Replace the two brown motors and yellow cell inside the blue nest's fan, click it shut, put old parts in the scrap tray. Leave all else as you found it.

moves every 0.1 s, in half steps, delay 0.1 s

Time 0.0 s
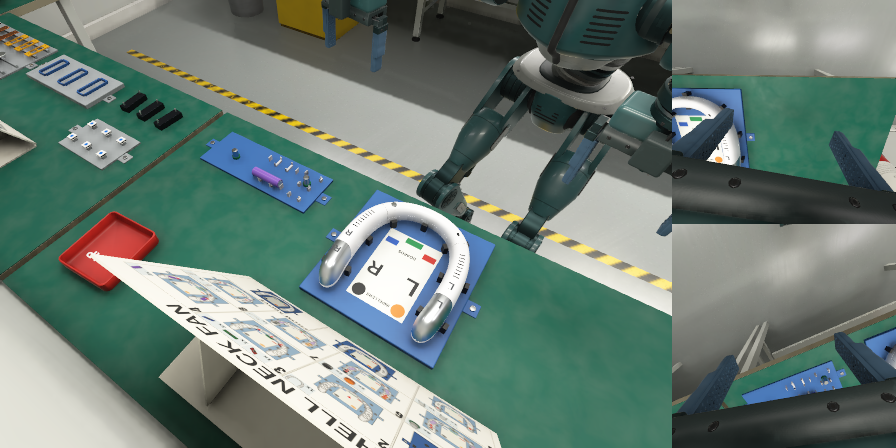C552 R507602427500600499569500428110e517558501 L588599331500600500570500428110e660555348

hold
B503498503
B510494511
B520488522
B530482533
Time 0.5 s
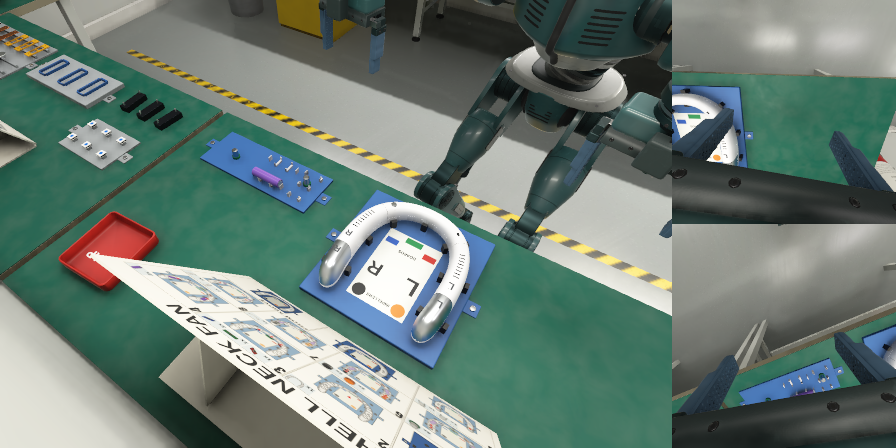C552 R503602420499600499572500431110e511558496 L588599328500600500573500431110e659555348

B540477543
B547474550
B552471556
B555470560
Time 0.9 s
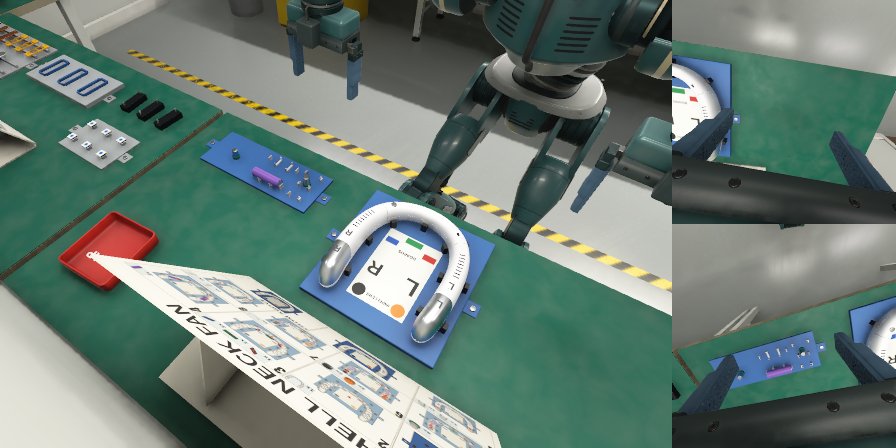C552 R489602393500600499582500443110e487558471 L587599315500600500583500444110e655555346

B557469562
B557469562
B555470559
B550472554
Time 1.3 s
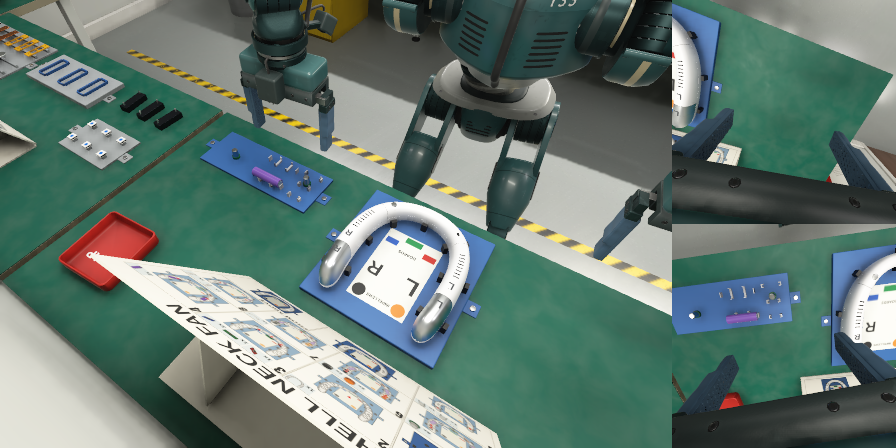C552 R479602359500600499591500459110e463558435 L590599300500600500591500460110e651555344

B544475548
B535480539
B527485530
B518490520
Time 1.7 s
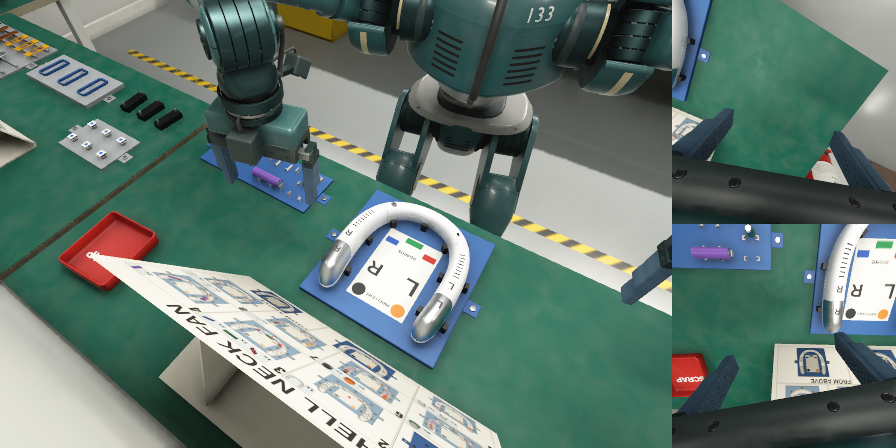C552 R476602339500600500595500468110e450558409 L593599292500600500595500469110e648555341

B507495508
hold
hold
hold
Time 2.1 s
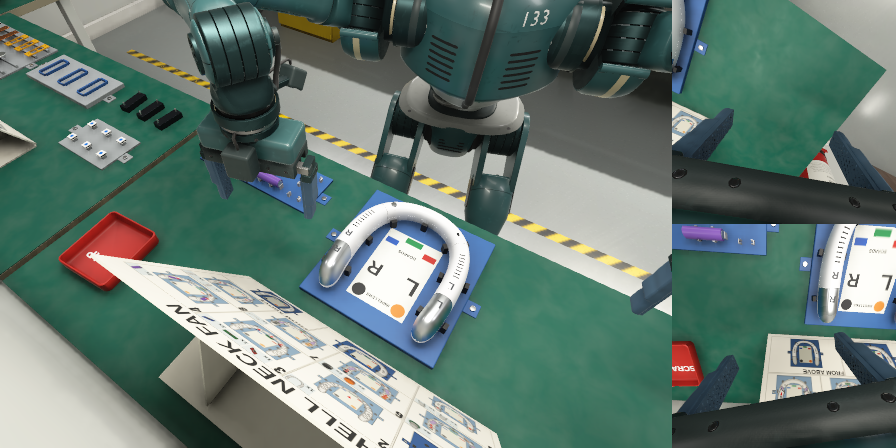C552 R476602337500600499595500470110e449558406 L593599291500600500596500471110e648555341

hold
hold
R532506513500508500460 L471504523500502500460
R565514527500518500460 L440510544500506500460
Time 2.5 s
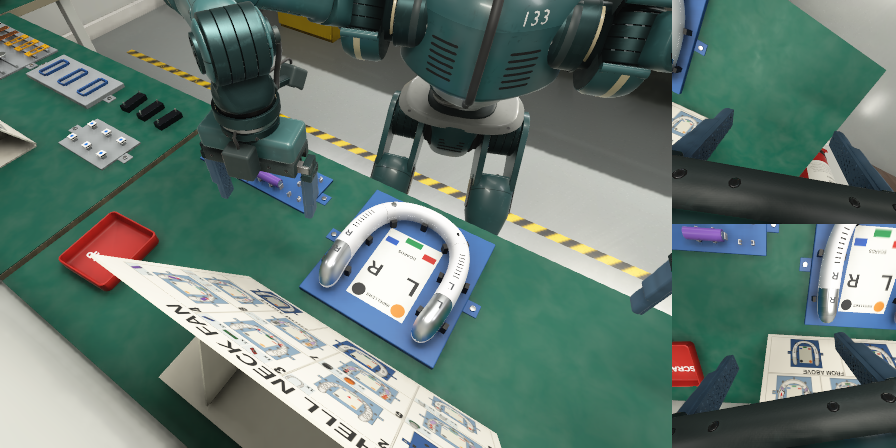C552 R478602337500600499595500467106e449558406 L591600293500600500595500470108e647555341

R581518533500522500460 L426512553500506500460
R583522533500522500460 L424512555500506500460
R583530531502520500460 L424516557500506500460e462488495
R577538531502520500466e515492483 L424518555500506500464
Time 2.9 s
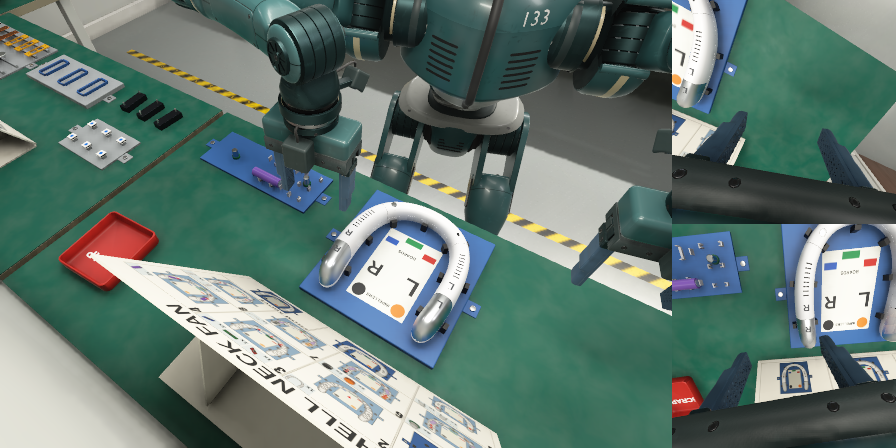C552 R496607344499600500588500453070e450557404 L574603305500600500594500466072e640553339

R569550527500522500500e513496480 L424520555500508500500
R555558522500522498500e511504480 L424524553500508502500
R535562515502520498500 L426530553500506502500
R518554507500520498500 L430538551500506500500
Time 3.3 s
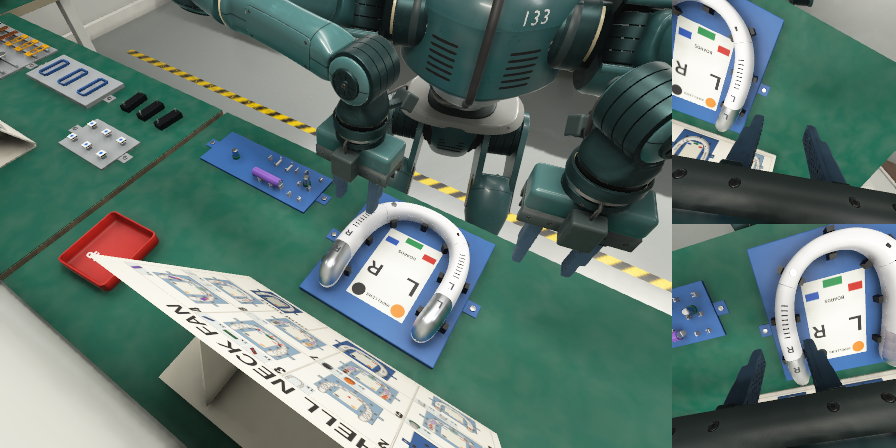C552 R508619349500600500580501440045e453557399 L558608316500600500592500461045e630552338

R508534502 L436546546500506500500
R502512500500504500500 L447556538500506500500
L465560527500506502500
L481556515500506502500
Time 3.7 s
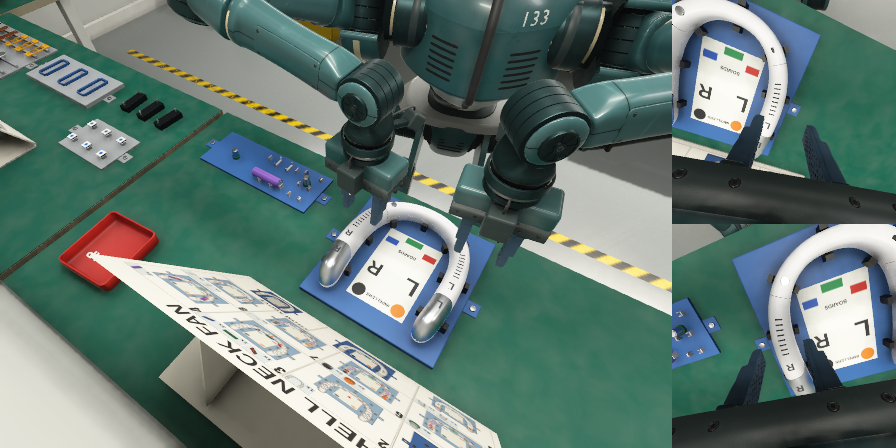C552 R509624349500600500576500435045e453559398 L546619325500600500590500457045e620556335

L492534506
L498512500500502500500
hold
hold
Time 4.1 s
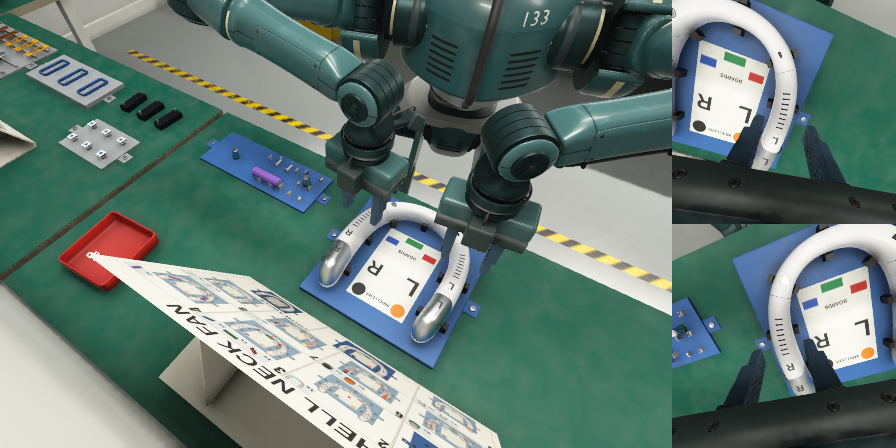C552 R509624349500600500576500435045e453559398 L545624325500600499589500455045e619558335

hold
hold
R502514504500502500500 L498516506e496500500
R502528506 L496534510e494506498
R502542506 L498548506e492518494
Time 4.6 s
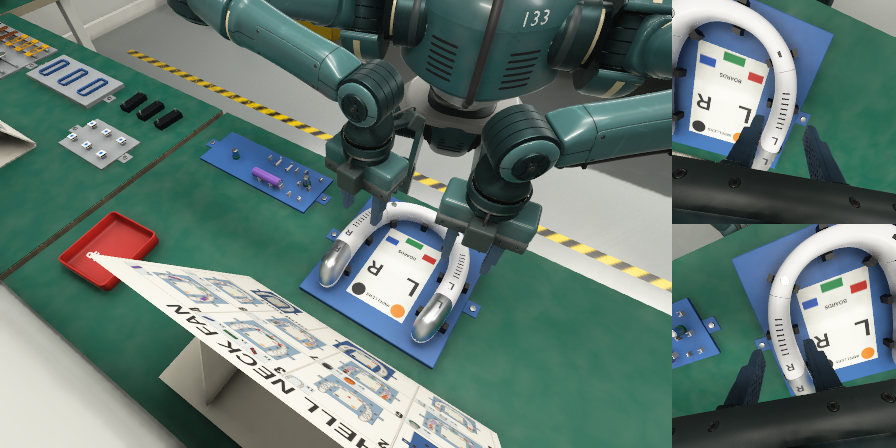C552 R509626350500600500576500435045e453560398 L545626326500600499589500455045e618559334

R502548500 L500550502e494524492
R500542500 L500540500e496518494
R500528500 L500528500e496514496
R500512500 L500512500e498508498
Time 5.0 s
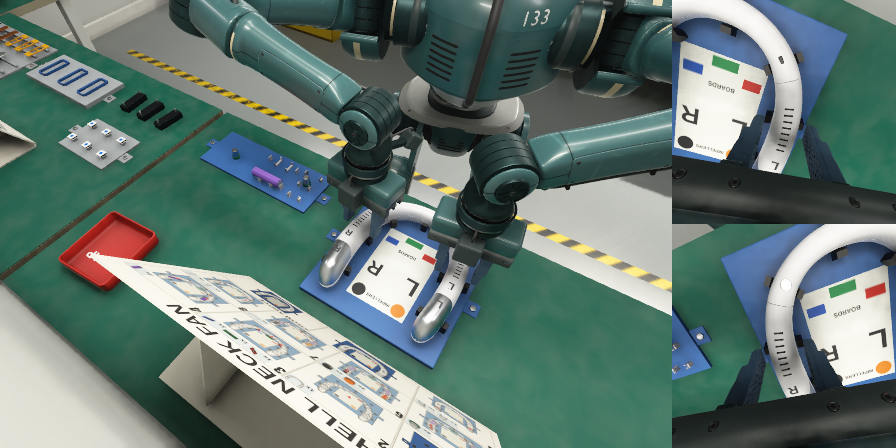C552 R509635350500600500576500435045e453563396 L545636326500600499589500455045e617563333

hold
hold
R500500500500500500477 L500500500502500500476
hold
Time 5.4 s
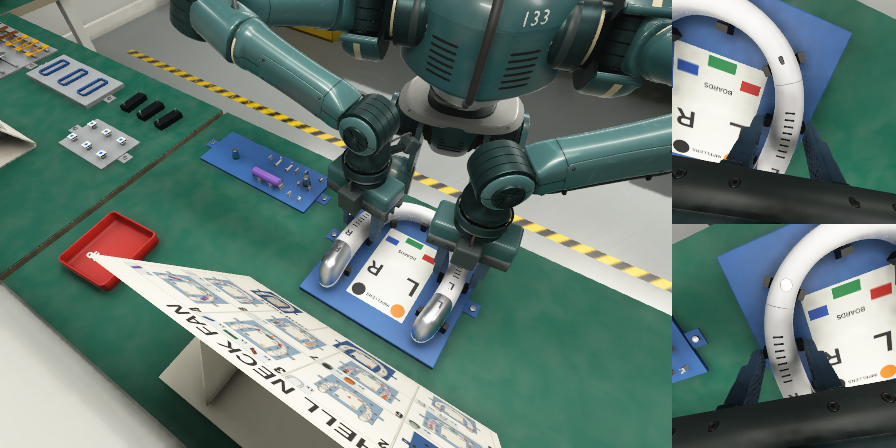C552 R509636350500600500576500435038e453563396 L545636327500600500589500455045e617563333

hold
hold
hold
hold
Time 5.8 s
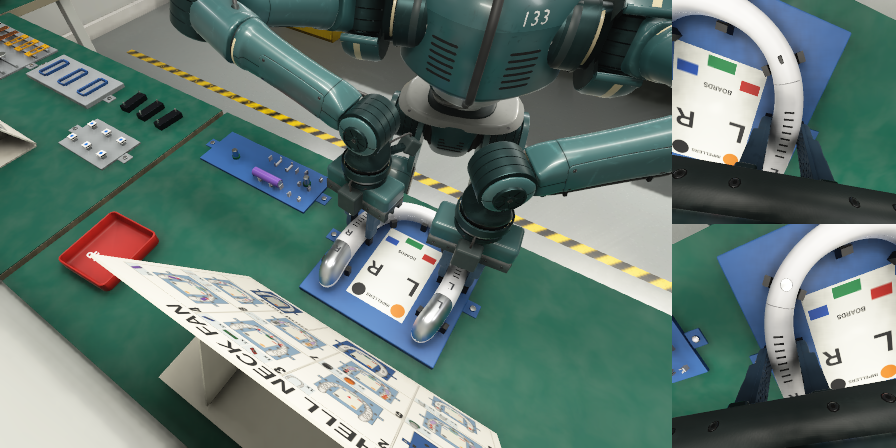C552 R509636350500600500576500434029e453563396 L545636326500600500589500455029e617563333

R500500500500500500490
hold
hold
hold
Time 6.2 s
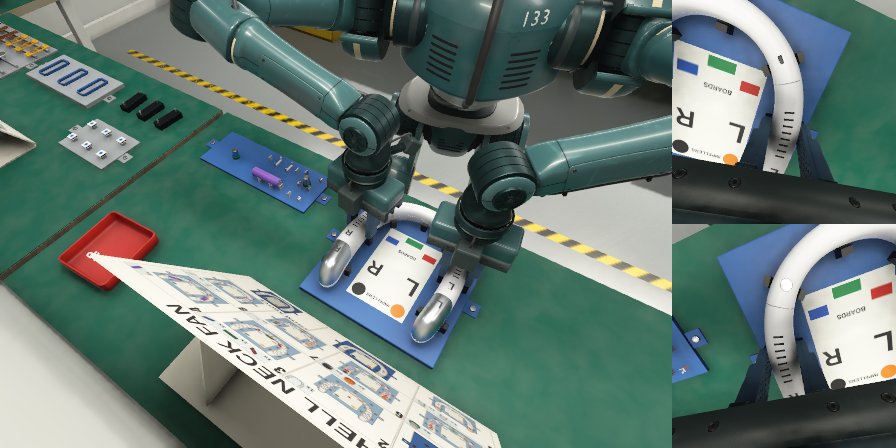C552 R509636350500600500576500434029e453563396 L545636326500600500589500455029e617563333

hold
L500514500
R500498500 L500524500
R500488500 L500526500
R500476500 L500528500500500500500
R500464500
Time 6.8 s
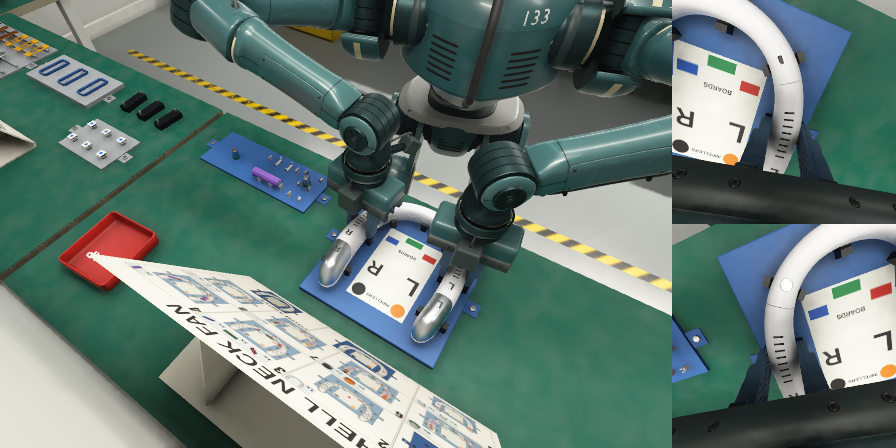C552 R509633350500600500576500434029e453562397 L545636326500600499589500455029e617563333

R500470498
R500470498500500498500
R498474498
R498484498
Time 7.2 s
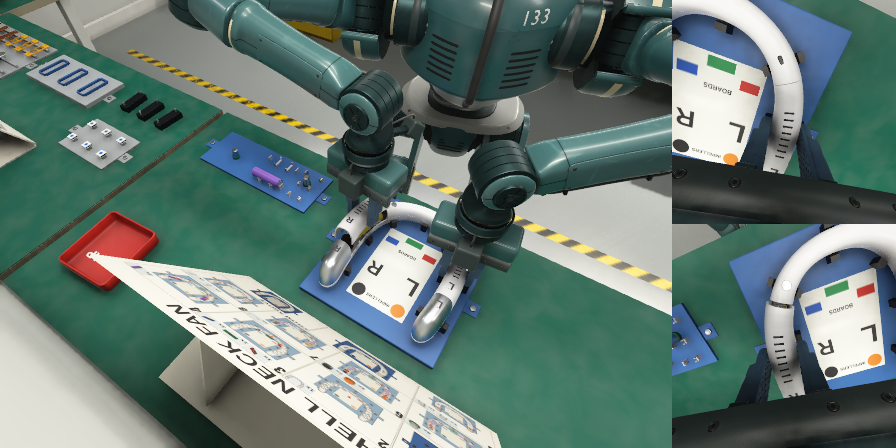C552 R509627351500600500576500435029e452560398 L545636326500600499589500455029e618563333

hold
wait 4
R498502496
hold
R498502496
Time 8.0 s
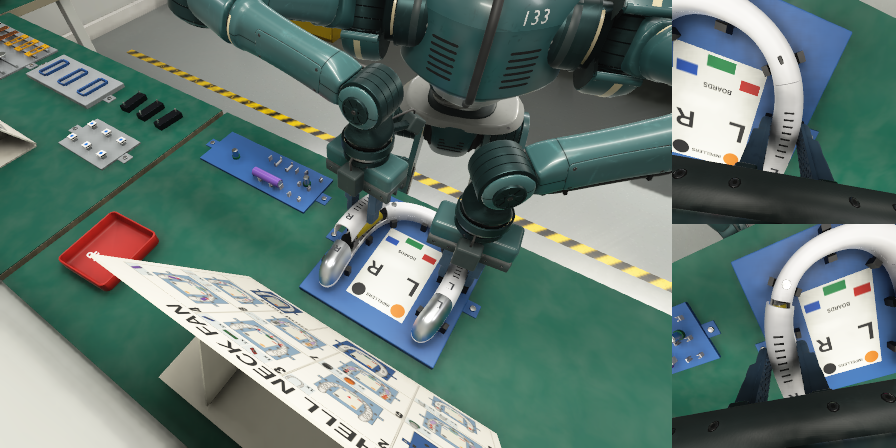C552 R509626350500600500576500434029e453560398 L545636326500600499589500455029e618563333

hold
hold
R458500506 L500514500
R417498515e458510560 L500502500
R401506520e455514570 L500500500
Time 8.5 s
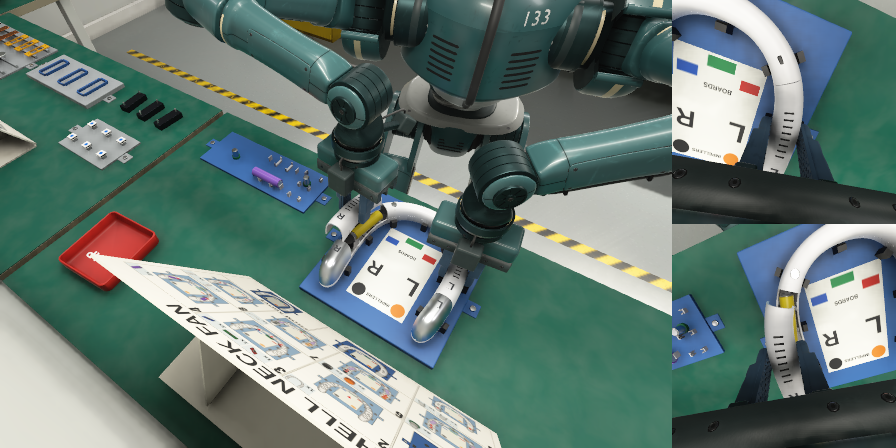C552 R500626352500600500575500434029e448561405 L545636326500600499589500455029e618563333

R409516521
R429534515
R454550510
R478564505
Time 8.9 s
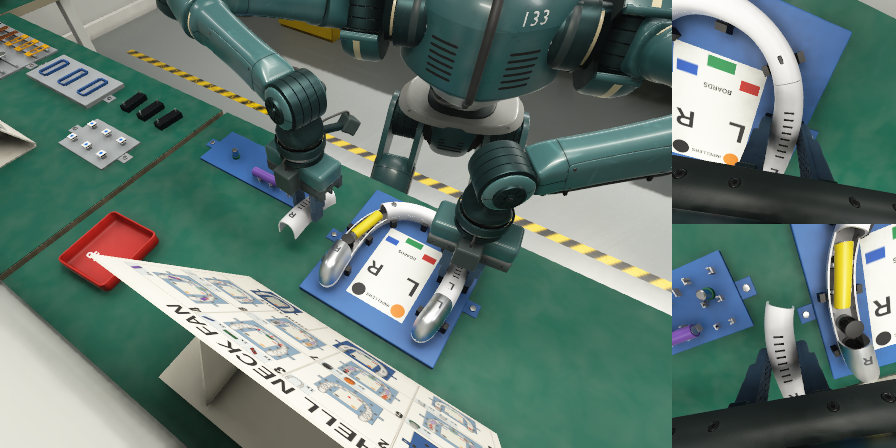C552 R484634355500600500576500435029e441567415 L545636326500600499589500455029e618563333

R494564502
R500550500
R500530500
R500516500
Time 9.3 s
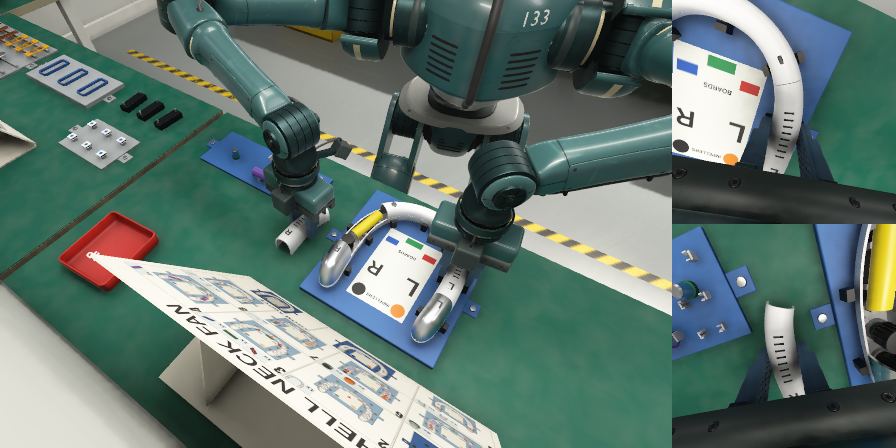C552 R484643355500600500576500435029e441571414 L545636326500600499589500455029e618563333

hold
hold
R500500500
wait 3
R500500500500500500511
hold
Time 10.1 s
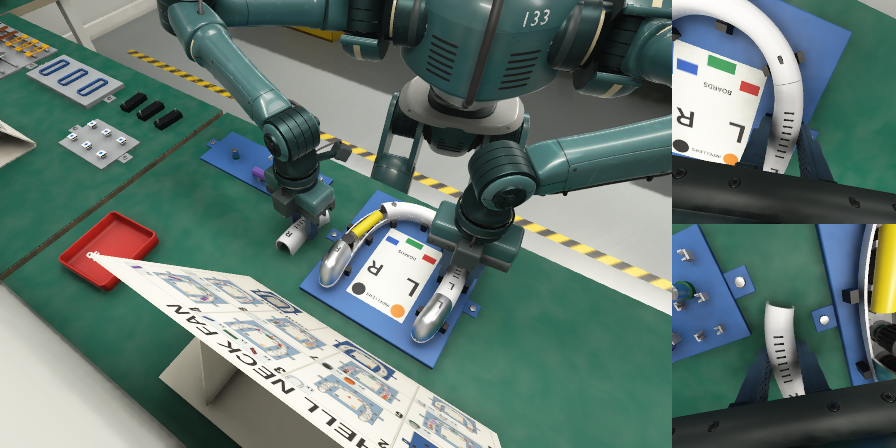C552 R484643355500600500576500435029e440571414 L545636326500600499589500455029e618563333

hold
hold
R500488500
R500460500
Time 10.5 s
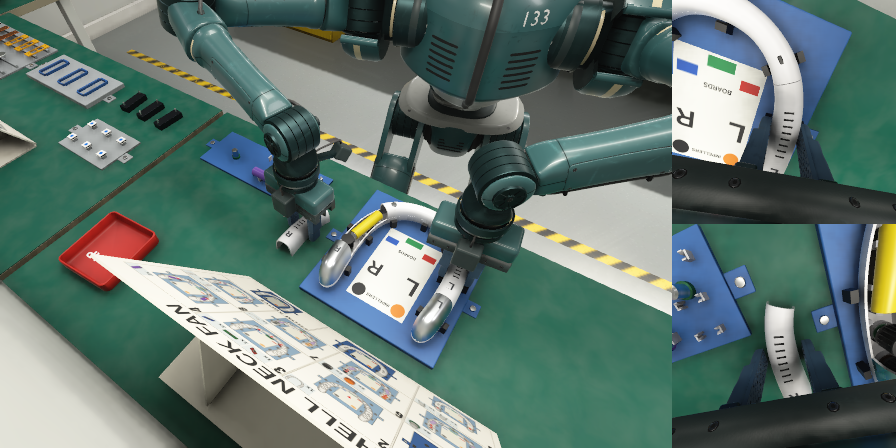C552 R484642355500600500576500434040e440571414 L545636326500600499589500455029e618563333

R504438494500498500506
R515434479500492500500
R526440461500488500500
R534454447500486500500
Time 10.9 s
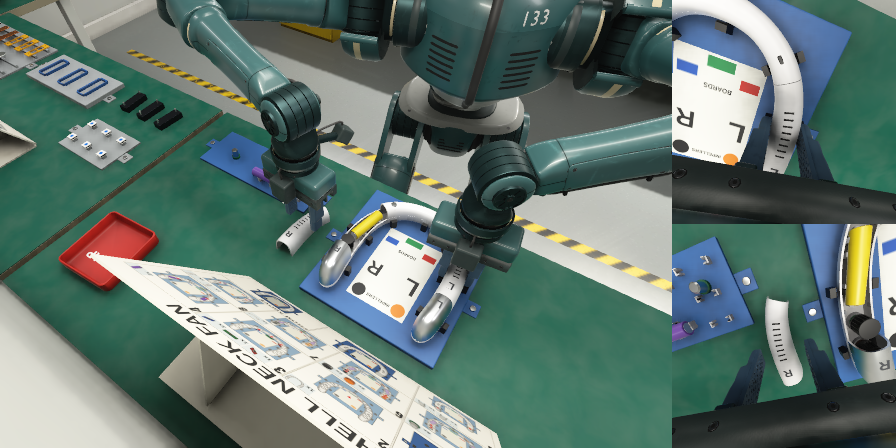C552 R486631352500600500578500437046e443566411 L545636326500600500589500455029e618563333

R540466438500486500500e540474438
R544480436500488500500
R540496439500488500500
R530516453500486500500
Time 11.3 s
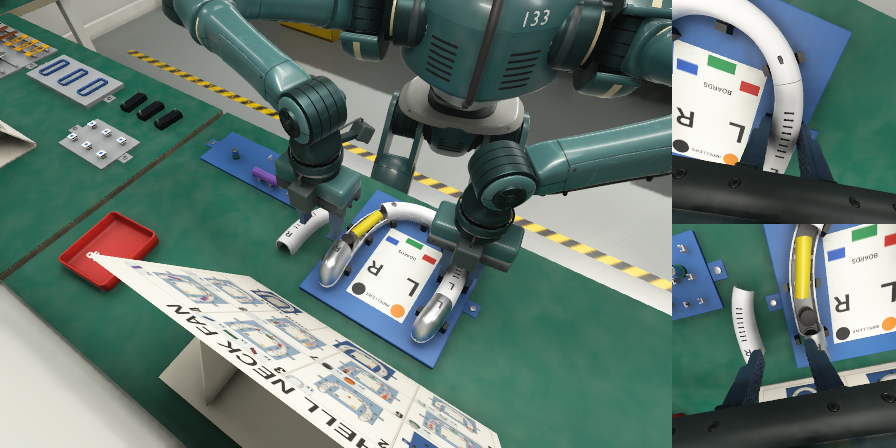C552 R495624339500600500584500445046e452563398 L545636326500600500589500455029e618563333

R519532469500488500500
R509544486
R502548498
R500538502
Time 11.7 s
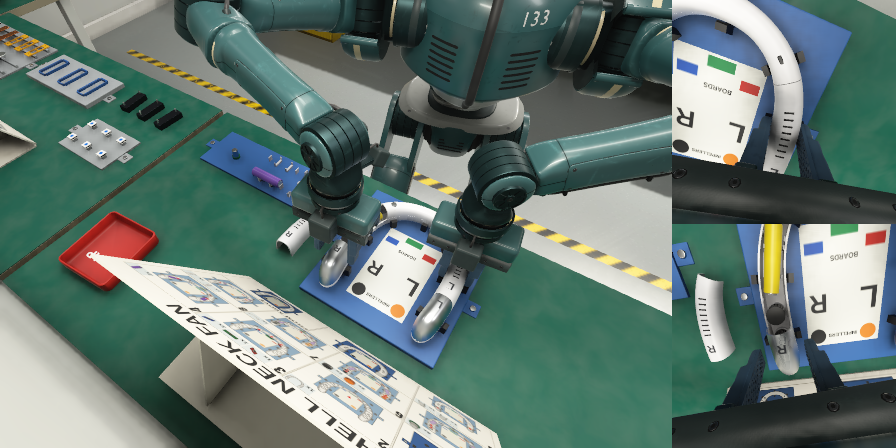C552 R498633334500600500587500451046e454567393 L545636326500600500589500455029e618563333

R500524500
hold
R500502500
R500500500500498500477
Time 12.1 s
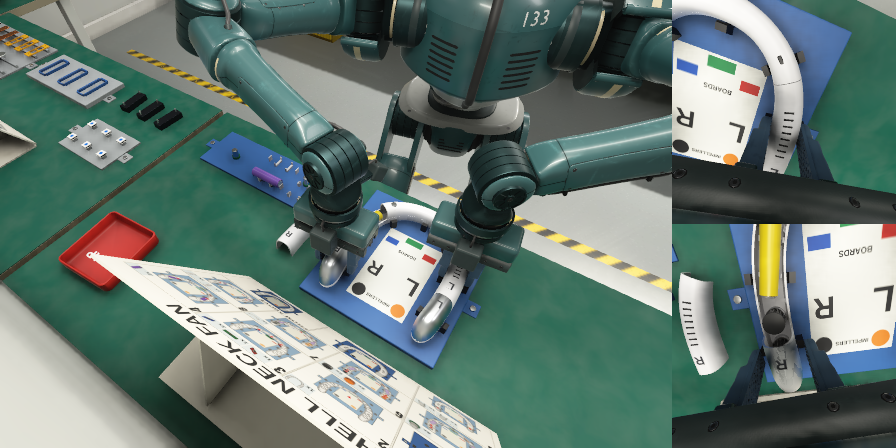C552 R498636334500600500587500451046e454568393 L545636326500600500589500455029e618563333

hold
hold
hold
hold
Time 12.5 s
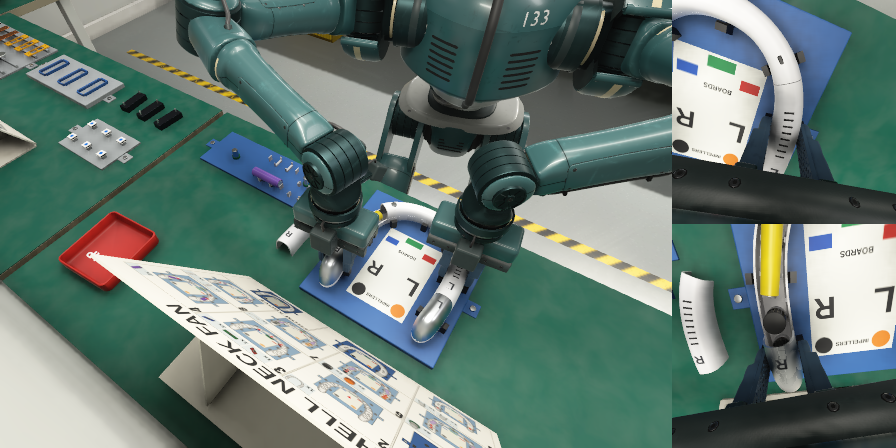C552 R498636334500600500588500452031e454568393 L545636326500600500589500455029e618563333

R500500500
hold
R500500500500502500490
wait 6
R500500502
R500498502
hold
hold
L500514500
R500496502 L500524500
R500486502 L500526500
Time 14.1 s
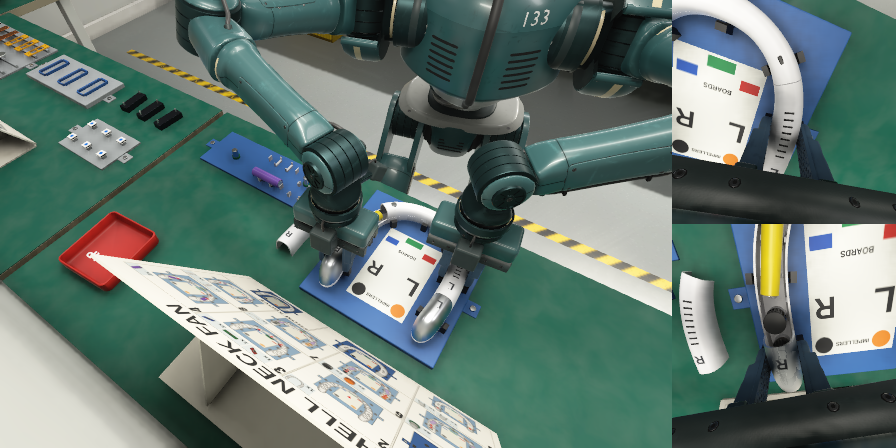C552 R498636334500600500588501452031e454568393 L545636326500600499589500455029e617564333

R502474502
R502460500
R498468498500500500500e502480506 L500528500
R496474496
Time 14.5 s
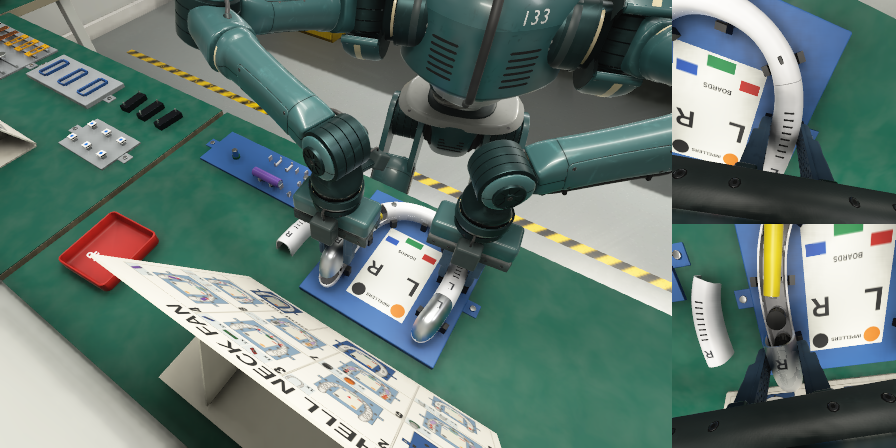C552 R499629334500600500587500451031e454565394 L545636326500600499589500455029e617564333

R498474496
R500484498
R500496498
hold
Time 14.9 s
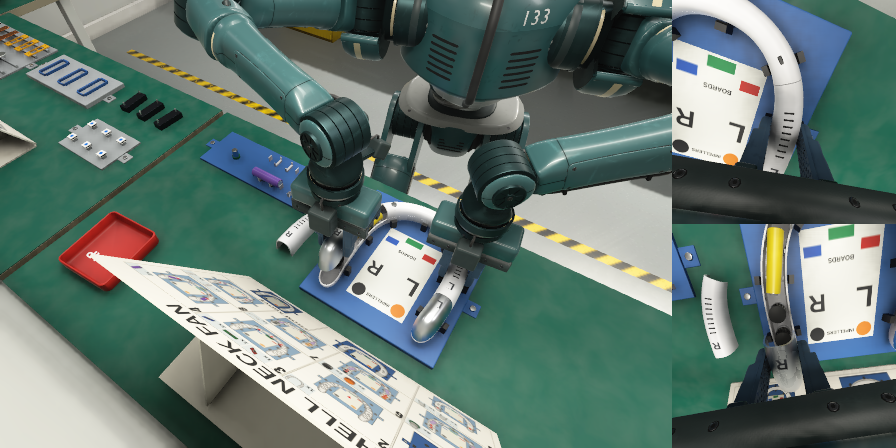C552 R499626334500600500587500451031e454563394 L545636326500600499589500455029e617564333

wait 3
R498504496
hold
R498504496
R498502496
hold
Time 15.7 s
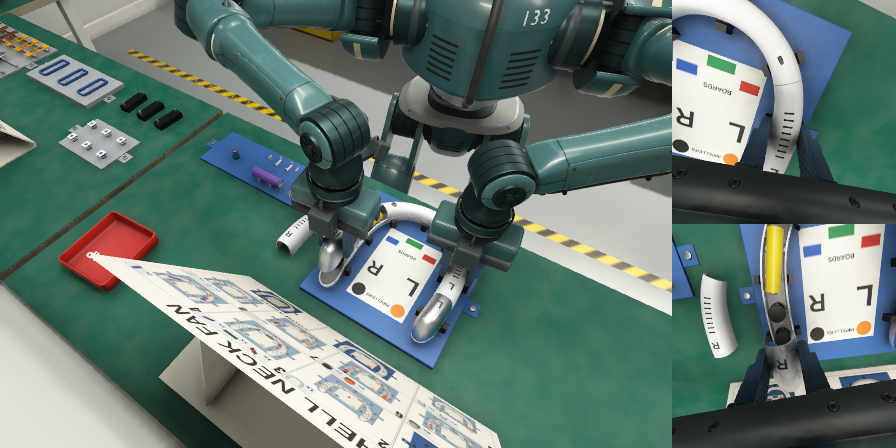C552 R498626334500600500587500451031e455564394 L545636326500600499589500455029e618564333

hold
R471500517 L500514500
R445498538 L500502500
R430496549 L500500500
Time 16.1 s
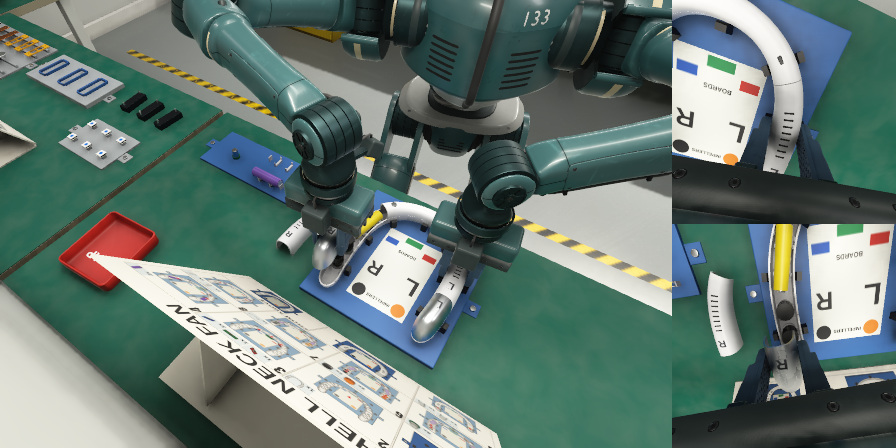C552 R490626339500600500587500451031e450564399 L545636326500600499589500455029e618564333

R430496551
R428500553e461506573
R428504553e465510573
R434512548500498500500e469520567
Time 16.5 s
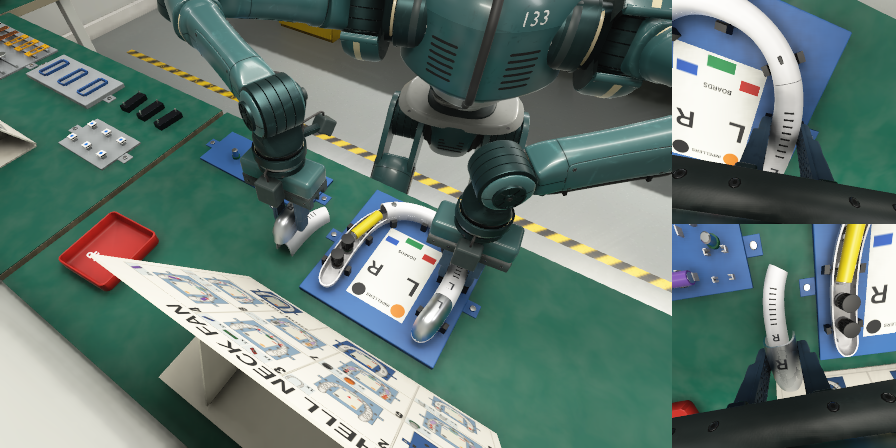C552 R477625349500600500587500451031e441566415 L545636326500600499589500455029e618564333

R440524544e476522559
R457538532
R475548517
R490560508
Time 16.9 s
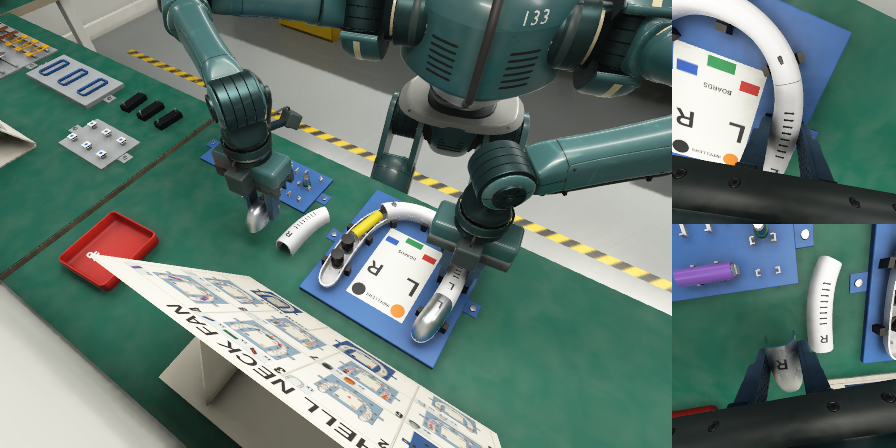C552 R467633356500600500588500452031e437571425 L545636326500600499589500455029e618563333

R496562502
R500548500
R500532500
hold
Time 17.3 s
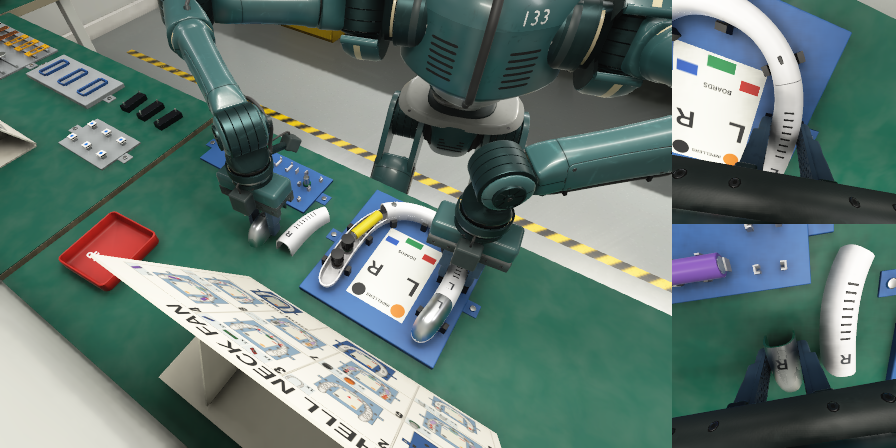C552 R467643356500600500588500452031e437575424 L545636326500600499589500455029e618563333

R500504500
hold
hold
R500500500
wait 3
R500500500500500500511 L500500500502500500511
hold
hold
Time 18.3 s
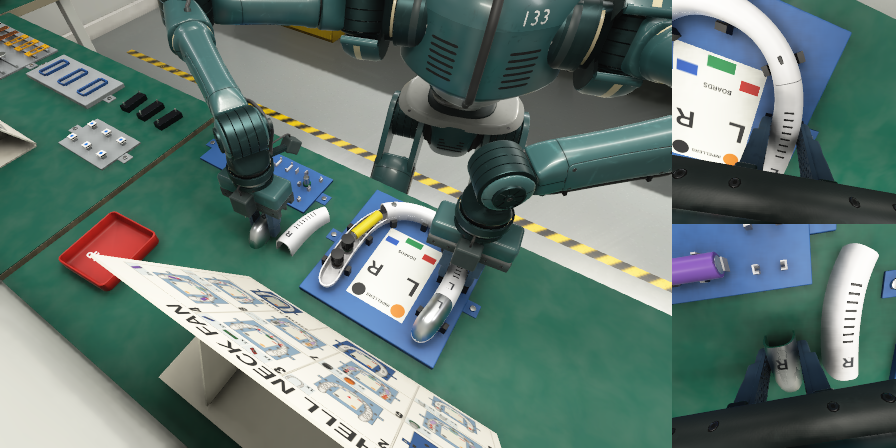C552 R467643356500600500588500452041e437575424 L545636326500600500589500455039e618564333

hold
R500488500
R500460498
R510434498500502500486
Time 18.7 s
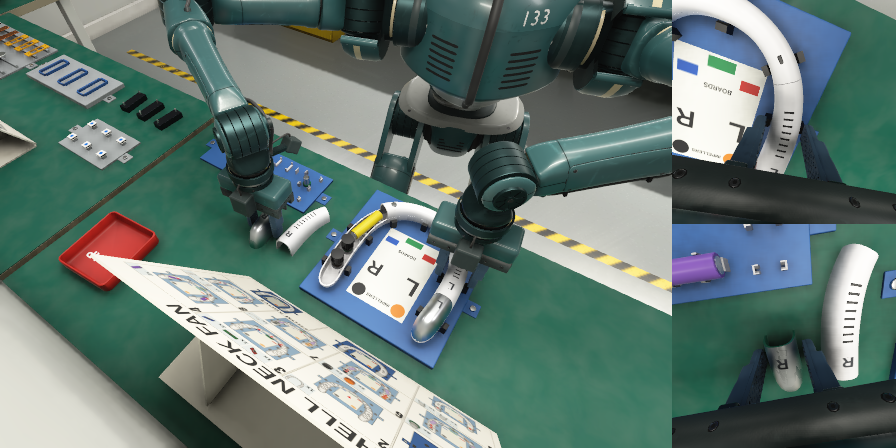C552 R467641356500600500588500452042e437574424 L545636326500600500589500455040e618564333

R530424497500510500500
R556428494500514500500
R580442491502516500500e520462459
R598458490502516500500e526462445
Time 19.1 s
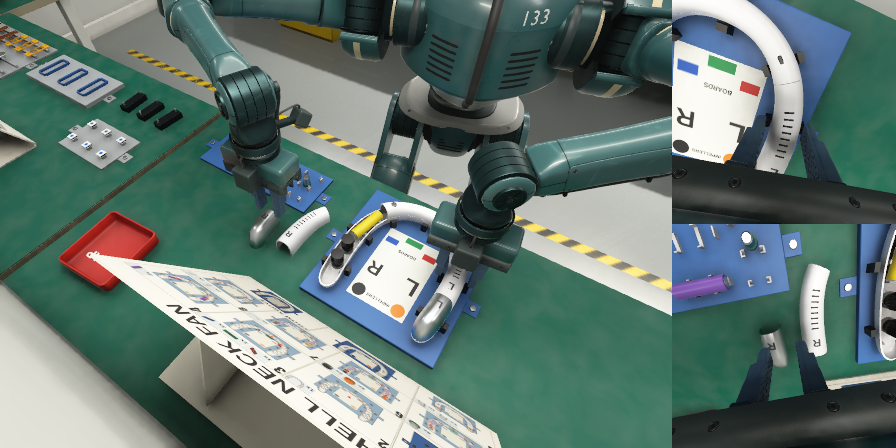C552 R478624355500600500583500444028e439567420 L545636326500600500589500455040e618564333

R604474492500516500500e532464439
R606486492500516500500e537470435
R604498490500516498500e543474434
R594516490500516498500
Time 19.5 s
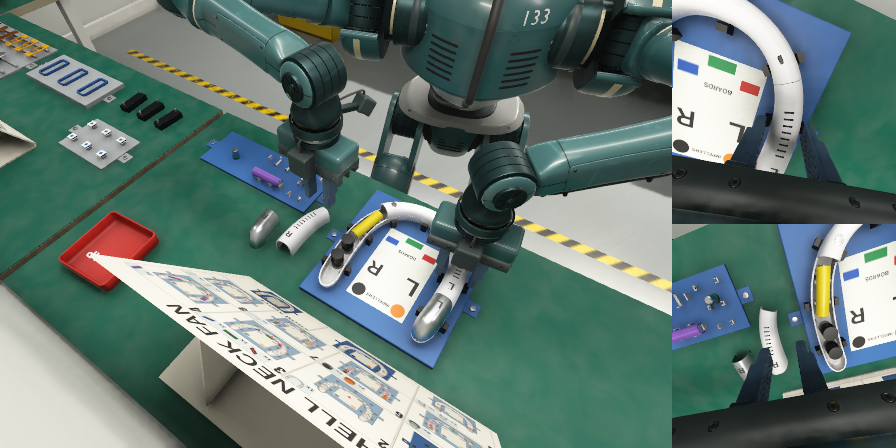C552 R498621354499600500577500436028e448560406 L545636326500600500589500455040e618564333

R570536493500516500500
R544550498500514500500
R518556499
R504554500
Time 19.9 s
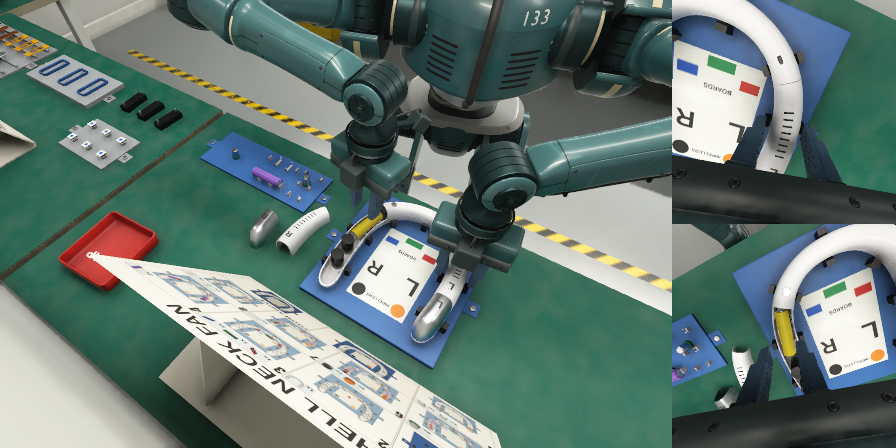C552 R512629352499600500569501428028e453562397 L545636326500600500589500455040e618564333

R500540500
R500522500
R500510500
hold
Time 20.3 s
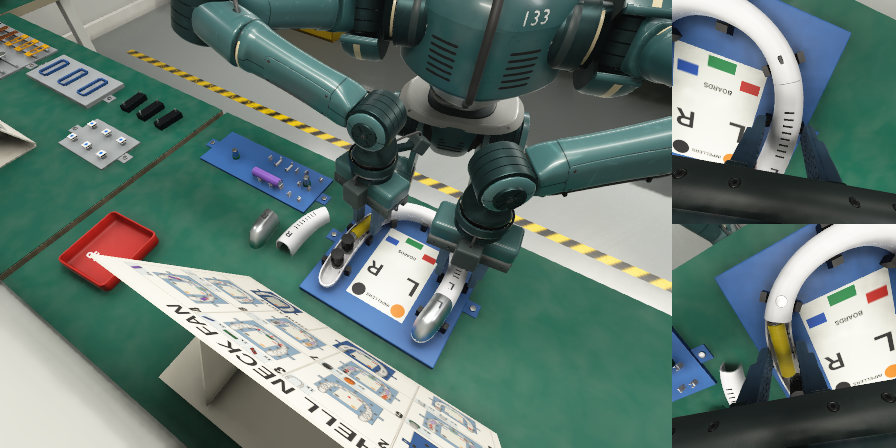C552 R512636352500600500569500428028e453565395 L545636326500600500589500455040e618564333

hold
R500498500500502500484
hold
R500500500
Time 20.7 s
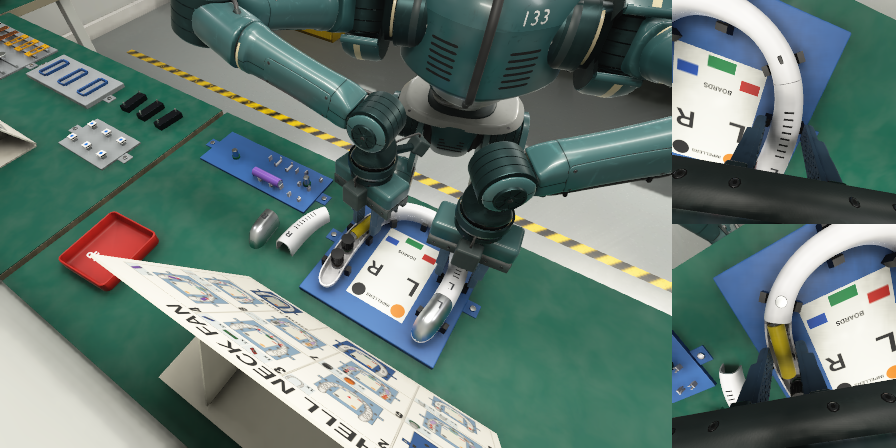C552 R512636352500600500569500427018e453565395 L545636326500600500589500455040e618564333

hold
hold
hold
R500500500500500500493
hold
hold
R500500500500500500504
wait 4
R500500502
R500498502
hold
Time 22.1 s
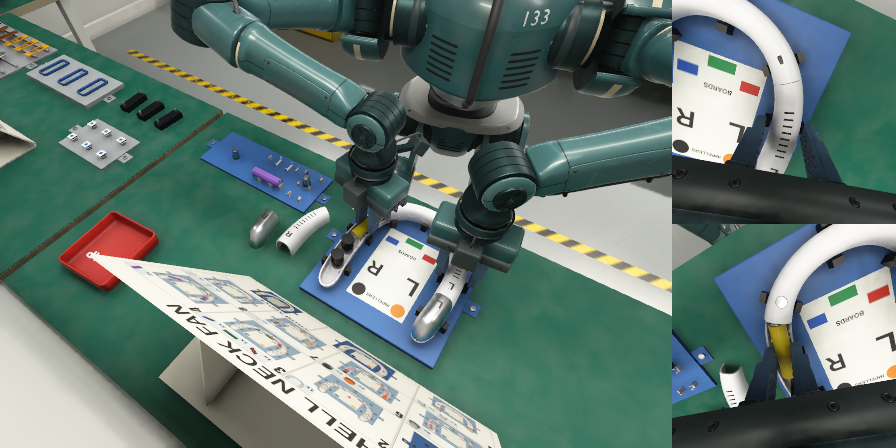C552 R512636353500600500569500427017e453565396 L545636326500600500589500455040e618564333

hold
R500500500
hold
R500490500
R500478500
R500456500e502474510
R498434500
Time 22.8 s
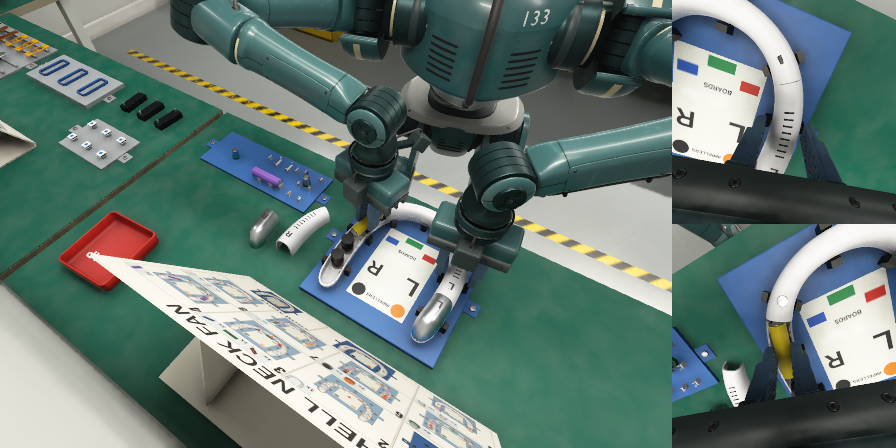C552 R512631353500600500569500427017e453562397 L545636326500600500589500455040e618564333

R472432499500510500500
R440444498500524500500
R414462497500532500500
R400478496500534500500
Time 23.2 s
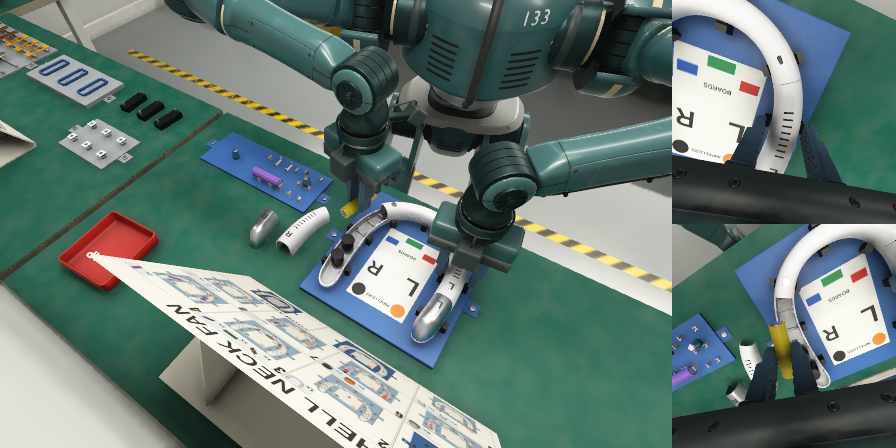C552 R503619352500600500560500420017e448559406 L545636326500600500589500455040e618564333

R394490496500534500500e468510559
R392496496500534500500
R392498496500534502500
R390502498500534502500
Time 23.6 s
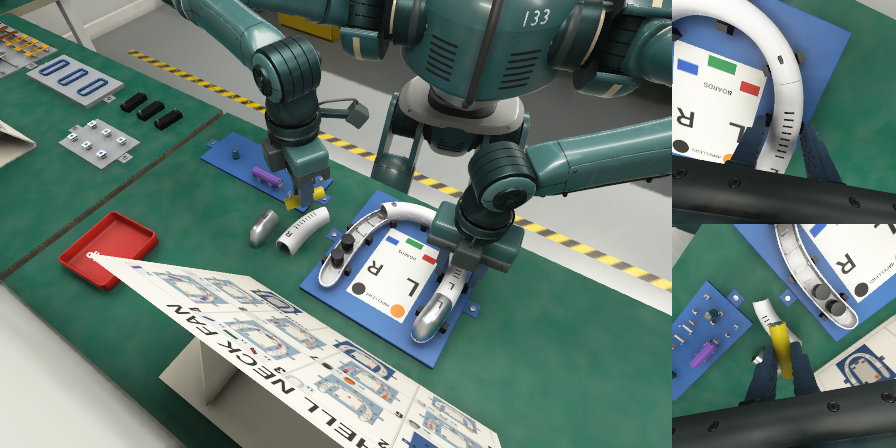C552 R477617351501600500534500406017e441563418 L545636326500600500589500455040e618564333

R392504498500534502500
R392506496500534502500e489512528
R394508494500532500500e493508520
R392510496500534500500e493510516
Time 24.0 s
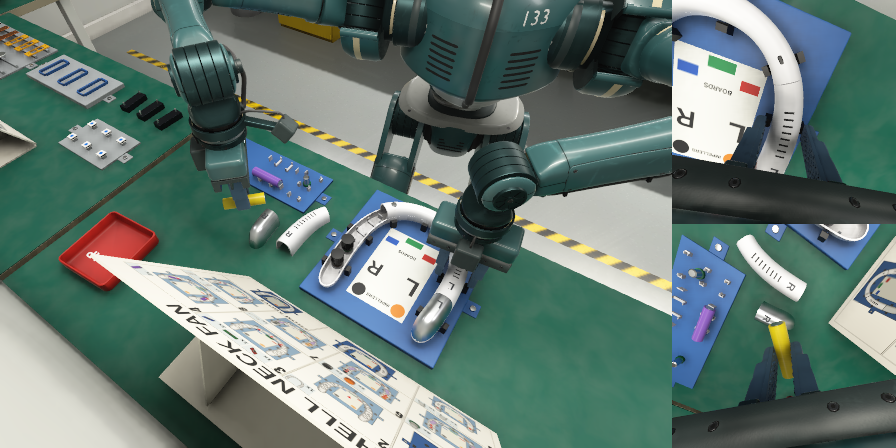C552 R456618351500600500512500401017e439566424 L545636326500600500589500455040e618564333

R392512496500534502500e496510508
R394514496500534502500
R394518496500534502500
R396522496500532502500
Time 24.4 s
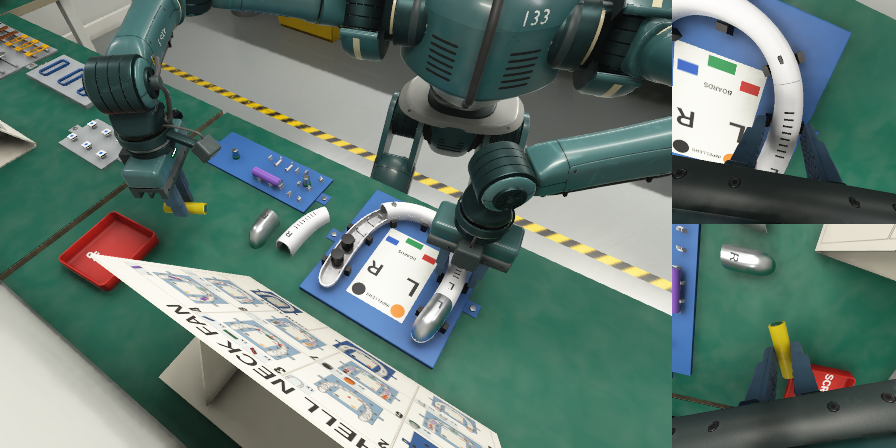C552 R430622350501600500483500401017e438569424 L545636326500600500589500455040e618564333

R398526496500532502500
R402530494500534502500
R420536495500534502500
R440544496500532502500
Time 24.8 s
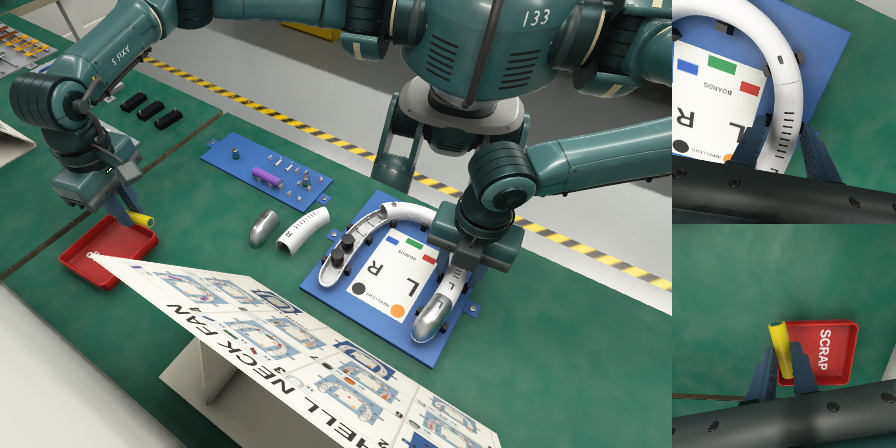C552 R411627349500600501462501408017e439572418 L545636326500600500589500455040e618564333

R468552497498522500500
R490558498
R498546498
R500528498
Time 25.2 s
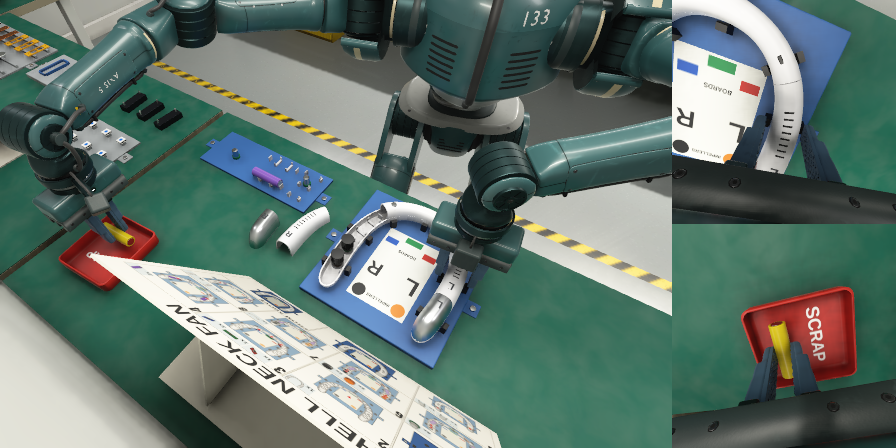C552 R405639349501600500450500413017e439577415 L545636326500600500589500455040e618564333

R502514500
R502504500
hold
hold
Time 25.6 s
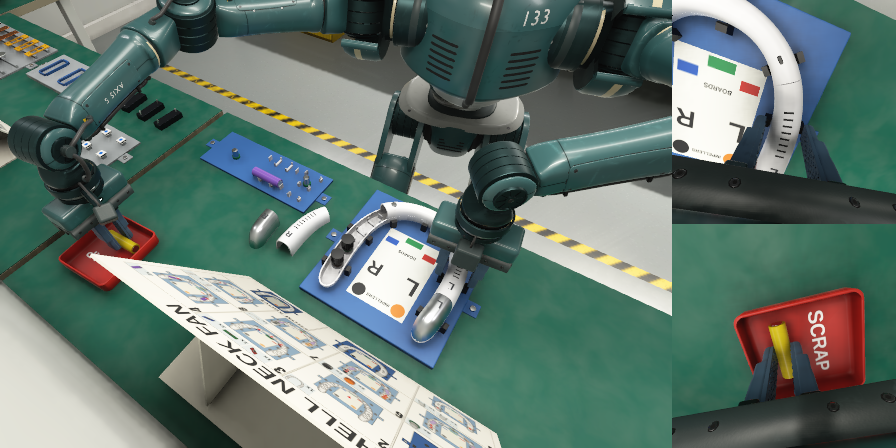C552 R405641349500600499450500413017e439578415 L545636326500600500589500455040e618564333

R500504500502500500510
R500504500502500500509
hold
hold
L500486500
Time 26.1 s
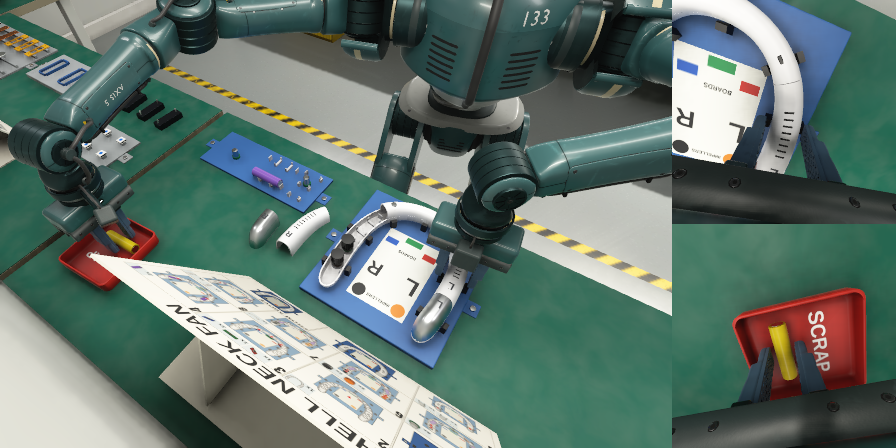C552 R405641349500600500450500413026e439578415 L545636326500600500589500455040e618564333

L500458500
L490434502500500500492
L466428507500502500500
L436436512500506500500
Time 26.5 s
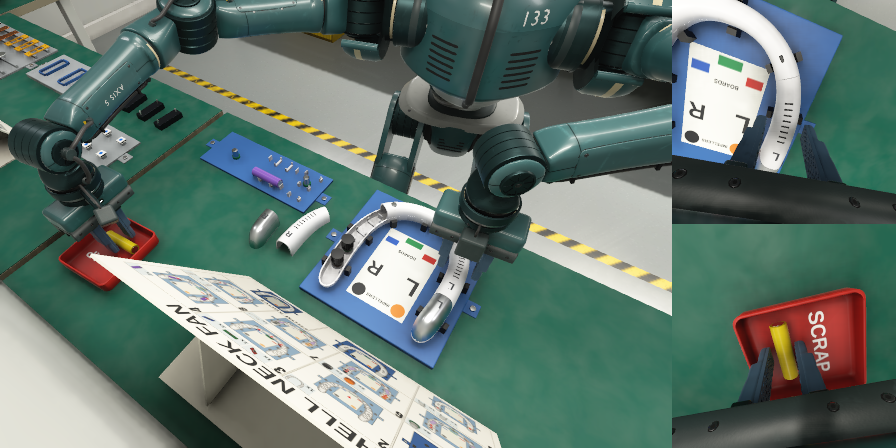C552 R405641349500600500450500413026e439578415 L543626327500600500589500455034e616559334

R500500500 L411456517500506500500
L399478518500506500500e399494524
L393494520500506500500
L391504520498506500500
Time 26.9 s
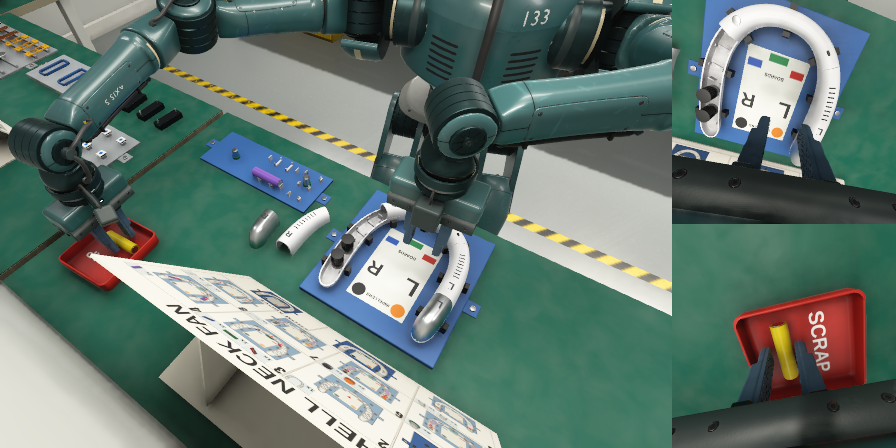C552 R405641349500600500450500413026e439578415 L524618330500600500587500451032e595558339

L393520518498506500500
L405534516500506502500
L432548511500506502500
L458556504
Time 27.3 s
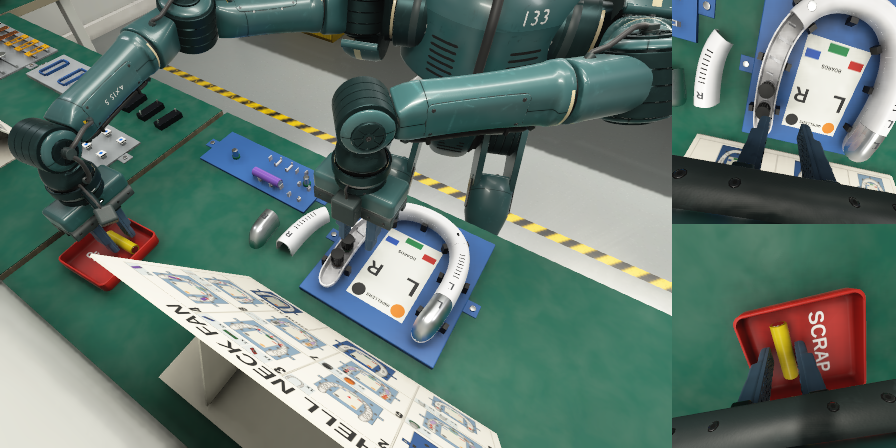C552 R405641349500600500450500413026e439578415 L502623334500600501585500447032e575566348

L482558499498502500500
L496552500
L500540500
L502524498
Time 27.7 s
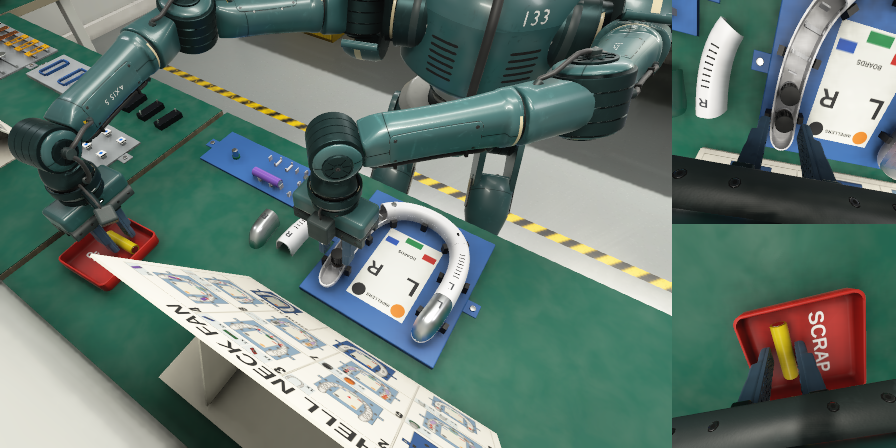C552 R405641349500600500450500413026e439578415 L499635335501600500584499445032e572572348

L500510500
hold
L500500500
L500500500500500500484
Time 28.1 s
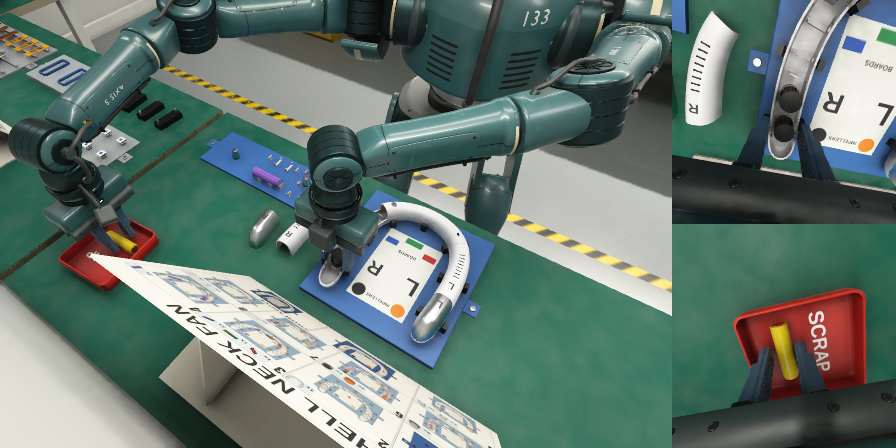C552 R405641349500600500450500413026e439578415 L499637334500600500584500446032e572573348

hold
L500500500
hold
hold
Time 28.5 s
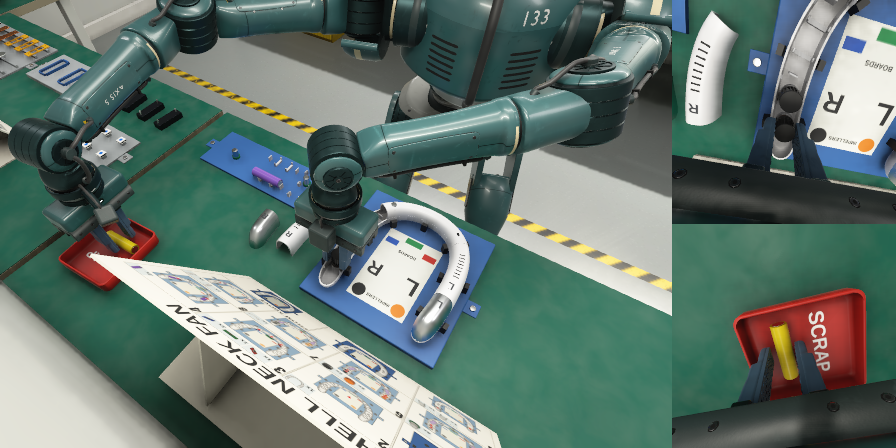C552 R405641349500600500450500413026e439578415 L499637334500600500584500446020e572573348

L500500500500500500494
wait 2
R500476500 L500488500
R504452502498500500503e500472510 L500474500
R525438515498502500500e493466536 L502454500
R549438530 L504442498
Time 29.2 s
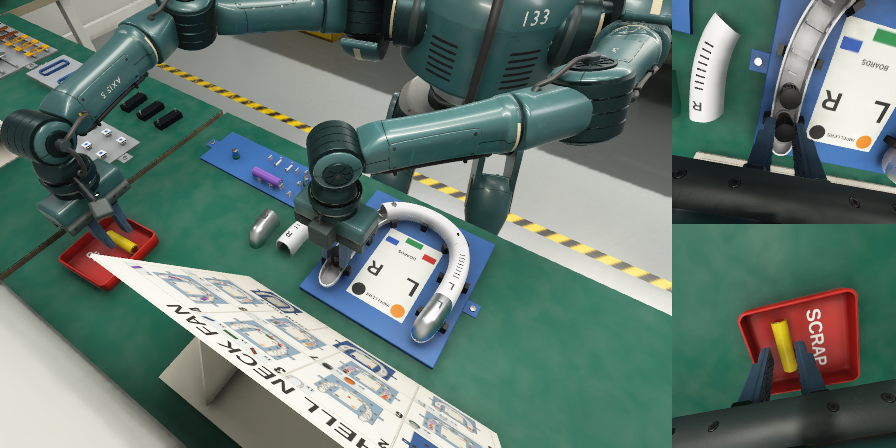C552 R407633350500600500450500413029e439573418 L499631334500600500584500445020e572570348

R568450543500502500500 L516438489
R582464551502504500500 L533444477
R590478555502504500500 L553464464
R592484556500504500500 L568486455
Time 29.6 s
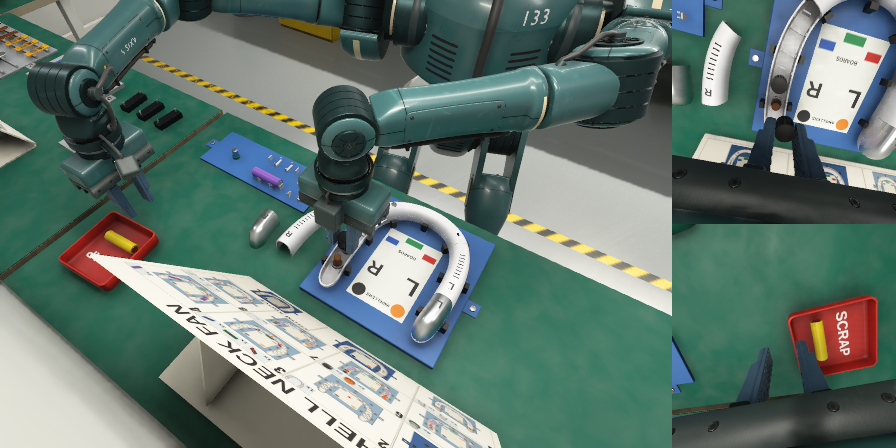C552 R421625359500600500448500414029e436572435 L504620331500600500584500446020e579564345

R594490556 L576502449e573486463
R594494556502504498500 L576510451e571492467
R594500558 L574514451e569500471
R594506556500504498500 L574516451e567504475
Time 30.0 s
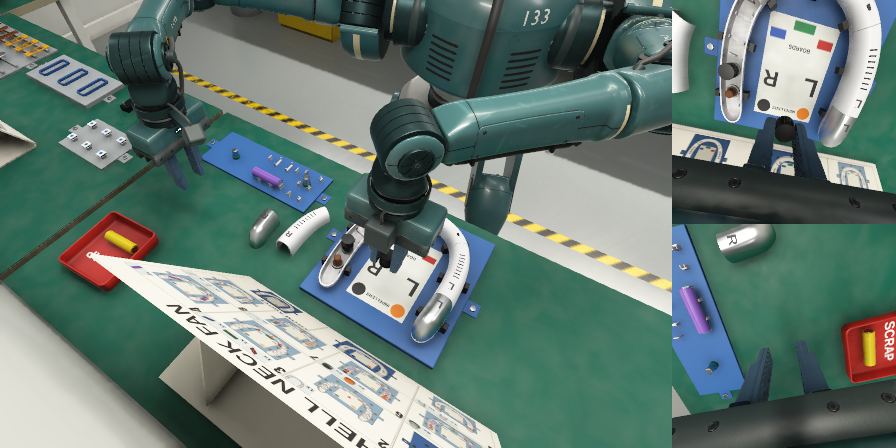C552 R442623371499600499446499416029e435576447 L520621320500600500584500445020e595562338

R590514553 L570512453e563502480
R586522551502502498500 L564508458e555504484
R568536541502504498500 L537504475500500500500e532504491
R547544530 L512502490e510500498
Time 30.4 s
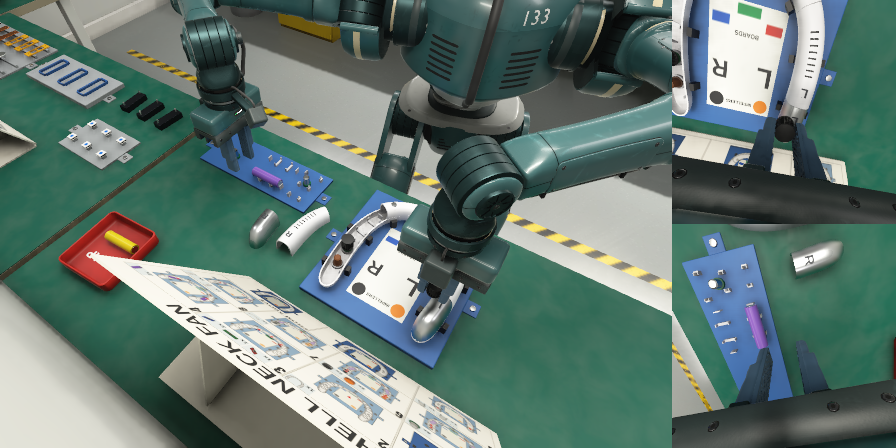C552 R460626382499600499444499417029e435580453 L535623311500600500584500446020e606563334

R523530515
hold
hold
hold
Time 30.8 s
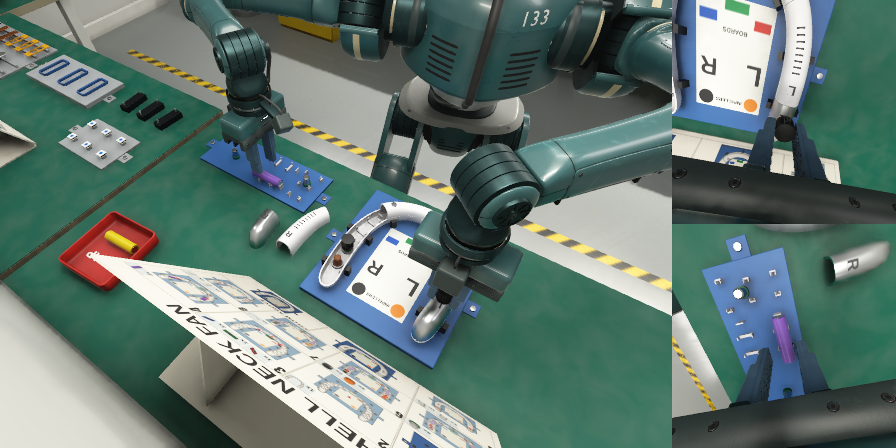C552 R465631385500600500443500418029e435581454 L535624311500600500584500446020e606563334

R500522500
R500540500
R500540502
R500526500
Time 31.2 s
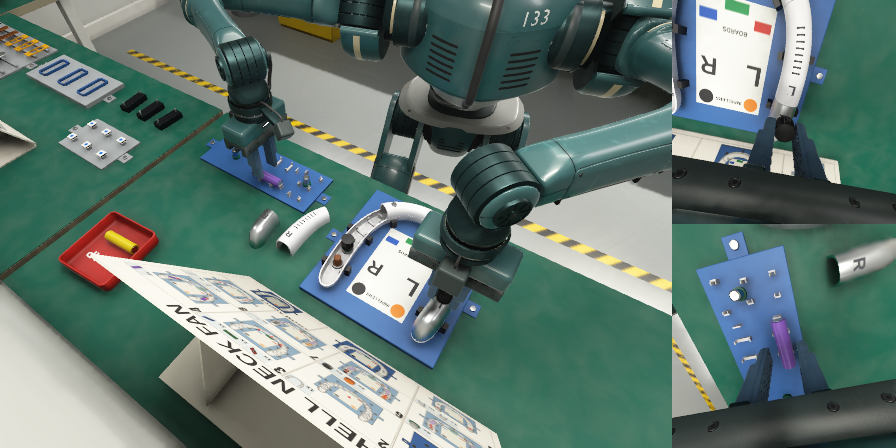C552 R465637385500600500443500418029e435582454 L535624311500600500584500446020e606563334

R500512500
R500504500
hold
R500500500500500500483
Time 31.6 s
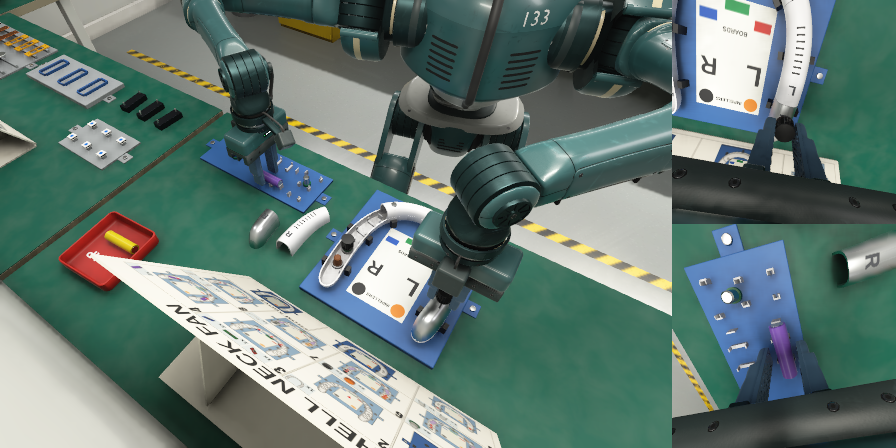C552 R465639385500600500444500417029e435582454 L535624311500600500584500446020e606563334

hold
hold
hold
hold
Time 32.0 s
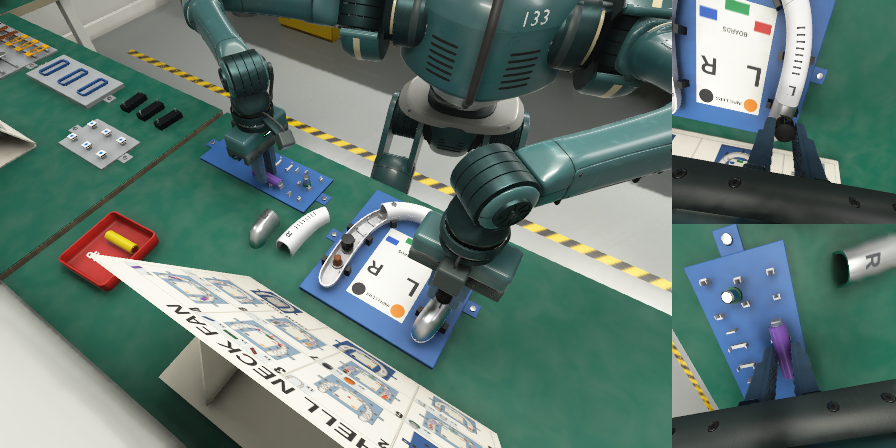C552 R465639385500600500444500417017e435582454 L535624311500600500584500446020e606563334

R500500500500500500493
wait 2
R500488500
R500476500
R500468500
R500464498500498500500
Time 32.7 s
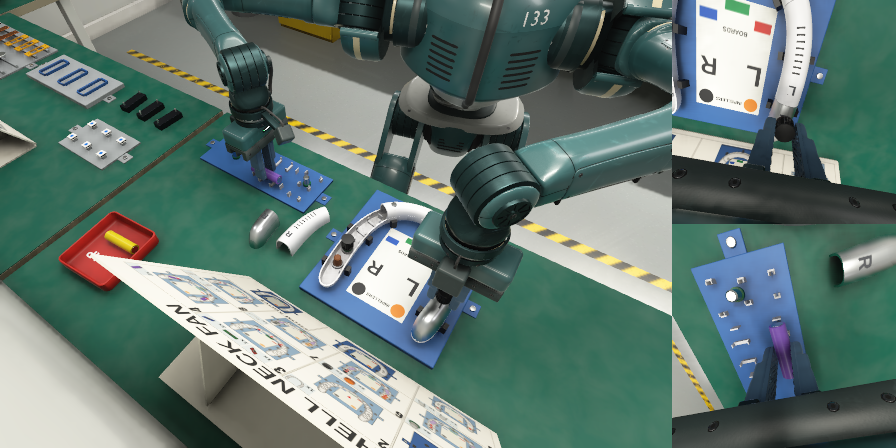C552 R465634385500600500444500417017e435582454 L535624311500600500584500446020e606563334

R508458492500484500500
R519456487502470500500
R531458479502466500500e500460458
R541464472500466500500
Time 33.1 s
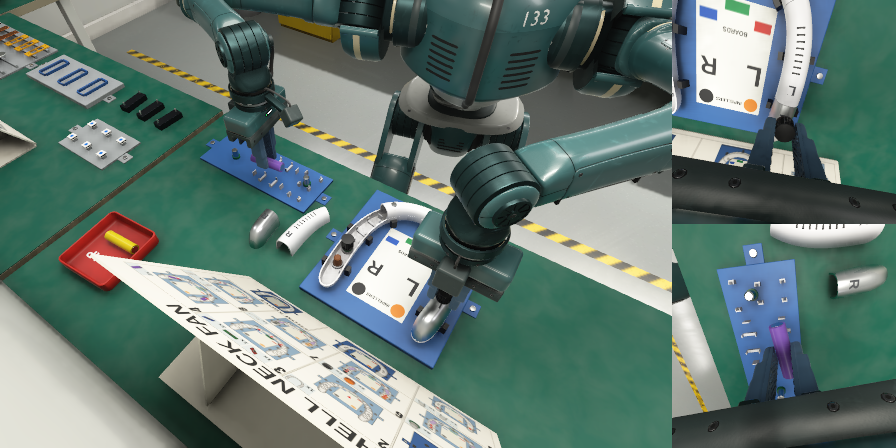C552 R469626382500600501459501409017e435577449 L535623311500600500584500446020e606563334

R547470466498464500500
R549478466500464498500
R549482466500464498500
R551484464500464500500
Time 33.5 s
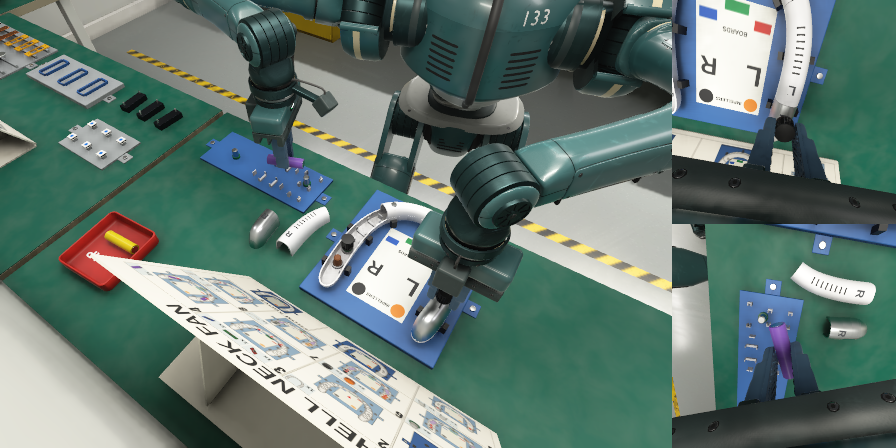C552 R481620374500600500489500401017e436568436 L535624311500600500584500446020e606563334

R551486464500464500500
R551488464500466500500
R551490464498464498500e522470443
R553494462498464498500
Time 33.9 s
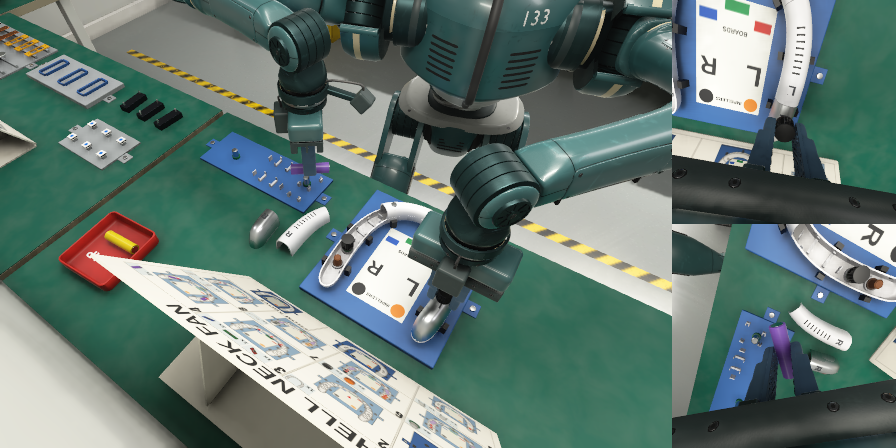C552 R492618366500600500516500401017e440561423 L535624311500600500584500446020e606563334

R553498462500464500500
R551502464500466500500
R551504464500466500500
R551508464500464500500
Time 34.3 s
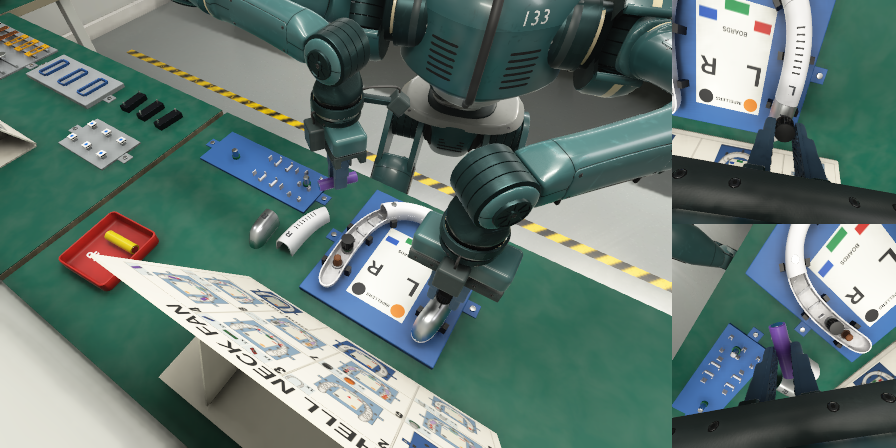C552 R502618359500600501538501408017e447558409 L535624311500600500584500446020e606563334

R547514468498464498500
R537520473498464498500
R527526481500464500500e517506469
R517532487500466500500e513508476
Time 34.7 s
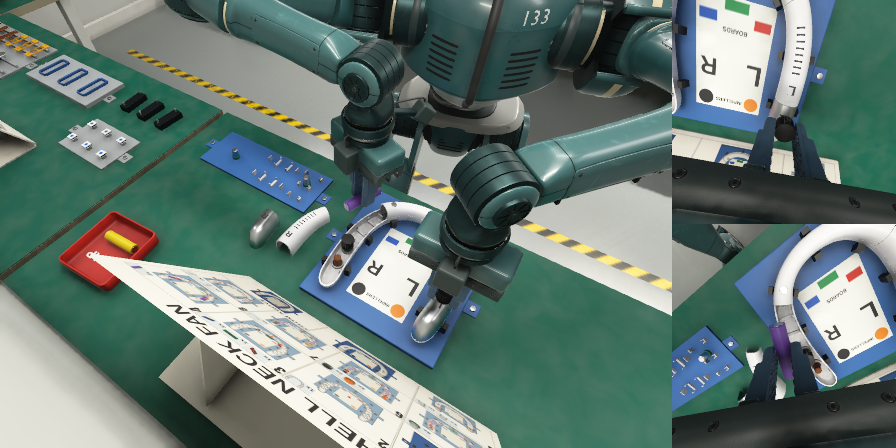C552 R511622353500600500562500421017e452559399 L535624311500600500584500446020e606563334

R508534494500480500500
R502530500
R500518500
hold
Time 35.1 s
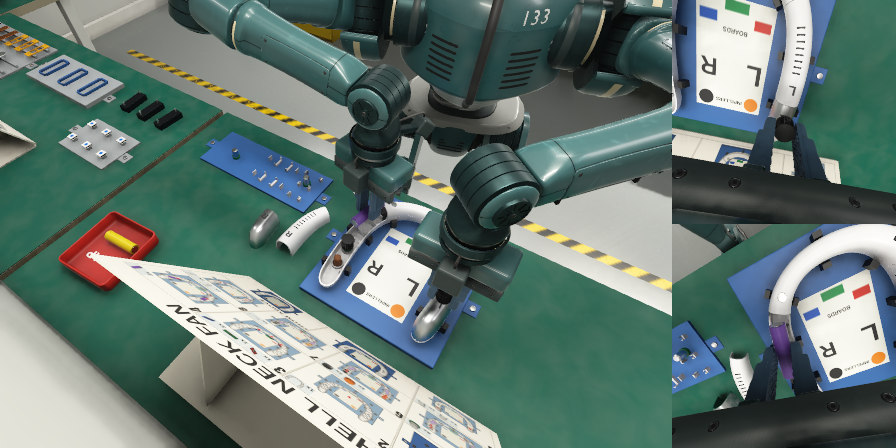C552 R512628352500600500569500427017e453562397 L535624311500600500584500446020e606563334

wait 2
R500502500
R500508500
R500526502
R500540502
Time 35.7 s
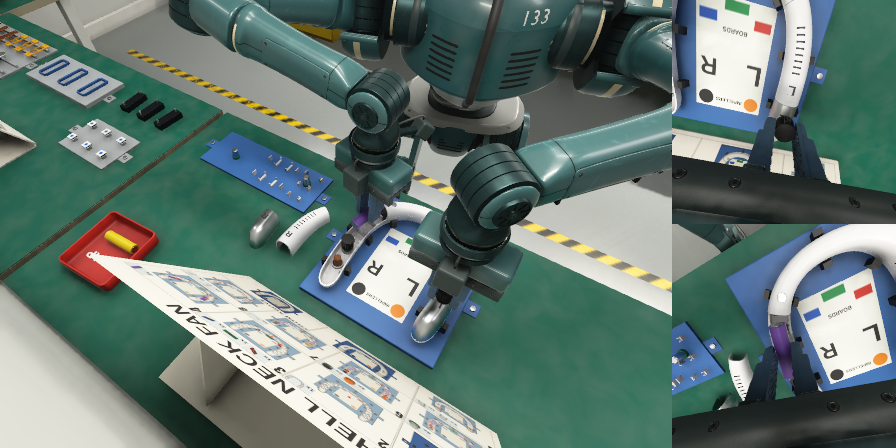C552 R512631352500600500568500427017e453563397 L535624311500600500584500446020e606563334

R500538500
R500526500
R500514500
hold
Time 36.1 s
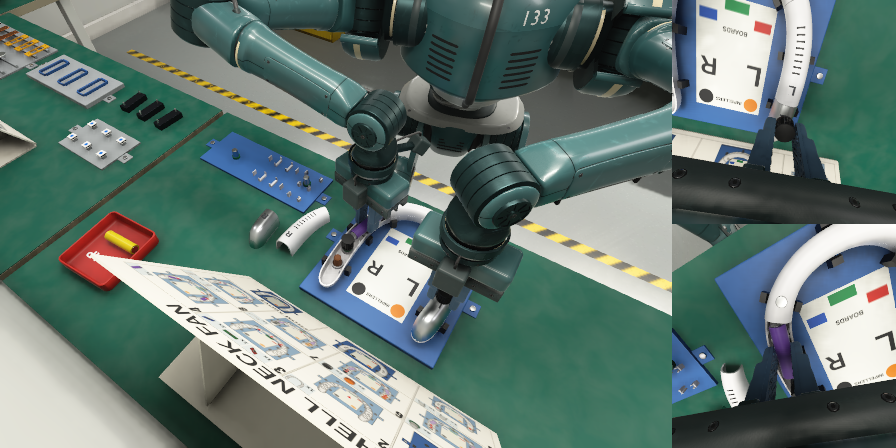C552 R512636353500600500568500427017e452565396 L535623311500600500584500446020e606563334

R500506500500498500500
hold
L500500500
hold
R498502500
R498500500
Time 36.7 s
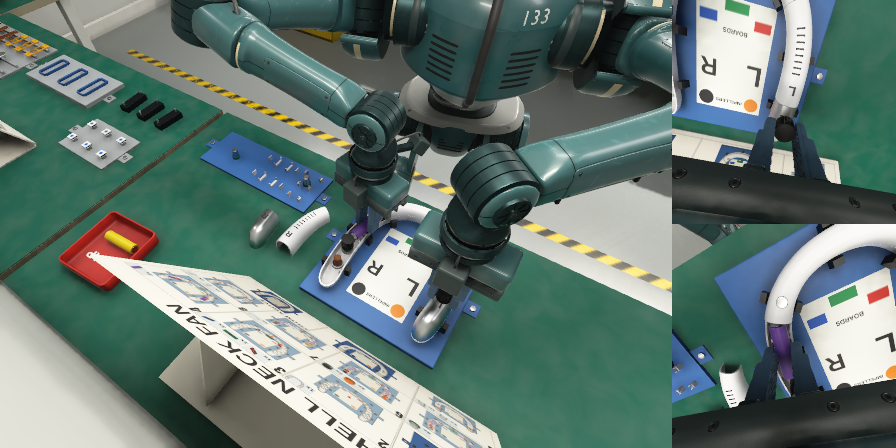C552 R512636352500600500569500428017e452566396 L535624311500600500584500446020e606563334

hold
R500500500500502500510
R500500500500502500509
R500500500500500500500
hold
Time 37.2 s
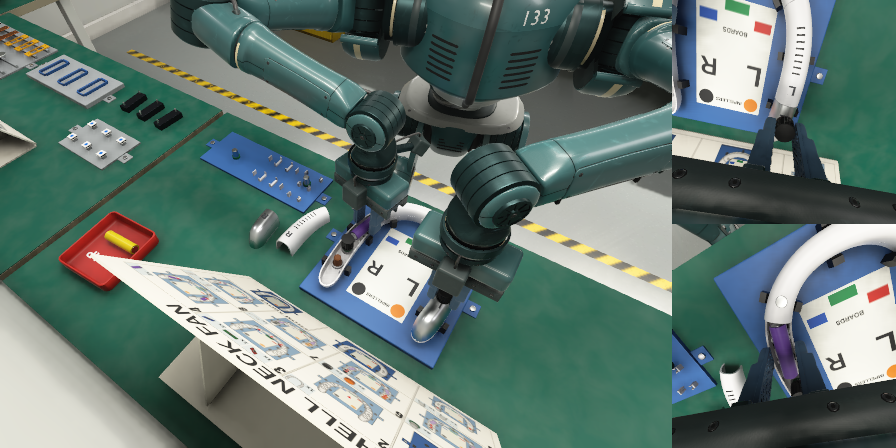C552 R512636352500600500569500427026e452566396 L535623311500600500584500446020e606563334

R500494500
R500464500
R496436496500498500500
R483434477500492500500e502472512
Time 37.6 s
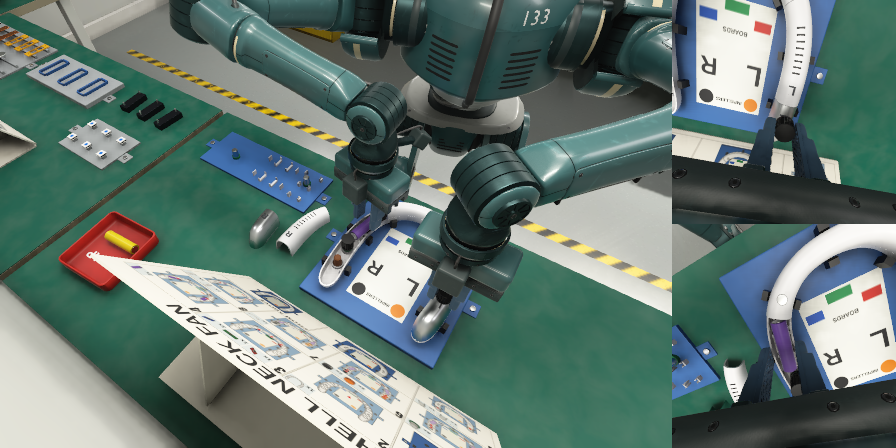C552 R511629352500600500569500428026e452563397 L535623311500600500584500446020e606563334

R468452457500486500500e504482504
R456476438500482500500e504500494
R452498434500480500500e504512488
R458522444500480500500
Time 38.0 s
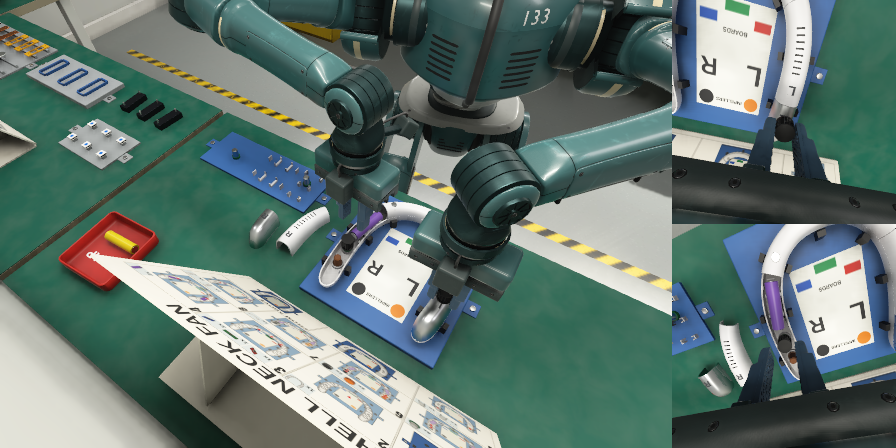C552 R502623339500600500579500438026e453562396 L535624311500600500584500446020e606563334

R469536461500482500500
R485550479
R496554494498496500500
R500542500
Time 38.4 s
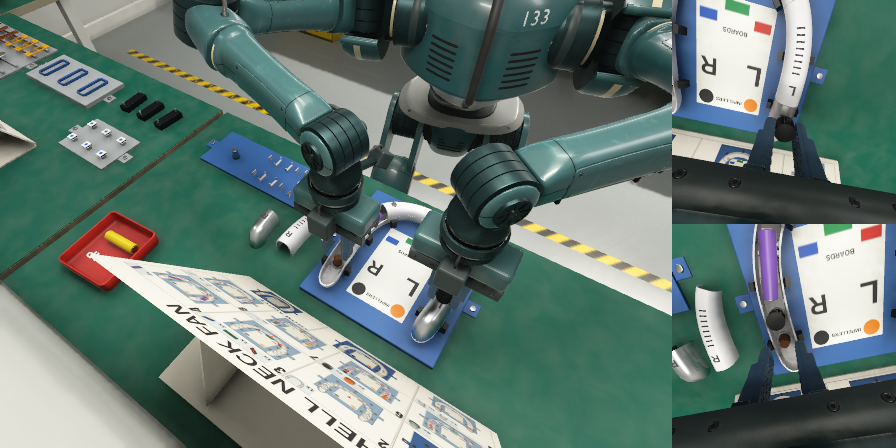C552 R499632335500600500583500444026e453567394 L535623311500600500584500446020e606563334

R500528500
R500514500
hold
hold
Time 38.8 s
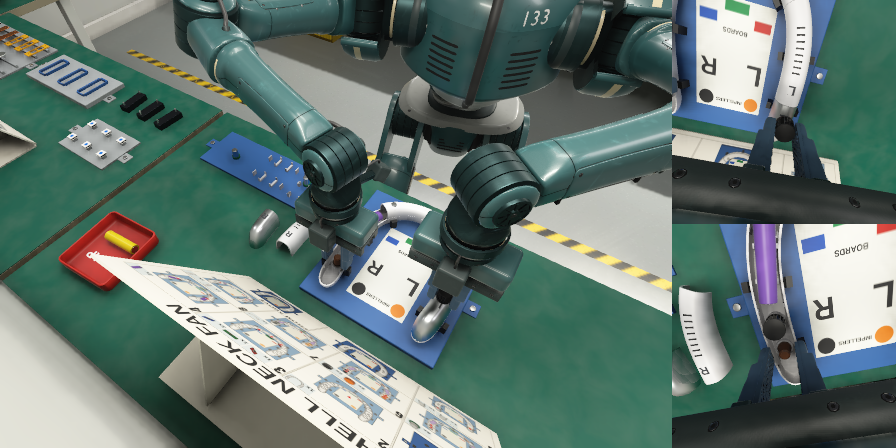C552 R499636335500600500583500444026e453569394 L535623311500600500584500446020e606563334

R500500500500500500483
hold
hold
hold
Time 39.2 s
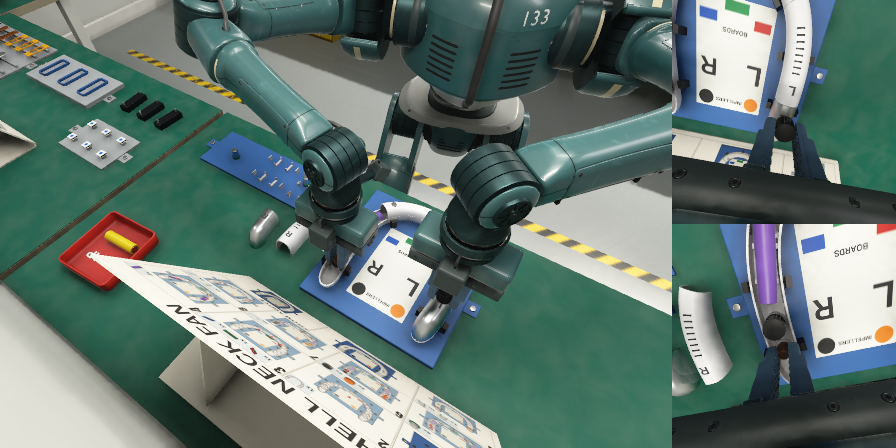C552 R499636335500600500583500444011e453569394 L535624311500600500584500446020e606563334

R500500500500500500496
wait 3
R500488500
R500472500
R500444500
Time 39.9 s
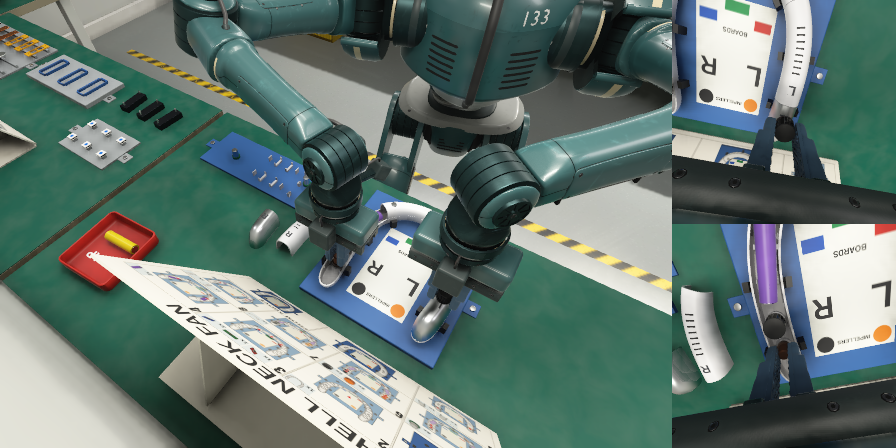C552 R499633335500600500583500444011e453568394 L535624311500600500584500446020e606563334

R496424502e504462510
R468426505500504502500
R434444511498506504500
R407466514498508502500
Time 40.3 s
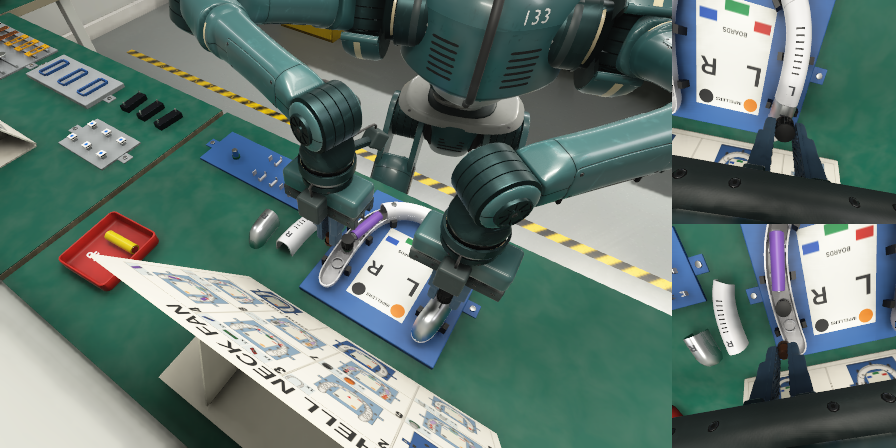C552 R492619336499600499582500442011e451562400 L535624311500600500584500446020e606563334

R397480516498508502500
R391490516496508504500
R389498516496506504500
R389504516498506504500e476512549
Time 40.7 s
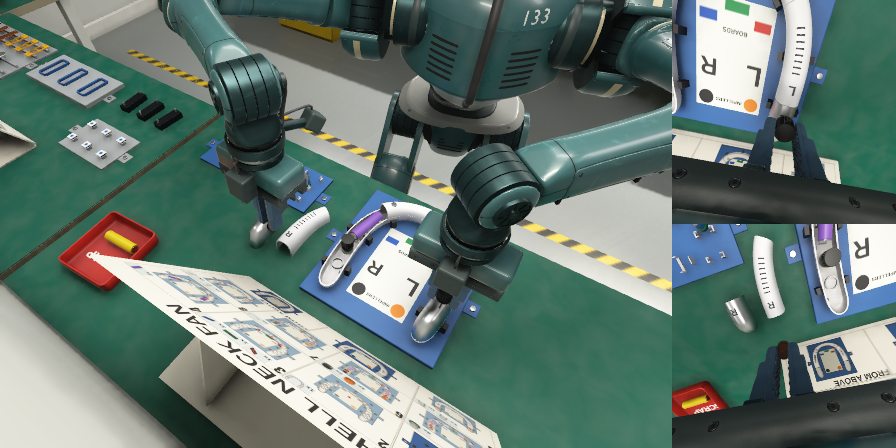C552 R469616340497600496578500438011e443565412 L535624311500600500584500446020e606563334

R389506514498508504500e480512543
R389508512496508504500e482514539
R392512510496506504500e487514532
R390514510498506504500e491512522
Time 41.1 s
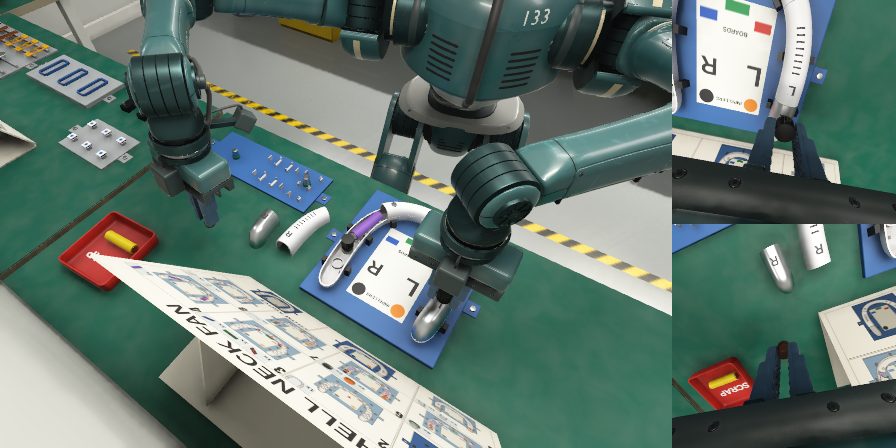C552 R445618342495600494575500434011e439568420 L535624311500600500584500446020e606563334

R390516508498508504500
R392520504496508504500
R394524500496508504500
R394530494498508504500
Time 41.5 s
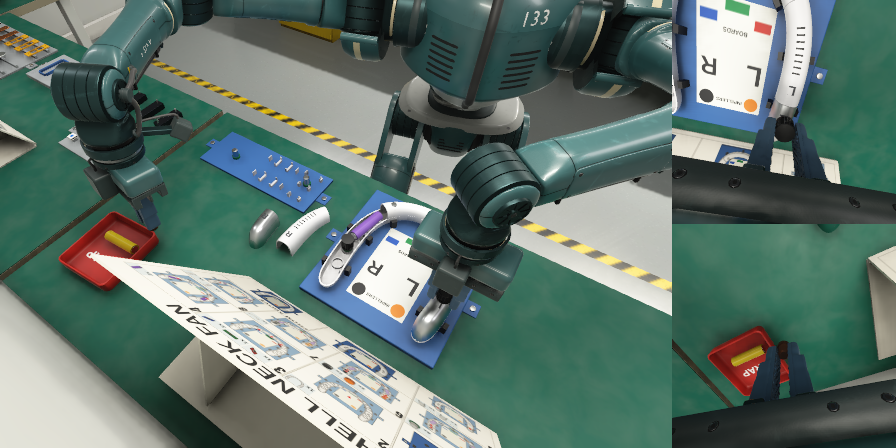C552 R420622343493599492571500429011e438571421 L535623311500600500584500446020e606563334

R402534488498506504500
R419538479496506504500
R443542474496506504500
R471550481498504504500
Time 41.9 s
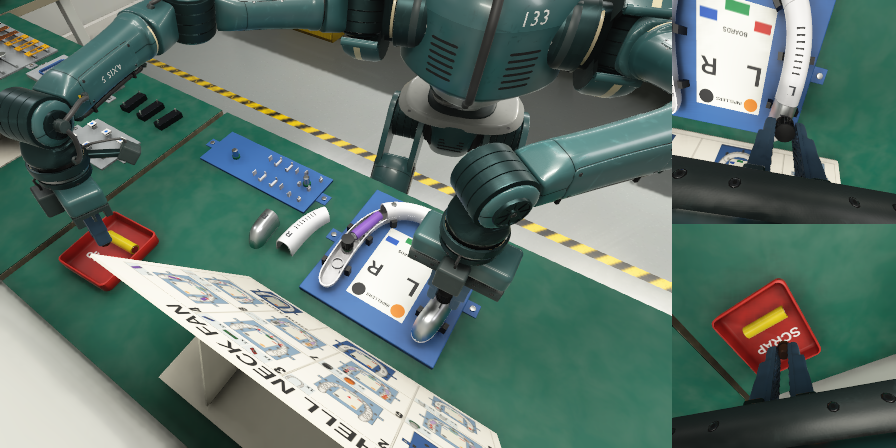C552 R403630340490599491567500426011e440575413 L535623311500600500584500446020e606563334

R492554492
R500542498
R502526498
R502510498
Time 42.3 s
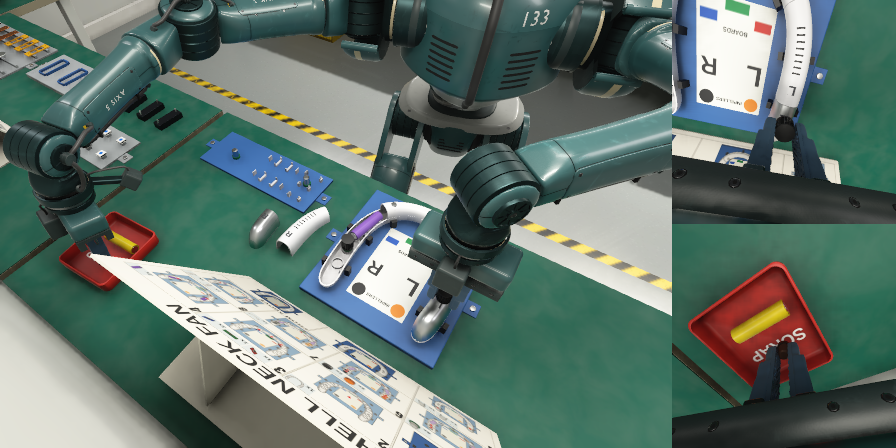C552 R401640339489599491567500426011e441579411 L535623311500600500584500446020e606563334

hold
hold
R502500500500500500510
hold
hold
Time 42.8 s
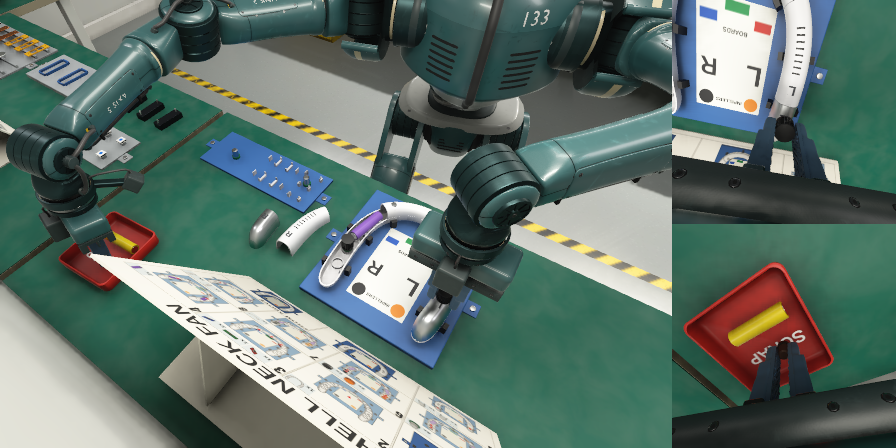C552 R402640339489599491567500426018e441579411 L535624311500600500584500446020e606563334

R498500500
R498498500
R500482500
R506462502500500498505
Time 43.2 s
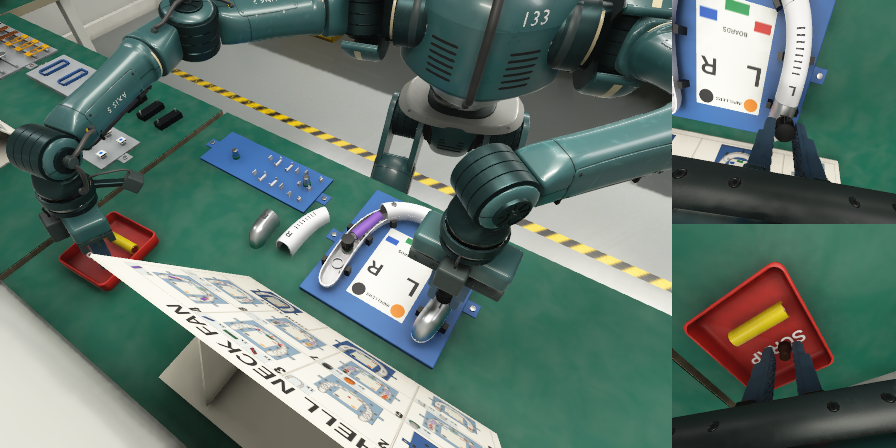C552 R401639339489599491567500426021e441579411 L535624311500600500584500446020e606563334

R528448513500496498500
R553446528502492498500e486464554
R574456541504492496500e483472565
R588468545504492496500
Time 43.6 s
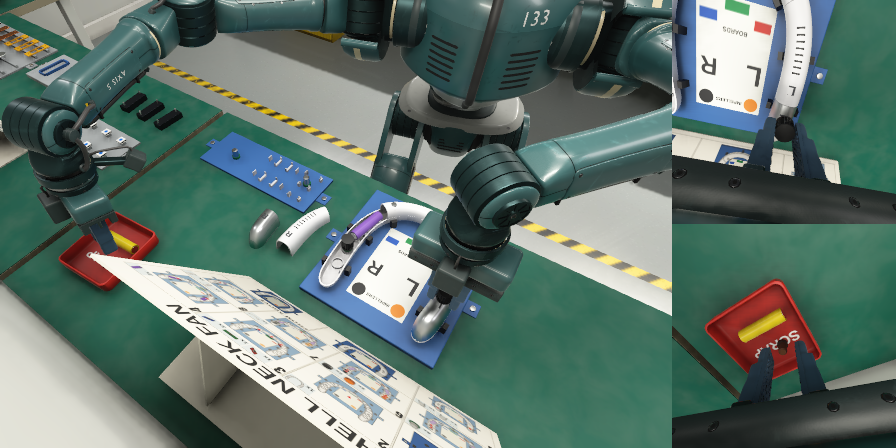C552 R409628343491599491570500428026e438573421 L535623311500600500584500446020e606563334

R592478550504490496500
R594484550504490496500
R596488550504490496500
R596490550504490496500
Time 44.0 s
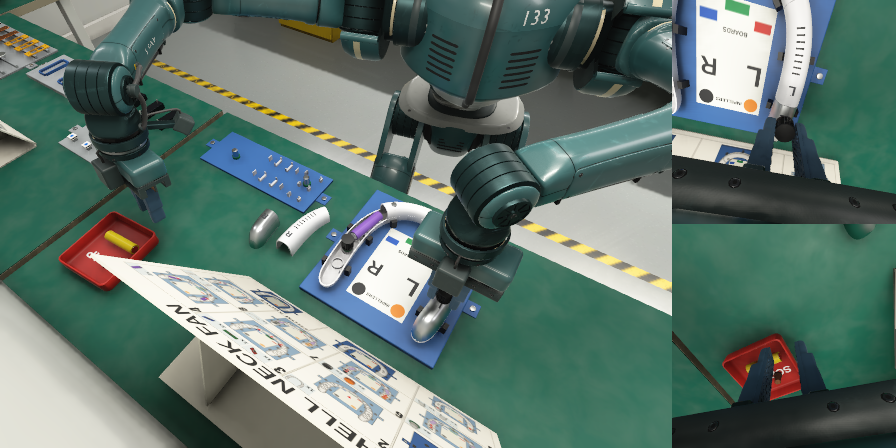C552 R429624353493599493574500433026e435573434 L535624311500600500584500446020e606563334

R596494552504490494500
R594496550504492494500
R596500550504492496500
R598502550504490496500
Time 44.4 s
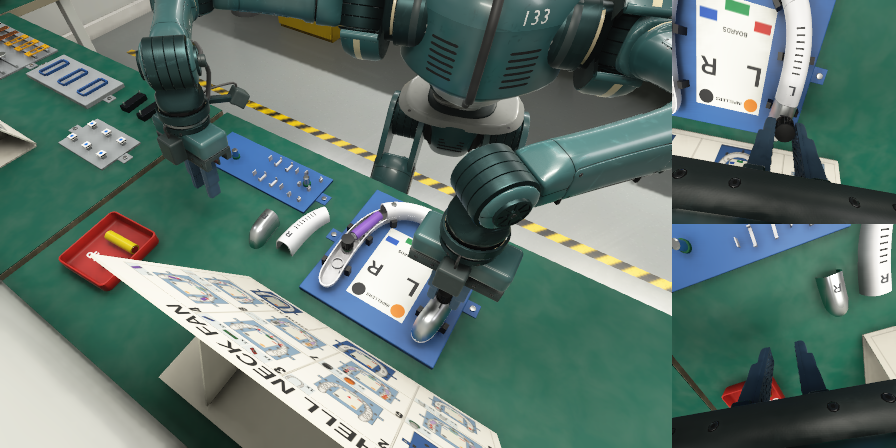C552 R450622364496600495579500439026e435575440 L535624311500600500584500446020e606563334

R596506552504490496500e502494512
R594510552504490496500
R592514548504490496500
R588522545506490496500
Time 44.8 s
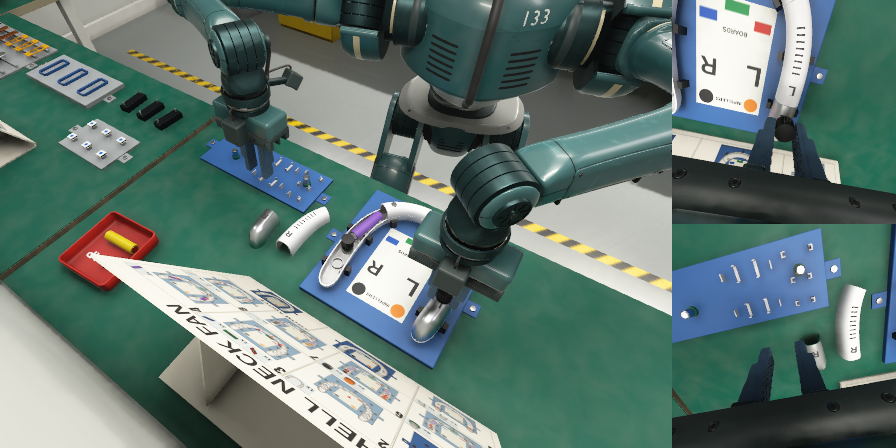C552 R473624377498600497584500446026e435574442 L535623311500600500584500446020e606563334

R573532537506492496500
R551538528504492496500
R525526515502494496500
R508510504
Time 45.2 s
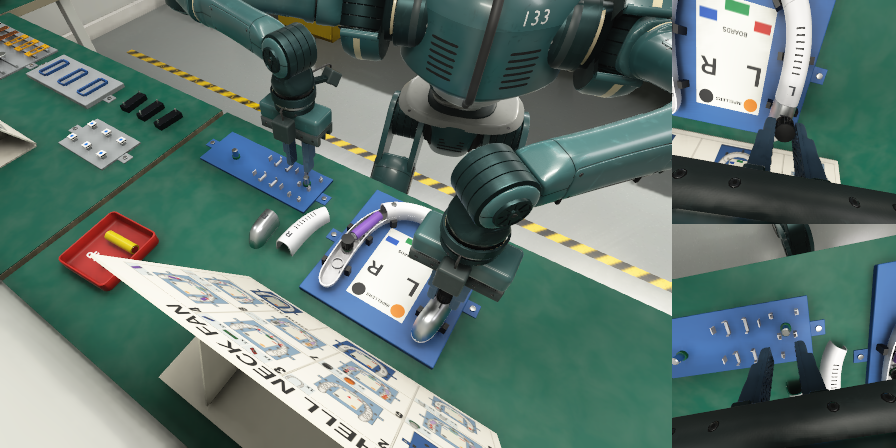C552 R484630383499600500587500450026e435574439 L535623311500600500584500446020e606563334

hold
R500500500
R500504500
R500522500
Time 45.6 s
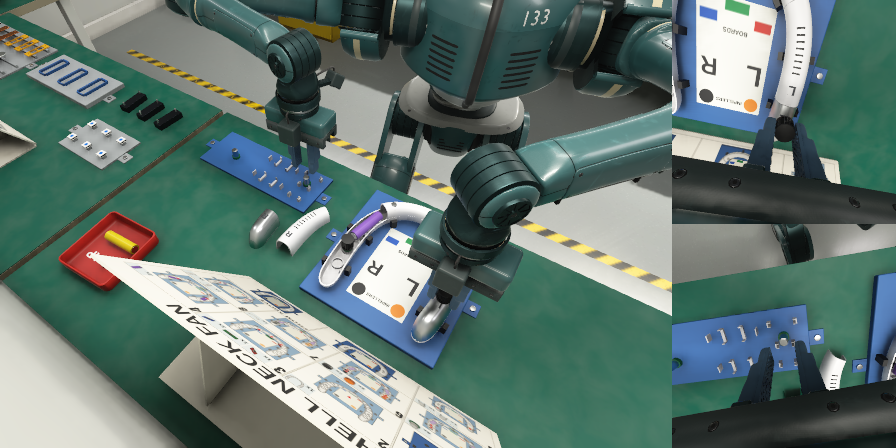C552 R484632383500600500587500451026e435575439 L535623311500600500584500445020e606563334

R500538500
R500538500
R500526500
R500512500
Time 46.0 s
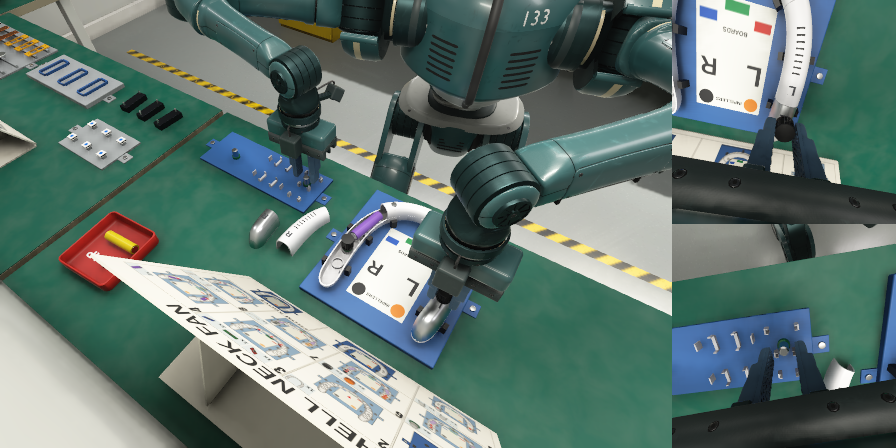C552 R484638383500600500587500451026e435577438 L535623311500600500584500446020e606563334

hold
hold
R500500500500500500483
hold
hold
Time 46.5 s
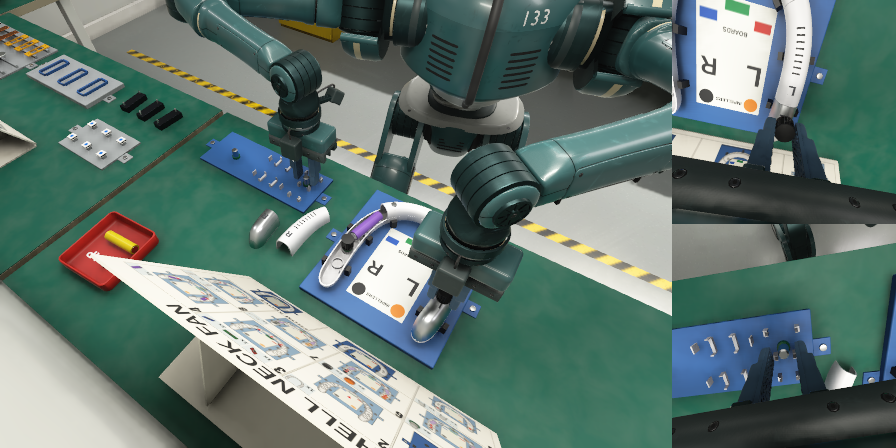C552 R484639383500600500587500451013e435577438 L535624311500600500584500446020e606563334

hold
R500500500500500500496
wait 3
R500490500
R500476500
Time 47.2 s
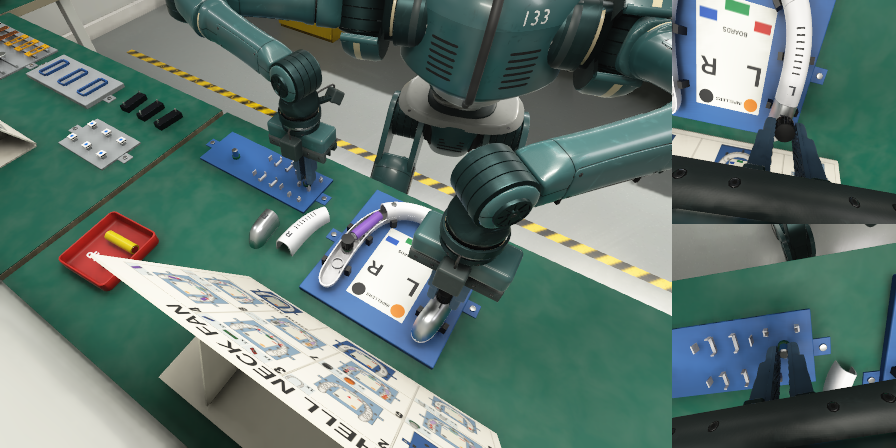C552 R484638383500600500587500451010e435577439 L535624311500600500584500446020e606563334

R500464500
R500456496
R505446480500502500500e507472478
R512438458e510460456
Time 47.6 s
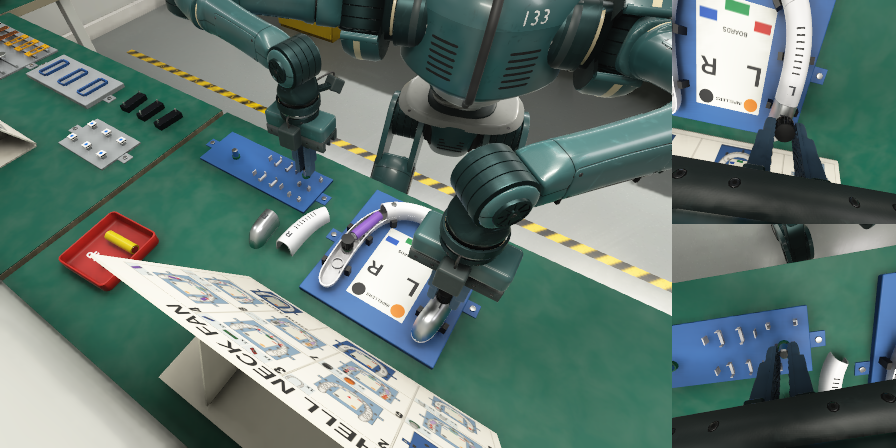C552 R485630382500600500587500450010e435573437 L535623311500600500584500446020e606563334

R518444437502504500500e517454433
R523456421500504500500e523458419
R527468411500504500500e529462413
R528478409500504500500e533470415
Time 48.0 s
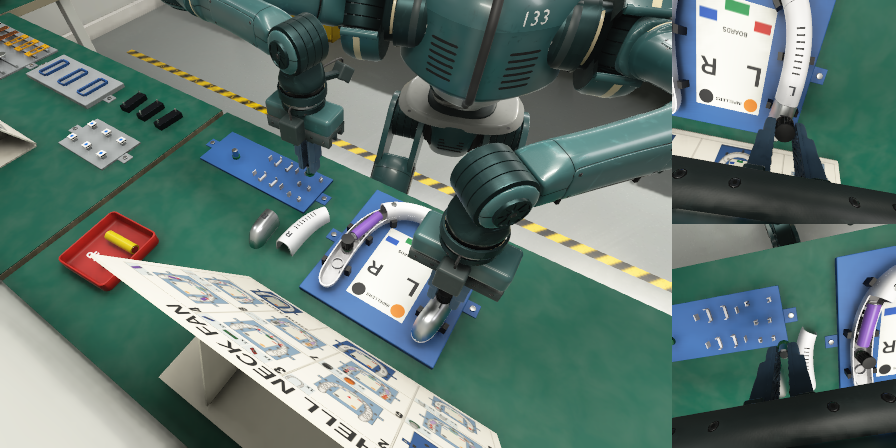C552 R489619367500600501586500448010e440564421 L535623311500600500584500446020e606563334

R528488409498504500500e537478419
R528494407e541482424
R525504411498504500500
R523516417
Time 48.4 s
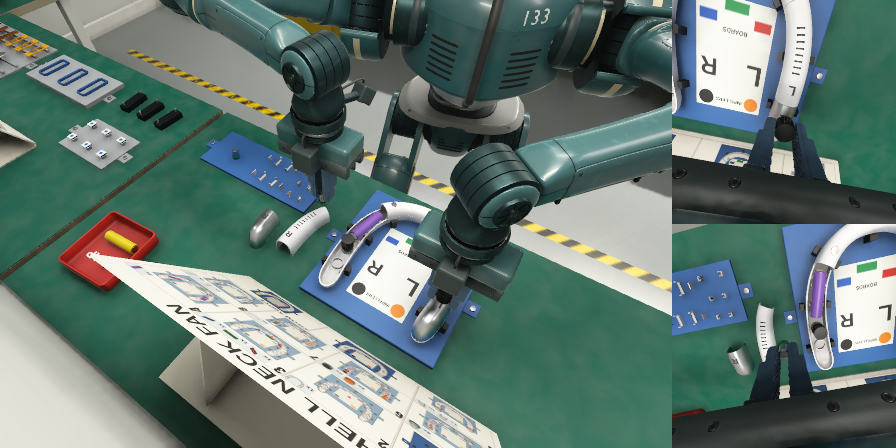C552 R495616347500600501584500446010e449560403 L535624311500600500584500446020e606563334

R518532437498504500500
R512544458
R505556480
R502562494
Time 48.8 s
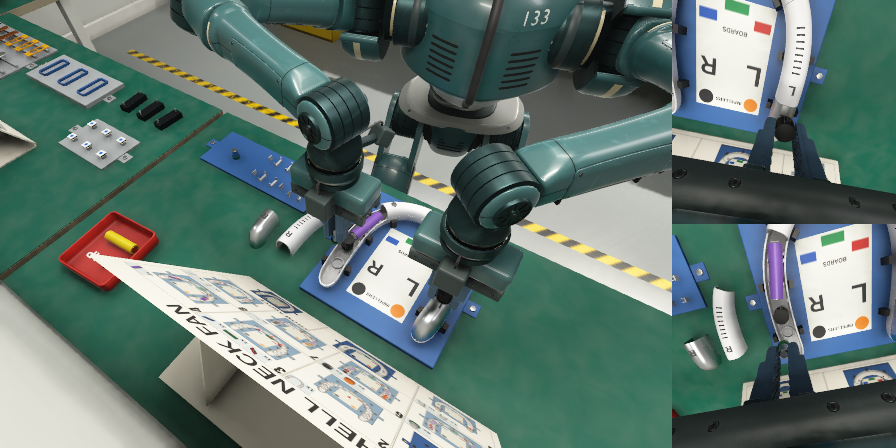C552 R499624335500600500583500444010e454564395 L535623311500600500584500446020e606563334

R500548500
R498530502
R500512502
R500504500
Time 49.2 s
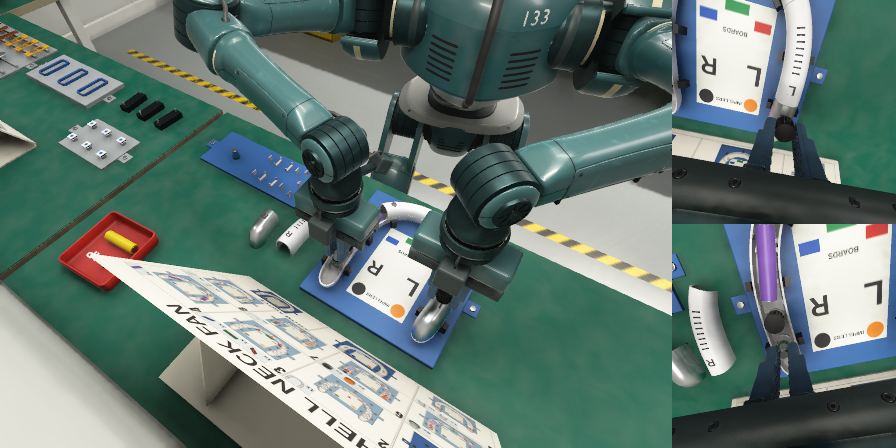C552 R499633335500600500583500444010e453568394 L535623311500600500584500446020e606563334

hold
hold
R500502500
R500506500
R500514500
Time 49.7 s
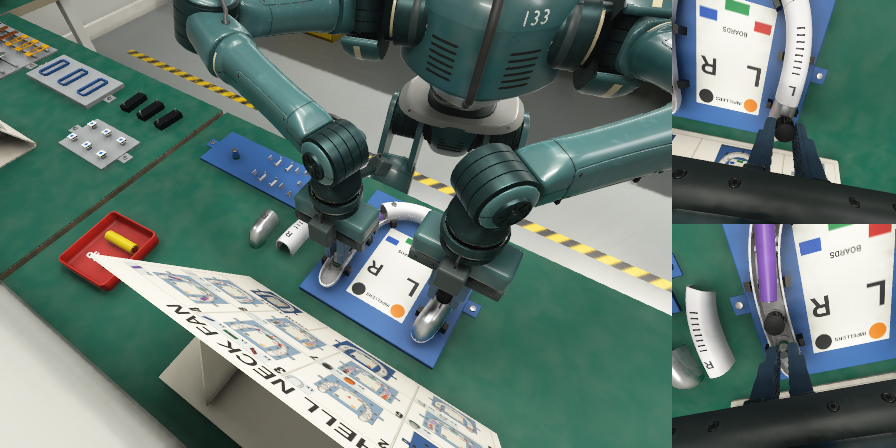C552 R499634335500600500583500444010e453568394 L535624311500600500584500446020e606563334

R500520502
R500514502
hold
R500506500500500500504
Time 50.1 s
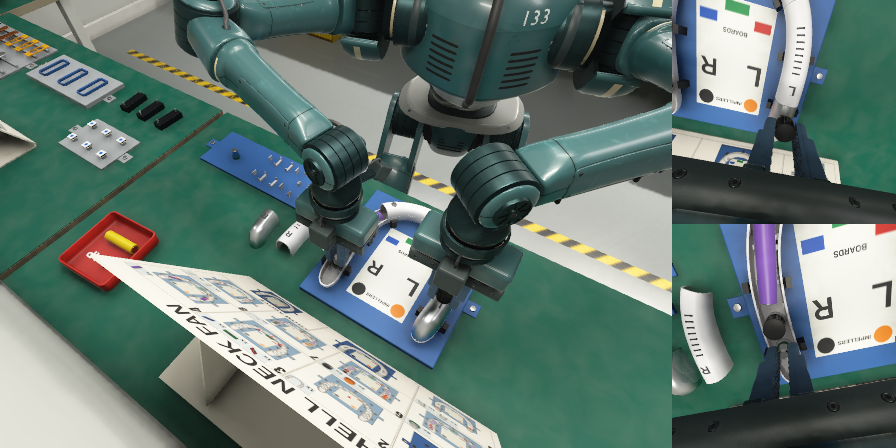C552 R499636335500600500583500444011e453569394 L535624311500600500584500446020e606563334

hold
hold
hold
hold
R500502500
hold
R500500500
R500500500500500500510
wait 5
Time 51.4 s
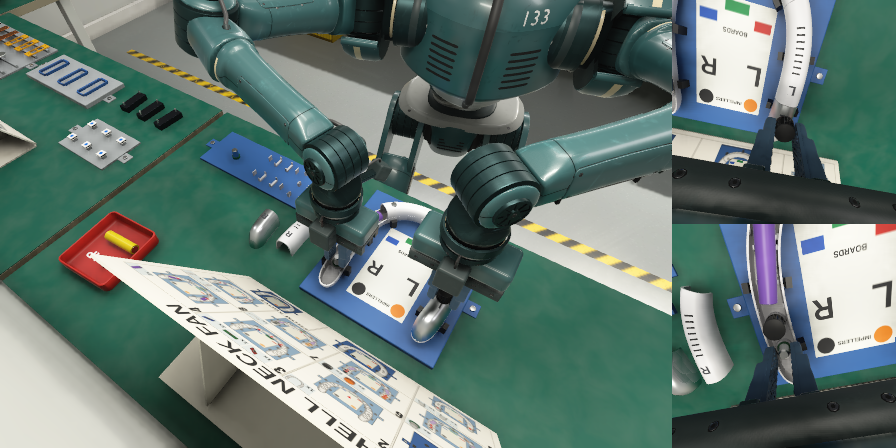C552 R499636335500600500583500444021e453569394 L535623311500600500584500446020e606563334

R500494498
R500466498e504476504
R498438502e504466508
R481436513
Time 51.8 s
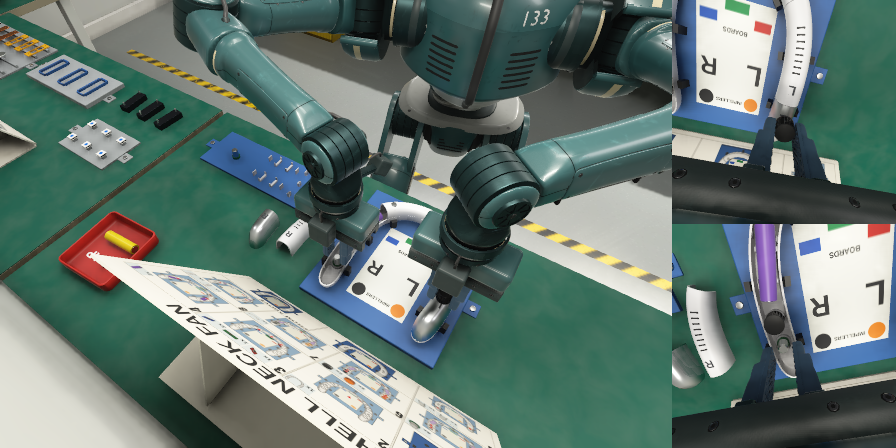C552 R498627335500600500583500444021e453565395 L535623311500600500584500446020e606563334

R463452525 L494500504
R445480538 L469498521
R434506546 L440492540
R428524549 L424488549
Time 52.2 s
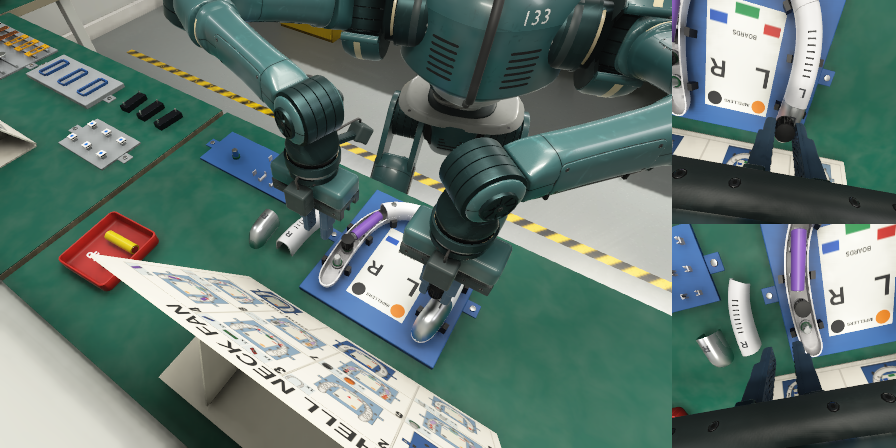C552 R486624344500600499583499444021e446565405 L526622316500600500584500445020e600562336

R430530549 L422486551
R432530549 L420486553
R432526547e473518567 L420488553
R432522545 L422498551500502500500
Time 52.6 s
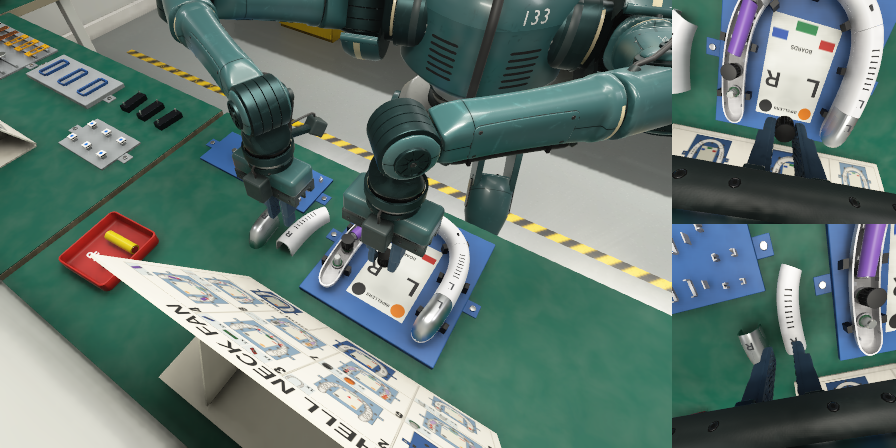C552 R472630353500600500583500444021e439570420 L511620326500600500584500446020e584563342

R440514542 L428510547
R463508525 L447530536
L467546521500500502500
R500500500 L486556507
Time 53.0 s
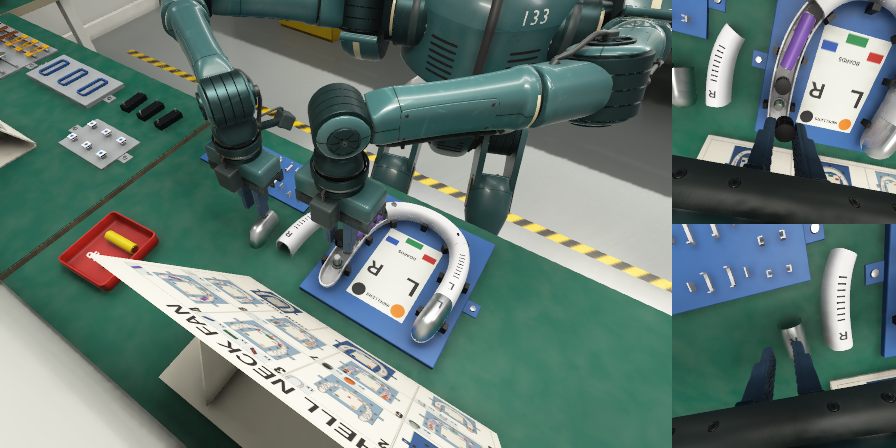C552 R464632359500600500583500444021e436573429 L499625334500600500583500445020e573568349

L496560502
L500546500
L500526500
L500516500
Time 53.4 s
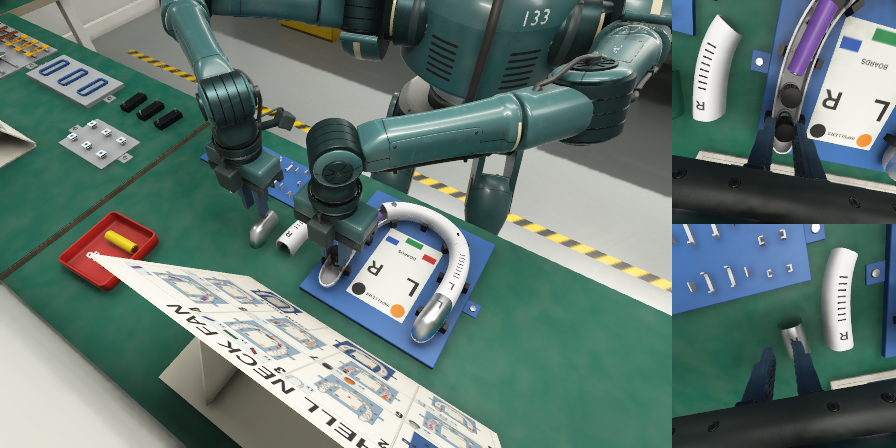C552 R464632359500600500583500444021e436573429 L499635334500600500583500445020e572572348

L500516500
hold
L500504500
hold
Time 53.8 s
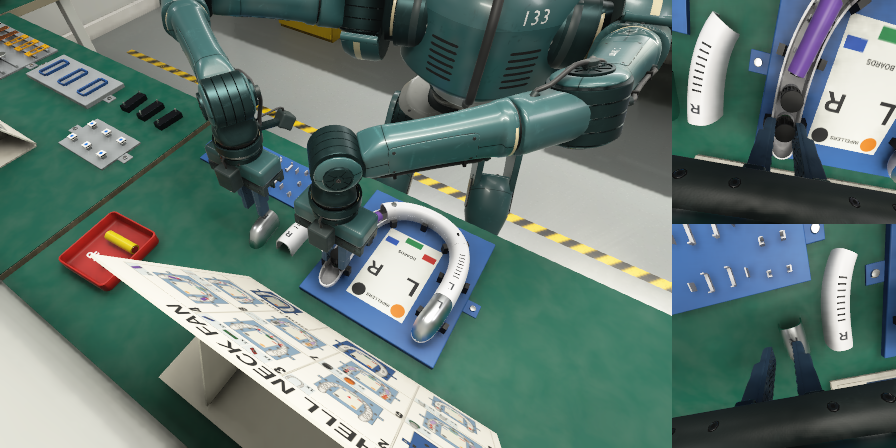C552 R464632359500600500583500444021e436573429 L498637334500600500583500445020e572573348

hold
L500500500
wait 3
L500500500500500500510
L500500500500500500509
hold
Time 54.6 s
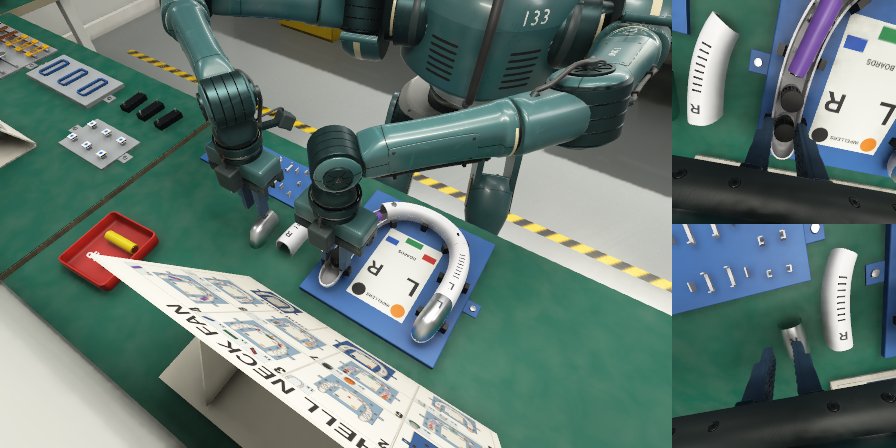C552 R464632359500600500583500444021e436573429 L498637335500600500583500445029e572573348

hold
R504502496500496500525 L500488500
R514504489500488500500 L500456500
R519504485500484500500 L508432494
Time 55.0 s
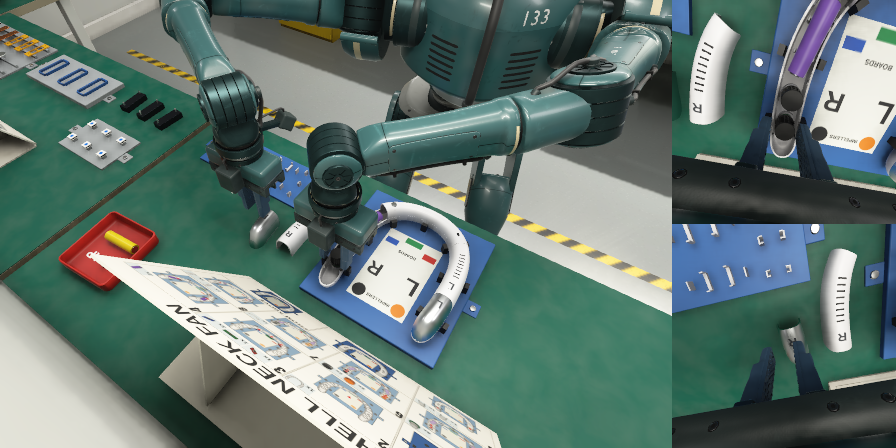C552 R465632358500600500585500447031e437572427 L498633335500600500583500445029e572571348

L523432485
L539448473
R500500500500500500500 L557472462
L572492453
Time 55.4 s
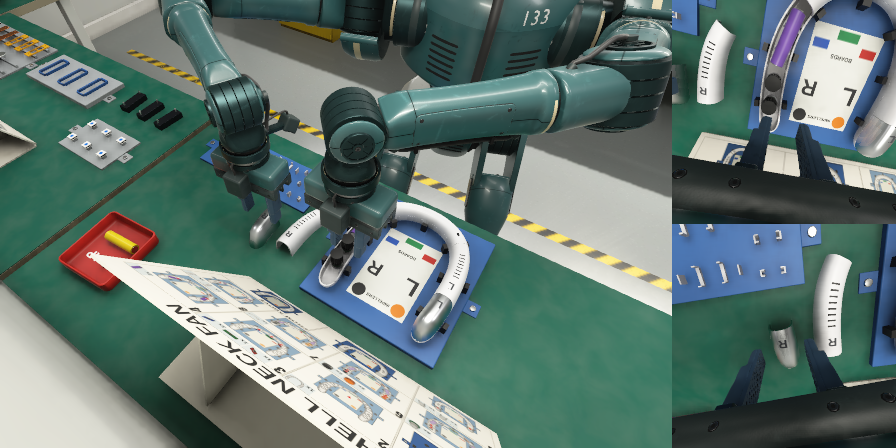C552 R467632357500600500587500451046e437572425 L507621329500600500583500445029e581565344

L576506449
L576512449
L574514451
L574514451
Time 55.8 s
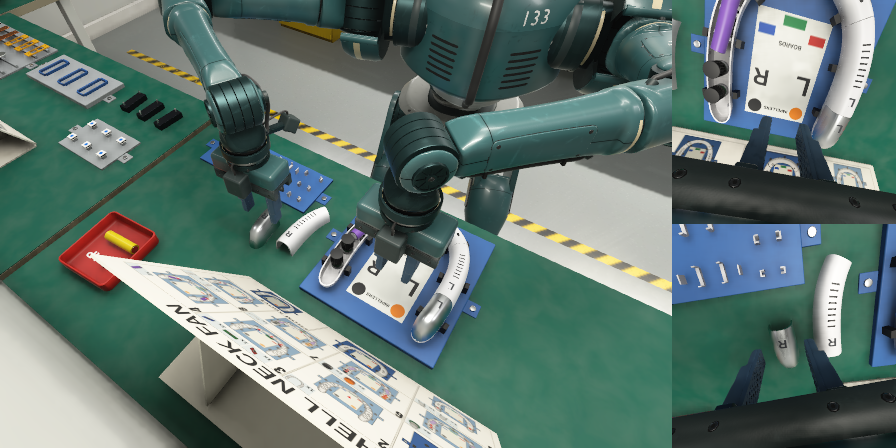C552 R467632357500600500587500451046e437572425 L525624317499600500583500445029e596565336

L570510453e559498482
L557508462
L531502479
R500502500
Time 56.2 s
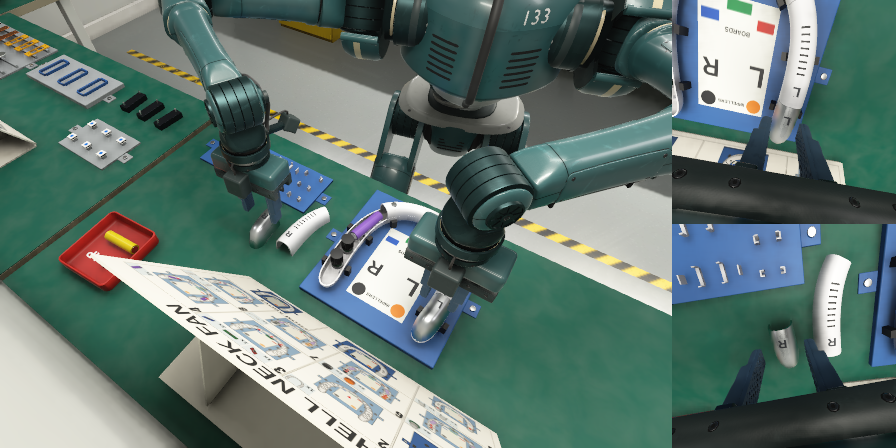C552 R467632357500600500587500451046e437572425 L535625310499600500583500445029e606565334

hold
hold
R500530500
R500558500
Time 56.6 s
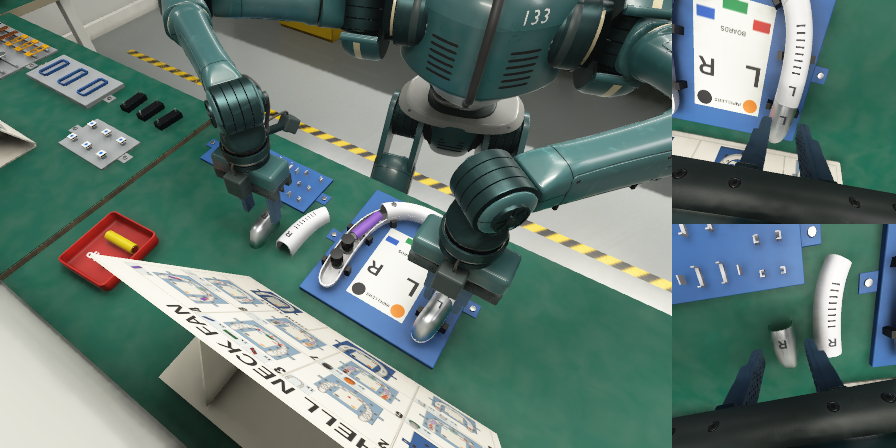C552 R467635357500600500587500451046e437573425 L535625310500600500583500445029e606565334

R500552502
R500530502
R500514500
hold
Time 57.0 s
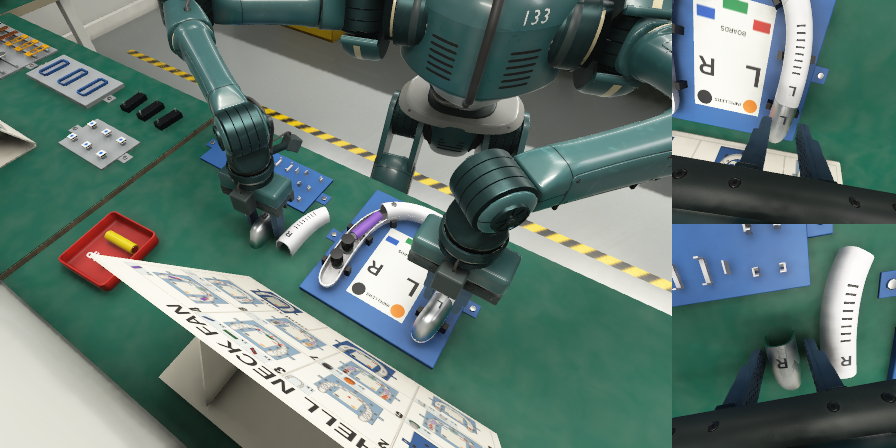C552 R467643357500600500587500451046e437575424 L535625310500600500583500445029e606565334

hold
R500498500500500500478
hold
R500500500
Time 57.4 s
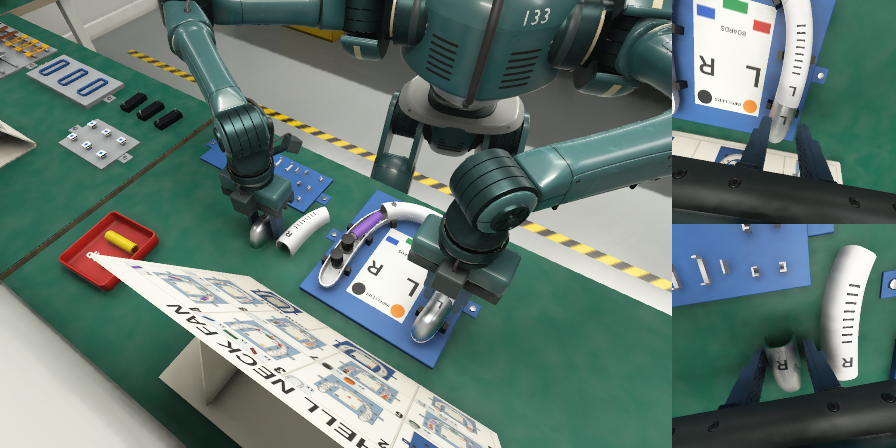C552 R467643357500600500587500451033e437575424 L535625310500600500583500445029e606565334

hold
hold
hold
hold
R500500500500500500493
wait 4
R500490500
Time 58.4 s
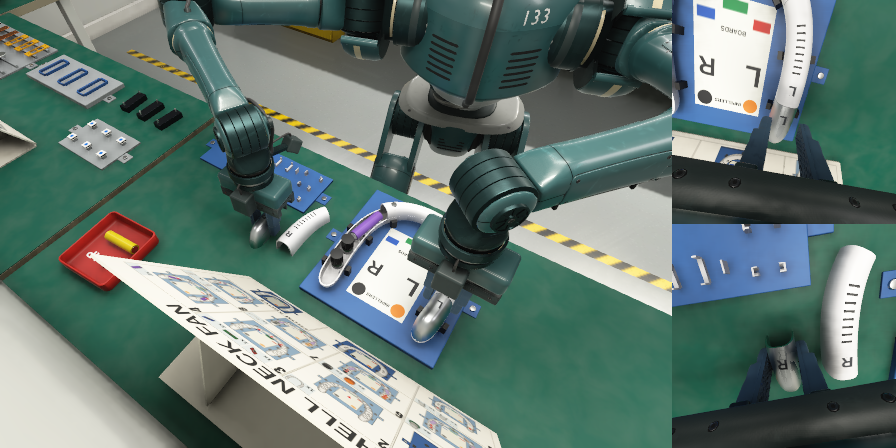C552 R467643357500600500587500451028e437575424 L535625310500600500583500445029e606565334

R500476500
R500458500
R502444498
R514434489
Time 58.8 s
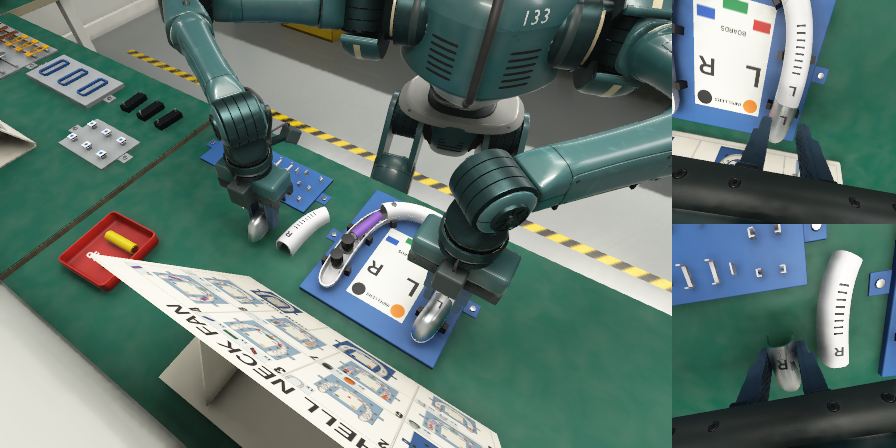C552 R467633356500600500587500451028e437573425 L535625311500600500583500445029e606565334

R533432475e515464469
R551442462
R566454452
R574470447
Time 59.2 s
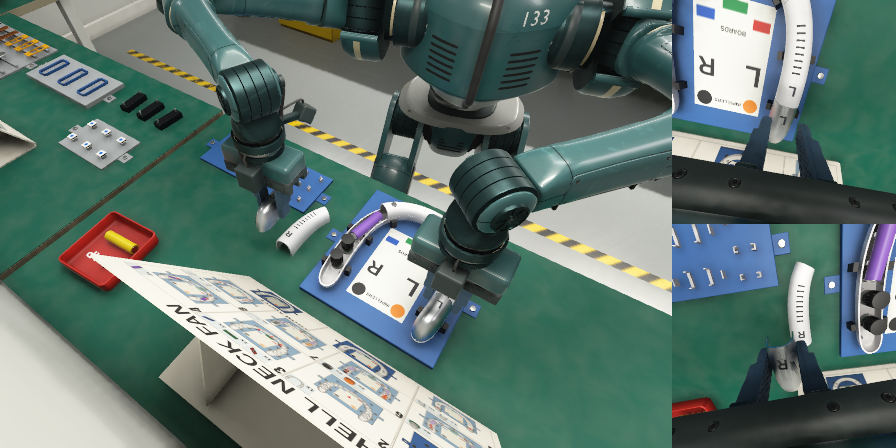C552 R477622349500600500587500451028e441566415 L535625310500600500583500445029e606565334

R576482445
R576496445e545482428
R570508449e547488432
R554526460
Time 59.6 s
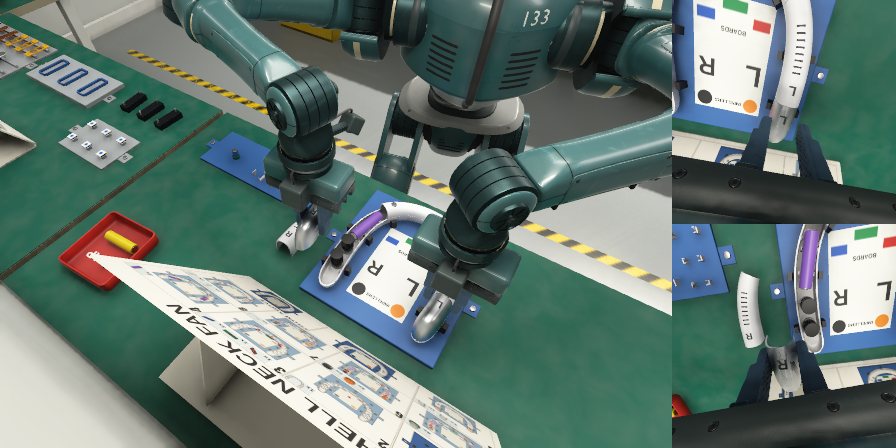C552 R494620337500600501587501451028e451562399 L535625310500600500583500445029e606565334

R535542475
R516548489
R504544496
R500536500
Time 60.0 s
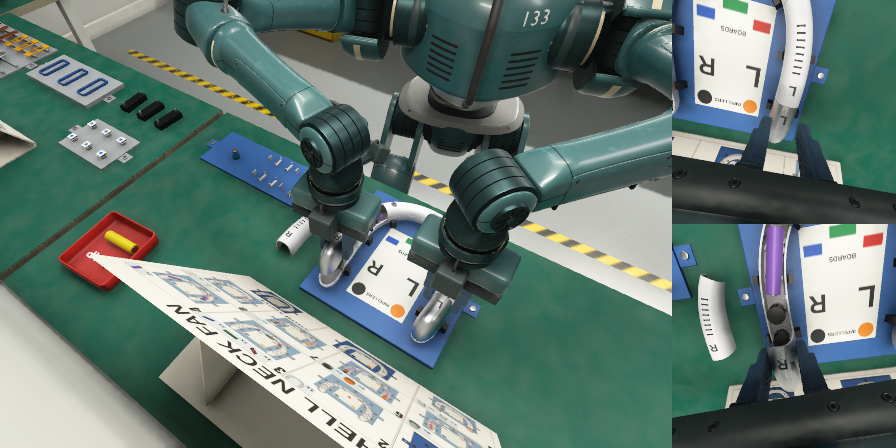C552 R499630334500600500587500451028e454566393 L535625310500600500583500445029e606565334

R500526502500500500504
R498514500
R498504500
R500500500500500500490
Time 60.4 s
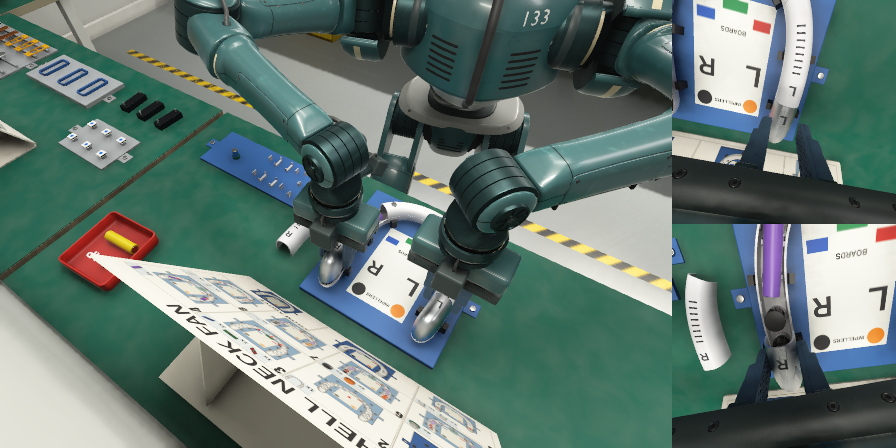C552 R498633334500600500587500451030e454568393 L535625310500600500583500445029e606565334

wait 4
R500502500
R500506502
R500512502
R498512500
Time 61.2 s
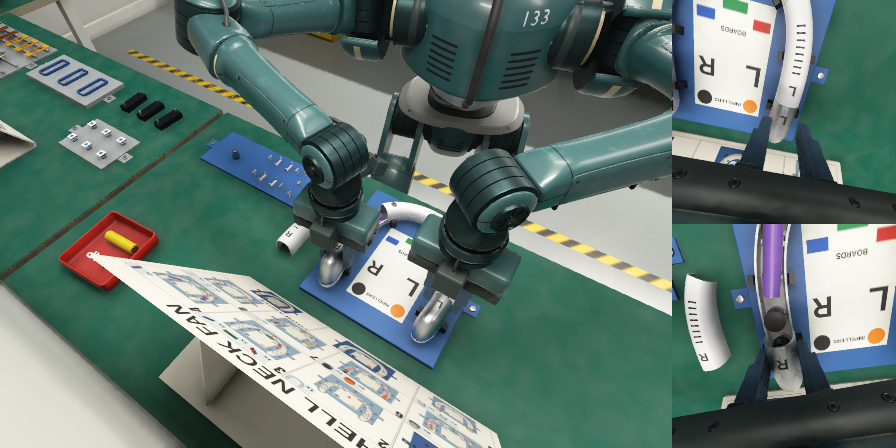C552 R499635334500600500587500451031e454568393 L535625310500600500583500445029e606565334

R500508500
R500504500
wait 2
R500510500
R500518500
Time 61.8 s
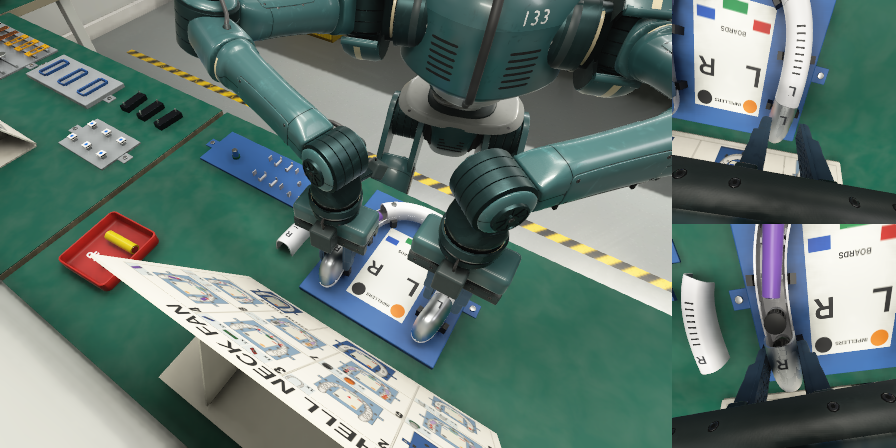C552 R498635334500600500587500451031e454569393 L535625311500600500583500445029e606565334

R500524500
R500530500
R500532502
R500528500
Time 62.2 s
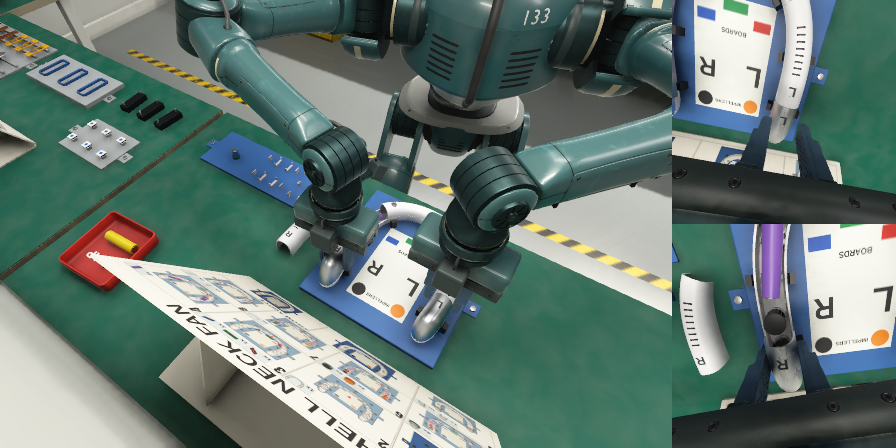C552 R498635334500600500587500451031e454569393 L535625311500600500583500445029e606565334

R500522500
R500514500
R500506500
R500498500
R500496500
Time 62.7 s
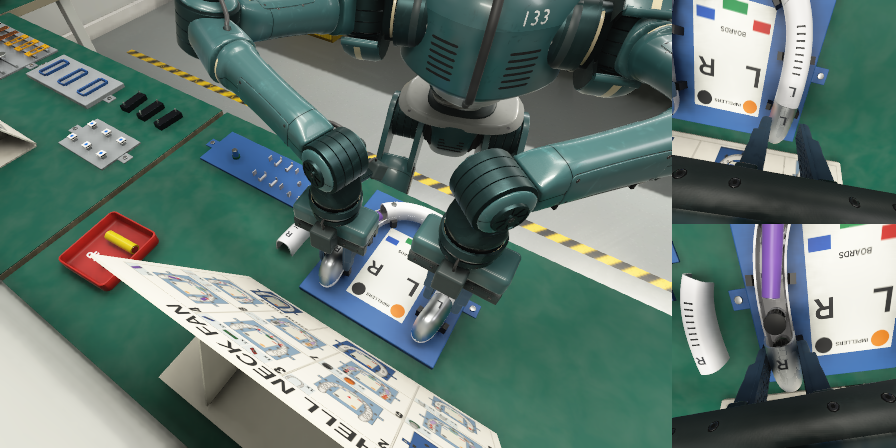C552 R498635334500600500587500451031e453569393 L535625311500600500583500445029e606565334

Re502490500 L500500500
hold
hold
R500500500
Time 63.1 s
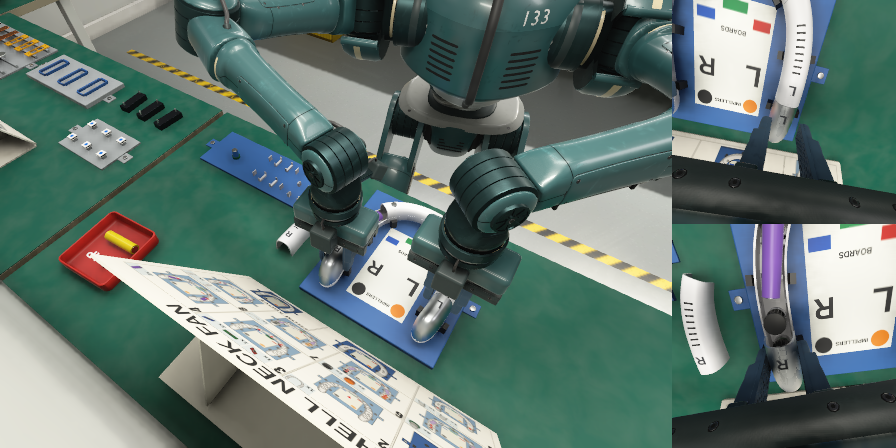C552 R498635334500600500587500451031e454568393 L535625310500600500583500445029e606565334

hold
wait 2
R500500500500500500511
hold
hold
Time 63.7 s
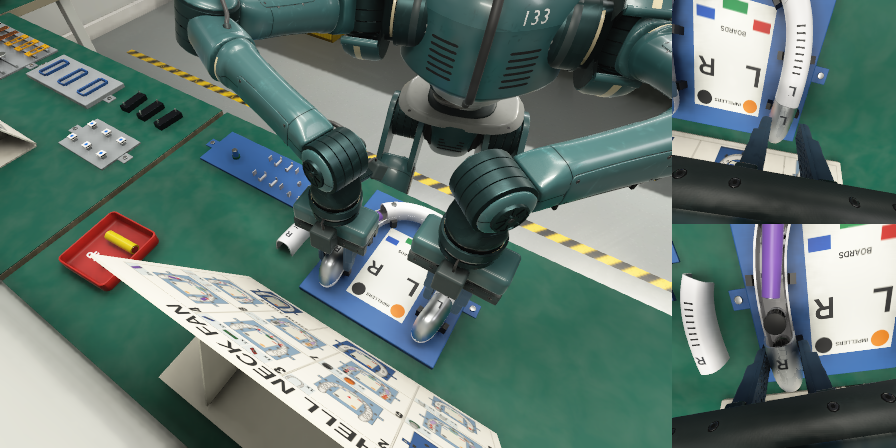C552 R499635334500600500587500451042e454568393 L535625310500600500583500445029e606565334

hold
R500498500
R500474500
R498446502500500500503
R487440518500504500500
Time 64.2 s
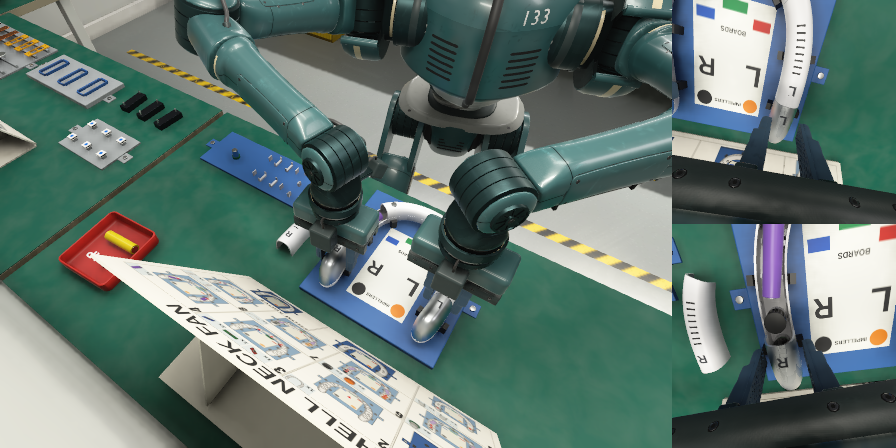C552 R498629334500600500587500451045e454566394 L535625310500600500583500445029e606565334

R477454535500510500500
R466476553500514500500
R458500564502514500500
R456518564502514500500
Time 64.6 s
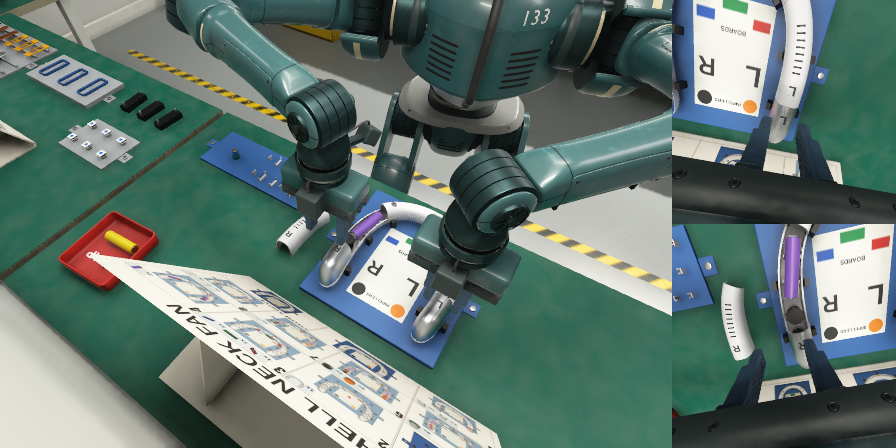C552 R491624345500600500582500443045e447564405 L535625310500600500583500445029e606565334

R460528561500514500500
R472536545500512500500e476516545
R481542531500512500500e487512528
R489530516502508500500
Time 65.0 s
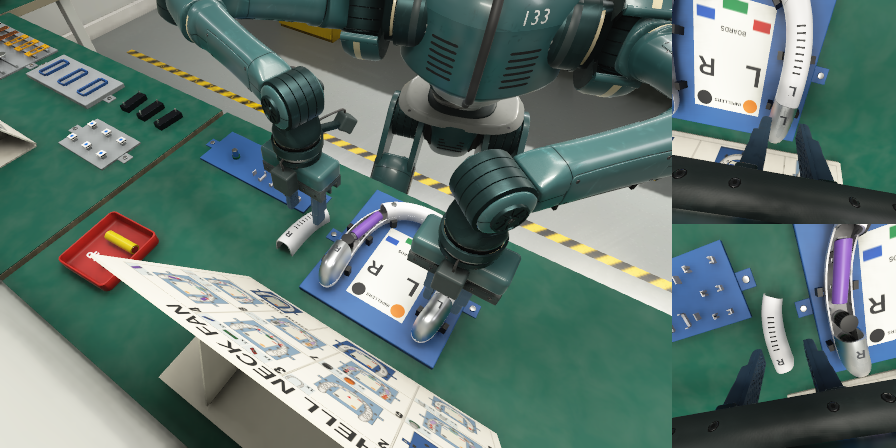C552 R485630354500600500577500437045e441568415 L535625311500600500583500445029e606565334

hold
R500500500500502500500
hold
R500500500
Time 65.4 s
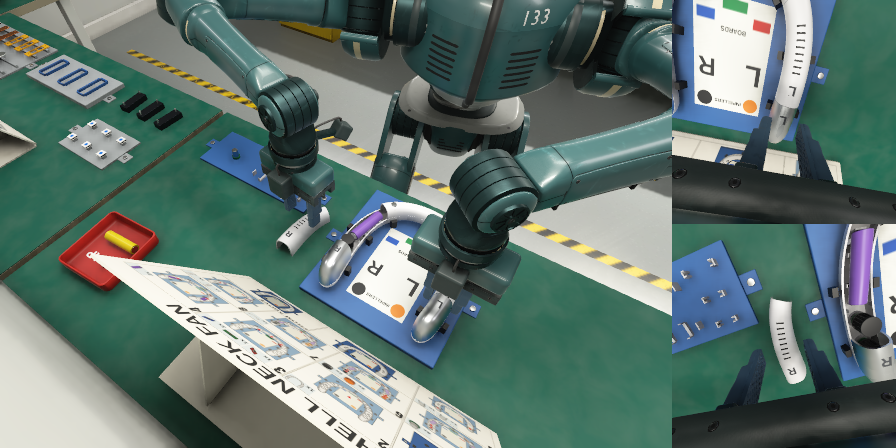C552 R484632355500600500575500434045e440568416 L535625310500600500583500445029e606565334

R500502500
R500526500
R500554500
R500554500
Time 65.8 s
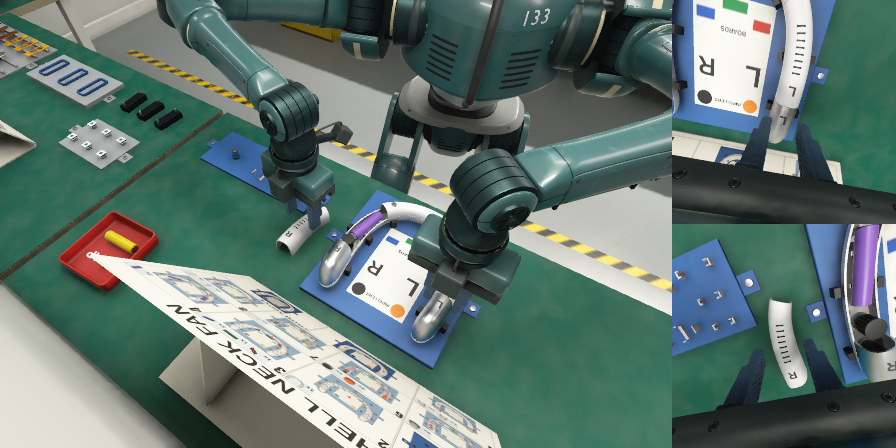C552 R484638355500600500575500434045e440571415 L535625311500600500583500445029e606565334

R500536502
R500516502
hold
hold
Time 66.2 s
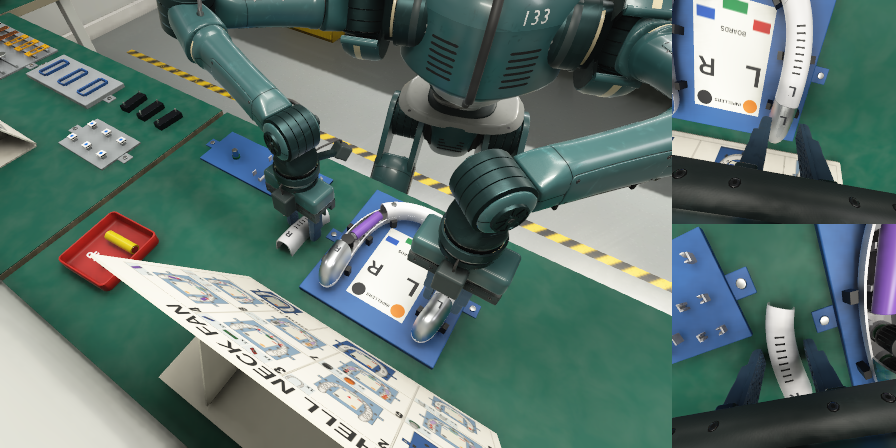C552 R484643356500600500575500434045e440573414 L535625310500600500583500445029e606565334

R500500500500500500477
hold
hold
hold
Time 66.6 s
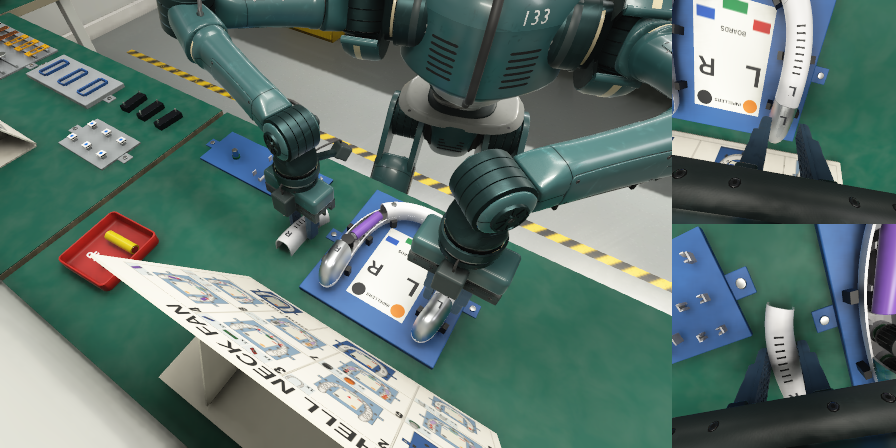C552 R484643356500600500575500434028e440573414 L535625310500600500583500445029e606565334

hold
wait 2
R500500498500500500492
hold
R500500500
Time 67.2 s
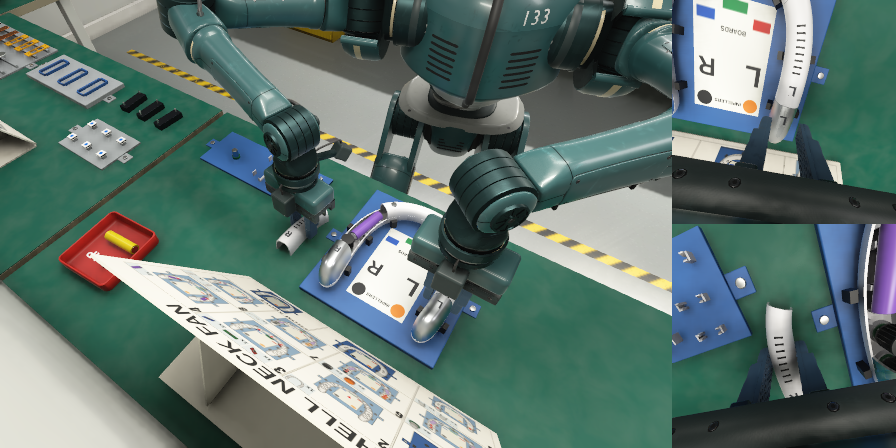C552 R484643355500600500575500434026e440573414 L535625311500600500583500445029e606565334

R500500500500500500504
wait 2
R500488500
R500474500
R500458500
R504446500
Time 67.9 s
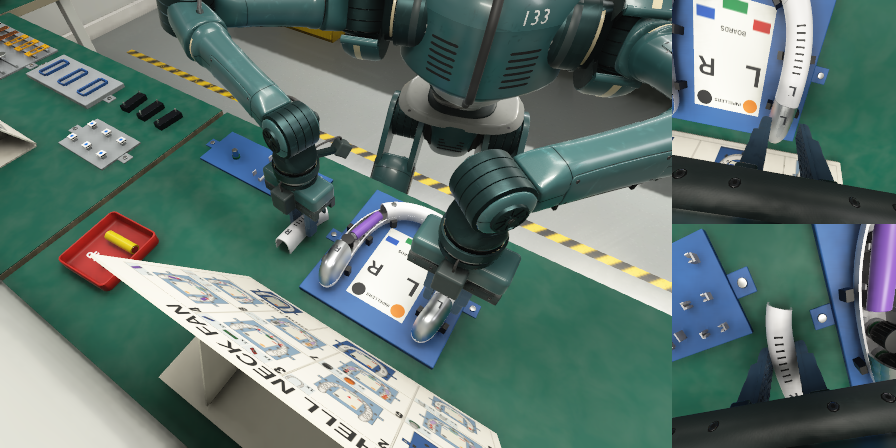C552 R484638355500600500575500434027e440571415 L535625310500600500583500445029e606565334

R518440497
R536442493e517466479
R556450488e525464463
R573462487e532470451
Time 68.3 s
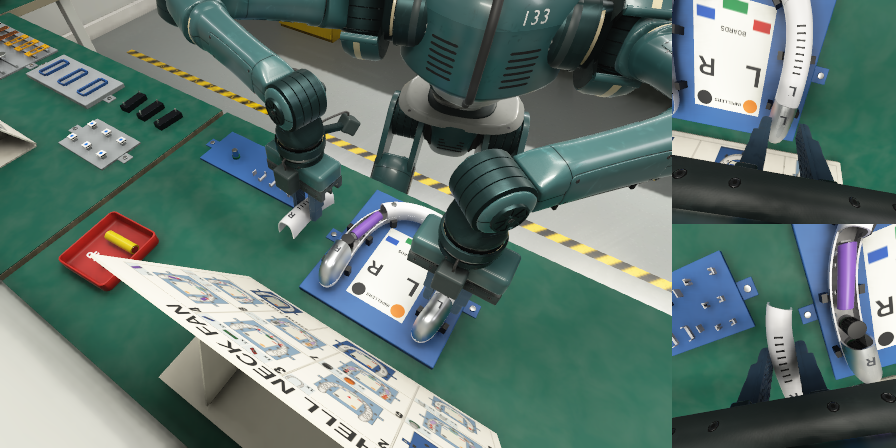C552 R492626354500600500575500434027e443564411 L535625311500600500583500445029e606565334

R577476485e536474447
R573488485500500500500
R558508488
R542526494
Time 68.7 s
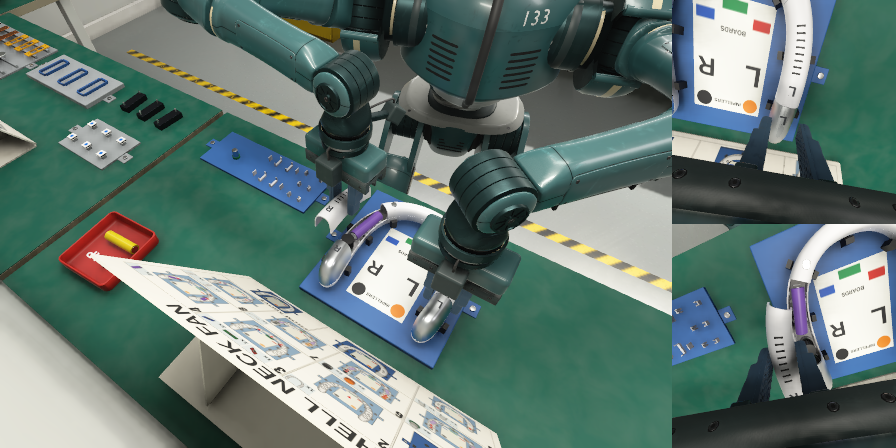C552 R505622351500600500575501434027e451560400 L535625311500600500583500445029e606565334

R522530497
R506526498
R500524500
R500522500
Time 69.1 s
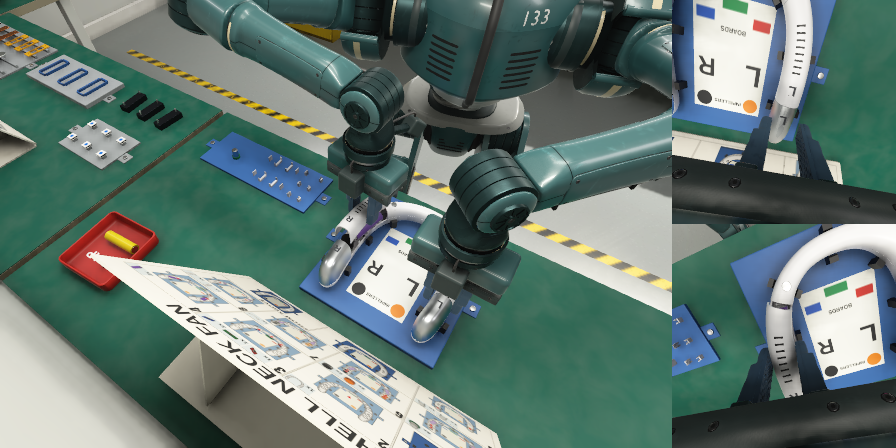C552 R510629351500600500575500434027e452563397 L535625311500600500583500445029e606565334

R500514500
R500504500500500500490
hold
hold
hold
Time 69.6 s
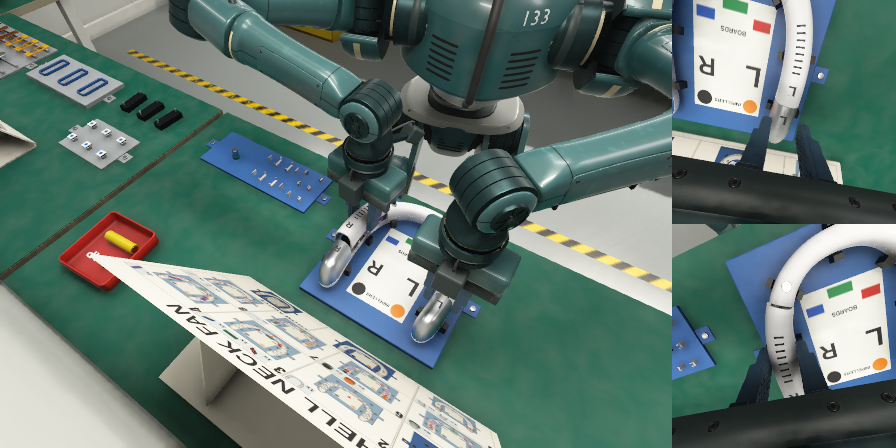C552 R510631351500600500575500434029e452564397 L535625310500600500583500445029e606565334

hold
R498500498
R498504498
R498514498
R500522500
R500522500
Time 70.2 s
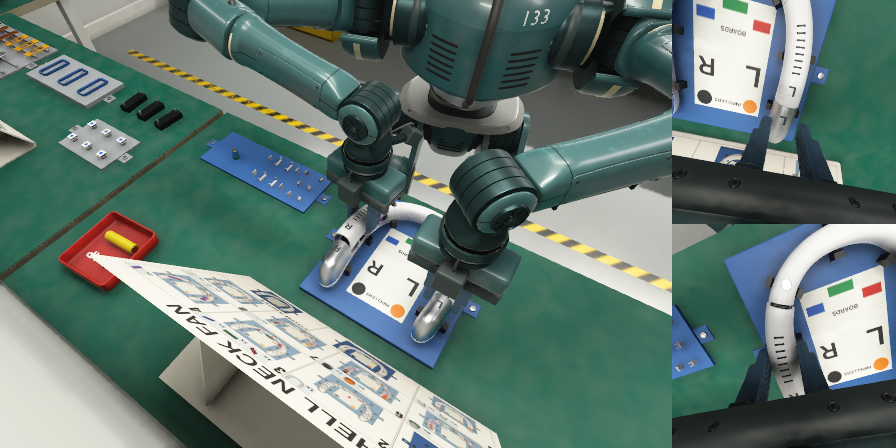C552 R509633350500600500575500434029e452565397 L535625311500600500583500445029e606565334

R502520500
R502512500
R500504500500498500500
hold
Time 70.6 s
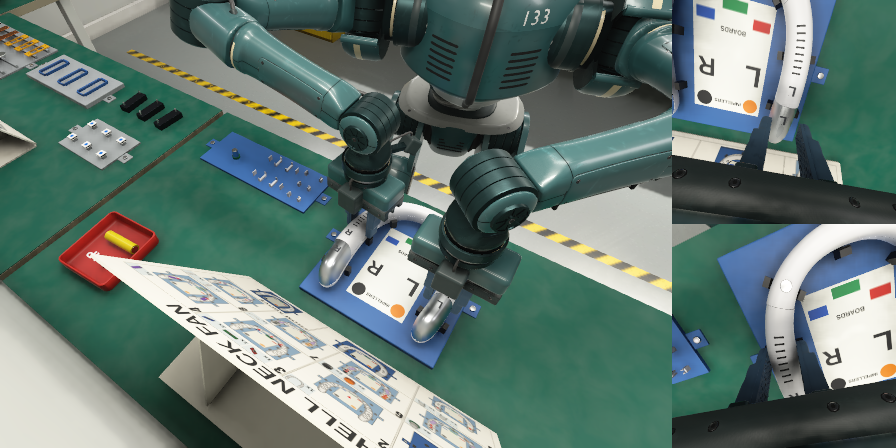C552 R509635350500600500575500434029e452566396 L535625310500600500583500445029e606565334

hold
R500510500
R500516500
R498522500
R498528500
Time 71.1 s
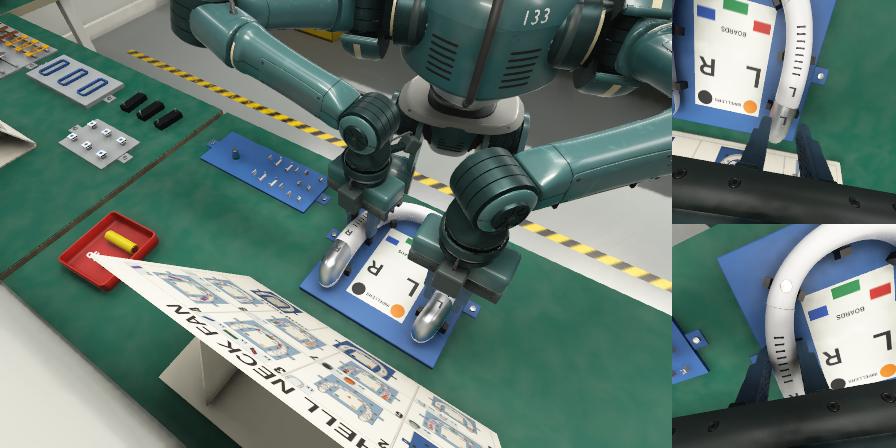C552 R509636350500600500575500434029e452566396 L535625311500600500583500445029e606565334

R498530500
hold
R500522500
R500514500e502498498
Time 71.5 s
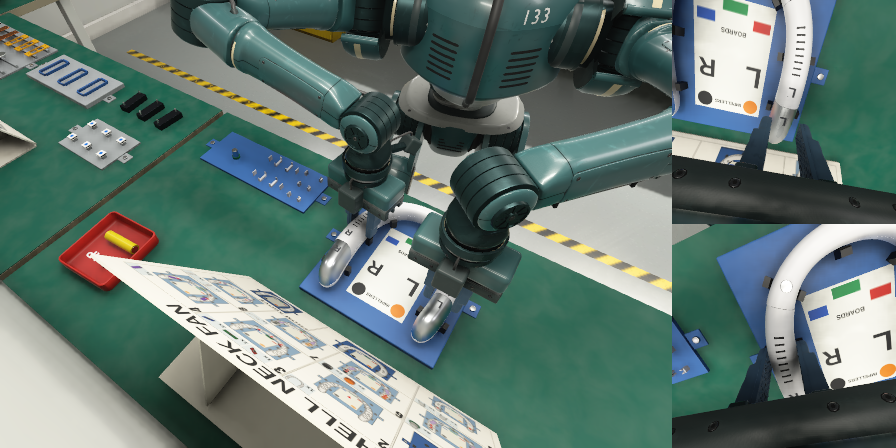C552 R509636350499600499575500434029e452566396 L535625311500600500583500445029e606565334

R500506500
R500498500
R500496500
hold
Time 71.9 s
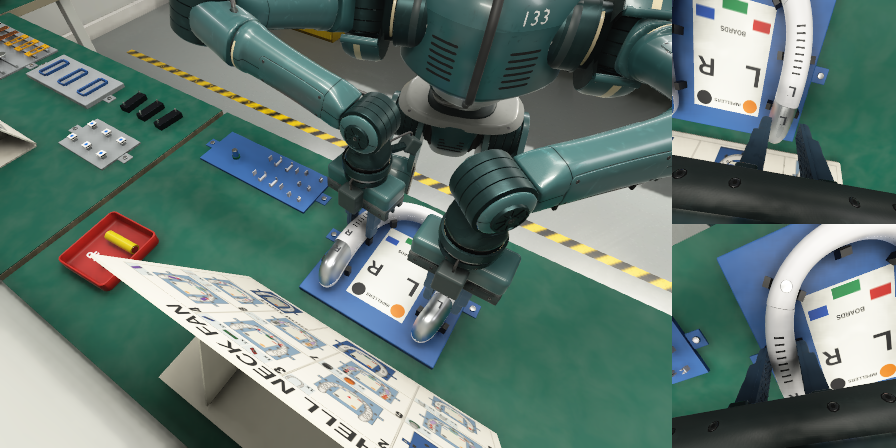C552 R509635350500600500575500434029e452565396 L535625310500600500583500445029e606565334

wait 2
R500504500
R500510500
R500518500
R500524500
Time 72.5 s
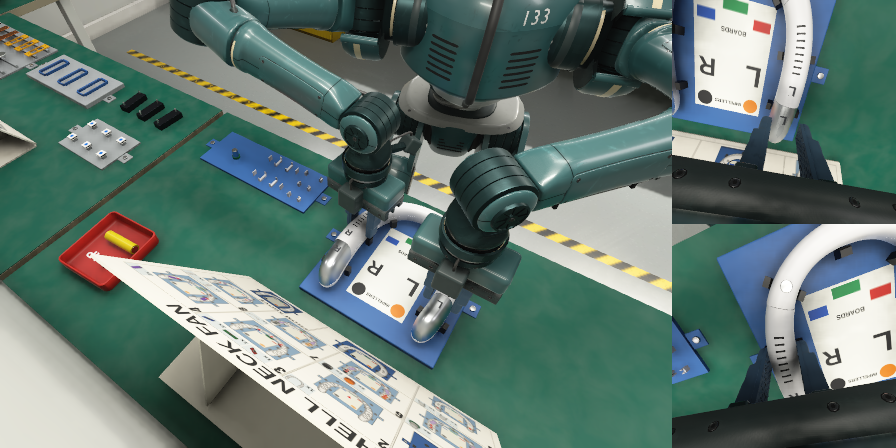C552 R509636350500600499575500434029e452565396 L535625311500600500583500445029e606565334

R498532500
R498538500
R498540500
R498538500
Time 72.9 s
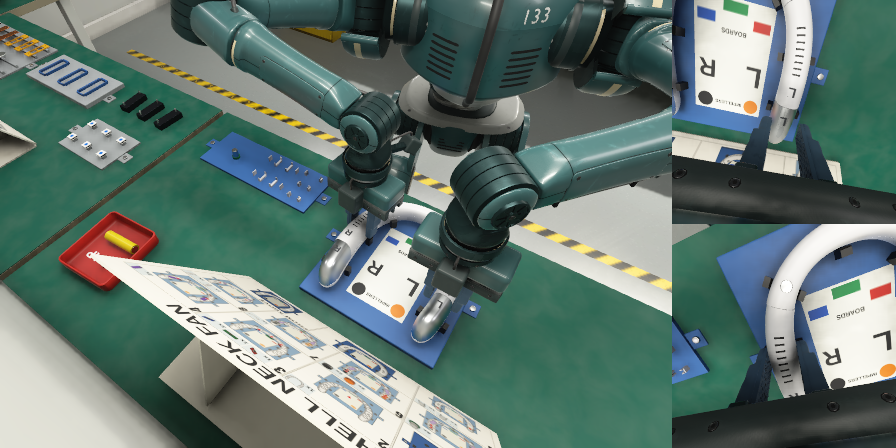C552 R509636350499600499575500434029e452566396 L535625311500600500583500445029e606565334

R500528500
R500518500
R500508500
R500498500
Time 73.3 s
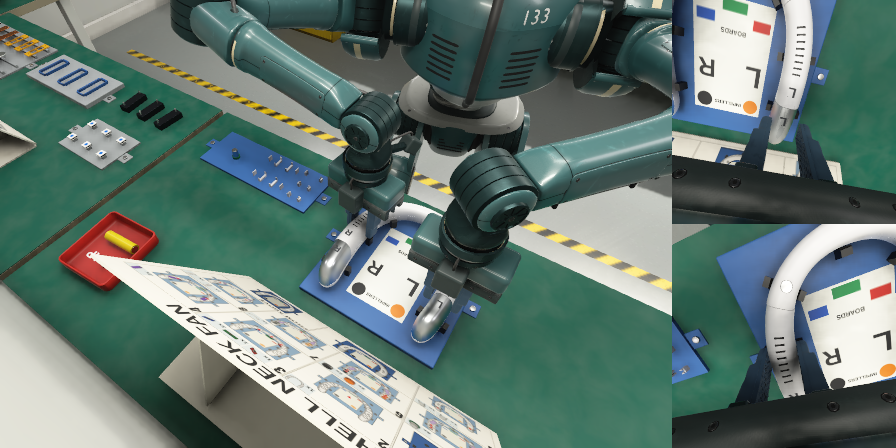C552 R509636350499600499575500434029e452566396 L535625311500600500583500445029e606565334

R500496500
hold
hold
hold
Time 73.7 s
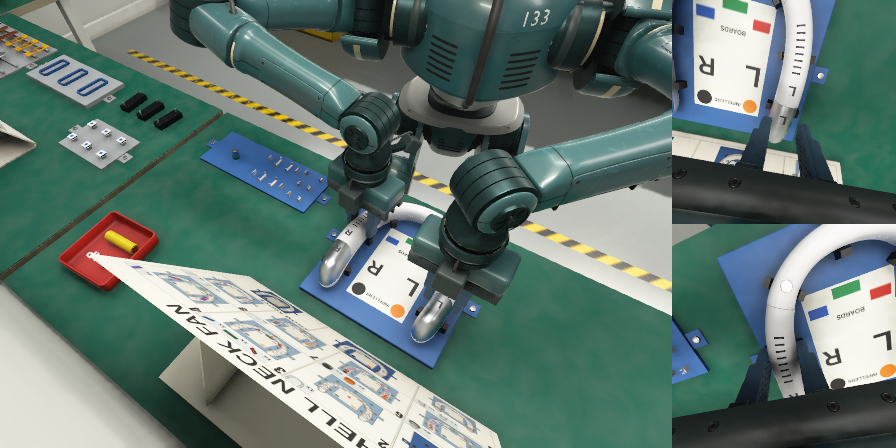C552 R509635350500600500575500434029e452566396 L535625310500600500583500445029e606565334

R500502500
R500510500
R500516500
R500522500
R498530500
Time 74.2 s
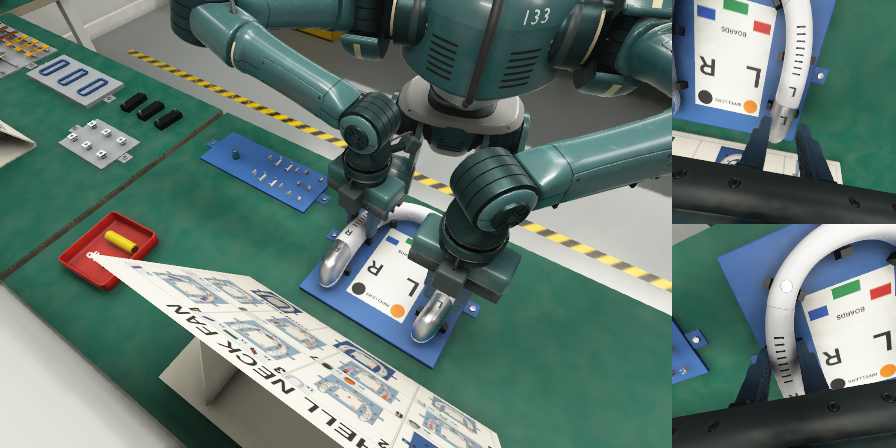C552 R509636350500600499575500434029e452566396 L535625311500600500583500445029e606565334

R498536500
R498542500
R498548500
R498550500
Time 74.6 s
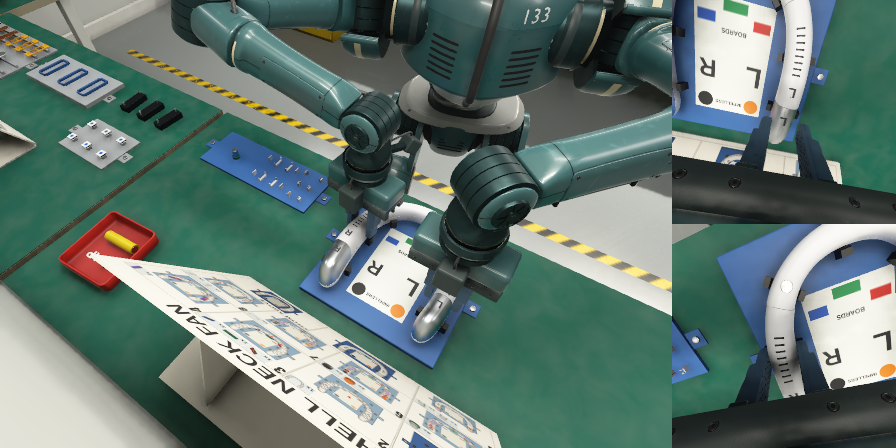C552 R509636350499600499575500434029e452566396 L535625311500600500583500445029e606565334

R498548500
R498540500
R500532500e500508496
R500524500e500504498
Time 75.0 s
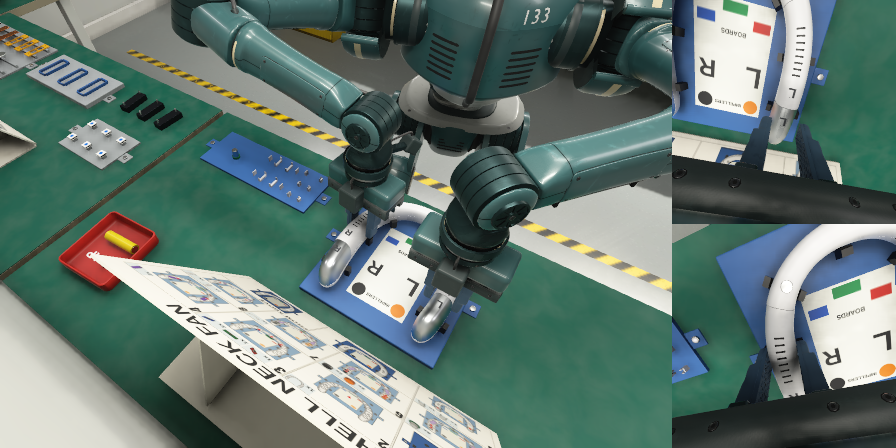C552 R509636350499600498575500434029e452566396 L535625311500600500583500445029e606565334

R500514500e500504498
R500506500e498504500
R500498500e500498500
R500496500
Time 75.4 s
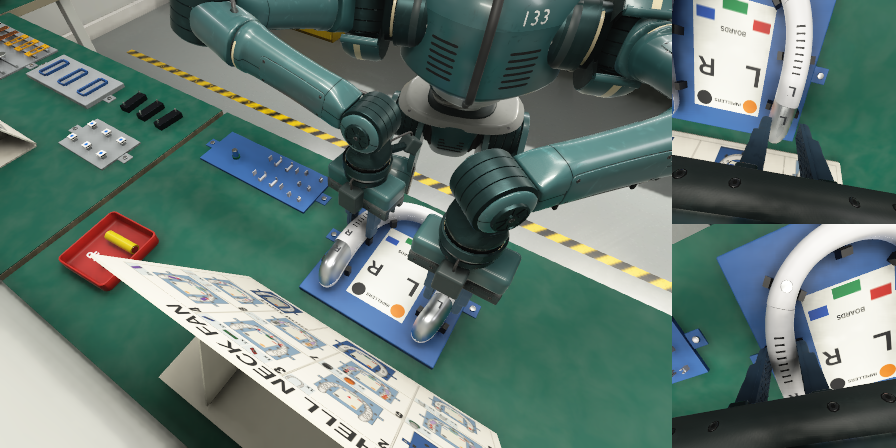C552 R509636350499600499575500434029e452565396 L535625310500600500583500445029e606565334

hold
hold
R500498500 L515498527500496500516
R500500500 L532496553500492500500
L540498562500490500500
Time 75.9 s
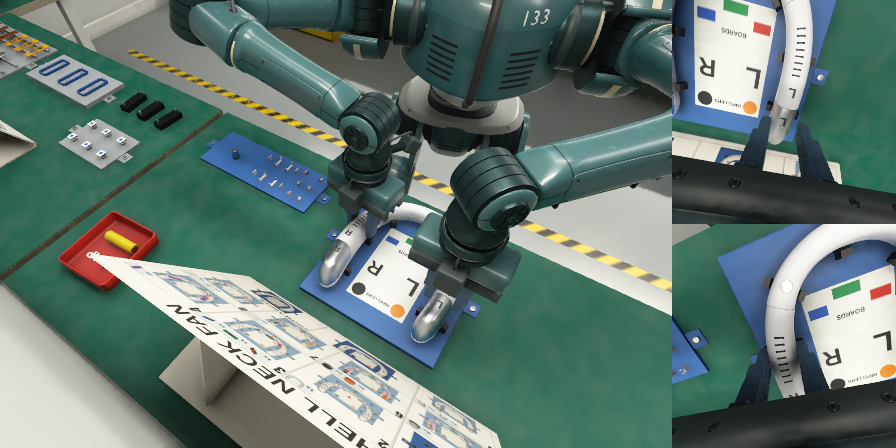C552 R509636350500600500575500434029e452565396 L537624314500600500584500446039e611563333

L538504557500490500500
L528516547502490500500
L521528533502490498500
L509542516
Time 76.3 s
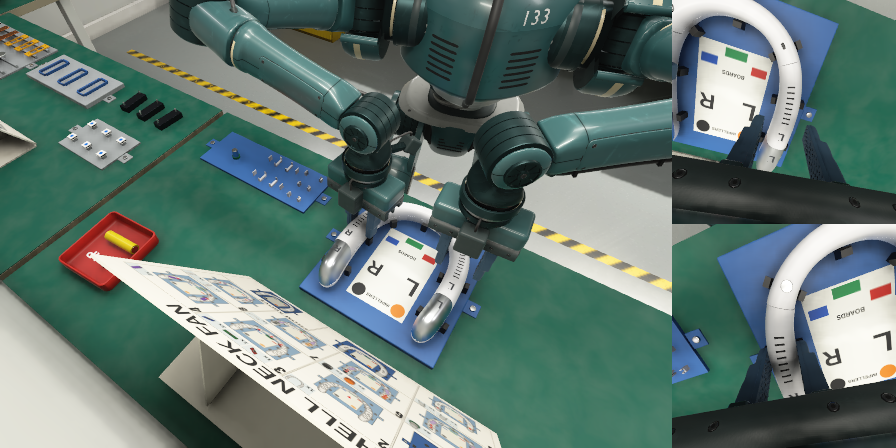C552 R509636350500600500575500434029e452565396 L544627326500600500589500454045e618562333

L504550506
L502542502
L500526500
L500514500e498500500
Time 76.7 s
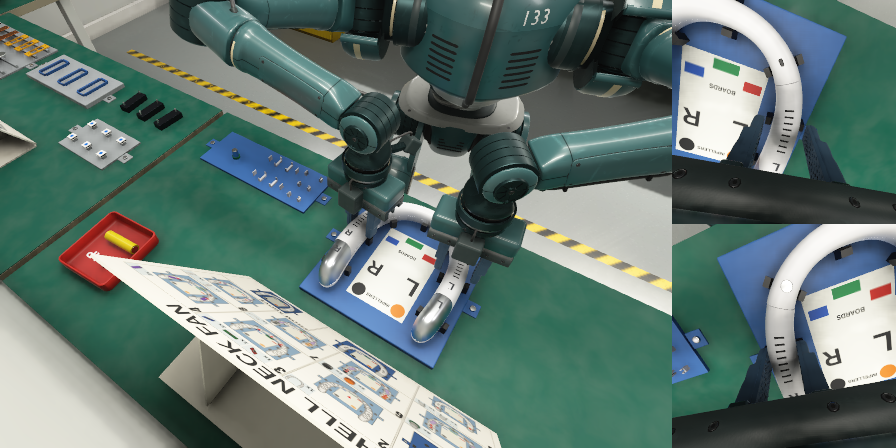C552 R509636350500600500575500434029e452565396 L545635327500600500589500454045e618566332

hold
hold
L498500500500500500476
hold
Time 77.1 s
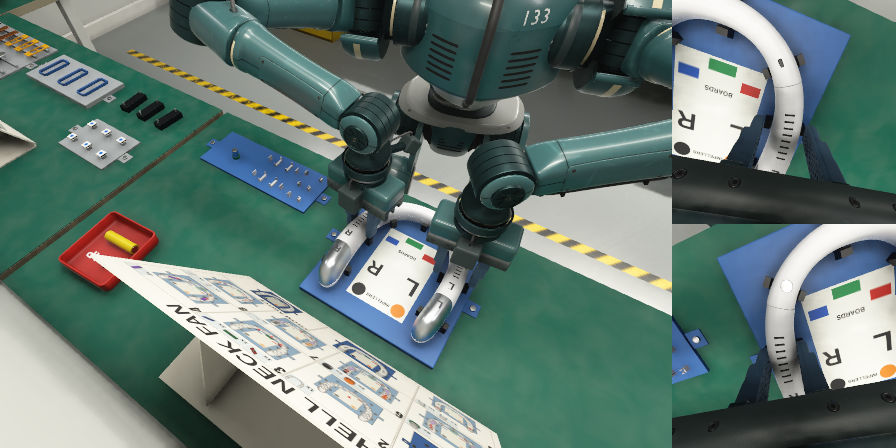C552 R509636350500600500575500434029e452565396 L545636327500600500589500454045e618565332

hold
hold
hold
L498500502
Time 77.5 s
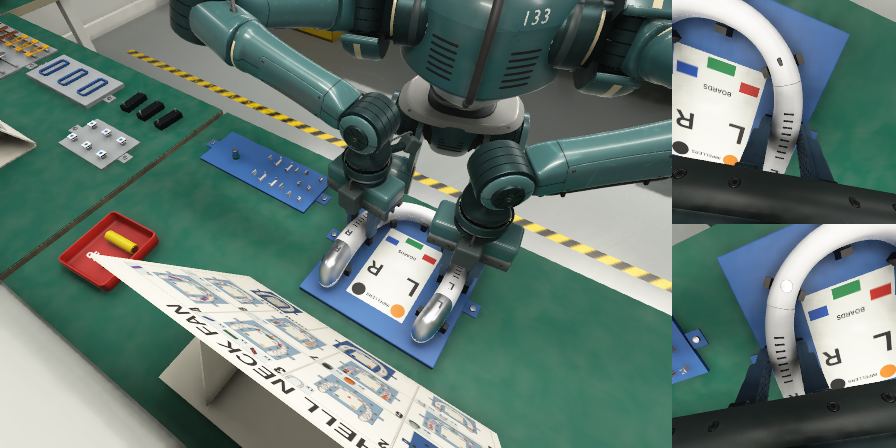C552 R509636350500600500575500434029e452565396 L545636327501600500589499455029e618565332

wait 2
R500514500
R498526500 L498498502
R498528500 L498488502
L498474502
L498462502
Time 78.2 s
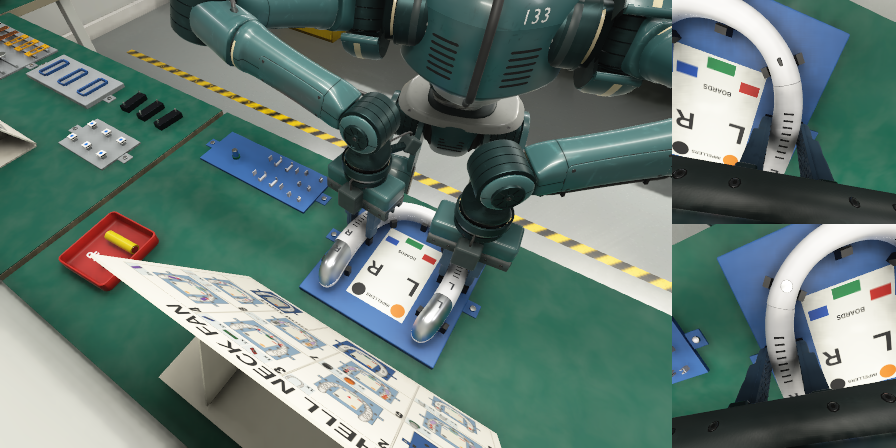C552 R509636350500600500575500434029e452565396 L545636327501600500589499455029e618565332

L500462500
L500472498
L498474496
L498484498
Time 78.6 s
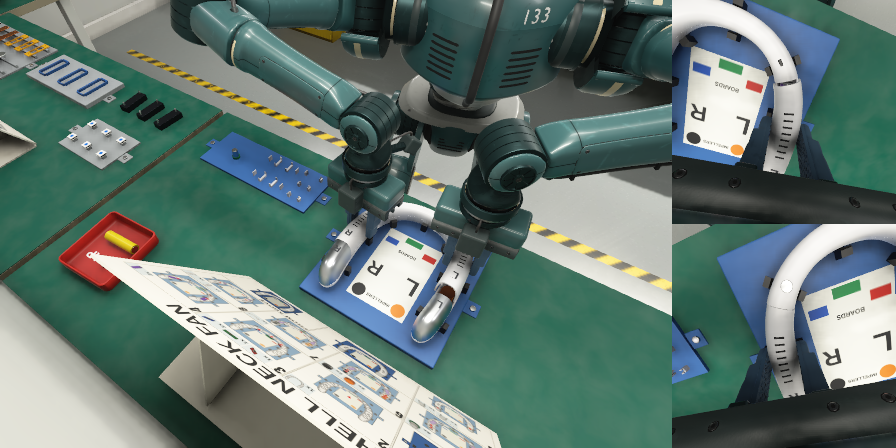C552 R509636350500600499575500434029e452565396 L545628327500600500589500454029e619562333

hold
hold
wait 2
L498502496
L498502494
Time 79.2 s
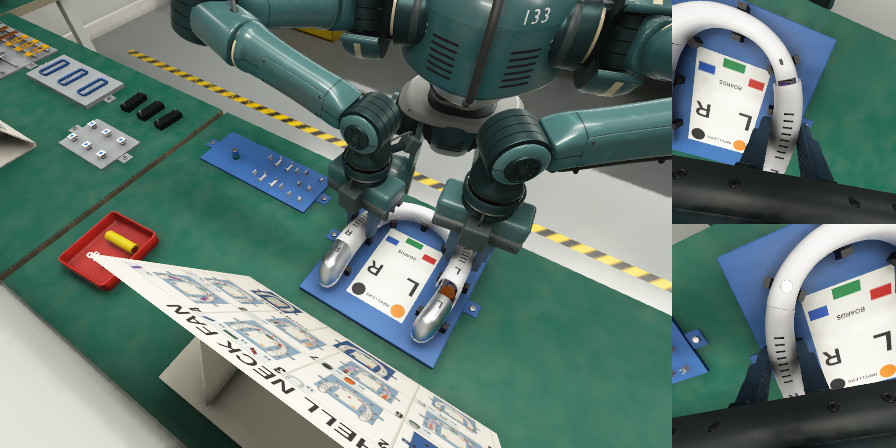C552 R509636350500600499575500434029e452565396 L545626327500600500589500454029e619561333

hold
hold
hold
R498514500 L521504463
R498504500 L545504430
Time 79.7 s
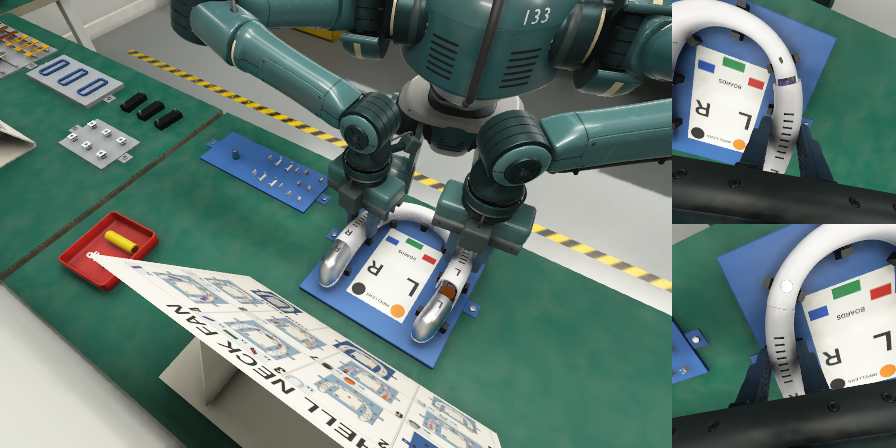C552 R509636350500600499575500434029e452565396 L545626326500600500589500454029e620562333

R500500500 L555510416
L553518420
L542534438e524518497
L528546459e512518496
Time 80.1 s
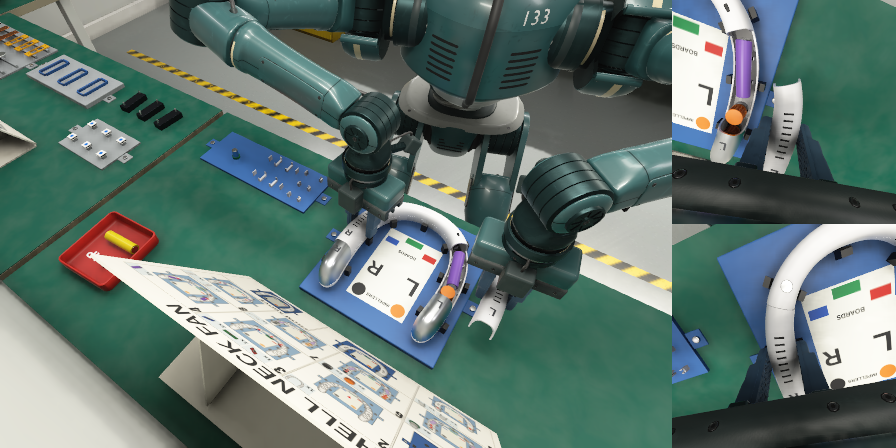C552 R509636350500600500575500434029e452565396 L558631308500600501589500454029e628566332

L513558480
L502560494
L500550500500498502500
L498530500
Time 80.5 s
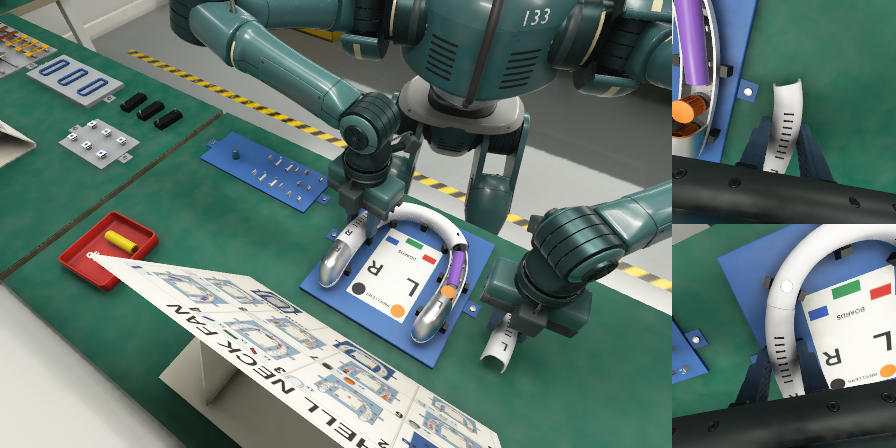C552 R509636350500600500575500434029e452565396 L559642305501600500589500454029e628572331

L500514500500500500500
hold
hold
L500500500
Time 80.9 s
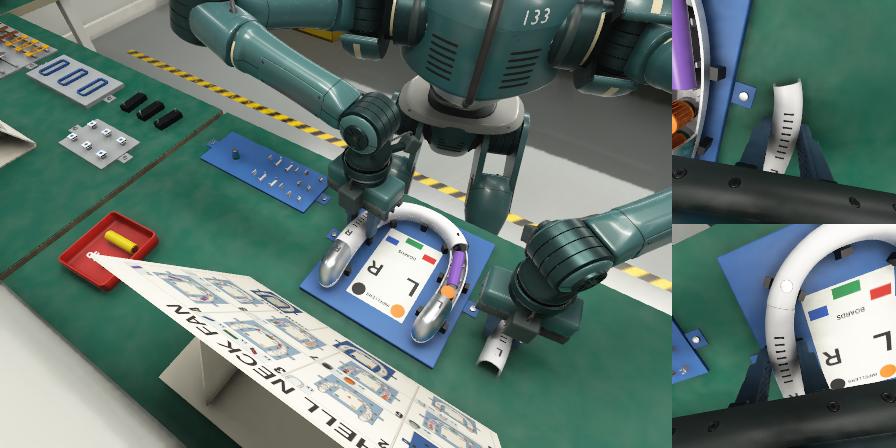C552 R509636350500600500575500434029e452565396 L559644305500600500589500455029e628572331

hold
hold
hold
R498500500502500500511 L500500500500500500511
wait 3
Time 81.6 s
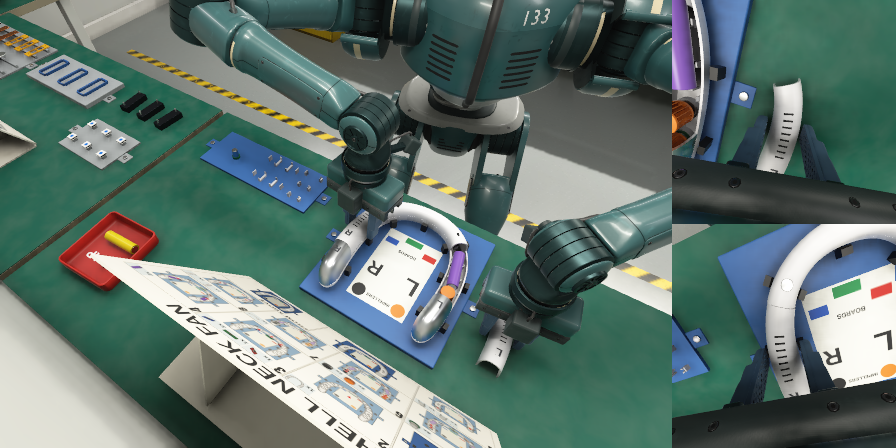C552 R509635350500600500575500434040e452565396 L559644305500600500589500455040e628572331

L500490500
L500462500
L492436506500502500492
L471428519500506500500
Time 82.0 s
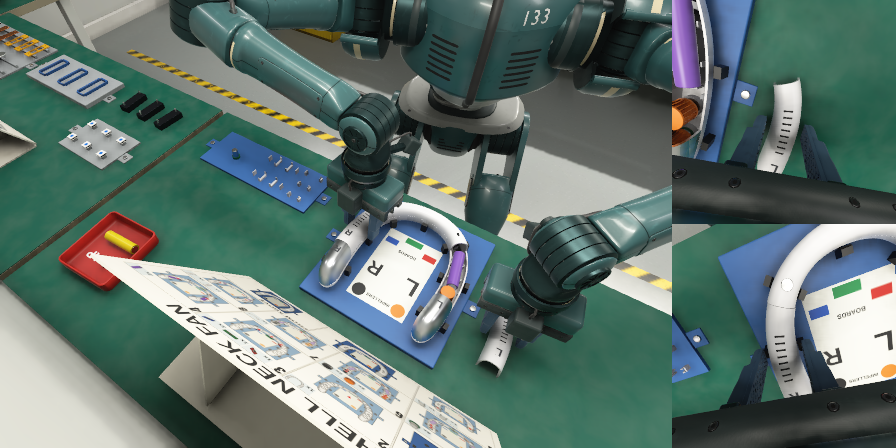C552 R509635350500600501575501434040e452565396 L559638305500600500589500455040e628569332

L449438532500508500500
L430454541500510500500
L428474543500510500500
L439502538500510500500
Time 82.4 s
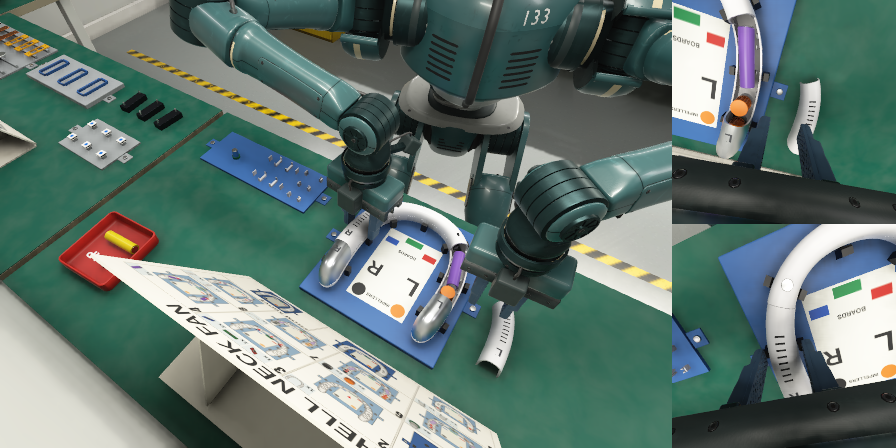C552 R509636350500600501575501434040e452565396 L547626312500600500586500449032e618564332

L457526528500508500500e460508500
L479546513e480512499
L494548502
L500538500
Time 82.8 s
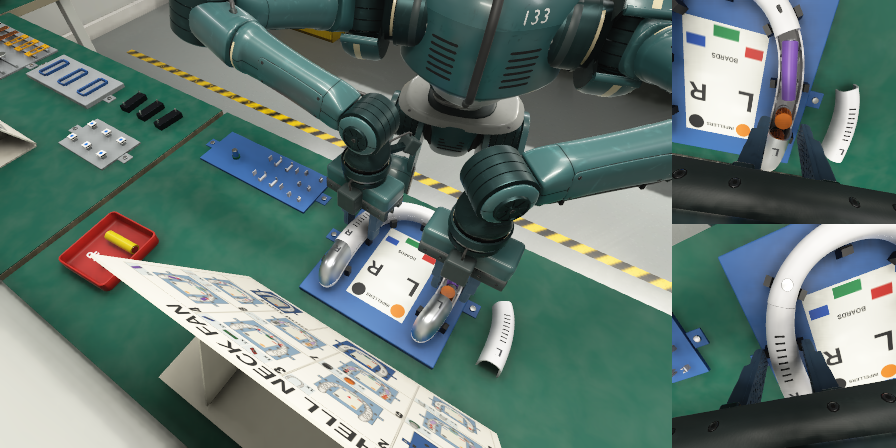C552 R509636350500600501575501434040e452565396 L540633317500600500584500445032e612567332

L500524500
hold
hold
L500500500500500500484
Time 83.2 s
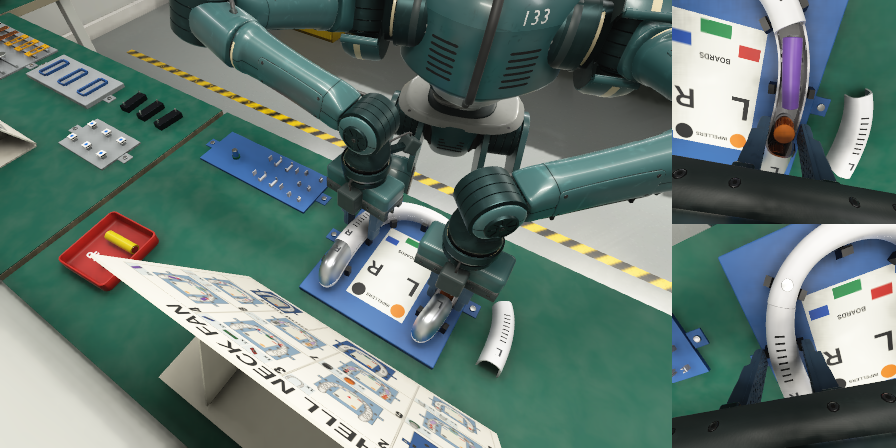C552 R509635350500600500575501434040e452565396 L539637317500600500584500445032e612569332

hold
hold
hold
hold
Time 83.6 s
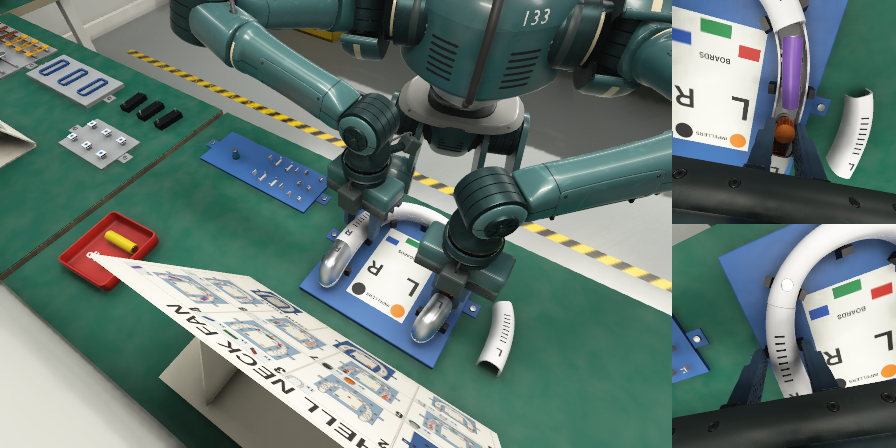C552 R509635350500600500575501434040e452565396 L539637317500600500584500445020e612569332

L500502500500500500494
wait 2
L500490500
L500476500
L500454500
R502494500 L504440498
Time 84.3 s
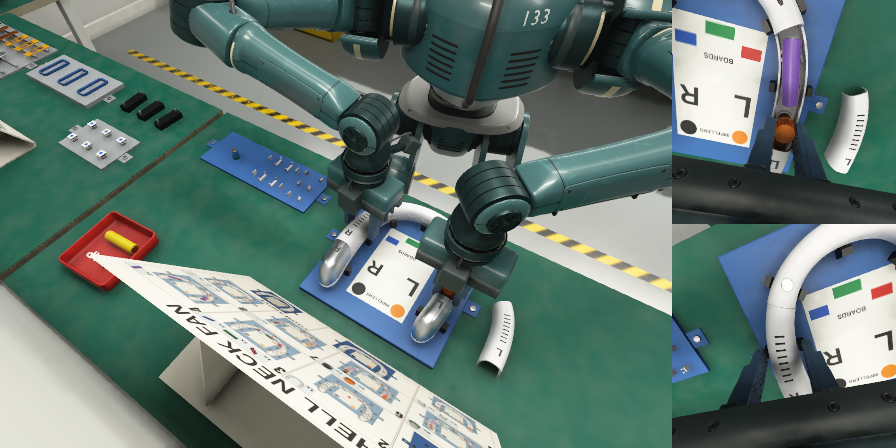C552 R509635350500600501575501434040e452565396 L540630317500600500584500445020e612566332

R502468500 L519442487
R502440496498500500486 L537454475
R517428481500498500500 L555480462
R536430461500494500500 L566508456
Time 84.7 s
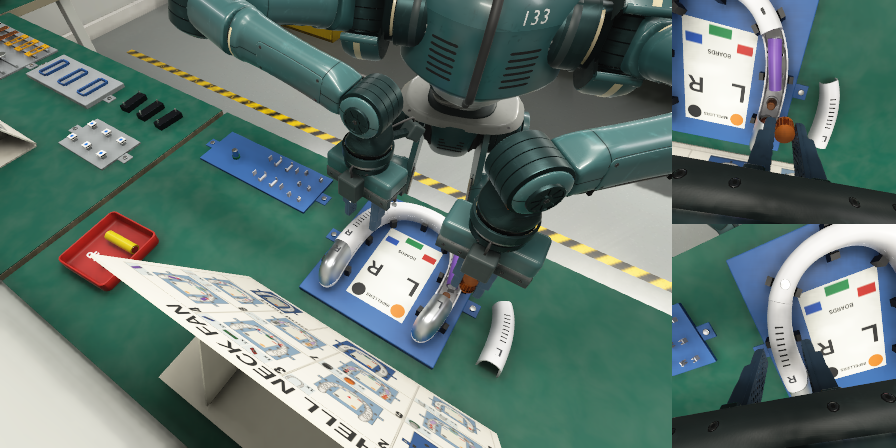C552 R512623348500600500576500435027e453561396 L549623311500600500584500445020e619563333

R554450440500494500500 L570526453
R565470428500494500500e570482437 L570528453e552512500
R571490423500494500500e581492433 L570528453
R573502421500494500500e585504435 L572528453
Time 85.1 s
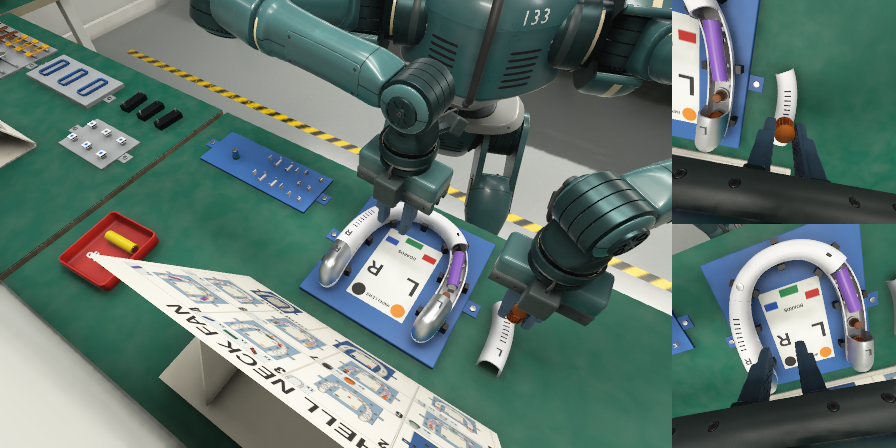C552 R524617334500600500579500438026e468557384 L562628302500600500584500445020e631566332

R569516423500494500500e584516441 L568522455
R563530428498494500500 L560516458
R548544446498494500500 L537508475
R531556465498494500500
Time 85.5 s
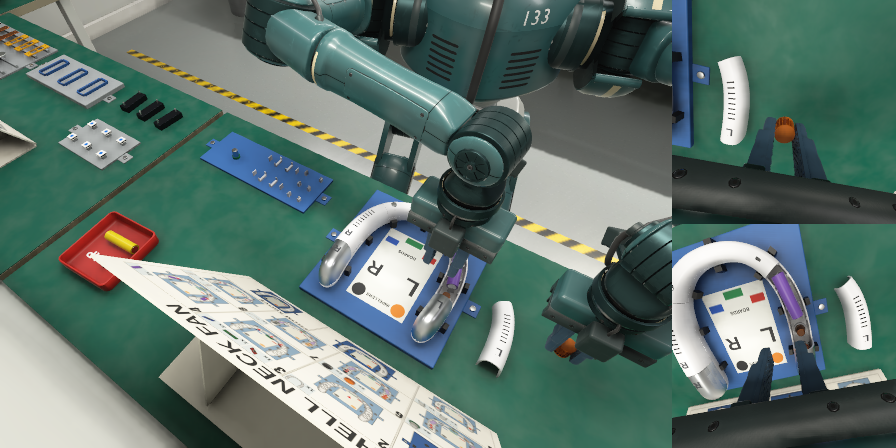C552 R539624319500600501582501443026e485562372 L575632294500600500584500445020e638569333

R513560482
R502558494
R500544500
R500530502
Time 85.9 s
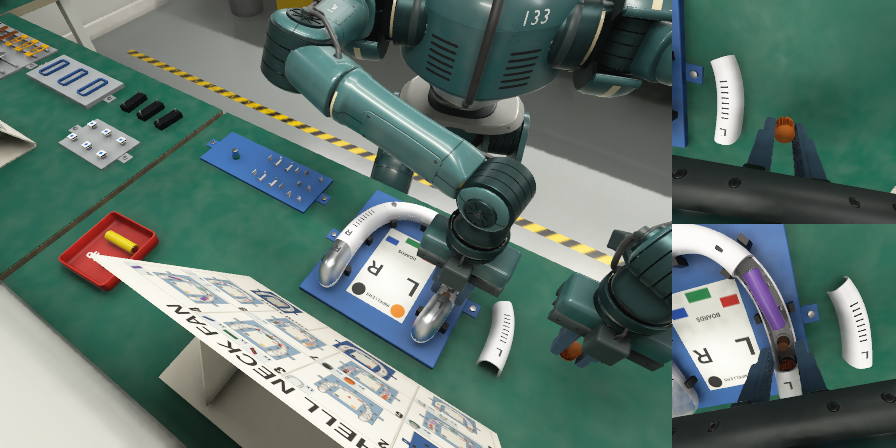C552 R540634317500600500582500443026e487569370 L575632294500600500584500445020e638569333

hold
R500504500
hold
R500500500500498500482
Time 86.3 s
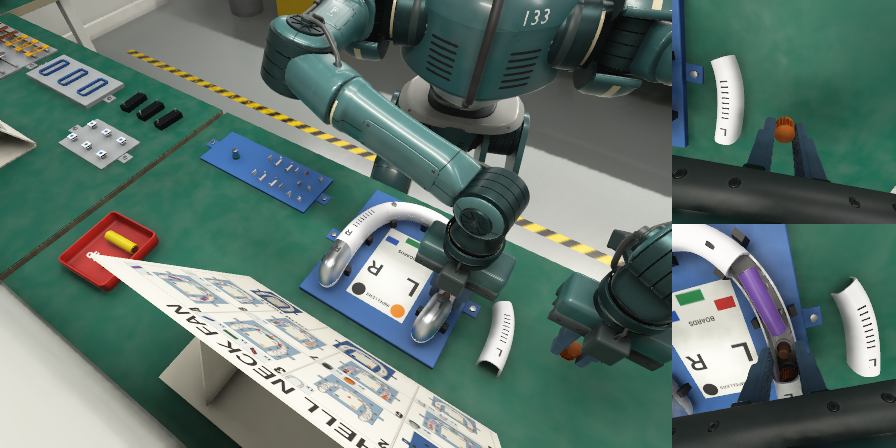C552 R539636317500600500582500443025e487570370 L575632294500600500584500445020e638569333

hold
hold
hold
hold
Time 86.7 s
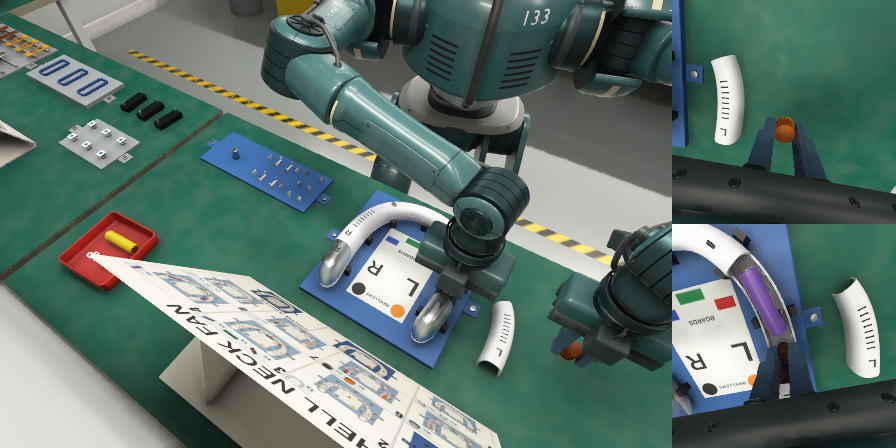C552 R539636318500600500583500444011e487570370 L575632294500600500584500445020e638569333

R500500500500500500497
R500500500500500500497
R500500500500500500497
R500500500500500500497
R500500500500500500497
R500500500500500500497
R500500500500500500497
R500500500500500500497
R500500500500500500497 L500498500
R500500500500500500497 L500498502
R500500500500500500497
R500500500500500500497
R500500500500500500497
R500498500500500500497
R500488500500500498497
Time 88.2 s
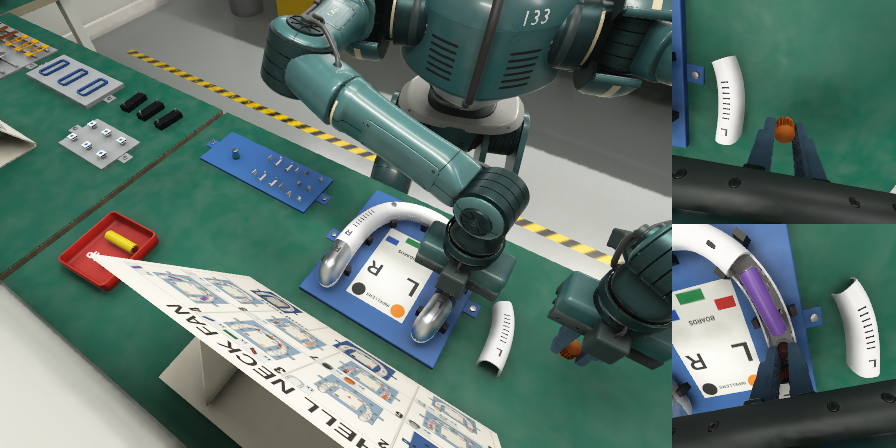C552 R539636318500600500583500444011e487570370 L575631294500600500584500445020e638569333

R500474500500500498497
R500446500
R494426500500502502497
R466430511500504502497
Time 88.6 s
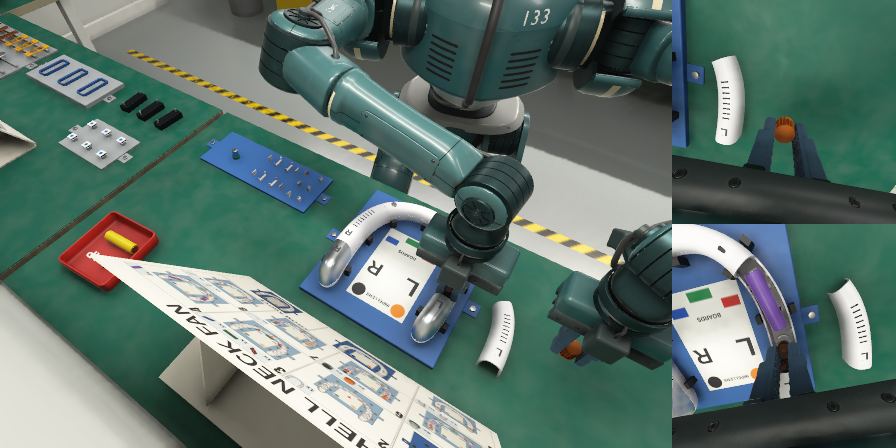C552 R539625317500600500583500444011e487565371 L575631294500600500584500445020e638569333

R433448523500504502497
R407468528498506502497e426472545 L500500500
R399482532498506502497
R397490534498506500497
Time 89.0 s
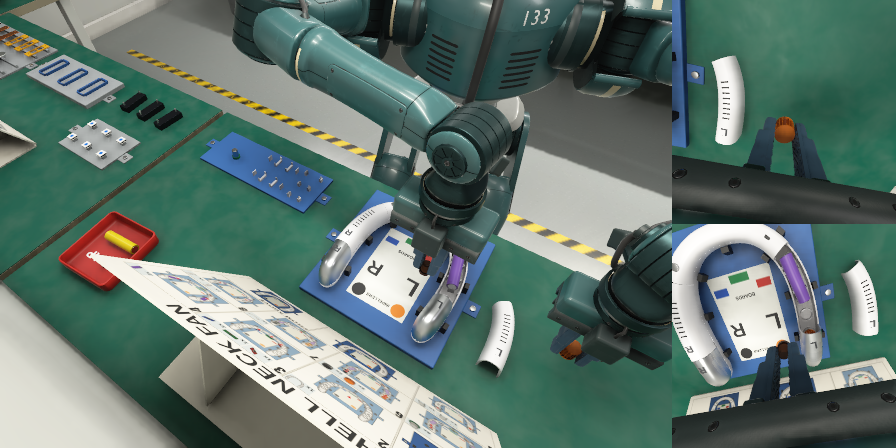C552 R524617322499600498581500441011e472559380 L575631294500600500584500445020e639569333

R395494534498506502497
R393496532498506502497
R395498532500506502497
R395500532500506502497e446502564
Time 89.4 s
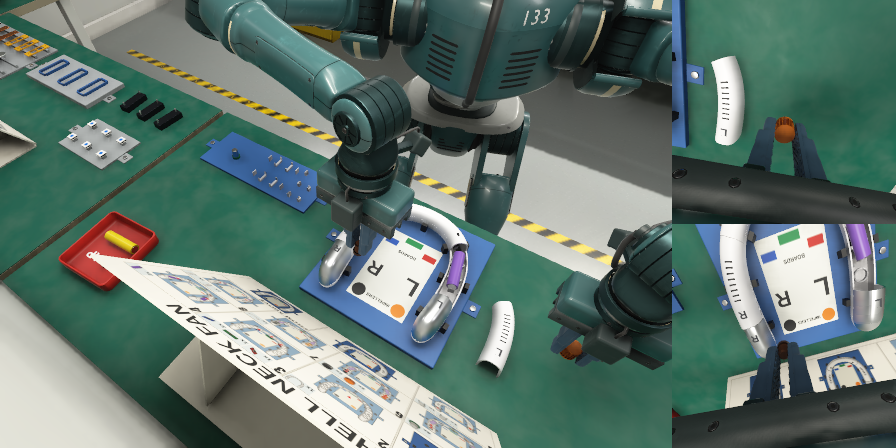C552 R501616330498600497578499437011e456561394 L575631294500600500584500445020e639569333

R395502532498506502497
R395504530498506502497
R395506528500506504497
R393506528500506504497
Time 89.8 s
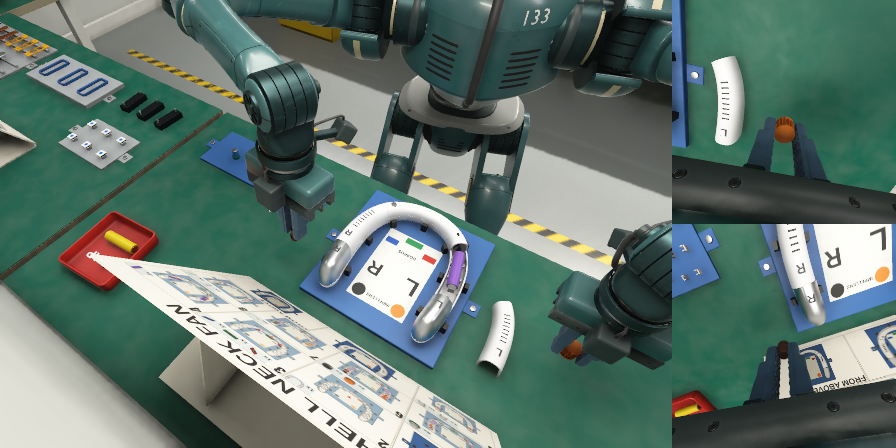C552 R478617336497600495575499434011e445563408 L575631294500600500584500445020e639569333

R391506528498506502497
R393508528498508502497e474514557
R393510526498506504497e480512549
R393510524498506504497e484514541
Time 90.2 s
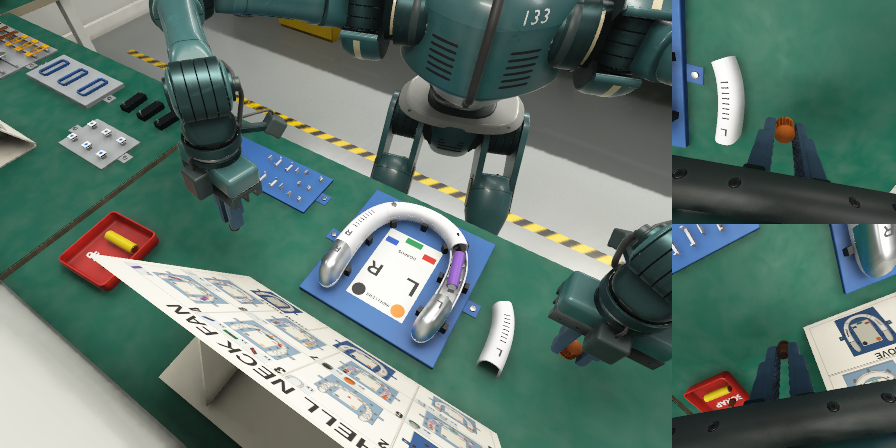C552 R454618342495600494572500430011e439567420 L575631294500600500584500445020e639569333

R393512522498506502497
R391514522498506502497
R393516520498506502497
R393518516498506504497
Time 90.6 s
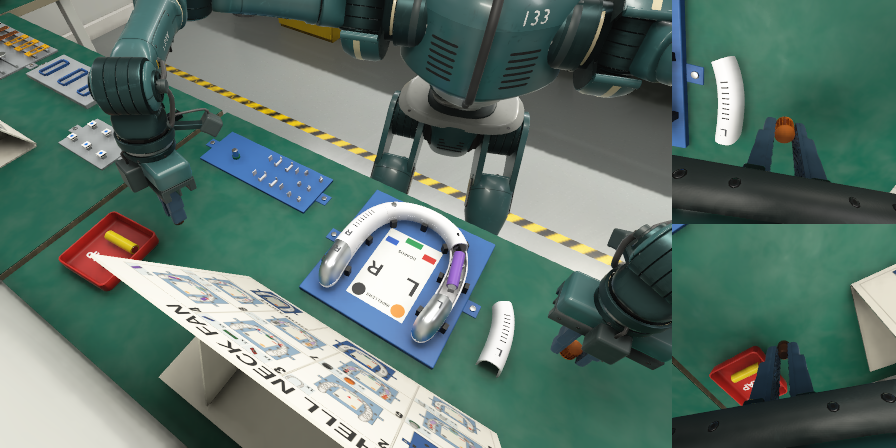C552 R430621347493600493569500427011e437571426 L575631294500600500584500445020e639569333

R391520512498506504497
R394524504498506504497
R402528496498506504497
R419532485498506504497e510504452
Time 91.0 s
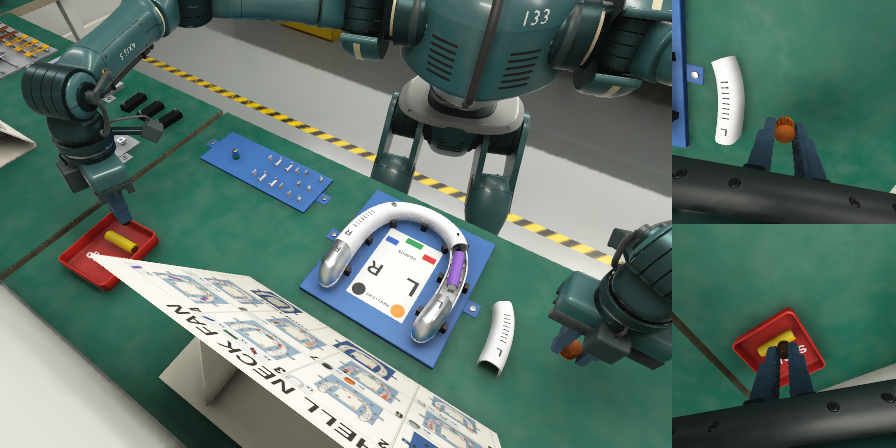C552 R407626349491599492565500424011e437574423 L575631294500600500584500445020e639569333

R437536476498506502497e516506445
R467544481498504502497e509516462
R490554492500502502497e503524486
R502544496500500502497
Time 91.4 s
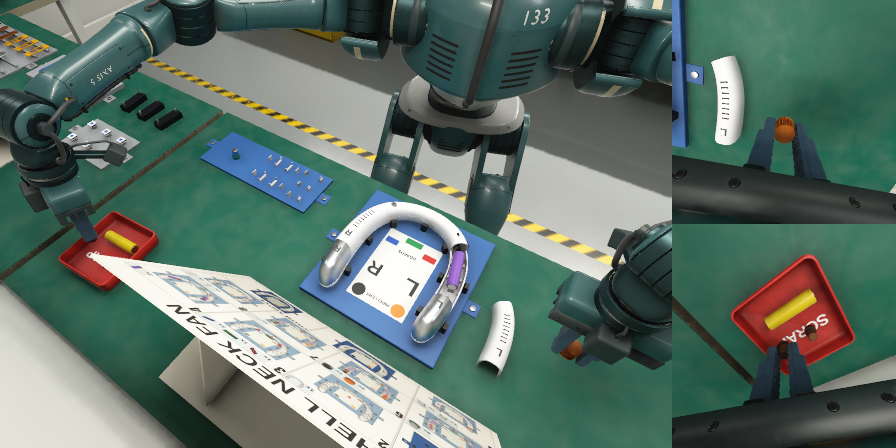C552 R396637346490599492562500422011e439577416 L575631294500600500584500445020e639569333

R504524496500500500497
R502510498500500500497
hold
hold
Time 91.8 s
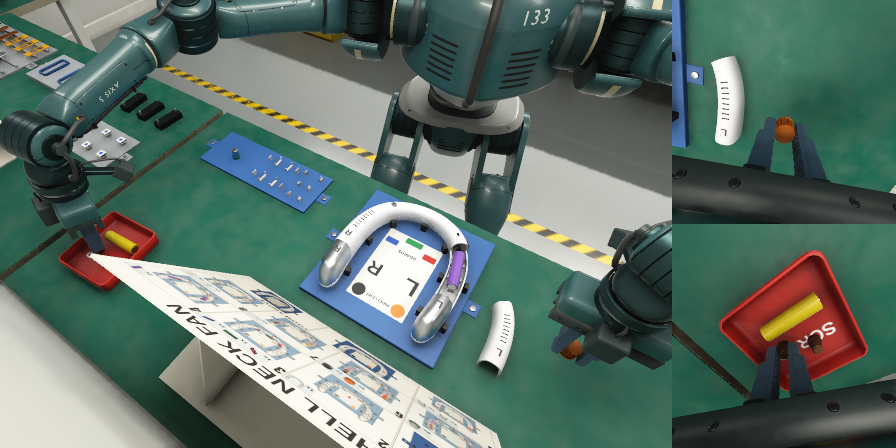C552 R396639346489599492562500422011e439578415 L575631294500600500584500445020e639569333

R500502500500500500497
R500502500500500500497
R500502500500500500497
R500502500500500500497
R500500500500500500497
R500500500500500500497
R500500500500500500497
R500500500500500500497
R500500500500500500510
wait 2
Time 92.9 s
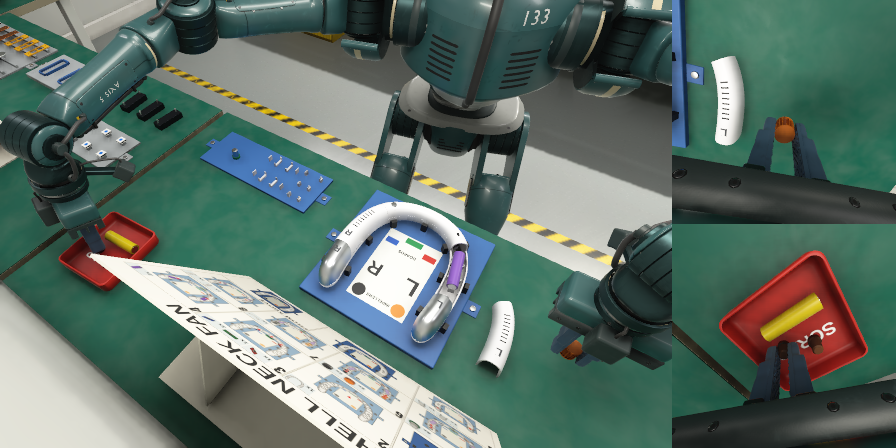C552 R396639346489599492562500422020e439578415 L575631294500600500584500445020e639569333

hold
R500496500
R500482500
R504464504500500500505
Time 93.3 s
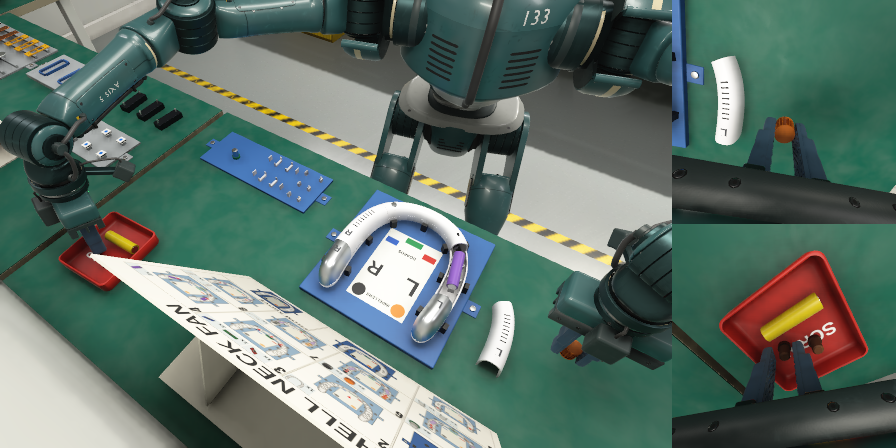C552 R396639346489599492562500422021e439578416 L575631294500600500584500445020e639569333

R521450521502498498500
R538446542502498496500
R552454558502498496500
R561468568504498496500
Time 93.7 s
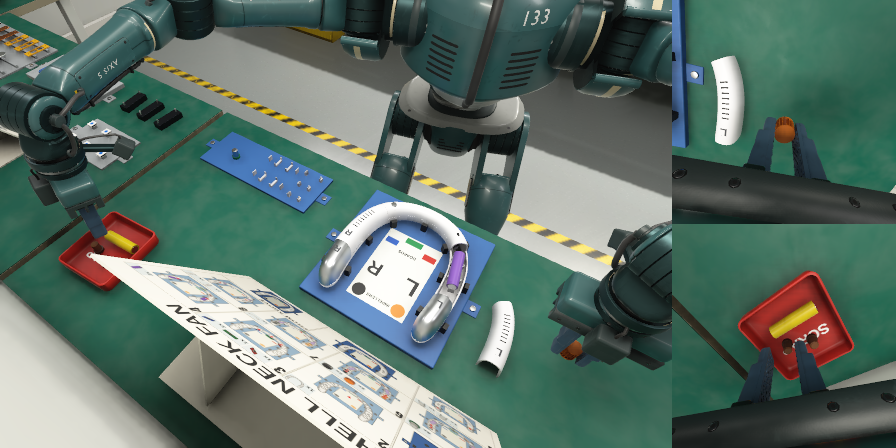C552 R402628352491599492563500422026e436574428 L575631294500600500584500445020e639569333

R565478575504496496500
R567484577504496494500
R569488575
R569492575504498496500
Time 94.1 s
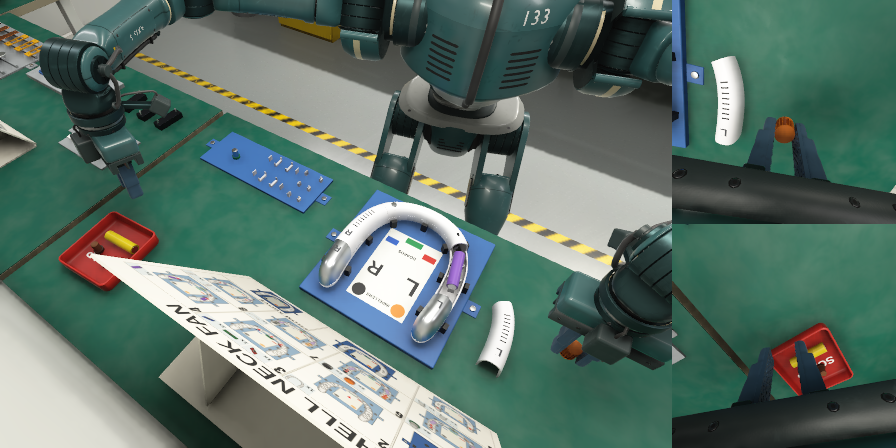C552 R416623368493600494565500424026e435577446 L575631294500600500584500445020e639569333

R569496577504498494500
R569500577504498494500
R569504577504496494500
R567508575504496494500
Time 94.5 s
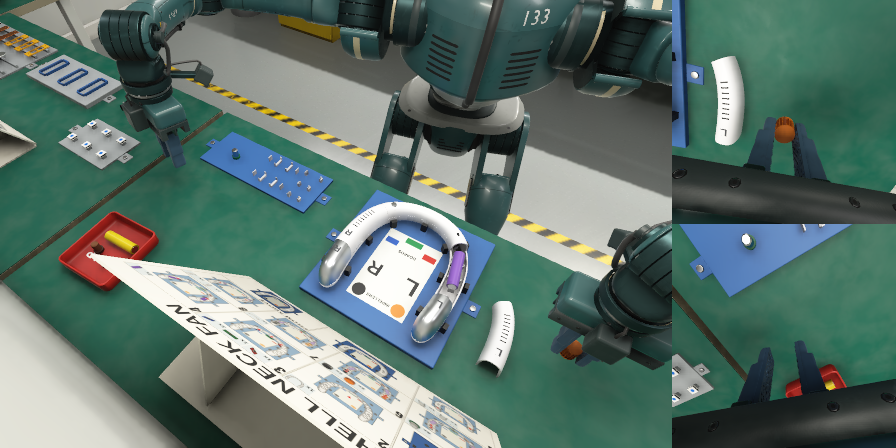C552 R430623384495600496566500425026e437585462 L575631294500600500584500445020e639569333

R565516573504498494500e522540559
R561524568504498494500e522540553
R548534554504496494500e522534547
R533540539e519524533
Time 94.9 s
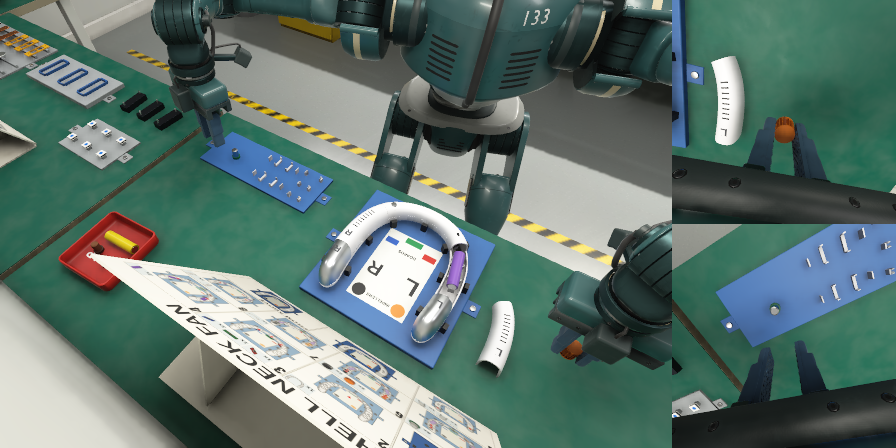C552 R444627399499600498568500427026e441593473 L575631294500600500584500445020e639569333

R517526517502498498500
hold
hold
R500500500
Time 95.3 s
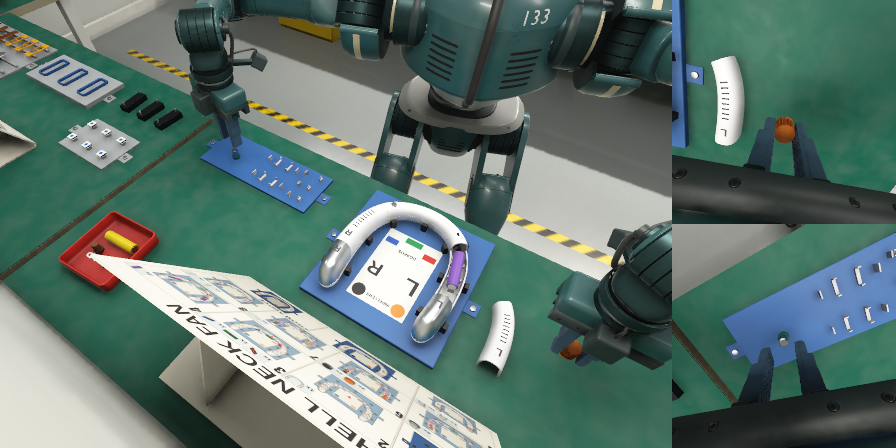C552 R447631403500600500569500427026e442594476 L575631294500600500584500445020e639569333

R500504502
R500524502
R500540502
R500536500
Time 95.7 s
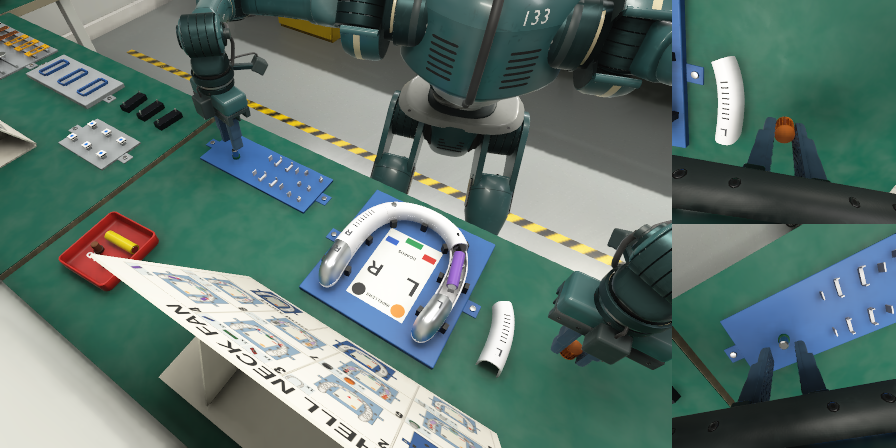C552 R447636403500600500569500427026e443594477 L575631294500600500584500445020e639569333

R500524500
R500512500
R500504500
R500500500500500500483
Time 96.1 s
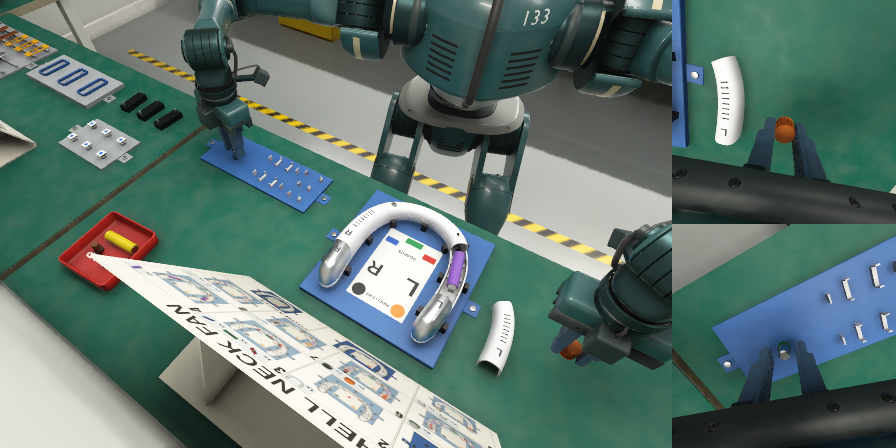C552 R447639403500600500569500427026e443594477 L575631294500600500584500445020e639569333

hold
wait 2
R500500500500500500496
hold
hold
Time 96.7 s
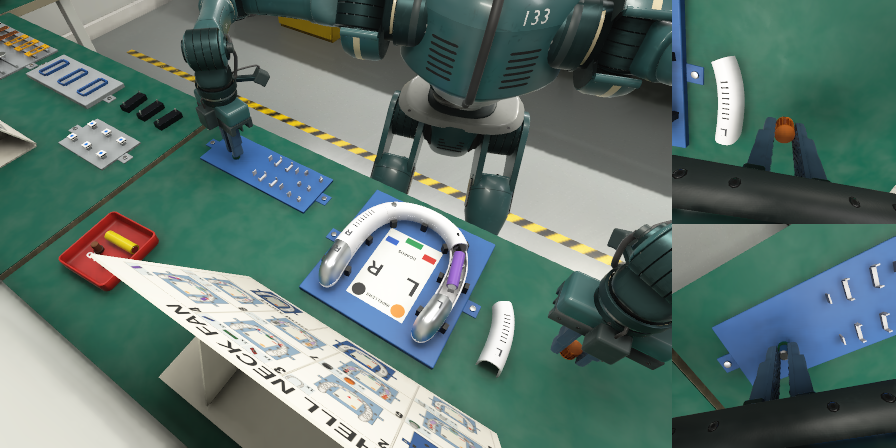C552 R447639403500600500569500427010e443594477 L575631294500600500584500445020e639569333

hold
R500488500
R500476500
R500464500
R502458496
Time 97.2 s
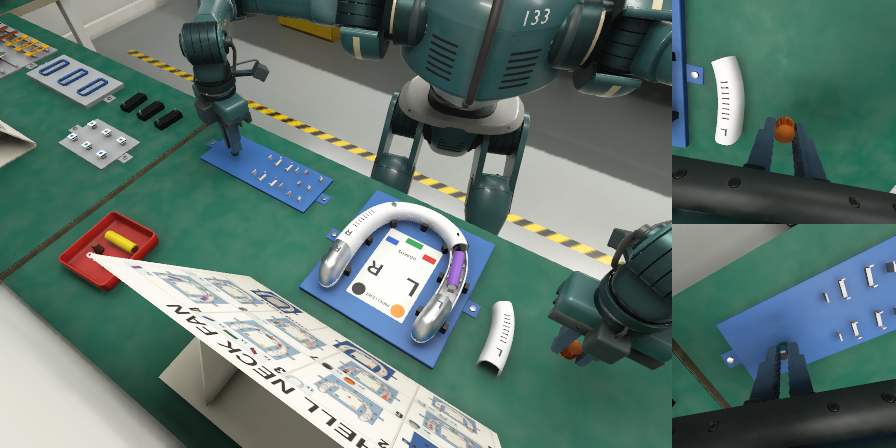C552 R447634403500600500569500427010e443594477 L575631294500600500584500445020e639569333

R521452479500498498500
R544450458500496500500
R562458442500496500500
R571468435500496500500
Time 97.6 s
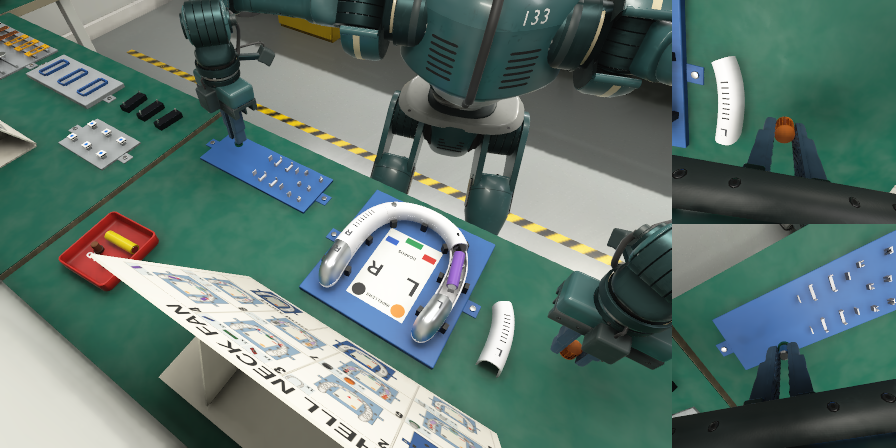C552 R455624395500600500570500429010e438587466 L575631294500600500584500445020e639569333

R575476431500496500500
R575482431500496498500e488440403
R575484431500494498500e496438404
R575486431e506440400
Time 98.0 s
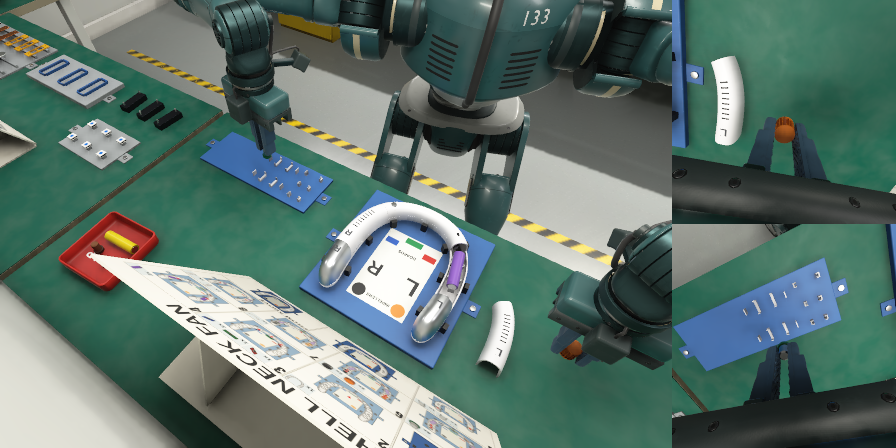C552 R474619378500600501573500432010e435574445 L575631294500600500584500445020e638569333

R577490429500496500500
R577490429500494500500
R575490429498494498500
R575492429498496498500e538464405
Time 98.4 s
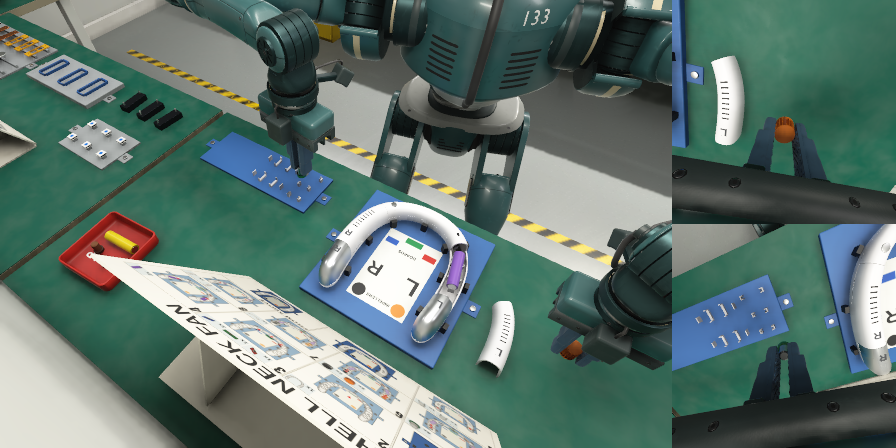C552 R488617365500600501576501434010e440564422 L575631294500600500584500445020e638569333

R575494429498496500500e548466406
R577496427498496500500e554474408
R575496429498496498500e555482416
R577496429498494500500
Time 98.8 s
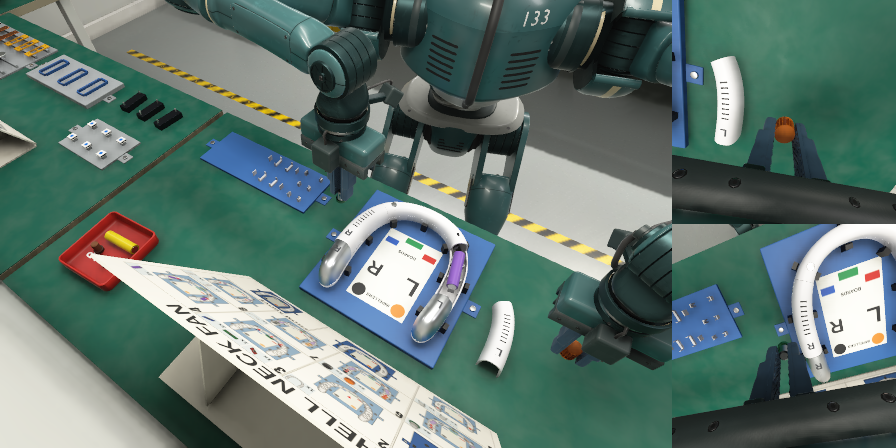C552 R505616349500600500577500437010e451558402 L575631294500600500584500445020e638569333

R577500429500494500500
R577502427500496500500
R575504429498496500500
R575506429498494500500
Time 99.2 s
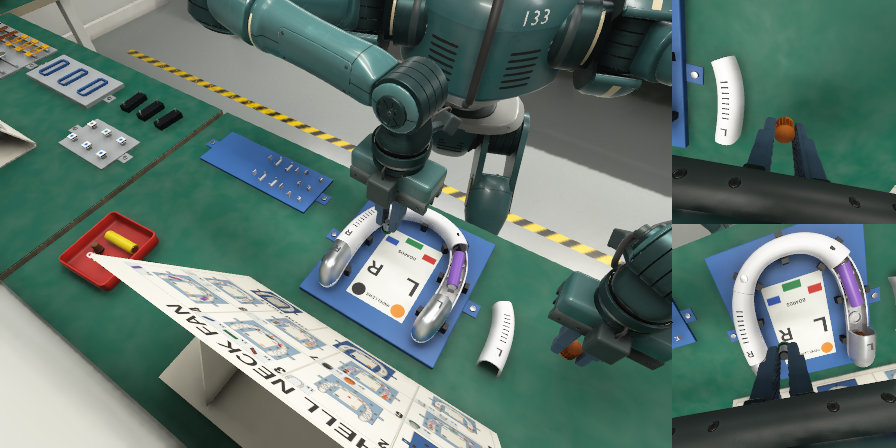C552 R522616334500600501580500440010e467557385 L575631294500600500584500445020e638569333

R573512431498494500500e580508443
R569518435498496500500e580512451
R556526446498496500500e566522460 L500500500
R540536459498494500500e549526470
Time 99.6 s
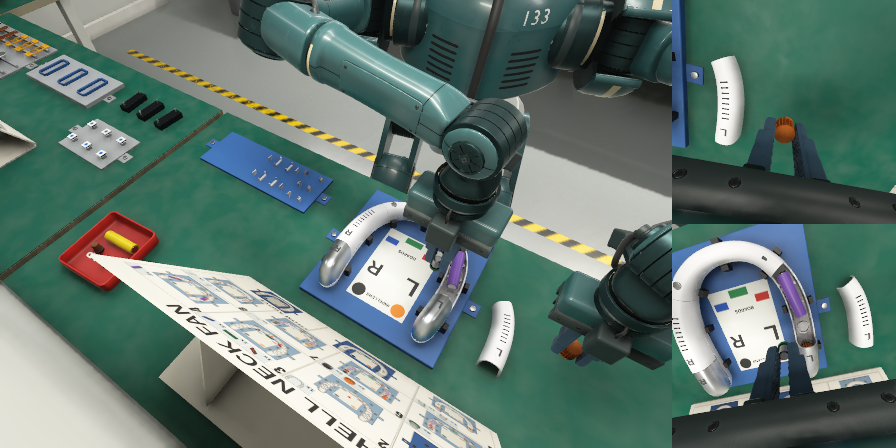C552 R537620320500600501582500443010e484561373 L575631294500600500584500445020e638569333

R519550479e523526483
R504560492e504528490
R500548500
R498532502
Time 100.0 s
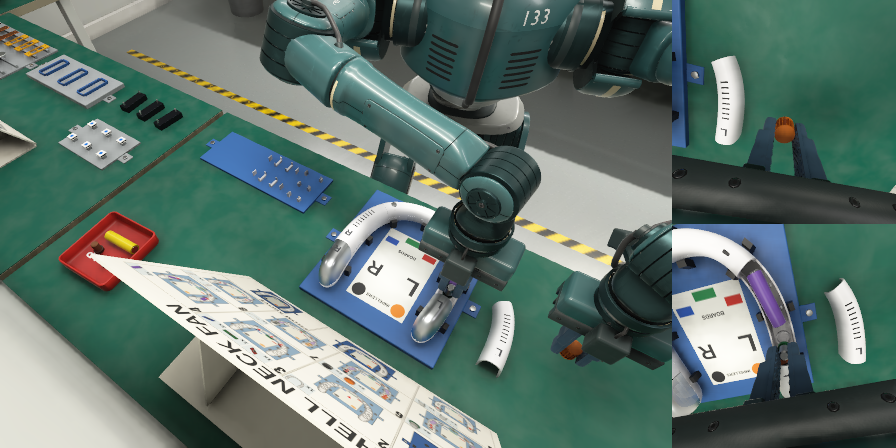C552 R540632318500600500583500444010e487566370 L575631294500600500584500445020e638569333

R498514500
hold
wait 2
R500502500
R500506500
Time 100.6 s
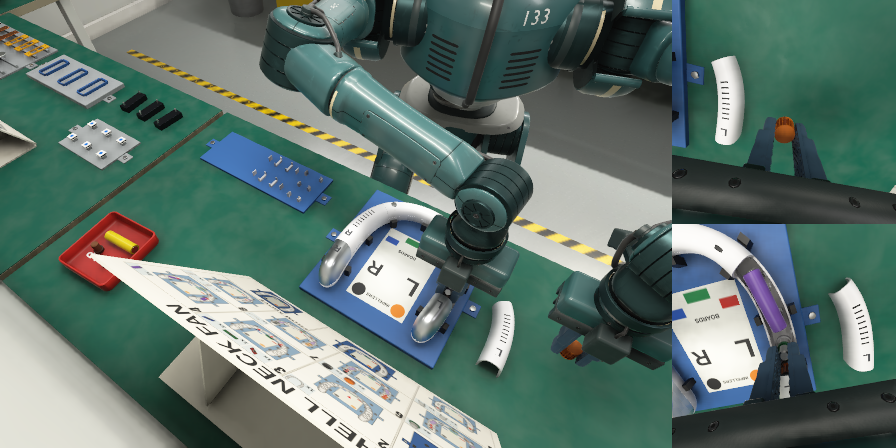C552 R539633318500600500583500444010e487567370 L575631294500600500584500445020e638569333

R500514500
R500520500
R500514500
R500510500500500500504
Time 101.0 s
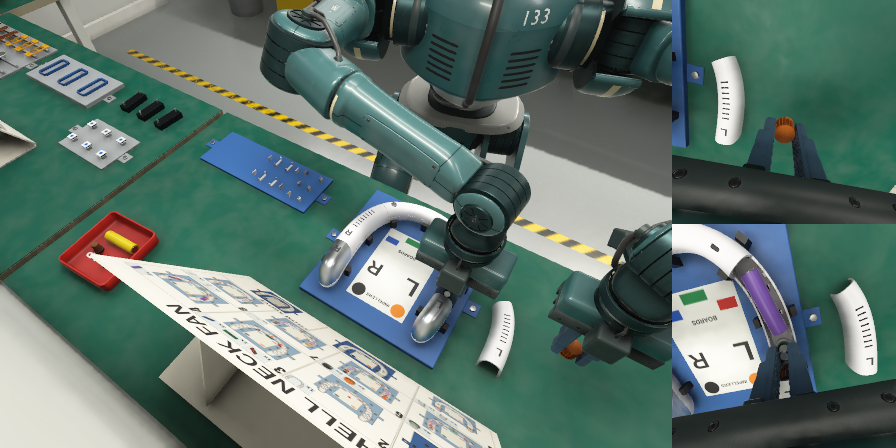C552 R540636318500600500583500444011e487569370 L575631295500600500584500445020e638569333

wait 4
R500500500
hold
hold
hold
R500500500500500500510
hold
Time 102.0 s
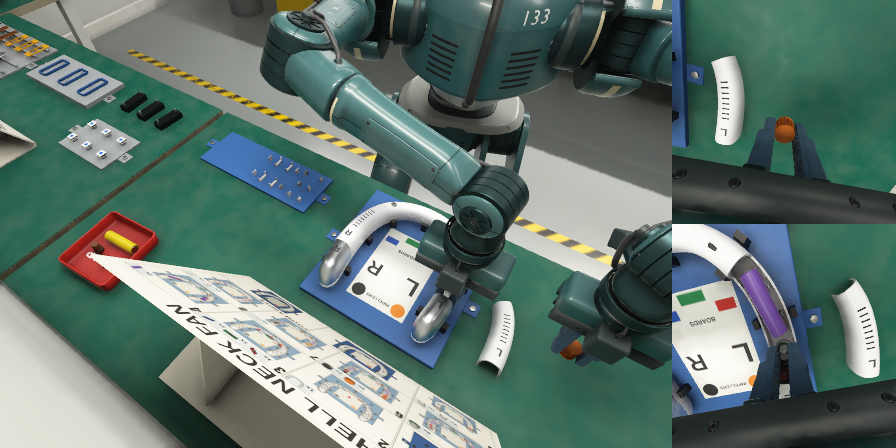C552 R540636318500600500583500444011e487569370 L575631294500600500584500445020e638569333

hold
hold
R500488500
R500456498
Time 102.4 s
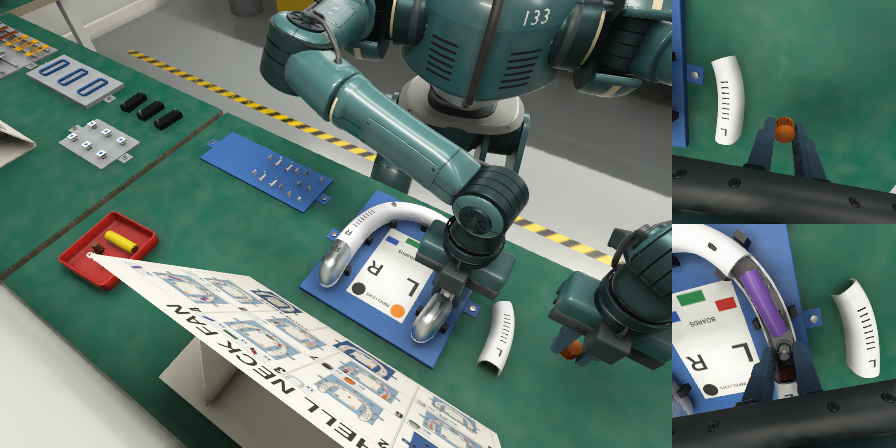C552 R540636318500600500583500444021e487568370 L575631294500600500584500445020e638569333

R494430502 L490498508
R477428515 L461492527
R459448528 L436484542
R438470542 L426476549
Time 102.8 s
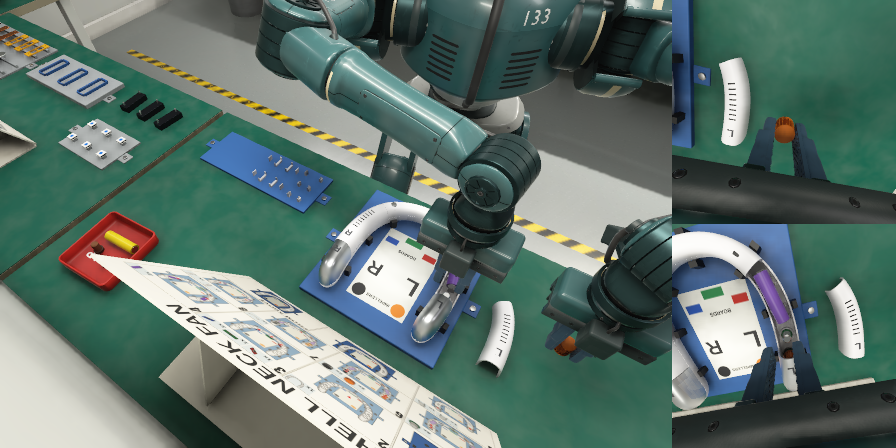C552 R535621321500600499583500444021e482561374 L567630299500600500584500445020e634568333

R428494549502500500500 L426470549
R424506551 L424468551
R424512551e428498551 L424474549e440478504
R426514551e434498556 L428482547
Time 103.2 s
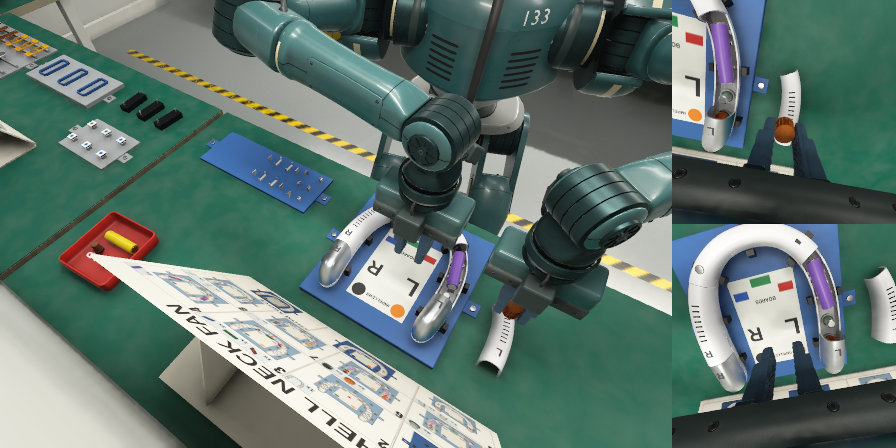C552 R521621330500600500583500444021e465560384 L553624309500600500584500445020e622563333

R428514551 L436496544
R430512549 L451518532
R445506538 L471542519
R471502519 L490556508
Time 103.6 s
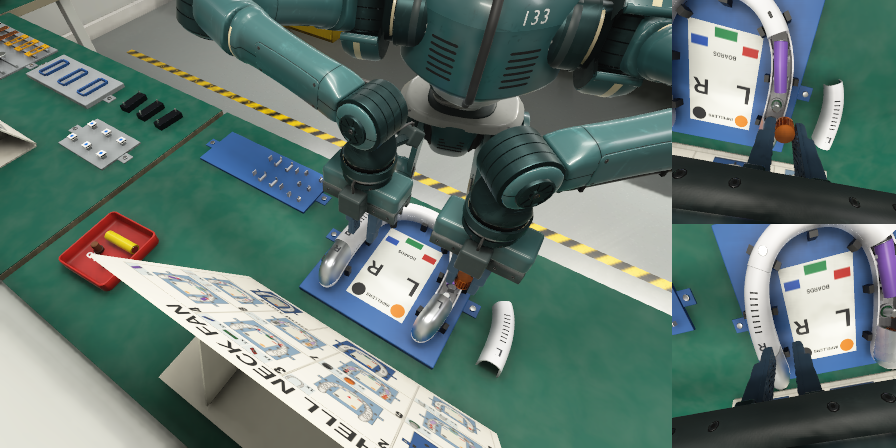C552 R505624341500600500583500444021e453562396 L540625317500600500584500445020e613564333

L498556500
R500500500 L500540498
L500524500
L500516500
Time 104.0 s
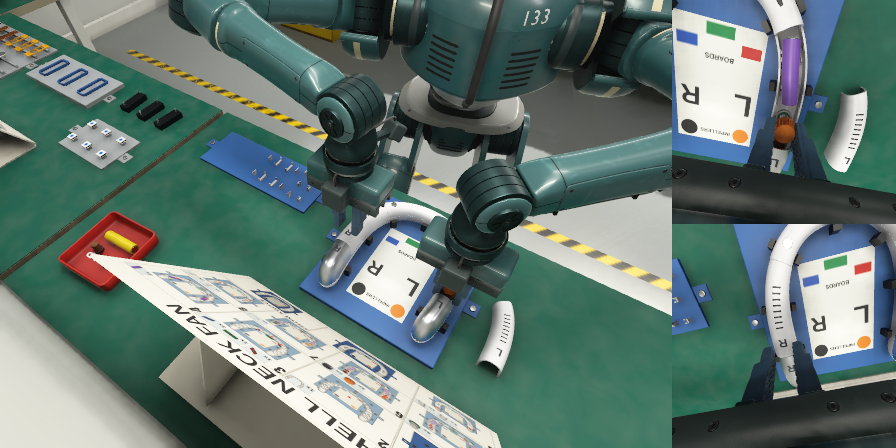C552 R503624342500600500583500444021e452562397 L539636317500600500584500445020e612569332

L500512500
L500506500
hold
R500502500
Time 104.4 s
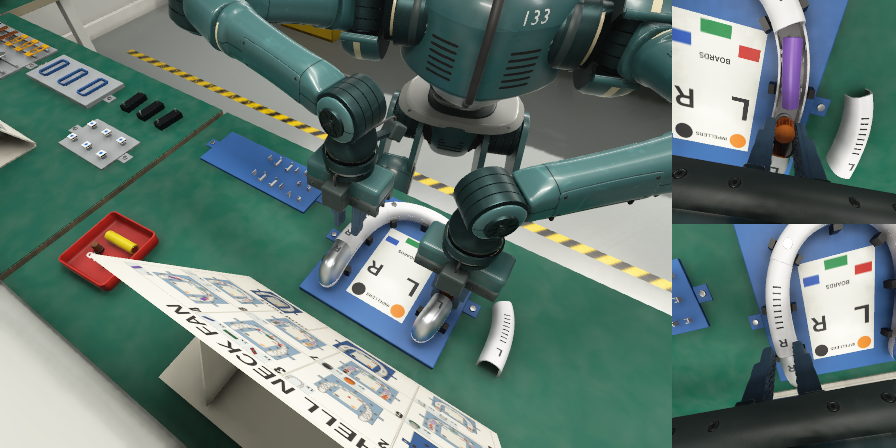C552 R503624342500600500583500444021e452562397 L540637317500600500584500445020e612569332

hold
hold
L500502500500500500510
L500502500500500500509
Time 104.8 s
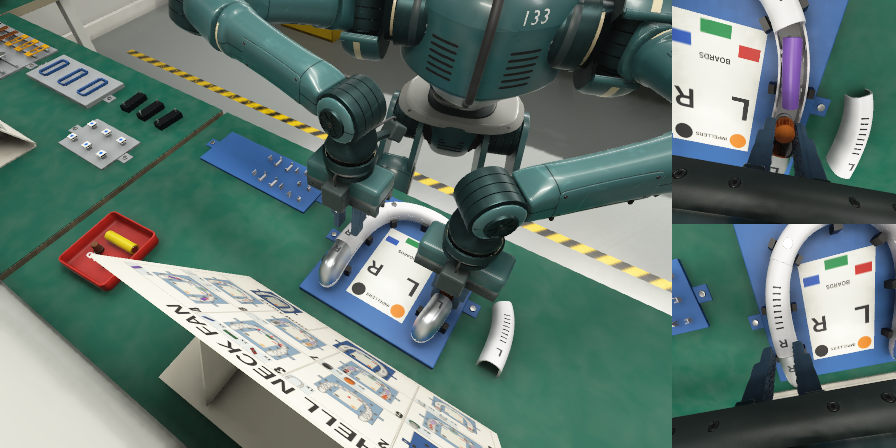C552 R503624342500600500583500444021e452562397 L540637317500600500584500445024e612570332

L500502500
hold
L500498500
L500470500
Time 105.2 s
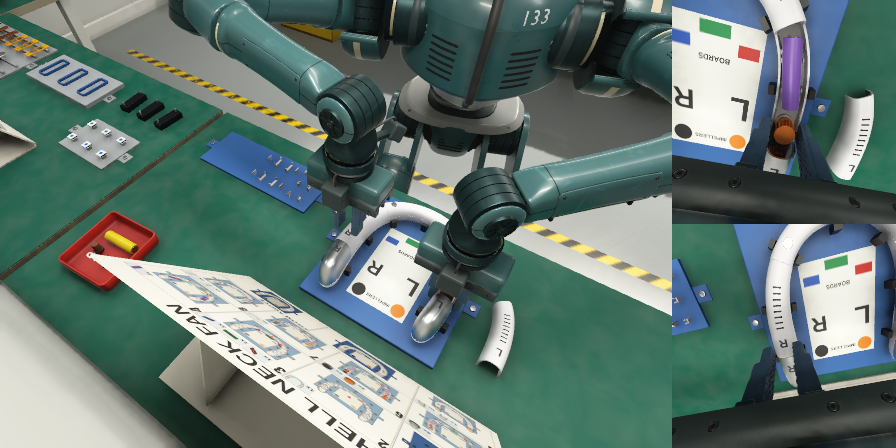C552 R503624342500600500583500444021e452562397 L540637317500600500584500445029e612570332

L502438498500500500516
L523436485500498500500
L549454470500492500500e544474504
L570486457500490500500e558488500
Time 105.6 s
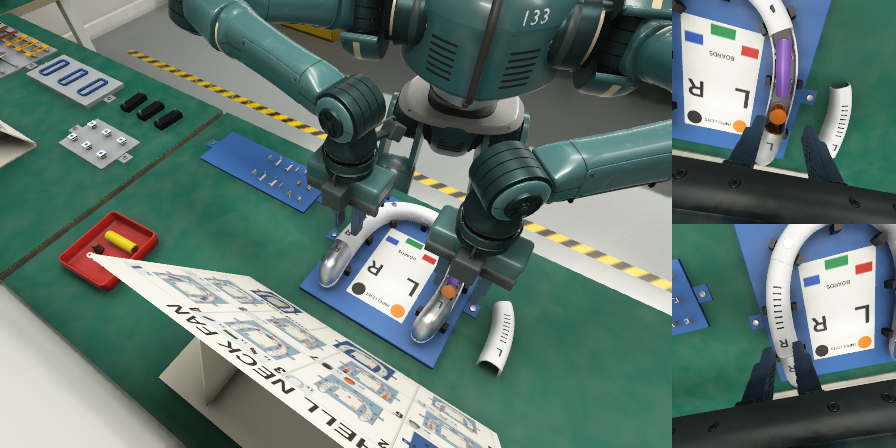C552 R503624342500600500583500444021e452562397 L547625313500600500586500448045e617564333

L576514453500490500500
L564538460500490500500
L547548472500488500500
L525534485
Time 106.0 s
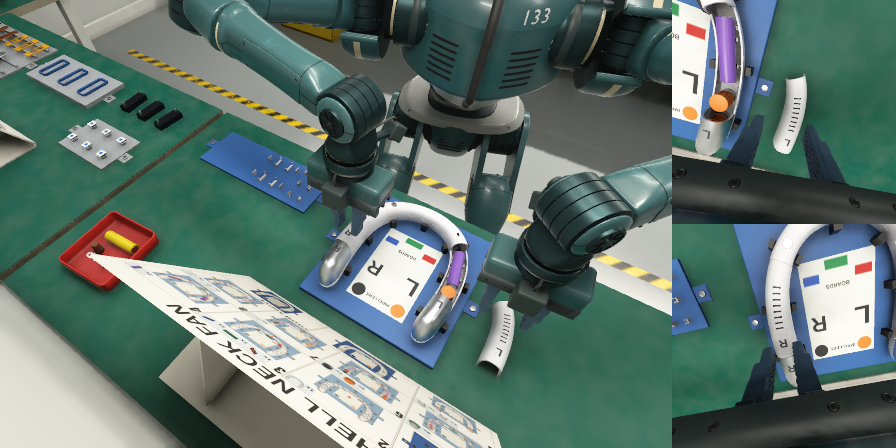C552 R503624342500600500583500444021e452562397 L559633305500600500589500455045e628567332

hold
hold
hold
L498532498500500498500
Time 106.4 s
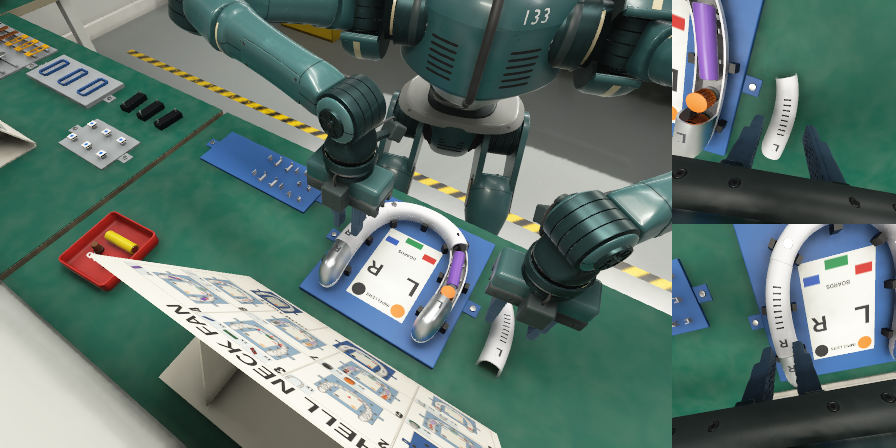C552 R503624342500600500583500444021e452562397 L559634305500600500589500455045e629568332

L498560498
L498554500
L500530500
L500512500
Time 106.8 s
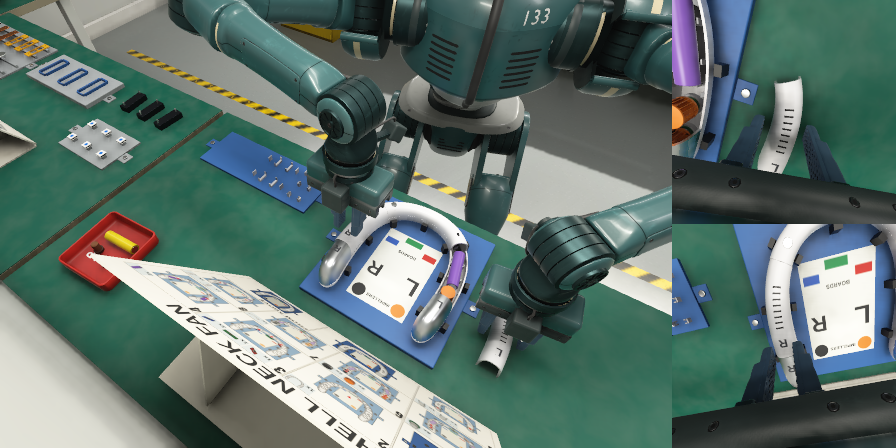C552 R503624342500600500583500444021e452562397 L559644305501600500589499455045e628573331

L500504500
hold
L500500500500500500476
hold
hold
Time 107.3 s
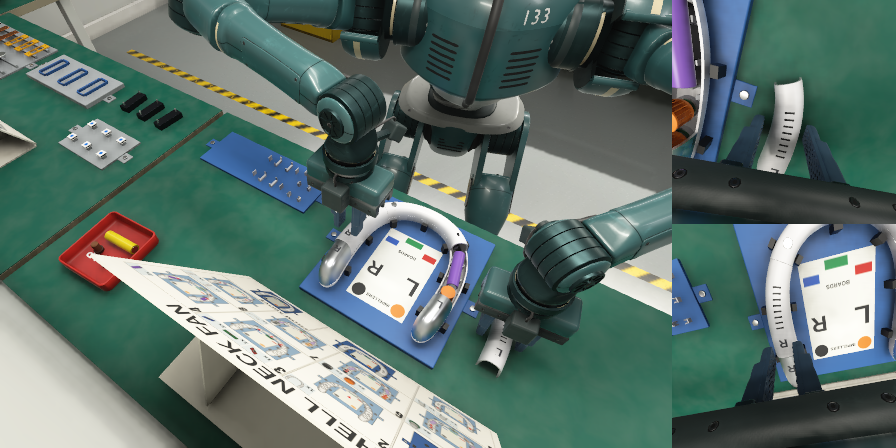C552 R503624342500600500583500444021e452562397 L559644305501600500589499455037e628573331

hold
hold
hold
hold
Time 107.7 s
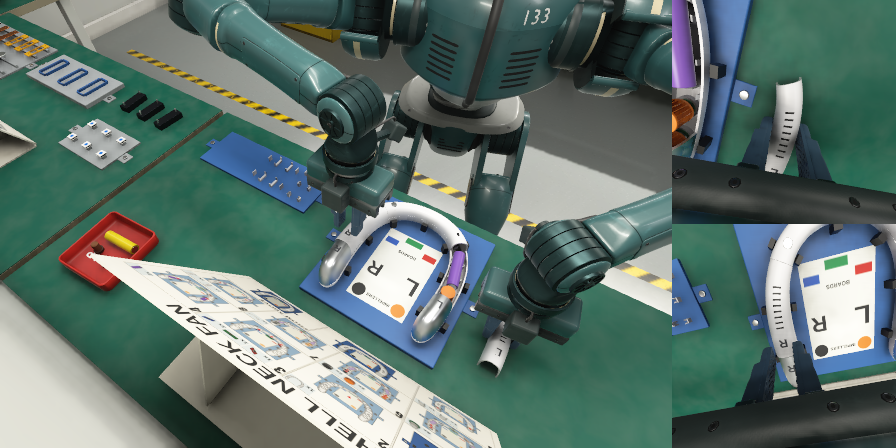C552 R503624342500600500583500444021e452562397 L559644305501600500589499455026e628573331

L500500500500500500492
hold
hold
L500500500500500500504
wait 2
L500488500
L500474500
L500458500
L498446504
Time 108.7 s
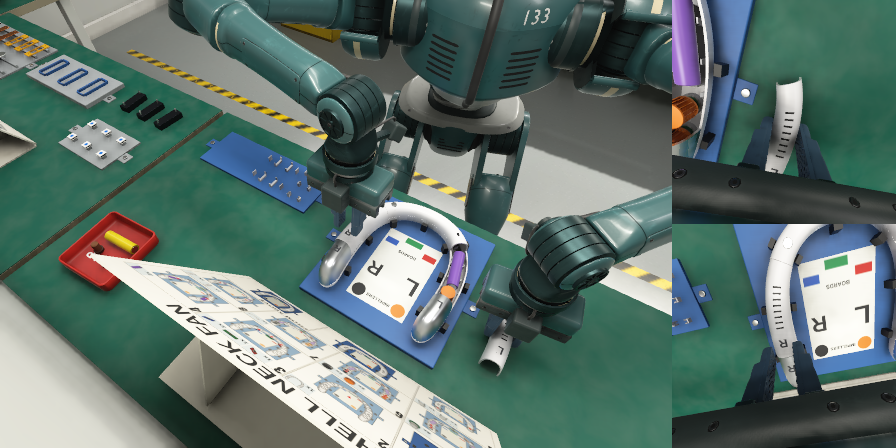C552 R503624342500600500583500444021e452562397 L559640305501600500589499455027e628571331

L489440516e496464508
L481442533502498500500
L468450549
L460462561
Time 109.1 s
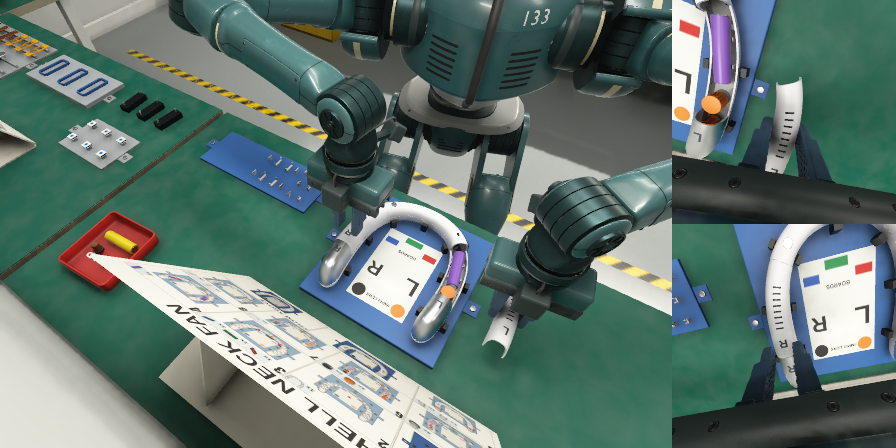C552 R503624342500600500583500444021e452562397 L556628310500600500590500456027e626564333

L457476566
L460490562
L468510549500498500500
L477526535
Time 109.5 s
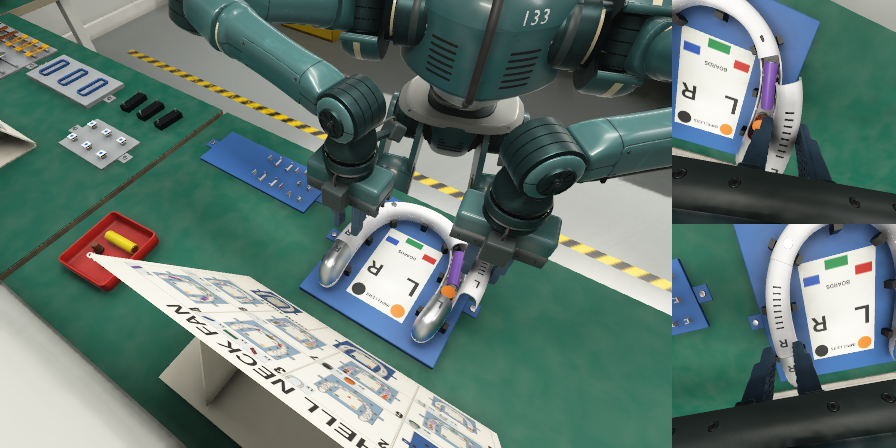C552 R503624342500600500583500444021e452562397 L546624324501600500590500456027e620561333

L487530520
L498524506
L500522500
L500522500
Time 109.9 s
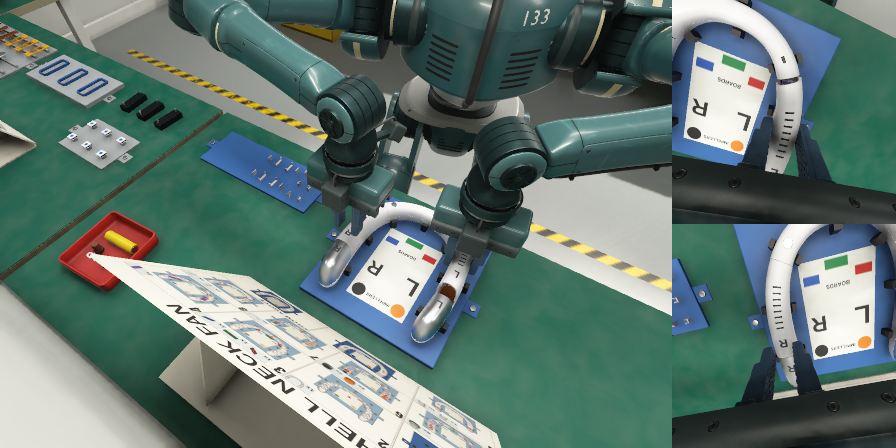C552 R503624342500600500583500444021e452562397 L545629327500600500590500457027e619564333

L500514500
L500504500500500500490
hold
hold
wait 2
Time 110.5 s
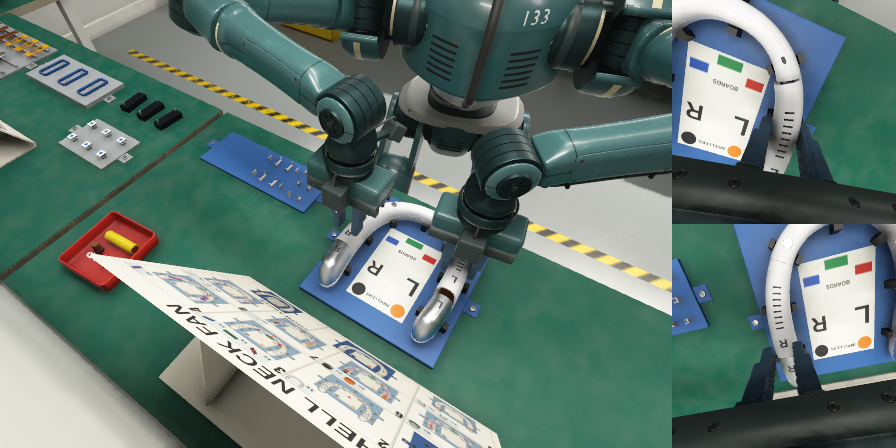C552 R503624342500600500583500444021e452562397 L545632327500600500590500457029e618565332

L500502498500502500500
L500504496
L500512496
L500522498
L500524500e498502500
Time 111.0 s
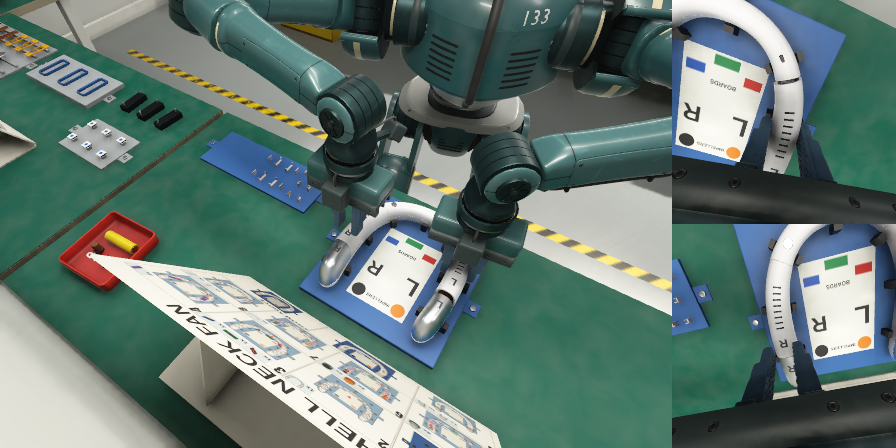C552 R503624342500600500583500444021e452562397 L545635326500600500590500456029e618566332

L500518500e498500500
L500508500
hold
hold
L500512500
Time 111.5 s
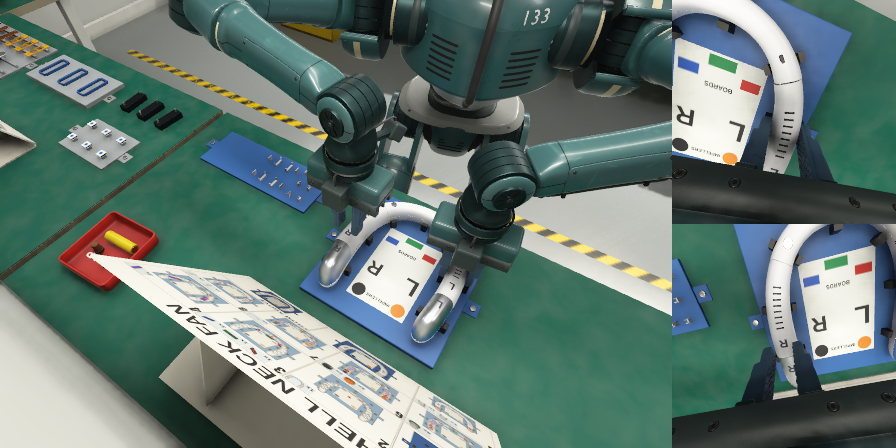C552 R503624342500600500583500444021e452562397 L545636326500600500590500456029e618566332

L500518500
L500524500
L500530500
L500532500
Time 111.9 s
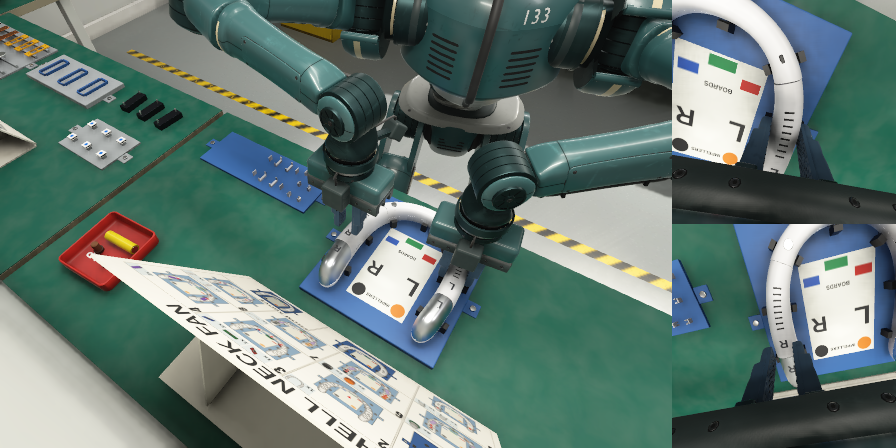C552 R503624343500600500583500444021e452562397 L545636326500600500590500456029e618566332

L500530500500500500500
L500522500
L500514500
L500506500
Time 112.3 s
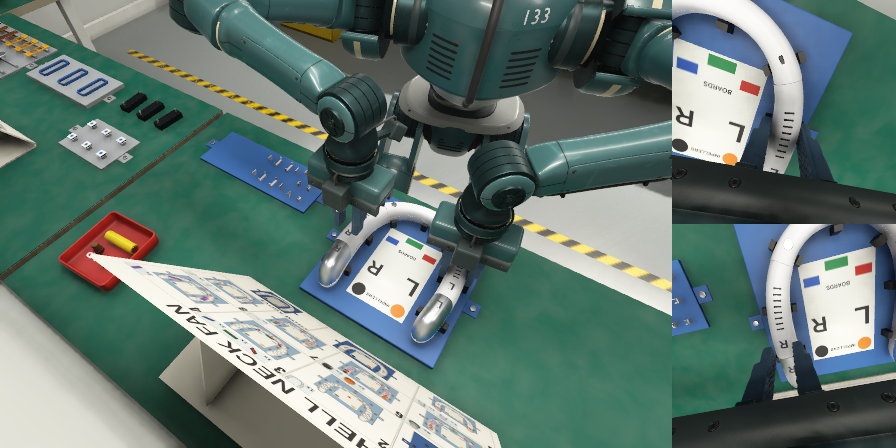C552 R503624343500600500583500444021e452562397 L545636326500600499590500456029e618566332

L500498500
L500496500
hold
hold
L500500500500500500500
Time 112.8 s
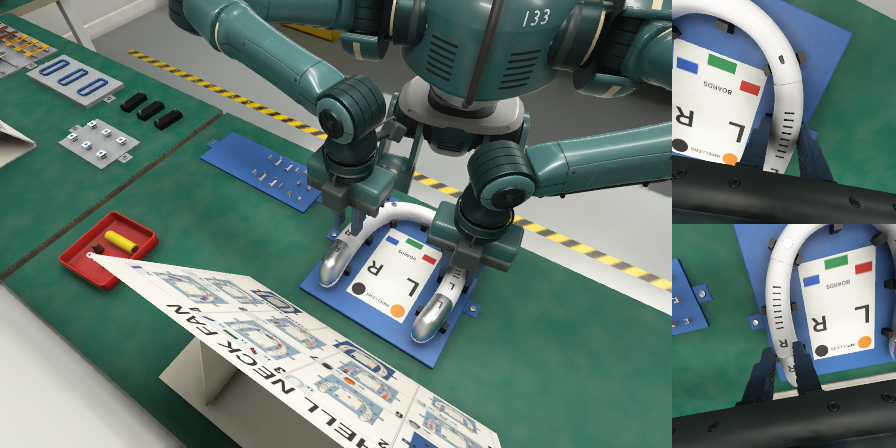C552 R503624342500600500583500444021e452562397 L545636326500600499590500456029e618566332

hold
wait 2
L500500500500500500511
hold
hold
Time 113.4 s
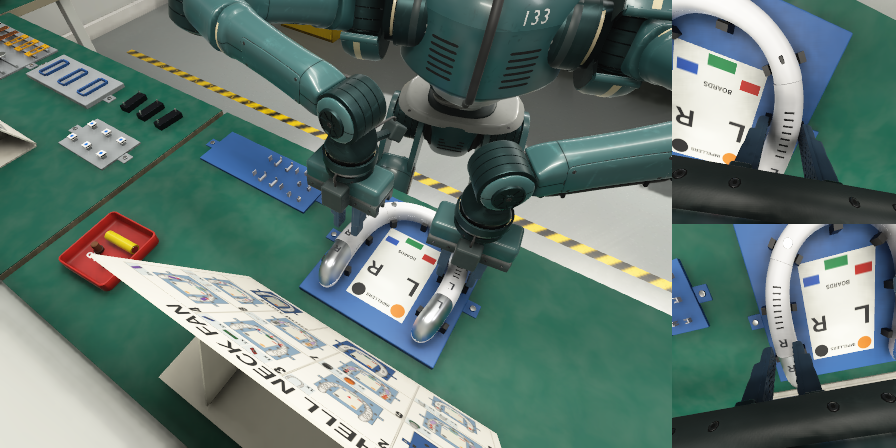C552 R503624342500600500583500444021e452562397 L545636326500600499590500456040e618566332

hold
R501494514500500498540 L500488500
R502482548500500498540 L500458500
R501466578500500500540 L504432500502502500530
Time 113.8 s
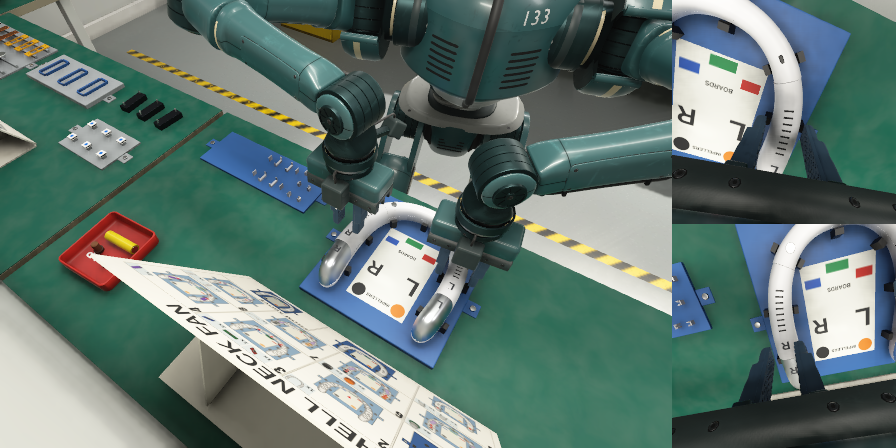C552 R504622347501600500583499444033e450562400 L545632326500600499590500456040e619564332

R501452588500500500537 L516422503502506500500
R503448586 L536426505500510500500
R503454588e482482557 L560434510500510500500
R503468574e486484550 L576450511500510498500
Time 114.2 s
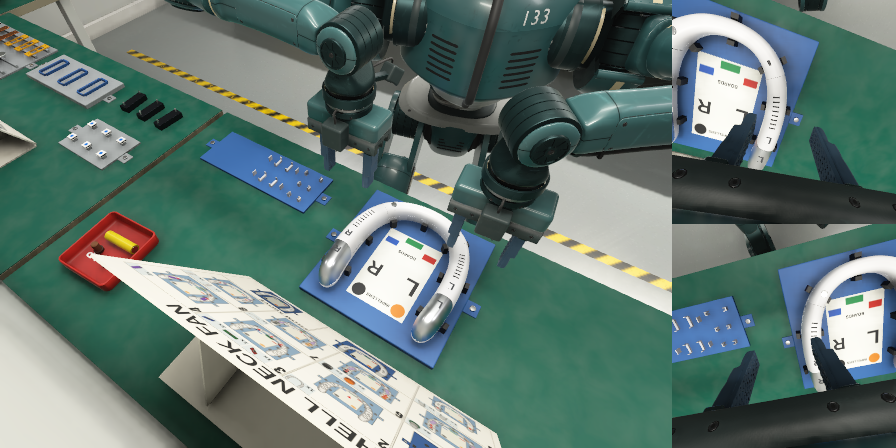C552 R504612366501600500583499444069e445558413 L552616327500600500587500451070e627558335

R502486540e493496524 L582468511500510498500
Re498500506 L572482511500510500500
R500500500 L538494505
hold
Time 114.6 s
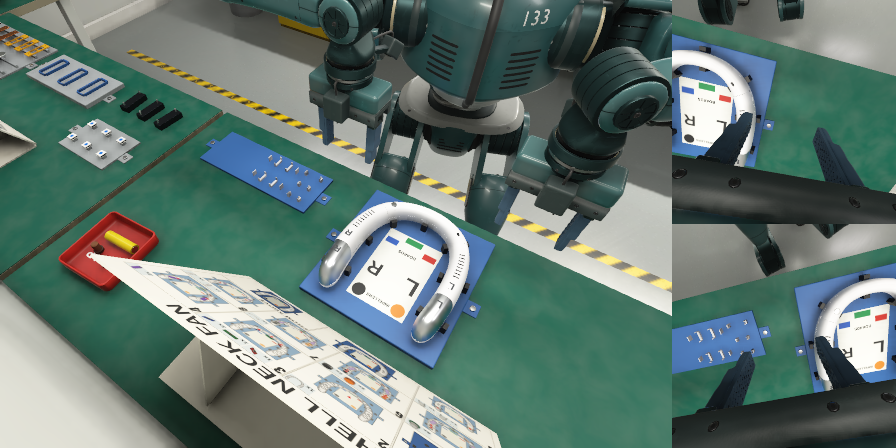C552 R504610371501600500583499444070e444557417 L566611330499600500584500445070e641557338

hold
L500500500
hold
L500500500
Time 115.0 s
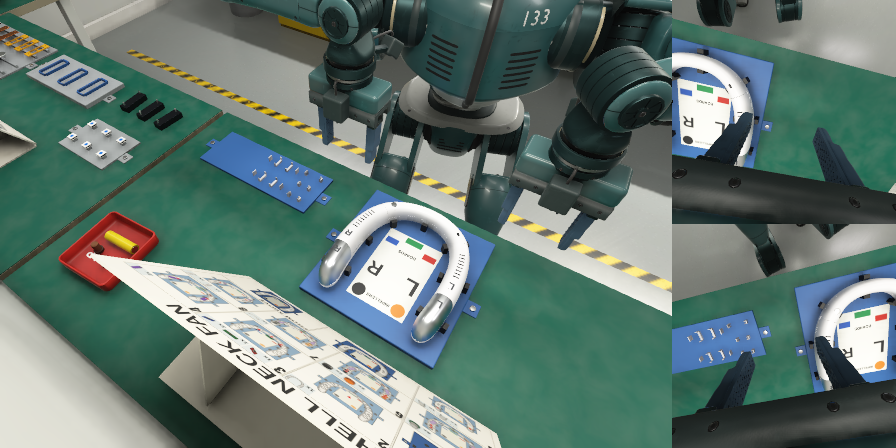C552 R504610371501600500583499444070e444557416 L566611330500600500584500445070e641557338

hold
hold
hold
hold
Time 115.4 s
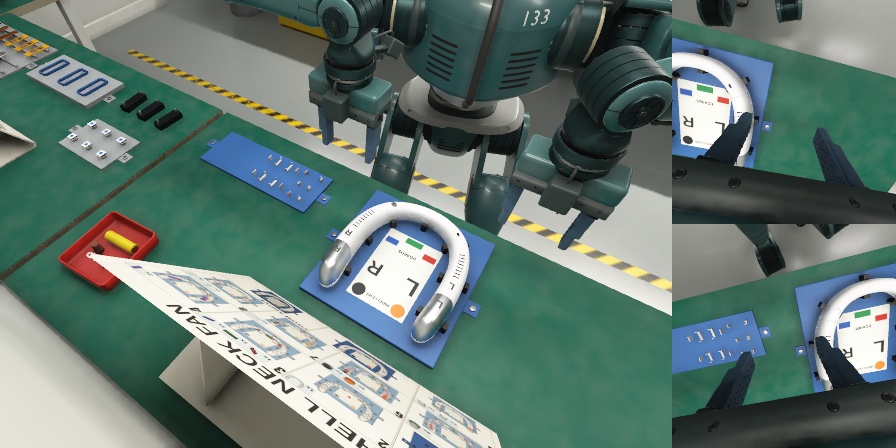C552 R504610371501600500583499444070e444557416 L566611330500600500584500445070e641557338

hold
hold
hold
hold
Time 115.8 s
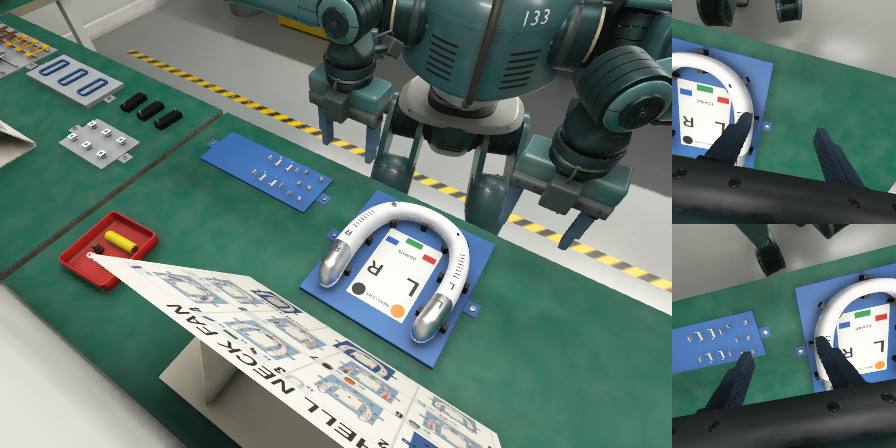C552 R504610371501600500583499444070e444557416 L566611330500600500584500445070e641557338

done
